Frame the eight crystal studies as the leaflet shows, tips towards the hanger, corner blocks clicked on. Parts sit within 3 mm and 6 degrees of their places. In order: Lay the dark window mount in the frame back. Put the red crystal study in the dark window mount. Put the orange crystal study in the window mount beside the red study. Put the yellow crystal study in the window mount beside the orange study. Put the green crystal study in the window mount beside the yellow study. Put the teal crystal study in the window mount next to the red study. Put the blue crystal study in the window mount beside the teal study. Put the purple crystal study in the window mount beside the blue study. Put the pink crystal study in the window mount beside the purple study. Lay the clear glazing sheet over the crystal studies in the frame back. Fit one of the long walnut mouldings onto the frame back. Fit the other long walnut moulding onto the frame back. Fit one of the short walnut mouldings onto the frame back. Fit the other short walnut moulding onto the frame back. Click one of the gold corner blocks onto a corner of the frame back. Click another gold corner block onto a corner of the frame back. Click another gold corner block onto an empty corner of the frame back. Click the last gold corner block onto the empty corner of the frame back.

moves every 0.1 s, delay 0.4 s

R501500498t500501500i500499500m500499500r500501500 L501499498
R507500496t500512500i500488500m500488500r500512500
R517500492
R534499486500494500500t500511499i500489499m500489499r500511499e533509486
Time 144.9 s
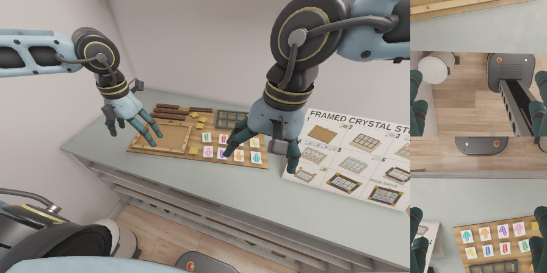C547 R531567297500600500405500531112t519434631i519566631m481566631r481434631e582496242 L451581326500600500595500470112t519566631i519434631m481434631r481566631e395518274

R551499479500484500500t500511499i500490499m500490499r500510499e556524483
R561499475500474500500t500510500i500489500m500489500r500511500e568536480
R565500475500466500500t500506501e569546478
R563500476500462499500t500517499i500474498m500474498r500526498e559546474
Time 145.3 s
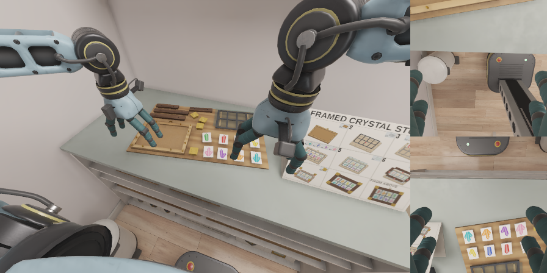C547 R534567296500600500405500530094t519445631i519556632m481556632r481444632e584496241 L451581325500600500595500470112t519566631i519434631m481434631r481566631e395517274

R559500477500460499500t500506500i500492500m500492500r500508500e548543471
R556500477500459498500t500515498i500478497m500478497r500522497e538540468 L499500499
R555500477500459498500t500493500i500510500m500510500r500490500e532540466
R557500477500459499500e527542464
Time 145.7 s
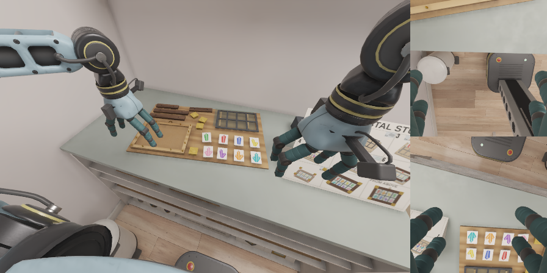C547 R553567289499600500400499501072t519456631i519544631m481544631r481456631e603506234 L451581325500600500595500470112t519566631i519434631m481434631r481566631e394518275

R561500476499459499500
R560500476499464499500t500496500
R554500478500471498500
R540500483500481498500
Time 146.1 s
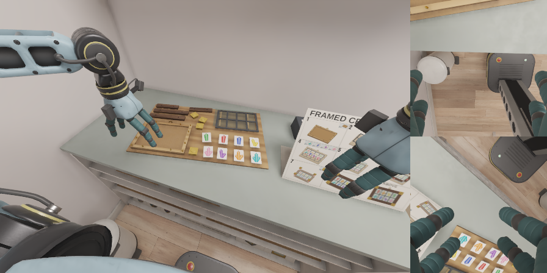C547 R574567281499600501413500451059t519461631i519536631m481536631r481464631e620524220 L451581325500600500595499470112t519566631i519434631m481434631r481566631e395518275

hold
R509499495499496499500
hold
hold
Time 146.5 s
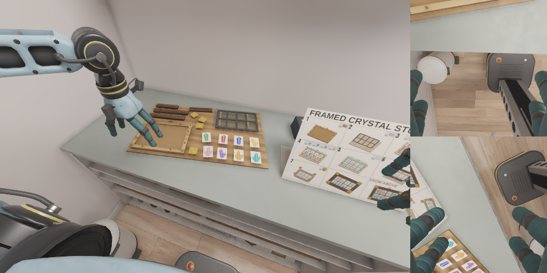C547 R590567274499600501434500425069t519457631i519543631m481543631r481457631e625535211 L451581326500600500595500470112t519566631i519434631m481434631r481566631e394518275

hold
hold
hold
R499499498
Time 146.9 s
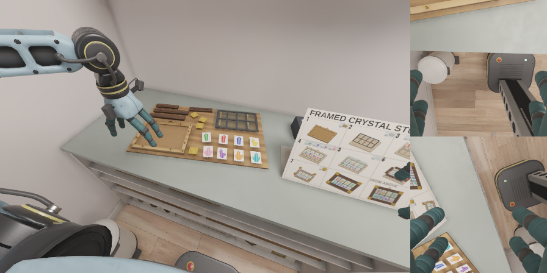C547 R594567273500600500438500421070t519457631i519543631m481543631r481457631e626539208 L451581326500600500595500470112t519566631i519434631m481434631r481566631e395517275

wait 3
R500500498 L499500499
R500505499e500504499 L499505499e500505500
R500513499e500512499 L499513499e500513500
R500522499e500521500 L500522499e500521501
R500530499e500527499 L500530499e500526502
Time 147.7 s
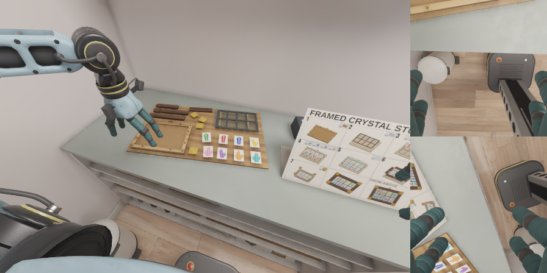C547 R594567272500600500438500421070t519457631i519543631m481543631r481457631e626539208 L451581326500600500595500470112t519566631i519434631m481434631r481566631e394518275

R500531499e500529499 L500531499e500527501
R500531499e500529500 L500531499e500528501
R499527498e500528500 L499527499e500528500
R499527498e500528500 L499527499e500528500
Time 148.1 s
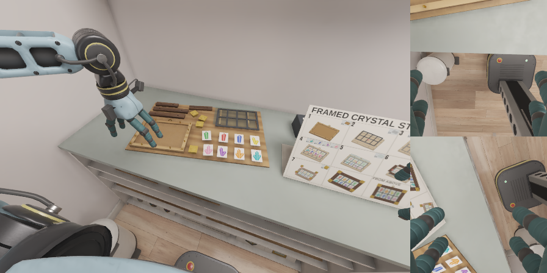C547 R594568273500600500438500421070t519457631i519543631m481543631r481457631e626538208 L451582326500600500595500470112t519566631i519434631m481434631r481566631e394517275

R499524499e500526501 L499524499e500527500
R499518499e499522502 L500518499e501523499
R500510499
hold
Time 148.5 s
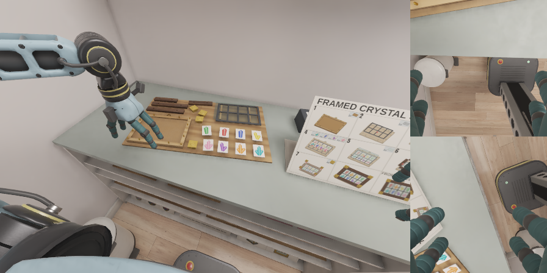C547 R594569272500600500438500421070t519457631i519543631m481543631r481457631e626539208 L451583326500600500595500470112t519566631i519434631m481434631r481566631e394517275

hold
hold
hold
L498501499500498500500
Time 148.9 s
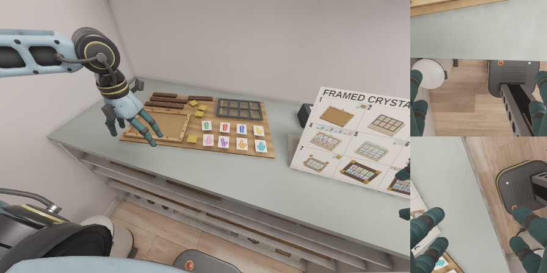C547 R594567272500600500438500421070t519457631i519543631m481543631r481457631e626539208 L451581326500600500595500470112t519566631i519434631m481434631r481566631e394517275

L493500500500494499500
L486500501501486498500e489512494
L479501502501477497500e483520490
L474505502500469495500e479529489
L473509501498462494500e477538489
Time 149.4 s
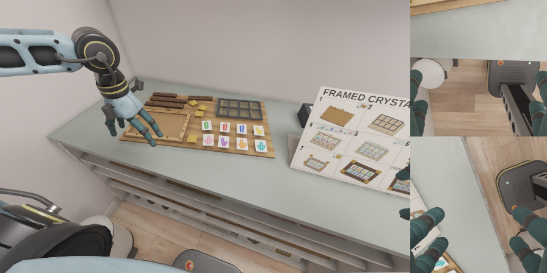C547 R595567272500600500438500421070t519457631i519543631m481543631r481457631e626539208 L451581326500600500596500471112t519566631i519434631m481434631r481566631e394517275

L477514500496458493500e478546493
L485519500494456494500e481552500
L496523501493456495500e487557510
L508524502492459497500e494556520
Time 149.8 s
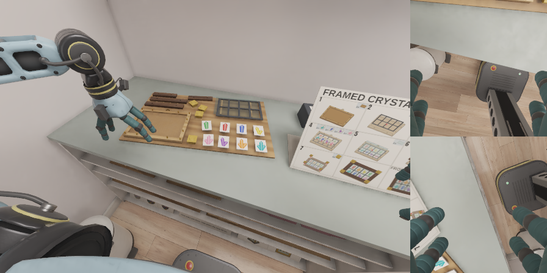C547 R595567272500600500438500421070t519457631i519543631m481543631r481457631e626539208 L444582327505600501600495497112t519566631i519434631m481434631r481566631e389523272

L520522503492463499500e503552531
L528519504493467502500e510547538
Re499498500 L533514505495471505500e517536541
R500500499 L534508505498475508500e521525542
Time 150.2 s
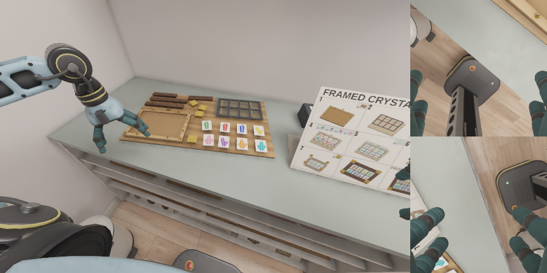C547 R595567273500600500438500421070t519457631i519543631m481543631r481457631e626539208 L440589327514599498585489551112t519566631i519434631m481434631r481566631e382544272

L532503505500479509500e522513539
L527499505502483510500e521505534
L520498504503487508500e518499526
L513497502503491506500e514499518
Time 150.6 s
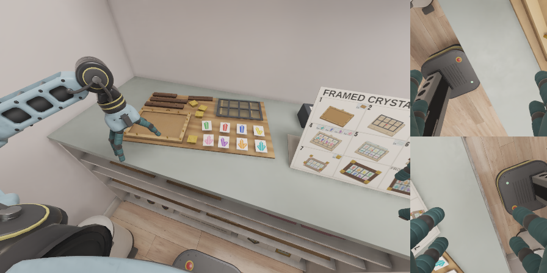C547 R595568272500600500438500421070t519457631i519543631m481543631r481457631e626539208 L449595329512599495565496576112t519566631i519434631m481434631r481566631e385556281

L507498501e508499510
Le503500504
L501500499501499501500
L500500499
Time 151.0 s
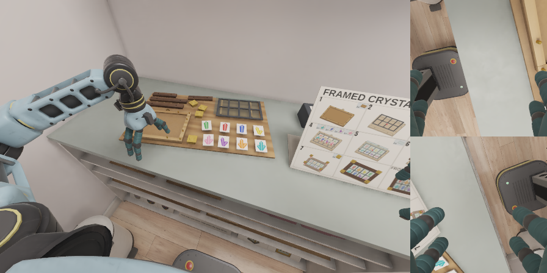C547 R594567272500600500438500421070t519457631i519543631m481543631r481457631e625539208 L457594331501600499548500588112t519566631i519434631m481434631r481566631e393558294

hold
hold
hold
hold
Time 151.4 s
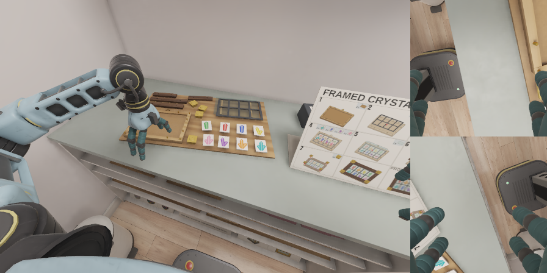C547 R594567272500600500438500421070t519457631i519543631m481543631r481457631e626539208 L458594331500600500547500589112t519566631i519434631m481434631r481566631e394558295

L499499498
hold
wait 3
B501499496
B505497485
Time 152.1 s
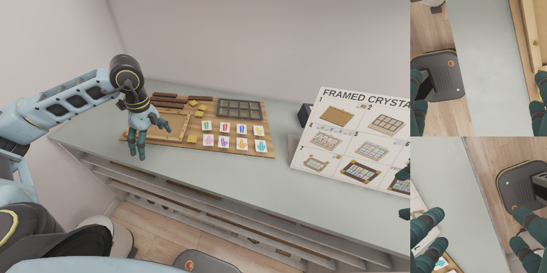C547 R594567272500600500438500421070t519457631i519543631m481543631r481457631e626539208 L458594331500600500546500589112t519566631i519434631m481434631r481566631e394558295

B509493471
B513490457
B517487446
B520484437
B522483430
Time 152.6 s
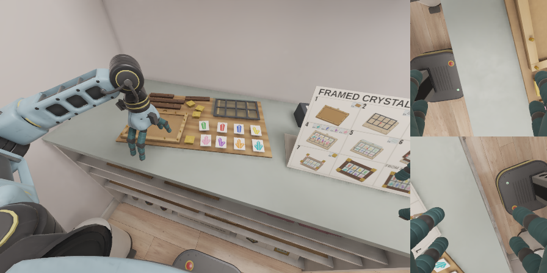C547 R595567273500600500438500421070t519457631i519543631m481543631r481457631e626539209 L458594331500600500546500589112t519566631i519434631m481434631r481566631e393558294

B522482427
B522482427
B521483430
B519485436
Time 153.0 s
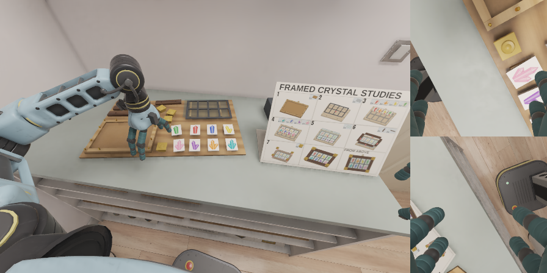C547 R595567273500600500438500421070t519457631i519543631m481543631r481457631e625539210 L458594331500600500546500589112t519566631i519434631m481434631r481566631e391558291

B517487446
B513489457
B509493470
B505497485
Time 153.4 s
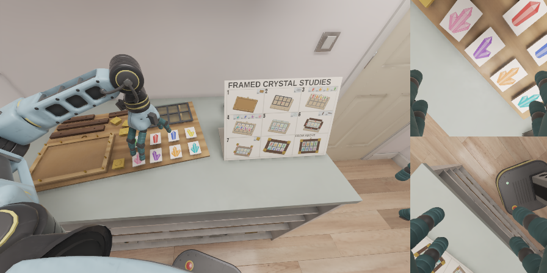C547 R594568272500600500438500421070t519457631i519543631m481543631r481457631e625539207 L458594330499600500546500589112t519566631i519434631m481434631r481566631e393558294

hold
L497500499500500499500
hold
hold
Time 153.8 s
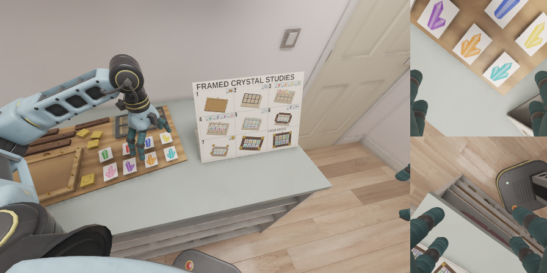C547 R594568272499600500438500421070t519457631i519543631m481543631r481457631e624539208 L458594330499600500546500589112t519566631i519434631m481434631r481566631e392558293

hold
L494500508500501500500t500493500i500507500m500507500r500493500
L485501518500502500500t500488500i500512500m500512500r500488500
L474501534500507500500t500488500i500512500m500512500r500488500
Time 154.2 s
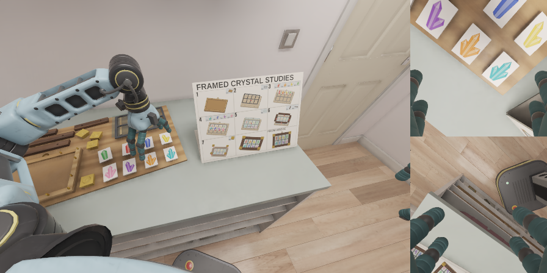C547 R594567272500600500438500421070t519457631i519543631m481543631r481457631e626539208 L458594331500600500546500589112t519566631i519434631m481434631r481566631e394558295

L465502546500512500500t500490500i500511500m500511500r500489500
L458503556501518500500t500492501i500512502m500512502r500488502
L454503561501522500500t500497500i500503500m500503500r500497500
L452503563501526501500t500491500i500514500m500514500r500486500
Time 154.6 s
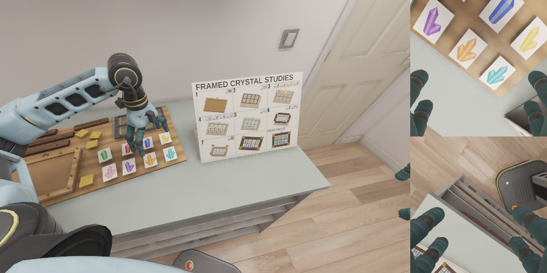C547 R594567272500600500438500421070t519457631i519543631m481543631r481457631e625539208 L456594334500600500548500588099t519557631i519442631m481442631r481558631e393558294

L452503564501527501500t500480499i500530497m500530497r500470497
L452505564502528501500t500496500i500505500m500505500r500495500
L453507563502527501500t500509499i500488499m500488499r500512499
L456517557502524501500
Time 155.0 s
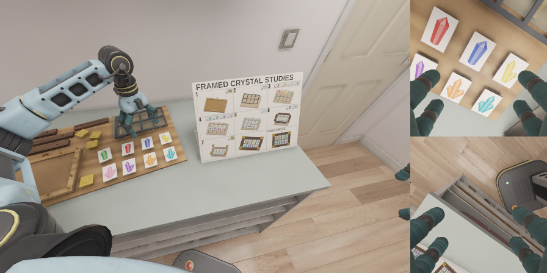C547 R594567272500600500438500421070t519457631i519543631m481543631r481457631e626539208 L442595353501600499565500576080t519548632i519452632m481452632r481548632e394559295

L463527549502521501500i500488499m500488499r500512499
L474533533502515501500
L485533518502509501500
L494523506
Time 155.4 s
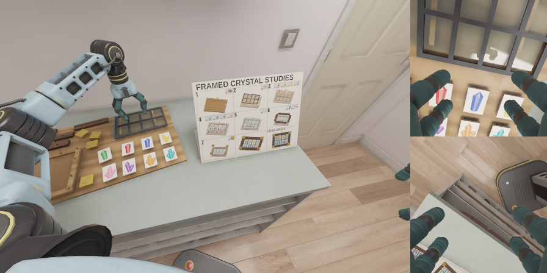C547 R594567272500600500438500421070t519457631i519543631m481543631r481457631e626539207 L427597374501600499585500553070t519545631i519459632m481459632r481541632e402560303

hold
L500503500501501501500
L500500499
hold
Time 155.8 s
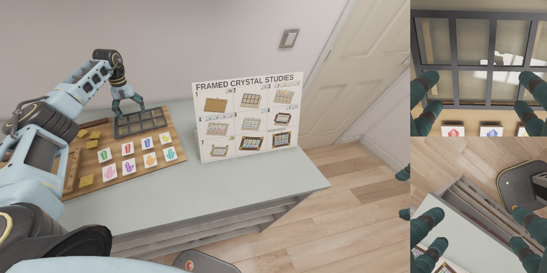C547 R594567272500600500438500421070t519457631i519543631m481543631r481457631e626539207 L419608385501600499592500539082t519549631i519451631m481451631r481549631e411560309

hold
L498504498501500500500t500494500i500505500m500505500r500495500
L496508498
L495513498t500494500i500505500m500505500r500495500
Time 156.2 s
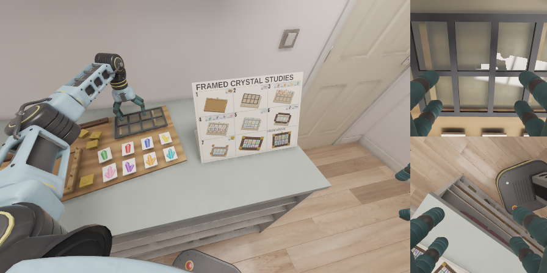C547 R594567272500600500438500421070t519457631i519543631m481543631r481457631e626539207 L418610386500600500593500537082t519549631i519451631m481451631r481549631e411562310

L495516498t500494500i500505500m500505500r500495500
L496517498t500494500i500505500m500505500r500495500
L497516498t500494500i500505500m500505500r500495500
L499514499t500495500i500505500m500505500r500495500
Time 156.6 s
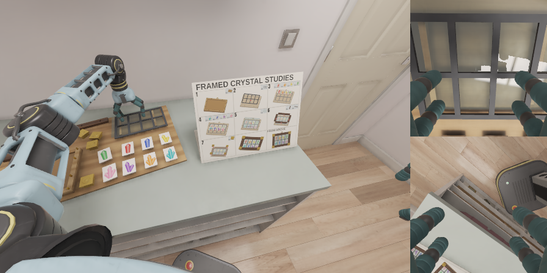C547 R594567272500600500438500421070t519457631i519543631m481543631r481457631e626539207 L418611385500600500593500537073t519544631i519455631m481455631r481545631e411562309

L500511499t500495500i500505500m500505500r500495500
L500508499t500495500i500505500m500505500r500495500
L500504499t500495500i500505500m500505500r500495500
Lt500495500i500505500m500505500r500495500
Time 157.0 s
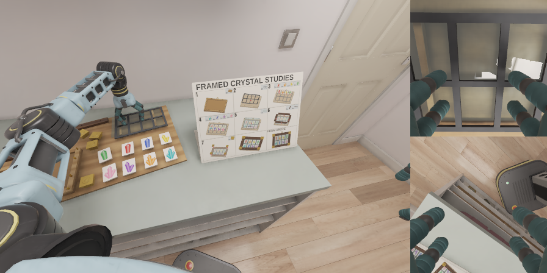C547 R594567272500600500438500421070t519457631i519543631m481543631r481457631e626539207 L416617385500600500593500537061t519537631i519460631m481460631r481540631e410564308

Lt500495500i500505500m500505500r500495500
Lt500495500i500505500m500505500r500495500
L500501499t500500501i500505500m500505500r500495500
Lt500501500i500505500m500505500r500495500
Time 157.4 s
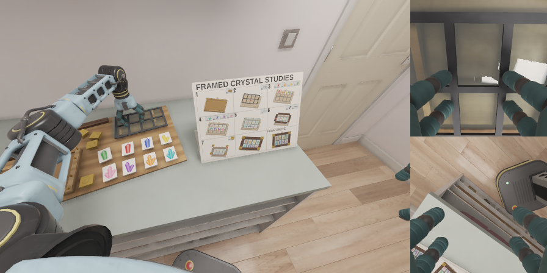C547 R594567272500600500438500421070t519457631i519543631m481543631r481457631e626539207 L416620385500600501593500537049t519531631i519465631m481465631r481534631e410565309

Lt500501500i500501500m500505500r500495500
Lm500505500r500495500
Lt500499500i500502500m500502500r500498500
Lt500494499i500510498m500510498r500490498
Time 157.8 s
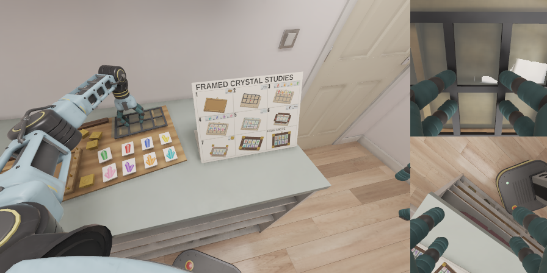C547 R594567272500600500438500421070t519457631i519543631m481543631r481457631e626539208 L416620386500600501593500537044t519530631i519470631m481470631r481530631e410565309

Lt500489497i500518495m500517495r500483495
Lt500485497i500522494m500522494r500478494
hold
L500495499r500478494
L500484499t500486496
L496467495
L489450487
L478448473
L464459458
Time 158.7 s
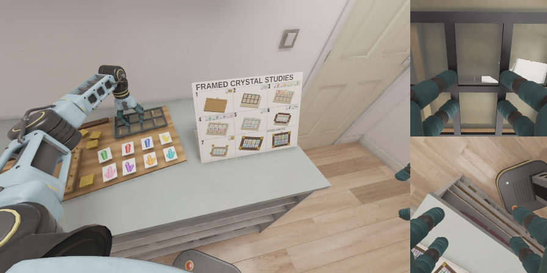C547 R594567272500600500438500421070t519457631i519543631m481543631r481457631e626539208 L416619385500600500593500537044t519530631i519470631m481470631r481530631e411565309

L453474446
L446488439
L444495437500500499500
L444498436
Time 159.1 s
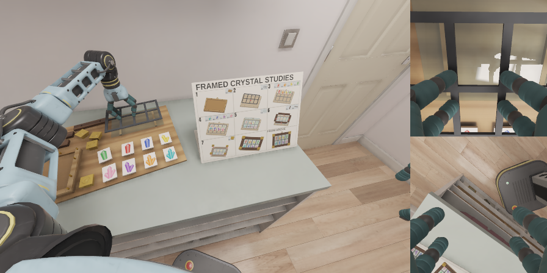C547 R594567272500600500438500421070t519457631i519543631m481543631r481457631e625539207 L410603379500600501593500537044t519530631i519470631m481470631r481530631e402560303

L445499435
L445499435e477479435
L444499435
L444499435
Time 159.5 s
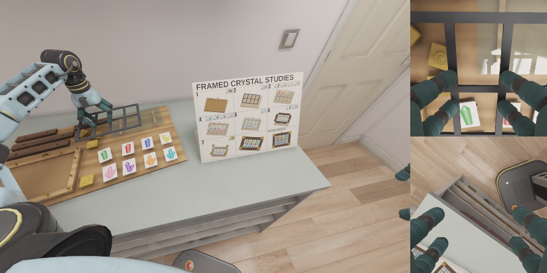C547 R594567272500600500438500421070t519457631i519543631m481543631r481457631e626539208 L393600359500600502593499537044t519530631i519470631m481470631r481530631e386556282

L444500435500499500500
L444499436
L445500437500500500500e502491453
L447502439e504496458
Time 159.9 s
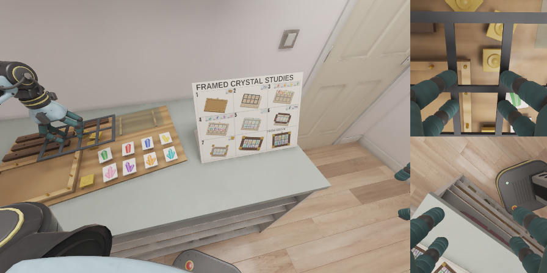C547 R594568273500600500438500421070t519457631i519543631m481543631r481457631e626539208 L374601339500600502593499537044t519530631i519470631m481470631r481530631e379549261

L455507447
L467514461500500500500
L480515476
L491510488
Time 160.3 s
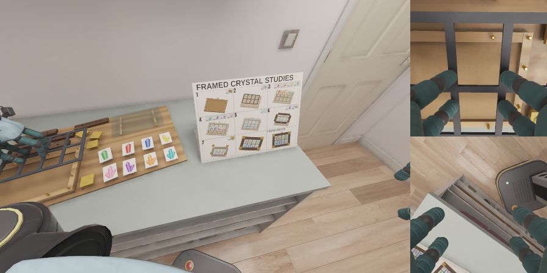C547 R595568273500600500438500421070t519457631i519543631m481543631r481457631e626539208 L357601321500600503593499537044t519530631i519470631m481470631r481530631e379545248

L497504495
hold
hold
hold
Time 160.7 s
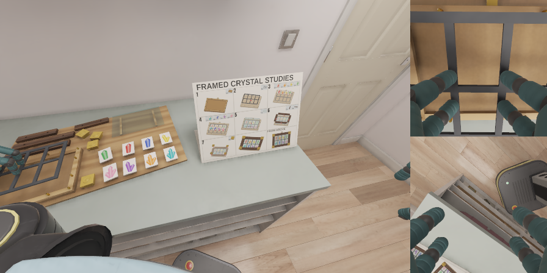C547 R595567273500600500438500421070t519457631i519543631m481543631r481457631e626539208 L346605308501600503593498537044t519530631i519470631m481470631r481530631e381545238

hold
hold
L501499500
hold
hold
L501499499
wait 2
L500504499
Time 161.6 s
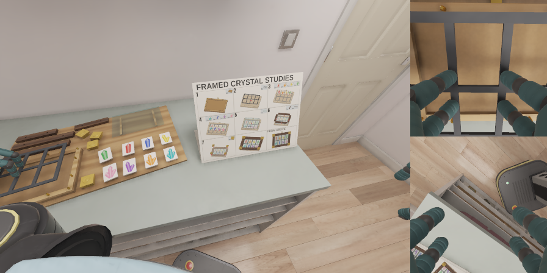C547 R595567273500600500438500421070t519457631i519543631m481543631r481457631e626539208 L346605308501600503593499537044t519530631i519470631m481470631r481530631e380545238

L499510500
L499517500
L499521500
L500521499
L500519499
L500515499
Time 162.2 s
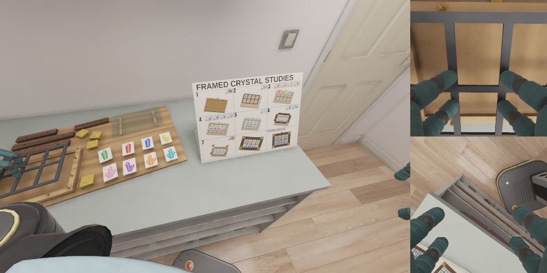C547 R595567273500600500438500421070t519457631i519543631m481543631r481457631e626539208 L346607308501600502593499537044t519530631i519470631m481470631r481530631e380545239

L500511499
L500507498
L500504496
L500503497500499501500
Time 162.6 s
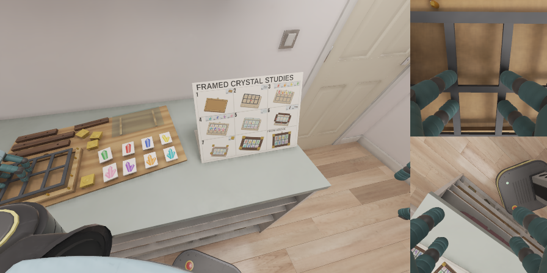C547 R595567273500600500438500421070t519457631i519543631m481543631r481457631e626539208 L346614308501600502593499537044t519530631i519470631m481470631r481530631e380546240

L500503498499499501500
L500504500498500501500
L501505500
L501504500498500500500
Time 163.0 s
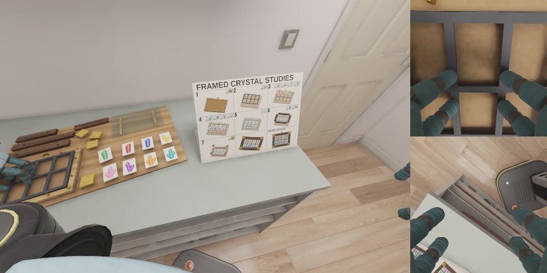C547 R595567273500600500438500421070t519457631i519543631m481543631r481457631e626539208 L346617308501600502593499537044t519530631i519470631m481470631r481530631e380547240

hold
hold
hold
Lt500486497
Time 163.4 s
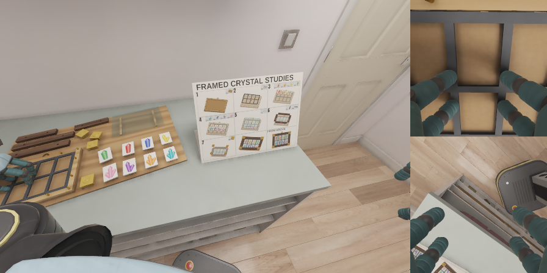C547 R595567273500600500438500421070t519457631i519543631m481543631r481457631e626539208 L346619308500600501593500538044t519530631i519470631m481470631r481530631e380547241

Lt500491498i500516496m500516496r500485496
Lt500500499i500503499m500503499r500497499
Lt500506500i500495500m500495500r500506500
Lt500507501i500493500m500493500r500507500
Lt500506501i500492500m500492500r500508500
Li500496500m500496500r500507500
Lr500502500
hold
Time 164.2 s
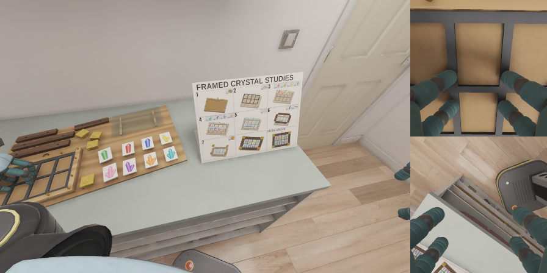C547 R595567273500600500438500421070t519457631i519543631m481543631r481457631e626539208 L346619308500600500593500538048t519533631i519469631m481469631r481531631e380547242

Lr500499500
Lr500499500
Lr500499500
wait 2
L504490501t500495500i500505500m500505500r500495500e500502498
L511481504
L529479513t500495500i500505500m500505500r500495500
L547483522i500504500m500504500r500496500
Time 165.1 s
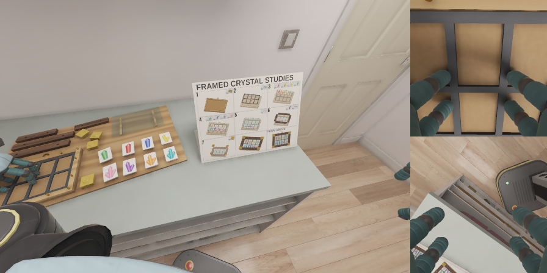C547 R595567273500600500438500421070t519457631i519543631m481543631r481457631e626539208 L346619308500600500593500538057t519537631i519463631m481463631r481537631e380547242

L562489530t500493498i500511498m500511498r500489498
L570494534t500499500i500501500m500501500r500499500
L573498535t500501500e497505522
L574500535
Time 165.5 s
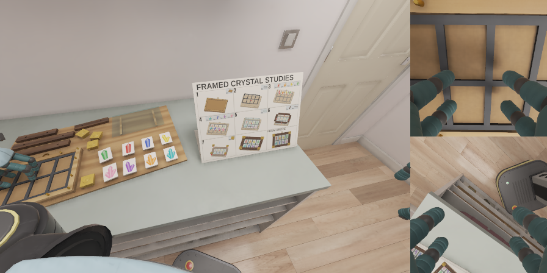C547 R595567273500600500438500421070t519457631i519543631m481543631r481457631e626539208 L351614311500600500593501538048t519532631i519468631m481468631r481532631e380547241

L574499536
L575499536
L575499536
L574500535501501499500
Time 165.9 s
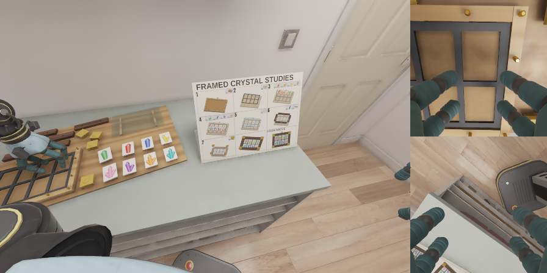C547 R595567273500600500438500421070t519457631i519543631m481543631r481457631e626539208 L373612322499600499593501538043t519530631i519471631m481471631r481529631e379546245

L572502534
L567505531
L553511524
L536515516
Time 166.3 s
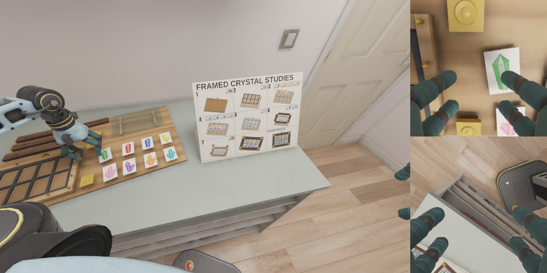C547 R595567273500600500438500421070t519457631i519543631m481543631r481457631e626539208 L398612334499600499593501538045t519531631i519470631m481470631r481531631e379549258

L520512508
hold
hold
hold
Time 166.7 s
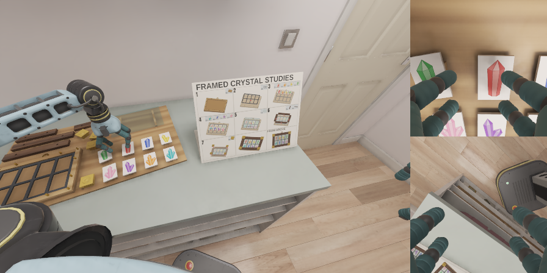C547 R594567272500600500438500421070t519457631i519543631m481543631r481457631e626539208 L420615344499600499593501537045t519531631i519470631m481470631r481531631e383555277

L500500499
hold
hold
hold
L499500499
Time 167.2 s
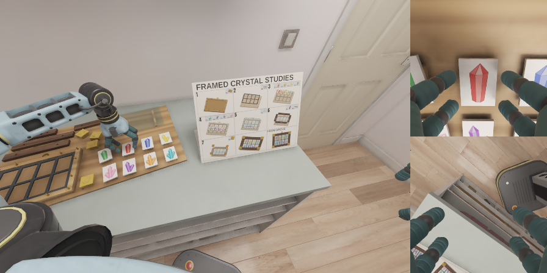C547 R594567272500600500438500421070t519457631i519543631m481543631r481457631e626539208 L422617345500600500593500537045t519531631i519470631m481470631r481531631e384556279

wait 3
L500504499t500495500i500505500m500505500r500495500
L500509498500499500500
L500509498t500495500i500505500m500505500r500495500
L500506498t500495500i500505500m500505500r500495500
Lt500495500i500505500m500505500r500495500
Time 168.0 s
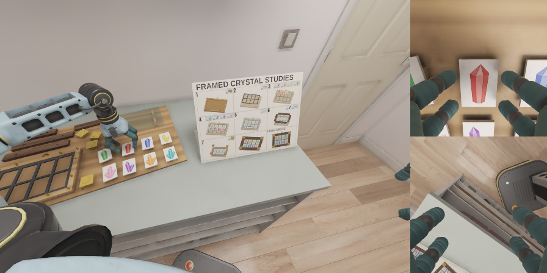C547 R594567272500600500438500421070t519457631i519543631m481543631r481457631e626539208 L422618345500600500593500537045t519530631i519470631m481470631r481531631e384556279

Lt500495500i500505500m500505500r500495500
Lt500495500i500505500m500505500r500495500
Lt500495500i500505500m500505500r500495500
Lt500501500i500501500m500501500r500498500
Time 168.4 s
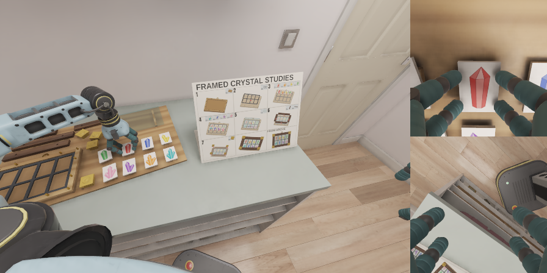C547 R594567272500600500438500421070t519457631i519543631m481543631r481457631e626539208 L422620345500600500593500538032t519524631i519476631m481476631r481525631e384556279

Lt500496498i500507498m500507498r500494498
Lt500491497i500513496m500513496r500487496
Lt500488496i500518493m500518493r500482493
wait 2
L498490499
L493479497
L475472490501500501500
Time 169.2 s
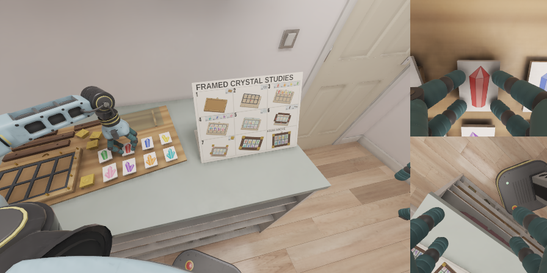C547 R594567273500600500438500421070t519457631i519543631m481543631r481457631e626539208 L422620345500600500593500538026t519521631i519479631m481479631r481521631e384556279

L456473482
L438481475500500502500e487486457
L428490472500500502500e489487453
L423496471500500502500e492489453
L422499470500500503500
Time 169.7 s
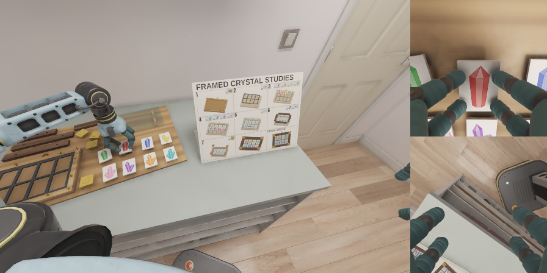C547 R594567272500600500438500421070t519457631i519543631m481543631r481457631e626539207 L418614343500600501593500538026t519521631i519479631m481479631r481521631e382553273

L422499469500500503500
L422499469501501503500
L422499469501500503500
L422499469501500504500e501497478
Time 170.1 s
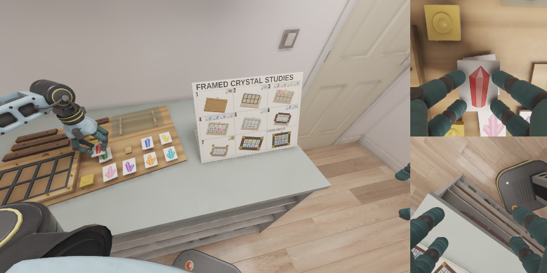C547 R595567273500600500438500421070t519457631i519543631m481543631r481457631e626539208 L394610335498600501593502538026t519521631i519479631m481479631r481521631e379549258

L422499470e501500484
L422500470500500504500e500502492
L424502470e500502498
L429505472500500503500e499505504
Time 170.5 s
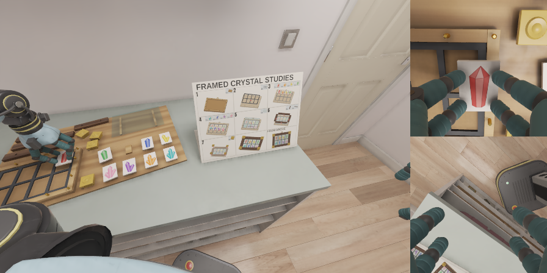C547 R595567273500600500438500421070t519457631i519543631m481543631r481457631e626539208 L371610327496600502593503537026t519521631i519479631m481479631r481521631e379547250

L444510478
L462515485
L480512492
L492507497
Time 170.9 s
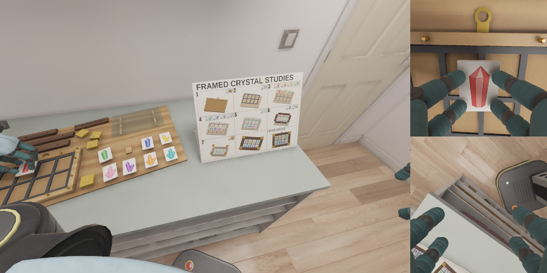C547 R595567273500600500438500421070t519457631i519543631m481543631r481457631e626539208 L345611317493600502592506538026t519521631i519479631m481479631r481521631e379547246

hold
hold
hold
hold
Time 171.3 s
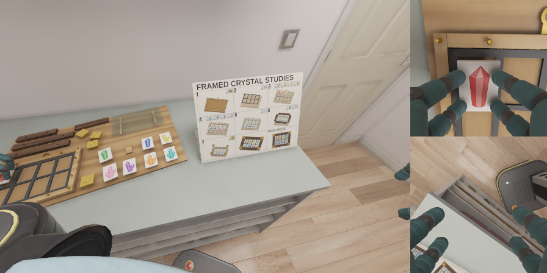C547 R595567273500600500438500421070t519457631i519543631m481543631r481457631e626539208 L330615311492600502592507538026t519521631i519479631m481479631r481521631e379549249

hold
L501499500
hold
hold
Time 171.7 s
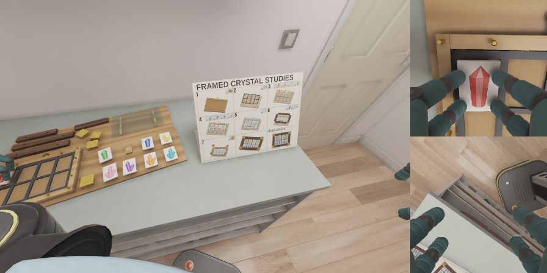C547 R595567273500600500438500421070t519457631i519543631m481543631r481457631e626539208 L329616311491600502592508538026t519521631i519479631m481479631r481521631e379549249

L502501499
L502503499500500501500
L502504499
L501504499
L502503498
L503502498
L503501498500500497500
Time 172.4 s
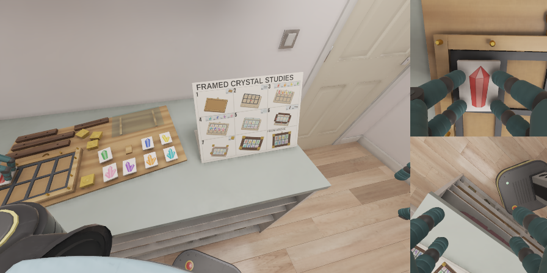C547 R595567273500600500438500421070t519457631i519543631m481543631r481457631e626539208 L330616311490600502592508538026t519521631i519479631m481479631r481521631e379549249

L501501498499500495500
L499502499498500493500
L498502500498500492500
hold
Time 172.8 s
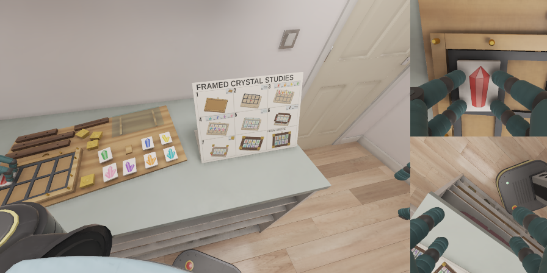C547 R595567273500600500438500421070t519457631i519543631m481543631r481457631e626539208 L330618311490599502592508538026t519521631i519479631m481479631r481521631e379549248

hold
hold
hold
hold
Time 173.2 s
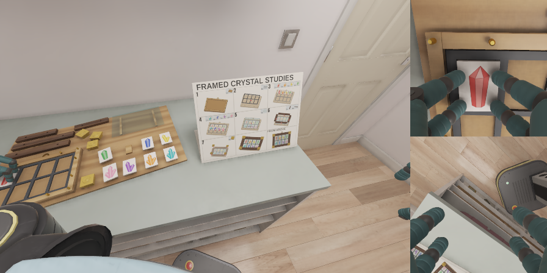C547 R595567273500600500438500421070t519457631i519543631m481543631r481457631e626539208 L330618311499600500593501538026t519521631i519479631m481479631r481521631e379551253

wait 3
L500498498
hold
hold
L501499499
hold
hold
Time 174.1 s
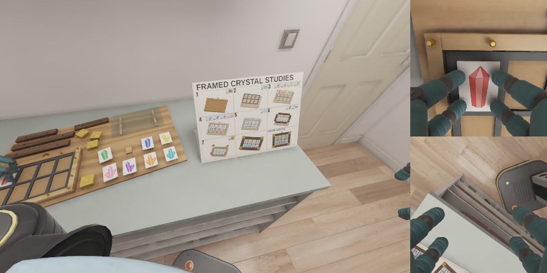C547 R595567273500600500438500421070t519457631i519543631m481543631r481457631e626539208 L330618311500600500593500538026t519521631i519479631m481479631r481521631e379551253

Lt500490496i500516494m500516494r500484494
Lt500495498i500509497m500509497r500492497
Lt500502500i500500499m500500499r500501499
Lt500504501i500497500m500496500r500504500
Li500496500r500504500
Lt500503500
Li500498500
hold
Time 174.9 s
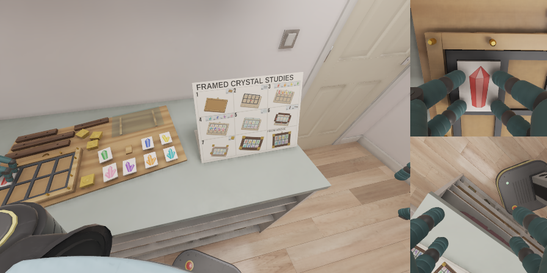C547 R595567273500600500438500421070t519457631i519543631m481543631r481457631e626539208 L330618311500600500593500538027t519522631i519479631m481479631r481522631e379551253

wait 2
L507490500t500505500i500494500m500494500r500506500
L516482501
L537480505
L558485509t500502500r500502500e502491475
L574491512e503492475
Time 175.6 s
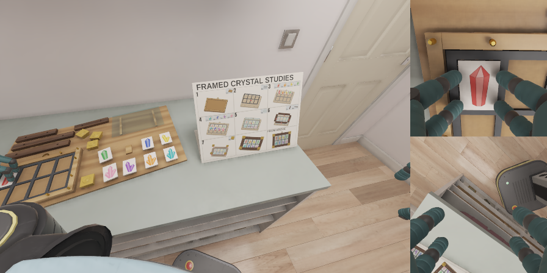C547 R595567273500600500438500421070t519457631i519543631m481543631r481457631e626539208 L330618311500600500593500538034t519525631i519475631m481475631r481525631e379551253

L583495513e502496482
L586498514
L587499514
L587500514500501498500
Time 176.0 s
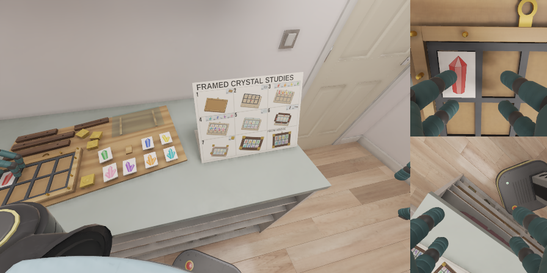C547 R595567273500600500438500421070t519457631i519543631m481543631r481457631e626539208 L342613313499600500593501538045t519530631i519470631m481470631r481530631e379547245

L588500514
L588500514e498504522
L588500514e497509528
L587500514
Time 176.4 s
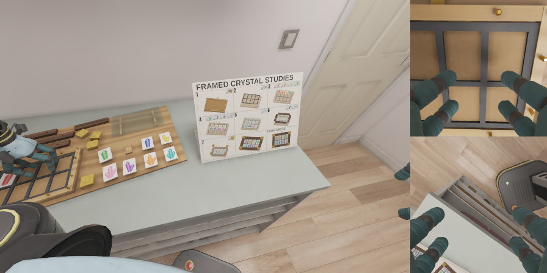C547 R595567273500600500438500421070t519457631i519543631m481543631r481457631e626539208 L366612317498600500593502538045t519531631i519469631m481469631r481530631e380546243

L587499514
L587499514
L587500514
L585502514500501499500
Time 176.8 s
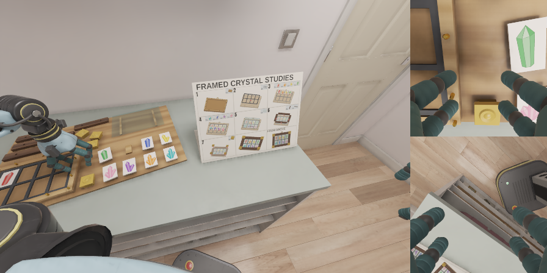C547 R595567273500600500438500421070t519457631i519543631m481543631r481457631e626539208 L395612322499600500593501537045t519531631i519469631m481469631r481530631e379546249

L581505513
L564511509
L545515506
L524513502
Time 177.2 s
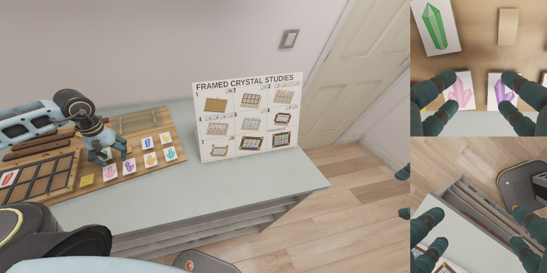C547 R595567273500600500438500421070t519457631i519543631m481543631r481457631e626539208 L427612328499600500593501537045t519531631i519469631m481469631r481530631e381553271

L511507500501500499500
hold
hold
hold
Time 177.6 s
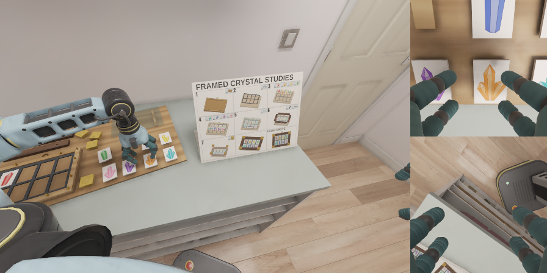C547 R594567272500600500438500421070t519457631i519543631m481543631r481457631e625539208 L446615331499600499593501536045t519531631i519469631m481469631r481530631e386558284

hold
hold
L499500500
hold
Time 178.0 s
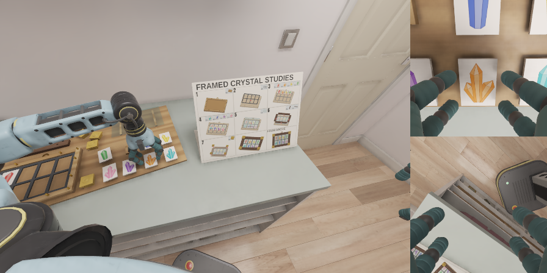C547 R594567272500600500438500421070t519457631i519543631m481543631r481457631e626539208 L449617331500600500593500536045t519531631i519469631m481469631r481530631e388559286

L499500500
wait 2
L499505498500499500500t500495500i500505500m500505500r500495500
L499510497500498500500
L499510497t500495500i500505500m500505500
L500507498t500495500i500505500m500506500r500495500
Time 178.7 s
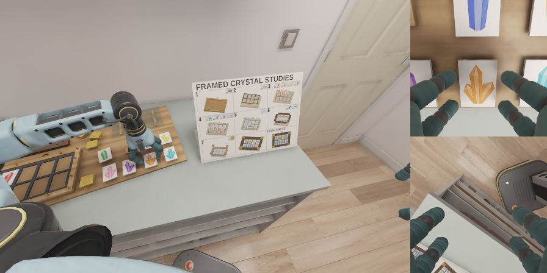C547 R594567272500600500438500421070t519457631i519543631m481543631r481457631e626539208 L449617332500600500593500536045t519531631i519469631m481469631r481530631e388559286

L500503499t500495500i500505500m500506500r500495500
Lt500495500i500505500m500506500
Lt500495500i500505500m500506499r500495500
Lt500495500i500505500m500506499r500495500
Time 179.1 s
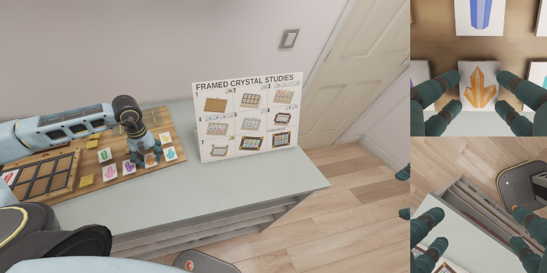C547 R594567272500600500438500421070t519457631i519543631m481543631r481457631e626539208 L449620331500600500593500538035t519525631i519474631m481474631r481526631e387559286

Lt500501500i500501500m500503500
Lt500497499i500505499m500505499r500496499
Lt500493498i500511497m500511497r500490497
Lt500489496i500517494m500517494r500484494
Lt500488496i500518493m500518493r500483494
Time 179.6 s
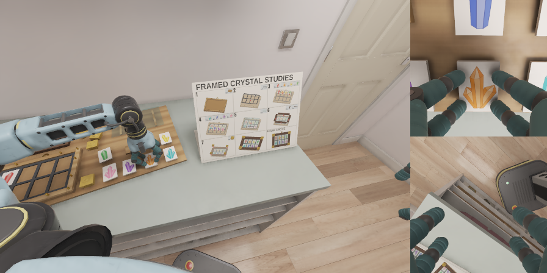C547 R594567273500600500438500421070t519457631i519543631m481543631r481457631e625539208 L449620331500600500593500538026t519521631i519479631m481479631r481521631e387559286

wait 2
L496490499
L490478498
L469471495
L447473491500500501500
L427483488500500502500
L417491486e482482438
L413497486500500503500e488484440
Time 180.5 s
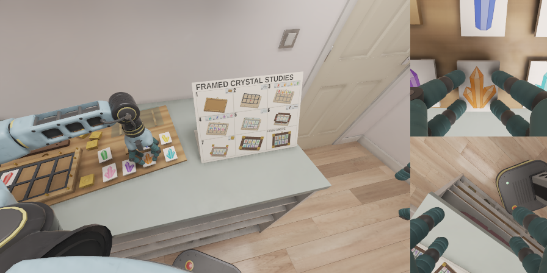C547 R594567272500600500438500421070t519457631i519543631m481543631r481457631e626539208 L447616331500600500593500538026t519521631i519479631m481479631r481521631e387558284

L412499486e493487444
L411500486500500503500e497488450
L411499486501500503500
L411499486501500504500
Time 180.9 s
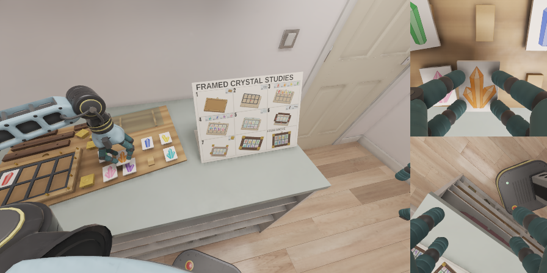C547 R594567272500600500438500421070t519457631i519543631m481543631r481457631e626539208 L424611328499600500593501537026t519521631i519479631m481479631r481521631e380551268

L411499486501500504500
L410500486e502497483
L411500486500500504500e501501490
L412502486e500503498
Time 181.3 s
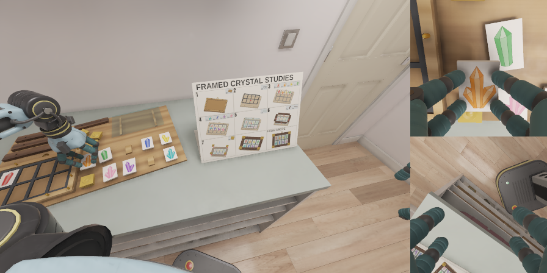C547 R595567273500600500438500421070t519457631i519543631m481543631r481457631e626539208 L391611323496600501593503537026t519521631i519479631m481479631r481521631e379547248

L417505487500500503500e499505505
L434511489501499503500
L454515492
L474513495
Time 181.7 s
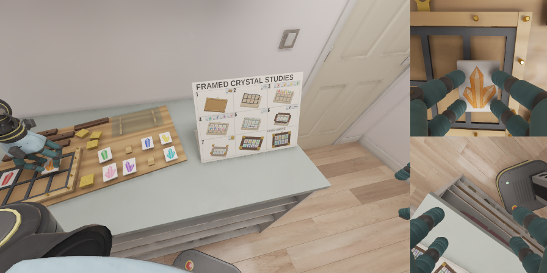C547 R595567273500600500438500421070t519457631i519543631m481543631r481457631e626539208 L365610320494600501593505537026t519521631i519479631m481479631r481521631e379546244

hold
hold
hold
L501500500
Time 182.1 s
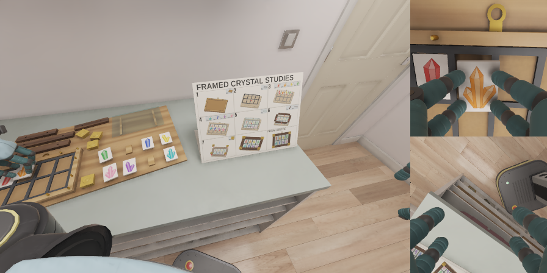C547 R595567273500600500438500421070t519457631i519543631m481543631r481457631e626539208 L344614316492600502592506538026t519521631i519479631m481479631r481521631e379547246

hold
hold
hold
hold
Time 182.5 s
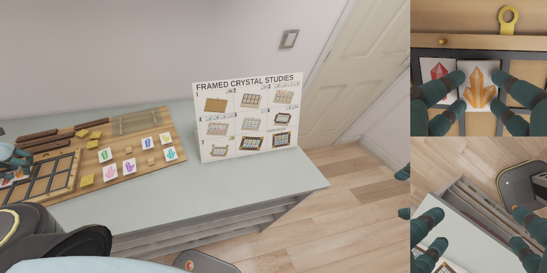C547 R595567273500600500438500421070t519457631i519543631m481543631r481457631e626539208 L342616316491600502592507538026t519521631i519479631m481479631r481521631e379548247

L502499499
hold
L501499499
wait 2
L501501500500501500500
L501503499499502500500
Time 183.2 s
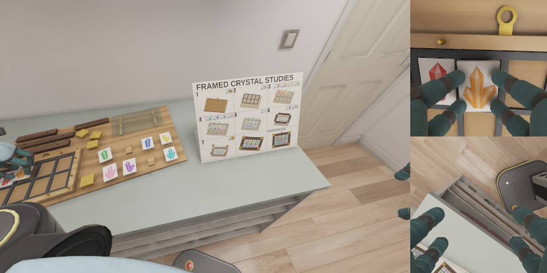C547 R595567273500600500438500421070t519457631i519543631m481543631r481457631e626539208 L342616316491600502592508538026t519521631i519479631m481479631r481521631e379548247

L501505499
L501505499
L502503498
L503501498
L503501498500500497500
L501501498499500495500
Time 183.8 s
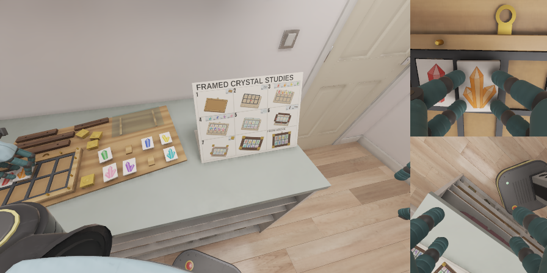C547 R595567273500600500438500421070t519457631i519543631m481543631r481457631e626539208 L342617316491600501593508537026t519521631i519479631m481479631r481521631e379548247

L499502499499500493500
L498502500498500493500
L499501500499500494500
hold
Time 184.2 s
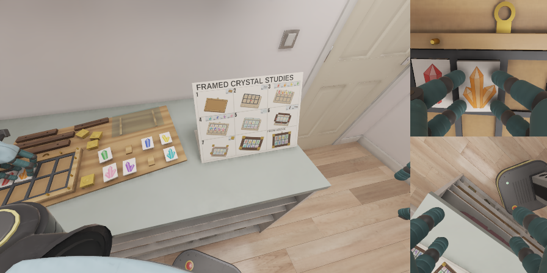C547 R595567273500600500438500421070t519457631i519543631m481543631r481457631e626539208 L343618316492600501593507537026t519521631i519479631m481479631r481521631e379548247

L500499499500500499500
L500499499
hold
hold
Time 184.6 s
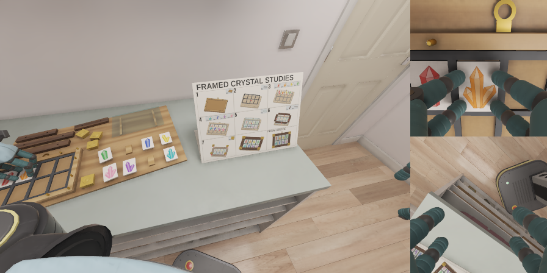C547 R595567273500600500438500421070t519457631i519543631m481543631r481457631e626539208 L343619316499600499593501537026t519521631i519479631m481479631r481521631e379549250

Lt500490496i500516494m500516494r500485494
Lt500495498i500509497m500509497r500492497
Lt500501499i500500499m500500499r500500499
Lt500503500i500497500m500497500r500503500
Lt500504500m500496500r500504500
hold
Lt500501500m500498500r500502500
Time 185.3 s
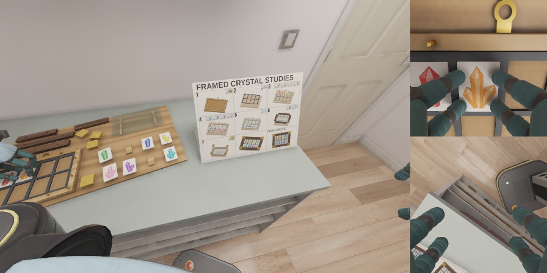C547 R595567273500600500438500421070t519457631i519543631m481543631r481457631e626539208 L343619316500600499593500537026t519521631i519479631m481479631r481521631e379549251

hold
hold
hold
hold
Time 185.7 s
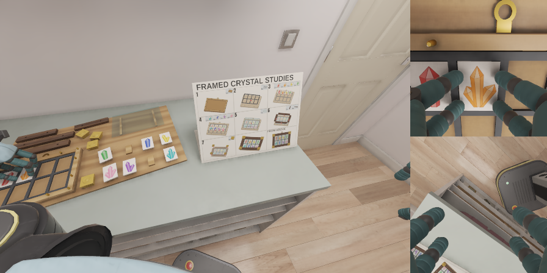C547 R595567273500600500438500421070t519457631i519543631m481543631r481457631e626539208 L343619316500600499593500537033t519525631i519476631m481476631r481525631e379549251

L500499498
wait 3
L507490501t500506500i500493500m500494500r500506500
L516481505
L536479513
L556484520e500498499
L572491526i500499500e500501503
L580495529
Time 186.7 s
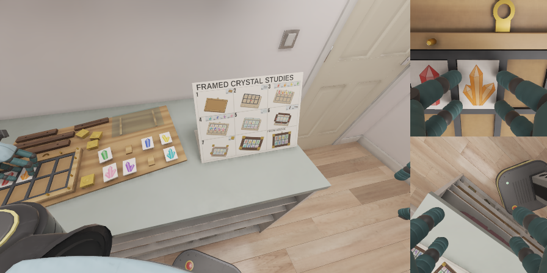C547 R595567273500600500438500421070t519457631i519543631m481543631r481457631e626539208 L343617316500600499593500537038t519527631i519473631m481473631r481527631e379549250

L583498530
L584499530
L584500531
L585500531
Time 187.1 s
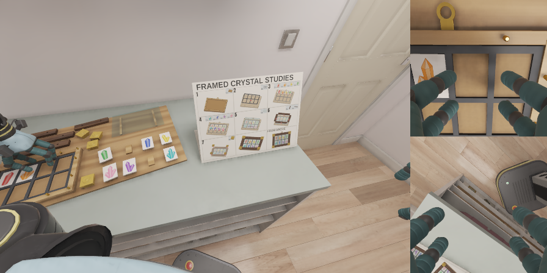C547 R595567273500600500438500421070t519457631i519543631m481543631r481457631e626539208 L365612325499600499593501537045t519530631i519469631m481470631r481530631e379548250

L584500531
L584499530501500499500
L584499530
L584499530
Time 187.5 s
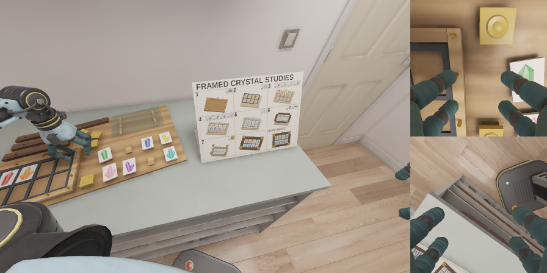C547 R595567273500600500438500421070t519457631i519543631m481543631r481457631e626539208 L389612334499600499593501537045t519530631i519469631m481469631r481531631e379549257

L584499530e528517561
L584500530
L582501530
L577504528
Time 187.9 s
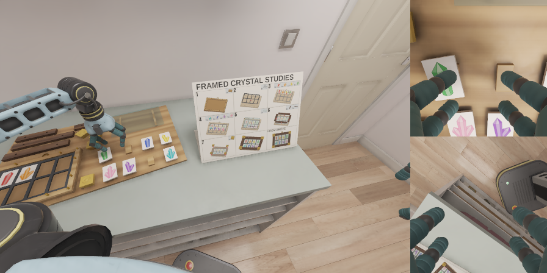C547 R594567273500600500438500421070t519457631i519543631m481543631r481457631e626539208 L417612344499600499593501537045t519530631i519469631m481469631r481531631e382553273

L562510522
L543515514
L523513507
hold
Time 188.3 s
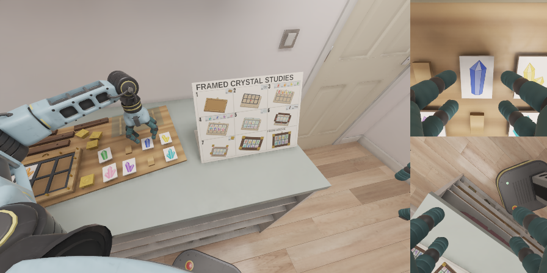C547 R594567272500600500438500421070t519457631i519543631m481543631r481457631e626539208 L444613354500600499593501537045t519530631i519469631m481469631r481531631e393559294

hold
hold
hold
hold
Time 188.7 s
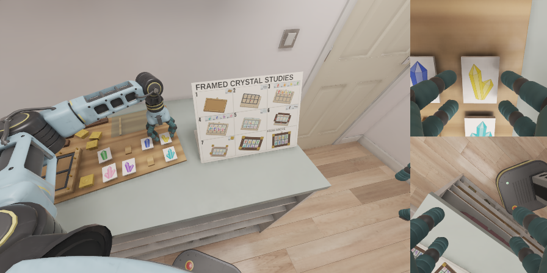C547 R594567272500600500438500421070t519457631i519543631m481543631r481457631e625539207 L458617359500600499593500537045t519530631i519469631m481469631r481531631e404563305

hold
L499500499
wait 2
L499505500500499500500t500496500i500505500m500505500r500495500
L498510500
L498511499t500496500i500505500m500505500
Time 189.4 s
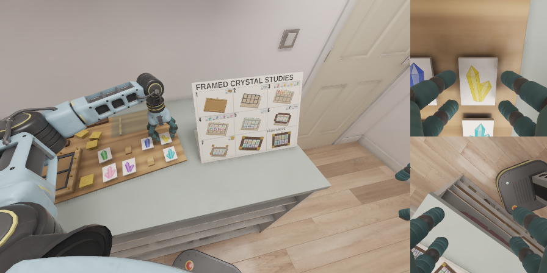C547 R594567272500600500438500421070t519457631i519543631m481543631r481457631e626539207 L458617360500600500593500537045t519530631i519469631m481469631r481531631e405563305

L499507499501499500500t500496500i500505500m500505500r500495500
Lt500496500i500505500m500505500
Lt500496500i500505500m500505500r500496500
Lt500496500i500505500m500505500r500496500
Lt500496501i500505500m500505500r500496501
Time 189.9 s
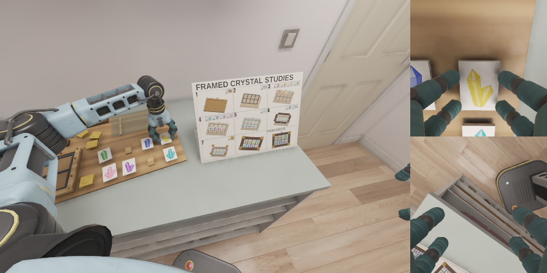C547 R594567272500600500438500421070t519457631i519543631m481543631r481457631e626539207 L458620360500600500593500538037t519527631i519474631m481474631r481527631e405564305

Lt500501500i500505500m500505500r500496500
Lt500499500i500501500m500501500r500499500
Lt500496499i500507498m500507498r500493498
Lt500491497i500513495m500513495r500487495
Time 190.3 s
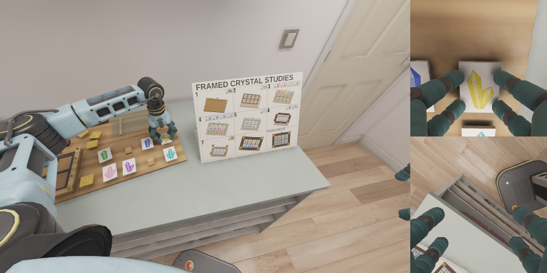C547 R594567272500600500438500421070t519457631i519543631m481543631r481457631e626539208 L458620360500600501592500538027t519522631i519479631m481479631r481522631e404564305

Lt500488496i500518493m500518493r500482493
Lr500482494
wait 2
L497489498
L491478496
L470471488
L447473479
L428482472501500499500
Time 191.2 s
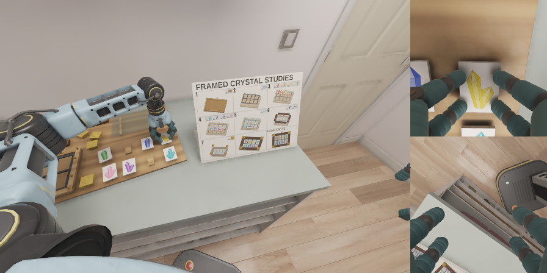C547 R594567272500600500438500421070t519457631i519543631m481543631r481457631e625539208 L458620360500600500592500538026t519522631i519480631m481480631r481522631e404564305

L418491468
L415497467502501499500
L414499466
L414499466502500499500
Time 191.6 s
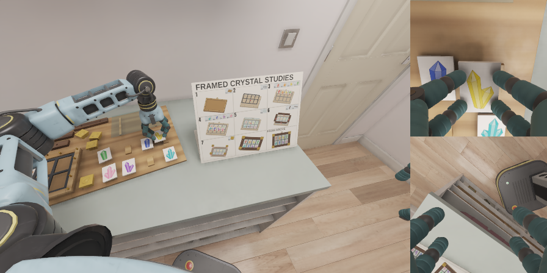C547 R594568272500600500438500421070t519457631i519543631m481543631r481457631e625539207 L450613357500600501592500538026t519522631i519480631m481480631r481522631e398561299

L414499466501500499500e482482438
L414499466502500499500e488486440
L415499466502500499500e493491447
L415500466
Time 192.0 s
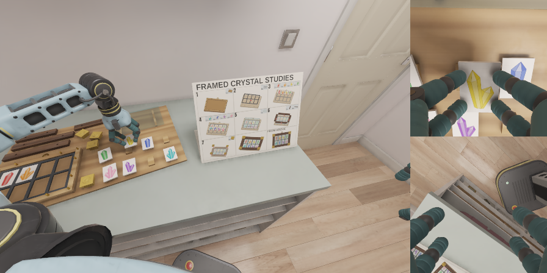C547 R594567272500600500438500421070t519457631i519543631m481543631r481457631e626539208 L423611347502600503593497538026t519522631i519480631m481480631r481522631e384555279

L415500466501500499500
L416501467501500500500
L420504469501500500500
L436510474
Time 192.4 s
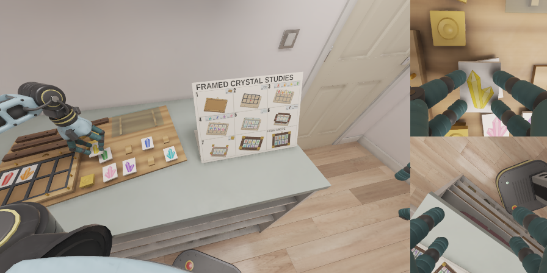C547 R595567273500600500438500421070t519457631i519543631m481543631r481457631e626539208 L394611336504600505593495537026t519522631i519480631m481480631r481522631e379550258

L455515482
L476513489
L490508496501500501500
L497502498
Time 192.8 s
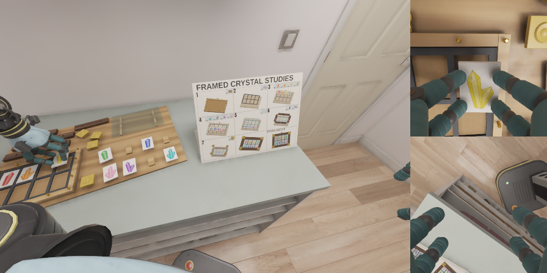C547 R595568273500600500438500421070t519457631i519543631m481543631r481457631e626539208 L367612326505600507592493537026t519522631i519480631m481480631r481522631e379548248

hold
hold
hold
hold
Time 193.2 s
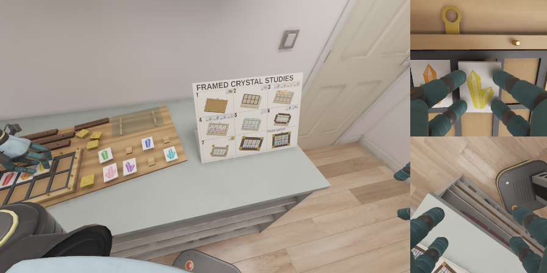C547 R595568273500600500438500421070t519457631i519543631m481543631r481457631e626539208 L355616321505600507592492537026t519522631i519480631m481480631r481522631e379548247

hold
L502500500
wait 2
L501499499
hold
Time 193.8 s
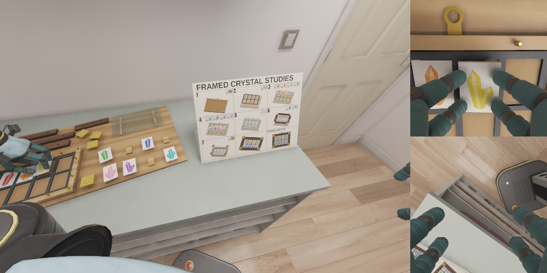C547 R595568273500600500438500421070t519457631i519543631m481543631r481457631e626539208 L355616321505600508592493537026t519522631i519480631m481480631r481522631e379548246

hold
L501500498
L501502498
L500504498
L500505498
L500503497
L499501497e500503498
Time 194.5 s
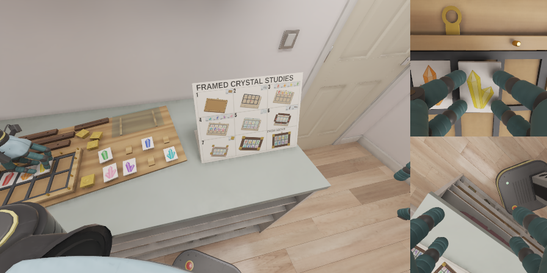C547 R595568273500600500438500421070t519457631i519543631m481543631r481457631e626539208 L355616322505600508593493537026t519522631i519480631m481480631r481522631e379548247

L500500497498500501500e500502501
L500501499496500502500e500501505
L501502500494500504500
L502502501493500504500
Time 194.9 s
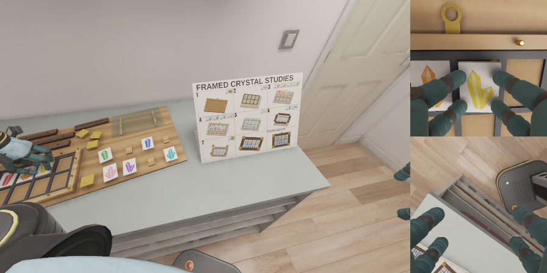C547 R595568273500600500438500421070t519457631i519543631m481543631r481457631e626539208 L355618321505600508592493537026t519522631i519480631m481480631r481522631e379548246

hold
hold
hold
hold
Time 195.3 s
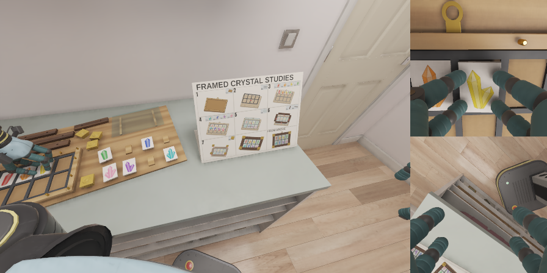C547 R595567273500600500438500421070t519457631i519543631m481543631r481457631e626539208 L355618321502600503593497538026t519522631i519480631m481480631r481522631e379548249

Lt500490497i500516494m500516494r500484495
Lt500495498i500508497m500508497r500491497
Lt500501500i500499499m500499499r500500499
Lt500503500i500496500m500496500r500503500
Li500495500m500496500
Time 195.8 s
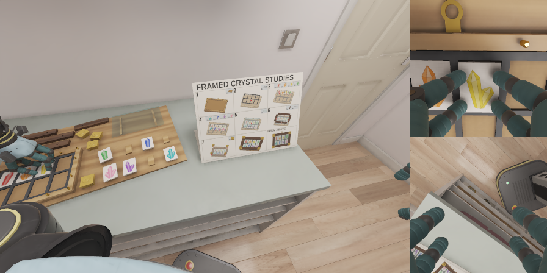C547 R595567273500600500438500421070t519457631i519543631m481543631r481457631e626539208 L355618321500600500593500538026t519522631i519479631m481479631r481522631e379548250

Li500496500
Li500498500
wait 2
L500489499
L500478499
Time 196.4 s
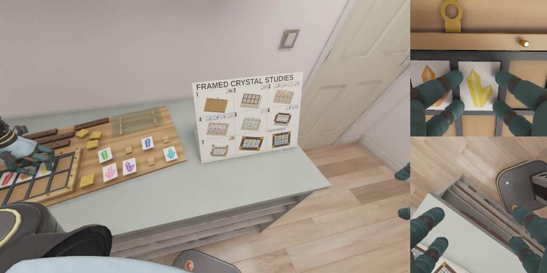C547 R595567273500600500438500421070t519457631i519543631m481543631r481457631e626539208 L355618321500600500593500537033t519525631i519475631m481476631r481524631e379548250

L500466499
L501461498
L501470498
hold
L500494499
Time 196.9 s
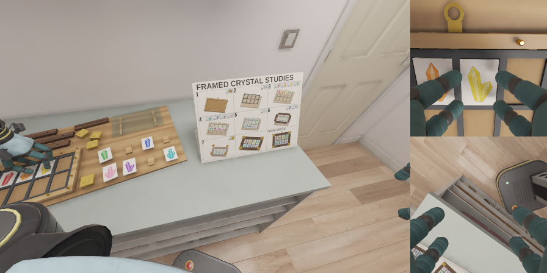C547 R595567273500600500438500421070t519457631i519543631m481543631r481457631e626539208 L355613321500600500593500537034t519525631i519475631m481475631r481524631e379547249

hold
hold
hold
B498500504
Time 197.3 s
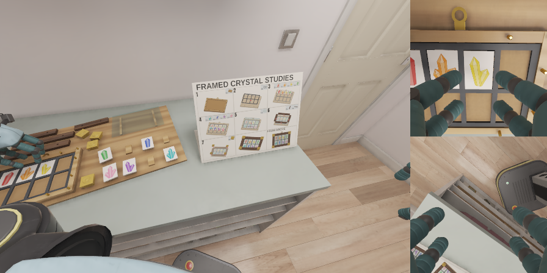C547 R595567273500600500438500421070t519457631i519543631m481543631r481457631e626539208 L355605321500600500593500537034t519525631i519475631m481475631r481524631e379546249

B494498517
B487495534
B481493550
B477492560
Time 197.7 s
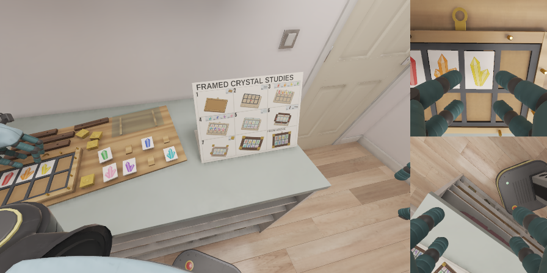C547 R595567273500600500438500421070t519457631i519543631m481543631r481457631e626539208 L355605321500600500593500537034t519525631i519475631m481475631r481524631e379546249

B476491565
B476491564
B479492557
B483493546
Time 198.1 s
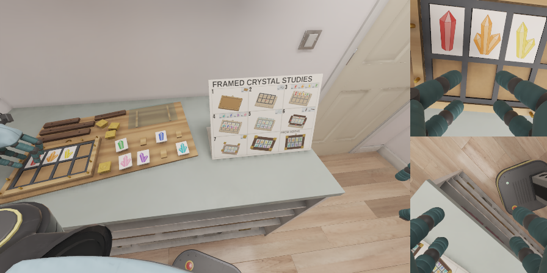C547 R594567272500600500438500421070t519457631i519543631m481543631r481457631e626539205 L355605321500600500593500537034t519525631i519475631m481475631r481525631e380546252

B489496530
B495498513
hold
hold
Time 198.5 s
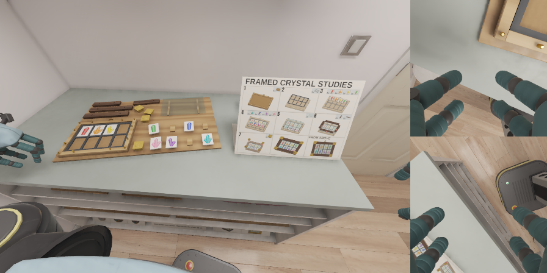C547 R595567273500600500438500421070t519457631i519543631m481543631r481457631e626539207 L355605321501600500593499538034t519525631i519475631m481475631r481525631e380546252

hold
hold
hold
hold
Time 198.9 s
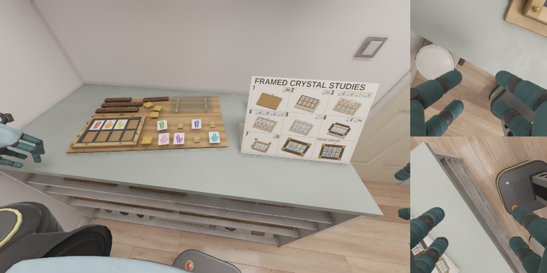C547 R595567273500600500438500421070t519457631i519543631m481543631r481457631e626539208 L355605321501600500593499537034t519525631i519475631m481475631r481525631e379546249

hold
hold
L509498505t500506500i500494500m500494500r500506500
L520498511
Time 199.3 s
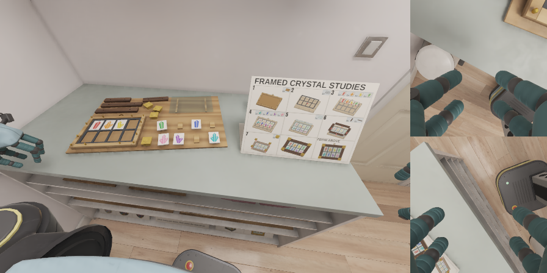C547 R595567273500600500438500421070t519457631i519543631m481543631r481457631e626539208 L355605321500600500593500537034t519525631i519475631m481475631r481525631e379546249

L537498522500501500500
L551498531500502500500
L562498538500503500500
L567499541500503500500
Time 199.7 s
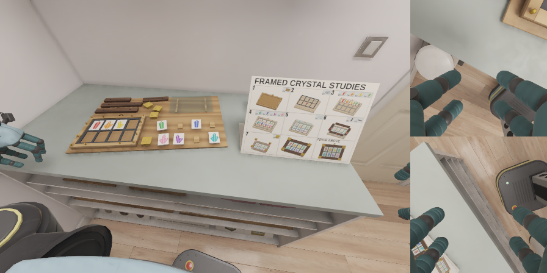C547 R595567273500600500438500421070t519457631i519543631m481543631r481457631e626539208 L356605322500600500593500538039t519528631i519473631m481473631r481527631e379546249

L570500542500503500500
L570500543501503500500
L571499543501504499500
L571499543501504499500
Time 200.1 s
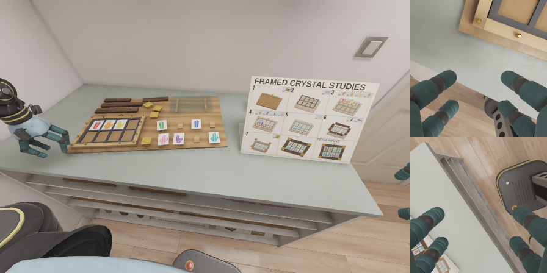C547 R595567273500600500438500421070t519457631i519543631m481543631r481457631e626539208 L373605333500600500594500535045t519531631i519470631m481470631r481530631e379547255

L571499543501505500500
L571499543501505500500
L571499543501504500500e535515559
L571499543500504500500e542514556
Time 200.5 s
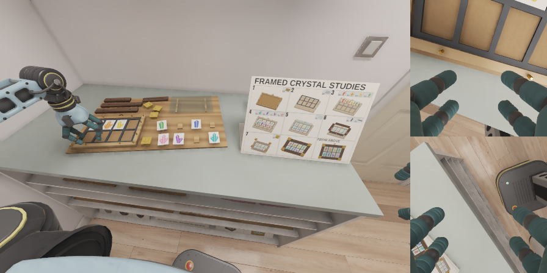C547 R595567273500600500438500421070t519457631i519543631m481543631r481457631e626539208 L396605347500600500595500532045t519531631i519469631m481470631r481530631e381551270

L571499543501504500500e548508555
L570502543501504500500e554508551
L565512540501503500500
L557523534501503500500
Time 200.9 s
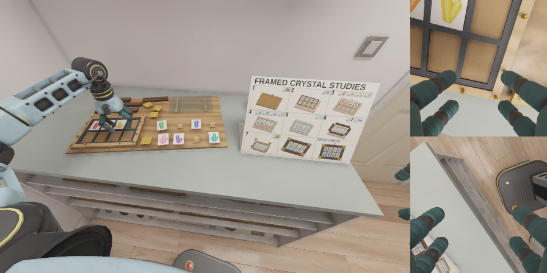C547 R594567272500600500438500421070t519457631i519543631m481543631r481457631e626539208 L420605362500600499596500527045t519531631i519469631m481470631r481530631e390558289

L539532523
L521533512
L507524504
L500513500
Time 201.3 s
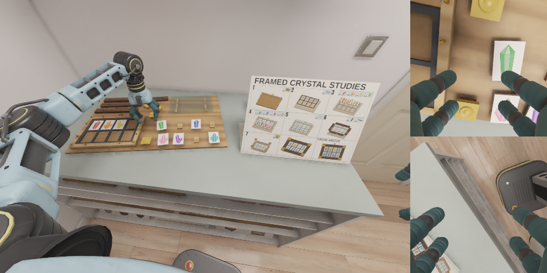C547 R594567272500600500438500421070t519457631i519543631m481543631r481457631e625539207 L442607376500600499597500523045t519531631i519469631m481470631r481530631e407561306

hold
hold
hold
hold
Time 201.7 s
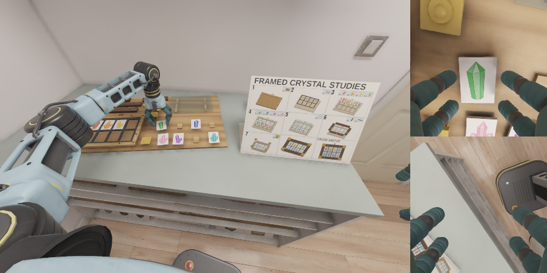C547 R594567272500600500438500421070t519457631i519543631m481543631r481457631e625539207 L450616380500600499598501522045t519531631i519469631m481470631r481530631e416565312

hold
L499500499
hold
L499500499
L499499499
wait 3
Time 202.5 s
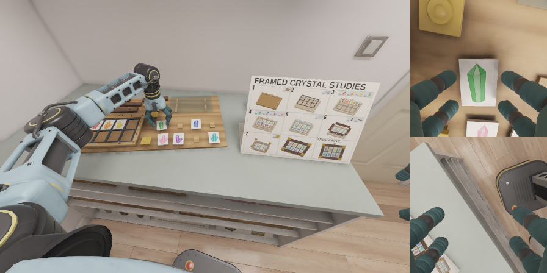C547 R594567272500600500438500421070t519457631i519543631m481543631r481457631e626539207 L450617381500600500598500522045t519531631i519469631m481470631r481530631e416565312

L500505499t500495500i500505500m500505500r500495500
L500509498
L500510498i500505500m500505500r500495500
L500506499t500495500i500505500m500505500r500495500
Li500505500m500505500r500495500
Lt500495500i500505500m500505500r500495500
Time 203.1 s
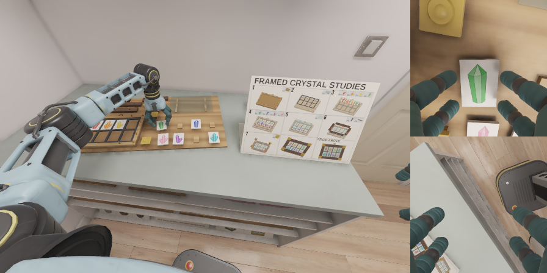C547 R594567272500600500438500421070t519457631i519543631m481543631r481457631e625539207 L450618381500600500598500522041t519528631i519471631m481472631r481528631e416565312

Lt500495500i500505500m500505500r500495500
Lt500495500i500505500m500505500r500495500
Lt500501500i500501500m500500499r500498500
Lt500496499i500507498m500507498r500494498
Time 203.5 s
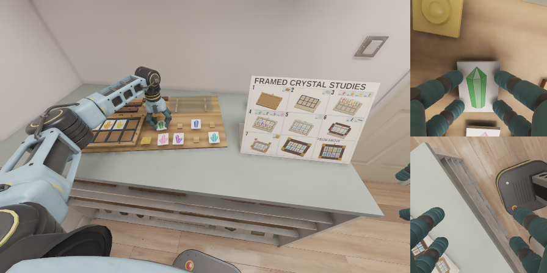C547 R594567272500600500438500421070t519457631i519543631m481543631r481457631e625539207 L450620381500600500598500521030t519523631i519477631m481477631r481523631e416566312

Lt500492498i500513496m500513496r500487496
Lt500489496i500518494m500518494r500482494
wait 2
L496488499
L489476499501501499500
L466470500503505498500
L442474500504508496500
L422485500504511495500
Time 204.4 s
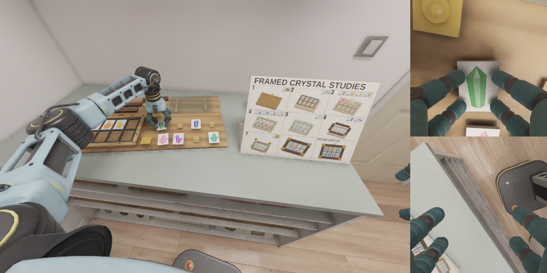C547 R594567272500600500438500421070t519457631i519543631m481543631r481457631e625539208 L450620381500600500598500522026t519521631i519479631m481479631r481521631e416566312

L417496501504511495500
L430508500503509496500
L451515500503506498500
L473513500
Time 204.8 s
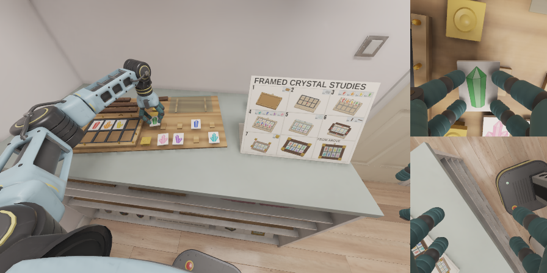C547 R594567272500600500438500421070t519457631i519543631m481543631r481457631e625539207 L441612381502600502598498517026t519521631i519479631m481479631r481521631e410563309

L488507499
L496502499
hold
hold
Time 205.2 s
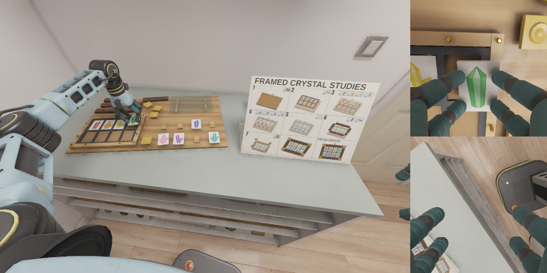C547 R594567272500600500438500421070t519457631i519543631m481543631r481457631e626539208 L418613382508600505599492506026t519521631i519479631m481479631r481521631e403562303

hold
hold
L501499499
L502499499
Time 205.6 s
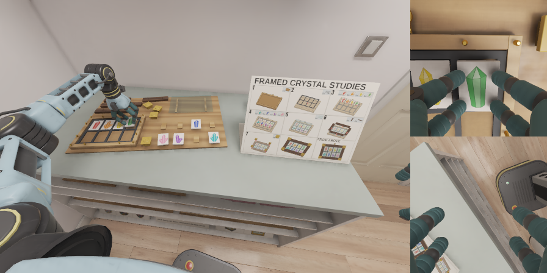C547 R594567272500600500438500421070t519457631i519543631m481543631r481457631e626539207 L414615382507600506600492505026t519521631i519479631m481479631r481521631e401563302

hold
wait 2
L500501498500501500500
L499503498499501500500
L499505498
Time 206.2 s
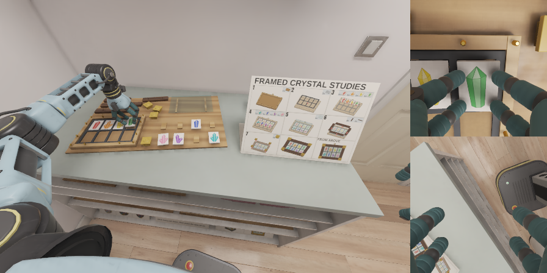C547 R594567272500600500438500421070t519457631i519543631m481543631r481457631e626539207 L415615382507600506600492505026t519521631i519479631m481479631r481521631e402563302

L499505498
L499503497
L498501496
L499501497499500502500
L500501499497500504500
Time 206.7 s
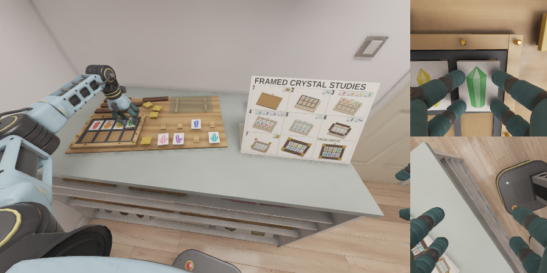C547 R594567272500600500438500421070t519457631i519543631m481543631r481457631e626539207 L415617382508600505600492504026t519521631i519479631m481479631r481521631e402563302

L501502500495500506500
L502502500495500506500
hold
hold
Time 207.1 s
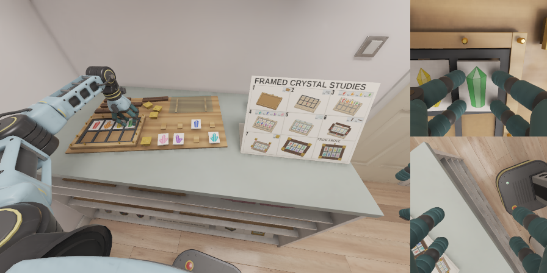C547 R594567272500600500438500421070t519457631i519543631m481543631r481457631e626539207 L414618381506600504600494504026t519521631i519479631m481479631r481521631e402563303

hold
L500499499500500501500
hold
hold
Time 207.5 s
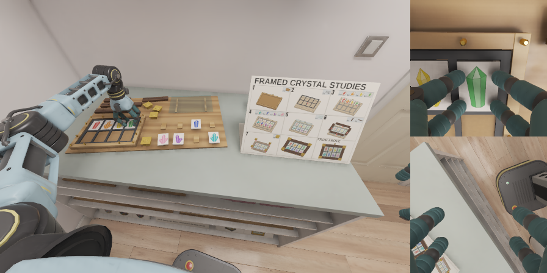C547 R594567272500600500438500421070t519457631i519543631m481543631r481457631e626539207 L415618381501600500600499505026t519521631i519479631m481479631r481521631e405564305

hold
Lt500490496i500516494m500516494r500484494
Lt500495498i500509497m500509497r500492497
Lt500501500i500500499m500500499r500500499
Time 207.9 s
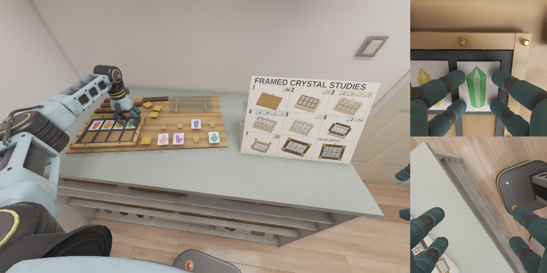C547 R594567272500600500438500421070t519457631i519543631m481543631r481457631e626539207 L415618381500600500600500505026t519521631i519479631m481479631r481521631e406564305

Lt500503501i500497500m500497500r500503500
Lt500504501r500504500
Lt500503500
Lr500502500
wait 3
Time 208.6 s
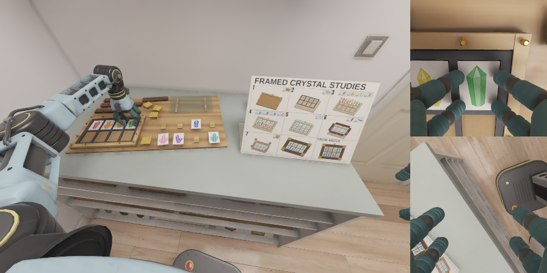C547 R594567272500600500438500421070t519457631i519543631m481543631r481457631e626539207 L415618381500600500600500505030t519523631i519477631m481477631r481523631e406564305

L502488498t500506500i500493500m500493500r500506500
L508477497
L527472493
L549474488
L568483484i500499500m500499500
L578490482
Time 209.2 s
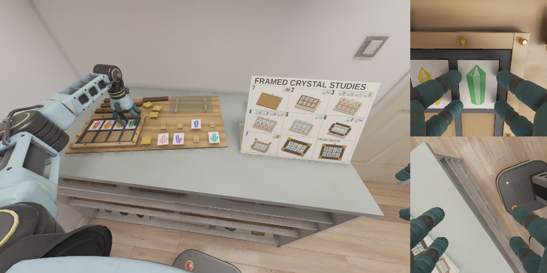C547 R594567272500600500438500421070t519457631i519543631m481543631r481457631e626539207 L415617381500600499600500505038t519528631i519473631m481473631r481527631e406563305

L583496481
L585499481
L585500481
L584500480
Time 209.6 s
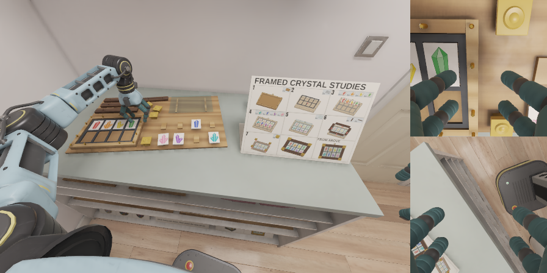C547 R594567272500600500438500421070t519457631i519543631m481543631r481457631e626539208 L434609377499600500600501505045t519531631i519469631m481469631r481530631e406562306

L584499480
L584499480
L584499481
L583501481
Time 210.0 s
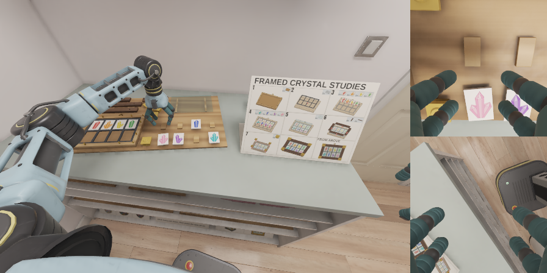C547 R594567272500600500438500421070t519457631i519543631m481543631r481457631e626539207 L459609372499600500600501505045t519531631i519469631m481469631r481530631e412563310

L580505481
L574511482
L554519487501500499500
L533525492
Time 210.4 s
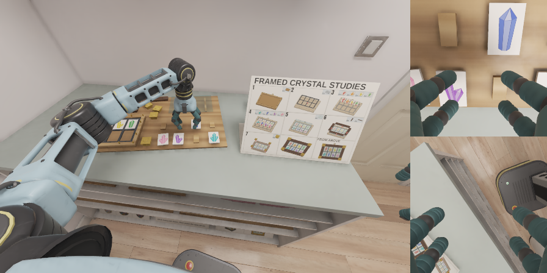C547 R594567272500600500438500421070t519457631i519543631m481543631r481457631e625539207 L487609366499600500600501505045t519531631i519469631m481469631r481530631e427565316

L514521496
hold
hold
hold
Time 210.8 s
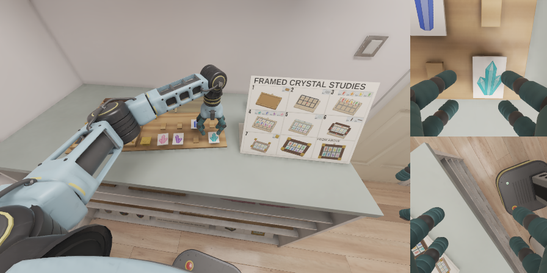C547 R594567272500600500438500421070t519457631i519543631m481543631r481457631e625539207 L509613361499600499600501505045t519531631i519469631m481469631r481530631e445566319

hold
hold
hold
L498499500
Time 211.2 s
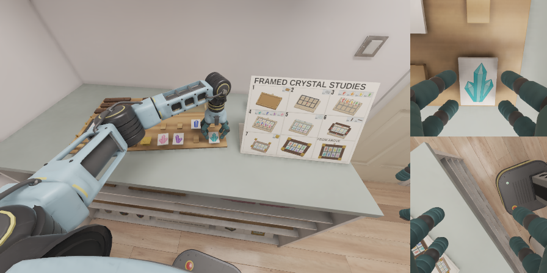C547 R594567272500600500438500421070t519457631i519543631m481543631r481457631e625539207 L512617360500600500600500505045t519531631i519469631m481469631r481530631e448568319

L497499500
hold
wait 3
L499505499t500495500i500505500m500505500r500495500
L499510499
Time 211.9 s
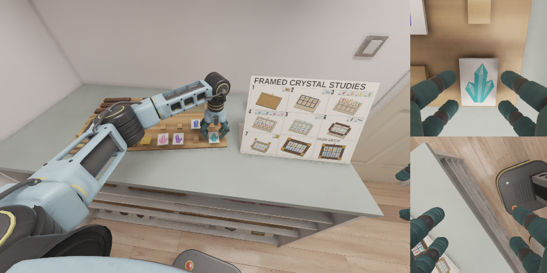C547 R594567272500600500438500421070t519457631i519543631m481543631r481457631e625539207 L511617360500600500600500505045t519531631i519469631m481469631r481530631e447568319

L499511499t500495500i500505500m500505500r500495500
L499507499t500495500i500505500m500505500r500495500
Lt500495500i500505500m500505500r500495500
Lt500495500i500505500m500505500r500495500
Lt500495500i500506500m500505500r500495500
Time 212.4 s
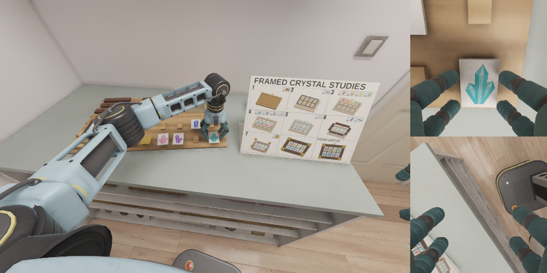C547 R594567272500600500438500421070t519457631i519543631m481543631r481457631e625539207 L511618360500600500600500505039t519527631i519472631m481472631r481528631e447569318

Lt500498500i500505500m500505500r500495500
Lt500501500i500501500m500502500r500498500
Lt500496499i500507498m500507498r500494498
Lt500491497i500513495m500513495r500487495
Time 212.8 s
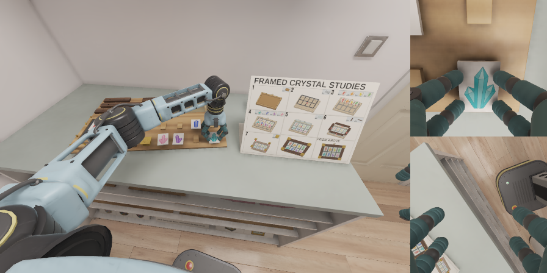C547 R594567272500600500438500421070t519457631i519543631m481543631r481457631e625539208 L511620360500600500600500505028t519522631i519477631m481477631r481523631e447569318

Lt500488496i500518493m500518493r500482493
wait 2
L496489499
L490478499
L468471499
L445473499499500501500
L424482499
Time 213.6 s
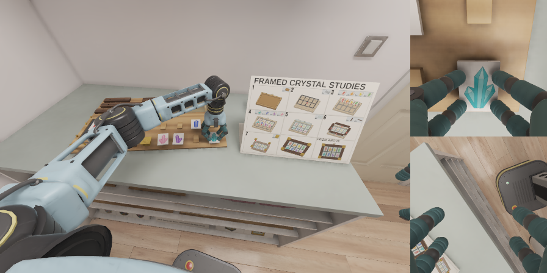C547 R594567272500600500438500421070t519457631i519543631m481543631r481457631e625539208 L511619360500600500600500505026t519521631i519479631m481479631r481521631e447569318

L414491499
L409497499498500502500
L409499499
L409500499498500502500
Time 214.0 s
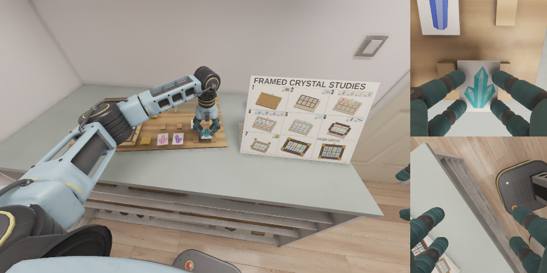C547 R594567272500600500438500421070t519457631i519543631m481543631r481457631e625539207 L500612360500600500600500505026t519521631i519479631m481479631r481521631e439567318

L409500499498500502500
L408500499498500502500
L408500499498500503500
L409499499
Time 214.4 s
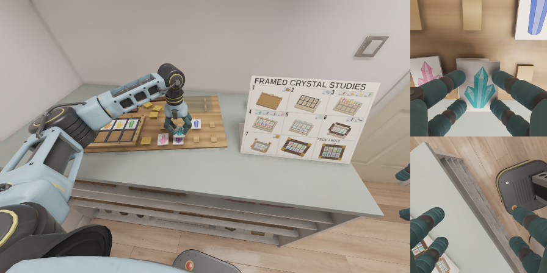C547 R594567272500600500438500421070t519457631i519543631m481543631r481457631e626539207 L471610361498600499600502505026t519521631i519479631m481479631r481521631e417566312

L410499499498500503500
L410499499
L410499499
L410499499499500502500
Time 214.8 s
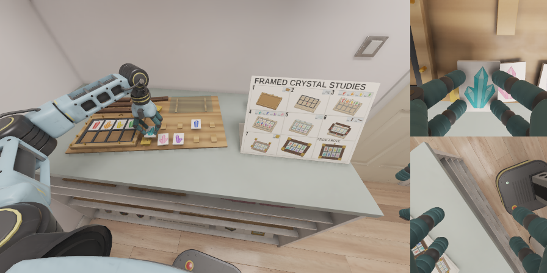C547 R594567272500600500438500421070t519457631i519543631m481543631r481457631e626539207 L441611361497600497600503505026t519521631i519479631m481479631r481521631e401563301

L410499499
L412501499499500503500
L417504499
L433511498
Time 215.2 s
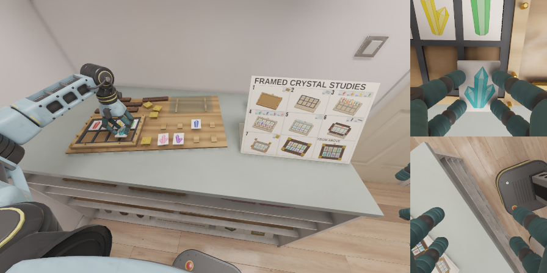C547 R594567272500600500438500421070t519457631i519543631m481543631r481457631e626539208 L411611361495600495600505505026t519521631i519479631m481479631r481521631e392560292

L453515498
L474513498
L489507499
hold
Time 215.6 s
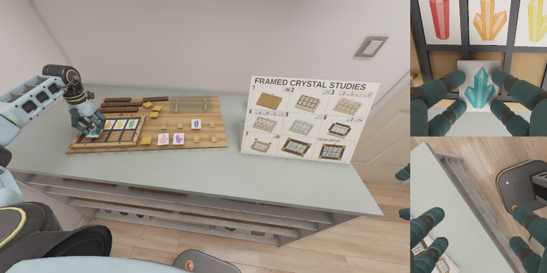C547 R594567272500600500438500421070t519457631i519543631m481543631r481457631e626539208 L380612361494600494600506505026t519521631i519479631m481479631r481521631e389559288

L500500499500500501500
hold
hold
L502501499
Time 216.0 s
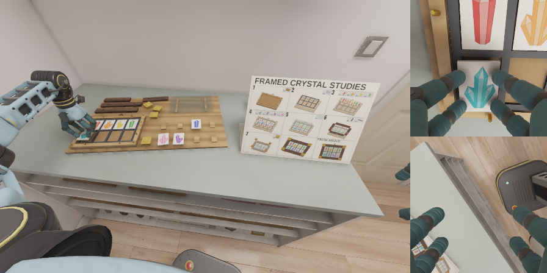C547 R594567272500600500438500421070t519457631i519543631m481543631r481457631e626539208 L373615361493600494600507504026t519521631i519479631m481479631r481521631e390560289

L503503499
L503505499
L502505499
L502503500
L503501501
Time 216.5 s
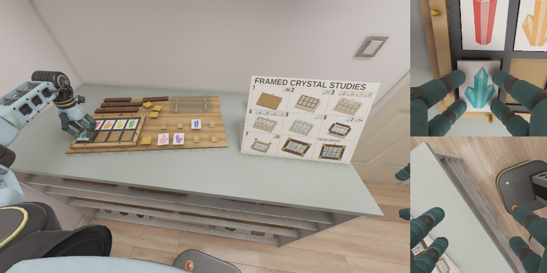C547 R594567272500600500438500421070t519457631i519543631m481543631r481457631e626539208 L373616361492600494600508505026t519521631i519479631m481479631r481521631e390560289

L502501501502500498500
L501501499504500496500
L499502498505500494500
L499502497505500494500
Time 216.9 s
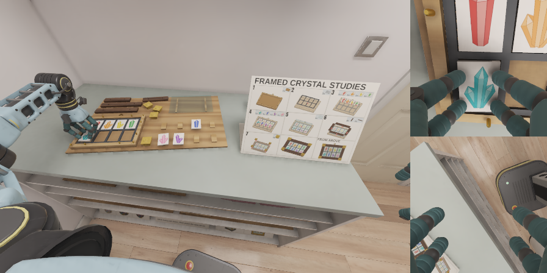C547 R594567272500600500438500421070t519457631i519543631m481543631r481457631e626539208 L374617361492600494600508504026t519521631i519479631m481479631r481521631e390560289

hold
L500500498502500498500
hold
hold
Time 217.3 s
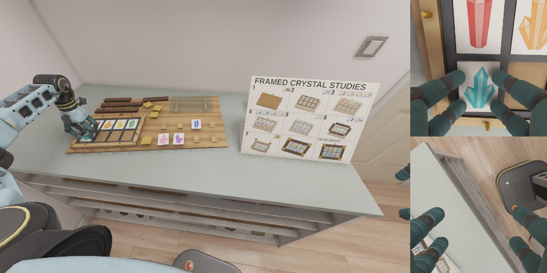C547 R594567272500600500438500421070t519457631i519543631m481543631r481457631e626539208 L374618362496600497600504505026t519521631i519479631m481479631r481521631e389560288

hold
hold
hold
L502499498
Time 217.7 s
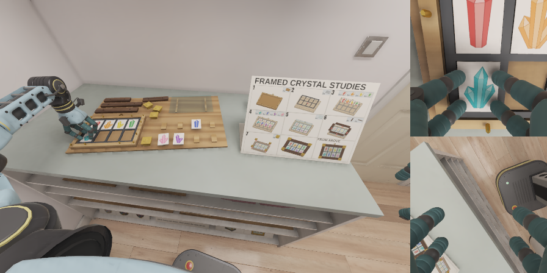C547 R594567272500600500438500421070t519457631i519543631m481543631r481457631e626539208 L374619361500600500600500505026t519521631i519479631m481479631r481521631e388559286

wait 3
Lm500518493r500483494
Lt500492498i500513496m500513496r500488496
Lt500499499i500504498m500504498r500497498
Lt500503500i500498500m500498500r500503500
Lt500504500i500497500m500497500r500504500
Li500497500m500497500
hold
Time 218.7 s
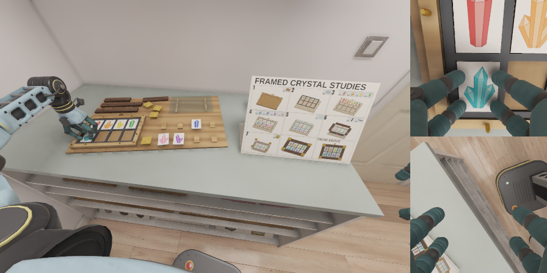C547 R595567272500600500438500421070t519457631i519543631m481543631r481457631e626539208 L374619361499600500600501505026t519521631i519478631m481479631r481521631e388559285

Li500499500m500499500
hold
hold
L506489500t500506500i500494500m500494500r500506500
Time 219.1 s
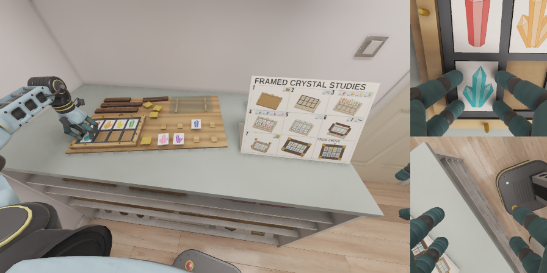C547 R594567272500600500438500421070t519457631i519543631m481543631r481457631e626539208 L374619361499600500600501505033t519524631i519476631m481476631r481524631e388559286

L514481502
L535479505
L555484509
L572490512e508502513
L580495514e513504520
L584497514500500499500e517505524
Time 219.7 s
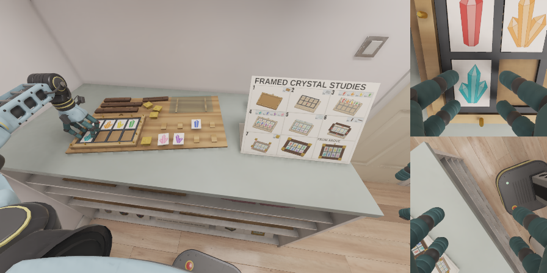C547 R594567272500600500438500421070t519457631i519543631m481543631r481457631e626539208 L377615362499600500600501505042t519529631i519471631m481471631r481529631e388559285

L585499514
L585499514
L585499514
L584499514
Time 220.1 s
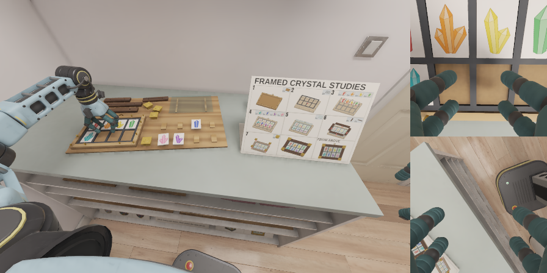C547 R594567272500600500438500421070t519457631i519543631m481543631r481457631e626539208 L400612366499600500600501505044t519530631i519470631m481470631r481530631e390559289

L584499514
L584499514
L585499515
L585499514
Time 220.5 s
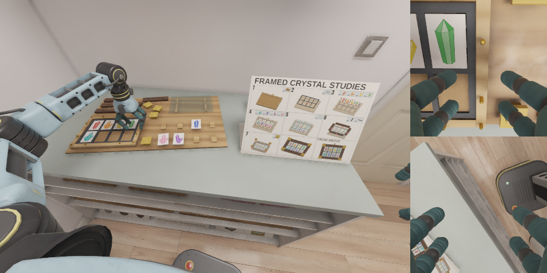C547 R594567272500600500438500421070t519457631i519543631m481543631r481457631e626539208 L432612372499600500600501505045t519530631i519470631m481470631r481530631e401563302

L584499514
L582501514
L577504513
L561510510
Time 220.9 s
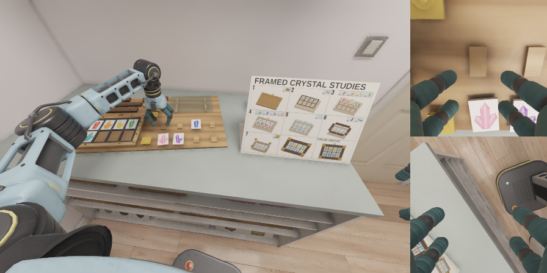C547 R594567272500600500438500421070t519457631i519543631m481543631r481457631e626539207 L456612376500600499600500505045t519530631i519470631m481470631r481530631e413564310

L542515506
L521513503
L508508501
L501503500
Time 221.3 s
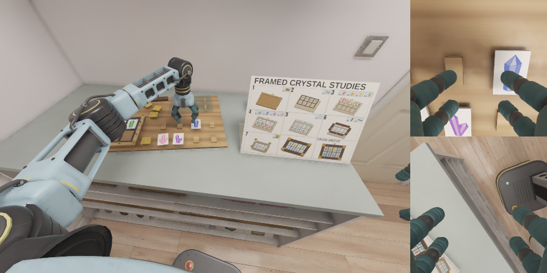C547 R594567272500600500438500421070t519457631i519543631m481543631r481457631e625539207 L486614381500600499600500505045t519530631i519470631m481470631r481530631e441564319

hold
hold
hold
hold
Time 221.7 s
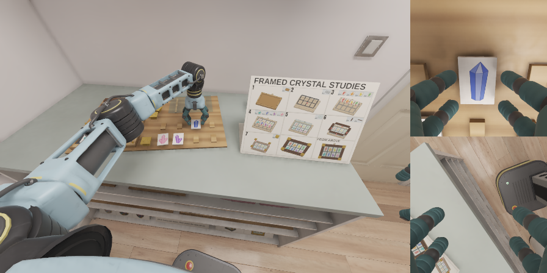C547 R594567272500600500438500421070t519457631i519543631m481543631r481457631e625539207 L491617382500600500600500505045t519530631i519470631m481470631r481530631e447564319

hold
L497500499
hold
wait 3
L499504499t500495500i500505500m500505500r500495500
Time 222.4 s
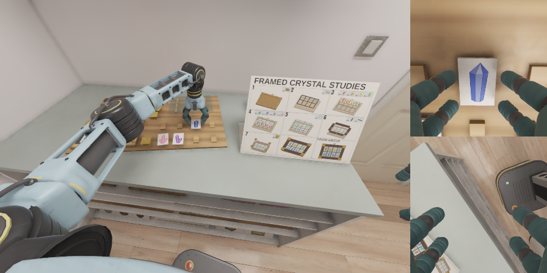C547 R594567272500600500438500421070t519457631i519543631m481543631r481457631e625539207 L491617382500600500600500505045t519530631i519470631m481470631r481530631e447564319

L499509499
L499510499i500505500m500505500
Lt500495500i500505500m500505500r500496500
L499503499t500495500i500505500m500505500r500496500
Li500505500m500505500r500496500
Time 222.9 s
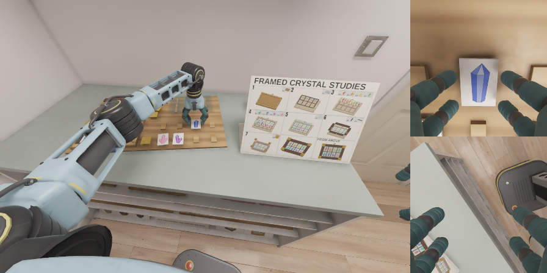C547 R594567272500600500438500421070t519457631i519543631m481543631r481457631e625539207 L491618382500600500600500505043t519529631i519470631m481470631r481529631e447564319

Lt500495500i500505500m500505500r500496500
Lt500496500i500505500m500505500r500496500
Lt500501500i500505500m500502500r500496500
Lt500497499i500505498m500505498r500496499
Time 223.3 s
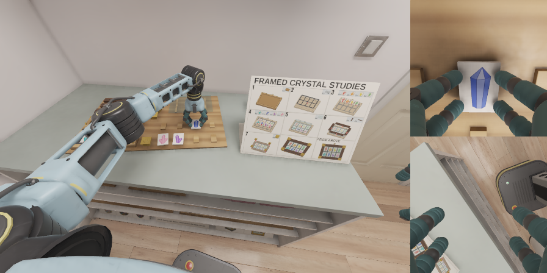C547 R594567272500600500438500421070t519457631i519543631m481543631r481457631e625539207 L491620382500600500600500505029t519522631i519477631m481477631r481524631e447566319

Lt500493498i500512496m500511496r500490497
Lt500488496i500517493m500517493r500483494
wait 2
L497489498i500518494
L491478497
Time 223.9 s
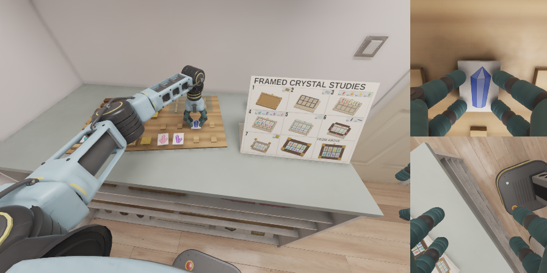C547 R594567272500600500438500421070t519457631i519543631m481543631r481457631e625539208 L491620383500600500600500505026t519521631i519479631m481479631r481522631e448565319

L470471493
L447473488499500501500
L428482484
L417490482498500502500
L413496481498500502500
L412499481498500502500
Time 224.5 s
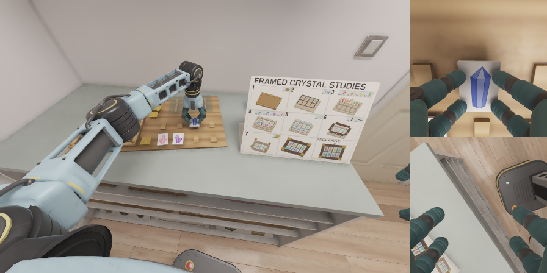C547 R594567272500600500438500421070t519457631i519543631m481543631r481457631e625539207 L488615382500600500600500505026t519521631i519479631m481479631r481522631e443564319

L412500481498500502500
L412500481497500503500
L412499481
L413499481497500503500
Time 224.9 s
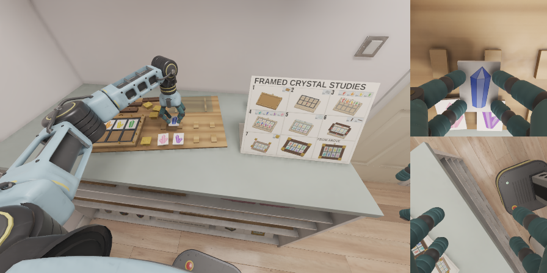C547 R594567272500600500438500421070t519457631i519543631m481543631r481457631e626539207 L463610377498600499600502505026t519521631i519479631m481479631r481522631e421564314

L413499481
L414500481498499503500
L416501481
L420504482499500502500
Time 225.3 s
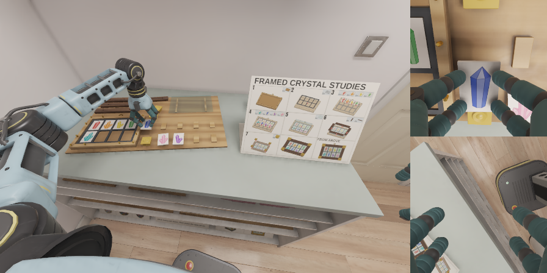C547 R594567272500600500438500421070t519457631i519543631m481543631r481457631e626539207 L431610371496600497600504505026t519521631i519479631m481479631r481522631e400562301

L437510485499500502500
L456515489
L476513494
hold
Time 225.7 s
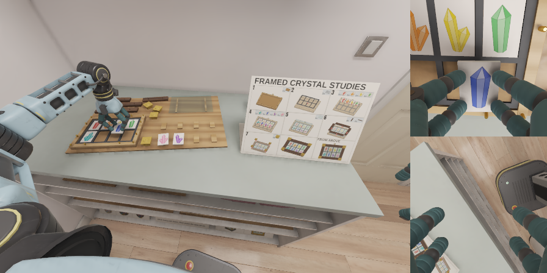C547 R594567272500600500438500421070t519457631i519543631m481543631r481457631e626539208 L406611366494600495600506505026t519521631i519479631m481479631r481522631e393560293

hold
hold
hold
hold
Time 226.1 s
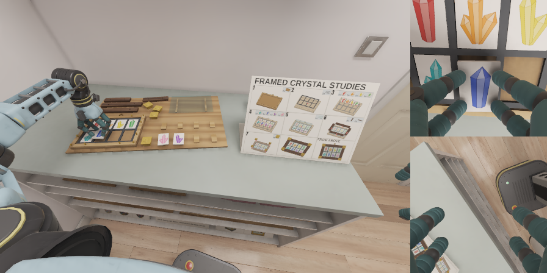C547 R595567272500600500438500421070t519457631i519543631m481543631r481457631e626539208 L388615362493600494600507505026t519521631i519479631m481479631r481522631e390559288

hold
L501499499
L502499499
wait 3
L501501499
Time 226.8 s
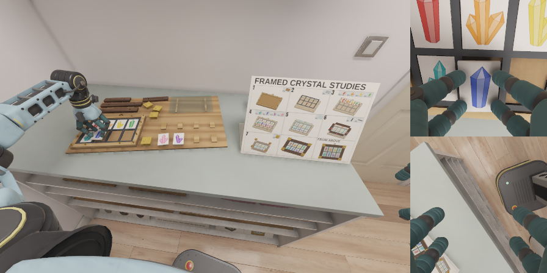C547 R594567272500600500438500421070t519457631i519543631m481543631r481457631e626539208 L387615362492600494600508505026t519521631i519479631m481479631r481522631e389559288

L501503499500501500500
L501505499
L501505499
L502503500
L502501501
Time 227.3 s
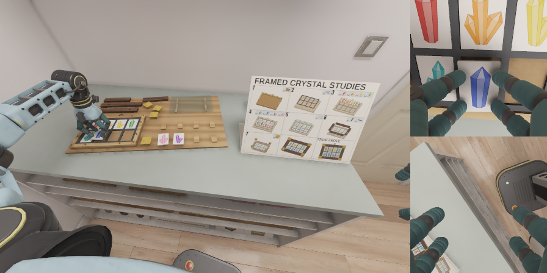C547 R594567272500600500438500421070t519457631i519543631m481543631r481457631e626539208 L388616362492600494600508505026t519521631i519479631m481479631r481522631e389559288

L502501501502500498500
L501501500503500496500
L500502498505500494500
L499502497505500493500
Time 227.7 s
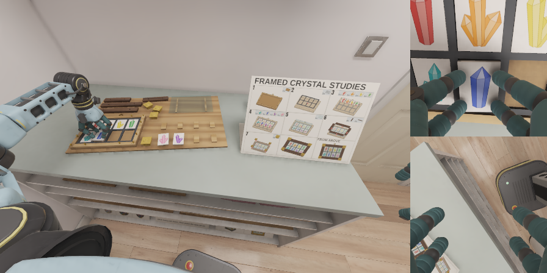C547 R594567272500600500438500421070t519457631i519543631m481543631r481457631e626539208 L388617362492600494600508504026t519521631i519479631m481479631r481522631e390560289

hold
hold
hold
hold
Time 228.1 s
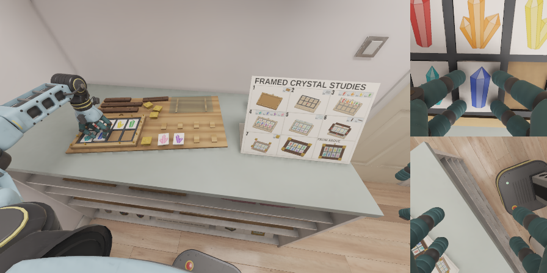C547 R594567272500600500438500421070t519457631i519543631m481543631r481457631e626539208 L388618362497600498600503505026t519521631i519479631m481479631r481521631e389559287

Lm500518494
Lt500492497i500513495m500513495r500488496
Lt500499499i500504498m500504499r500497499
Lt500503500i500497500m500497500r500503500
Lt500504500i500496500m500496500r500504500
Lt500504501
Li500498500
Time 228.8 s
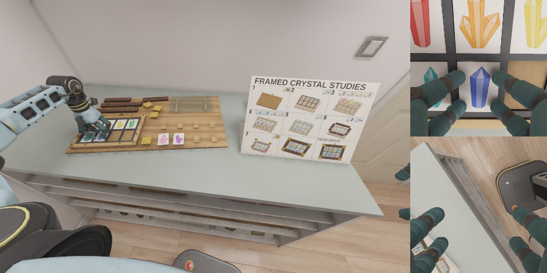C547 R594567272500600500438500421070t519457631i519543631m481543631r481457631e626539208 L388618362500600500600500505026t519521631i519479631m481479631r481521631e388559285

hold
hold
Lt500499500
L501498499t500505500i500494500m500495500r500506500
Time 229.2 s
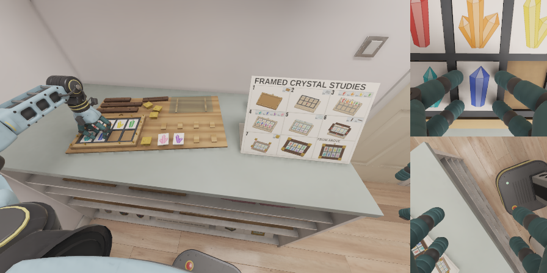C547 R594567272500600500438500421070t519457631i519543631m481543631r481457631e626539208 L388618362500600500600500505034t519525631i519475631m481475631r481525631e388559285

L505490499
L512483498
L532481497
L552484497
L569490497m500499500
L577495496
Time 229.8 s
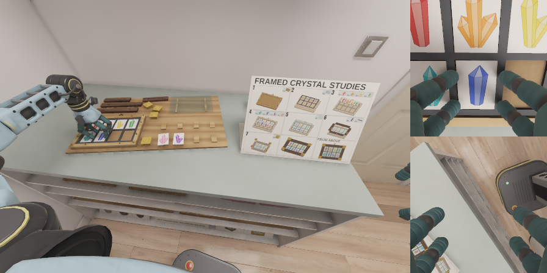C547 R594567272500600500438500421070t519457631i519543631m481543631r481457631e626539208 L389617362500600500600500505042t519529631i519471631m481471631r481529631e388559285

L581498496e512503519
L582499495e517504524
L582499496e521507527
L582499496
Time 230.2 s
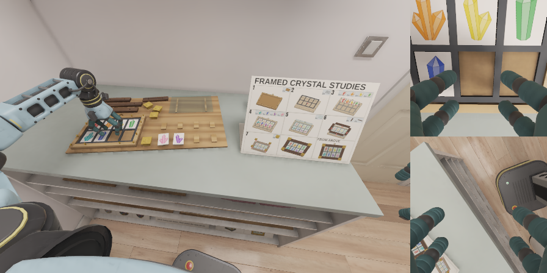C547 R594567272500600500438500421070t519457631i519543631m481543631r481457631e626539208 L406612361500600500600500505044t519530631i519470631m481470631r481531631e388559286

L582499496
L581500496
L579502496
L574505496
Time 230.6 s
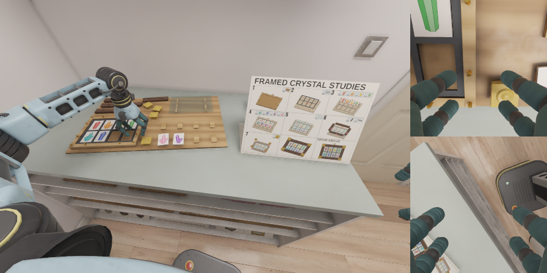C547 R594567272500600500438500421070t519457631i519543631m481543631r481457631e626539208 L433612360499600500600501505045t519530631i519470631m481470631r481531631e393560293

L558510496
L539515497
L520513498
L508507499
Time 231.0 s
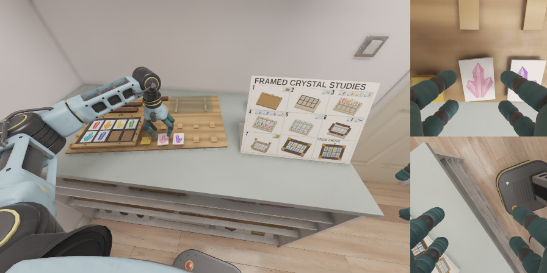C547 R594567272500600500438500421070t519457631i519543631m481543631r481457631e625539208 L463613359500600499600501505045t519530631i519470631m481470631r481531631e407565307

hold
hold
hold
hold
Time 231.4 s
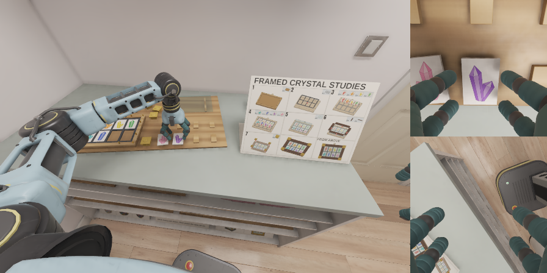C547 R594567272500600500438500421070t519457631i519543631m481543631r481457631e625539207 L472617359500600499600500505045t519530631i519470631m481470631r481531631e413567310

hold
L498500499
hold
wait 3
L500505499501500500500t500494500i500505500m500505500r500495500
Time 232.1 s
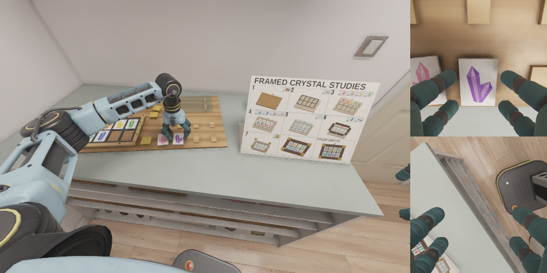C547 R594567272500600500438500421070t519457631i519543631m481543631r481457631e625539207 L473617359500600500600500505045t519530631i519470631m481470631r481531631e414567310

L500509499
L500510499t500494500i500505500m500505500
Lt500494500i500505500m500505500r500495500
L500503499t500494500i500505500m500505500r500495500
Lt500494500i500505500m500505500r500495500
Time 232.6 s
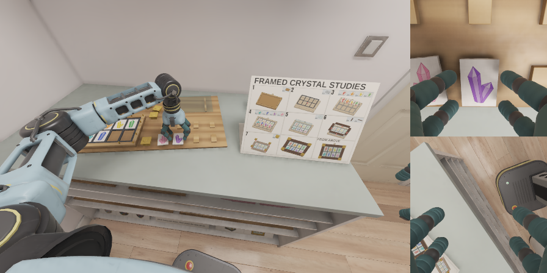C547 R594567272500600500438500421070t519457631i519543631m481543631r481457631e625539207 L473617359500600500600500505043t519529631i519470631m481470631r481530631e413567310

Lt500494500i500505500m500505500r500495500
L499501499t500499500i500501500m500505500r500495500
Lm500501499r500496500
Lt500495498i500505498m500505498r500497499
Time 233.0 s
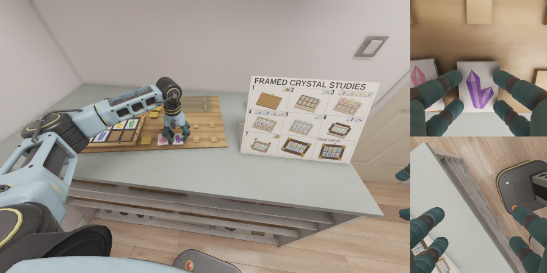C547 R594567272500600500438500421070t519457631i519543631m481543631r481457631e625539208 L473620359500600500600500505029t519521631i519476631m481476631r481524631e413568310

Lt500491497i500511497m500511497r500490497
Lt500487495i500518494m500517494r500484494
Lt500486495i500519494m500519494r500483494
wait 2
L497490499
L492479499
L473472501
L452473502499500499500
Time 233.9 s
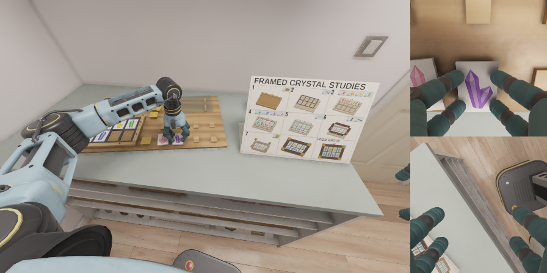C547 R594567272500600500438500421070t519457631i519543631m481543631r481457631e625539208 L473620359500600500600500505026t519520631i519477631m481478631r481520631e413568310

L432481503498500498500
L422490503498500497500
L417496503498500497500
L415498503498500497500
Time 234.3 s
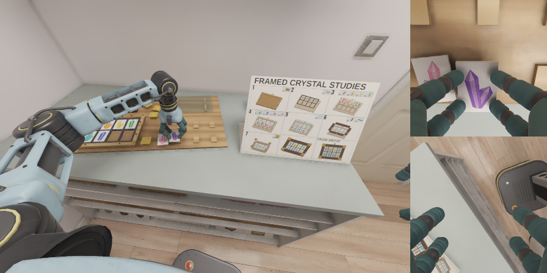C547 R594567272500600500438500421070t519457631i519543631m481543631r481457631e625539207 L466613359500600500600500505026t519519631i519477632m481478631r481520631e409565307

L415499503497500498500
L416499503497499498500
L418502503498500498500
L423505503
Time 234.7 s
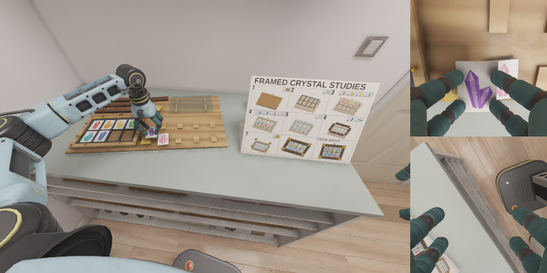C547 R594567272500600500438500421070t519457631i519543631m481543631r481457631e626539207 L443610360504600498600496505026t519519631i519477632m481478631r481520631e399563300

L439510502499500499500
L458515501
L478513500
hold
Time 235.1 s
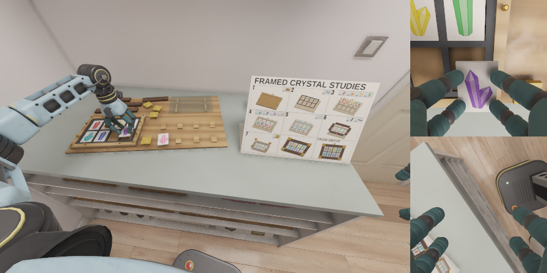C547 R594567272500600500438500421070t519457631i519543631m481543631r481457631e626539208 L415611362507600495600493505026t519519631i519477632m481478632r481520631e391560291

L498502499
hold
hold
hold
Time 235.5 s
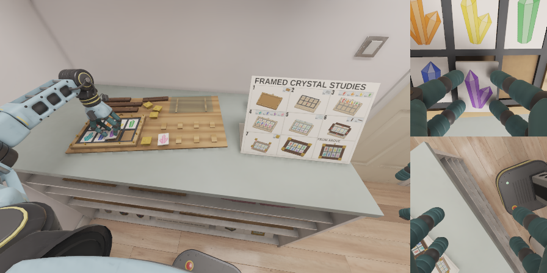C547 R594567272500600500438500421070t519457631i519543631m481543631r481457631e626539208 L402615363508599494600492505026t519519631i519477632m481478632r481520631e390560289

hold
L502499499
hold
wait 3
L501501499501500500500
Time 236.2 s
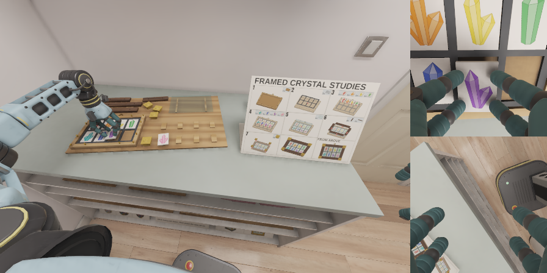C547 R594567272500600500438500421070t519457631i519543631m481543631r481457631e626539208 L401615363508600494600493505026t519519631i519477632m481478632r481520631e390560289

L501503499501501500500
L501505499
L501505499
L500504500
L498502501501500500500
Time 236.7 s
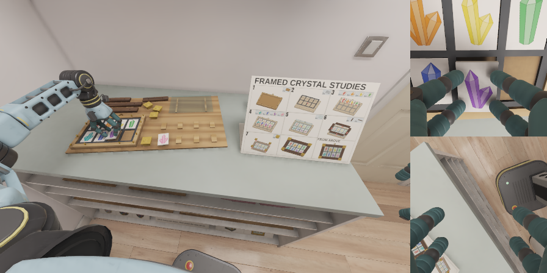C547 R594567272500600500438500421070t519457631i519543631m481543631r481457631e626539208 L402616363508600495600493505026t519519631i519477632m481478632r481520631e390560289

L499501501502500502500
L500501499503500504500
L502501498504500506500
L503502497505500506500
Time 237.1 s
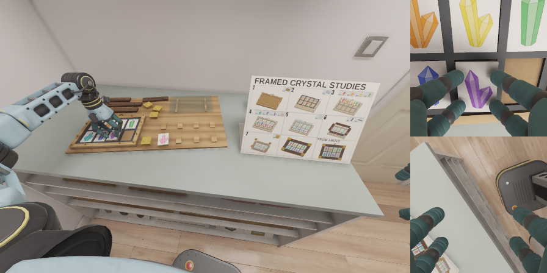C547 R594567272500600500438500421070t519457631i519543631m481543631r481457631e626539208 L402617363508600495600493504026t519519631i519477632m481478632r481520631e390560289

hold
hold
L500500498500500501500
hold
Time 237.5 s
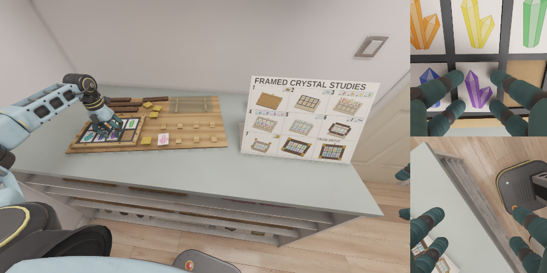C547 R594567272500600500438500421070t519457631i519543631m481543631r481457631e626539208 L402618363503600498600497504026t519519631i519477632m481478632r481520631e389560288

hold
L501499499
Lt500488496i500518494m500517494r500485495
Lt500495498i500510497m500510497r500493497
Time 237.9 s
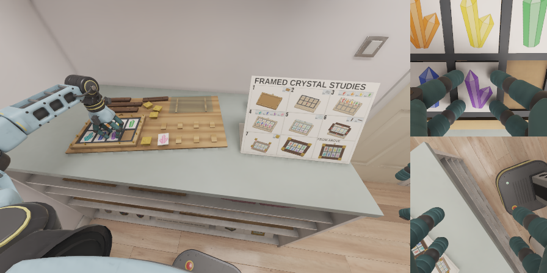C547 R594567272500600500438500421070t519457631i519543631m481543631r481457631e626539208 L402618363500600501600500504026t519519631i519477632m481478632r481520631e388560287

Lt500503499i500501499m500501499r500502499
L500499499t500505500i500498500m500498500r500505500
Lt500506500m500497499r500505500
Lt500504501i500497500m500497500
Lt500501500i500499500
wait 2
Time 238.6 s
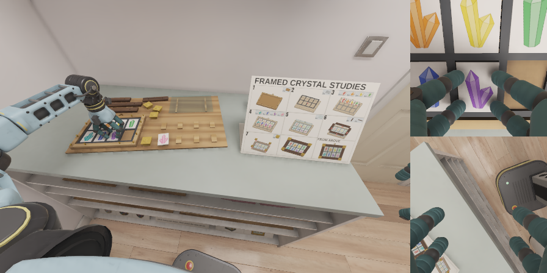C547 R594567272500600500438500421070t519457631i519543631m481543631r481457631e626539208 L402618363500600500600500504030t519523631i519477631m481477631r481522631e389560287

hold
hold
hold
L499499499
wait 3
L503489498t500506500i500494500m500494500r500505500
L509480498
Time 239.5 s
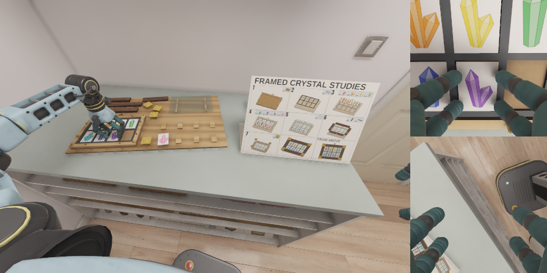C547 R594567272500600500438500421070t519457631i519543631m481543631r481457631e626539208 L402618363500600500600500504033t519525631i519475631m481475631r481525631e389560287

L528476496500499500500
L548479495500497500500
L566486494500496500500e509501514
L575493493500495500500e514503520
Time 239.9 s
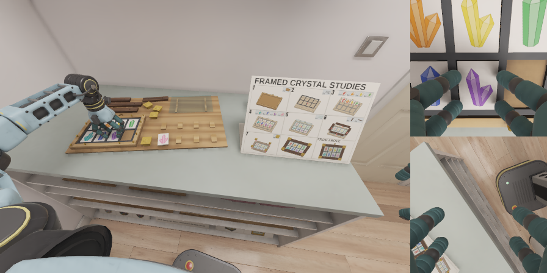C547 R594567272500600500438500421070t519457631i519543631m481543631r481457631e626539208 L402617363500600500600500504039t519528631i519473631m481473631r481527631e389560287

L579497493500495500500
L579499492500494500500
L577503492500495500500
L572508492500495499500
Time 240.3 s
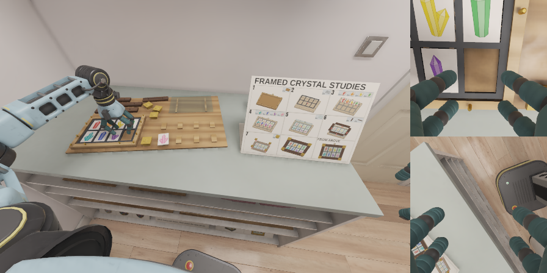C547 R594567272500600500438500421070t519457631i519543631m481543631r481457631e626539208 L418611361500600501600500507045t519531631i519470631m481470631r481530631e390559289

L554515494
L535520496
L516516497
L506509498
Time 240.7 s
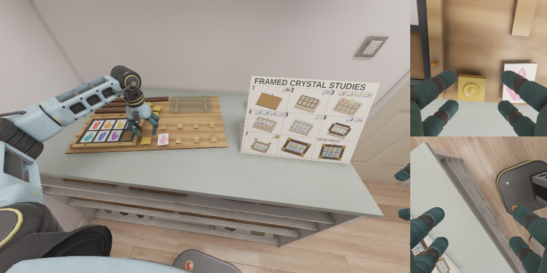C547 R594567272500600500438500421070t519457631i519543631m481543631r481457631e626539208 L444611359499600501599501513045t519531631i519470631m481470631r481530631e396562297

hold
hold
hold
L500506500t500495500i500505500m500505500r500495500
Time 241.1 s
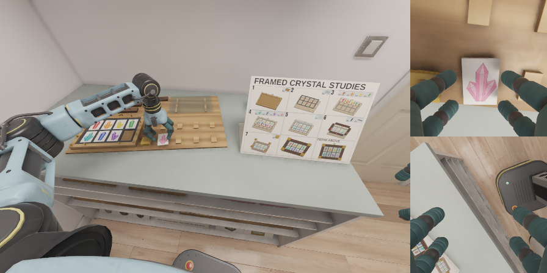C547 R594567272500600500438500421070t519457631i519543631m481543631r481457631e625539207 L456617358500600500599500516045t519531631i519470631m481470631r481530631e402565303

L500511500499500500500
L500511500t500495500i500505500m500505500
Lt500495500i500506500m500505500r500496500
L499503499t500495500i500506500m500505500r500496500
Lt500495500i500506500m500505500r500496500
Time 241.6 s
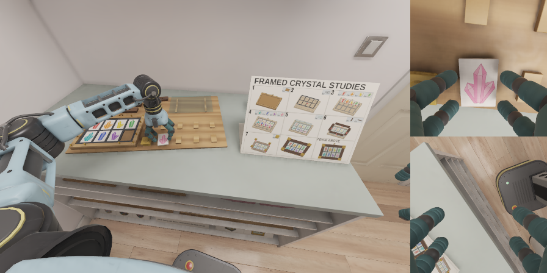C547 R594567272500600500438500421070t519457631i519543631m481543631r481457631e626539208 L456619358500600500599500516039t519527631i519472631m481472631r481527631e403566303

Lt500495500i500506500m500505500r500496500
Lt500495500i500506500m500505500r500496500
Lt500499500i500501500m500500501r500496500
Lt500497499i500505498m500504499r500497499
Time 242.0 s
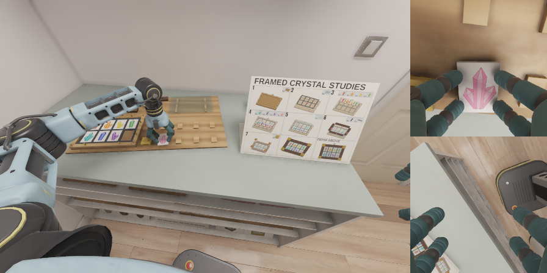C547 R594567272500600500438500421070t519457631i519543631m481543631r481457631e626539208 L456620358500600500599500516030t519523631i519477631m481477631r481523631e403567303

Lt500493497i500511496m500510496r500491497
Lt500489496i500518494m500517494r500485495
Lt500488496i500519493m500518494r500483494
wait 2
L498491499
L493480500
L476472502500501498500
L455472504499503497500
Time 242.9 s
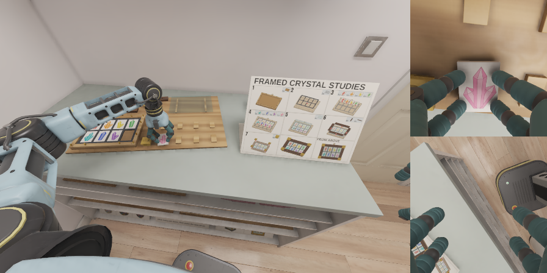C547 R594568272500600500438500421070t519457631i519543631m481543631r481457631e625539208 L456620358500600500599500516026t519521631i519479631m481479631r481521631e403567303

L436481506498505496500
L426490508497506495500
L423499509497506495500
L427504508498505496500
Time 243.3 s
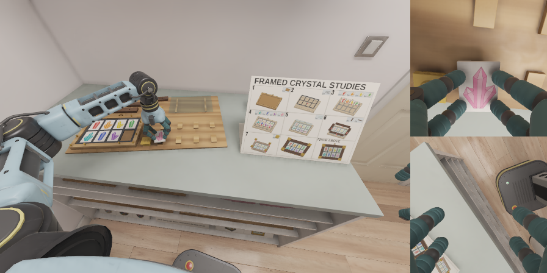C547 R594568272500600500438500421070t519457631i519543631m481543631r481457631e625539207 L452614359501600499599499515026t519521631i519479631m481479631r481521631e402565302

L442510506499504498500
L461514503
L479512501500501500500
L491507500
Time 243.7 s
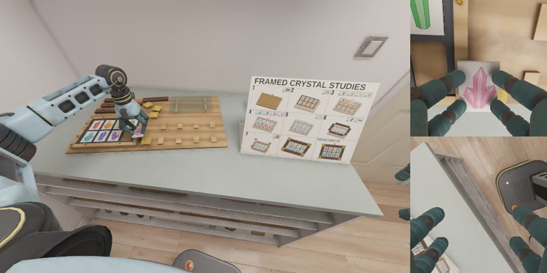C547 R594567272500600500438500421070t519457631i519543631m481543631r481457631e626539208 L426611362507600496599493508026t519521631i519479631m481479631r481521631e393561293

hold
hold
hold
L501501499500501500500
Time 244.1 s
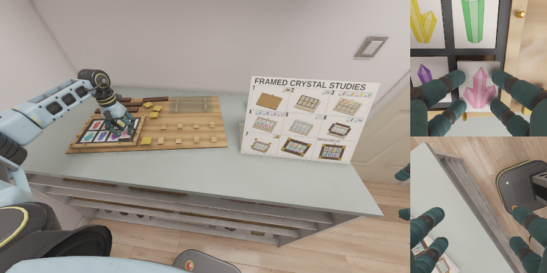C547 R594567272500600500438500421070t519457631i519543631m481543631r481457631e626539208 L415615363508600495599492506026t519521631i519479631m481479631r481521631e392561292

L502503499
L502505500
L501505500
L499503500
L498502501500500501500
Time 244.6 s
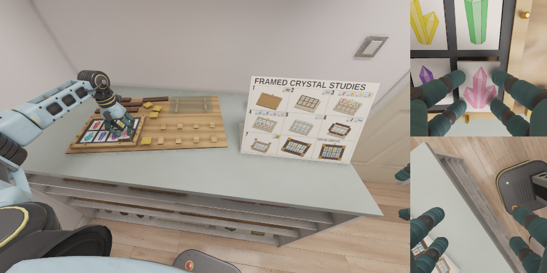C547 R594567272500600500438500421070t519457631i519543631m481543631r481457631e626539208 L415616363508600495600492506026t519521631i519479631m481479631r481521631e392561292

L499501500502500503500
L500501500503500505500
L502501498504500506500
L503501498504500506500
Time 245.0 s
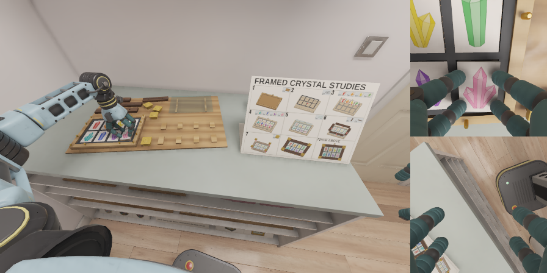C547 R594567272500600500438500421070t519457631i519543631m481543631r481457631e626539208 L415618364508600495600492505026t519521631i519479631m481479631r481521631e392562292

L502501498
L501501498502500502500
hold
hold
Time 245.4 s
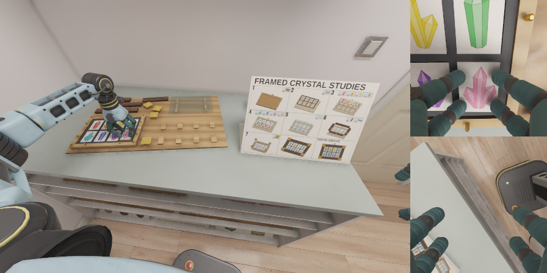C547 R594567272500600500438500421070t519457631i519543631m481543631r481457631e626539208 L415618364503600498600497505026t519521631i519479631m481479631r481521631e392562292

L500499499
hold
Lt500489496i500517494m500516494r500485495
Lt500495498i500509497m500508497r500492497
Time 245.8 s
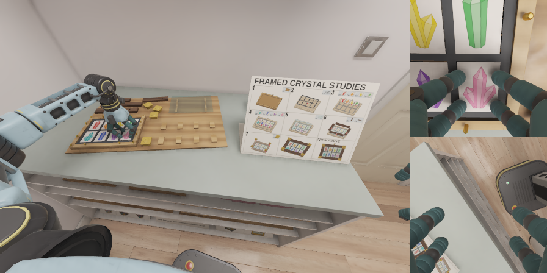C547 R594567272500600500438500421070t519457631i519543631m481543631r481457631e626539208 L416619364500600500600500505026t519521631i519479631m481479631r481521631e391562291

Lt500501499i500500499m500500499r500500499
Lt500504500i500497500m500497500r500503500
Li500496500m500496500r500504501
hold
Li500498500m500498500r500502500
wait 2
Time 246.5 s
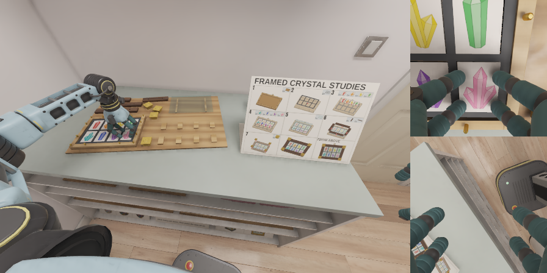C547 R594567272500600500438500421070t519457631i519543631m481543631r481457631e626539208 L416619364500600500600500505028t519522630i519478631m481478631r481522630e391562291

L500489499
L500478499500500501500
L500465499
L500460499
L500469498
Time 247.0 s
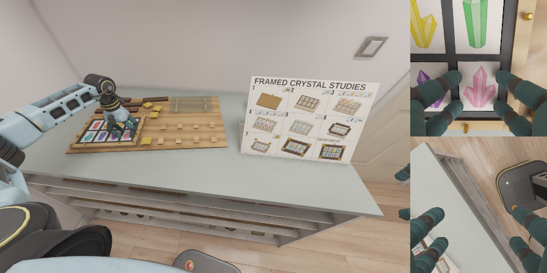C547 R594567272500600500438500421070t519457631i519543631m481543631r481457631e626539208 L416619364500600500600500505034t519525631i519475631m481475631r481525631e391562291

hold
hold
hold
hold
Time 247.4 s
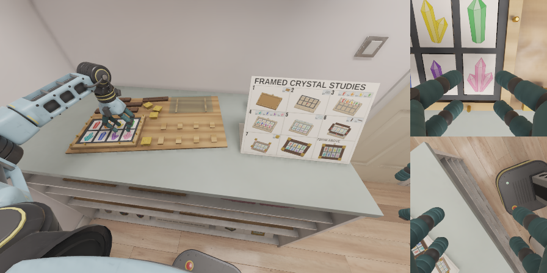C547 R594567272500600500438500421070t519457631i519543631m481543631r481457631e626539208 L416608364500600500600500505034t519525631i519475631m481475631r481525631e391560291

hold
B501506503
B504517507
B506529512
B508539516
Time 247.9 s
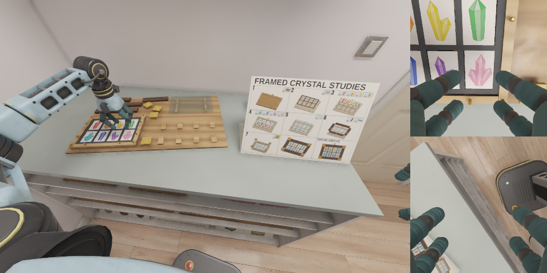C547 R594567272500600500438500421070t519457631i519543631m481543631r481457631e626539208 L416605364499600500600501505034t519525631i519475631m481475631r481525631e391559291

B509548520
B511555523
B511559524
B511560525
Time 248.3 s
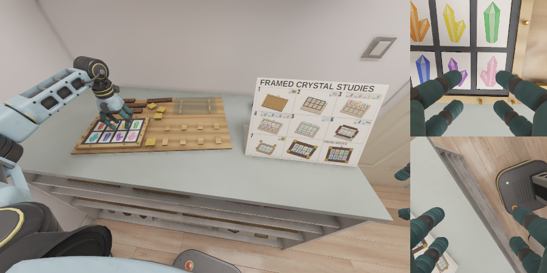C547 R594568273499600500438500421070t519457631i519543631m481543631r481457631e624539209 L415605364499600500600501505034t519525631i519475631m481475631r481525631e390560293

B511558525
B511555523
B509549520
B508541517
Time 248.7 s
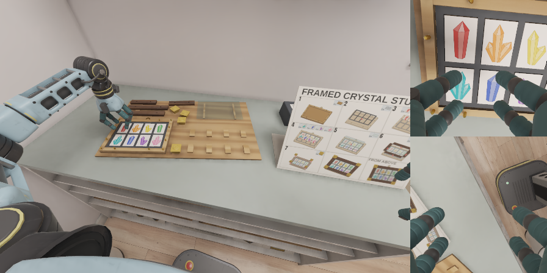C547 R594567272500600500438500421070t519457631i519543631m481543631r481457631e623539210 L416605363499600500600501505034t519525631i519475631m481475631r481525631e388559292

B506531514
B504519509
B501508503
hold
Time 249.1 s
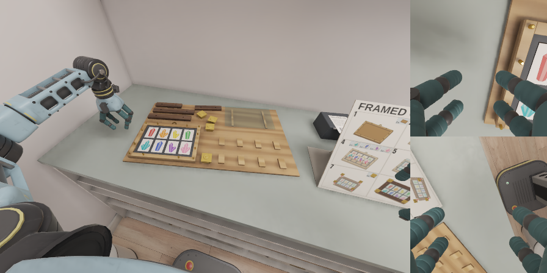C547 R595567272500600500438500421070t519457631i519543631m481543631r481457631e626539207 L416606363500600500600500505034t519525631i519475631m481475631r481525631e392559291

hold
hold
hold
hold
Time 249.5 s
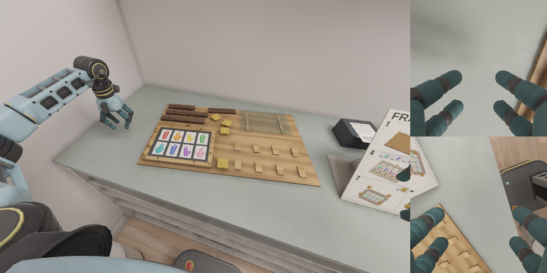C547 R595567272500600500438500421070t519457631i519543631m481543631r481457631e627539206 L416606363500600500600500505034t519525631i519475631m481475631r481525631e393559291

hold
hold
hold
R501503511500496499500t500512500i500488500m500488500r500512500 L509492501501500500500t500498499i500504499m500504499r500496499
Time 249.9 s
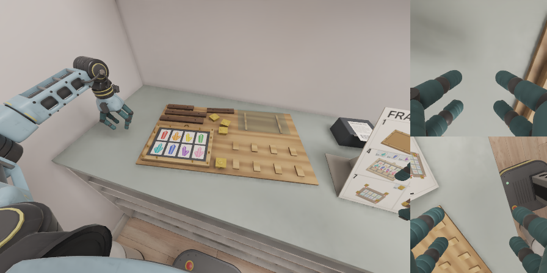C547 R594568272500600500438500421070t519457631i519543631m481543631r481457631e625539208 L416605364499600500600501505034t519525631i519475631m481475631r481525631e391559292

R500506527499492497500 L520486503502501500500t500494499i500509498m500509498r500491498
R500510547498484494500t500512500i500488500m500488500r500512500 L541485508504502499500t500498500i500503500m500503500r500497500
R501514563497477492500t500507500i500492500m500492500r500508500 L561489513507502499500t500501501i500498501m500498501r500502501
R501516570498472489500t500508499i500487498m500487498r500513498e480466561 L576494516510503498500t500503501
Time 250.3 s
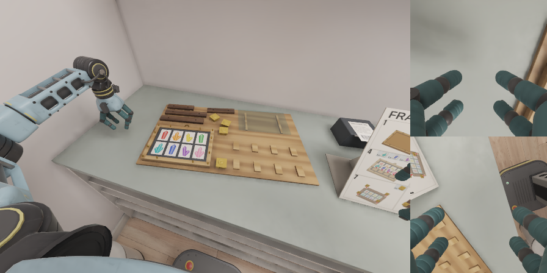C547 R594567272500600500438500421070t519457631i519543631m481543631r481457631e626539208 L416605364499600500600501505034t519525631i519475631m481475631r481525631e391559292

R501517570499468488500t500504500i500496500m500496500r500504500e476473561 L584498516513504498500
R500515566500467487500t500505499i500493499m500493499r500507499 L587499516515505497500i500498500m500498500r500502500
R500514562502466487500t500516496i500478493m500478493r500522493 L587499515516505496500
R499513558503466487500t500505499i500493499m500493499r500508499 L588498516517505495500
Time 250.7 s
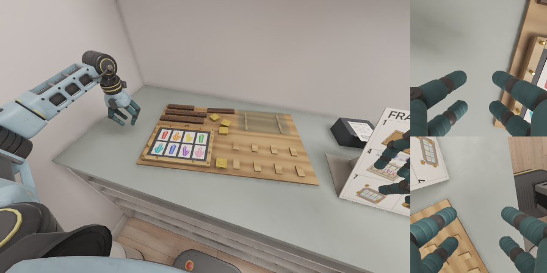C547 R595570285505600497451500413043t519471631i519530631m481530631r481470631e624531219 L427601366500600504600500503027t519522631i519479631m481479630r481521630e395560296

R500513556504466487500t500496502i500505502m500505502r500495502 L588499516518506495500
R500512555505466488500 L588500516519506495500
R500512554506466488500i500509502m500509502 L588500516519506495500
R501512552507466488500t500498500e487505524 L588500516519506495500
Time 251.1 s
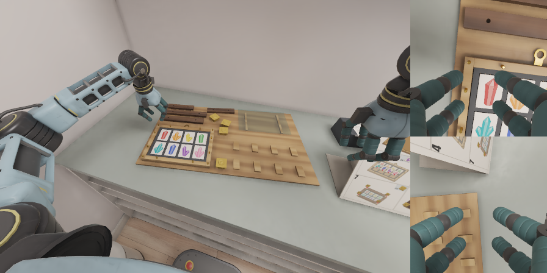C547 R596576310521598501490503401014t519484629i519514628m481514628r481486628e614523241 L458601373503598521600497498032t519524631i519476631m481476631r481524631e408564307

R501512551508466489500r500498500e489506520 L588500516519506494500
R501512551509466489500 L588500516519506494500
R501511552510466490500 L588500517518506494500
R501511553511466491500 L587500517517506495500
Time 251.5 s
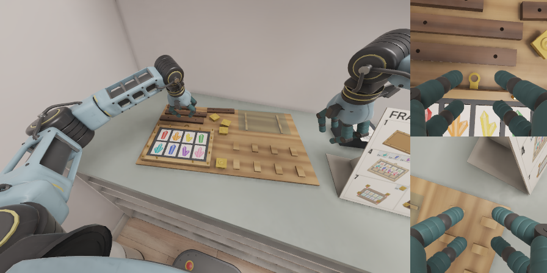C547 R596580329531594515528505404031t519476632i519523631m481523631r481477631e608524251 L488601379510591540599493490032t519524631i519476631m481476631r481524631e423567314

R502512554512466492500 L586502517516505495500
R502513556513466493500 L582512516515504495500
R502514557513466494500 L574522514513504496500
R503519559514466495500 L552531509510503497500
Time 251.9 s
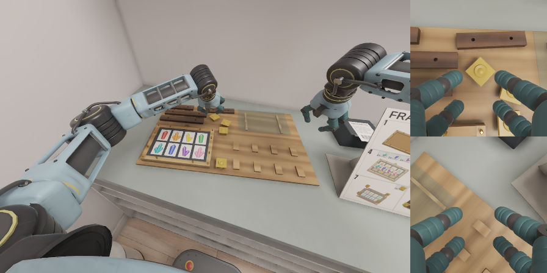C547 R596584345533589532559507420032t519476631i519524631m481524631r481476631e606526256 L513601384517582554598491483032t519524631i519476631m481476631r481524631e438568318

R503527558514466497500 L528534505507502498500
R502543551514467498500 L510526502
R502556540514470498500 L501515500502501499500
R503557524511478499500
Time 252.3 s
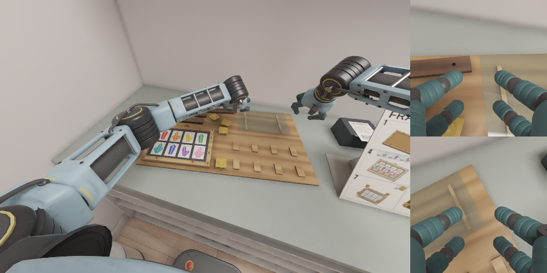C547 R597589366521580556588510453032t519476631i519524631m481524631r481476631e604536262 L544606391525571566596489476032t519524631i519476631m481476631r481524631e466569315

R503549510509486499500
R502531502
R500515499503497500500
hold
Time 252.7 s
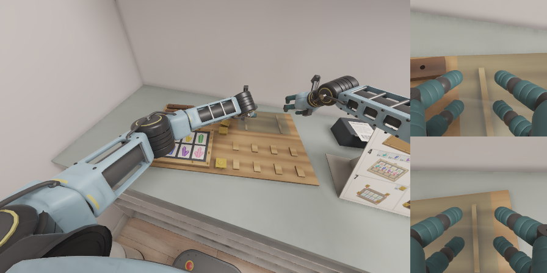C547 R597603383499571570599512489032t519476631i519524631m481524631r481476631e601554269 L549613392527567569596488474032t519524631i519476631m481476631r481524631e469572313

hold
hold
hold
R499499498
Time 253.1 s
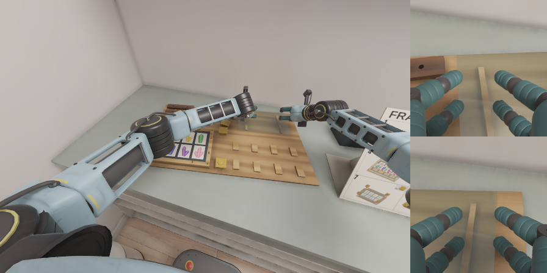C547 R597613385493568573599512499032t519476631i519524631m481524631r481476631e600560269 L549614392527567569596488474032t519524631i519476631m481476631r481524631e468572313

hold
R498499498 L497499499
hold
hold
R498498498
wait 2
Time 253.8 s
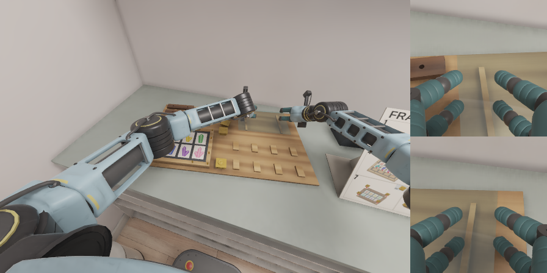C547 R598614385492567574599512499032t519476631i519524631m481524631r481476631e600560269 L549614392527567569596488474032t519524631i519476631m481476631r481524631e468572314

hold
R499508499495500502500 L500505500495500502500
R499517500491499504500 L500511500491500504500
R499518499491499504500 L500511500491500504500
R498512498 L500508499
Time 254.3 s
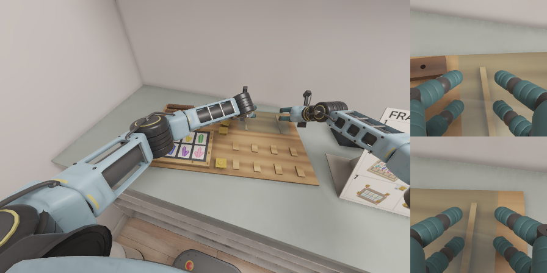C547 R597614385492567574599512499032t519476631i519524631m481524631r481476631e600560269 L548614392527567569596488474032t519524631i519476631m481476631r481524631e468572314

R497505498 L501503498
R494503498 L503500497
R492502498m500499500 L505500498
R491502499 L506500498
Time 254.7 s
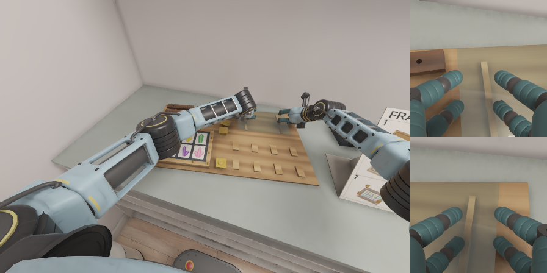C547 R598618385489573568599516499032t519476631i519524631m481525631r481476631e595563272 L549617392524574563596490475032t519524631i519476631m481476631r481524631e472571312

R492502499m500496500r500498501 Lm500503500
Rm500494499r500497501
Rm500492499r500496501 Lm500508499
Rm500490499r500495502 Lm500510499
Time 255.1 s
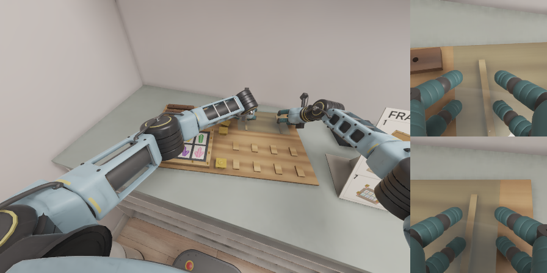C547 R597619386489573567599516498032t519476631i519524631m481528631r481478630e594564274 L550617392524574563596490475032t519524631i519476631m481473631r481524631e475571311

Rm500489498r500494502 Lm500511498
Rm500488498 Lm500512498
R495498500m500487498r500494502 L500497499m500514498
R495491500m500486497r500493502 L501490499m500515497
R490480498m500485497 L496479497m500516497
R482467494501500500500m500484497r500499500 L488467493m500517496
R468465486m500485497r500503499 L472465487501500499500m500516496
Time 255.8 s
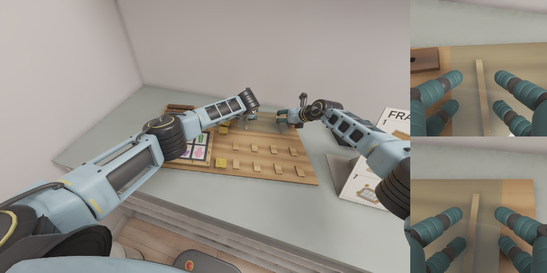C547 R596618386489573567599516498032t519476631i519524631m481530632r481478631e594564274 L551617392523574563596491475032t519524631i519476631m481470632r481524631e477570311

R451471479501500500500e516465489 L455472479501500498500m500517496
R438482474501500500500m500484496e510466492 L441484474
R430491471501500500500m500483495 L434493472501500498500m500518495
R428496470501499500500m500482495 L432498471
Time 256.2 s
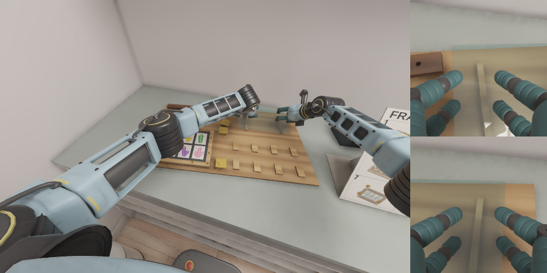C547 R593612385490573567599515498032t519476631i519524631m481528632r481473632e598557270 L548611391523574563596491475032t519524631i519476631m481472632r481524631e469568314

R427498470501499500500 L432500470500500498500m500518495
R427499470501499500500m500482495 L433501470500500498500
R427499470501499500500m500481495 L433500470500500498500m500518494
R427498470501499500500m500481494 L433501470500500498500m500519494
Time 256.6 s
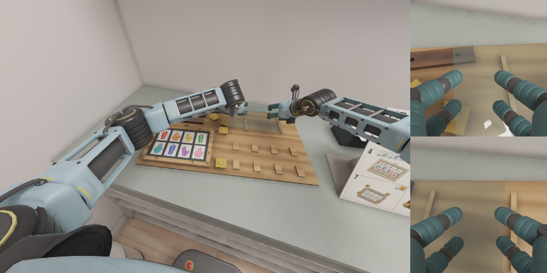C547 R578606379491573568599514498032t519476631i519524631m481528632r481475631e601548268 L533605385524573564596490475032t519524631i519476631m481473632r481524631e450570318

R427498470501499500500 L433501470500500498500
R427498470501499500500m500480494e471493515 L434500470501500498500m500519494
R428498470501500500500 L434500470
R428498470502500500500m500479494 L434500470500501498500m500520494
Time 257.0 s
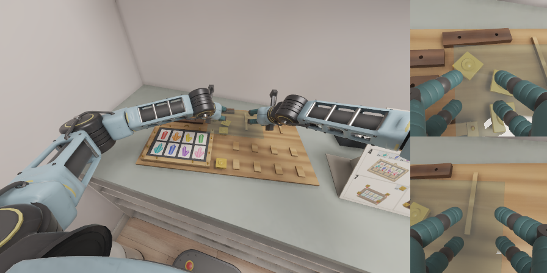C547 R555606370492572569599512498032t519476631i519524631m481527632r481475631e598542270 L510605376525572565596489475032t519524631i519476631m481474632r481524631e424572313

R428499470m500479493 L435500470500501498500
R430500471m500479493 L437500471
R434500472501499501500m500479493 L441501472500500498500m500521493
R444502476 L451503475
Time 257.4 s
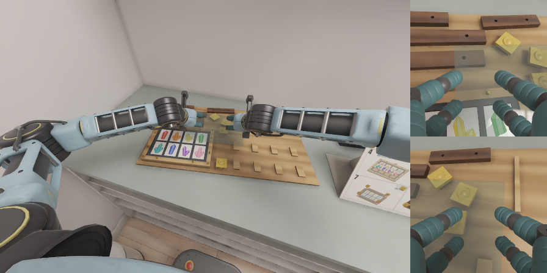C547 R530606359494572569599510498032t519476631i519524631m481526632r481475631e587539275 L484606366526571566596488475032t519524631i519476631m481474631r481524631e397567297

R457505481m500478493 L464506480
R471506488 L478507486m500522493
R484505493m500478492
Rm500477492
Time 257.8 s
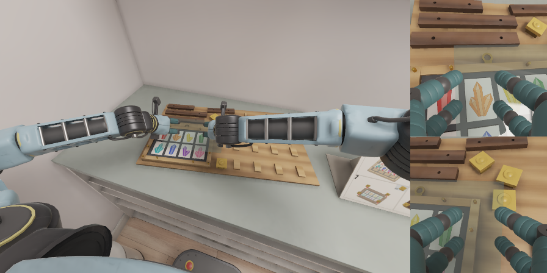C547 R509606351495571570600509498032t519476631i519524631m481526631r481475631e574540280 L463606358527570566596487475032t519524631i519476631m481474631r481524631e384556277

Lm500523492
hold
Rm500477492
R495499498 L503499497
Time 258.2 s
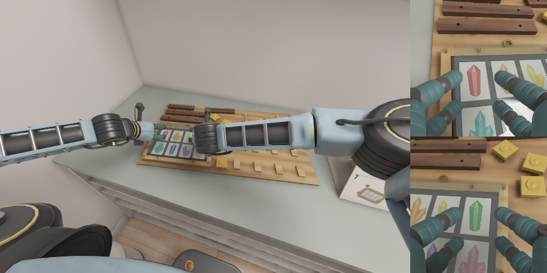C547 R500608348495571570600509498032t519476631i519524631m481526631r481475631e570541281 L455609354527570566596486475032t519524631i519476631m481474631r481524631e382552271

R491498498m500476492e491498501 L499498498m500524492
R486496497500500501500 L493498498500501498500
R480495497500501500500 L488498499500502497500
R478494496500501499500m500476491 L486498499500502496500m500525491
R482495497501501499500 L490498499500502496500
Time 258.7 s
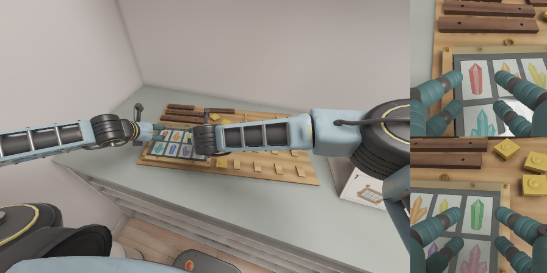C547 R500608348495571570600509499032t519476631i519524631m481526631r481475631e569541281 L454609354527570566596487475032t519524631i519476631m481474631r481524631e382552271

Rm500475491
Lm500525491
R497499498 Lm500526491
hold
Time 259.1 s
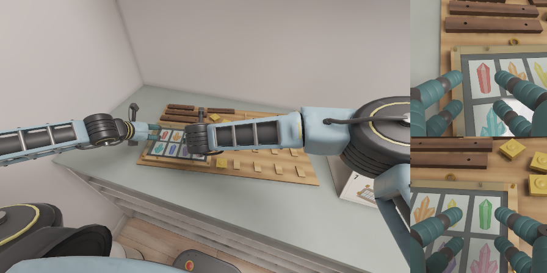C547 R495607347497571570600507497032t519476631i519524631m481525631r481475631e563541282 L449609354529570566595485474032t519524631i519476631m481474631r481524631e381549266

Lm500526490
Rm500475491
R498499498 L505500497m500526490
R499501499500499501500 L506501497500500498500
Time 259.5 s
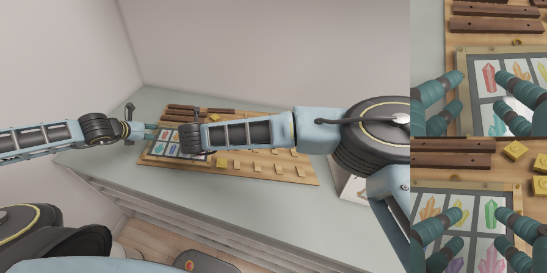C547 R494607347498571570600506497032t519476631i519524631m481525631r481475631e562541282 L448608355530569565595484473032t519524631i519476631m481474631r481524631e381548265

R499504499m500474491 L506504497m500526490
R498507499 L506507497m500526490
R497509498 L505509497
R497510498 L505510497
R497509498 L505509497m500527490
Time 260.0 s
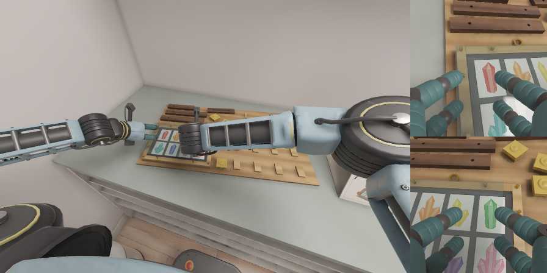C547 R494607347498571570600506497032t519476631i519524631m481525631r481475631e562541282 L448609355530569566595484473032t519524631i519476631m481475631r481524631e381548265

R496507498 L505508497
R495505499 L504508497
R493503500m500474490 L503507498m500525491
R494503500500499503500 L504507498498500498500m500524492
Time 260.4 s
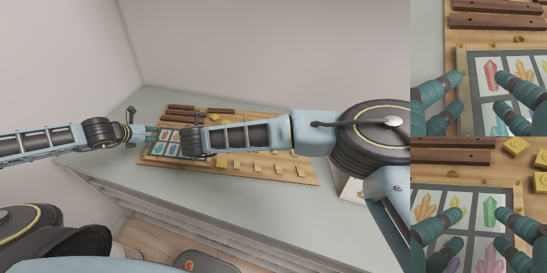C547 R494610347498571570600505497032t519476631i519524631m481524631r481475631e562542282 L448612355530569566595484474032t519524631i519476631m481476631r481524631e381549266

R495504500500499504500 L505507498499500499500
R496503501 L506507500m500522493
R496502502 L507507501m500521494
R496503502501500503500m500472489
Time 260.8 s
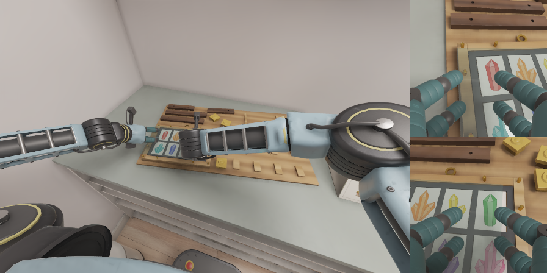C547 R494612348499571570600505497032t519476631i519524631m481525631r481475631e560543283 L447612355529569566595486473032t519524631i519476631m481479629r481524631e380549267

L507507500m500520495
R496504501
R496503501501499503500m500472489 L506508500m500519496
R495503501m500472489
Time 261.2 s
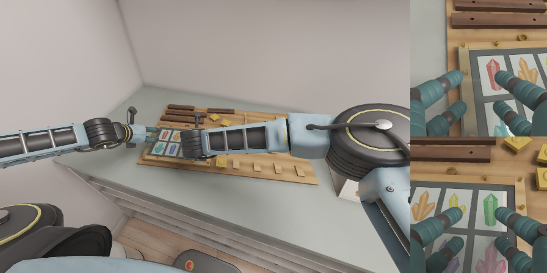C547 R494612349498571570600506497032t519476631i519524631m481526631r481475631e561544284 L447612356528569566596487473032t519524631i519476631m481479629r481524631e381550269

R495503501m500472489 Lm500519496
hold
Lm500518496
R495500502499499503500 L505505501
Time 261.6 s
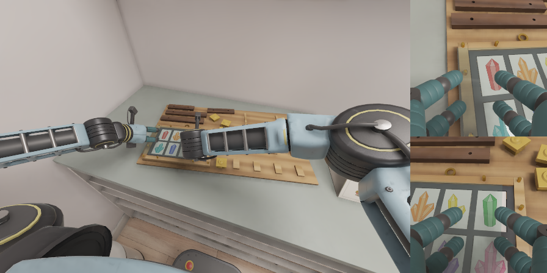C547 R494612349498570571600507497032t519476631i519524631m481525631r481475631e561544284 L447612356528569567596488473032t519524631i519476631m481478630r481524631e381550269

R496496502498498503500m500471489 L505501501497500497500m500517496
R497492503497498503500 L505497501496499497500m500517497
R497488502497498503500 L506493501496499498500
R500488500497498503500 L509490499496499498500m500517496
R504489499497498503500 L512489496497499499500
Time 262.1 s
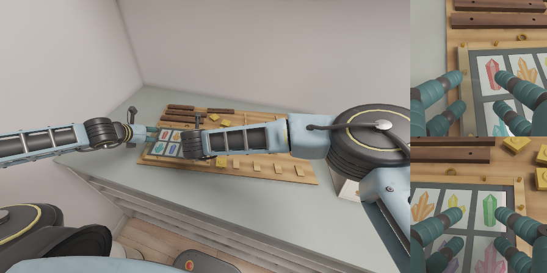C547 R494612349497571570600507497032t519476631i519524631m481525631r481475631e561544284 L447612356528570566596487474032t519524631i519476631m481478631r481524631e381550268

R509492497497498503500m500477490 L516490494497500499500m500522493
R512495497497499503500m500478490 L519493494498500499500m500524492
R511497497m500479491 L518496495498500499500
R508498497 L516498496m500525491
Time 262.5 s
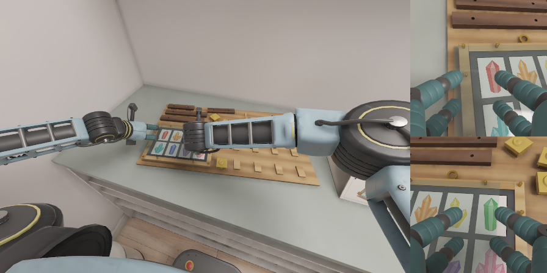C547 R495609348495574568600508498032t519476631i519524631m481520630r481475631e563542282 L448610355527573563596486476032t519524631i519476631m481472634r481524631e381550268

R504499497m500481492 L512499496m500525490
L509499496500500498500m500526490
Rm500482493 Lm500526489
Rm500482493 Lm500526489
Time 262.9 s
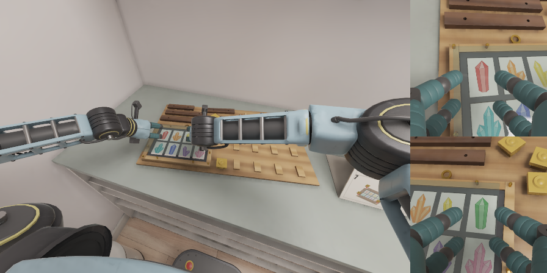C547 R499608348494576565600509499032t519476631i519524631m481519630r481475631e568541282 L452608354526575561596486477032t519524631i519476631m481472633r481524631e382551271

L505499498
Rm500481493 Lm500525490
hold
hold
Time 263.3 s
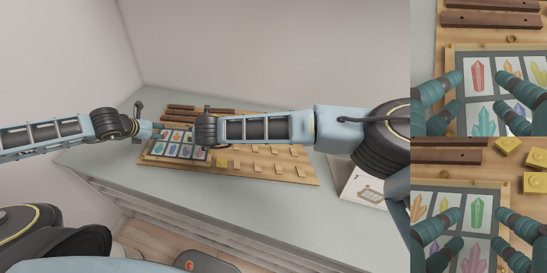C547 R500607348494576565600509499032t519476631i519524631m481522631r481475631e570541281 L453608354525575561596486477032t519524631i519476631m481474631r481524631e382552272

R498502499 L505501498
R499504499 L505503499
R499507500 L505506499499501499500m500524491
R498508499 L505508499m500523492
R497510499 L504510498m500523492
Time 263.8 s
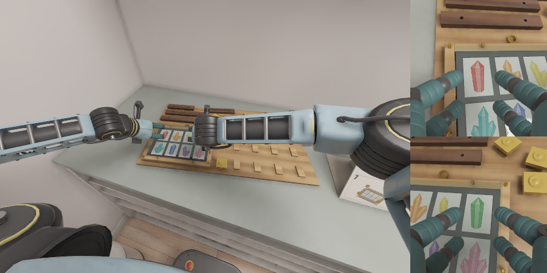C547 R500608348494576565600509499032t519476631i519524631m481524631r481475631e570541281 L453608354526575561596486477032t519524631i519476631m481476630r481524631e382552272

R496510498500499502500 L504510498500500499500
R497509498 L504509497
R497508498 L505507498m500522493
R496505498m500479493 L503504498
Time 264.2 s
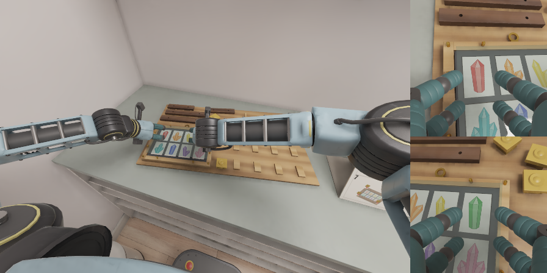C547 R501610348494576565600509499032t519476631i519524631m481524631r481475631e570542281 L454611355526575561596486477032t519524631i519476631m481477630r481524631e382553273

R494502498 L502502498m500521493
R495502498501500503500 L502500498500500500500
R496503499501500504500 L504500498
R498503500 L506500499500501501500
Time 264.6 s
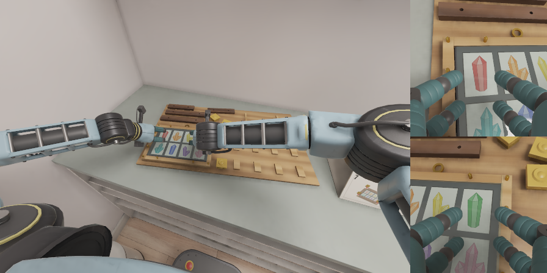C547 R501613348493576565600510499032t519476631i519524631m481524631r481475631e569544282 L453614355525575561596486477032t519524631i519476631m481477631r481524631e382554274

R499502501 L506500500m500521493
L506500500501500499500
R498501499501500502500
L505500498501500498500m500521493
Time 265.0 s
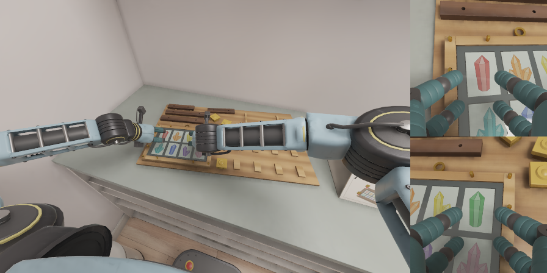C547 R500614348492576565599511499032t519476631i519524631m481524631r481475631e569545282 L453614355525575561596487477032t519524631i519476631m481477631r481524631e383554274

hold
hold
hold
R498501499t500492500i500508500m500488496r500492500 L504499498t500508500i500492500m500512495r500508500
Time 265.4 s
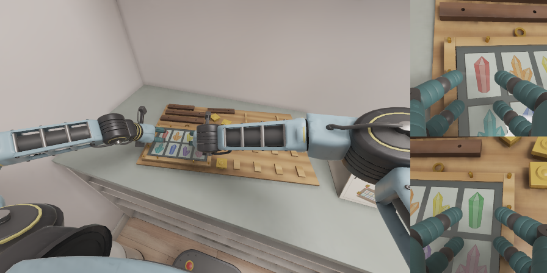C547 R500615349492575565599512499032t519476631i519524631m481524631r481475631e569545282 L453615356524575562597488477032t519524631i519476631m481476631r481524631e383554275

R499501499t500485500i500515500m500497498r500485500 L502499498t500516500i500485500m500503497r500515500
R500501498i500514500m500500499 L501500498i500486500m500500498r500514500
R502501498m500503499 L500500498m500498499
R503500498501500501500t500497500m500505500 L499500498m500496500
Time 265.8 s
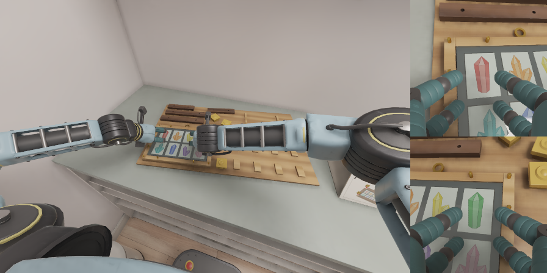C547 R500615349492575565599512499033t519476631i519524631m481524631r481475631e569545282 L453615356524575562597488477032t519524631i519476631m481476631r481524631e383554275

Rm500509501 Lm500493500
Rm500512501 L499499499m500490501
Rm500515501 Lm500488501
Rm500518501 Lm500488501
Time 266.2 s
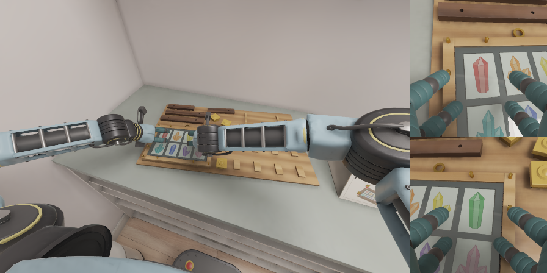C547 R500615349491575566599513499061t519461631i519538631m481524629r481461631e570545282 L454615355525575562596487476061t519539631i519462631m481475630r481538631e383554274

Rm500519501 Lm500488501
Rm500517501 Lm500489501
Rm500516501 Lm500490501
Rm500515501 Lm500490501
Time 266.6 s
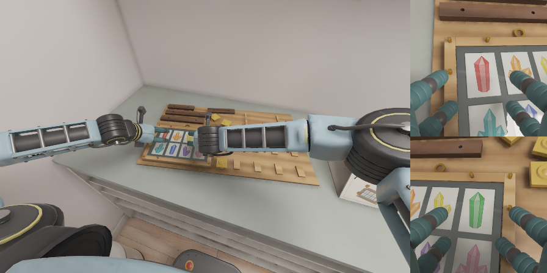C547 R500615349491574566599513499062t519461631i519539631m481528629r481461631e570546282 L453614355525575561596487477063t519540631i519461631m481468630r481539631e383554274

Rm500515501
Rm500514500 Lm500491500
Lm500491500
R503495500t500496500i500504500m500506500r500496500 L500498500
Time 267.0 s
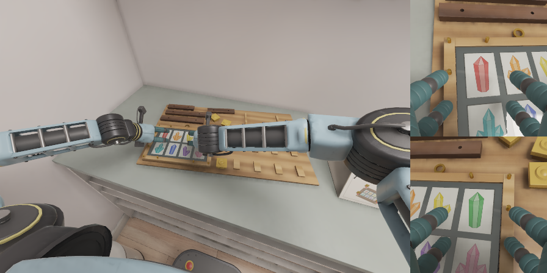C547 R500614349491575566599513499062t519461631i519539631m481537630r481461631e570545283 L453614356525575562596487477063t519540631i519461631m481463631r481539631e383554275

R504481497m500496500 L499491499
R516471490498502500500m500494500 L500481499m500498500
R537467479494505499500m500494500e531473487 L501472498m500504500
R556470469489509499500e544471480 L502473498m500506500
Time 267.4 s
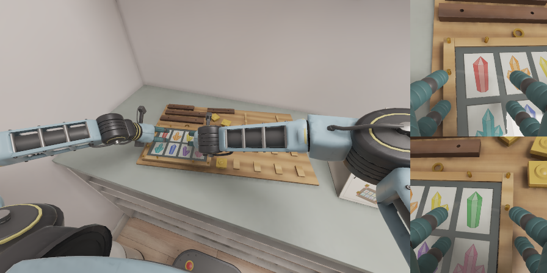C547 R501615349491575566599513499063t519461631i519539631m481550631r481460631e570546282 L453614356525575561596487477063t519540631i519461631m481460631r481539631e382554274

R570476463485513499500e551475475 L502482498
R575482460481515500500e552481471
R577486459478517500500 L500497499
R578487459477519501500
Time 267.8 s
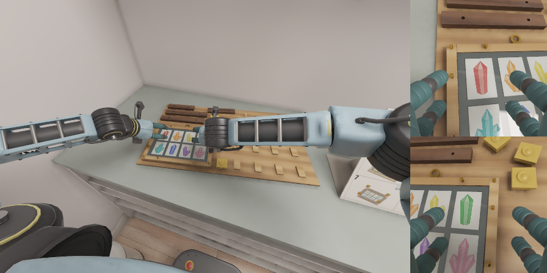C547 R508606345493577564599513495070t519457631i519543631m481545631r481457631e576540280 L453608355525575561596487477063t519540631i519461631m481456631r481539631e383553273

R579487458476520502500 L500499499
R579488458476520503500
R579488458476519505500
R579488458477518506500e540507453
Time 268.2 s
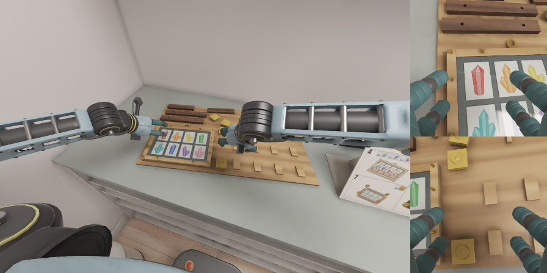C547 R532601332502588547597510476070t519457631i519543631m481544631r481457631e593533271 L453605355525575561596487477063t519540631i519461631m481460631r481539631e382552272

R579488458479517506500e536507450
R573489460483515505500
R564491465487511505500
R547493474491507503500
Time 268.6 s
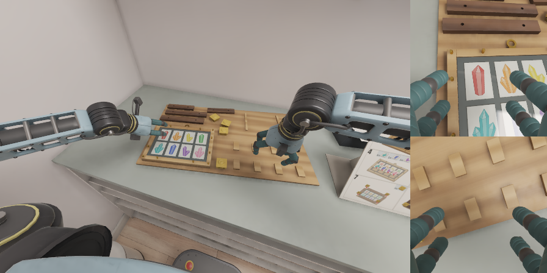C547 R558597319505597522589505454070t519457631i519543631m481544631r481457631e609533257 L453605355525575561596487476063t519540631i519461631m481460631r481539631e382552272

R528496484
R512498492497502500500
hold
hold
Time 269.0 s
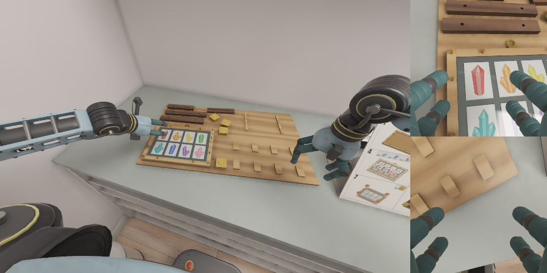C547 R583593305500600503580502439070t519457631i519543631m481544631r481457631e621537238 L453605355525575561596487476063t519540631i519461631m481460631r481539631e381552272

hold
hold
hold
R501500500
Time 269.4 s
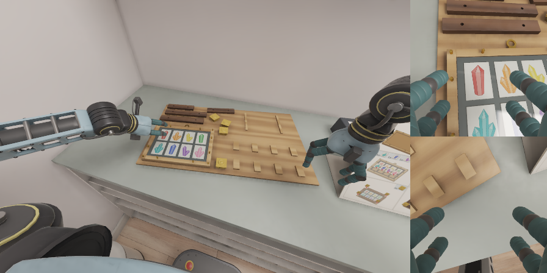C547 R586593303500600500579500438070t519457631i519543631m481544631r481457631e622537236 L453605355525575561596487477063t519540631i519461631m481460631r481539631e382552272

R502500500 L501500499
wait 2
L501499499
R500500499
hold
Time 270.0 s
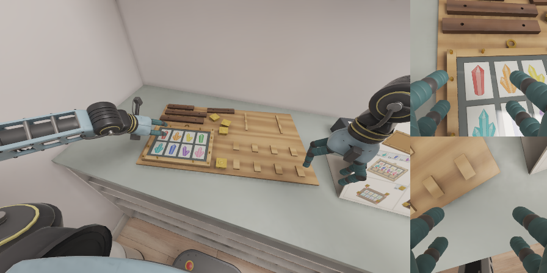C547 R586593303500600500579500438070t519457631i519543631m481544631r481457631e622537236 L453605355525575561596487477063t519540631i519461631m481460631r481539631e382552272

hold
R500496499e499495501 L500496499e500499501
R500489499e499488501 L500489499e500492501
R500480499e499480501 L500480499e500483501
R500472499e499475501 L500471499e500477500
R500470499e499474501 L500469499e500475500
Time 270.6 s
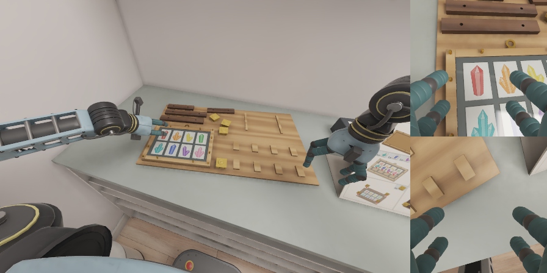C547 R586593304500600500578500438070t519457631i519543631m481544631r481457631e622538236 L453605355525575561596487477063t519540631i519461631m481460631r481539631e382552272

R500473499e500475501 L500472499e500476500
R500473499e500474501 L500474499e500475501
R500473499e500473501 L500473499e500474501
R500471499e500472501 L500471499e500473501
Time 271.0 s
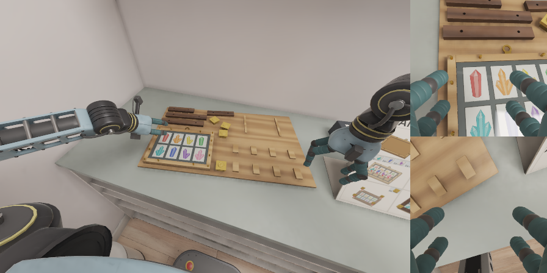C547 R586592304500600500578500438070t519457631i519543631m481544631r481457631e622538236 L453604355525575561596487477063t519540631i519461631m481460631r481539631e382553272

R500471498e500471501 L500470499e500472501
R500472498e500471501 L500471499e500471501
R500476499e500472501 L500476499e501471502
R501484499e500480501 L500484499e501479502
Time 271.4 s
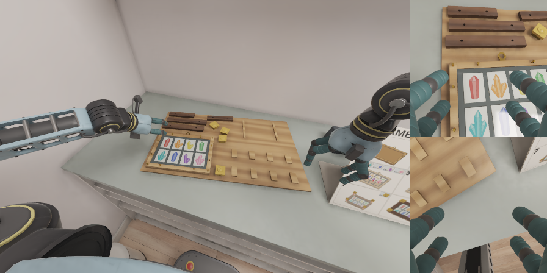C547 R586591304500600500578500438070t519457631i519543631m481544631r481457631e622538236 L453604356525575561596487477063t519540631i519461631m481460631r481539631e382553272

hold
hold
R500499499
hold
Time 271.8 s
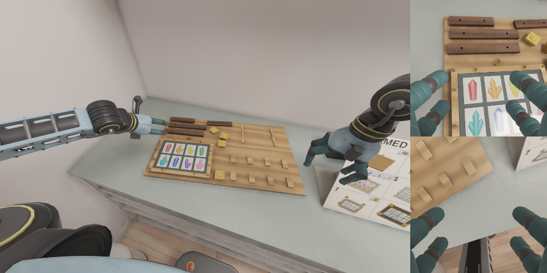C547 R586592304500600500578500438070t519457631i519543631m481544631r481457631e622538236 L453604356525575561596487477063t519540631i519461631m481460631r481539631e382554272

hold
B500500499
B500503490
B499507474
B498512456
B498516444
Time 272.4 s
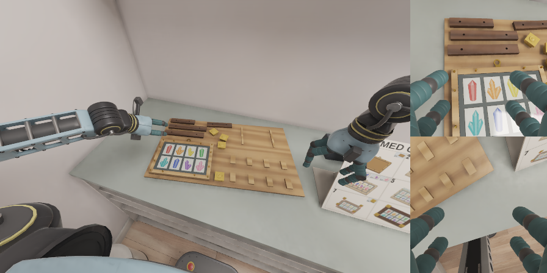C547 R586593304500600500578500438070t519457631i519543631m481544631r481457631e622537236 L453605356525575561596487477063t519540631i519461631m481460631r481539631e382552272

B498519436
B498519434
B498518437
B498515445
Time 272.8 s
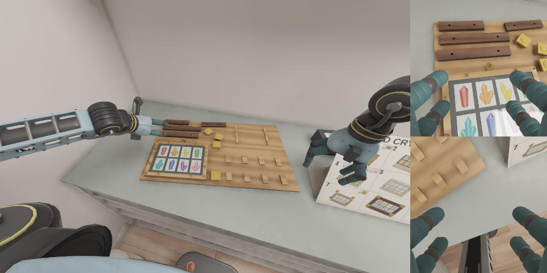C547 R586593304500600500578500438070t519457631i519543631m481544631r481457631e622537236 L453605355525575561596487477063t519540631i519461631m481460631r481539631e381552272

B499512457
L501499498 B499507474
B500503490
hold
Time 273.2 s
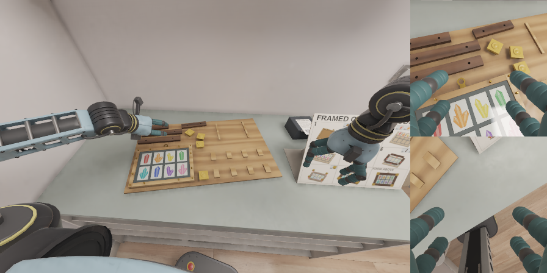C547 R586593304500600500578500438070t519457631i519543631m481544631r481457631e623537236 L453605356525575561596487477063t519540631i519461631m481460631r481539631e382552272

hold
hold
hold
L493504507498493501500t500498500i500502500m500502500r500497500
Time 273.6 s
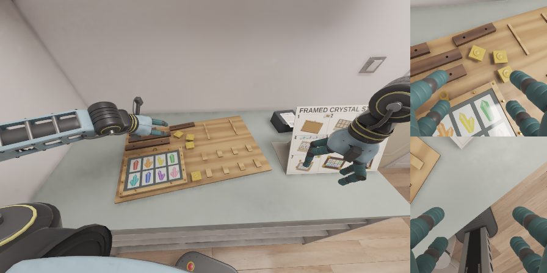C547 R586593304500600500578500438070t519457631i519543631m481544631r481457631e622537236 L453605356525575561596487477063t519540631i519461631m481460631r481539631e382552272

L487509515495485501500t500488500i500512500m500512500r500488500
L482513523491476502500m500512500r500488500
L481514525489471502500t500489500i500512500m500512500r500489500
L482514525488468501500t500496499i500507499m500507499r500493499
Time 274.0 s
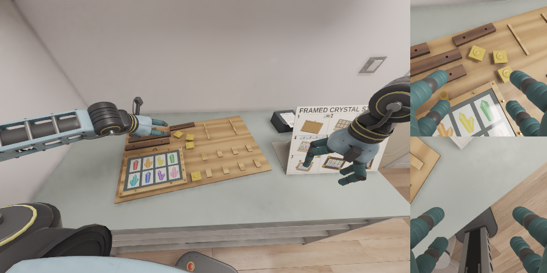C547 R586593304500600500578500438070t519457631i519543631m481544631r481457631e622537236 L453605355525575561596487477063t519540631i519461631m481460631r481539631e382552272

L483513523488466501500t500485496i500522494m500522494r500478494
L483512521488466500500t500496499i500506499m500506499r500494499
L484511520489466499500t500488497i500517495m500517495r500484495
L485511520489466497500t500506502i500491502m500492502r500509502
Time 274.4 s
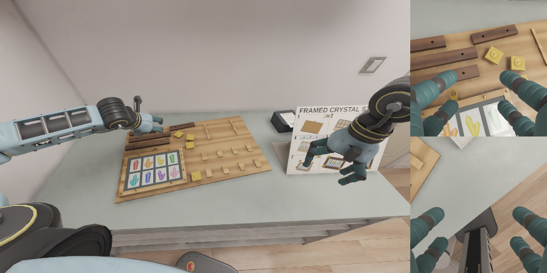C547 R586593304500600500578500438070t519457631i519543631m481544631r481457631e622537236 L448609362511580559599487499040t519528631i519471631m481471631r481528631e384557280

L485510520489466496500r500510503
L485511519489466495500m500489503
L485511518490466494500
L485512518491466493500i500498501
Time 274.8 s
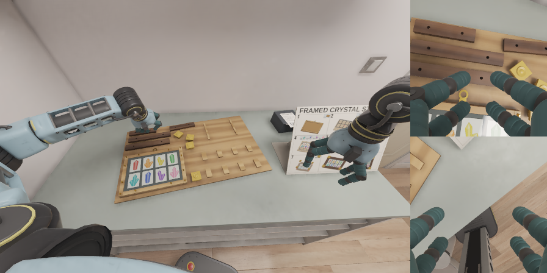C547 R586593304500600500578500438070t519457631i519543631m481544631r481457631e622537236 L441614369491588547592490538017t519518629i519485629m481484629r481515628e391563290

L486514517491467492500
L486517516492467491500
L487519516493467491500
L487522515495466490500
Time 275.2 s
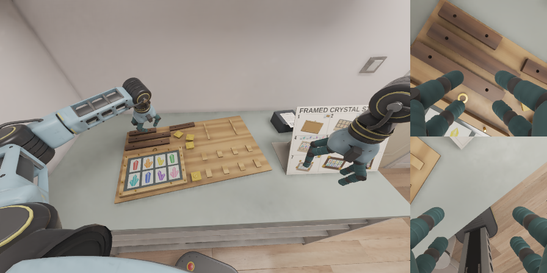C547 R586593304500600500578500438070t519457631i519543631m481544631r481457631e622537236 L436618376481594529570492571032t519524631i519476630m481476631r481524631e400568299

L488525513496466489500
L489530510497467489500
L491534508497468489500
L494537505498473491500
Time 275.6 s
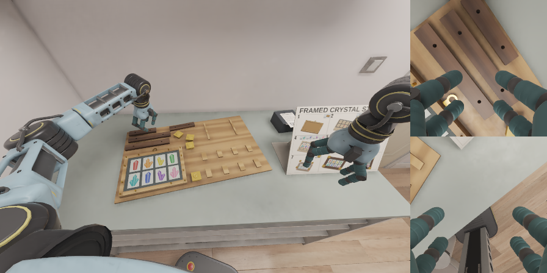C547 R586593303500600500578500438070t519457631i519543631m481544631r481457631e622537235 L431624382483598511537496593033t519525631i519475631m481476631r481525631e408571305

L497535502500479493500
L499525500501487496500
hold
hold
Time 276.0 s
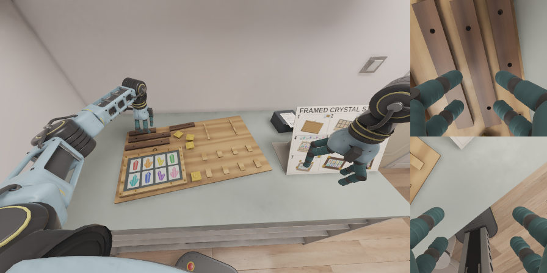C547 R586593303500600500578500438070t519457631i519543631m481544631r481457631e622537235 L428633386493600501499499600033t519525631i519476631m481476631r481525631e416573310

hold
hold
L501504498500500500500t500495500i500505500m500505500r500495500
L502509497500499499500
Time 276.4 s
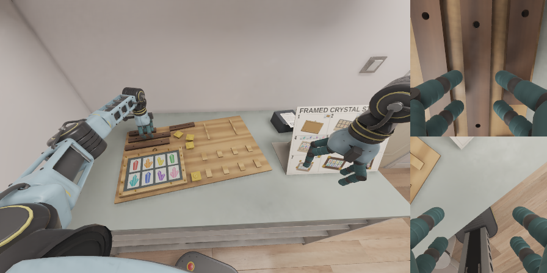C547 R586593303500600500578500438070t519457631i519543631m481544631r481457631e622537235 L427643386500600500480500598033t519525631i519476631m481476631r481525631e420576311

L502510497t500495500i500505500r500494500
Lt500495500i500505500m500505500r500494500
Lt500495500i500505500m500504500r500494500
L500500498t500495500i500505500m500504500r500494500
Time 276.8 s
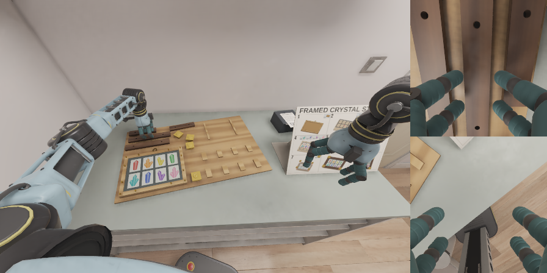C547 R586593303500600500578500438070t519457631i519543631m481544631r481457631e622537235 L427644386500600500479500598029t519522631i519478631m481478631r481523631e421576311

Lt500495500i500505500m500504500r500494500
Lt500495500i500505500m500504500r500494500
Lt500499499i500502499m500501499r500498499
Lt500495497i500510496m500509497r500491496
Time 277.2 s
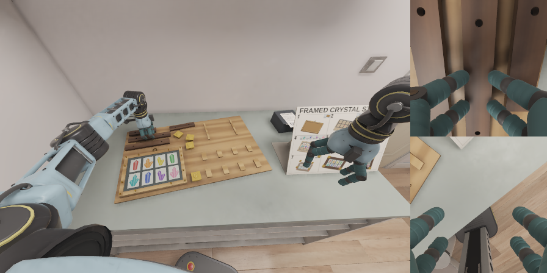C547 R586593303500600500578500438070t519457631i519543631m481544631r481457631e622537235 L428646386501600500478500598017t519516631i519483631m481483631r481516631e421577311

Lt500490495i500517492m500516493r500484492
Lt500487494i500521490m500520491r500480490
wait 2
L500489498
L502477496
L509464483
L517460465
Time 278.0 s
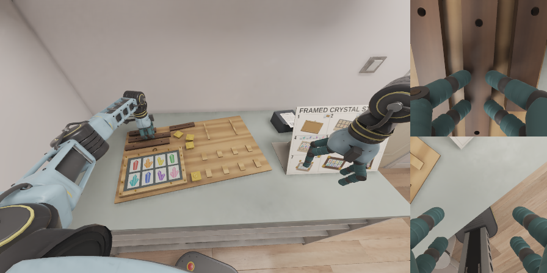C547 R586593303500600500578500438070t519457631i519543631m481544631r481457631e622537236 L427646386501600500478500598014t519514631i519484631m481484631r481514631e421577311

L524470447
L528485438
L525502445499500500500
L519512460
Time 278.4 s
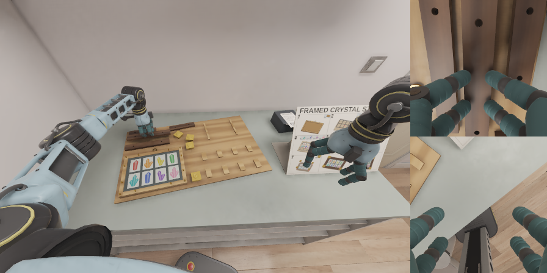C547 R586593303500600500578500438070t519457631i519543631m481544631r481457631e622537235 L429639384500600500478500598014t519514631i519484631m481484631r481514631e417576309

L511512478
L506507490
hold
hold
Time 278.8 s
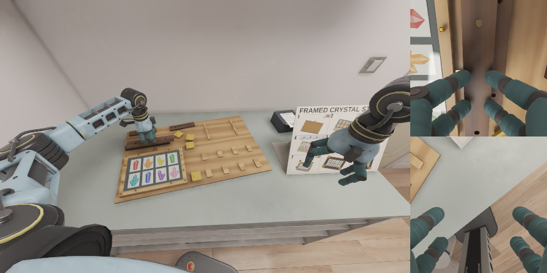C547 R586593304500600500578500438070t519457631i519543631m481544631r481457631e622537236 L438635365499600501478499598014t519514631i519484631m481484631r481514631e401575298

hold
hold
L502499492
L504500486500499500500
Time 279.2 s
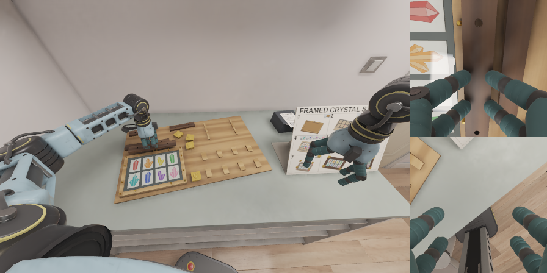C547 R586593303500600500578500438070t519457631i519543631m481544631r481457631e622537235 L439637363500600500478500598014t519514631i519484631m481484631r481514631e400575297

L504500484
L503501486
L502502491
L501504496
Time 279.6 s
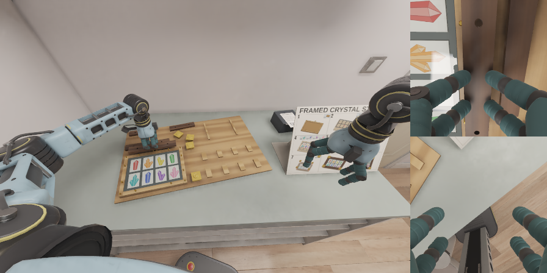C547 R586593303500600500578500438070t519457631i519543631m481544631r481457631e622537235 L440637361500600500478500598014t519514631i519484631m481484631r481514631e399575296

L501506498
L500507499
L500508499
L500507498
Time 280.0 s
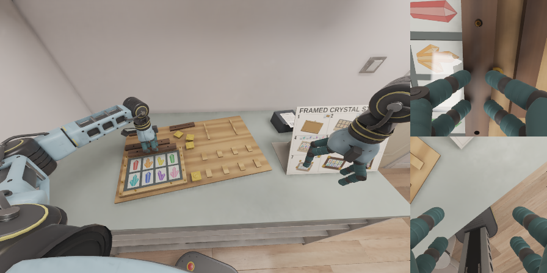C547 R586593304500600500578500438070t519457631i519543631m481544631r481457631e622537236 L441638358500600500477500597014t519514631i519484631m481484631r481514631e397574295

L500505498
hold
hold
hold
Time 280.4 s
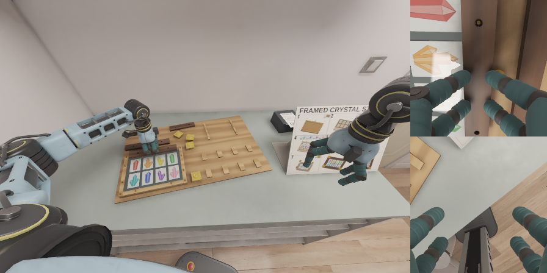C547 R586593304500600500578500438070t519457631i519543631m481544631r481457631e622537236 L441641358500600500477500597014t519514631i519484631m481484631r481514631e398575295

Lt500489496i500519492m500518493r500482492
L500500499t500495498i500510496m500510496r500491496
L500499499t500502500i500500499m500501499r500501499
Lt500505500i500497500m500497500r500505500
Li500496500r500505500
hold
Li500498500
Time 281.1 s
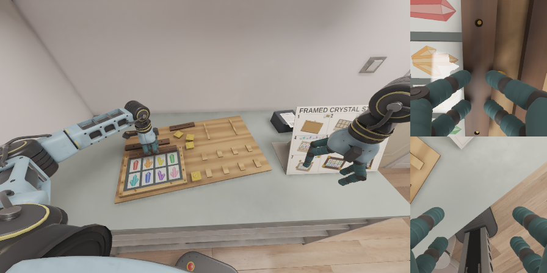C547 R586593304500600500578500438070t519457631i519543631m481544631r481457631e622537236 L441641358500600500477500597014t519514631i519484631m481484631r481514631e398575295

hold
hold
L496488504t500505500i500494500m500494500r500506500
L490478512
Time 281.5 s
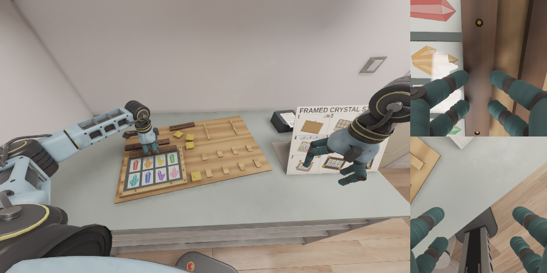C547 R586593304500600500578500438070t519457631i519543631m481544631r481457631e622537236 L441641358500600500477500597022t519519631i519481631m481482631r481519631e398575295

L475481530500501500500
L463493543i500498500r500502500
L466512540
L477525527500501500500
L488523513501501501500
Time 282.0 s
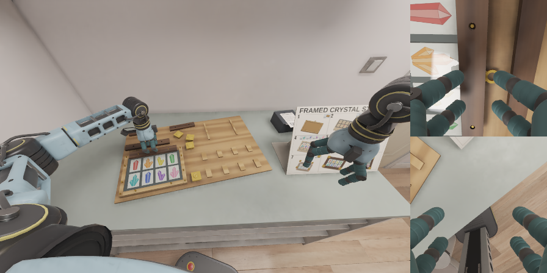C547 R586593304500600500578500438070t519457631i519543631m481544631r481457631e622537236 L437636362500600500478500597032t519524631i519476631m481476631r481524631e398574296

hold
hold
L500501498
hold
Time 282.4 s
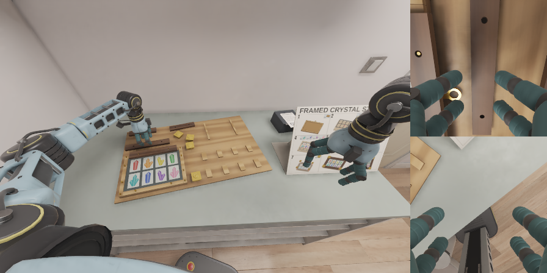C547 R586593303500600500578500438070t519457631i519543631m481544631r481457631e622537235 L429642373501600499479501598033t519524631i519475631m481476631r481525631e405577300

hold
hold
L501505499t500496500i500505500m500505500r500495500
L501509499500499499500
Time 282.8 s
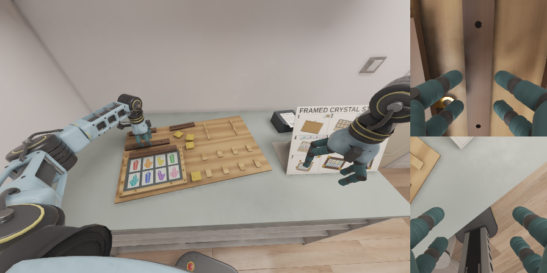C547 R586593303500600500578500438070t519457631i519543631m481544631r481457631e622537236 L428643373500600500479500598033t519524631i519475631m481476631r481525631e405577301

L501510498t500496500i500505500m500505500r500495500
Lt500496500i500505500m500505500r500495500
L500503498t500496500i500505500m500505500r500495500
Lt500496500i500505500m500505500r500495500
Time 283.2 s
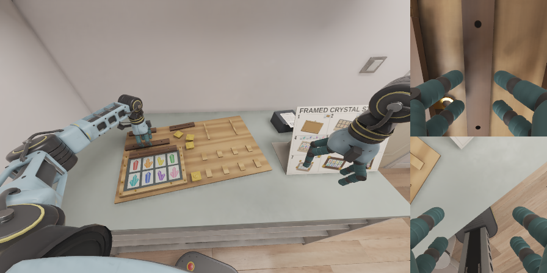C547 R586593303500600500578500438070t519457631i519543631m481544631r481457631e622537236 L428644373500600500479500598029t519522631i519477631m481477631r481523631e405577301

L500500499t500496500i500505500m500505500r500495500
Lt500496500i500505500m500505500r500495500
Lt500501500i500505500m500499500r500495500
Lt500498500i500504499m500504499r500496499
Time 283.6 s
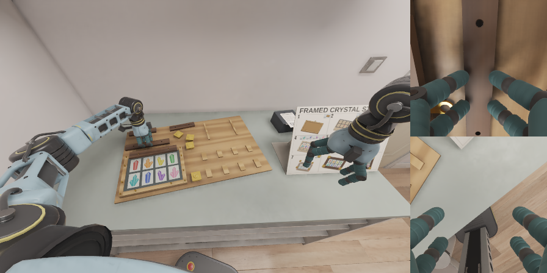C547 R586593303500600500578500438070t519457631i519543631m481544631r481457631e622537236 L428646373501600500478500598017t519517631i519483631m481484631r481517631e405578301

Lt500493497i500511495m500511495r500489495
Lt500489495i500518491m500518492r500482491
Lt500487494i500521490m500521490r500479490
Lt500487495
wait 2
L500488498
L502475495
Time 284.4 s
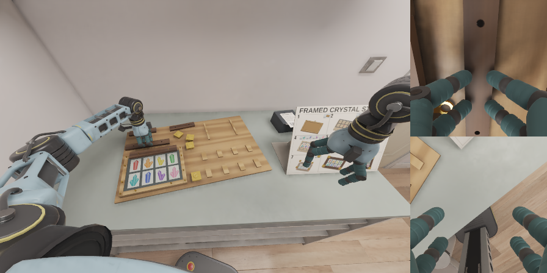C547 R586593304500600500578500438070t519457631i519543631m481544631r481457631e622537236 L428646373501600500478500598014t519515631i519485631m481485631r481515631e406578301

L508463479
L515460459
L523469439500500501500e465476471
L528481426
L531492419
L532498417
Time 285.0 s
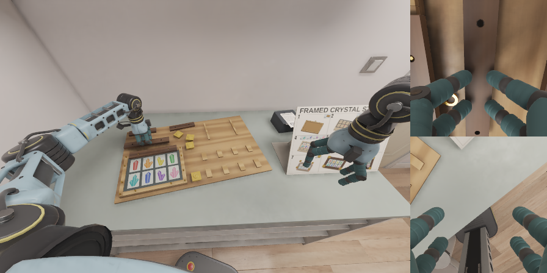C547 R586593303500600500578500438070t519457631i519543631m481544631r481457631e622537235 L430638370501600500478500598014t519515631i519485631m481485631r481515631e400574297

L532502417
L530505421
L524511436
L517515455
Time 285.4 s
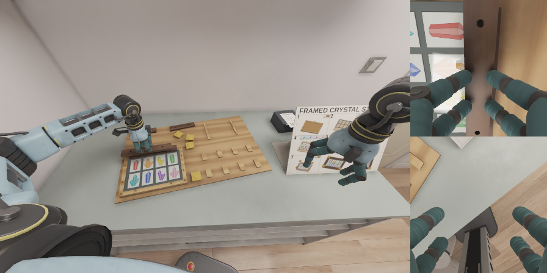C547 R586593304500600500578500438070t519457631i519543631m481544631r481457631e622537236 L437632351499600502478498598014t519515631i519485631m481485631r481515631e391568289

L510513474
L505508488
hold
hold
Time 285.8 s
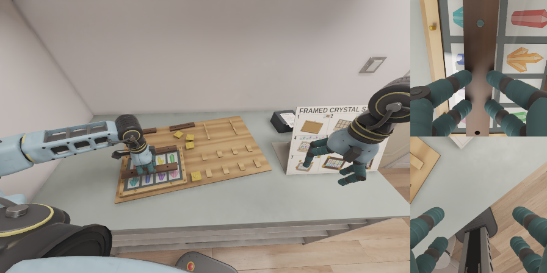C547 R586593304500600500578500438070t519457631i519543631m481544631r481457631e622537236 L447634326499600501478499598014t519515631i519485631m481485631r481515631e386562282

hold
hold
L501499492
L503498486500499500500
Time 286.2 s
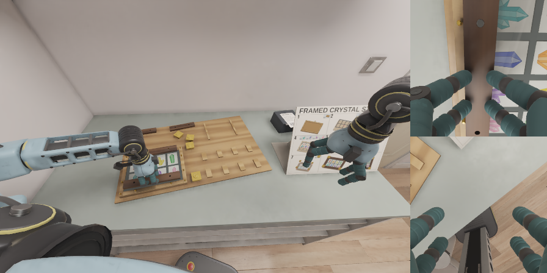C547 R586593304500600500578500438070t519457631i519543631m481544631r481457631e622537236 L449637319500600500478500598014t519515631i519485631m481485631r481515631e386563281

L503499483
L503500486
L502502491
L501504496
L500506498
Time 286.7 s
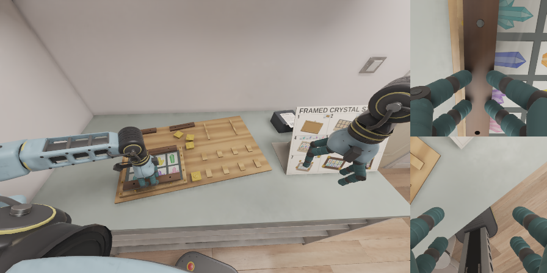C547 R586593304500600500578500438070t519457631i519543631m481544631r481457631e622537236 L450637317500600500478500598014t519515631i519485631m481485631r481515631e385562281

L500507499
L500508499
L500508499
hold
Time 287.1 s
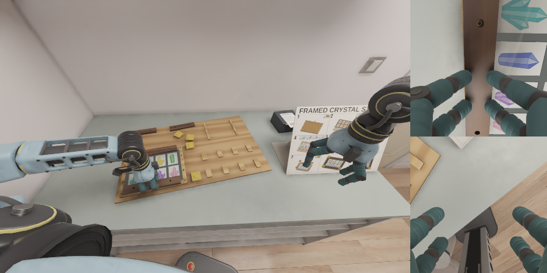C547 R586593304500600500578500438070t519457631i519543631m481544631r481457631e622537236 L450638314500600500477500597014t519515631i519485631m481485631r481515631e385562281

hold
hold
Li500520491m500521491
Lt500491496i500515493m500515493r500485493
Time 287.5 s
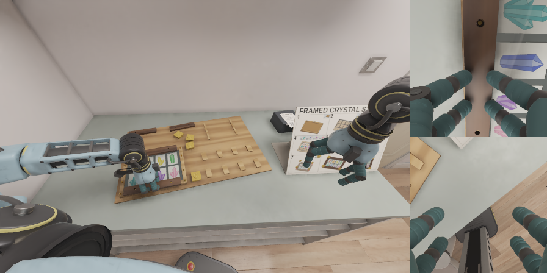C547 R586593304500600500578500438070t519457631i519543631m481544631r481457631e622537236 L450641314500600500477500597014t519515631i519485631m481485631r481515631e385563281

L500499499t500498499i500504498m500505498r500496498
Lt500503500i500497499m500497499r500503499
Li500496500m500496500r500504500
Lt500504500i500495500r500504500
Lt500502500i500497500
Li500499500r500501500
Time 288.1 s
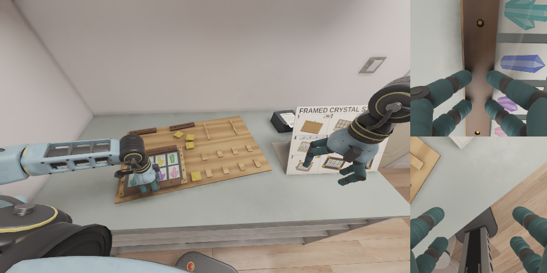C547 R586593304500600500578500438070t519457631i519543631m481544631r481457631e622537236 L450641314500600500477500597014t519516631i519485631m481485631r481515631e385563281

hold
hold
L497489504t500508500i500492500m500492500r500508500
L494480512501500500500
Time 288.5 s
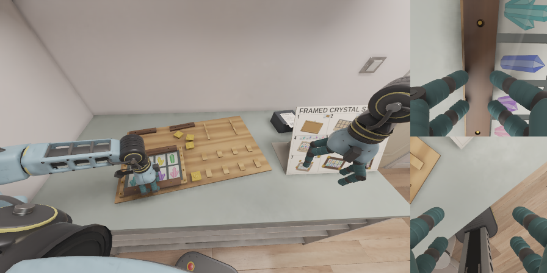C547 R586593304500600500578500438070t519457631i519543631m481544631r481457631e622537236 L450641314500600500477500597022t519519631i519481631m481481631r481519631e385563281

L485478532502500500500
L477483551503500501500
L470491567505500501500
L467496575506500501500
L465498579507500502500
L465499579508501502500
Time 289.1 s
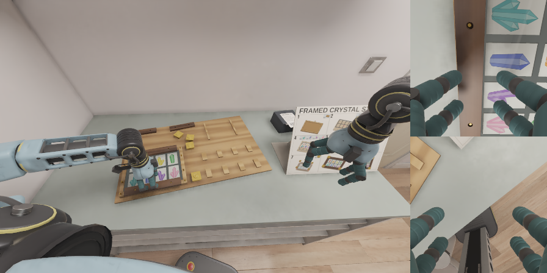C547 R586593304500600500578500438070t519457631i519543631m481544631r481457631e622537236 L448637318500600501477499597036t519526631i519474631m481474631r481525631e385561280

L465499579509501502500
L464499578509501502500e523518528
L465499579509500502500
L465500579508500503500
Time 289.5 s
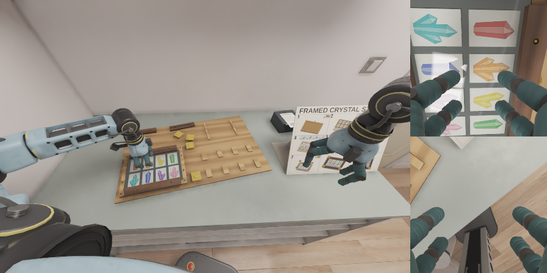C547 R586593304500600500578500438070t519457631i519543631m481544631r481457631e622537236 L438634342499600506478494597038t519527631i519473631m481473631r481527631e387564284

L466507576508500503500
L469515569507501503500
L478524549
L487529528504500502500
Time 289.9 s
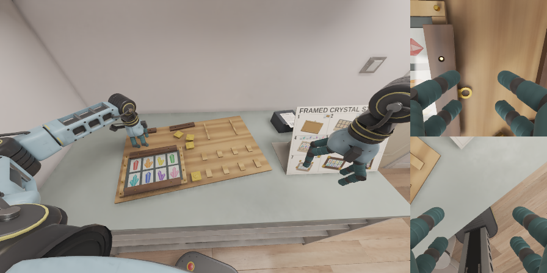C547 R586593304500600500578500438070t519457631i519543631m481544631r481457631e622537236 L427634369498599514479486597038t519527631i519473631m481473631r481527631e395571293

L495523511
hold
hold
L500501499
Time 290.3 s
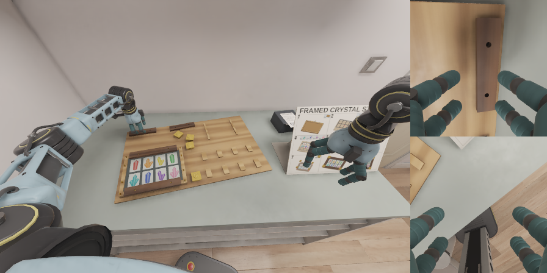C547 R586593303500600500578500438070t519457631i519543631m481544631r481457631e622537235 L416638392497598520479480596038t519527631i519473631m481473631r481527631e410575305

hold
hold
hold
L501501497
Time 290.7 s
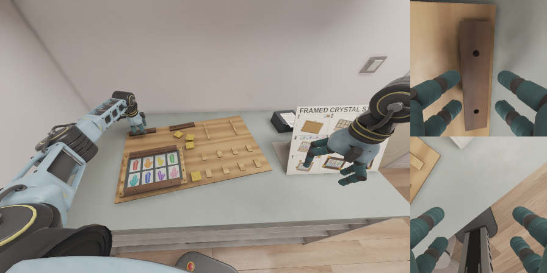C547 R586593303500600500578500438070t519457631i519543631m481544631r481457631e622537235 L415644396496598522479478595038t519527631i519473631m481473631r481527631e415577308

L502503495
L502506495
L501507497
L500506498
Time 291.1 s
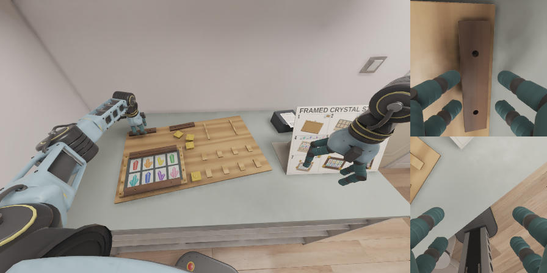C547 R586593303500600500578500438070t519457631i519543631m481544631r481457631e622537235 L415644396495597522479478595038t519527631i519473631m481473631r481527631e415577308

L500504498
L500502498
hold
hold
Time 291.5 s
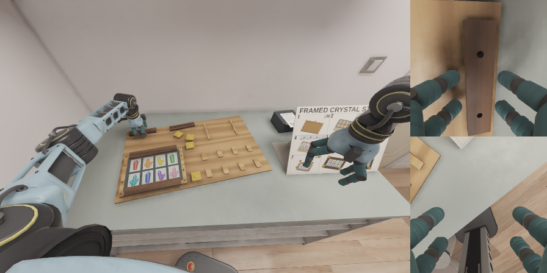C547 R586593303500600500578500438070t519457631i519543631m481544631r481457631e622537235 L415647395495597522479478595038t519527631i519473631m481473631r481527631e415578307

hold
Lt500496500i500504500m500505500r500495500
hold
L501499499501499501500t500496500i500504500r500495500
Lt500496500i500504500m500504500r500495500
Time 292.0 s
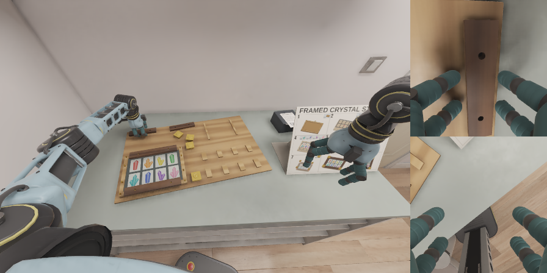C547 R586593303500600500578500438070t519457631i519543631m481544631r481457631e622537236 L415647395496597522479478595037t519527631i519474631m481474631r481527631e415578308

L500499498t500496500i500504500m500504500r500495500
L500499498500500500500t500496500i500504500m500504500r500495500
Lt500496500i500504500m500499500r500495500
Lt500496500i500504500m500499500r500495500
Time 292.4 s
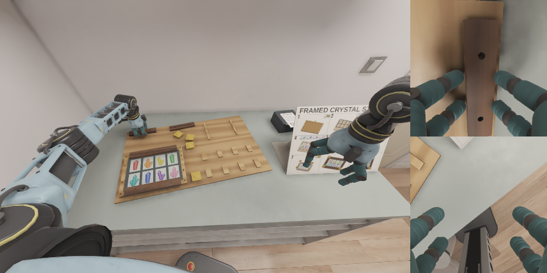C547 R586593303500600500578500438070t519457631i519543631m481544631r481457631e622537235 L415647395495597522479477595029t519523631i519477631m481478631r481522631e415578307

Lt500496500i500499500r500495500
Lt500501500r500494500
Lt500497499i500508498m500507498r500493497
Lt500492497i500516495m500515495r500486494
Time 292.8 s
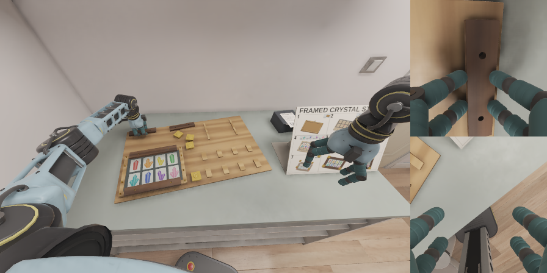C547 R586593303500600500578500438070t519457631i519543631m481544631r481457631e622537236 L415647395495597522479477595021t519518631i519481631m481480631r481517631e415578307

Lt500488495i500522491m500521492r500480490
Li500520492m500518493
Lr500479490
Lt500487495i500518493m500516494r500479491
hold
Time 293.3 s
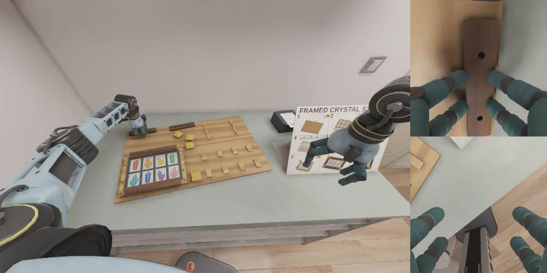C547 R586593303500600500578500438070t519457631i519543631m481544631r481457631e622537236 L415647395495597523479477595019t519517631i519481631m481481630r481516632e415578307

hold
L500487498500502500500
L500475494500506500500
L499463480500517500500
L498460461500528500500
L497469445500537500500
L497480437499541500500
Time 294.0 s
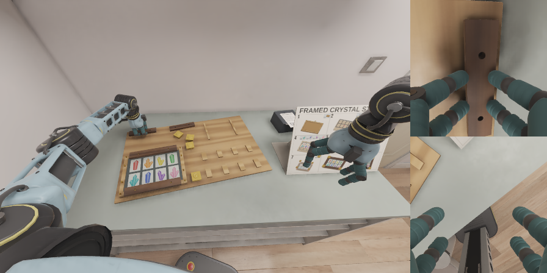C547 R586593303500600500578500438070t519457631i519543631m481544631r481457631e622537235 L415646395495597522480477595019t519517631i519482630m481482630r481517632e413577306

L498491436498543500500
L499496438498544499500
L499499440498545499500
L498499440499545499500
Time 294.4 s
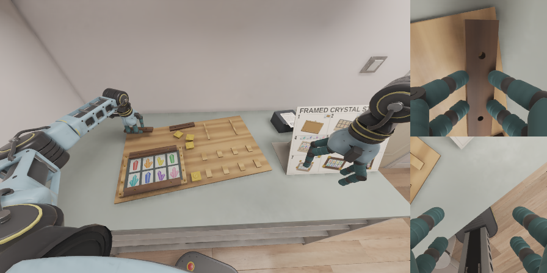C547 R586593303500600500578500438070t519457631i519543631m481544631r481457631e622537235 L415635386500597524504476597019t519517631i519482630m481482630r481517632e400573297

L498499439499545499500
L498499436499544500500
L498501433499543500500
L498504431499540500500
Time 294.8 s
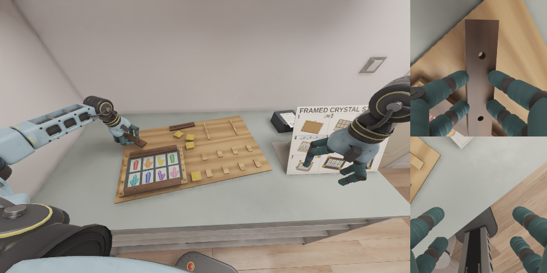C547 R586593304500600500578500438070t519457631i519543631m481544631r481457631e622537236 L414633363512597519555477580019t519517631i519482630m481482630r481517632e385559280

L498510442499531499500e497475475
L499515457499521499500
L499513475499512499500
hold
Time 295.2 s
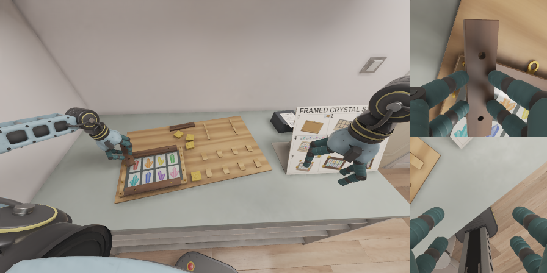C547 R586593304500600500578500438070t519457631i519543631m481544631r481457631e622537236 L414633345518598512584478549019t519517631i519482630m481482630r481517632e382548272

hold
hold
hold
L501502498
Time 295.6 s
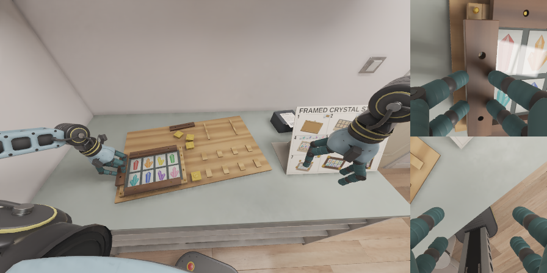C547 R586593304500600500578500438070t519457631i519543631m481544631r481457631e622537236 L413637330521597506595478523019t519517631i519482630m481482630r481517632e381542265

L501506499501499499500
L501508499
L500508499
L500507499
L500507499
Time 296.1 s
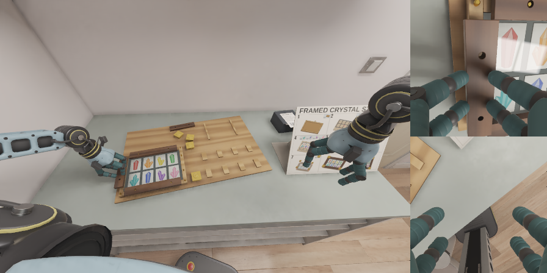C547 R586593304500600500578500438070t519457631i519543631m481544631r481457631e622537236 L413638328522597505595478521019t519517631i519482630m481482630r481517632e381542265

hold
hold
hold
Lt500490496i500513495m500512496r500484493
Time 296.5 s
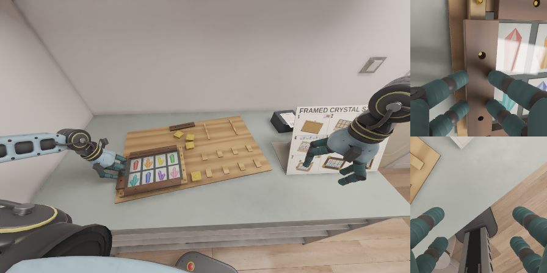C547 R586593304500600500578500438070t519457631i519543631m481544631r481457631e622537236 L413641328523597506595477522019t519517631i519482630m481482630r481517632e381543266

L500499499t500496499i500505499m500504499r500494498
Lt500501500i500499500m500499500r500501500
Lt500503500i500497500m500497500r500503500
L501499499m500498500
L501499499
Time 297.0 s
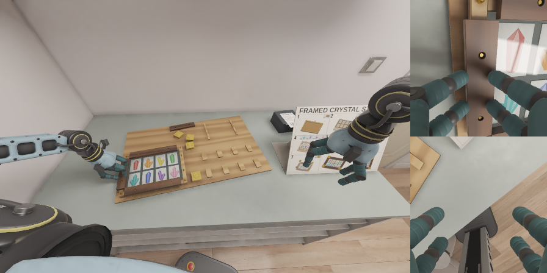C547 R586593304500600500578500438070t519457631i519543631m481544631r481457631e622537236 L413642329523597506595477522019t519517631i519482630m481482630r481517632e381544267

Li500501500m500501500
Li500501500
hold
hold
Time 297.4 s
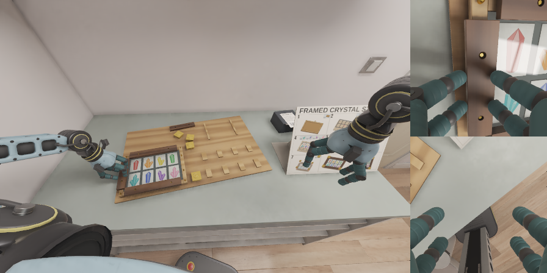C547 R586593304500600500578500438070t519457631i519543631m481544631r481457631e622537236 L413642328523597506595477522024t519520631i519480631m481480630r481519632e381543266

L500489499m500501500
L500478499
L501461499
L501449498m500499500r500502500
L501445498i500499500
L500450498t500501500
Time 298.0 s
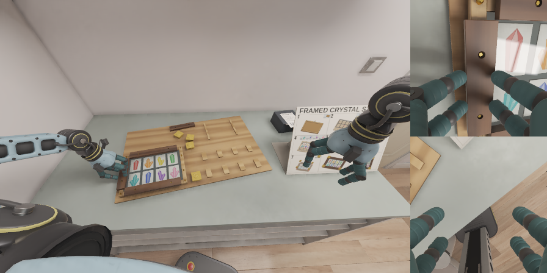C547 R586593304500600500578500438070t519457631i519543631m481544631r481457631e622537236 L413641328523597506595477522024t519520631i519480631m481480630r481520632e381543266

L500466498
hold
L500494499
hold
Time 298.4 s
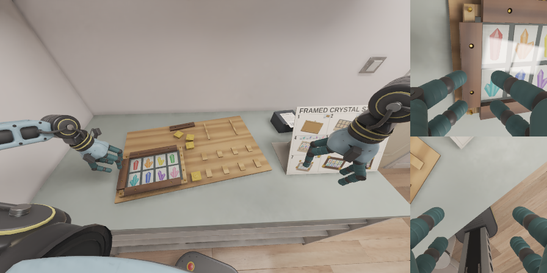C547 R586593304500600500578500438070t519457631i519543631m481544631r481457631e622537236 L413625328522597506595477522024t519520631i519480631m481480630r481521632e382537261

hold
hold
L502500498
L506503498499499499500e498507502
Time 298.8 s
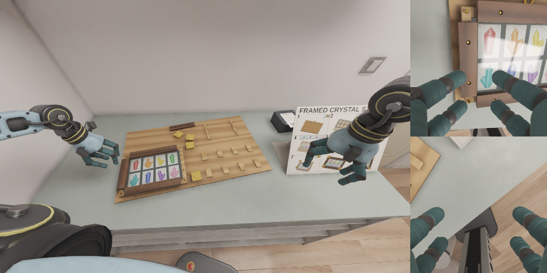C547 R586593304500600500578500438070t519457631i519543631m481544631r481457631e622537236 L413619328522597506595477522026t519521631i519479631m481480630r481522632e382534258

L515507496497498497500e496516504
L526512495495498495500e494526508
L539516494493498494500e494535514
L552517495491498494500e496540523
Re500501501 L562515496490500497500e500544533
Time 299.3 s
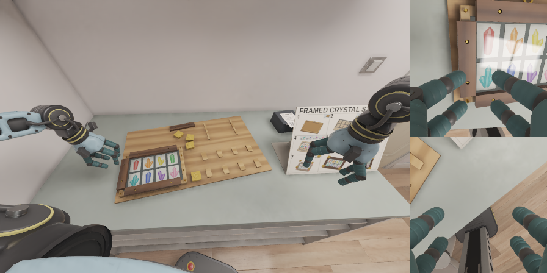C547 R586593304500600500578500438070t519457631i519543631m481544631r481457631e622537236 L415620328524597505594476523026t519521631i519479631m481480630r481522632e381536258

L567509498491502501500e506540543
L566502500494504506500
L560496502498505511500
Re499500501 L551491504502505514500e522511551
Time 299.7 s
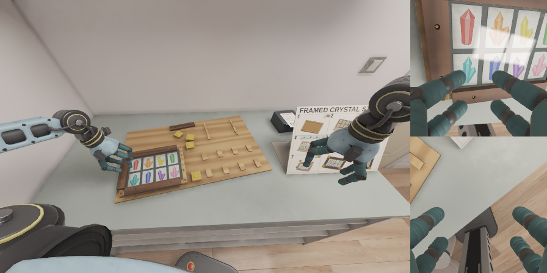C547 R586593304500600500578500438070t519457631i519543631m481544631r481457631e622537236 L428624327530596498592472527026t519521631i519479631m481480630r481522632e380544262

L539487506505504516500e523500547
Re500500501 L528484509508502517500e524489541
L518484510509501516500e521485532
L510487508508500511500e515488521
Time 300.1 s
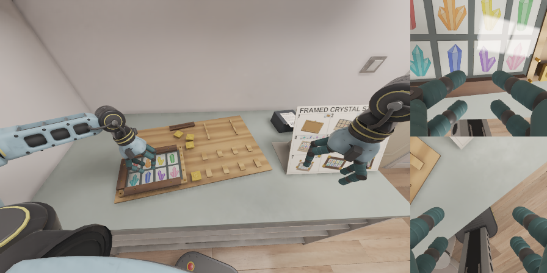C547 R586593304500600500578500438070t519457631i519543631m481544631r481457631e622537236 L449625326522597490595481525026t519521631i519479631m481480630r481522632e383556276

L505492505505500507500e510491513
hold
hold
hold
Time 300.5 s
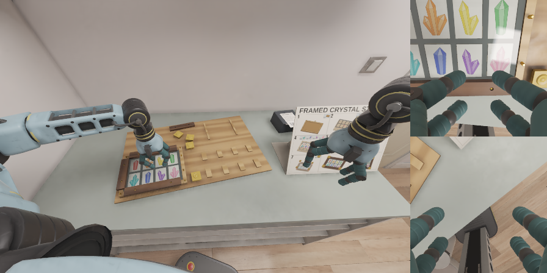C547 R586593304500600500578500438070t519457631i519543631m481544631r481457631e622538236 L457621330503600498598498521026t519521631i519479631m481480630r481522632e391554291

hold
B500500499
B501498489
B503494472
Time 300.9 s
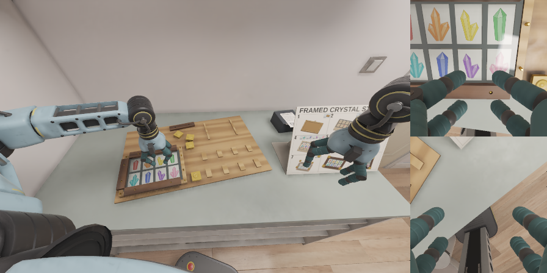C547 R586593304500600500578500438070t519457631i519543631m481544631r481457631e622538236 L458620331500600500598500521026t519521631i519479631m481480630r481522632e393553293

B504490456
B505488449
B505489453
B503492466
B501496485
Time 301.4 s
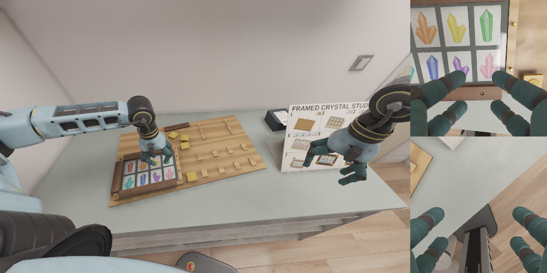C547 R586592304501600500578500438070t519457631i519543631m481544631r481457631e623538238 L459620331500600500598500521026t519521631i519479631m481480630r481522632e392553291

hold
L495500499
hold
hold
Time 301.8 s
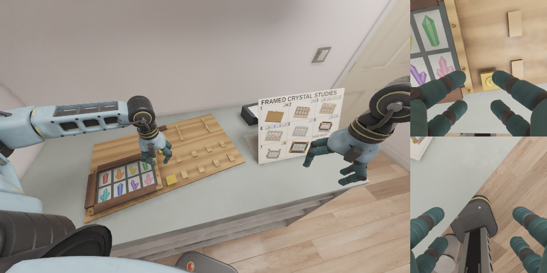C547 R586593303499600500578501438070t519457631i519543631m481544631r481457631e621538236 L457620330499600500598501521026t519521631i519479631m481480630r481522632e391553293

hold
hold
hold
hold
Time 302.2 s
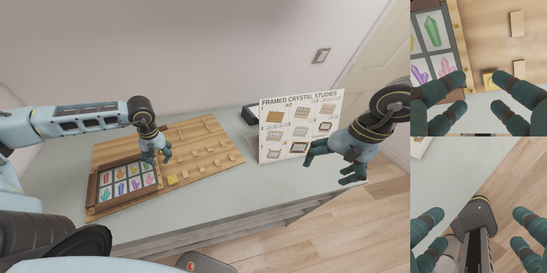C547 R586593304500600500578500438070t519457631i519543631m481544631r481457631e623538236 L458620331500600500598500521026t519521631i519479631m481480630r481522632e393553293

hold
hold
hold
L495501510500495499500t500506500i500494500m500494500r500505499
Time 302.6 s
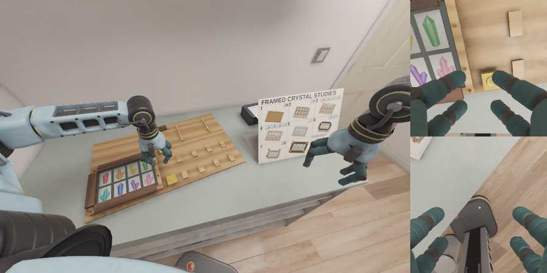C547 R586593304500600500578500438070t519457631i519543631m481544631r481457631e622538236 L458620331500600500598500521026t519521631i519479631m481480630r481522632e392553293

L490502522501489499500
L483504537501480498500t500504500
L479506547502472497500r500502500
L478506551502466496500
L478506550503463496500
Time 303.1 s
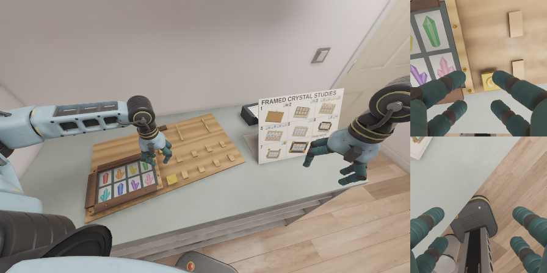C547 R586593304500600500578500438070t519457631i519543631m481544631r481457631e622538236 L458620331500600500597500522028t519523631i519478631m481479631r481522631e392553293

L479505547504462497500
L480505544504461497500
L481504542505461497500
L482505541505461498500e512500512
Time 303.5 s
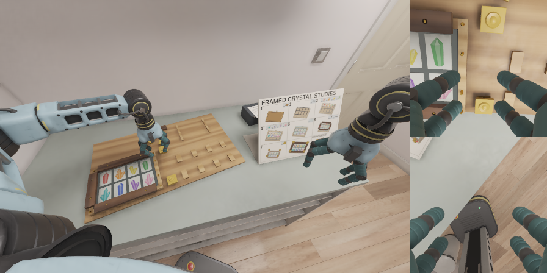C547 R586593304500600500578500438070t519457631i519543631m481544631r481457631e622538236 L452622345503600501588497548037t519527631i519473631m481474631r481526631e394553295

L483504541506462498500e514498514
L483504541506462499500
L482504541506462499500
L482505542506461500500
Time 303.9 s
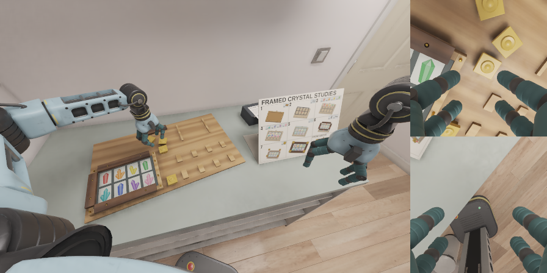C547 R586593304500600500578500438070t519457631i519543631m481544631r481457631e622538236 L445624361505600506558492581037t519527631i519473631m481474631r481526631e397554298

L482508544506461500500
L482513545505461501500
L483524543505462501500
L485535538505464502500
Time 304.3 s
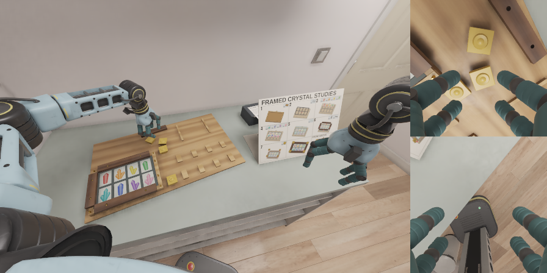C547 R586593304500600500578500438070t519457631i519543631m481544631r481457631e622538236 L439626375503599513519487597037t519527631i519473631m481474631r481526631e401554302

L490540525505472502500
L495538513504481502500
L498526504
L499513500502495501500
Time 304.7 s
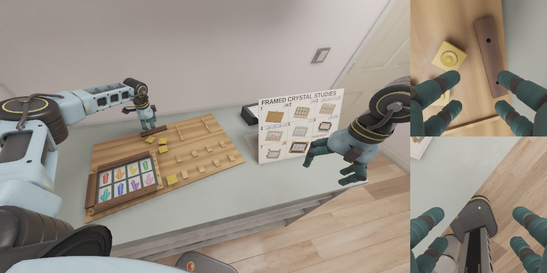C547 R586593303500600500578500438070t519457631i519543631m481544631r481457631e622538236 L433631390496598517475482595037t519527631i519473631m481474631r481527631e412557310

hold
hold
hold
L501502497500504500500
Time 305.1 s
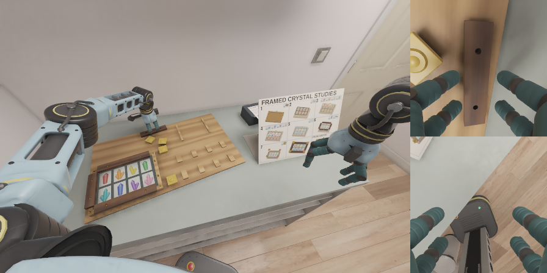C547 R586593303500600500578500438070t519457631i519543631m481544631r481457631e622538235 L430644397489598519452478585037t519527631i519473631m481474631r481527631e423565314

L501504496500507500500
L501507496
L500508497500504500500
L500507498
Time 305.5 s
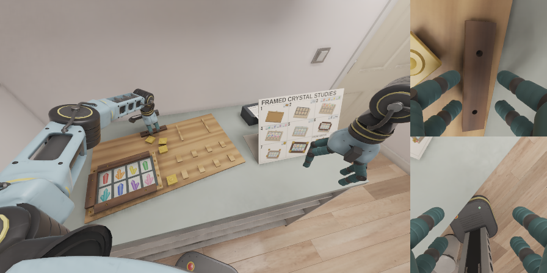C547 R586593303500600500578500438070t519457631i519543631m481544631r481457631e622538235 L430644397489597520451477584037t519527631i519473631m481474631r481527631e423565315

hold
L500502499
hold
L500500498m500500501
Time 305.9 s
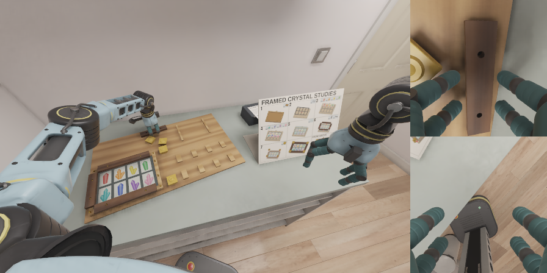C547 R586593303500600500578500438070t519457631i519543631m481544631r481457631e622538235 L430646397490597520456477587037t519527631i519473631m481474631r481527631e423566314

Li500500501
Lm500499501
hold
Lt500495500i500505500m500505500r500495500
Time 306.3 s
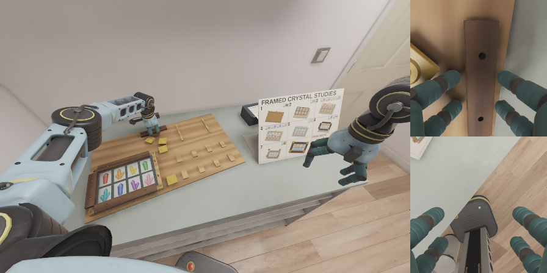C547 R586593303500600500578500438070t519457631i519543631m481544631r481457631e622538236 L430647397490597520456478587037t519527631i519474631m481474630r481527631e424567315

hold
Li500505500m500505500r500495500
Lt500496500i500505500m500505500r500495500
Lt500496500i500505500m500505500r500495500
Lt500496500i500505500m500505500r500495500
Lt500495500i500501500m500500499r500495500
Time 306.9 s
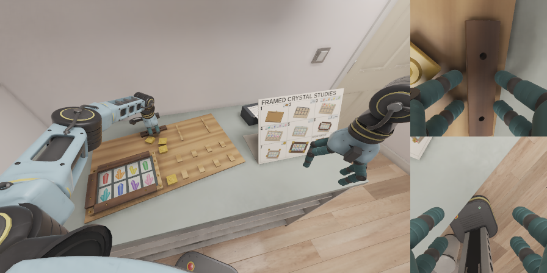C547 R586593303500600500578500438070t519457631i519543631m481544631r481457631e622538236 L430647397490597520456478587031t519523631i519476631m481477631r481523631e423567315

Lt500495500m500499500r500495500
L500500499t499500500r500494500
Lt500501500r500494500
Lr500496500
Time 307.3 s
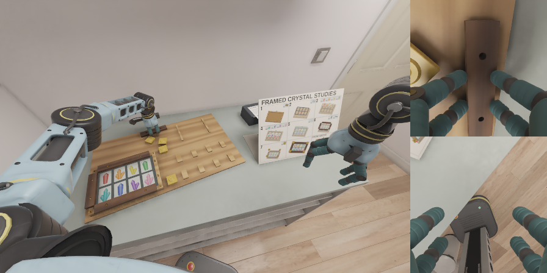C547 R586593303500600500578500438070t519457631i519543631m481544631r481457631e622538236 L430647397490597520456477587022t519519631i519481631m481481631r481520631e423567314

Lt500494498i500509497m500508497r500491496
Lt500489496i500516494m500516494r500484493
Lt500486495i500521492m500521492r500479490
Lm500519493
hold
Li500519492
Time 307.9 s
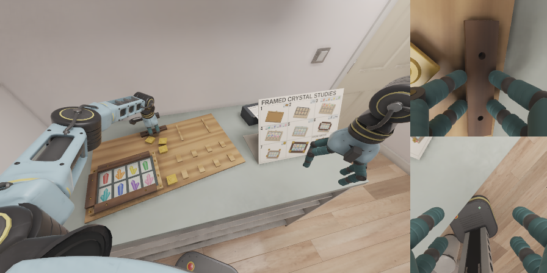C547 R586593304500600500578500438070t519457631i519543631m481544631r481457631e622538236 L430647397490597520456477587020t519517631i519481631m481480631r481517632e423567315

hold
hold
L500487497500503500500
L501474494500507500500
L504462481500518500500
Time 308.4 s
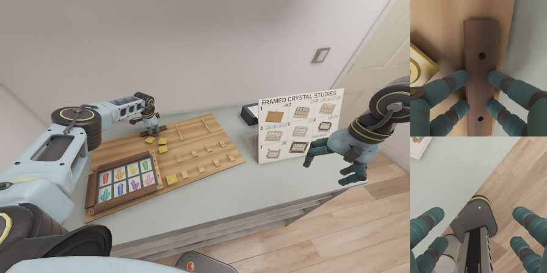C547 R586593303500600500578500438070t519457631i519543631m481544631r481457631e622538236 L430647397490597520456477587019t519517631i519482631m481482630r481517632e423567315

L509461463500530500500
L512470449500539499500
L514481442499543499500
L515491442499544499500
L515496444499545500500
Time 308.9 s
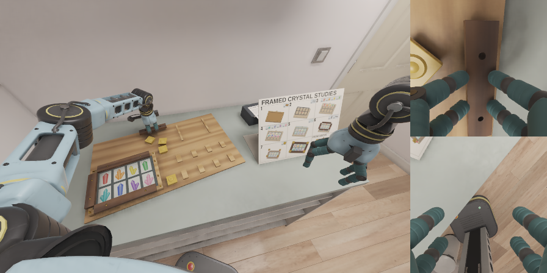C547 R586593303500600500578500438070t519457631i519543631m481544631r481457631e622538235 L431641395491597521463477590019t519517631i519482631m481482630r481517632e418562312

L515499446499546500500
L514499446499546500500
L515499444499546499500
L515500442499545499500
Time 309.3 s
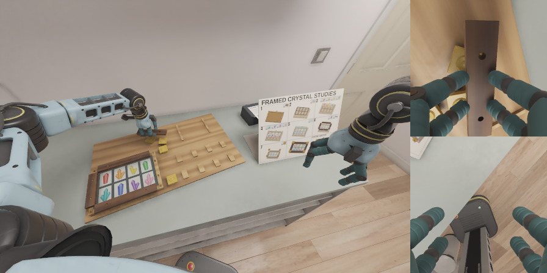C547 R586593304500600500578500438070t519457631i519543631m481544631r481457631e623538236 L436633376503597523513477596019t519517631i519482631m481482630r481517632e397557298

L517502438499545500500
L517504437499542500500
L515510445499534500500
L511515459499523500500
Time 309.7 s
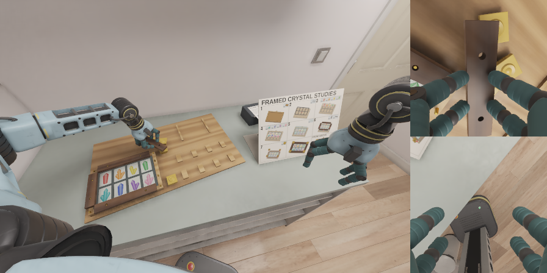C547 R586593304500600500578500438070t519457631i519543631m481544631r481457631e622538236 L441633358513597518559477577019t519517631i519482631m481482630r481517632e389557288

L507514475499513499500
hold
Lt500485494i500518493m500517493
hold
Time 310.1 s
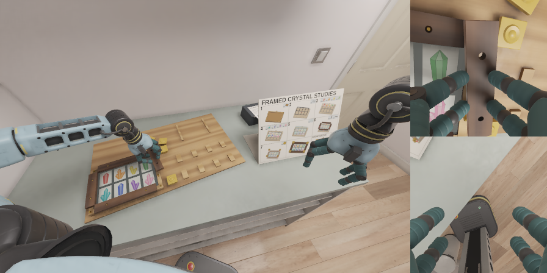C547 R586593304500600500578500438070t519457631i519543631m481544631r481457631e622538236 L446635339519597511587478544019t519517631i519482631m481482630r481517632e385558280

hold
L499502499501500500500
L498505499502499499500
L498507499
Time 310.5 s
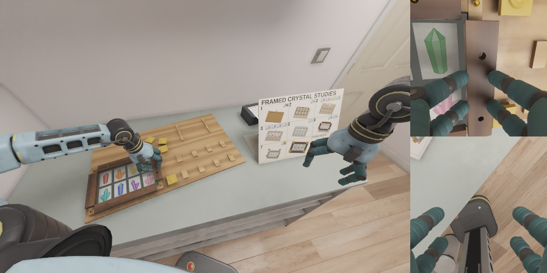C547 R586593304500600500578500438070t519457631i519543631m481544631r481457631e622538236 L447638335521597508590477537019t519517631i519482631m481482630r481517632e385558280

L499508499
L500508499
L500508499
hold
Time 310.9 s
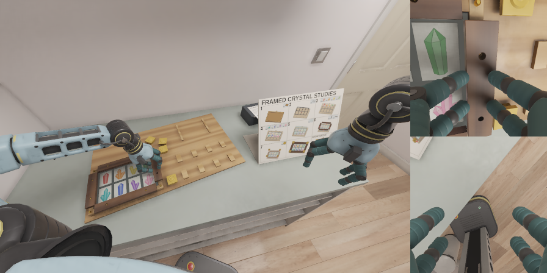C547 R586593304500600500578500438070t519457631i519543631m481544631r481457631e622538236 L447639335521597509590477537019t519517631i519482631m481482630r481517632e384558280

hold
hold
Lt500489496i500514496m500513496r500483494
L500499499t500496499i500505499m500504499r500494498
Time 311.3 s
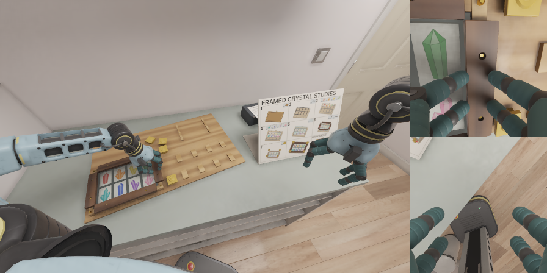C547 R586593304500600500578500438070t519457631i519543631m481544631r481457631e622538236 L447642335522597510589476538019t519517631i519482631m481482630r481517632e385559280

L500498499t500501500i500499500m500499500r500501500
Lt500503500i500497500m500497500r500503500
Lt500503500r500503500
hold
Lm500501500r500503500
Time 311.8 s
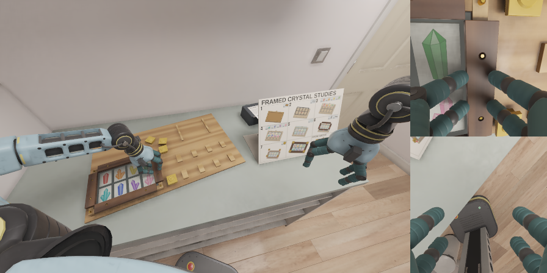C547 R586593304500600500578500438070t519457631i519543631m481544631r481457631e622538236 L447642335522597510589476538020t519518631i519482631m481481631r481517632e385559280

Lm500500501
Lr500501499
Lm500499500
L501494498500497500500t500508500i500493500m500492500r500507500
L502484497500493501500r500507500
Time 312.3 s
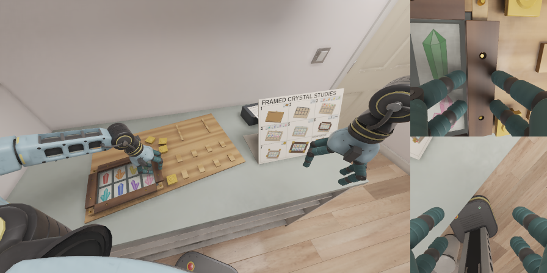C547 R586593304500600500578500438070t519457631i519543631m481544631r481457631e622538236 L447642335522597510589476538025t519521631i519479631m481480631r481522632e385559280

L507478494499484502500i500494500
L512478491498474504500
L517484488497466504500
L519490488496463504500
L519494488495461504500
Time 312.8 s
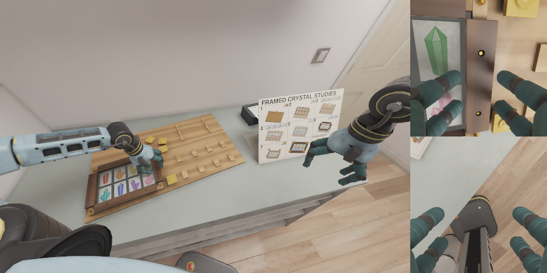C547 R586593304500600500578500438070t519457631i519543631m481544631r481457631e622538236 L448638335520597511587477544039t519528631i519473631m481473631r481527631e384558279

L519497489495461503500
L518498489495461503500
L518499489494461502500
L518500489494460502500
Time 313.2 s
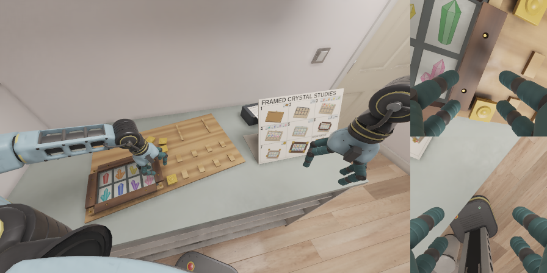C547 R586593304500600500578500438070t519457631i519543631m481544631r481457631e622538236 L453634332512598514567482572040t519529631i519472631m481472631r481528631e385558281

L518501489494460501500e516500523
L518504488494460500500e518500522
L518507488494461499500
L516512489494464499500
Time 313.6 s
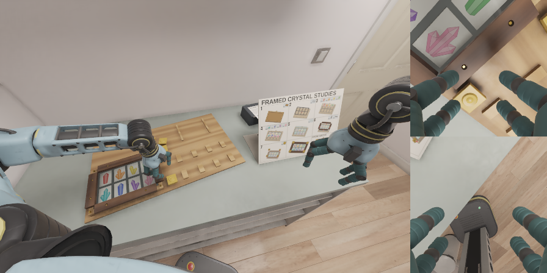C547 R586593304500600500578500438070t519457631i519543631m481544631r481457631e622538236 L458634328503599510529489595041t519529631i519472631m481472631r481528631e390559289

L513519491495470499500
L508519494497478499500
L505513496
hold
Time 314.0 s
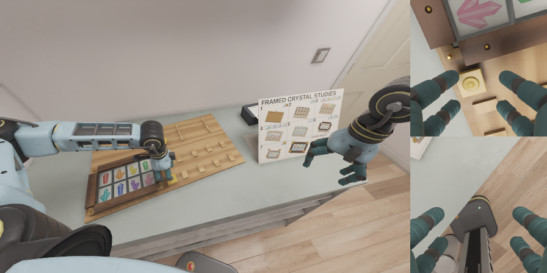C547 R586593304500600500578500438070t519457631i519543631m481544631r481457631e622538236 L465636324499600503480497598041t519529631i519472631m481472631r481528631e396560297

hold
hold
hold
L499506500t500495500i500505500m500506500r500495500
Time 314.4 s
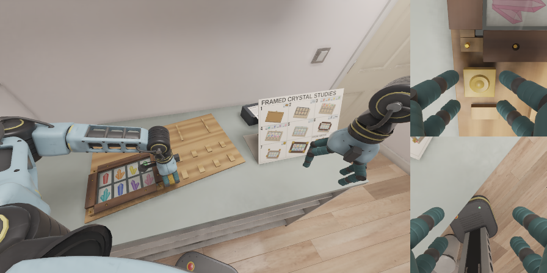C547 R586593304500600500578500438070t519457631i519543631m481544631r481457631e622538236 L467641322500600500461500592041t519529631i519472631m481472631r481528631e398562299

L498510501500500499500
L498511501t500495500i500505500r500495500
L499507500t500495500i500505500m500506500r500495500
Lt500495500i500505500m500506500r500495500
Lt500495500i500505500m500506500r500495500
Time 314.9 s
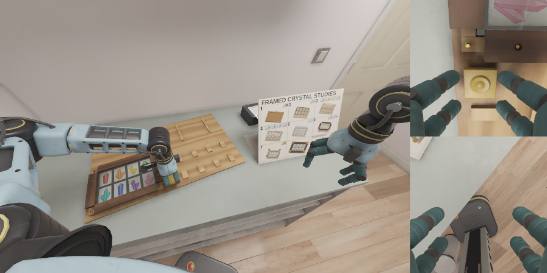C547 R586593304500600500578500438070t519457631i519543631m481544631r481457631e622538236 L467642323500600500461500592036t519526631i519474631m481474631r481526631e398562299

Lt500494500i500505500m500506500r500494500
Lt500494500i500505500m500506500r500494500
Lt500499500i500505500m500506500r500497500
Lt500496499i500504499m500505499r500496499
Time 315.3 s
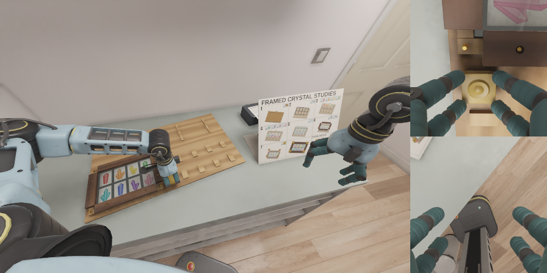C547 R586593304500600500578500438070t519457631i519543631m481544631r481457631e622538236 L467644323501600500461500592026t519521631i519479631m481479632r481521631e399563300

Lt500491497i500511496m500513495r500488496
Lt500486494i500518492m500519491r500481492
Lt500484494i500521491m500522490r500478491
Lt500485494
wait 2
L499492499
L499481498
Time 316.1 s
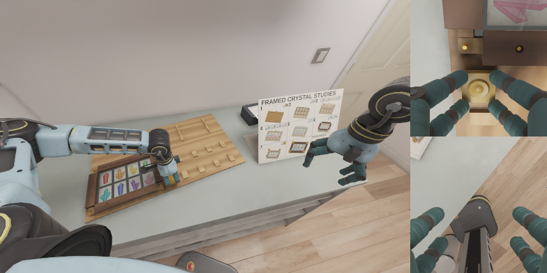C547 R586593304500600500578500438070t519457631i519543631m481544631r481457631e622538236 L467644323501600500461500592021t519518632i519481631m481482632r481519632e399563300

L496463496
L491454491
L479465482500500501500
L470484474
L473505477499500501500
L482517485
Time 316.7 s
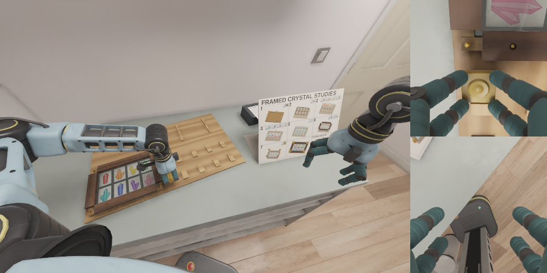C547 R586593304500600500578500438070t519457631i519543631m481544631r481457631e622538236 L466637322501600500461500592021t519518632i519481631m481482632r481519632e397561298

L492516494
L497510497
hold
hold
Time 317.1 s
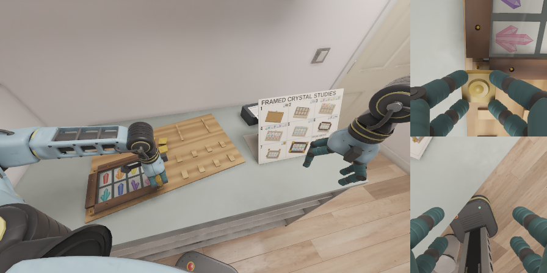C547 R586593304500600500578500438070t519457631i519543631m481544631r481457631e622538236 L458632316500600500461500592021t519518632i519481631m481482632r481519632e390559289

hold
hold
L500500500
L501500501
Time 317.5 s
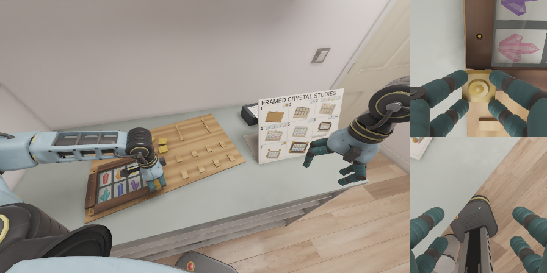C547 R586593304500600500578500438070t519457631i519543631m481544631r481457631e622538236 L457635315500600500461500592021t519518632i519481631m481482632r481519632e389559287

L501502500501501500500
L501504499
L500507499
L500507499500500500500
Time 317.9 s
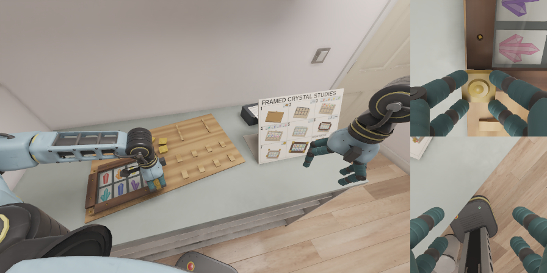C547 R586593304500600500578500438070t519457631i519543631m481544631r481457631e622538236 L457636315500600500461500592021t519518632i519481631m481482632r481519632e389559287

L500506499
hold
hold
hold
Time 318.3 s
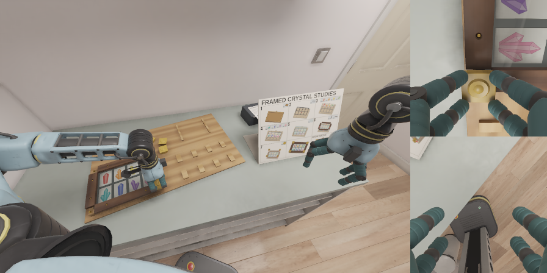C547 R586593304500600500578500438070t519457631i519543631m481544631r481457631e622538236 L457637315500600500462500593021t519518632i519481631m481482632r481519632e389560288

hold
L501503499
L501507500
L501509500
L502511500
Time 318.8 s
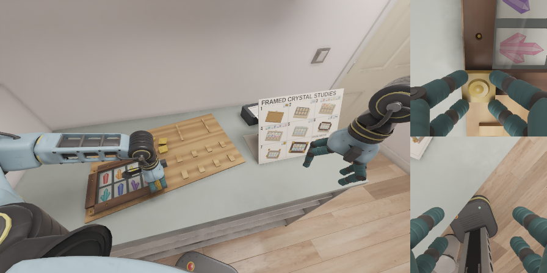C547 R586593304500600500578500438070t519457631i519543631m481544631r481457631e622538236 L457638315500600500462500592021t519518632i519481631m481482632r481519632e389560288

hold
L501510500
L501504500
L501499500
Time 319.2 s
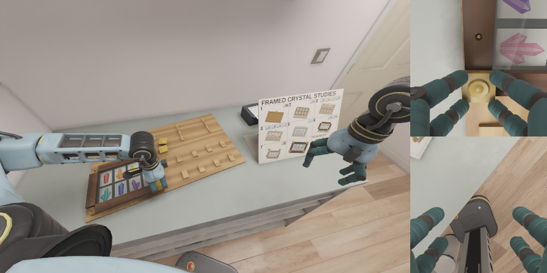C547 R586593304500600500578500438070t519457631i519543631m481544631r481457631e622538237 L458639316500600500462499592021t519519631i519482631m481482632r481519632e390561290

L501498500
hold
hold
hold
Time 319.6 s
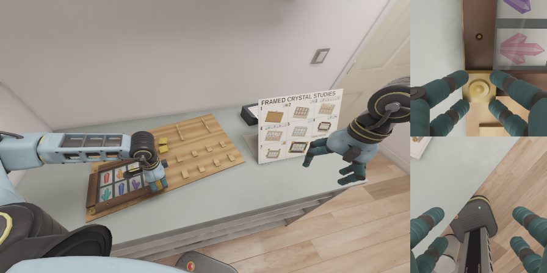C547 R586593304500600500578500438070t519457631i519543631m481544631r481457631e622538237 L458639316500600500462499592021t519519631i519482631m481482632r481519632e390561290

hold
Li500521491
Lt500489496i500515494m500516494r500484494
Lt500497498i500505497m500505497r500495497
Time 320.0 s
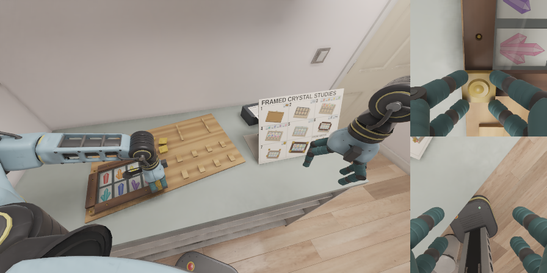C547 R586593304500600500578500438070t519457631i519543631m481544631r481457631e623538236 L458639315500600500462500592021t519519631i519482631m481482632r481519632e390560289

Lt500503499i500498499m500497499r500502499
Li500497500m500496500r500503500
Lt500504500i500496500m500496500r500504500
Lt500502500r500502500
Lt500500501i500499500m500499500
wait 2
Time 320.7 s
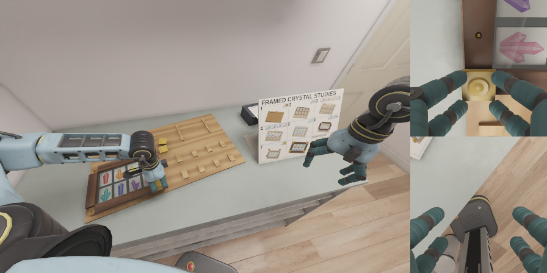C547 R586593304500600500578500438070t519457631i519543631m481544631r481457631e622538236 L458639315500600500462500592025t519521630i519480631m481479631r481520631e390560289

L500500499
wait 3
L499490505t500507500i500494500m500494500r500507500
L497481515
L494479537
L490484559i500497500e511493517
L488491577
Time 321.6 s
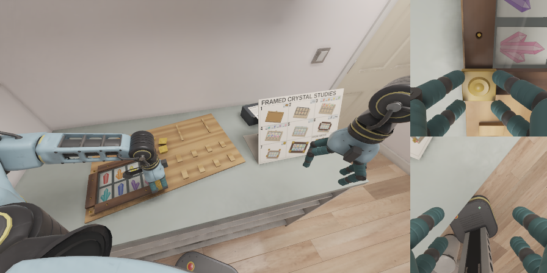C547 R586593304500600500578500438070t519457631i519543631m481544631r481457631e622538236 L458639315500600500462500592028t519522631i519478631m481478631r481522631e390560289

L486496585
L486503586
L487511580
L490521559
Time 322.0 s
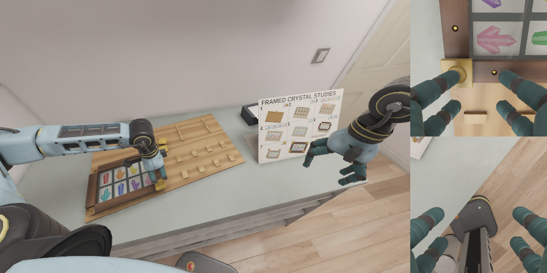C547 R586593304500600500578500438070t519457631i519543631m481544631r481457631e622538236 L456633329500600500462500592040t519528631i519472631m481472631r481528631e393558293

L494527536
L496522516
hold
L499505500
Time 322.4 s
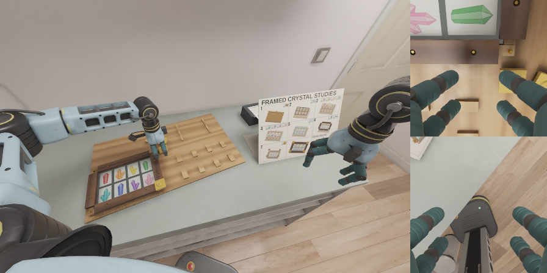C547 R586593304500600500578500438070t519457631i519543631m481544631r481457631e622538236 L452634353500600499462501592041t519529631i519472631m481472631r481529631e400559301

hold
hold
hold
L500505500t500494500i500505500m500505500r500495500
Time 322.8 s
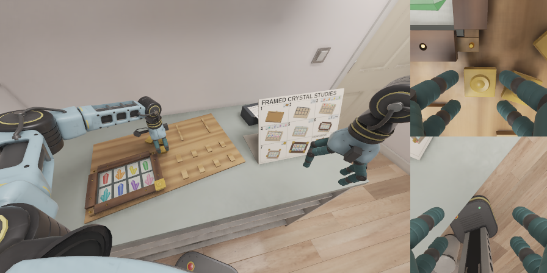C547 R586593303500600500578500438070t519457631i519543631m481544631r481457631e622538235 L450641363500600499462501592041t519529631i519472631m481472631r481529631e405562305

L500509500
L500509500t500494500m500505500r500495500
L501506499t500494500i500504500m500505500r500495500
Lt500494500i500504500m500505500r500495500
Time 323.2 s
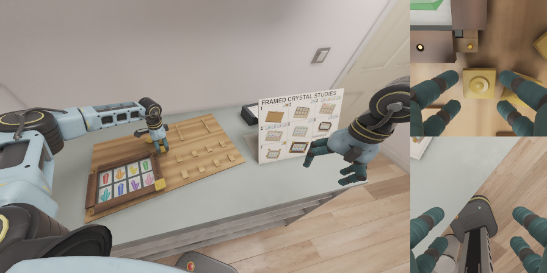C547 R586593303500600500578500438070t519457631i519543631m481544631r481457631e622538236 L450642363500600500462500592041t519528631i519472631m481472631r481529631e405562305

Lt500494500i500504500m500505500r500495500
Lt500494499i500504500m500505500r500495500
Lt500494499i500504500m500506500r500495500
Lt500499499i500501500m500505500r500498500
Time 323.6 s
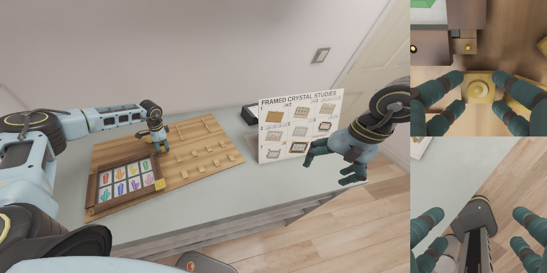C547 R586593303500600500578500438070t519457631i519543631m481544631r481457631e622538236 L450644363500600500462500592027t519521632i519477631m481478631r481522631e406563306

Lt500496499i500504499m500505499r500496499
Lt500491497i500511497m500512496r500489496
Lt500486495i500518493m500519492r500481492
Lt500485494i500520492m500521491r500480491
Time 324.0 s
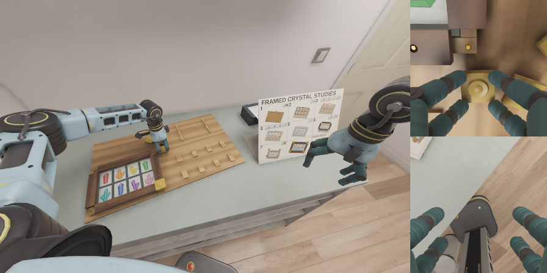C547 R586593304500600500578500438070t519457631i519543631m481544631r481457631e622538236 L450644364500600500462500592021t519517632i519480631m481481632r481519631e406563306

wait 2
L500492499
L499481498
L496463497500499500500
L490454492
L478463484
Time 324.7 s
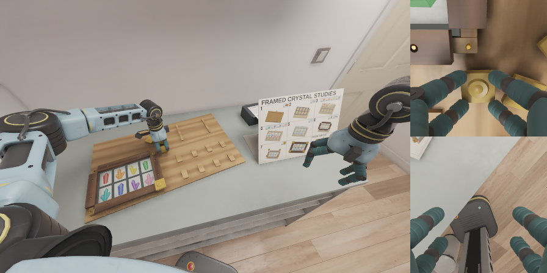C547 R586593304500600500578500438070t519457631i519543631m481544631r481457631e622538236 L450644363500600500462500592021t519517631i519480631m481481632r481519631e406563306

L468483478
L471505480
L481517488e491500491
L492516494
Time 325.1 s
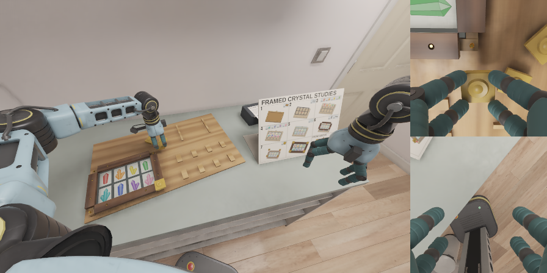C547 R586593303500600500578500438070t519457631i519543631m481544631r481457631e622538235 L448633362500600500461500592021t519517631i519480631m481481632r481519631e403560304

L498509498
hold
hold
hold
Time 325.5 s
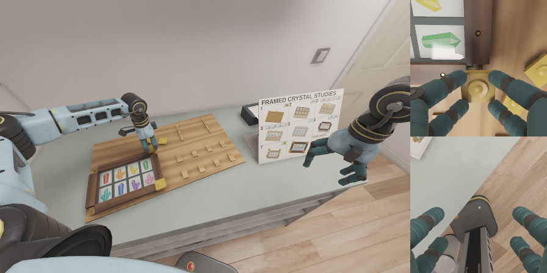C547 R586593304500600500578500438070t519457631i519543631m481544631r481457631e623538236 L440634357500600500461500592021t519517631i519480631m481481632r481519631e396559297

hold
L500500499500501500500
L501501499500503500500
L501503499
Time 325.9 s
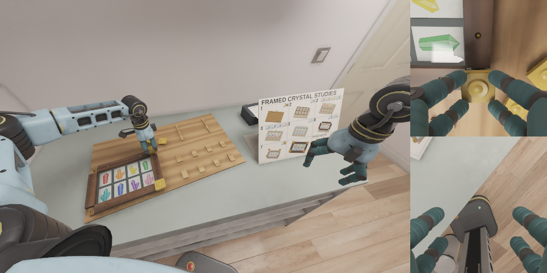C547 R586593303500600500578500438070t519457631i519543631m481544631r481457631e622538236 L440635357500600500461500592021t519517631i519480631m481481632r481519631e396558297

L500505499
L500506499
L500507499
hold
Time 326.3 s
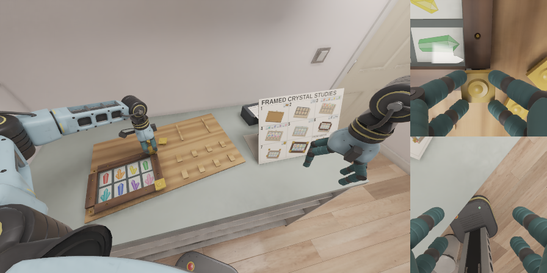C547 R586593304500600500578500438070t519457631i519543631m481544631r481457631e622538236 L440635357500600500463500593021t519517631i519480631m481481632r481519631e396559297

hold
hold
hold
L500504498
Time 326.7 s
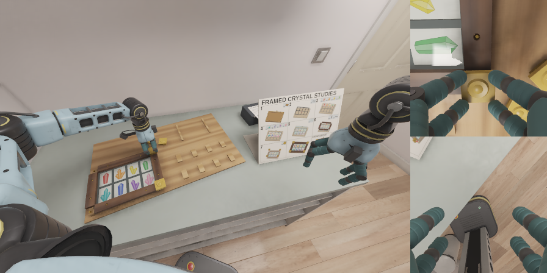C547 R586593304500600500578500438070t519457631i519543631m481544631r481457631e622538236 L440638357500600500463500593021t519517631i519480631m481481632r481519631e397559298

L501508498500501500500
L501510498
L500511498
L500511499
L500510499
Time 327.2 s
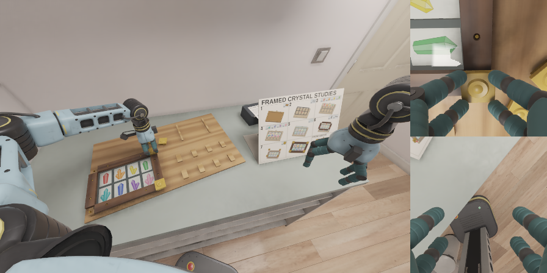C547 R586593304500600500578500438070t519457631i519543631m481544631r481457631e622538236 L440639357500600500463500593021t519517631i519480631m481481632r481518631e397559298

L500505499
L500500499
L500499499
L500498499
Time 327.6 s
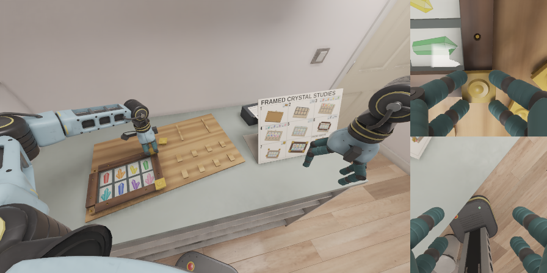C547 R586593304500600500578500438070t519457631i519543631m481544631r481457631e622538237 L440639358500600501464499593021t519518631i519481631m481482631r481519631e397560299

hold
hold
hold
L500499499m500520491r500480492
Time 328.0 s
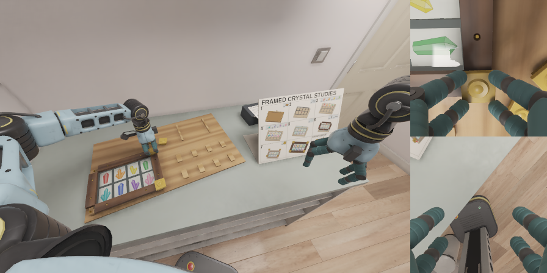C547 R586593304500600500578500438070t519457631i519543631m481544631r481457631e622538236 L440639357500600500464500593021t519518631i519480631m481482631r481519631e397560298

Lt500490496i500515495m500515494r500485495
Lt500498498i500505498m500505497r500495498
Lt500504500i500498500m500497500r500502500
Lt500505500m500496500r500504500
Li500497500m500496500
Li500498500
Li500499500m500499500r500501500
hold
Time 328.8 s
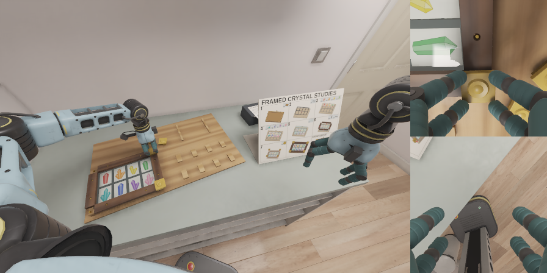C547 R586593304500600500578500438070t519457631i519543631m481544631r481457631e622538236 L440639357500600500464500593023t519519631i519480631m481481631r481519631e397560298

hold
L501491500t500506500i500494500m500494500r500506500
L503482505500502500500
L509479521500508500500
L514483538500514500500
L518496549500519500500
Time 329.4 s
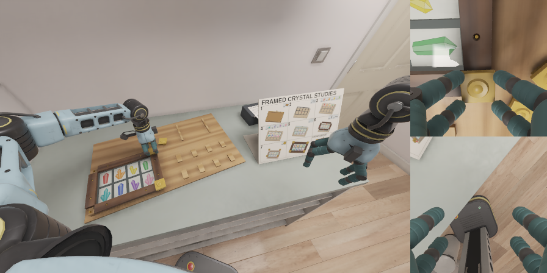C547 R586593304500600500578500438070t519457631i519543631m481544631r481457631e622538236 L440639357500600500464500593029t519523631i519477631m481477631r481523631e397559298

L519510549501520500500
L515521536501516500500
L508525520502511500500
L503519507
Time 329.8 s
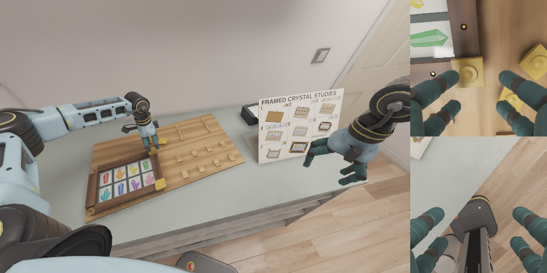C547 R586593304500600500578500438070t519457631i519543631m481544631r481457631e623538236 L443633365500600499474501596040t519528631i519472631m481472631r481528631e404559305

hold
hold
hold
L500500499
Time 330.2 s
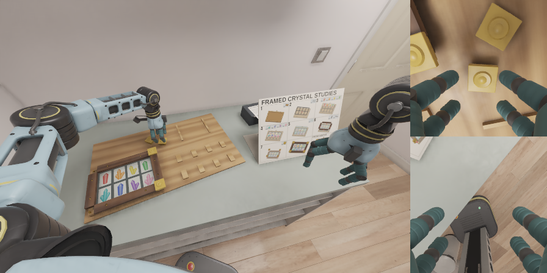C547 R586593303500600500578500438070t519457631i519543631m481544631r481457631e622537235 L447638375500600499490501599041t519529631i519472631m481472631r481528631e413562310

hold
L500502499t500495500i500505500m500505500r500495500
L500507499500501501500
L500510499500502501500t500495500i500505500m500505500r500495500
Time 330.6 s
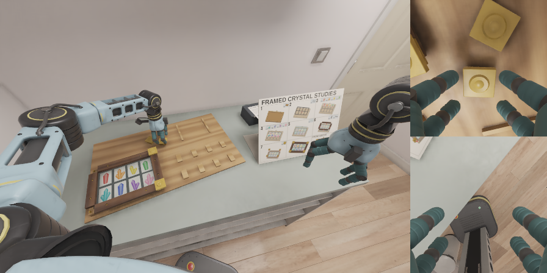C547 R586593303500600500578500438070t519457631i519543631m481544631r481457631e622538236 L447641376500600500492500600041t519529631i519472631m481472631r481528631e414563311

L499508499t500495500i500505500m500505500r500495500
L499504499500501500500t500495500i500505500m500505500r500495500
Lt500495500i500505500m500505500r500495500
Lt500495500i500505500m500505500r500495500
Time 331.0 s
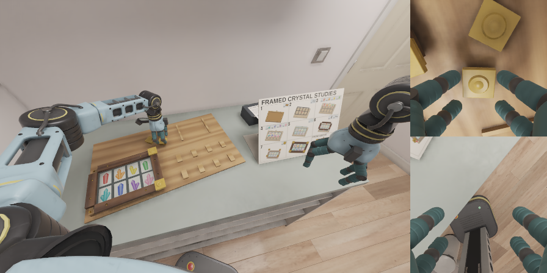C547 R586593303500600500578500438070t519457631i519543631m481544631r481457631e622538236 L447642376500600500492500600034t519525631i519475631m481475631r481525631e414564311

Lt500495500i500505500m500505500r500495500
Lt499500500i500505500m500505500r500495500
Lt500497499i500504499m500503499r500497499
Lt500492497i500511496m500511496r500489496
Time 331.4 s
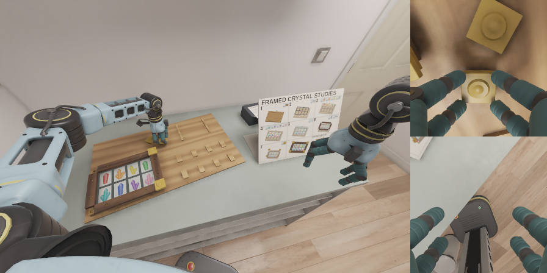C547 R586593303500600500578500438070t519457631i519543631m481544631r481457631e622538236 L447644377500600500494500600023t519519631i519480631m481480631r481520631e415565311

Lt500487495i500518492m500518492r500482492
Lt500485494i500521491m500520491r500479491
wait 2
L500490499
L497478497500499500500
L485465489500497500500
L470460478500495500500e466480481
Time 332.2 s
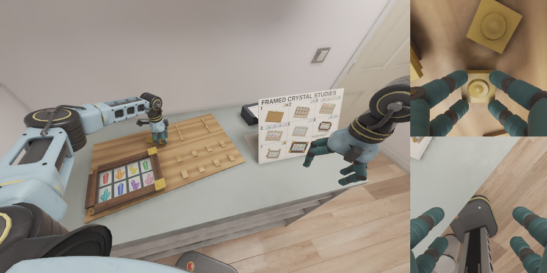C547 R586593304500600500578500438070t519457631i519543631m481544631r481457631e622538236 L447644377500600500494500600021t519518631i519481631m481481631r481519631e415565311

L453468466500493500500
L442480458499491500500
L435492454499490500500
L433497453499489499500
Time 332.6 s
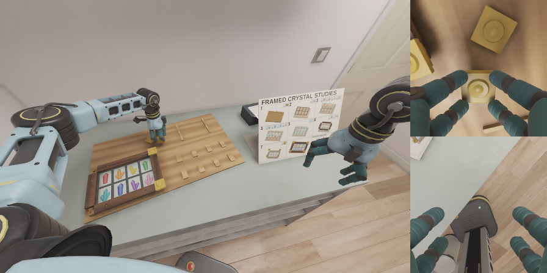C547 R586593303500600500578500438070t519457631i519543631m481544631r481457631e622537235 L445637375499600500492500600021t519518631i519481631m481481631r481518631e412562309

L432499452499489499500
L432500452499489500500
L432500451499489500500
L432500452499490500500
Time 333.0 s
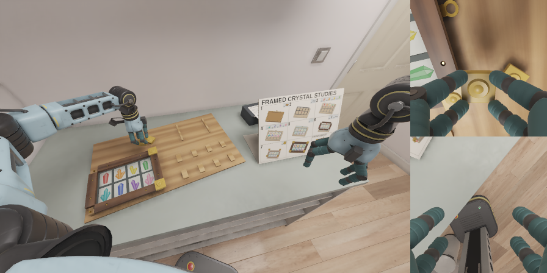C547 R586592303500600500578500438070t519457631i519543631m481544631r481457631e622538236 L426630362500600501482499598021t519518631i519481631m481481631r481518631e396558297

L434502453499491500500
L438504456499492500500
L452510465
L468515476500497501500
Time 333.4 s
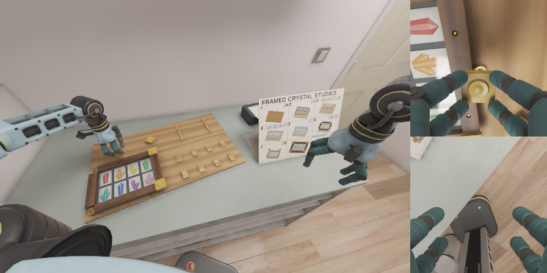C547 R586593304500600500578500438070t519457631i519543631m481544631r481457631e622538236 L404630347500600500470500595021t519518631i519481631m481481631r481518631e384557278

L483512487
Re500500501 L493507494500499501500e500503497
hold
hold
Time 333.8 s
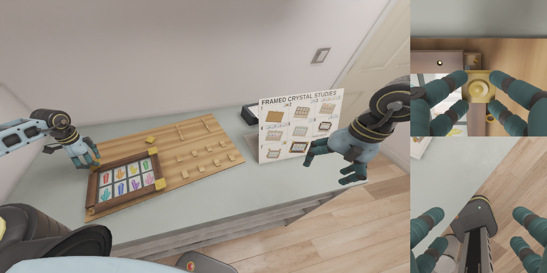C547 R586592304500600500578500438070t519457631i519543631m481544631r481457631e623538236 L384632334501600500462501593021t519518631i519481631m481481631r481518631e379556262

hold
hold
hold
hold
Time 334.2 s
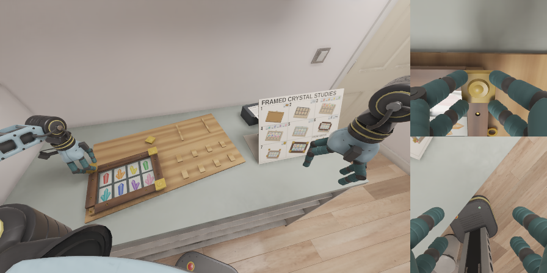C547 R586593304500600500578500438070t519457631i519543631m481544631r481457631e623538236 L381635332500600500461500592021t519518631i519481631m481481631r481518631e379556259

hold
L501498499
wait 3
L501500499
hold
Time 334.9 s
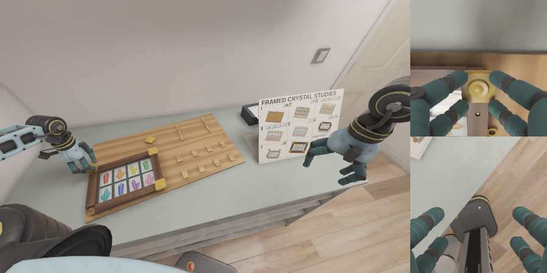C547 R586593304500600500578500438070t519457631i519543631m481544631r481457631e623538236 L381635332500600500461500592021t519518631i519481631m481481631r481518631e379556259

L501502499
L501504498
L501506498
L501507499
hold
L500502499
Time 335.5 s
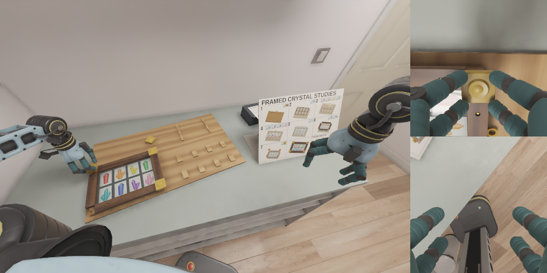C547 R586593304500600500578500438070t519457631i519543631m481544631r481457631e623538236 L382636332500600500461500592021t519518631i519481631m481481631r481518631e379556259

hold
hold
hold
L501504499500501501500
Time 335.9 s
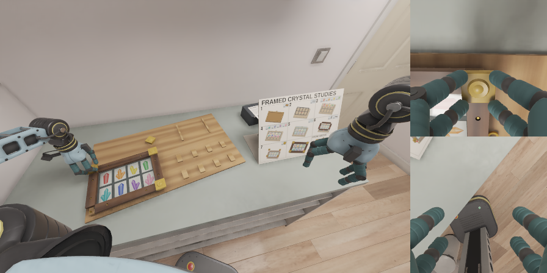C547 R586593304500600500578500438070t519457631i519543631m481544631r481457631e623538236 L382638332500600500461500592021t519518631i519481631m481481631r481518631e379556260

L501508499500501502500
L501510499
L501511499
hold
hold
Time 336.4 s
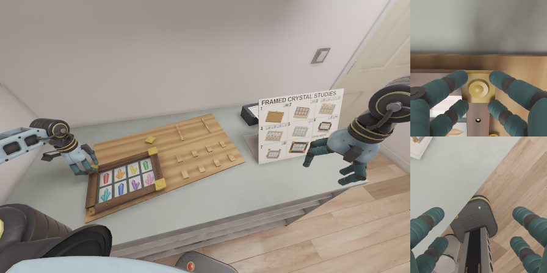C547 R586593304500600500578500438070t519457631i519543631m481544631r481457631e623538236 L382639332499600500462500592021t519518631i519481631m481481631r481518631e379556260

L500504499
L500499499
L500498499
hold
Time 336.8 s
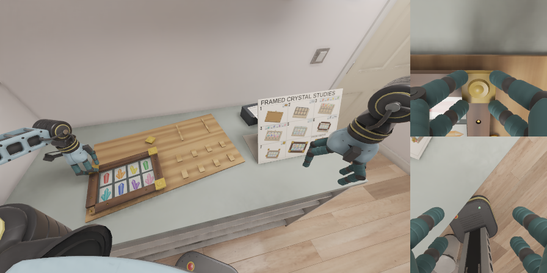C547 R586593304500600500578500438070t519457631i519543631m481544631r481457631e622538237 L381639333498600500462499592021t519519631i519481631m481481631r481519631e378557262

hold
hold
hold
Lt500486495m500520492r500480492
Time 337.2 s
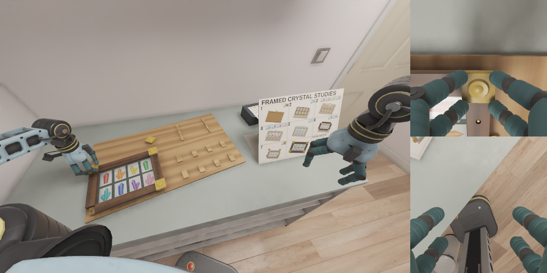C547 R586593304500600500578500438070t519457631i519543631m481544631r481457631e623538236 L382639332499600500462500592021t519518631i519481631m481481631r481519631e379556261

Lt500490496i500515494m500515494r500485494
Lt500498499i500505498m500504499r500496499
Lt500504500i500497500m500497500r500503500
Lt500505500i500496500m500496500r500505500
Li500495500m500495500r500505500
Lt500502500i500497500m500497500r500503500
Li500499500m500499500
hold
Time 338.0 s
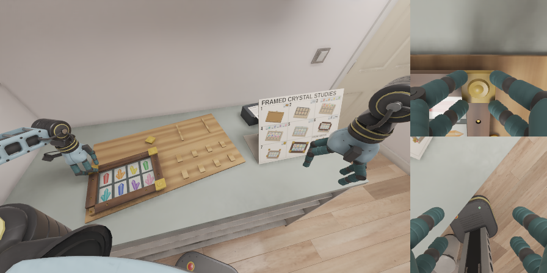C547 R586593304500600500578500438070t519457631i519543631m481544631r481457631e623538236 L382639332498600500462500592023t519520631i519480631m481481631r481519631e379556261

hold
L504490502500501500500t500505500i500495500m500495500r500505500
L509482507500503500500
L523479520500508500500
L537483534500514500500
L550489546500520499500m500499500
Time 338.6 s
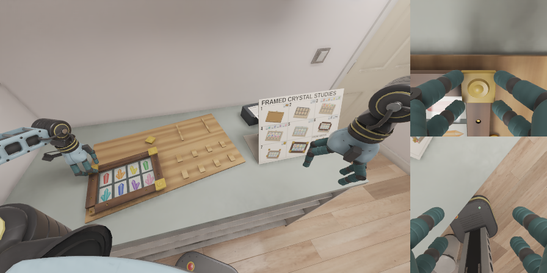C547 R586593304500600500578500438070t519457631i519543631m481544631r481457631e623538236 L382639332498600500462500593030t519523631i519477631m481477631r481523631e379556261

L556494553500525499500
L559498555500528499500
L559499555501530499500
L559499555501530500500e537501561
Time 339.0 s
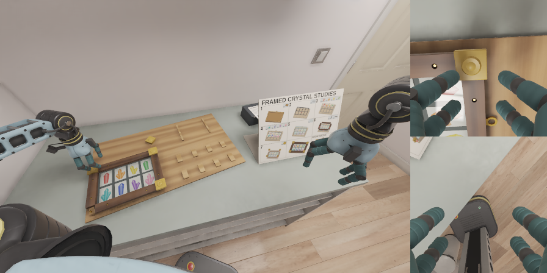C547 R586593304500600500578500438070t519457631i519543631m481544631r481457631e623538236 L388633338498600500469500595040t519528631i519472631m481472631r481528631e380556265

L559500554501530500500e544501558
L557504553501527500500
L552512548501523500500
L538521535501516500500
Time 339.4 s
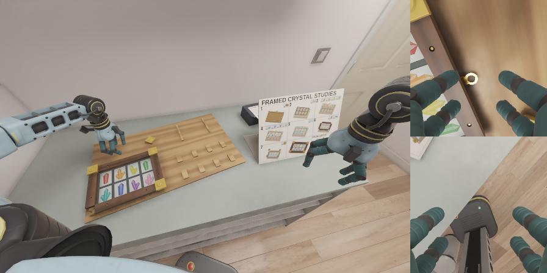C547 R586593304500600500578500438070t519457631i519543631m481544631r481457631e623538236 L406632356499600499499501600040t519528631i519472631m481472631r481528631e387558284

L522525520501510500500
L509520508
hold
hold
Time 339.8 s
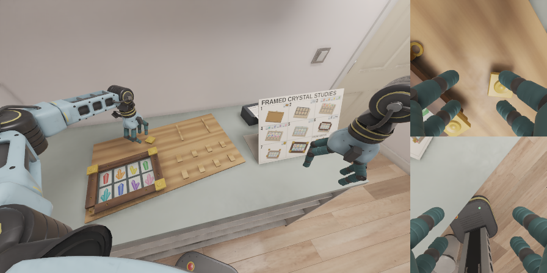C547 R586593304500600500578500438070t519457631i519543631m481544631r481457631e622538236 L425634374500600499530501595040t519528631i519472631m481472631r481528631e403559303

hold
hold
L498501499501499499500
L496504499501498499500
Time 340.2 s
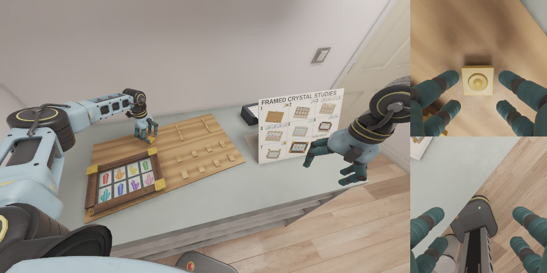C547 R586593303500600500578500438070t519457631i519543631m481544631r481457631e622538235 L431641379500600499539501592040t519528631i519472631m481472631r481528631e411563309

L496506499
L498508499
L499507499
hold
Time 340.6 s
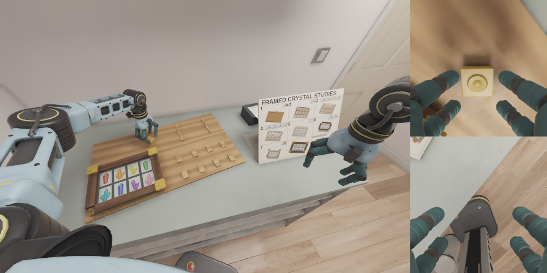C547 R586593303500600500578500438070t519457631i519543631m481544631r481457631e622538236 L431641379500600500539500592040t519528631i519472631m481472631r481528631e410563308

hold
hold
hold
hold
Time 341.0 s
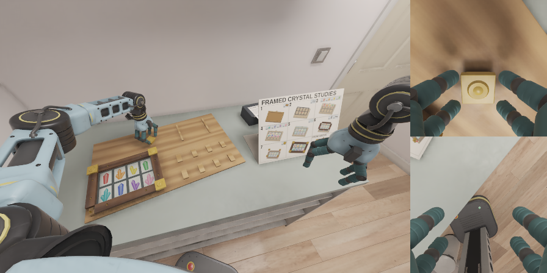C547 R586593303500600500578500438070t519457631i519543631m481544631r481457631e622538236 L430644379501600500537499593040t519528631i519472631m481472631r481528631e411564309

hold
L500499498
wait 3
Lt500495500i500505500m500505500r500495500
hold
Lt500495500i500505500m500505500r500495500
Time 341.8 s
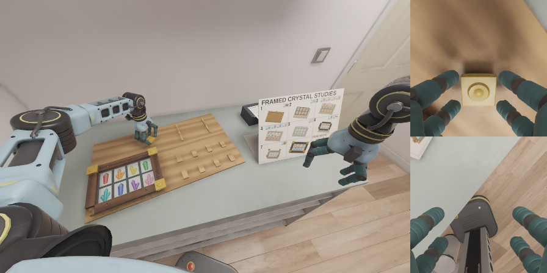C547 R586593303500600500578500438070t519457631i519543631m481544631r481457631e622538236 L429644379501600500537499593040t519528631i519472631m481472631r481528631e410564308

Lt500495500i500505500m500505500r500495500
Lt500495500i500505500m500505500r500495500
L500500499t500495500i500506500m500505500r500495500
Lt500495500i500506500m500505500r500495500
Lt500499500i500506500m500505500r500495500
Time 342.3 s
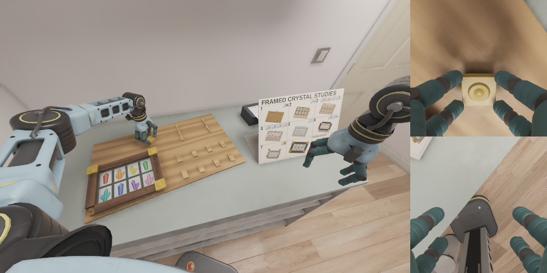C547 R586593303500600500578500438070t519457631i519543631m481544631r481457631e622538236 L429644379501600500537499593030t519523631i519477631m481477631r481524631e410564308

Li500506500m500505500r500498500
Lt500495498i500508497m500507498r500493498
Lt500489496i500515493m500514494r500485494
Lt500485494i500521490m500520491r500479491
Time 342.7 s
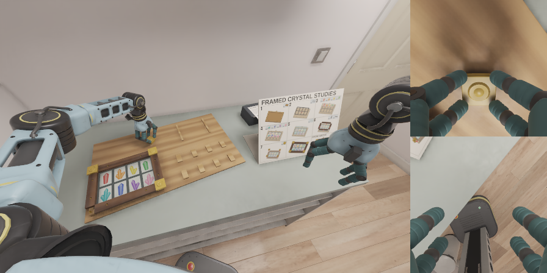C547 R586593304500600500578500438070t519457631i519543631m481544631r481457631e622538236 L429644379500600501537499593021t519519632i519481632m481482631r481519631e410564309

Li500521491
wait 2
L500489498500501500500
L499477495500502500500
L494464482500505500500
L489460464500509500500
L481468445500513500500
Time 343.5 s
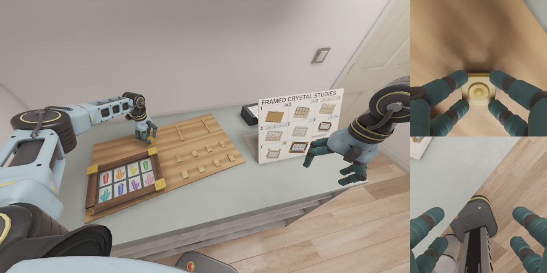C547 R586593304500600500578500438070t519457631i519543631m481544631r481457631e622538236 L429644379501600500537500593021t519519631i519481632m481482631r481519631e411564309

L477480431500517500500
L474491424499519500500
L474497421499521500500
L474499420499522500500
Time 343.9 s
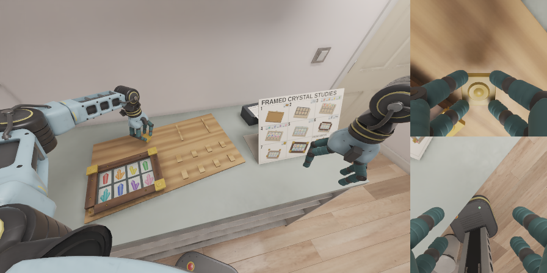C547 R586593303500600500578500438070t519457631i519543631m481544631r481457631e622538235 L427633372500600501543499590021t519519631i519481632m481482631r481519631e403560303

L474500419499523500500
Re500501501 L474500419498523500500e480498423
L474499419498523500500e487497420
L474500420498522500500e496496418
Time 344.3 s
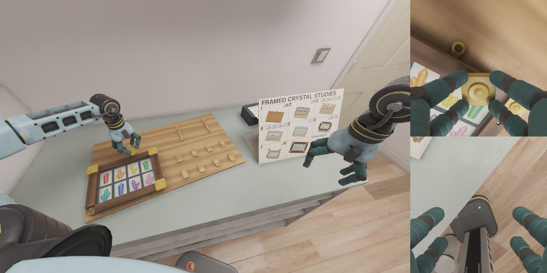C547 R586593304500600500578500438070t519457631i519543631m481544631r481457631e623538236 L419630349500600502562499579021t519519631i519481632m481482631r481519631e387557284

L474501420499520500500e505492415
L475503422499518500500e513487415
L477505426499515500500e521487423
L482510442499511500500
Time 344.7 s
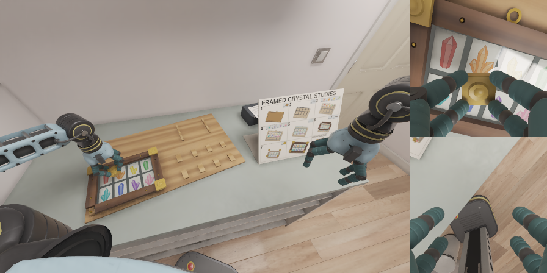C547 R586593304500600500578500438070t519457631i519543631m481544631r481457631e623538236 L409630320500600501582499557021t519519631i519481632m481482631r481519631e378556251

L487515459499507500500
L493513478
hold
L499503496499501500500
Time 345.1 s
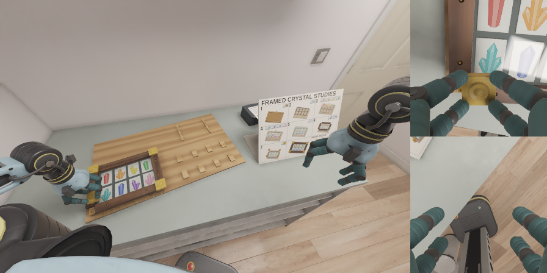C547 R586593304500600500578500438070t519457631i519543631m481544631r481457631e623538237 L401632296500600501591499542021t519519631i519481632m481482631r481519631e384552225

L499500498
hold
hold
L499499500
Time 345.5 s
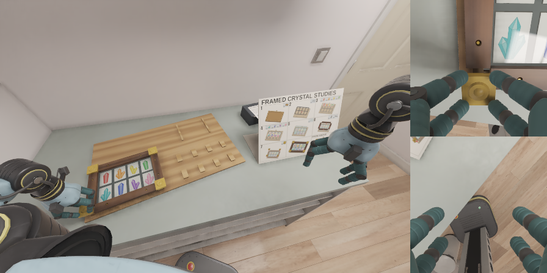C547 R586593304500600500578500438070t519457631i519543631m481544631r481457631e623538236 L399635291500600500592500539021t519519631i519481632m481482631r481519631e386550221

L498499502499500501500
L498500502
L499502501
L500504499
L500506499
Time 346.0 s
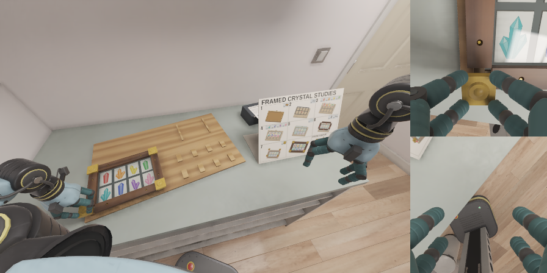C547 R586593304500600500578500438070t519457631i519543631m481544631r481457631e622538237 L399635291500600500592500539021t519519631i519481632m481482631r481519631e385550222

L500507498
L500507499
L500505499
hold
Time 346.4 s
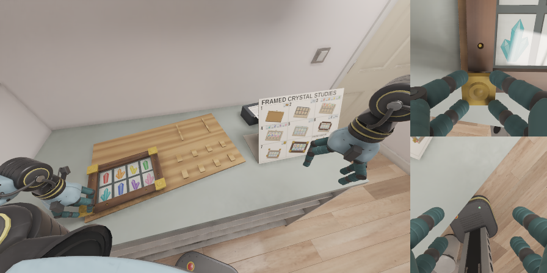C547 R586593304500600500578500438070t519457631i519543631m481544631r481457631e623538236 L398635292499600499592501539021t519519631i519481632m481482631r481519631e385550223

hold
hold
hold
L500504498
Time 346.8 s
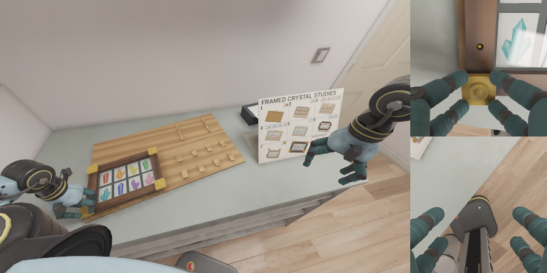C547 R586593304500600500578500438070t519457631i519543631m481544631r481457631e622538237 L398638292499600499592501539021t519519631i519481632m481482631r481519631e384550224

L500509498501501500500e499503502
L500511499e498504503
L500511499e498504503
L499511498e499505504
L499510498e500505502
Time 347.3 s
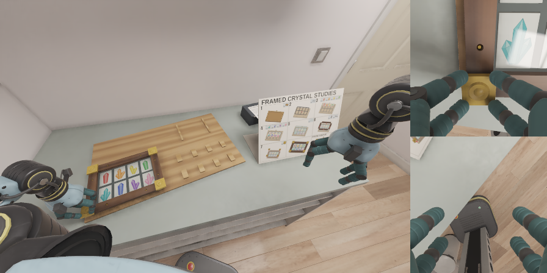C547 R586593304500600500578500438070t519457631i519543631m481544631r481457631e622538236 L398638292500600499592501538021t519519631i519481631m481482631r481519631e384550224

Re499500499 L499505498e499502500
L499500498e501499498
L499498498
hold
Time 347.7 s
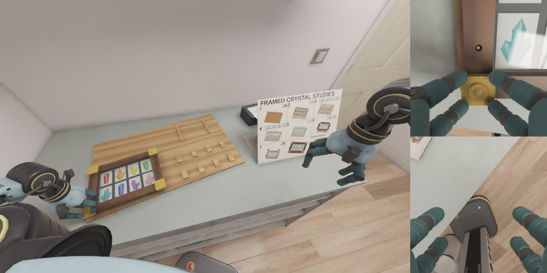C547 R586594304500600500578500438070t519457631i519543631m481544631r481457631e622538237 L398640292499600500592501538021t519518631i519481632m481481631r481518631e383552225

hold
hold
Lt500486495m500520492
L500499498t500490497i500516494m500515495r500485495
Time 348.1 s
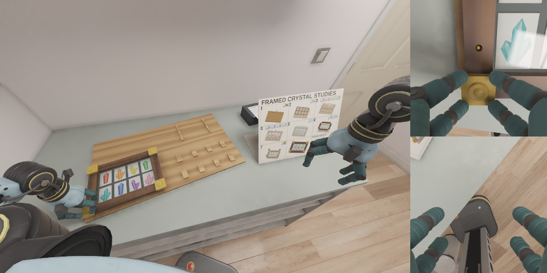C547 R586593304500600500578500438070t519457631i519543631m481544631r481457631e622538236 L398639292500600500592500538021t519518631i519481632m481481631r481519631e384551224

Lt500498499i500505498m500504498r500496498
Lt500503500i500497499m500497500r500503500
Lt500504500i500496499m500496500r500504500
L500499499t500504500i500495500m500495500r500504500
Li500497500m500497500r500502500
Li500499500m500499500
hold
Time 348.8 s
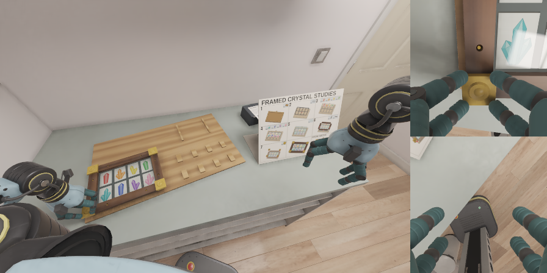C547 R586593304500600500578500438070t519457631i519543631m481544631r481457631e622538236 L398639291500600500593500538025t519521631i519480631m481480631r481521631e384551224

hold
hold
L503488501t500506500i500493500m500493500r500507500
L508476505t500518500i500481500m500481500r500519500
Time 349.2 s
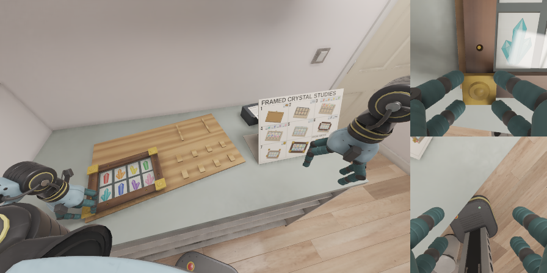C547 R586593304500600500578500438070t519457631i519543631m481544631r481457631e622538236 L398639292500600500593500538030t519523631i519477631m481477631r481523631e384551224

L521465517t500524500i500476500m500475500r500525500e496503511
L536460531i500481500r500519500e488508529
L550460543e483513554
L557462550
L561465552
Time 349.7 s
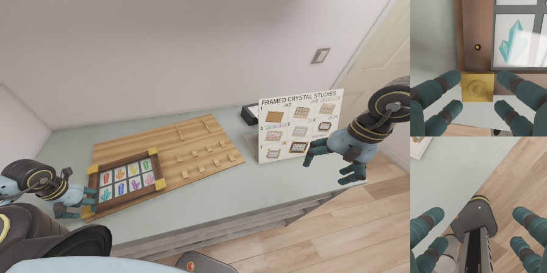C547 R586593304500600500578500438070t519457631i519543631m481544631r481457631e623538237 L399636292500600500593500538043t519530631i519471631m481471631r481529631e384551224

L561467552
L555470546r500501500
L545475537
L530483522
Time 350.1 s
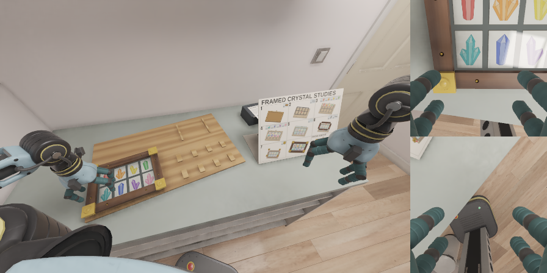C547 R586593304500600500578500438070t519457631i519543631m481544631r481457631e622538237 L413623305499600500593501538079t519548631i519453631m481452631r481547631e380554238

L515491510
hold
hold
hold
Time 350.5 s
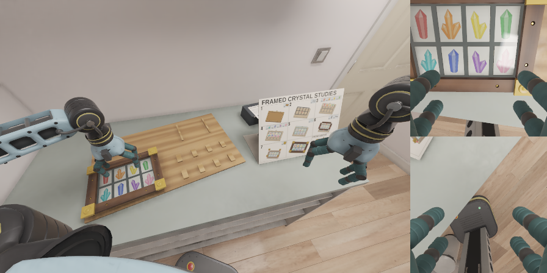C547 R586593304500600500578500438070t519457631i519543631m481544631r481457631e622537236 L431613320499600499593501538080t519548631i519452631m481452631r481548631e380555264

hold
hold
hold
L500500499
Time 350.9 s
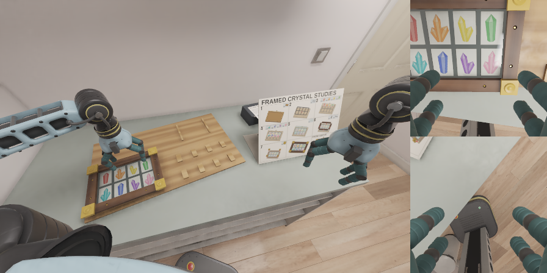C547 R586593304500600500578500438070t519457631i519543631m481544631r481457631e622537236 L435611323500600500593500538080t519548631i519452631m481452631r481548631e381555270

hold
hold
L500500499
hold
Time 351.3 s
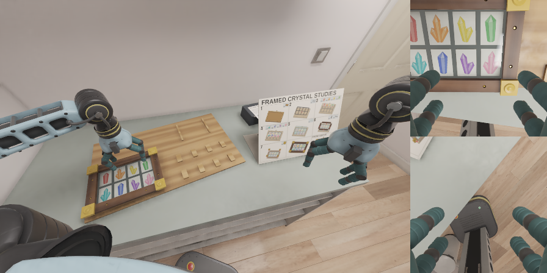C547 R586593304500600500578500438070t519457631i519543631m481544631r481457631e622537236 L435611323500600500593500538080t519548631i519452631m481452631r481548631e381555269

hold
hold
hold
hold
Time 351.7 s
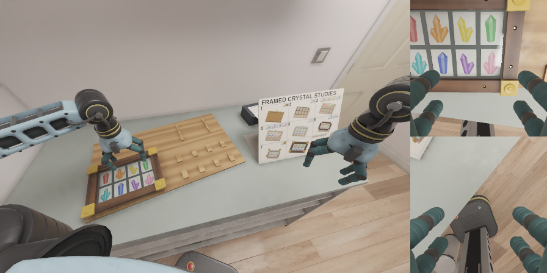C547 R586593304500600500578500438070t519457631i519543631m481544631r481457631e622537236 L435611324500600500593500538080t519548631i519452631m481452631r481548631e381555269

hold
hold
hold
hold
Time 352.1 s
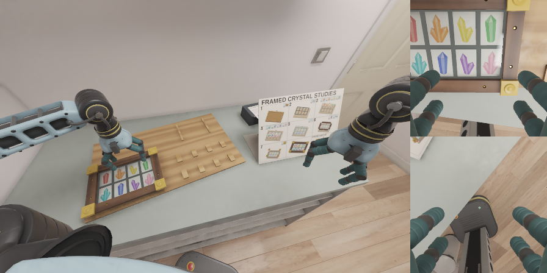C547 R586593304500600500578500438070t519457631i519543631m481544631r481457631e622537236 L435611324500600500593500538080t519548631i519452631m481452631r481548631e381555269

done
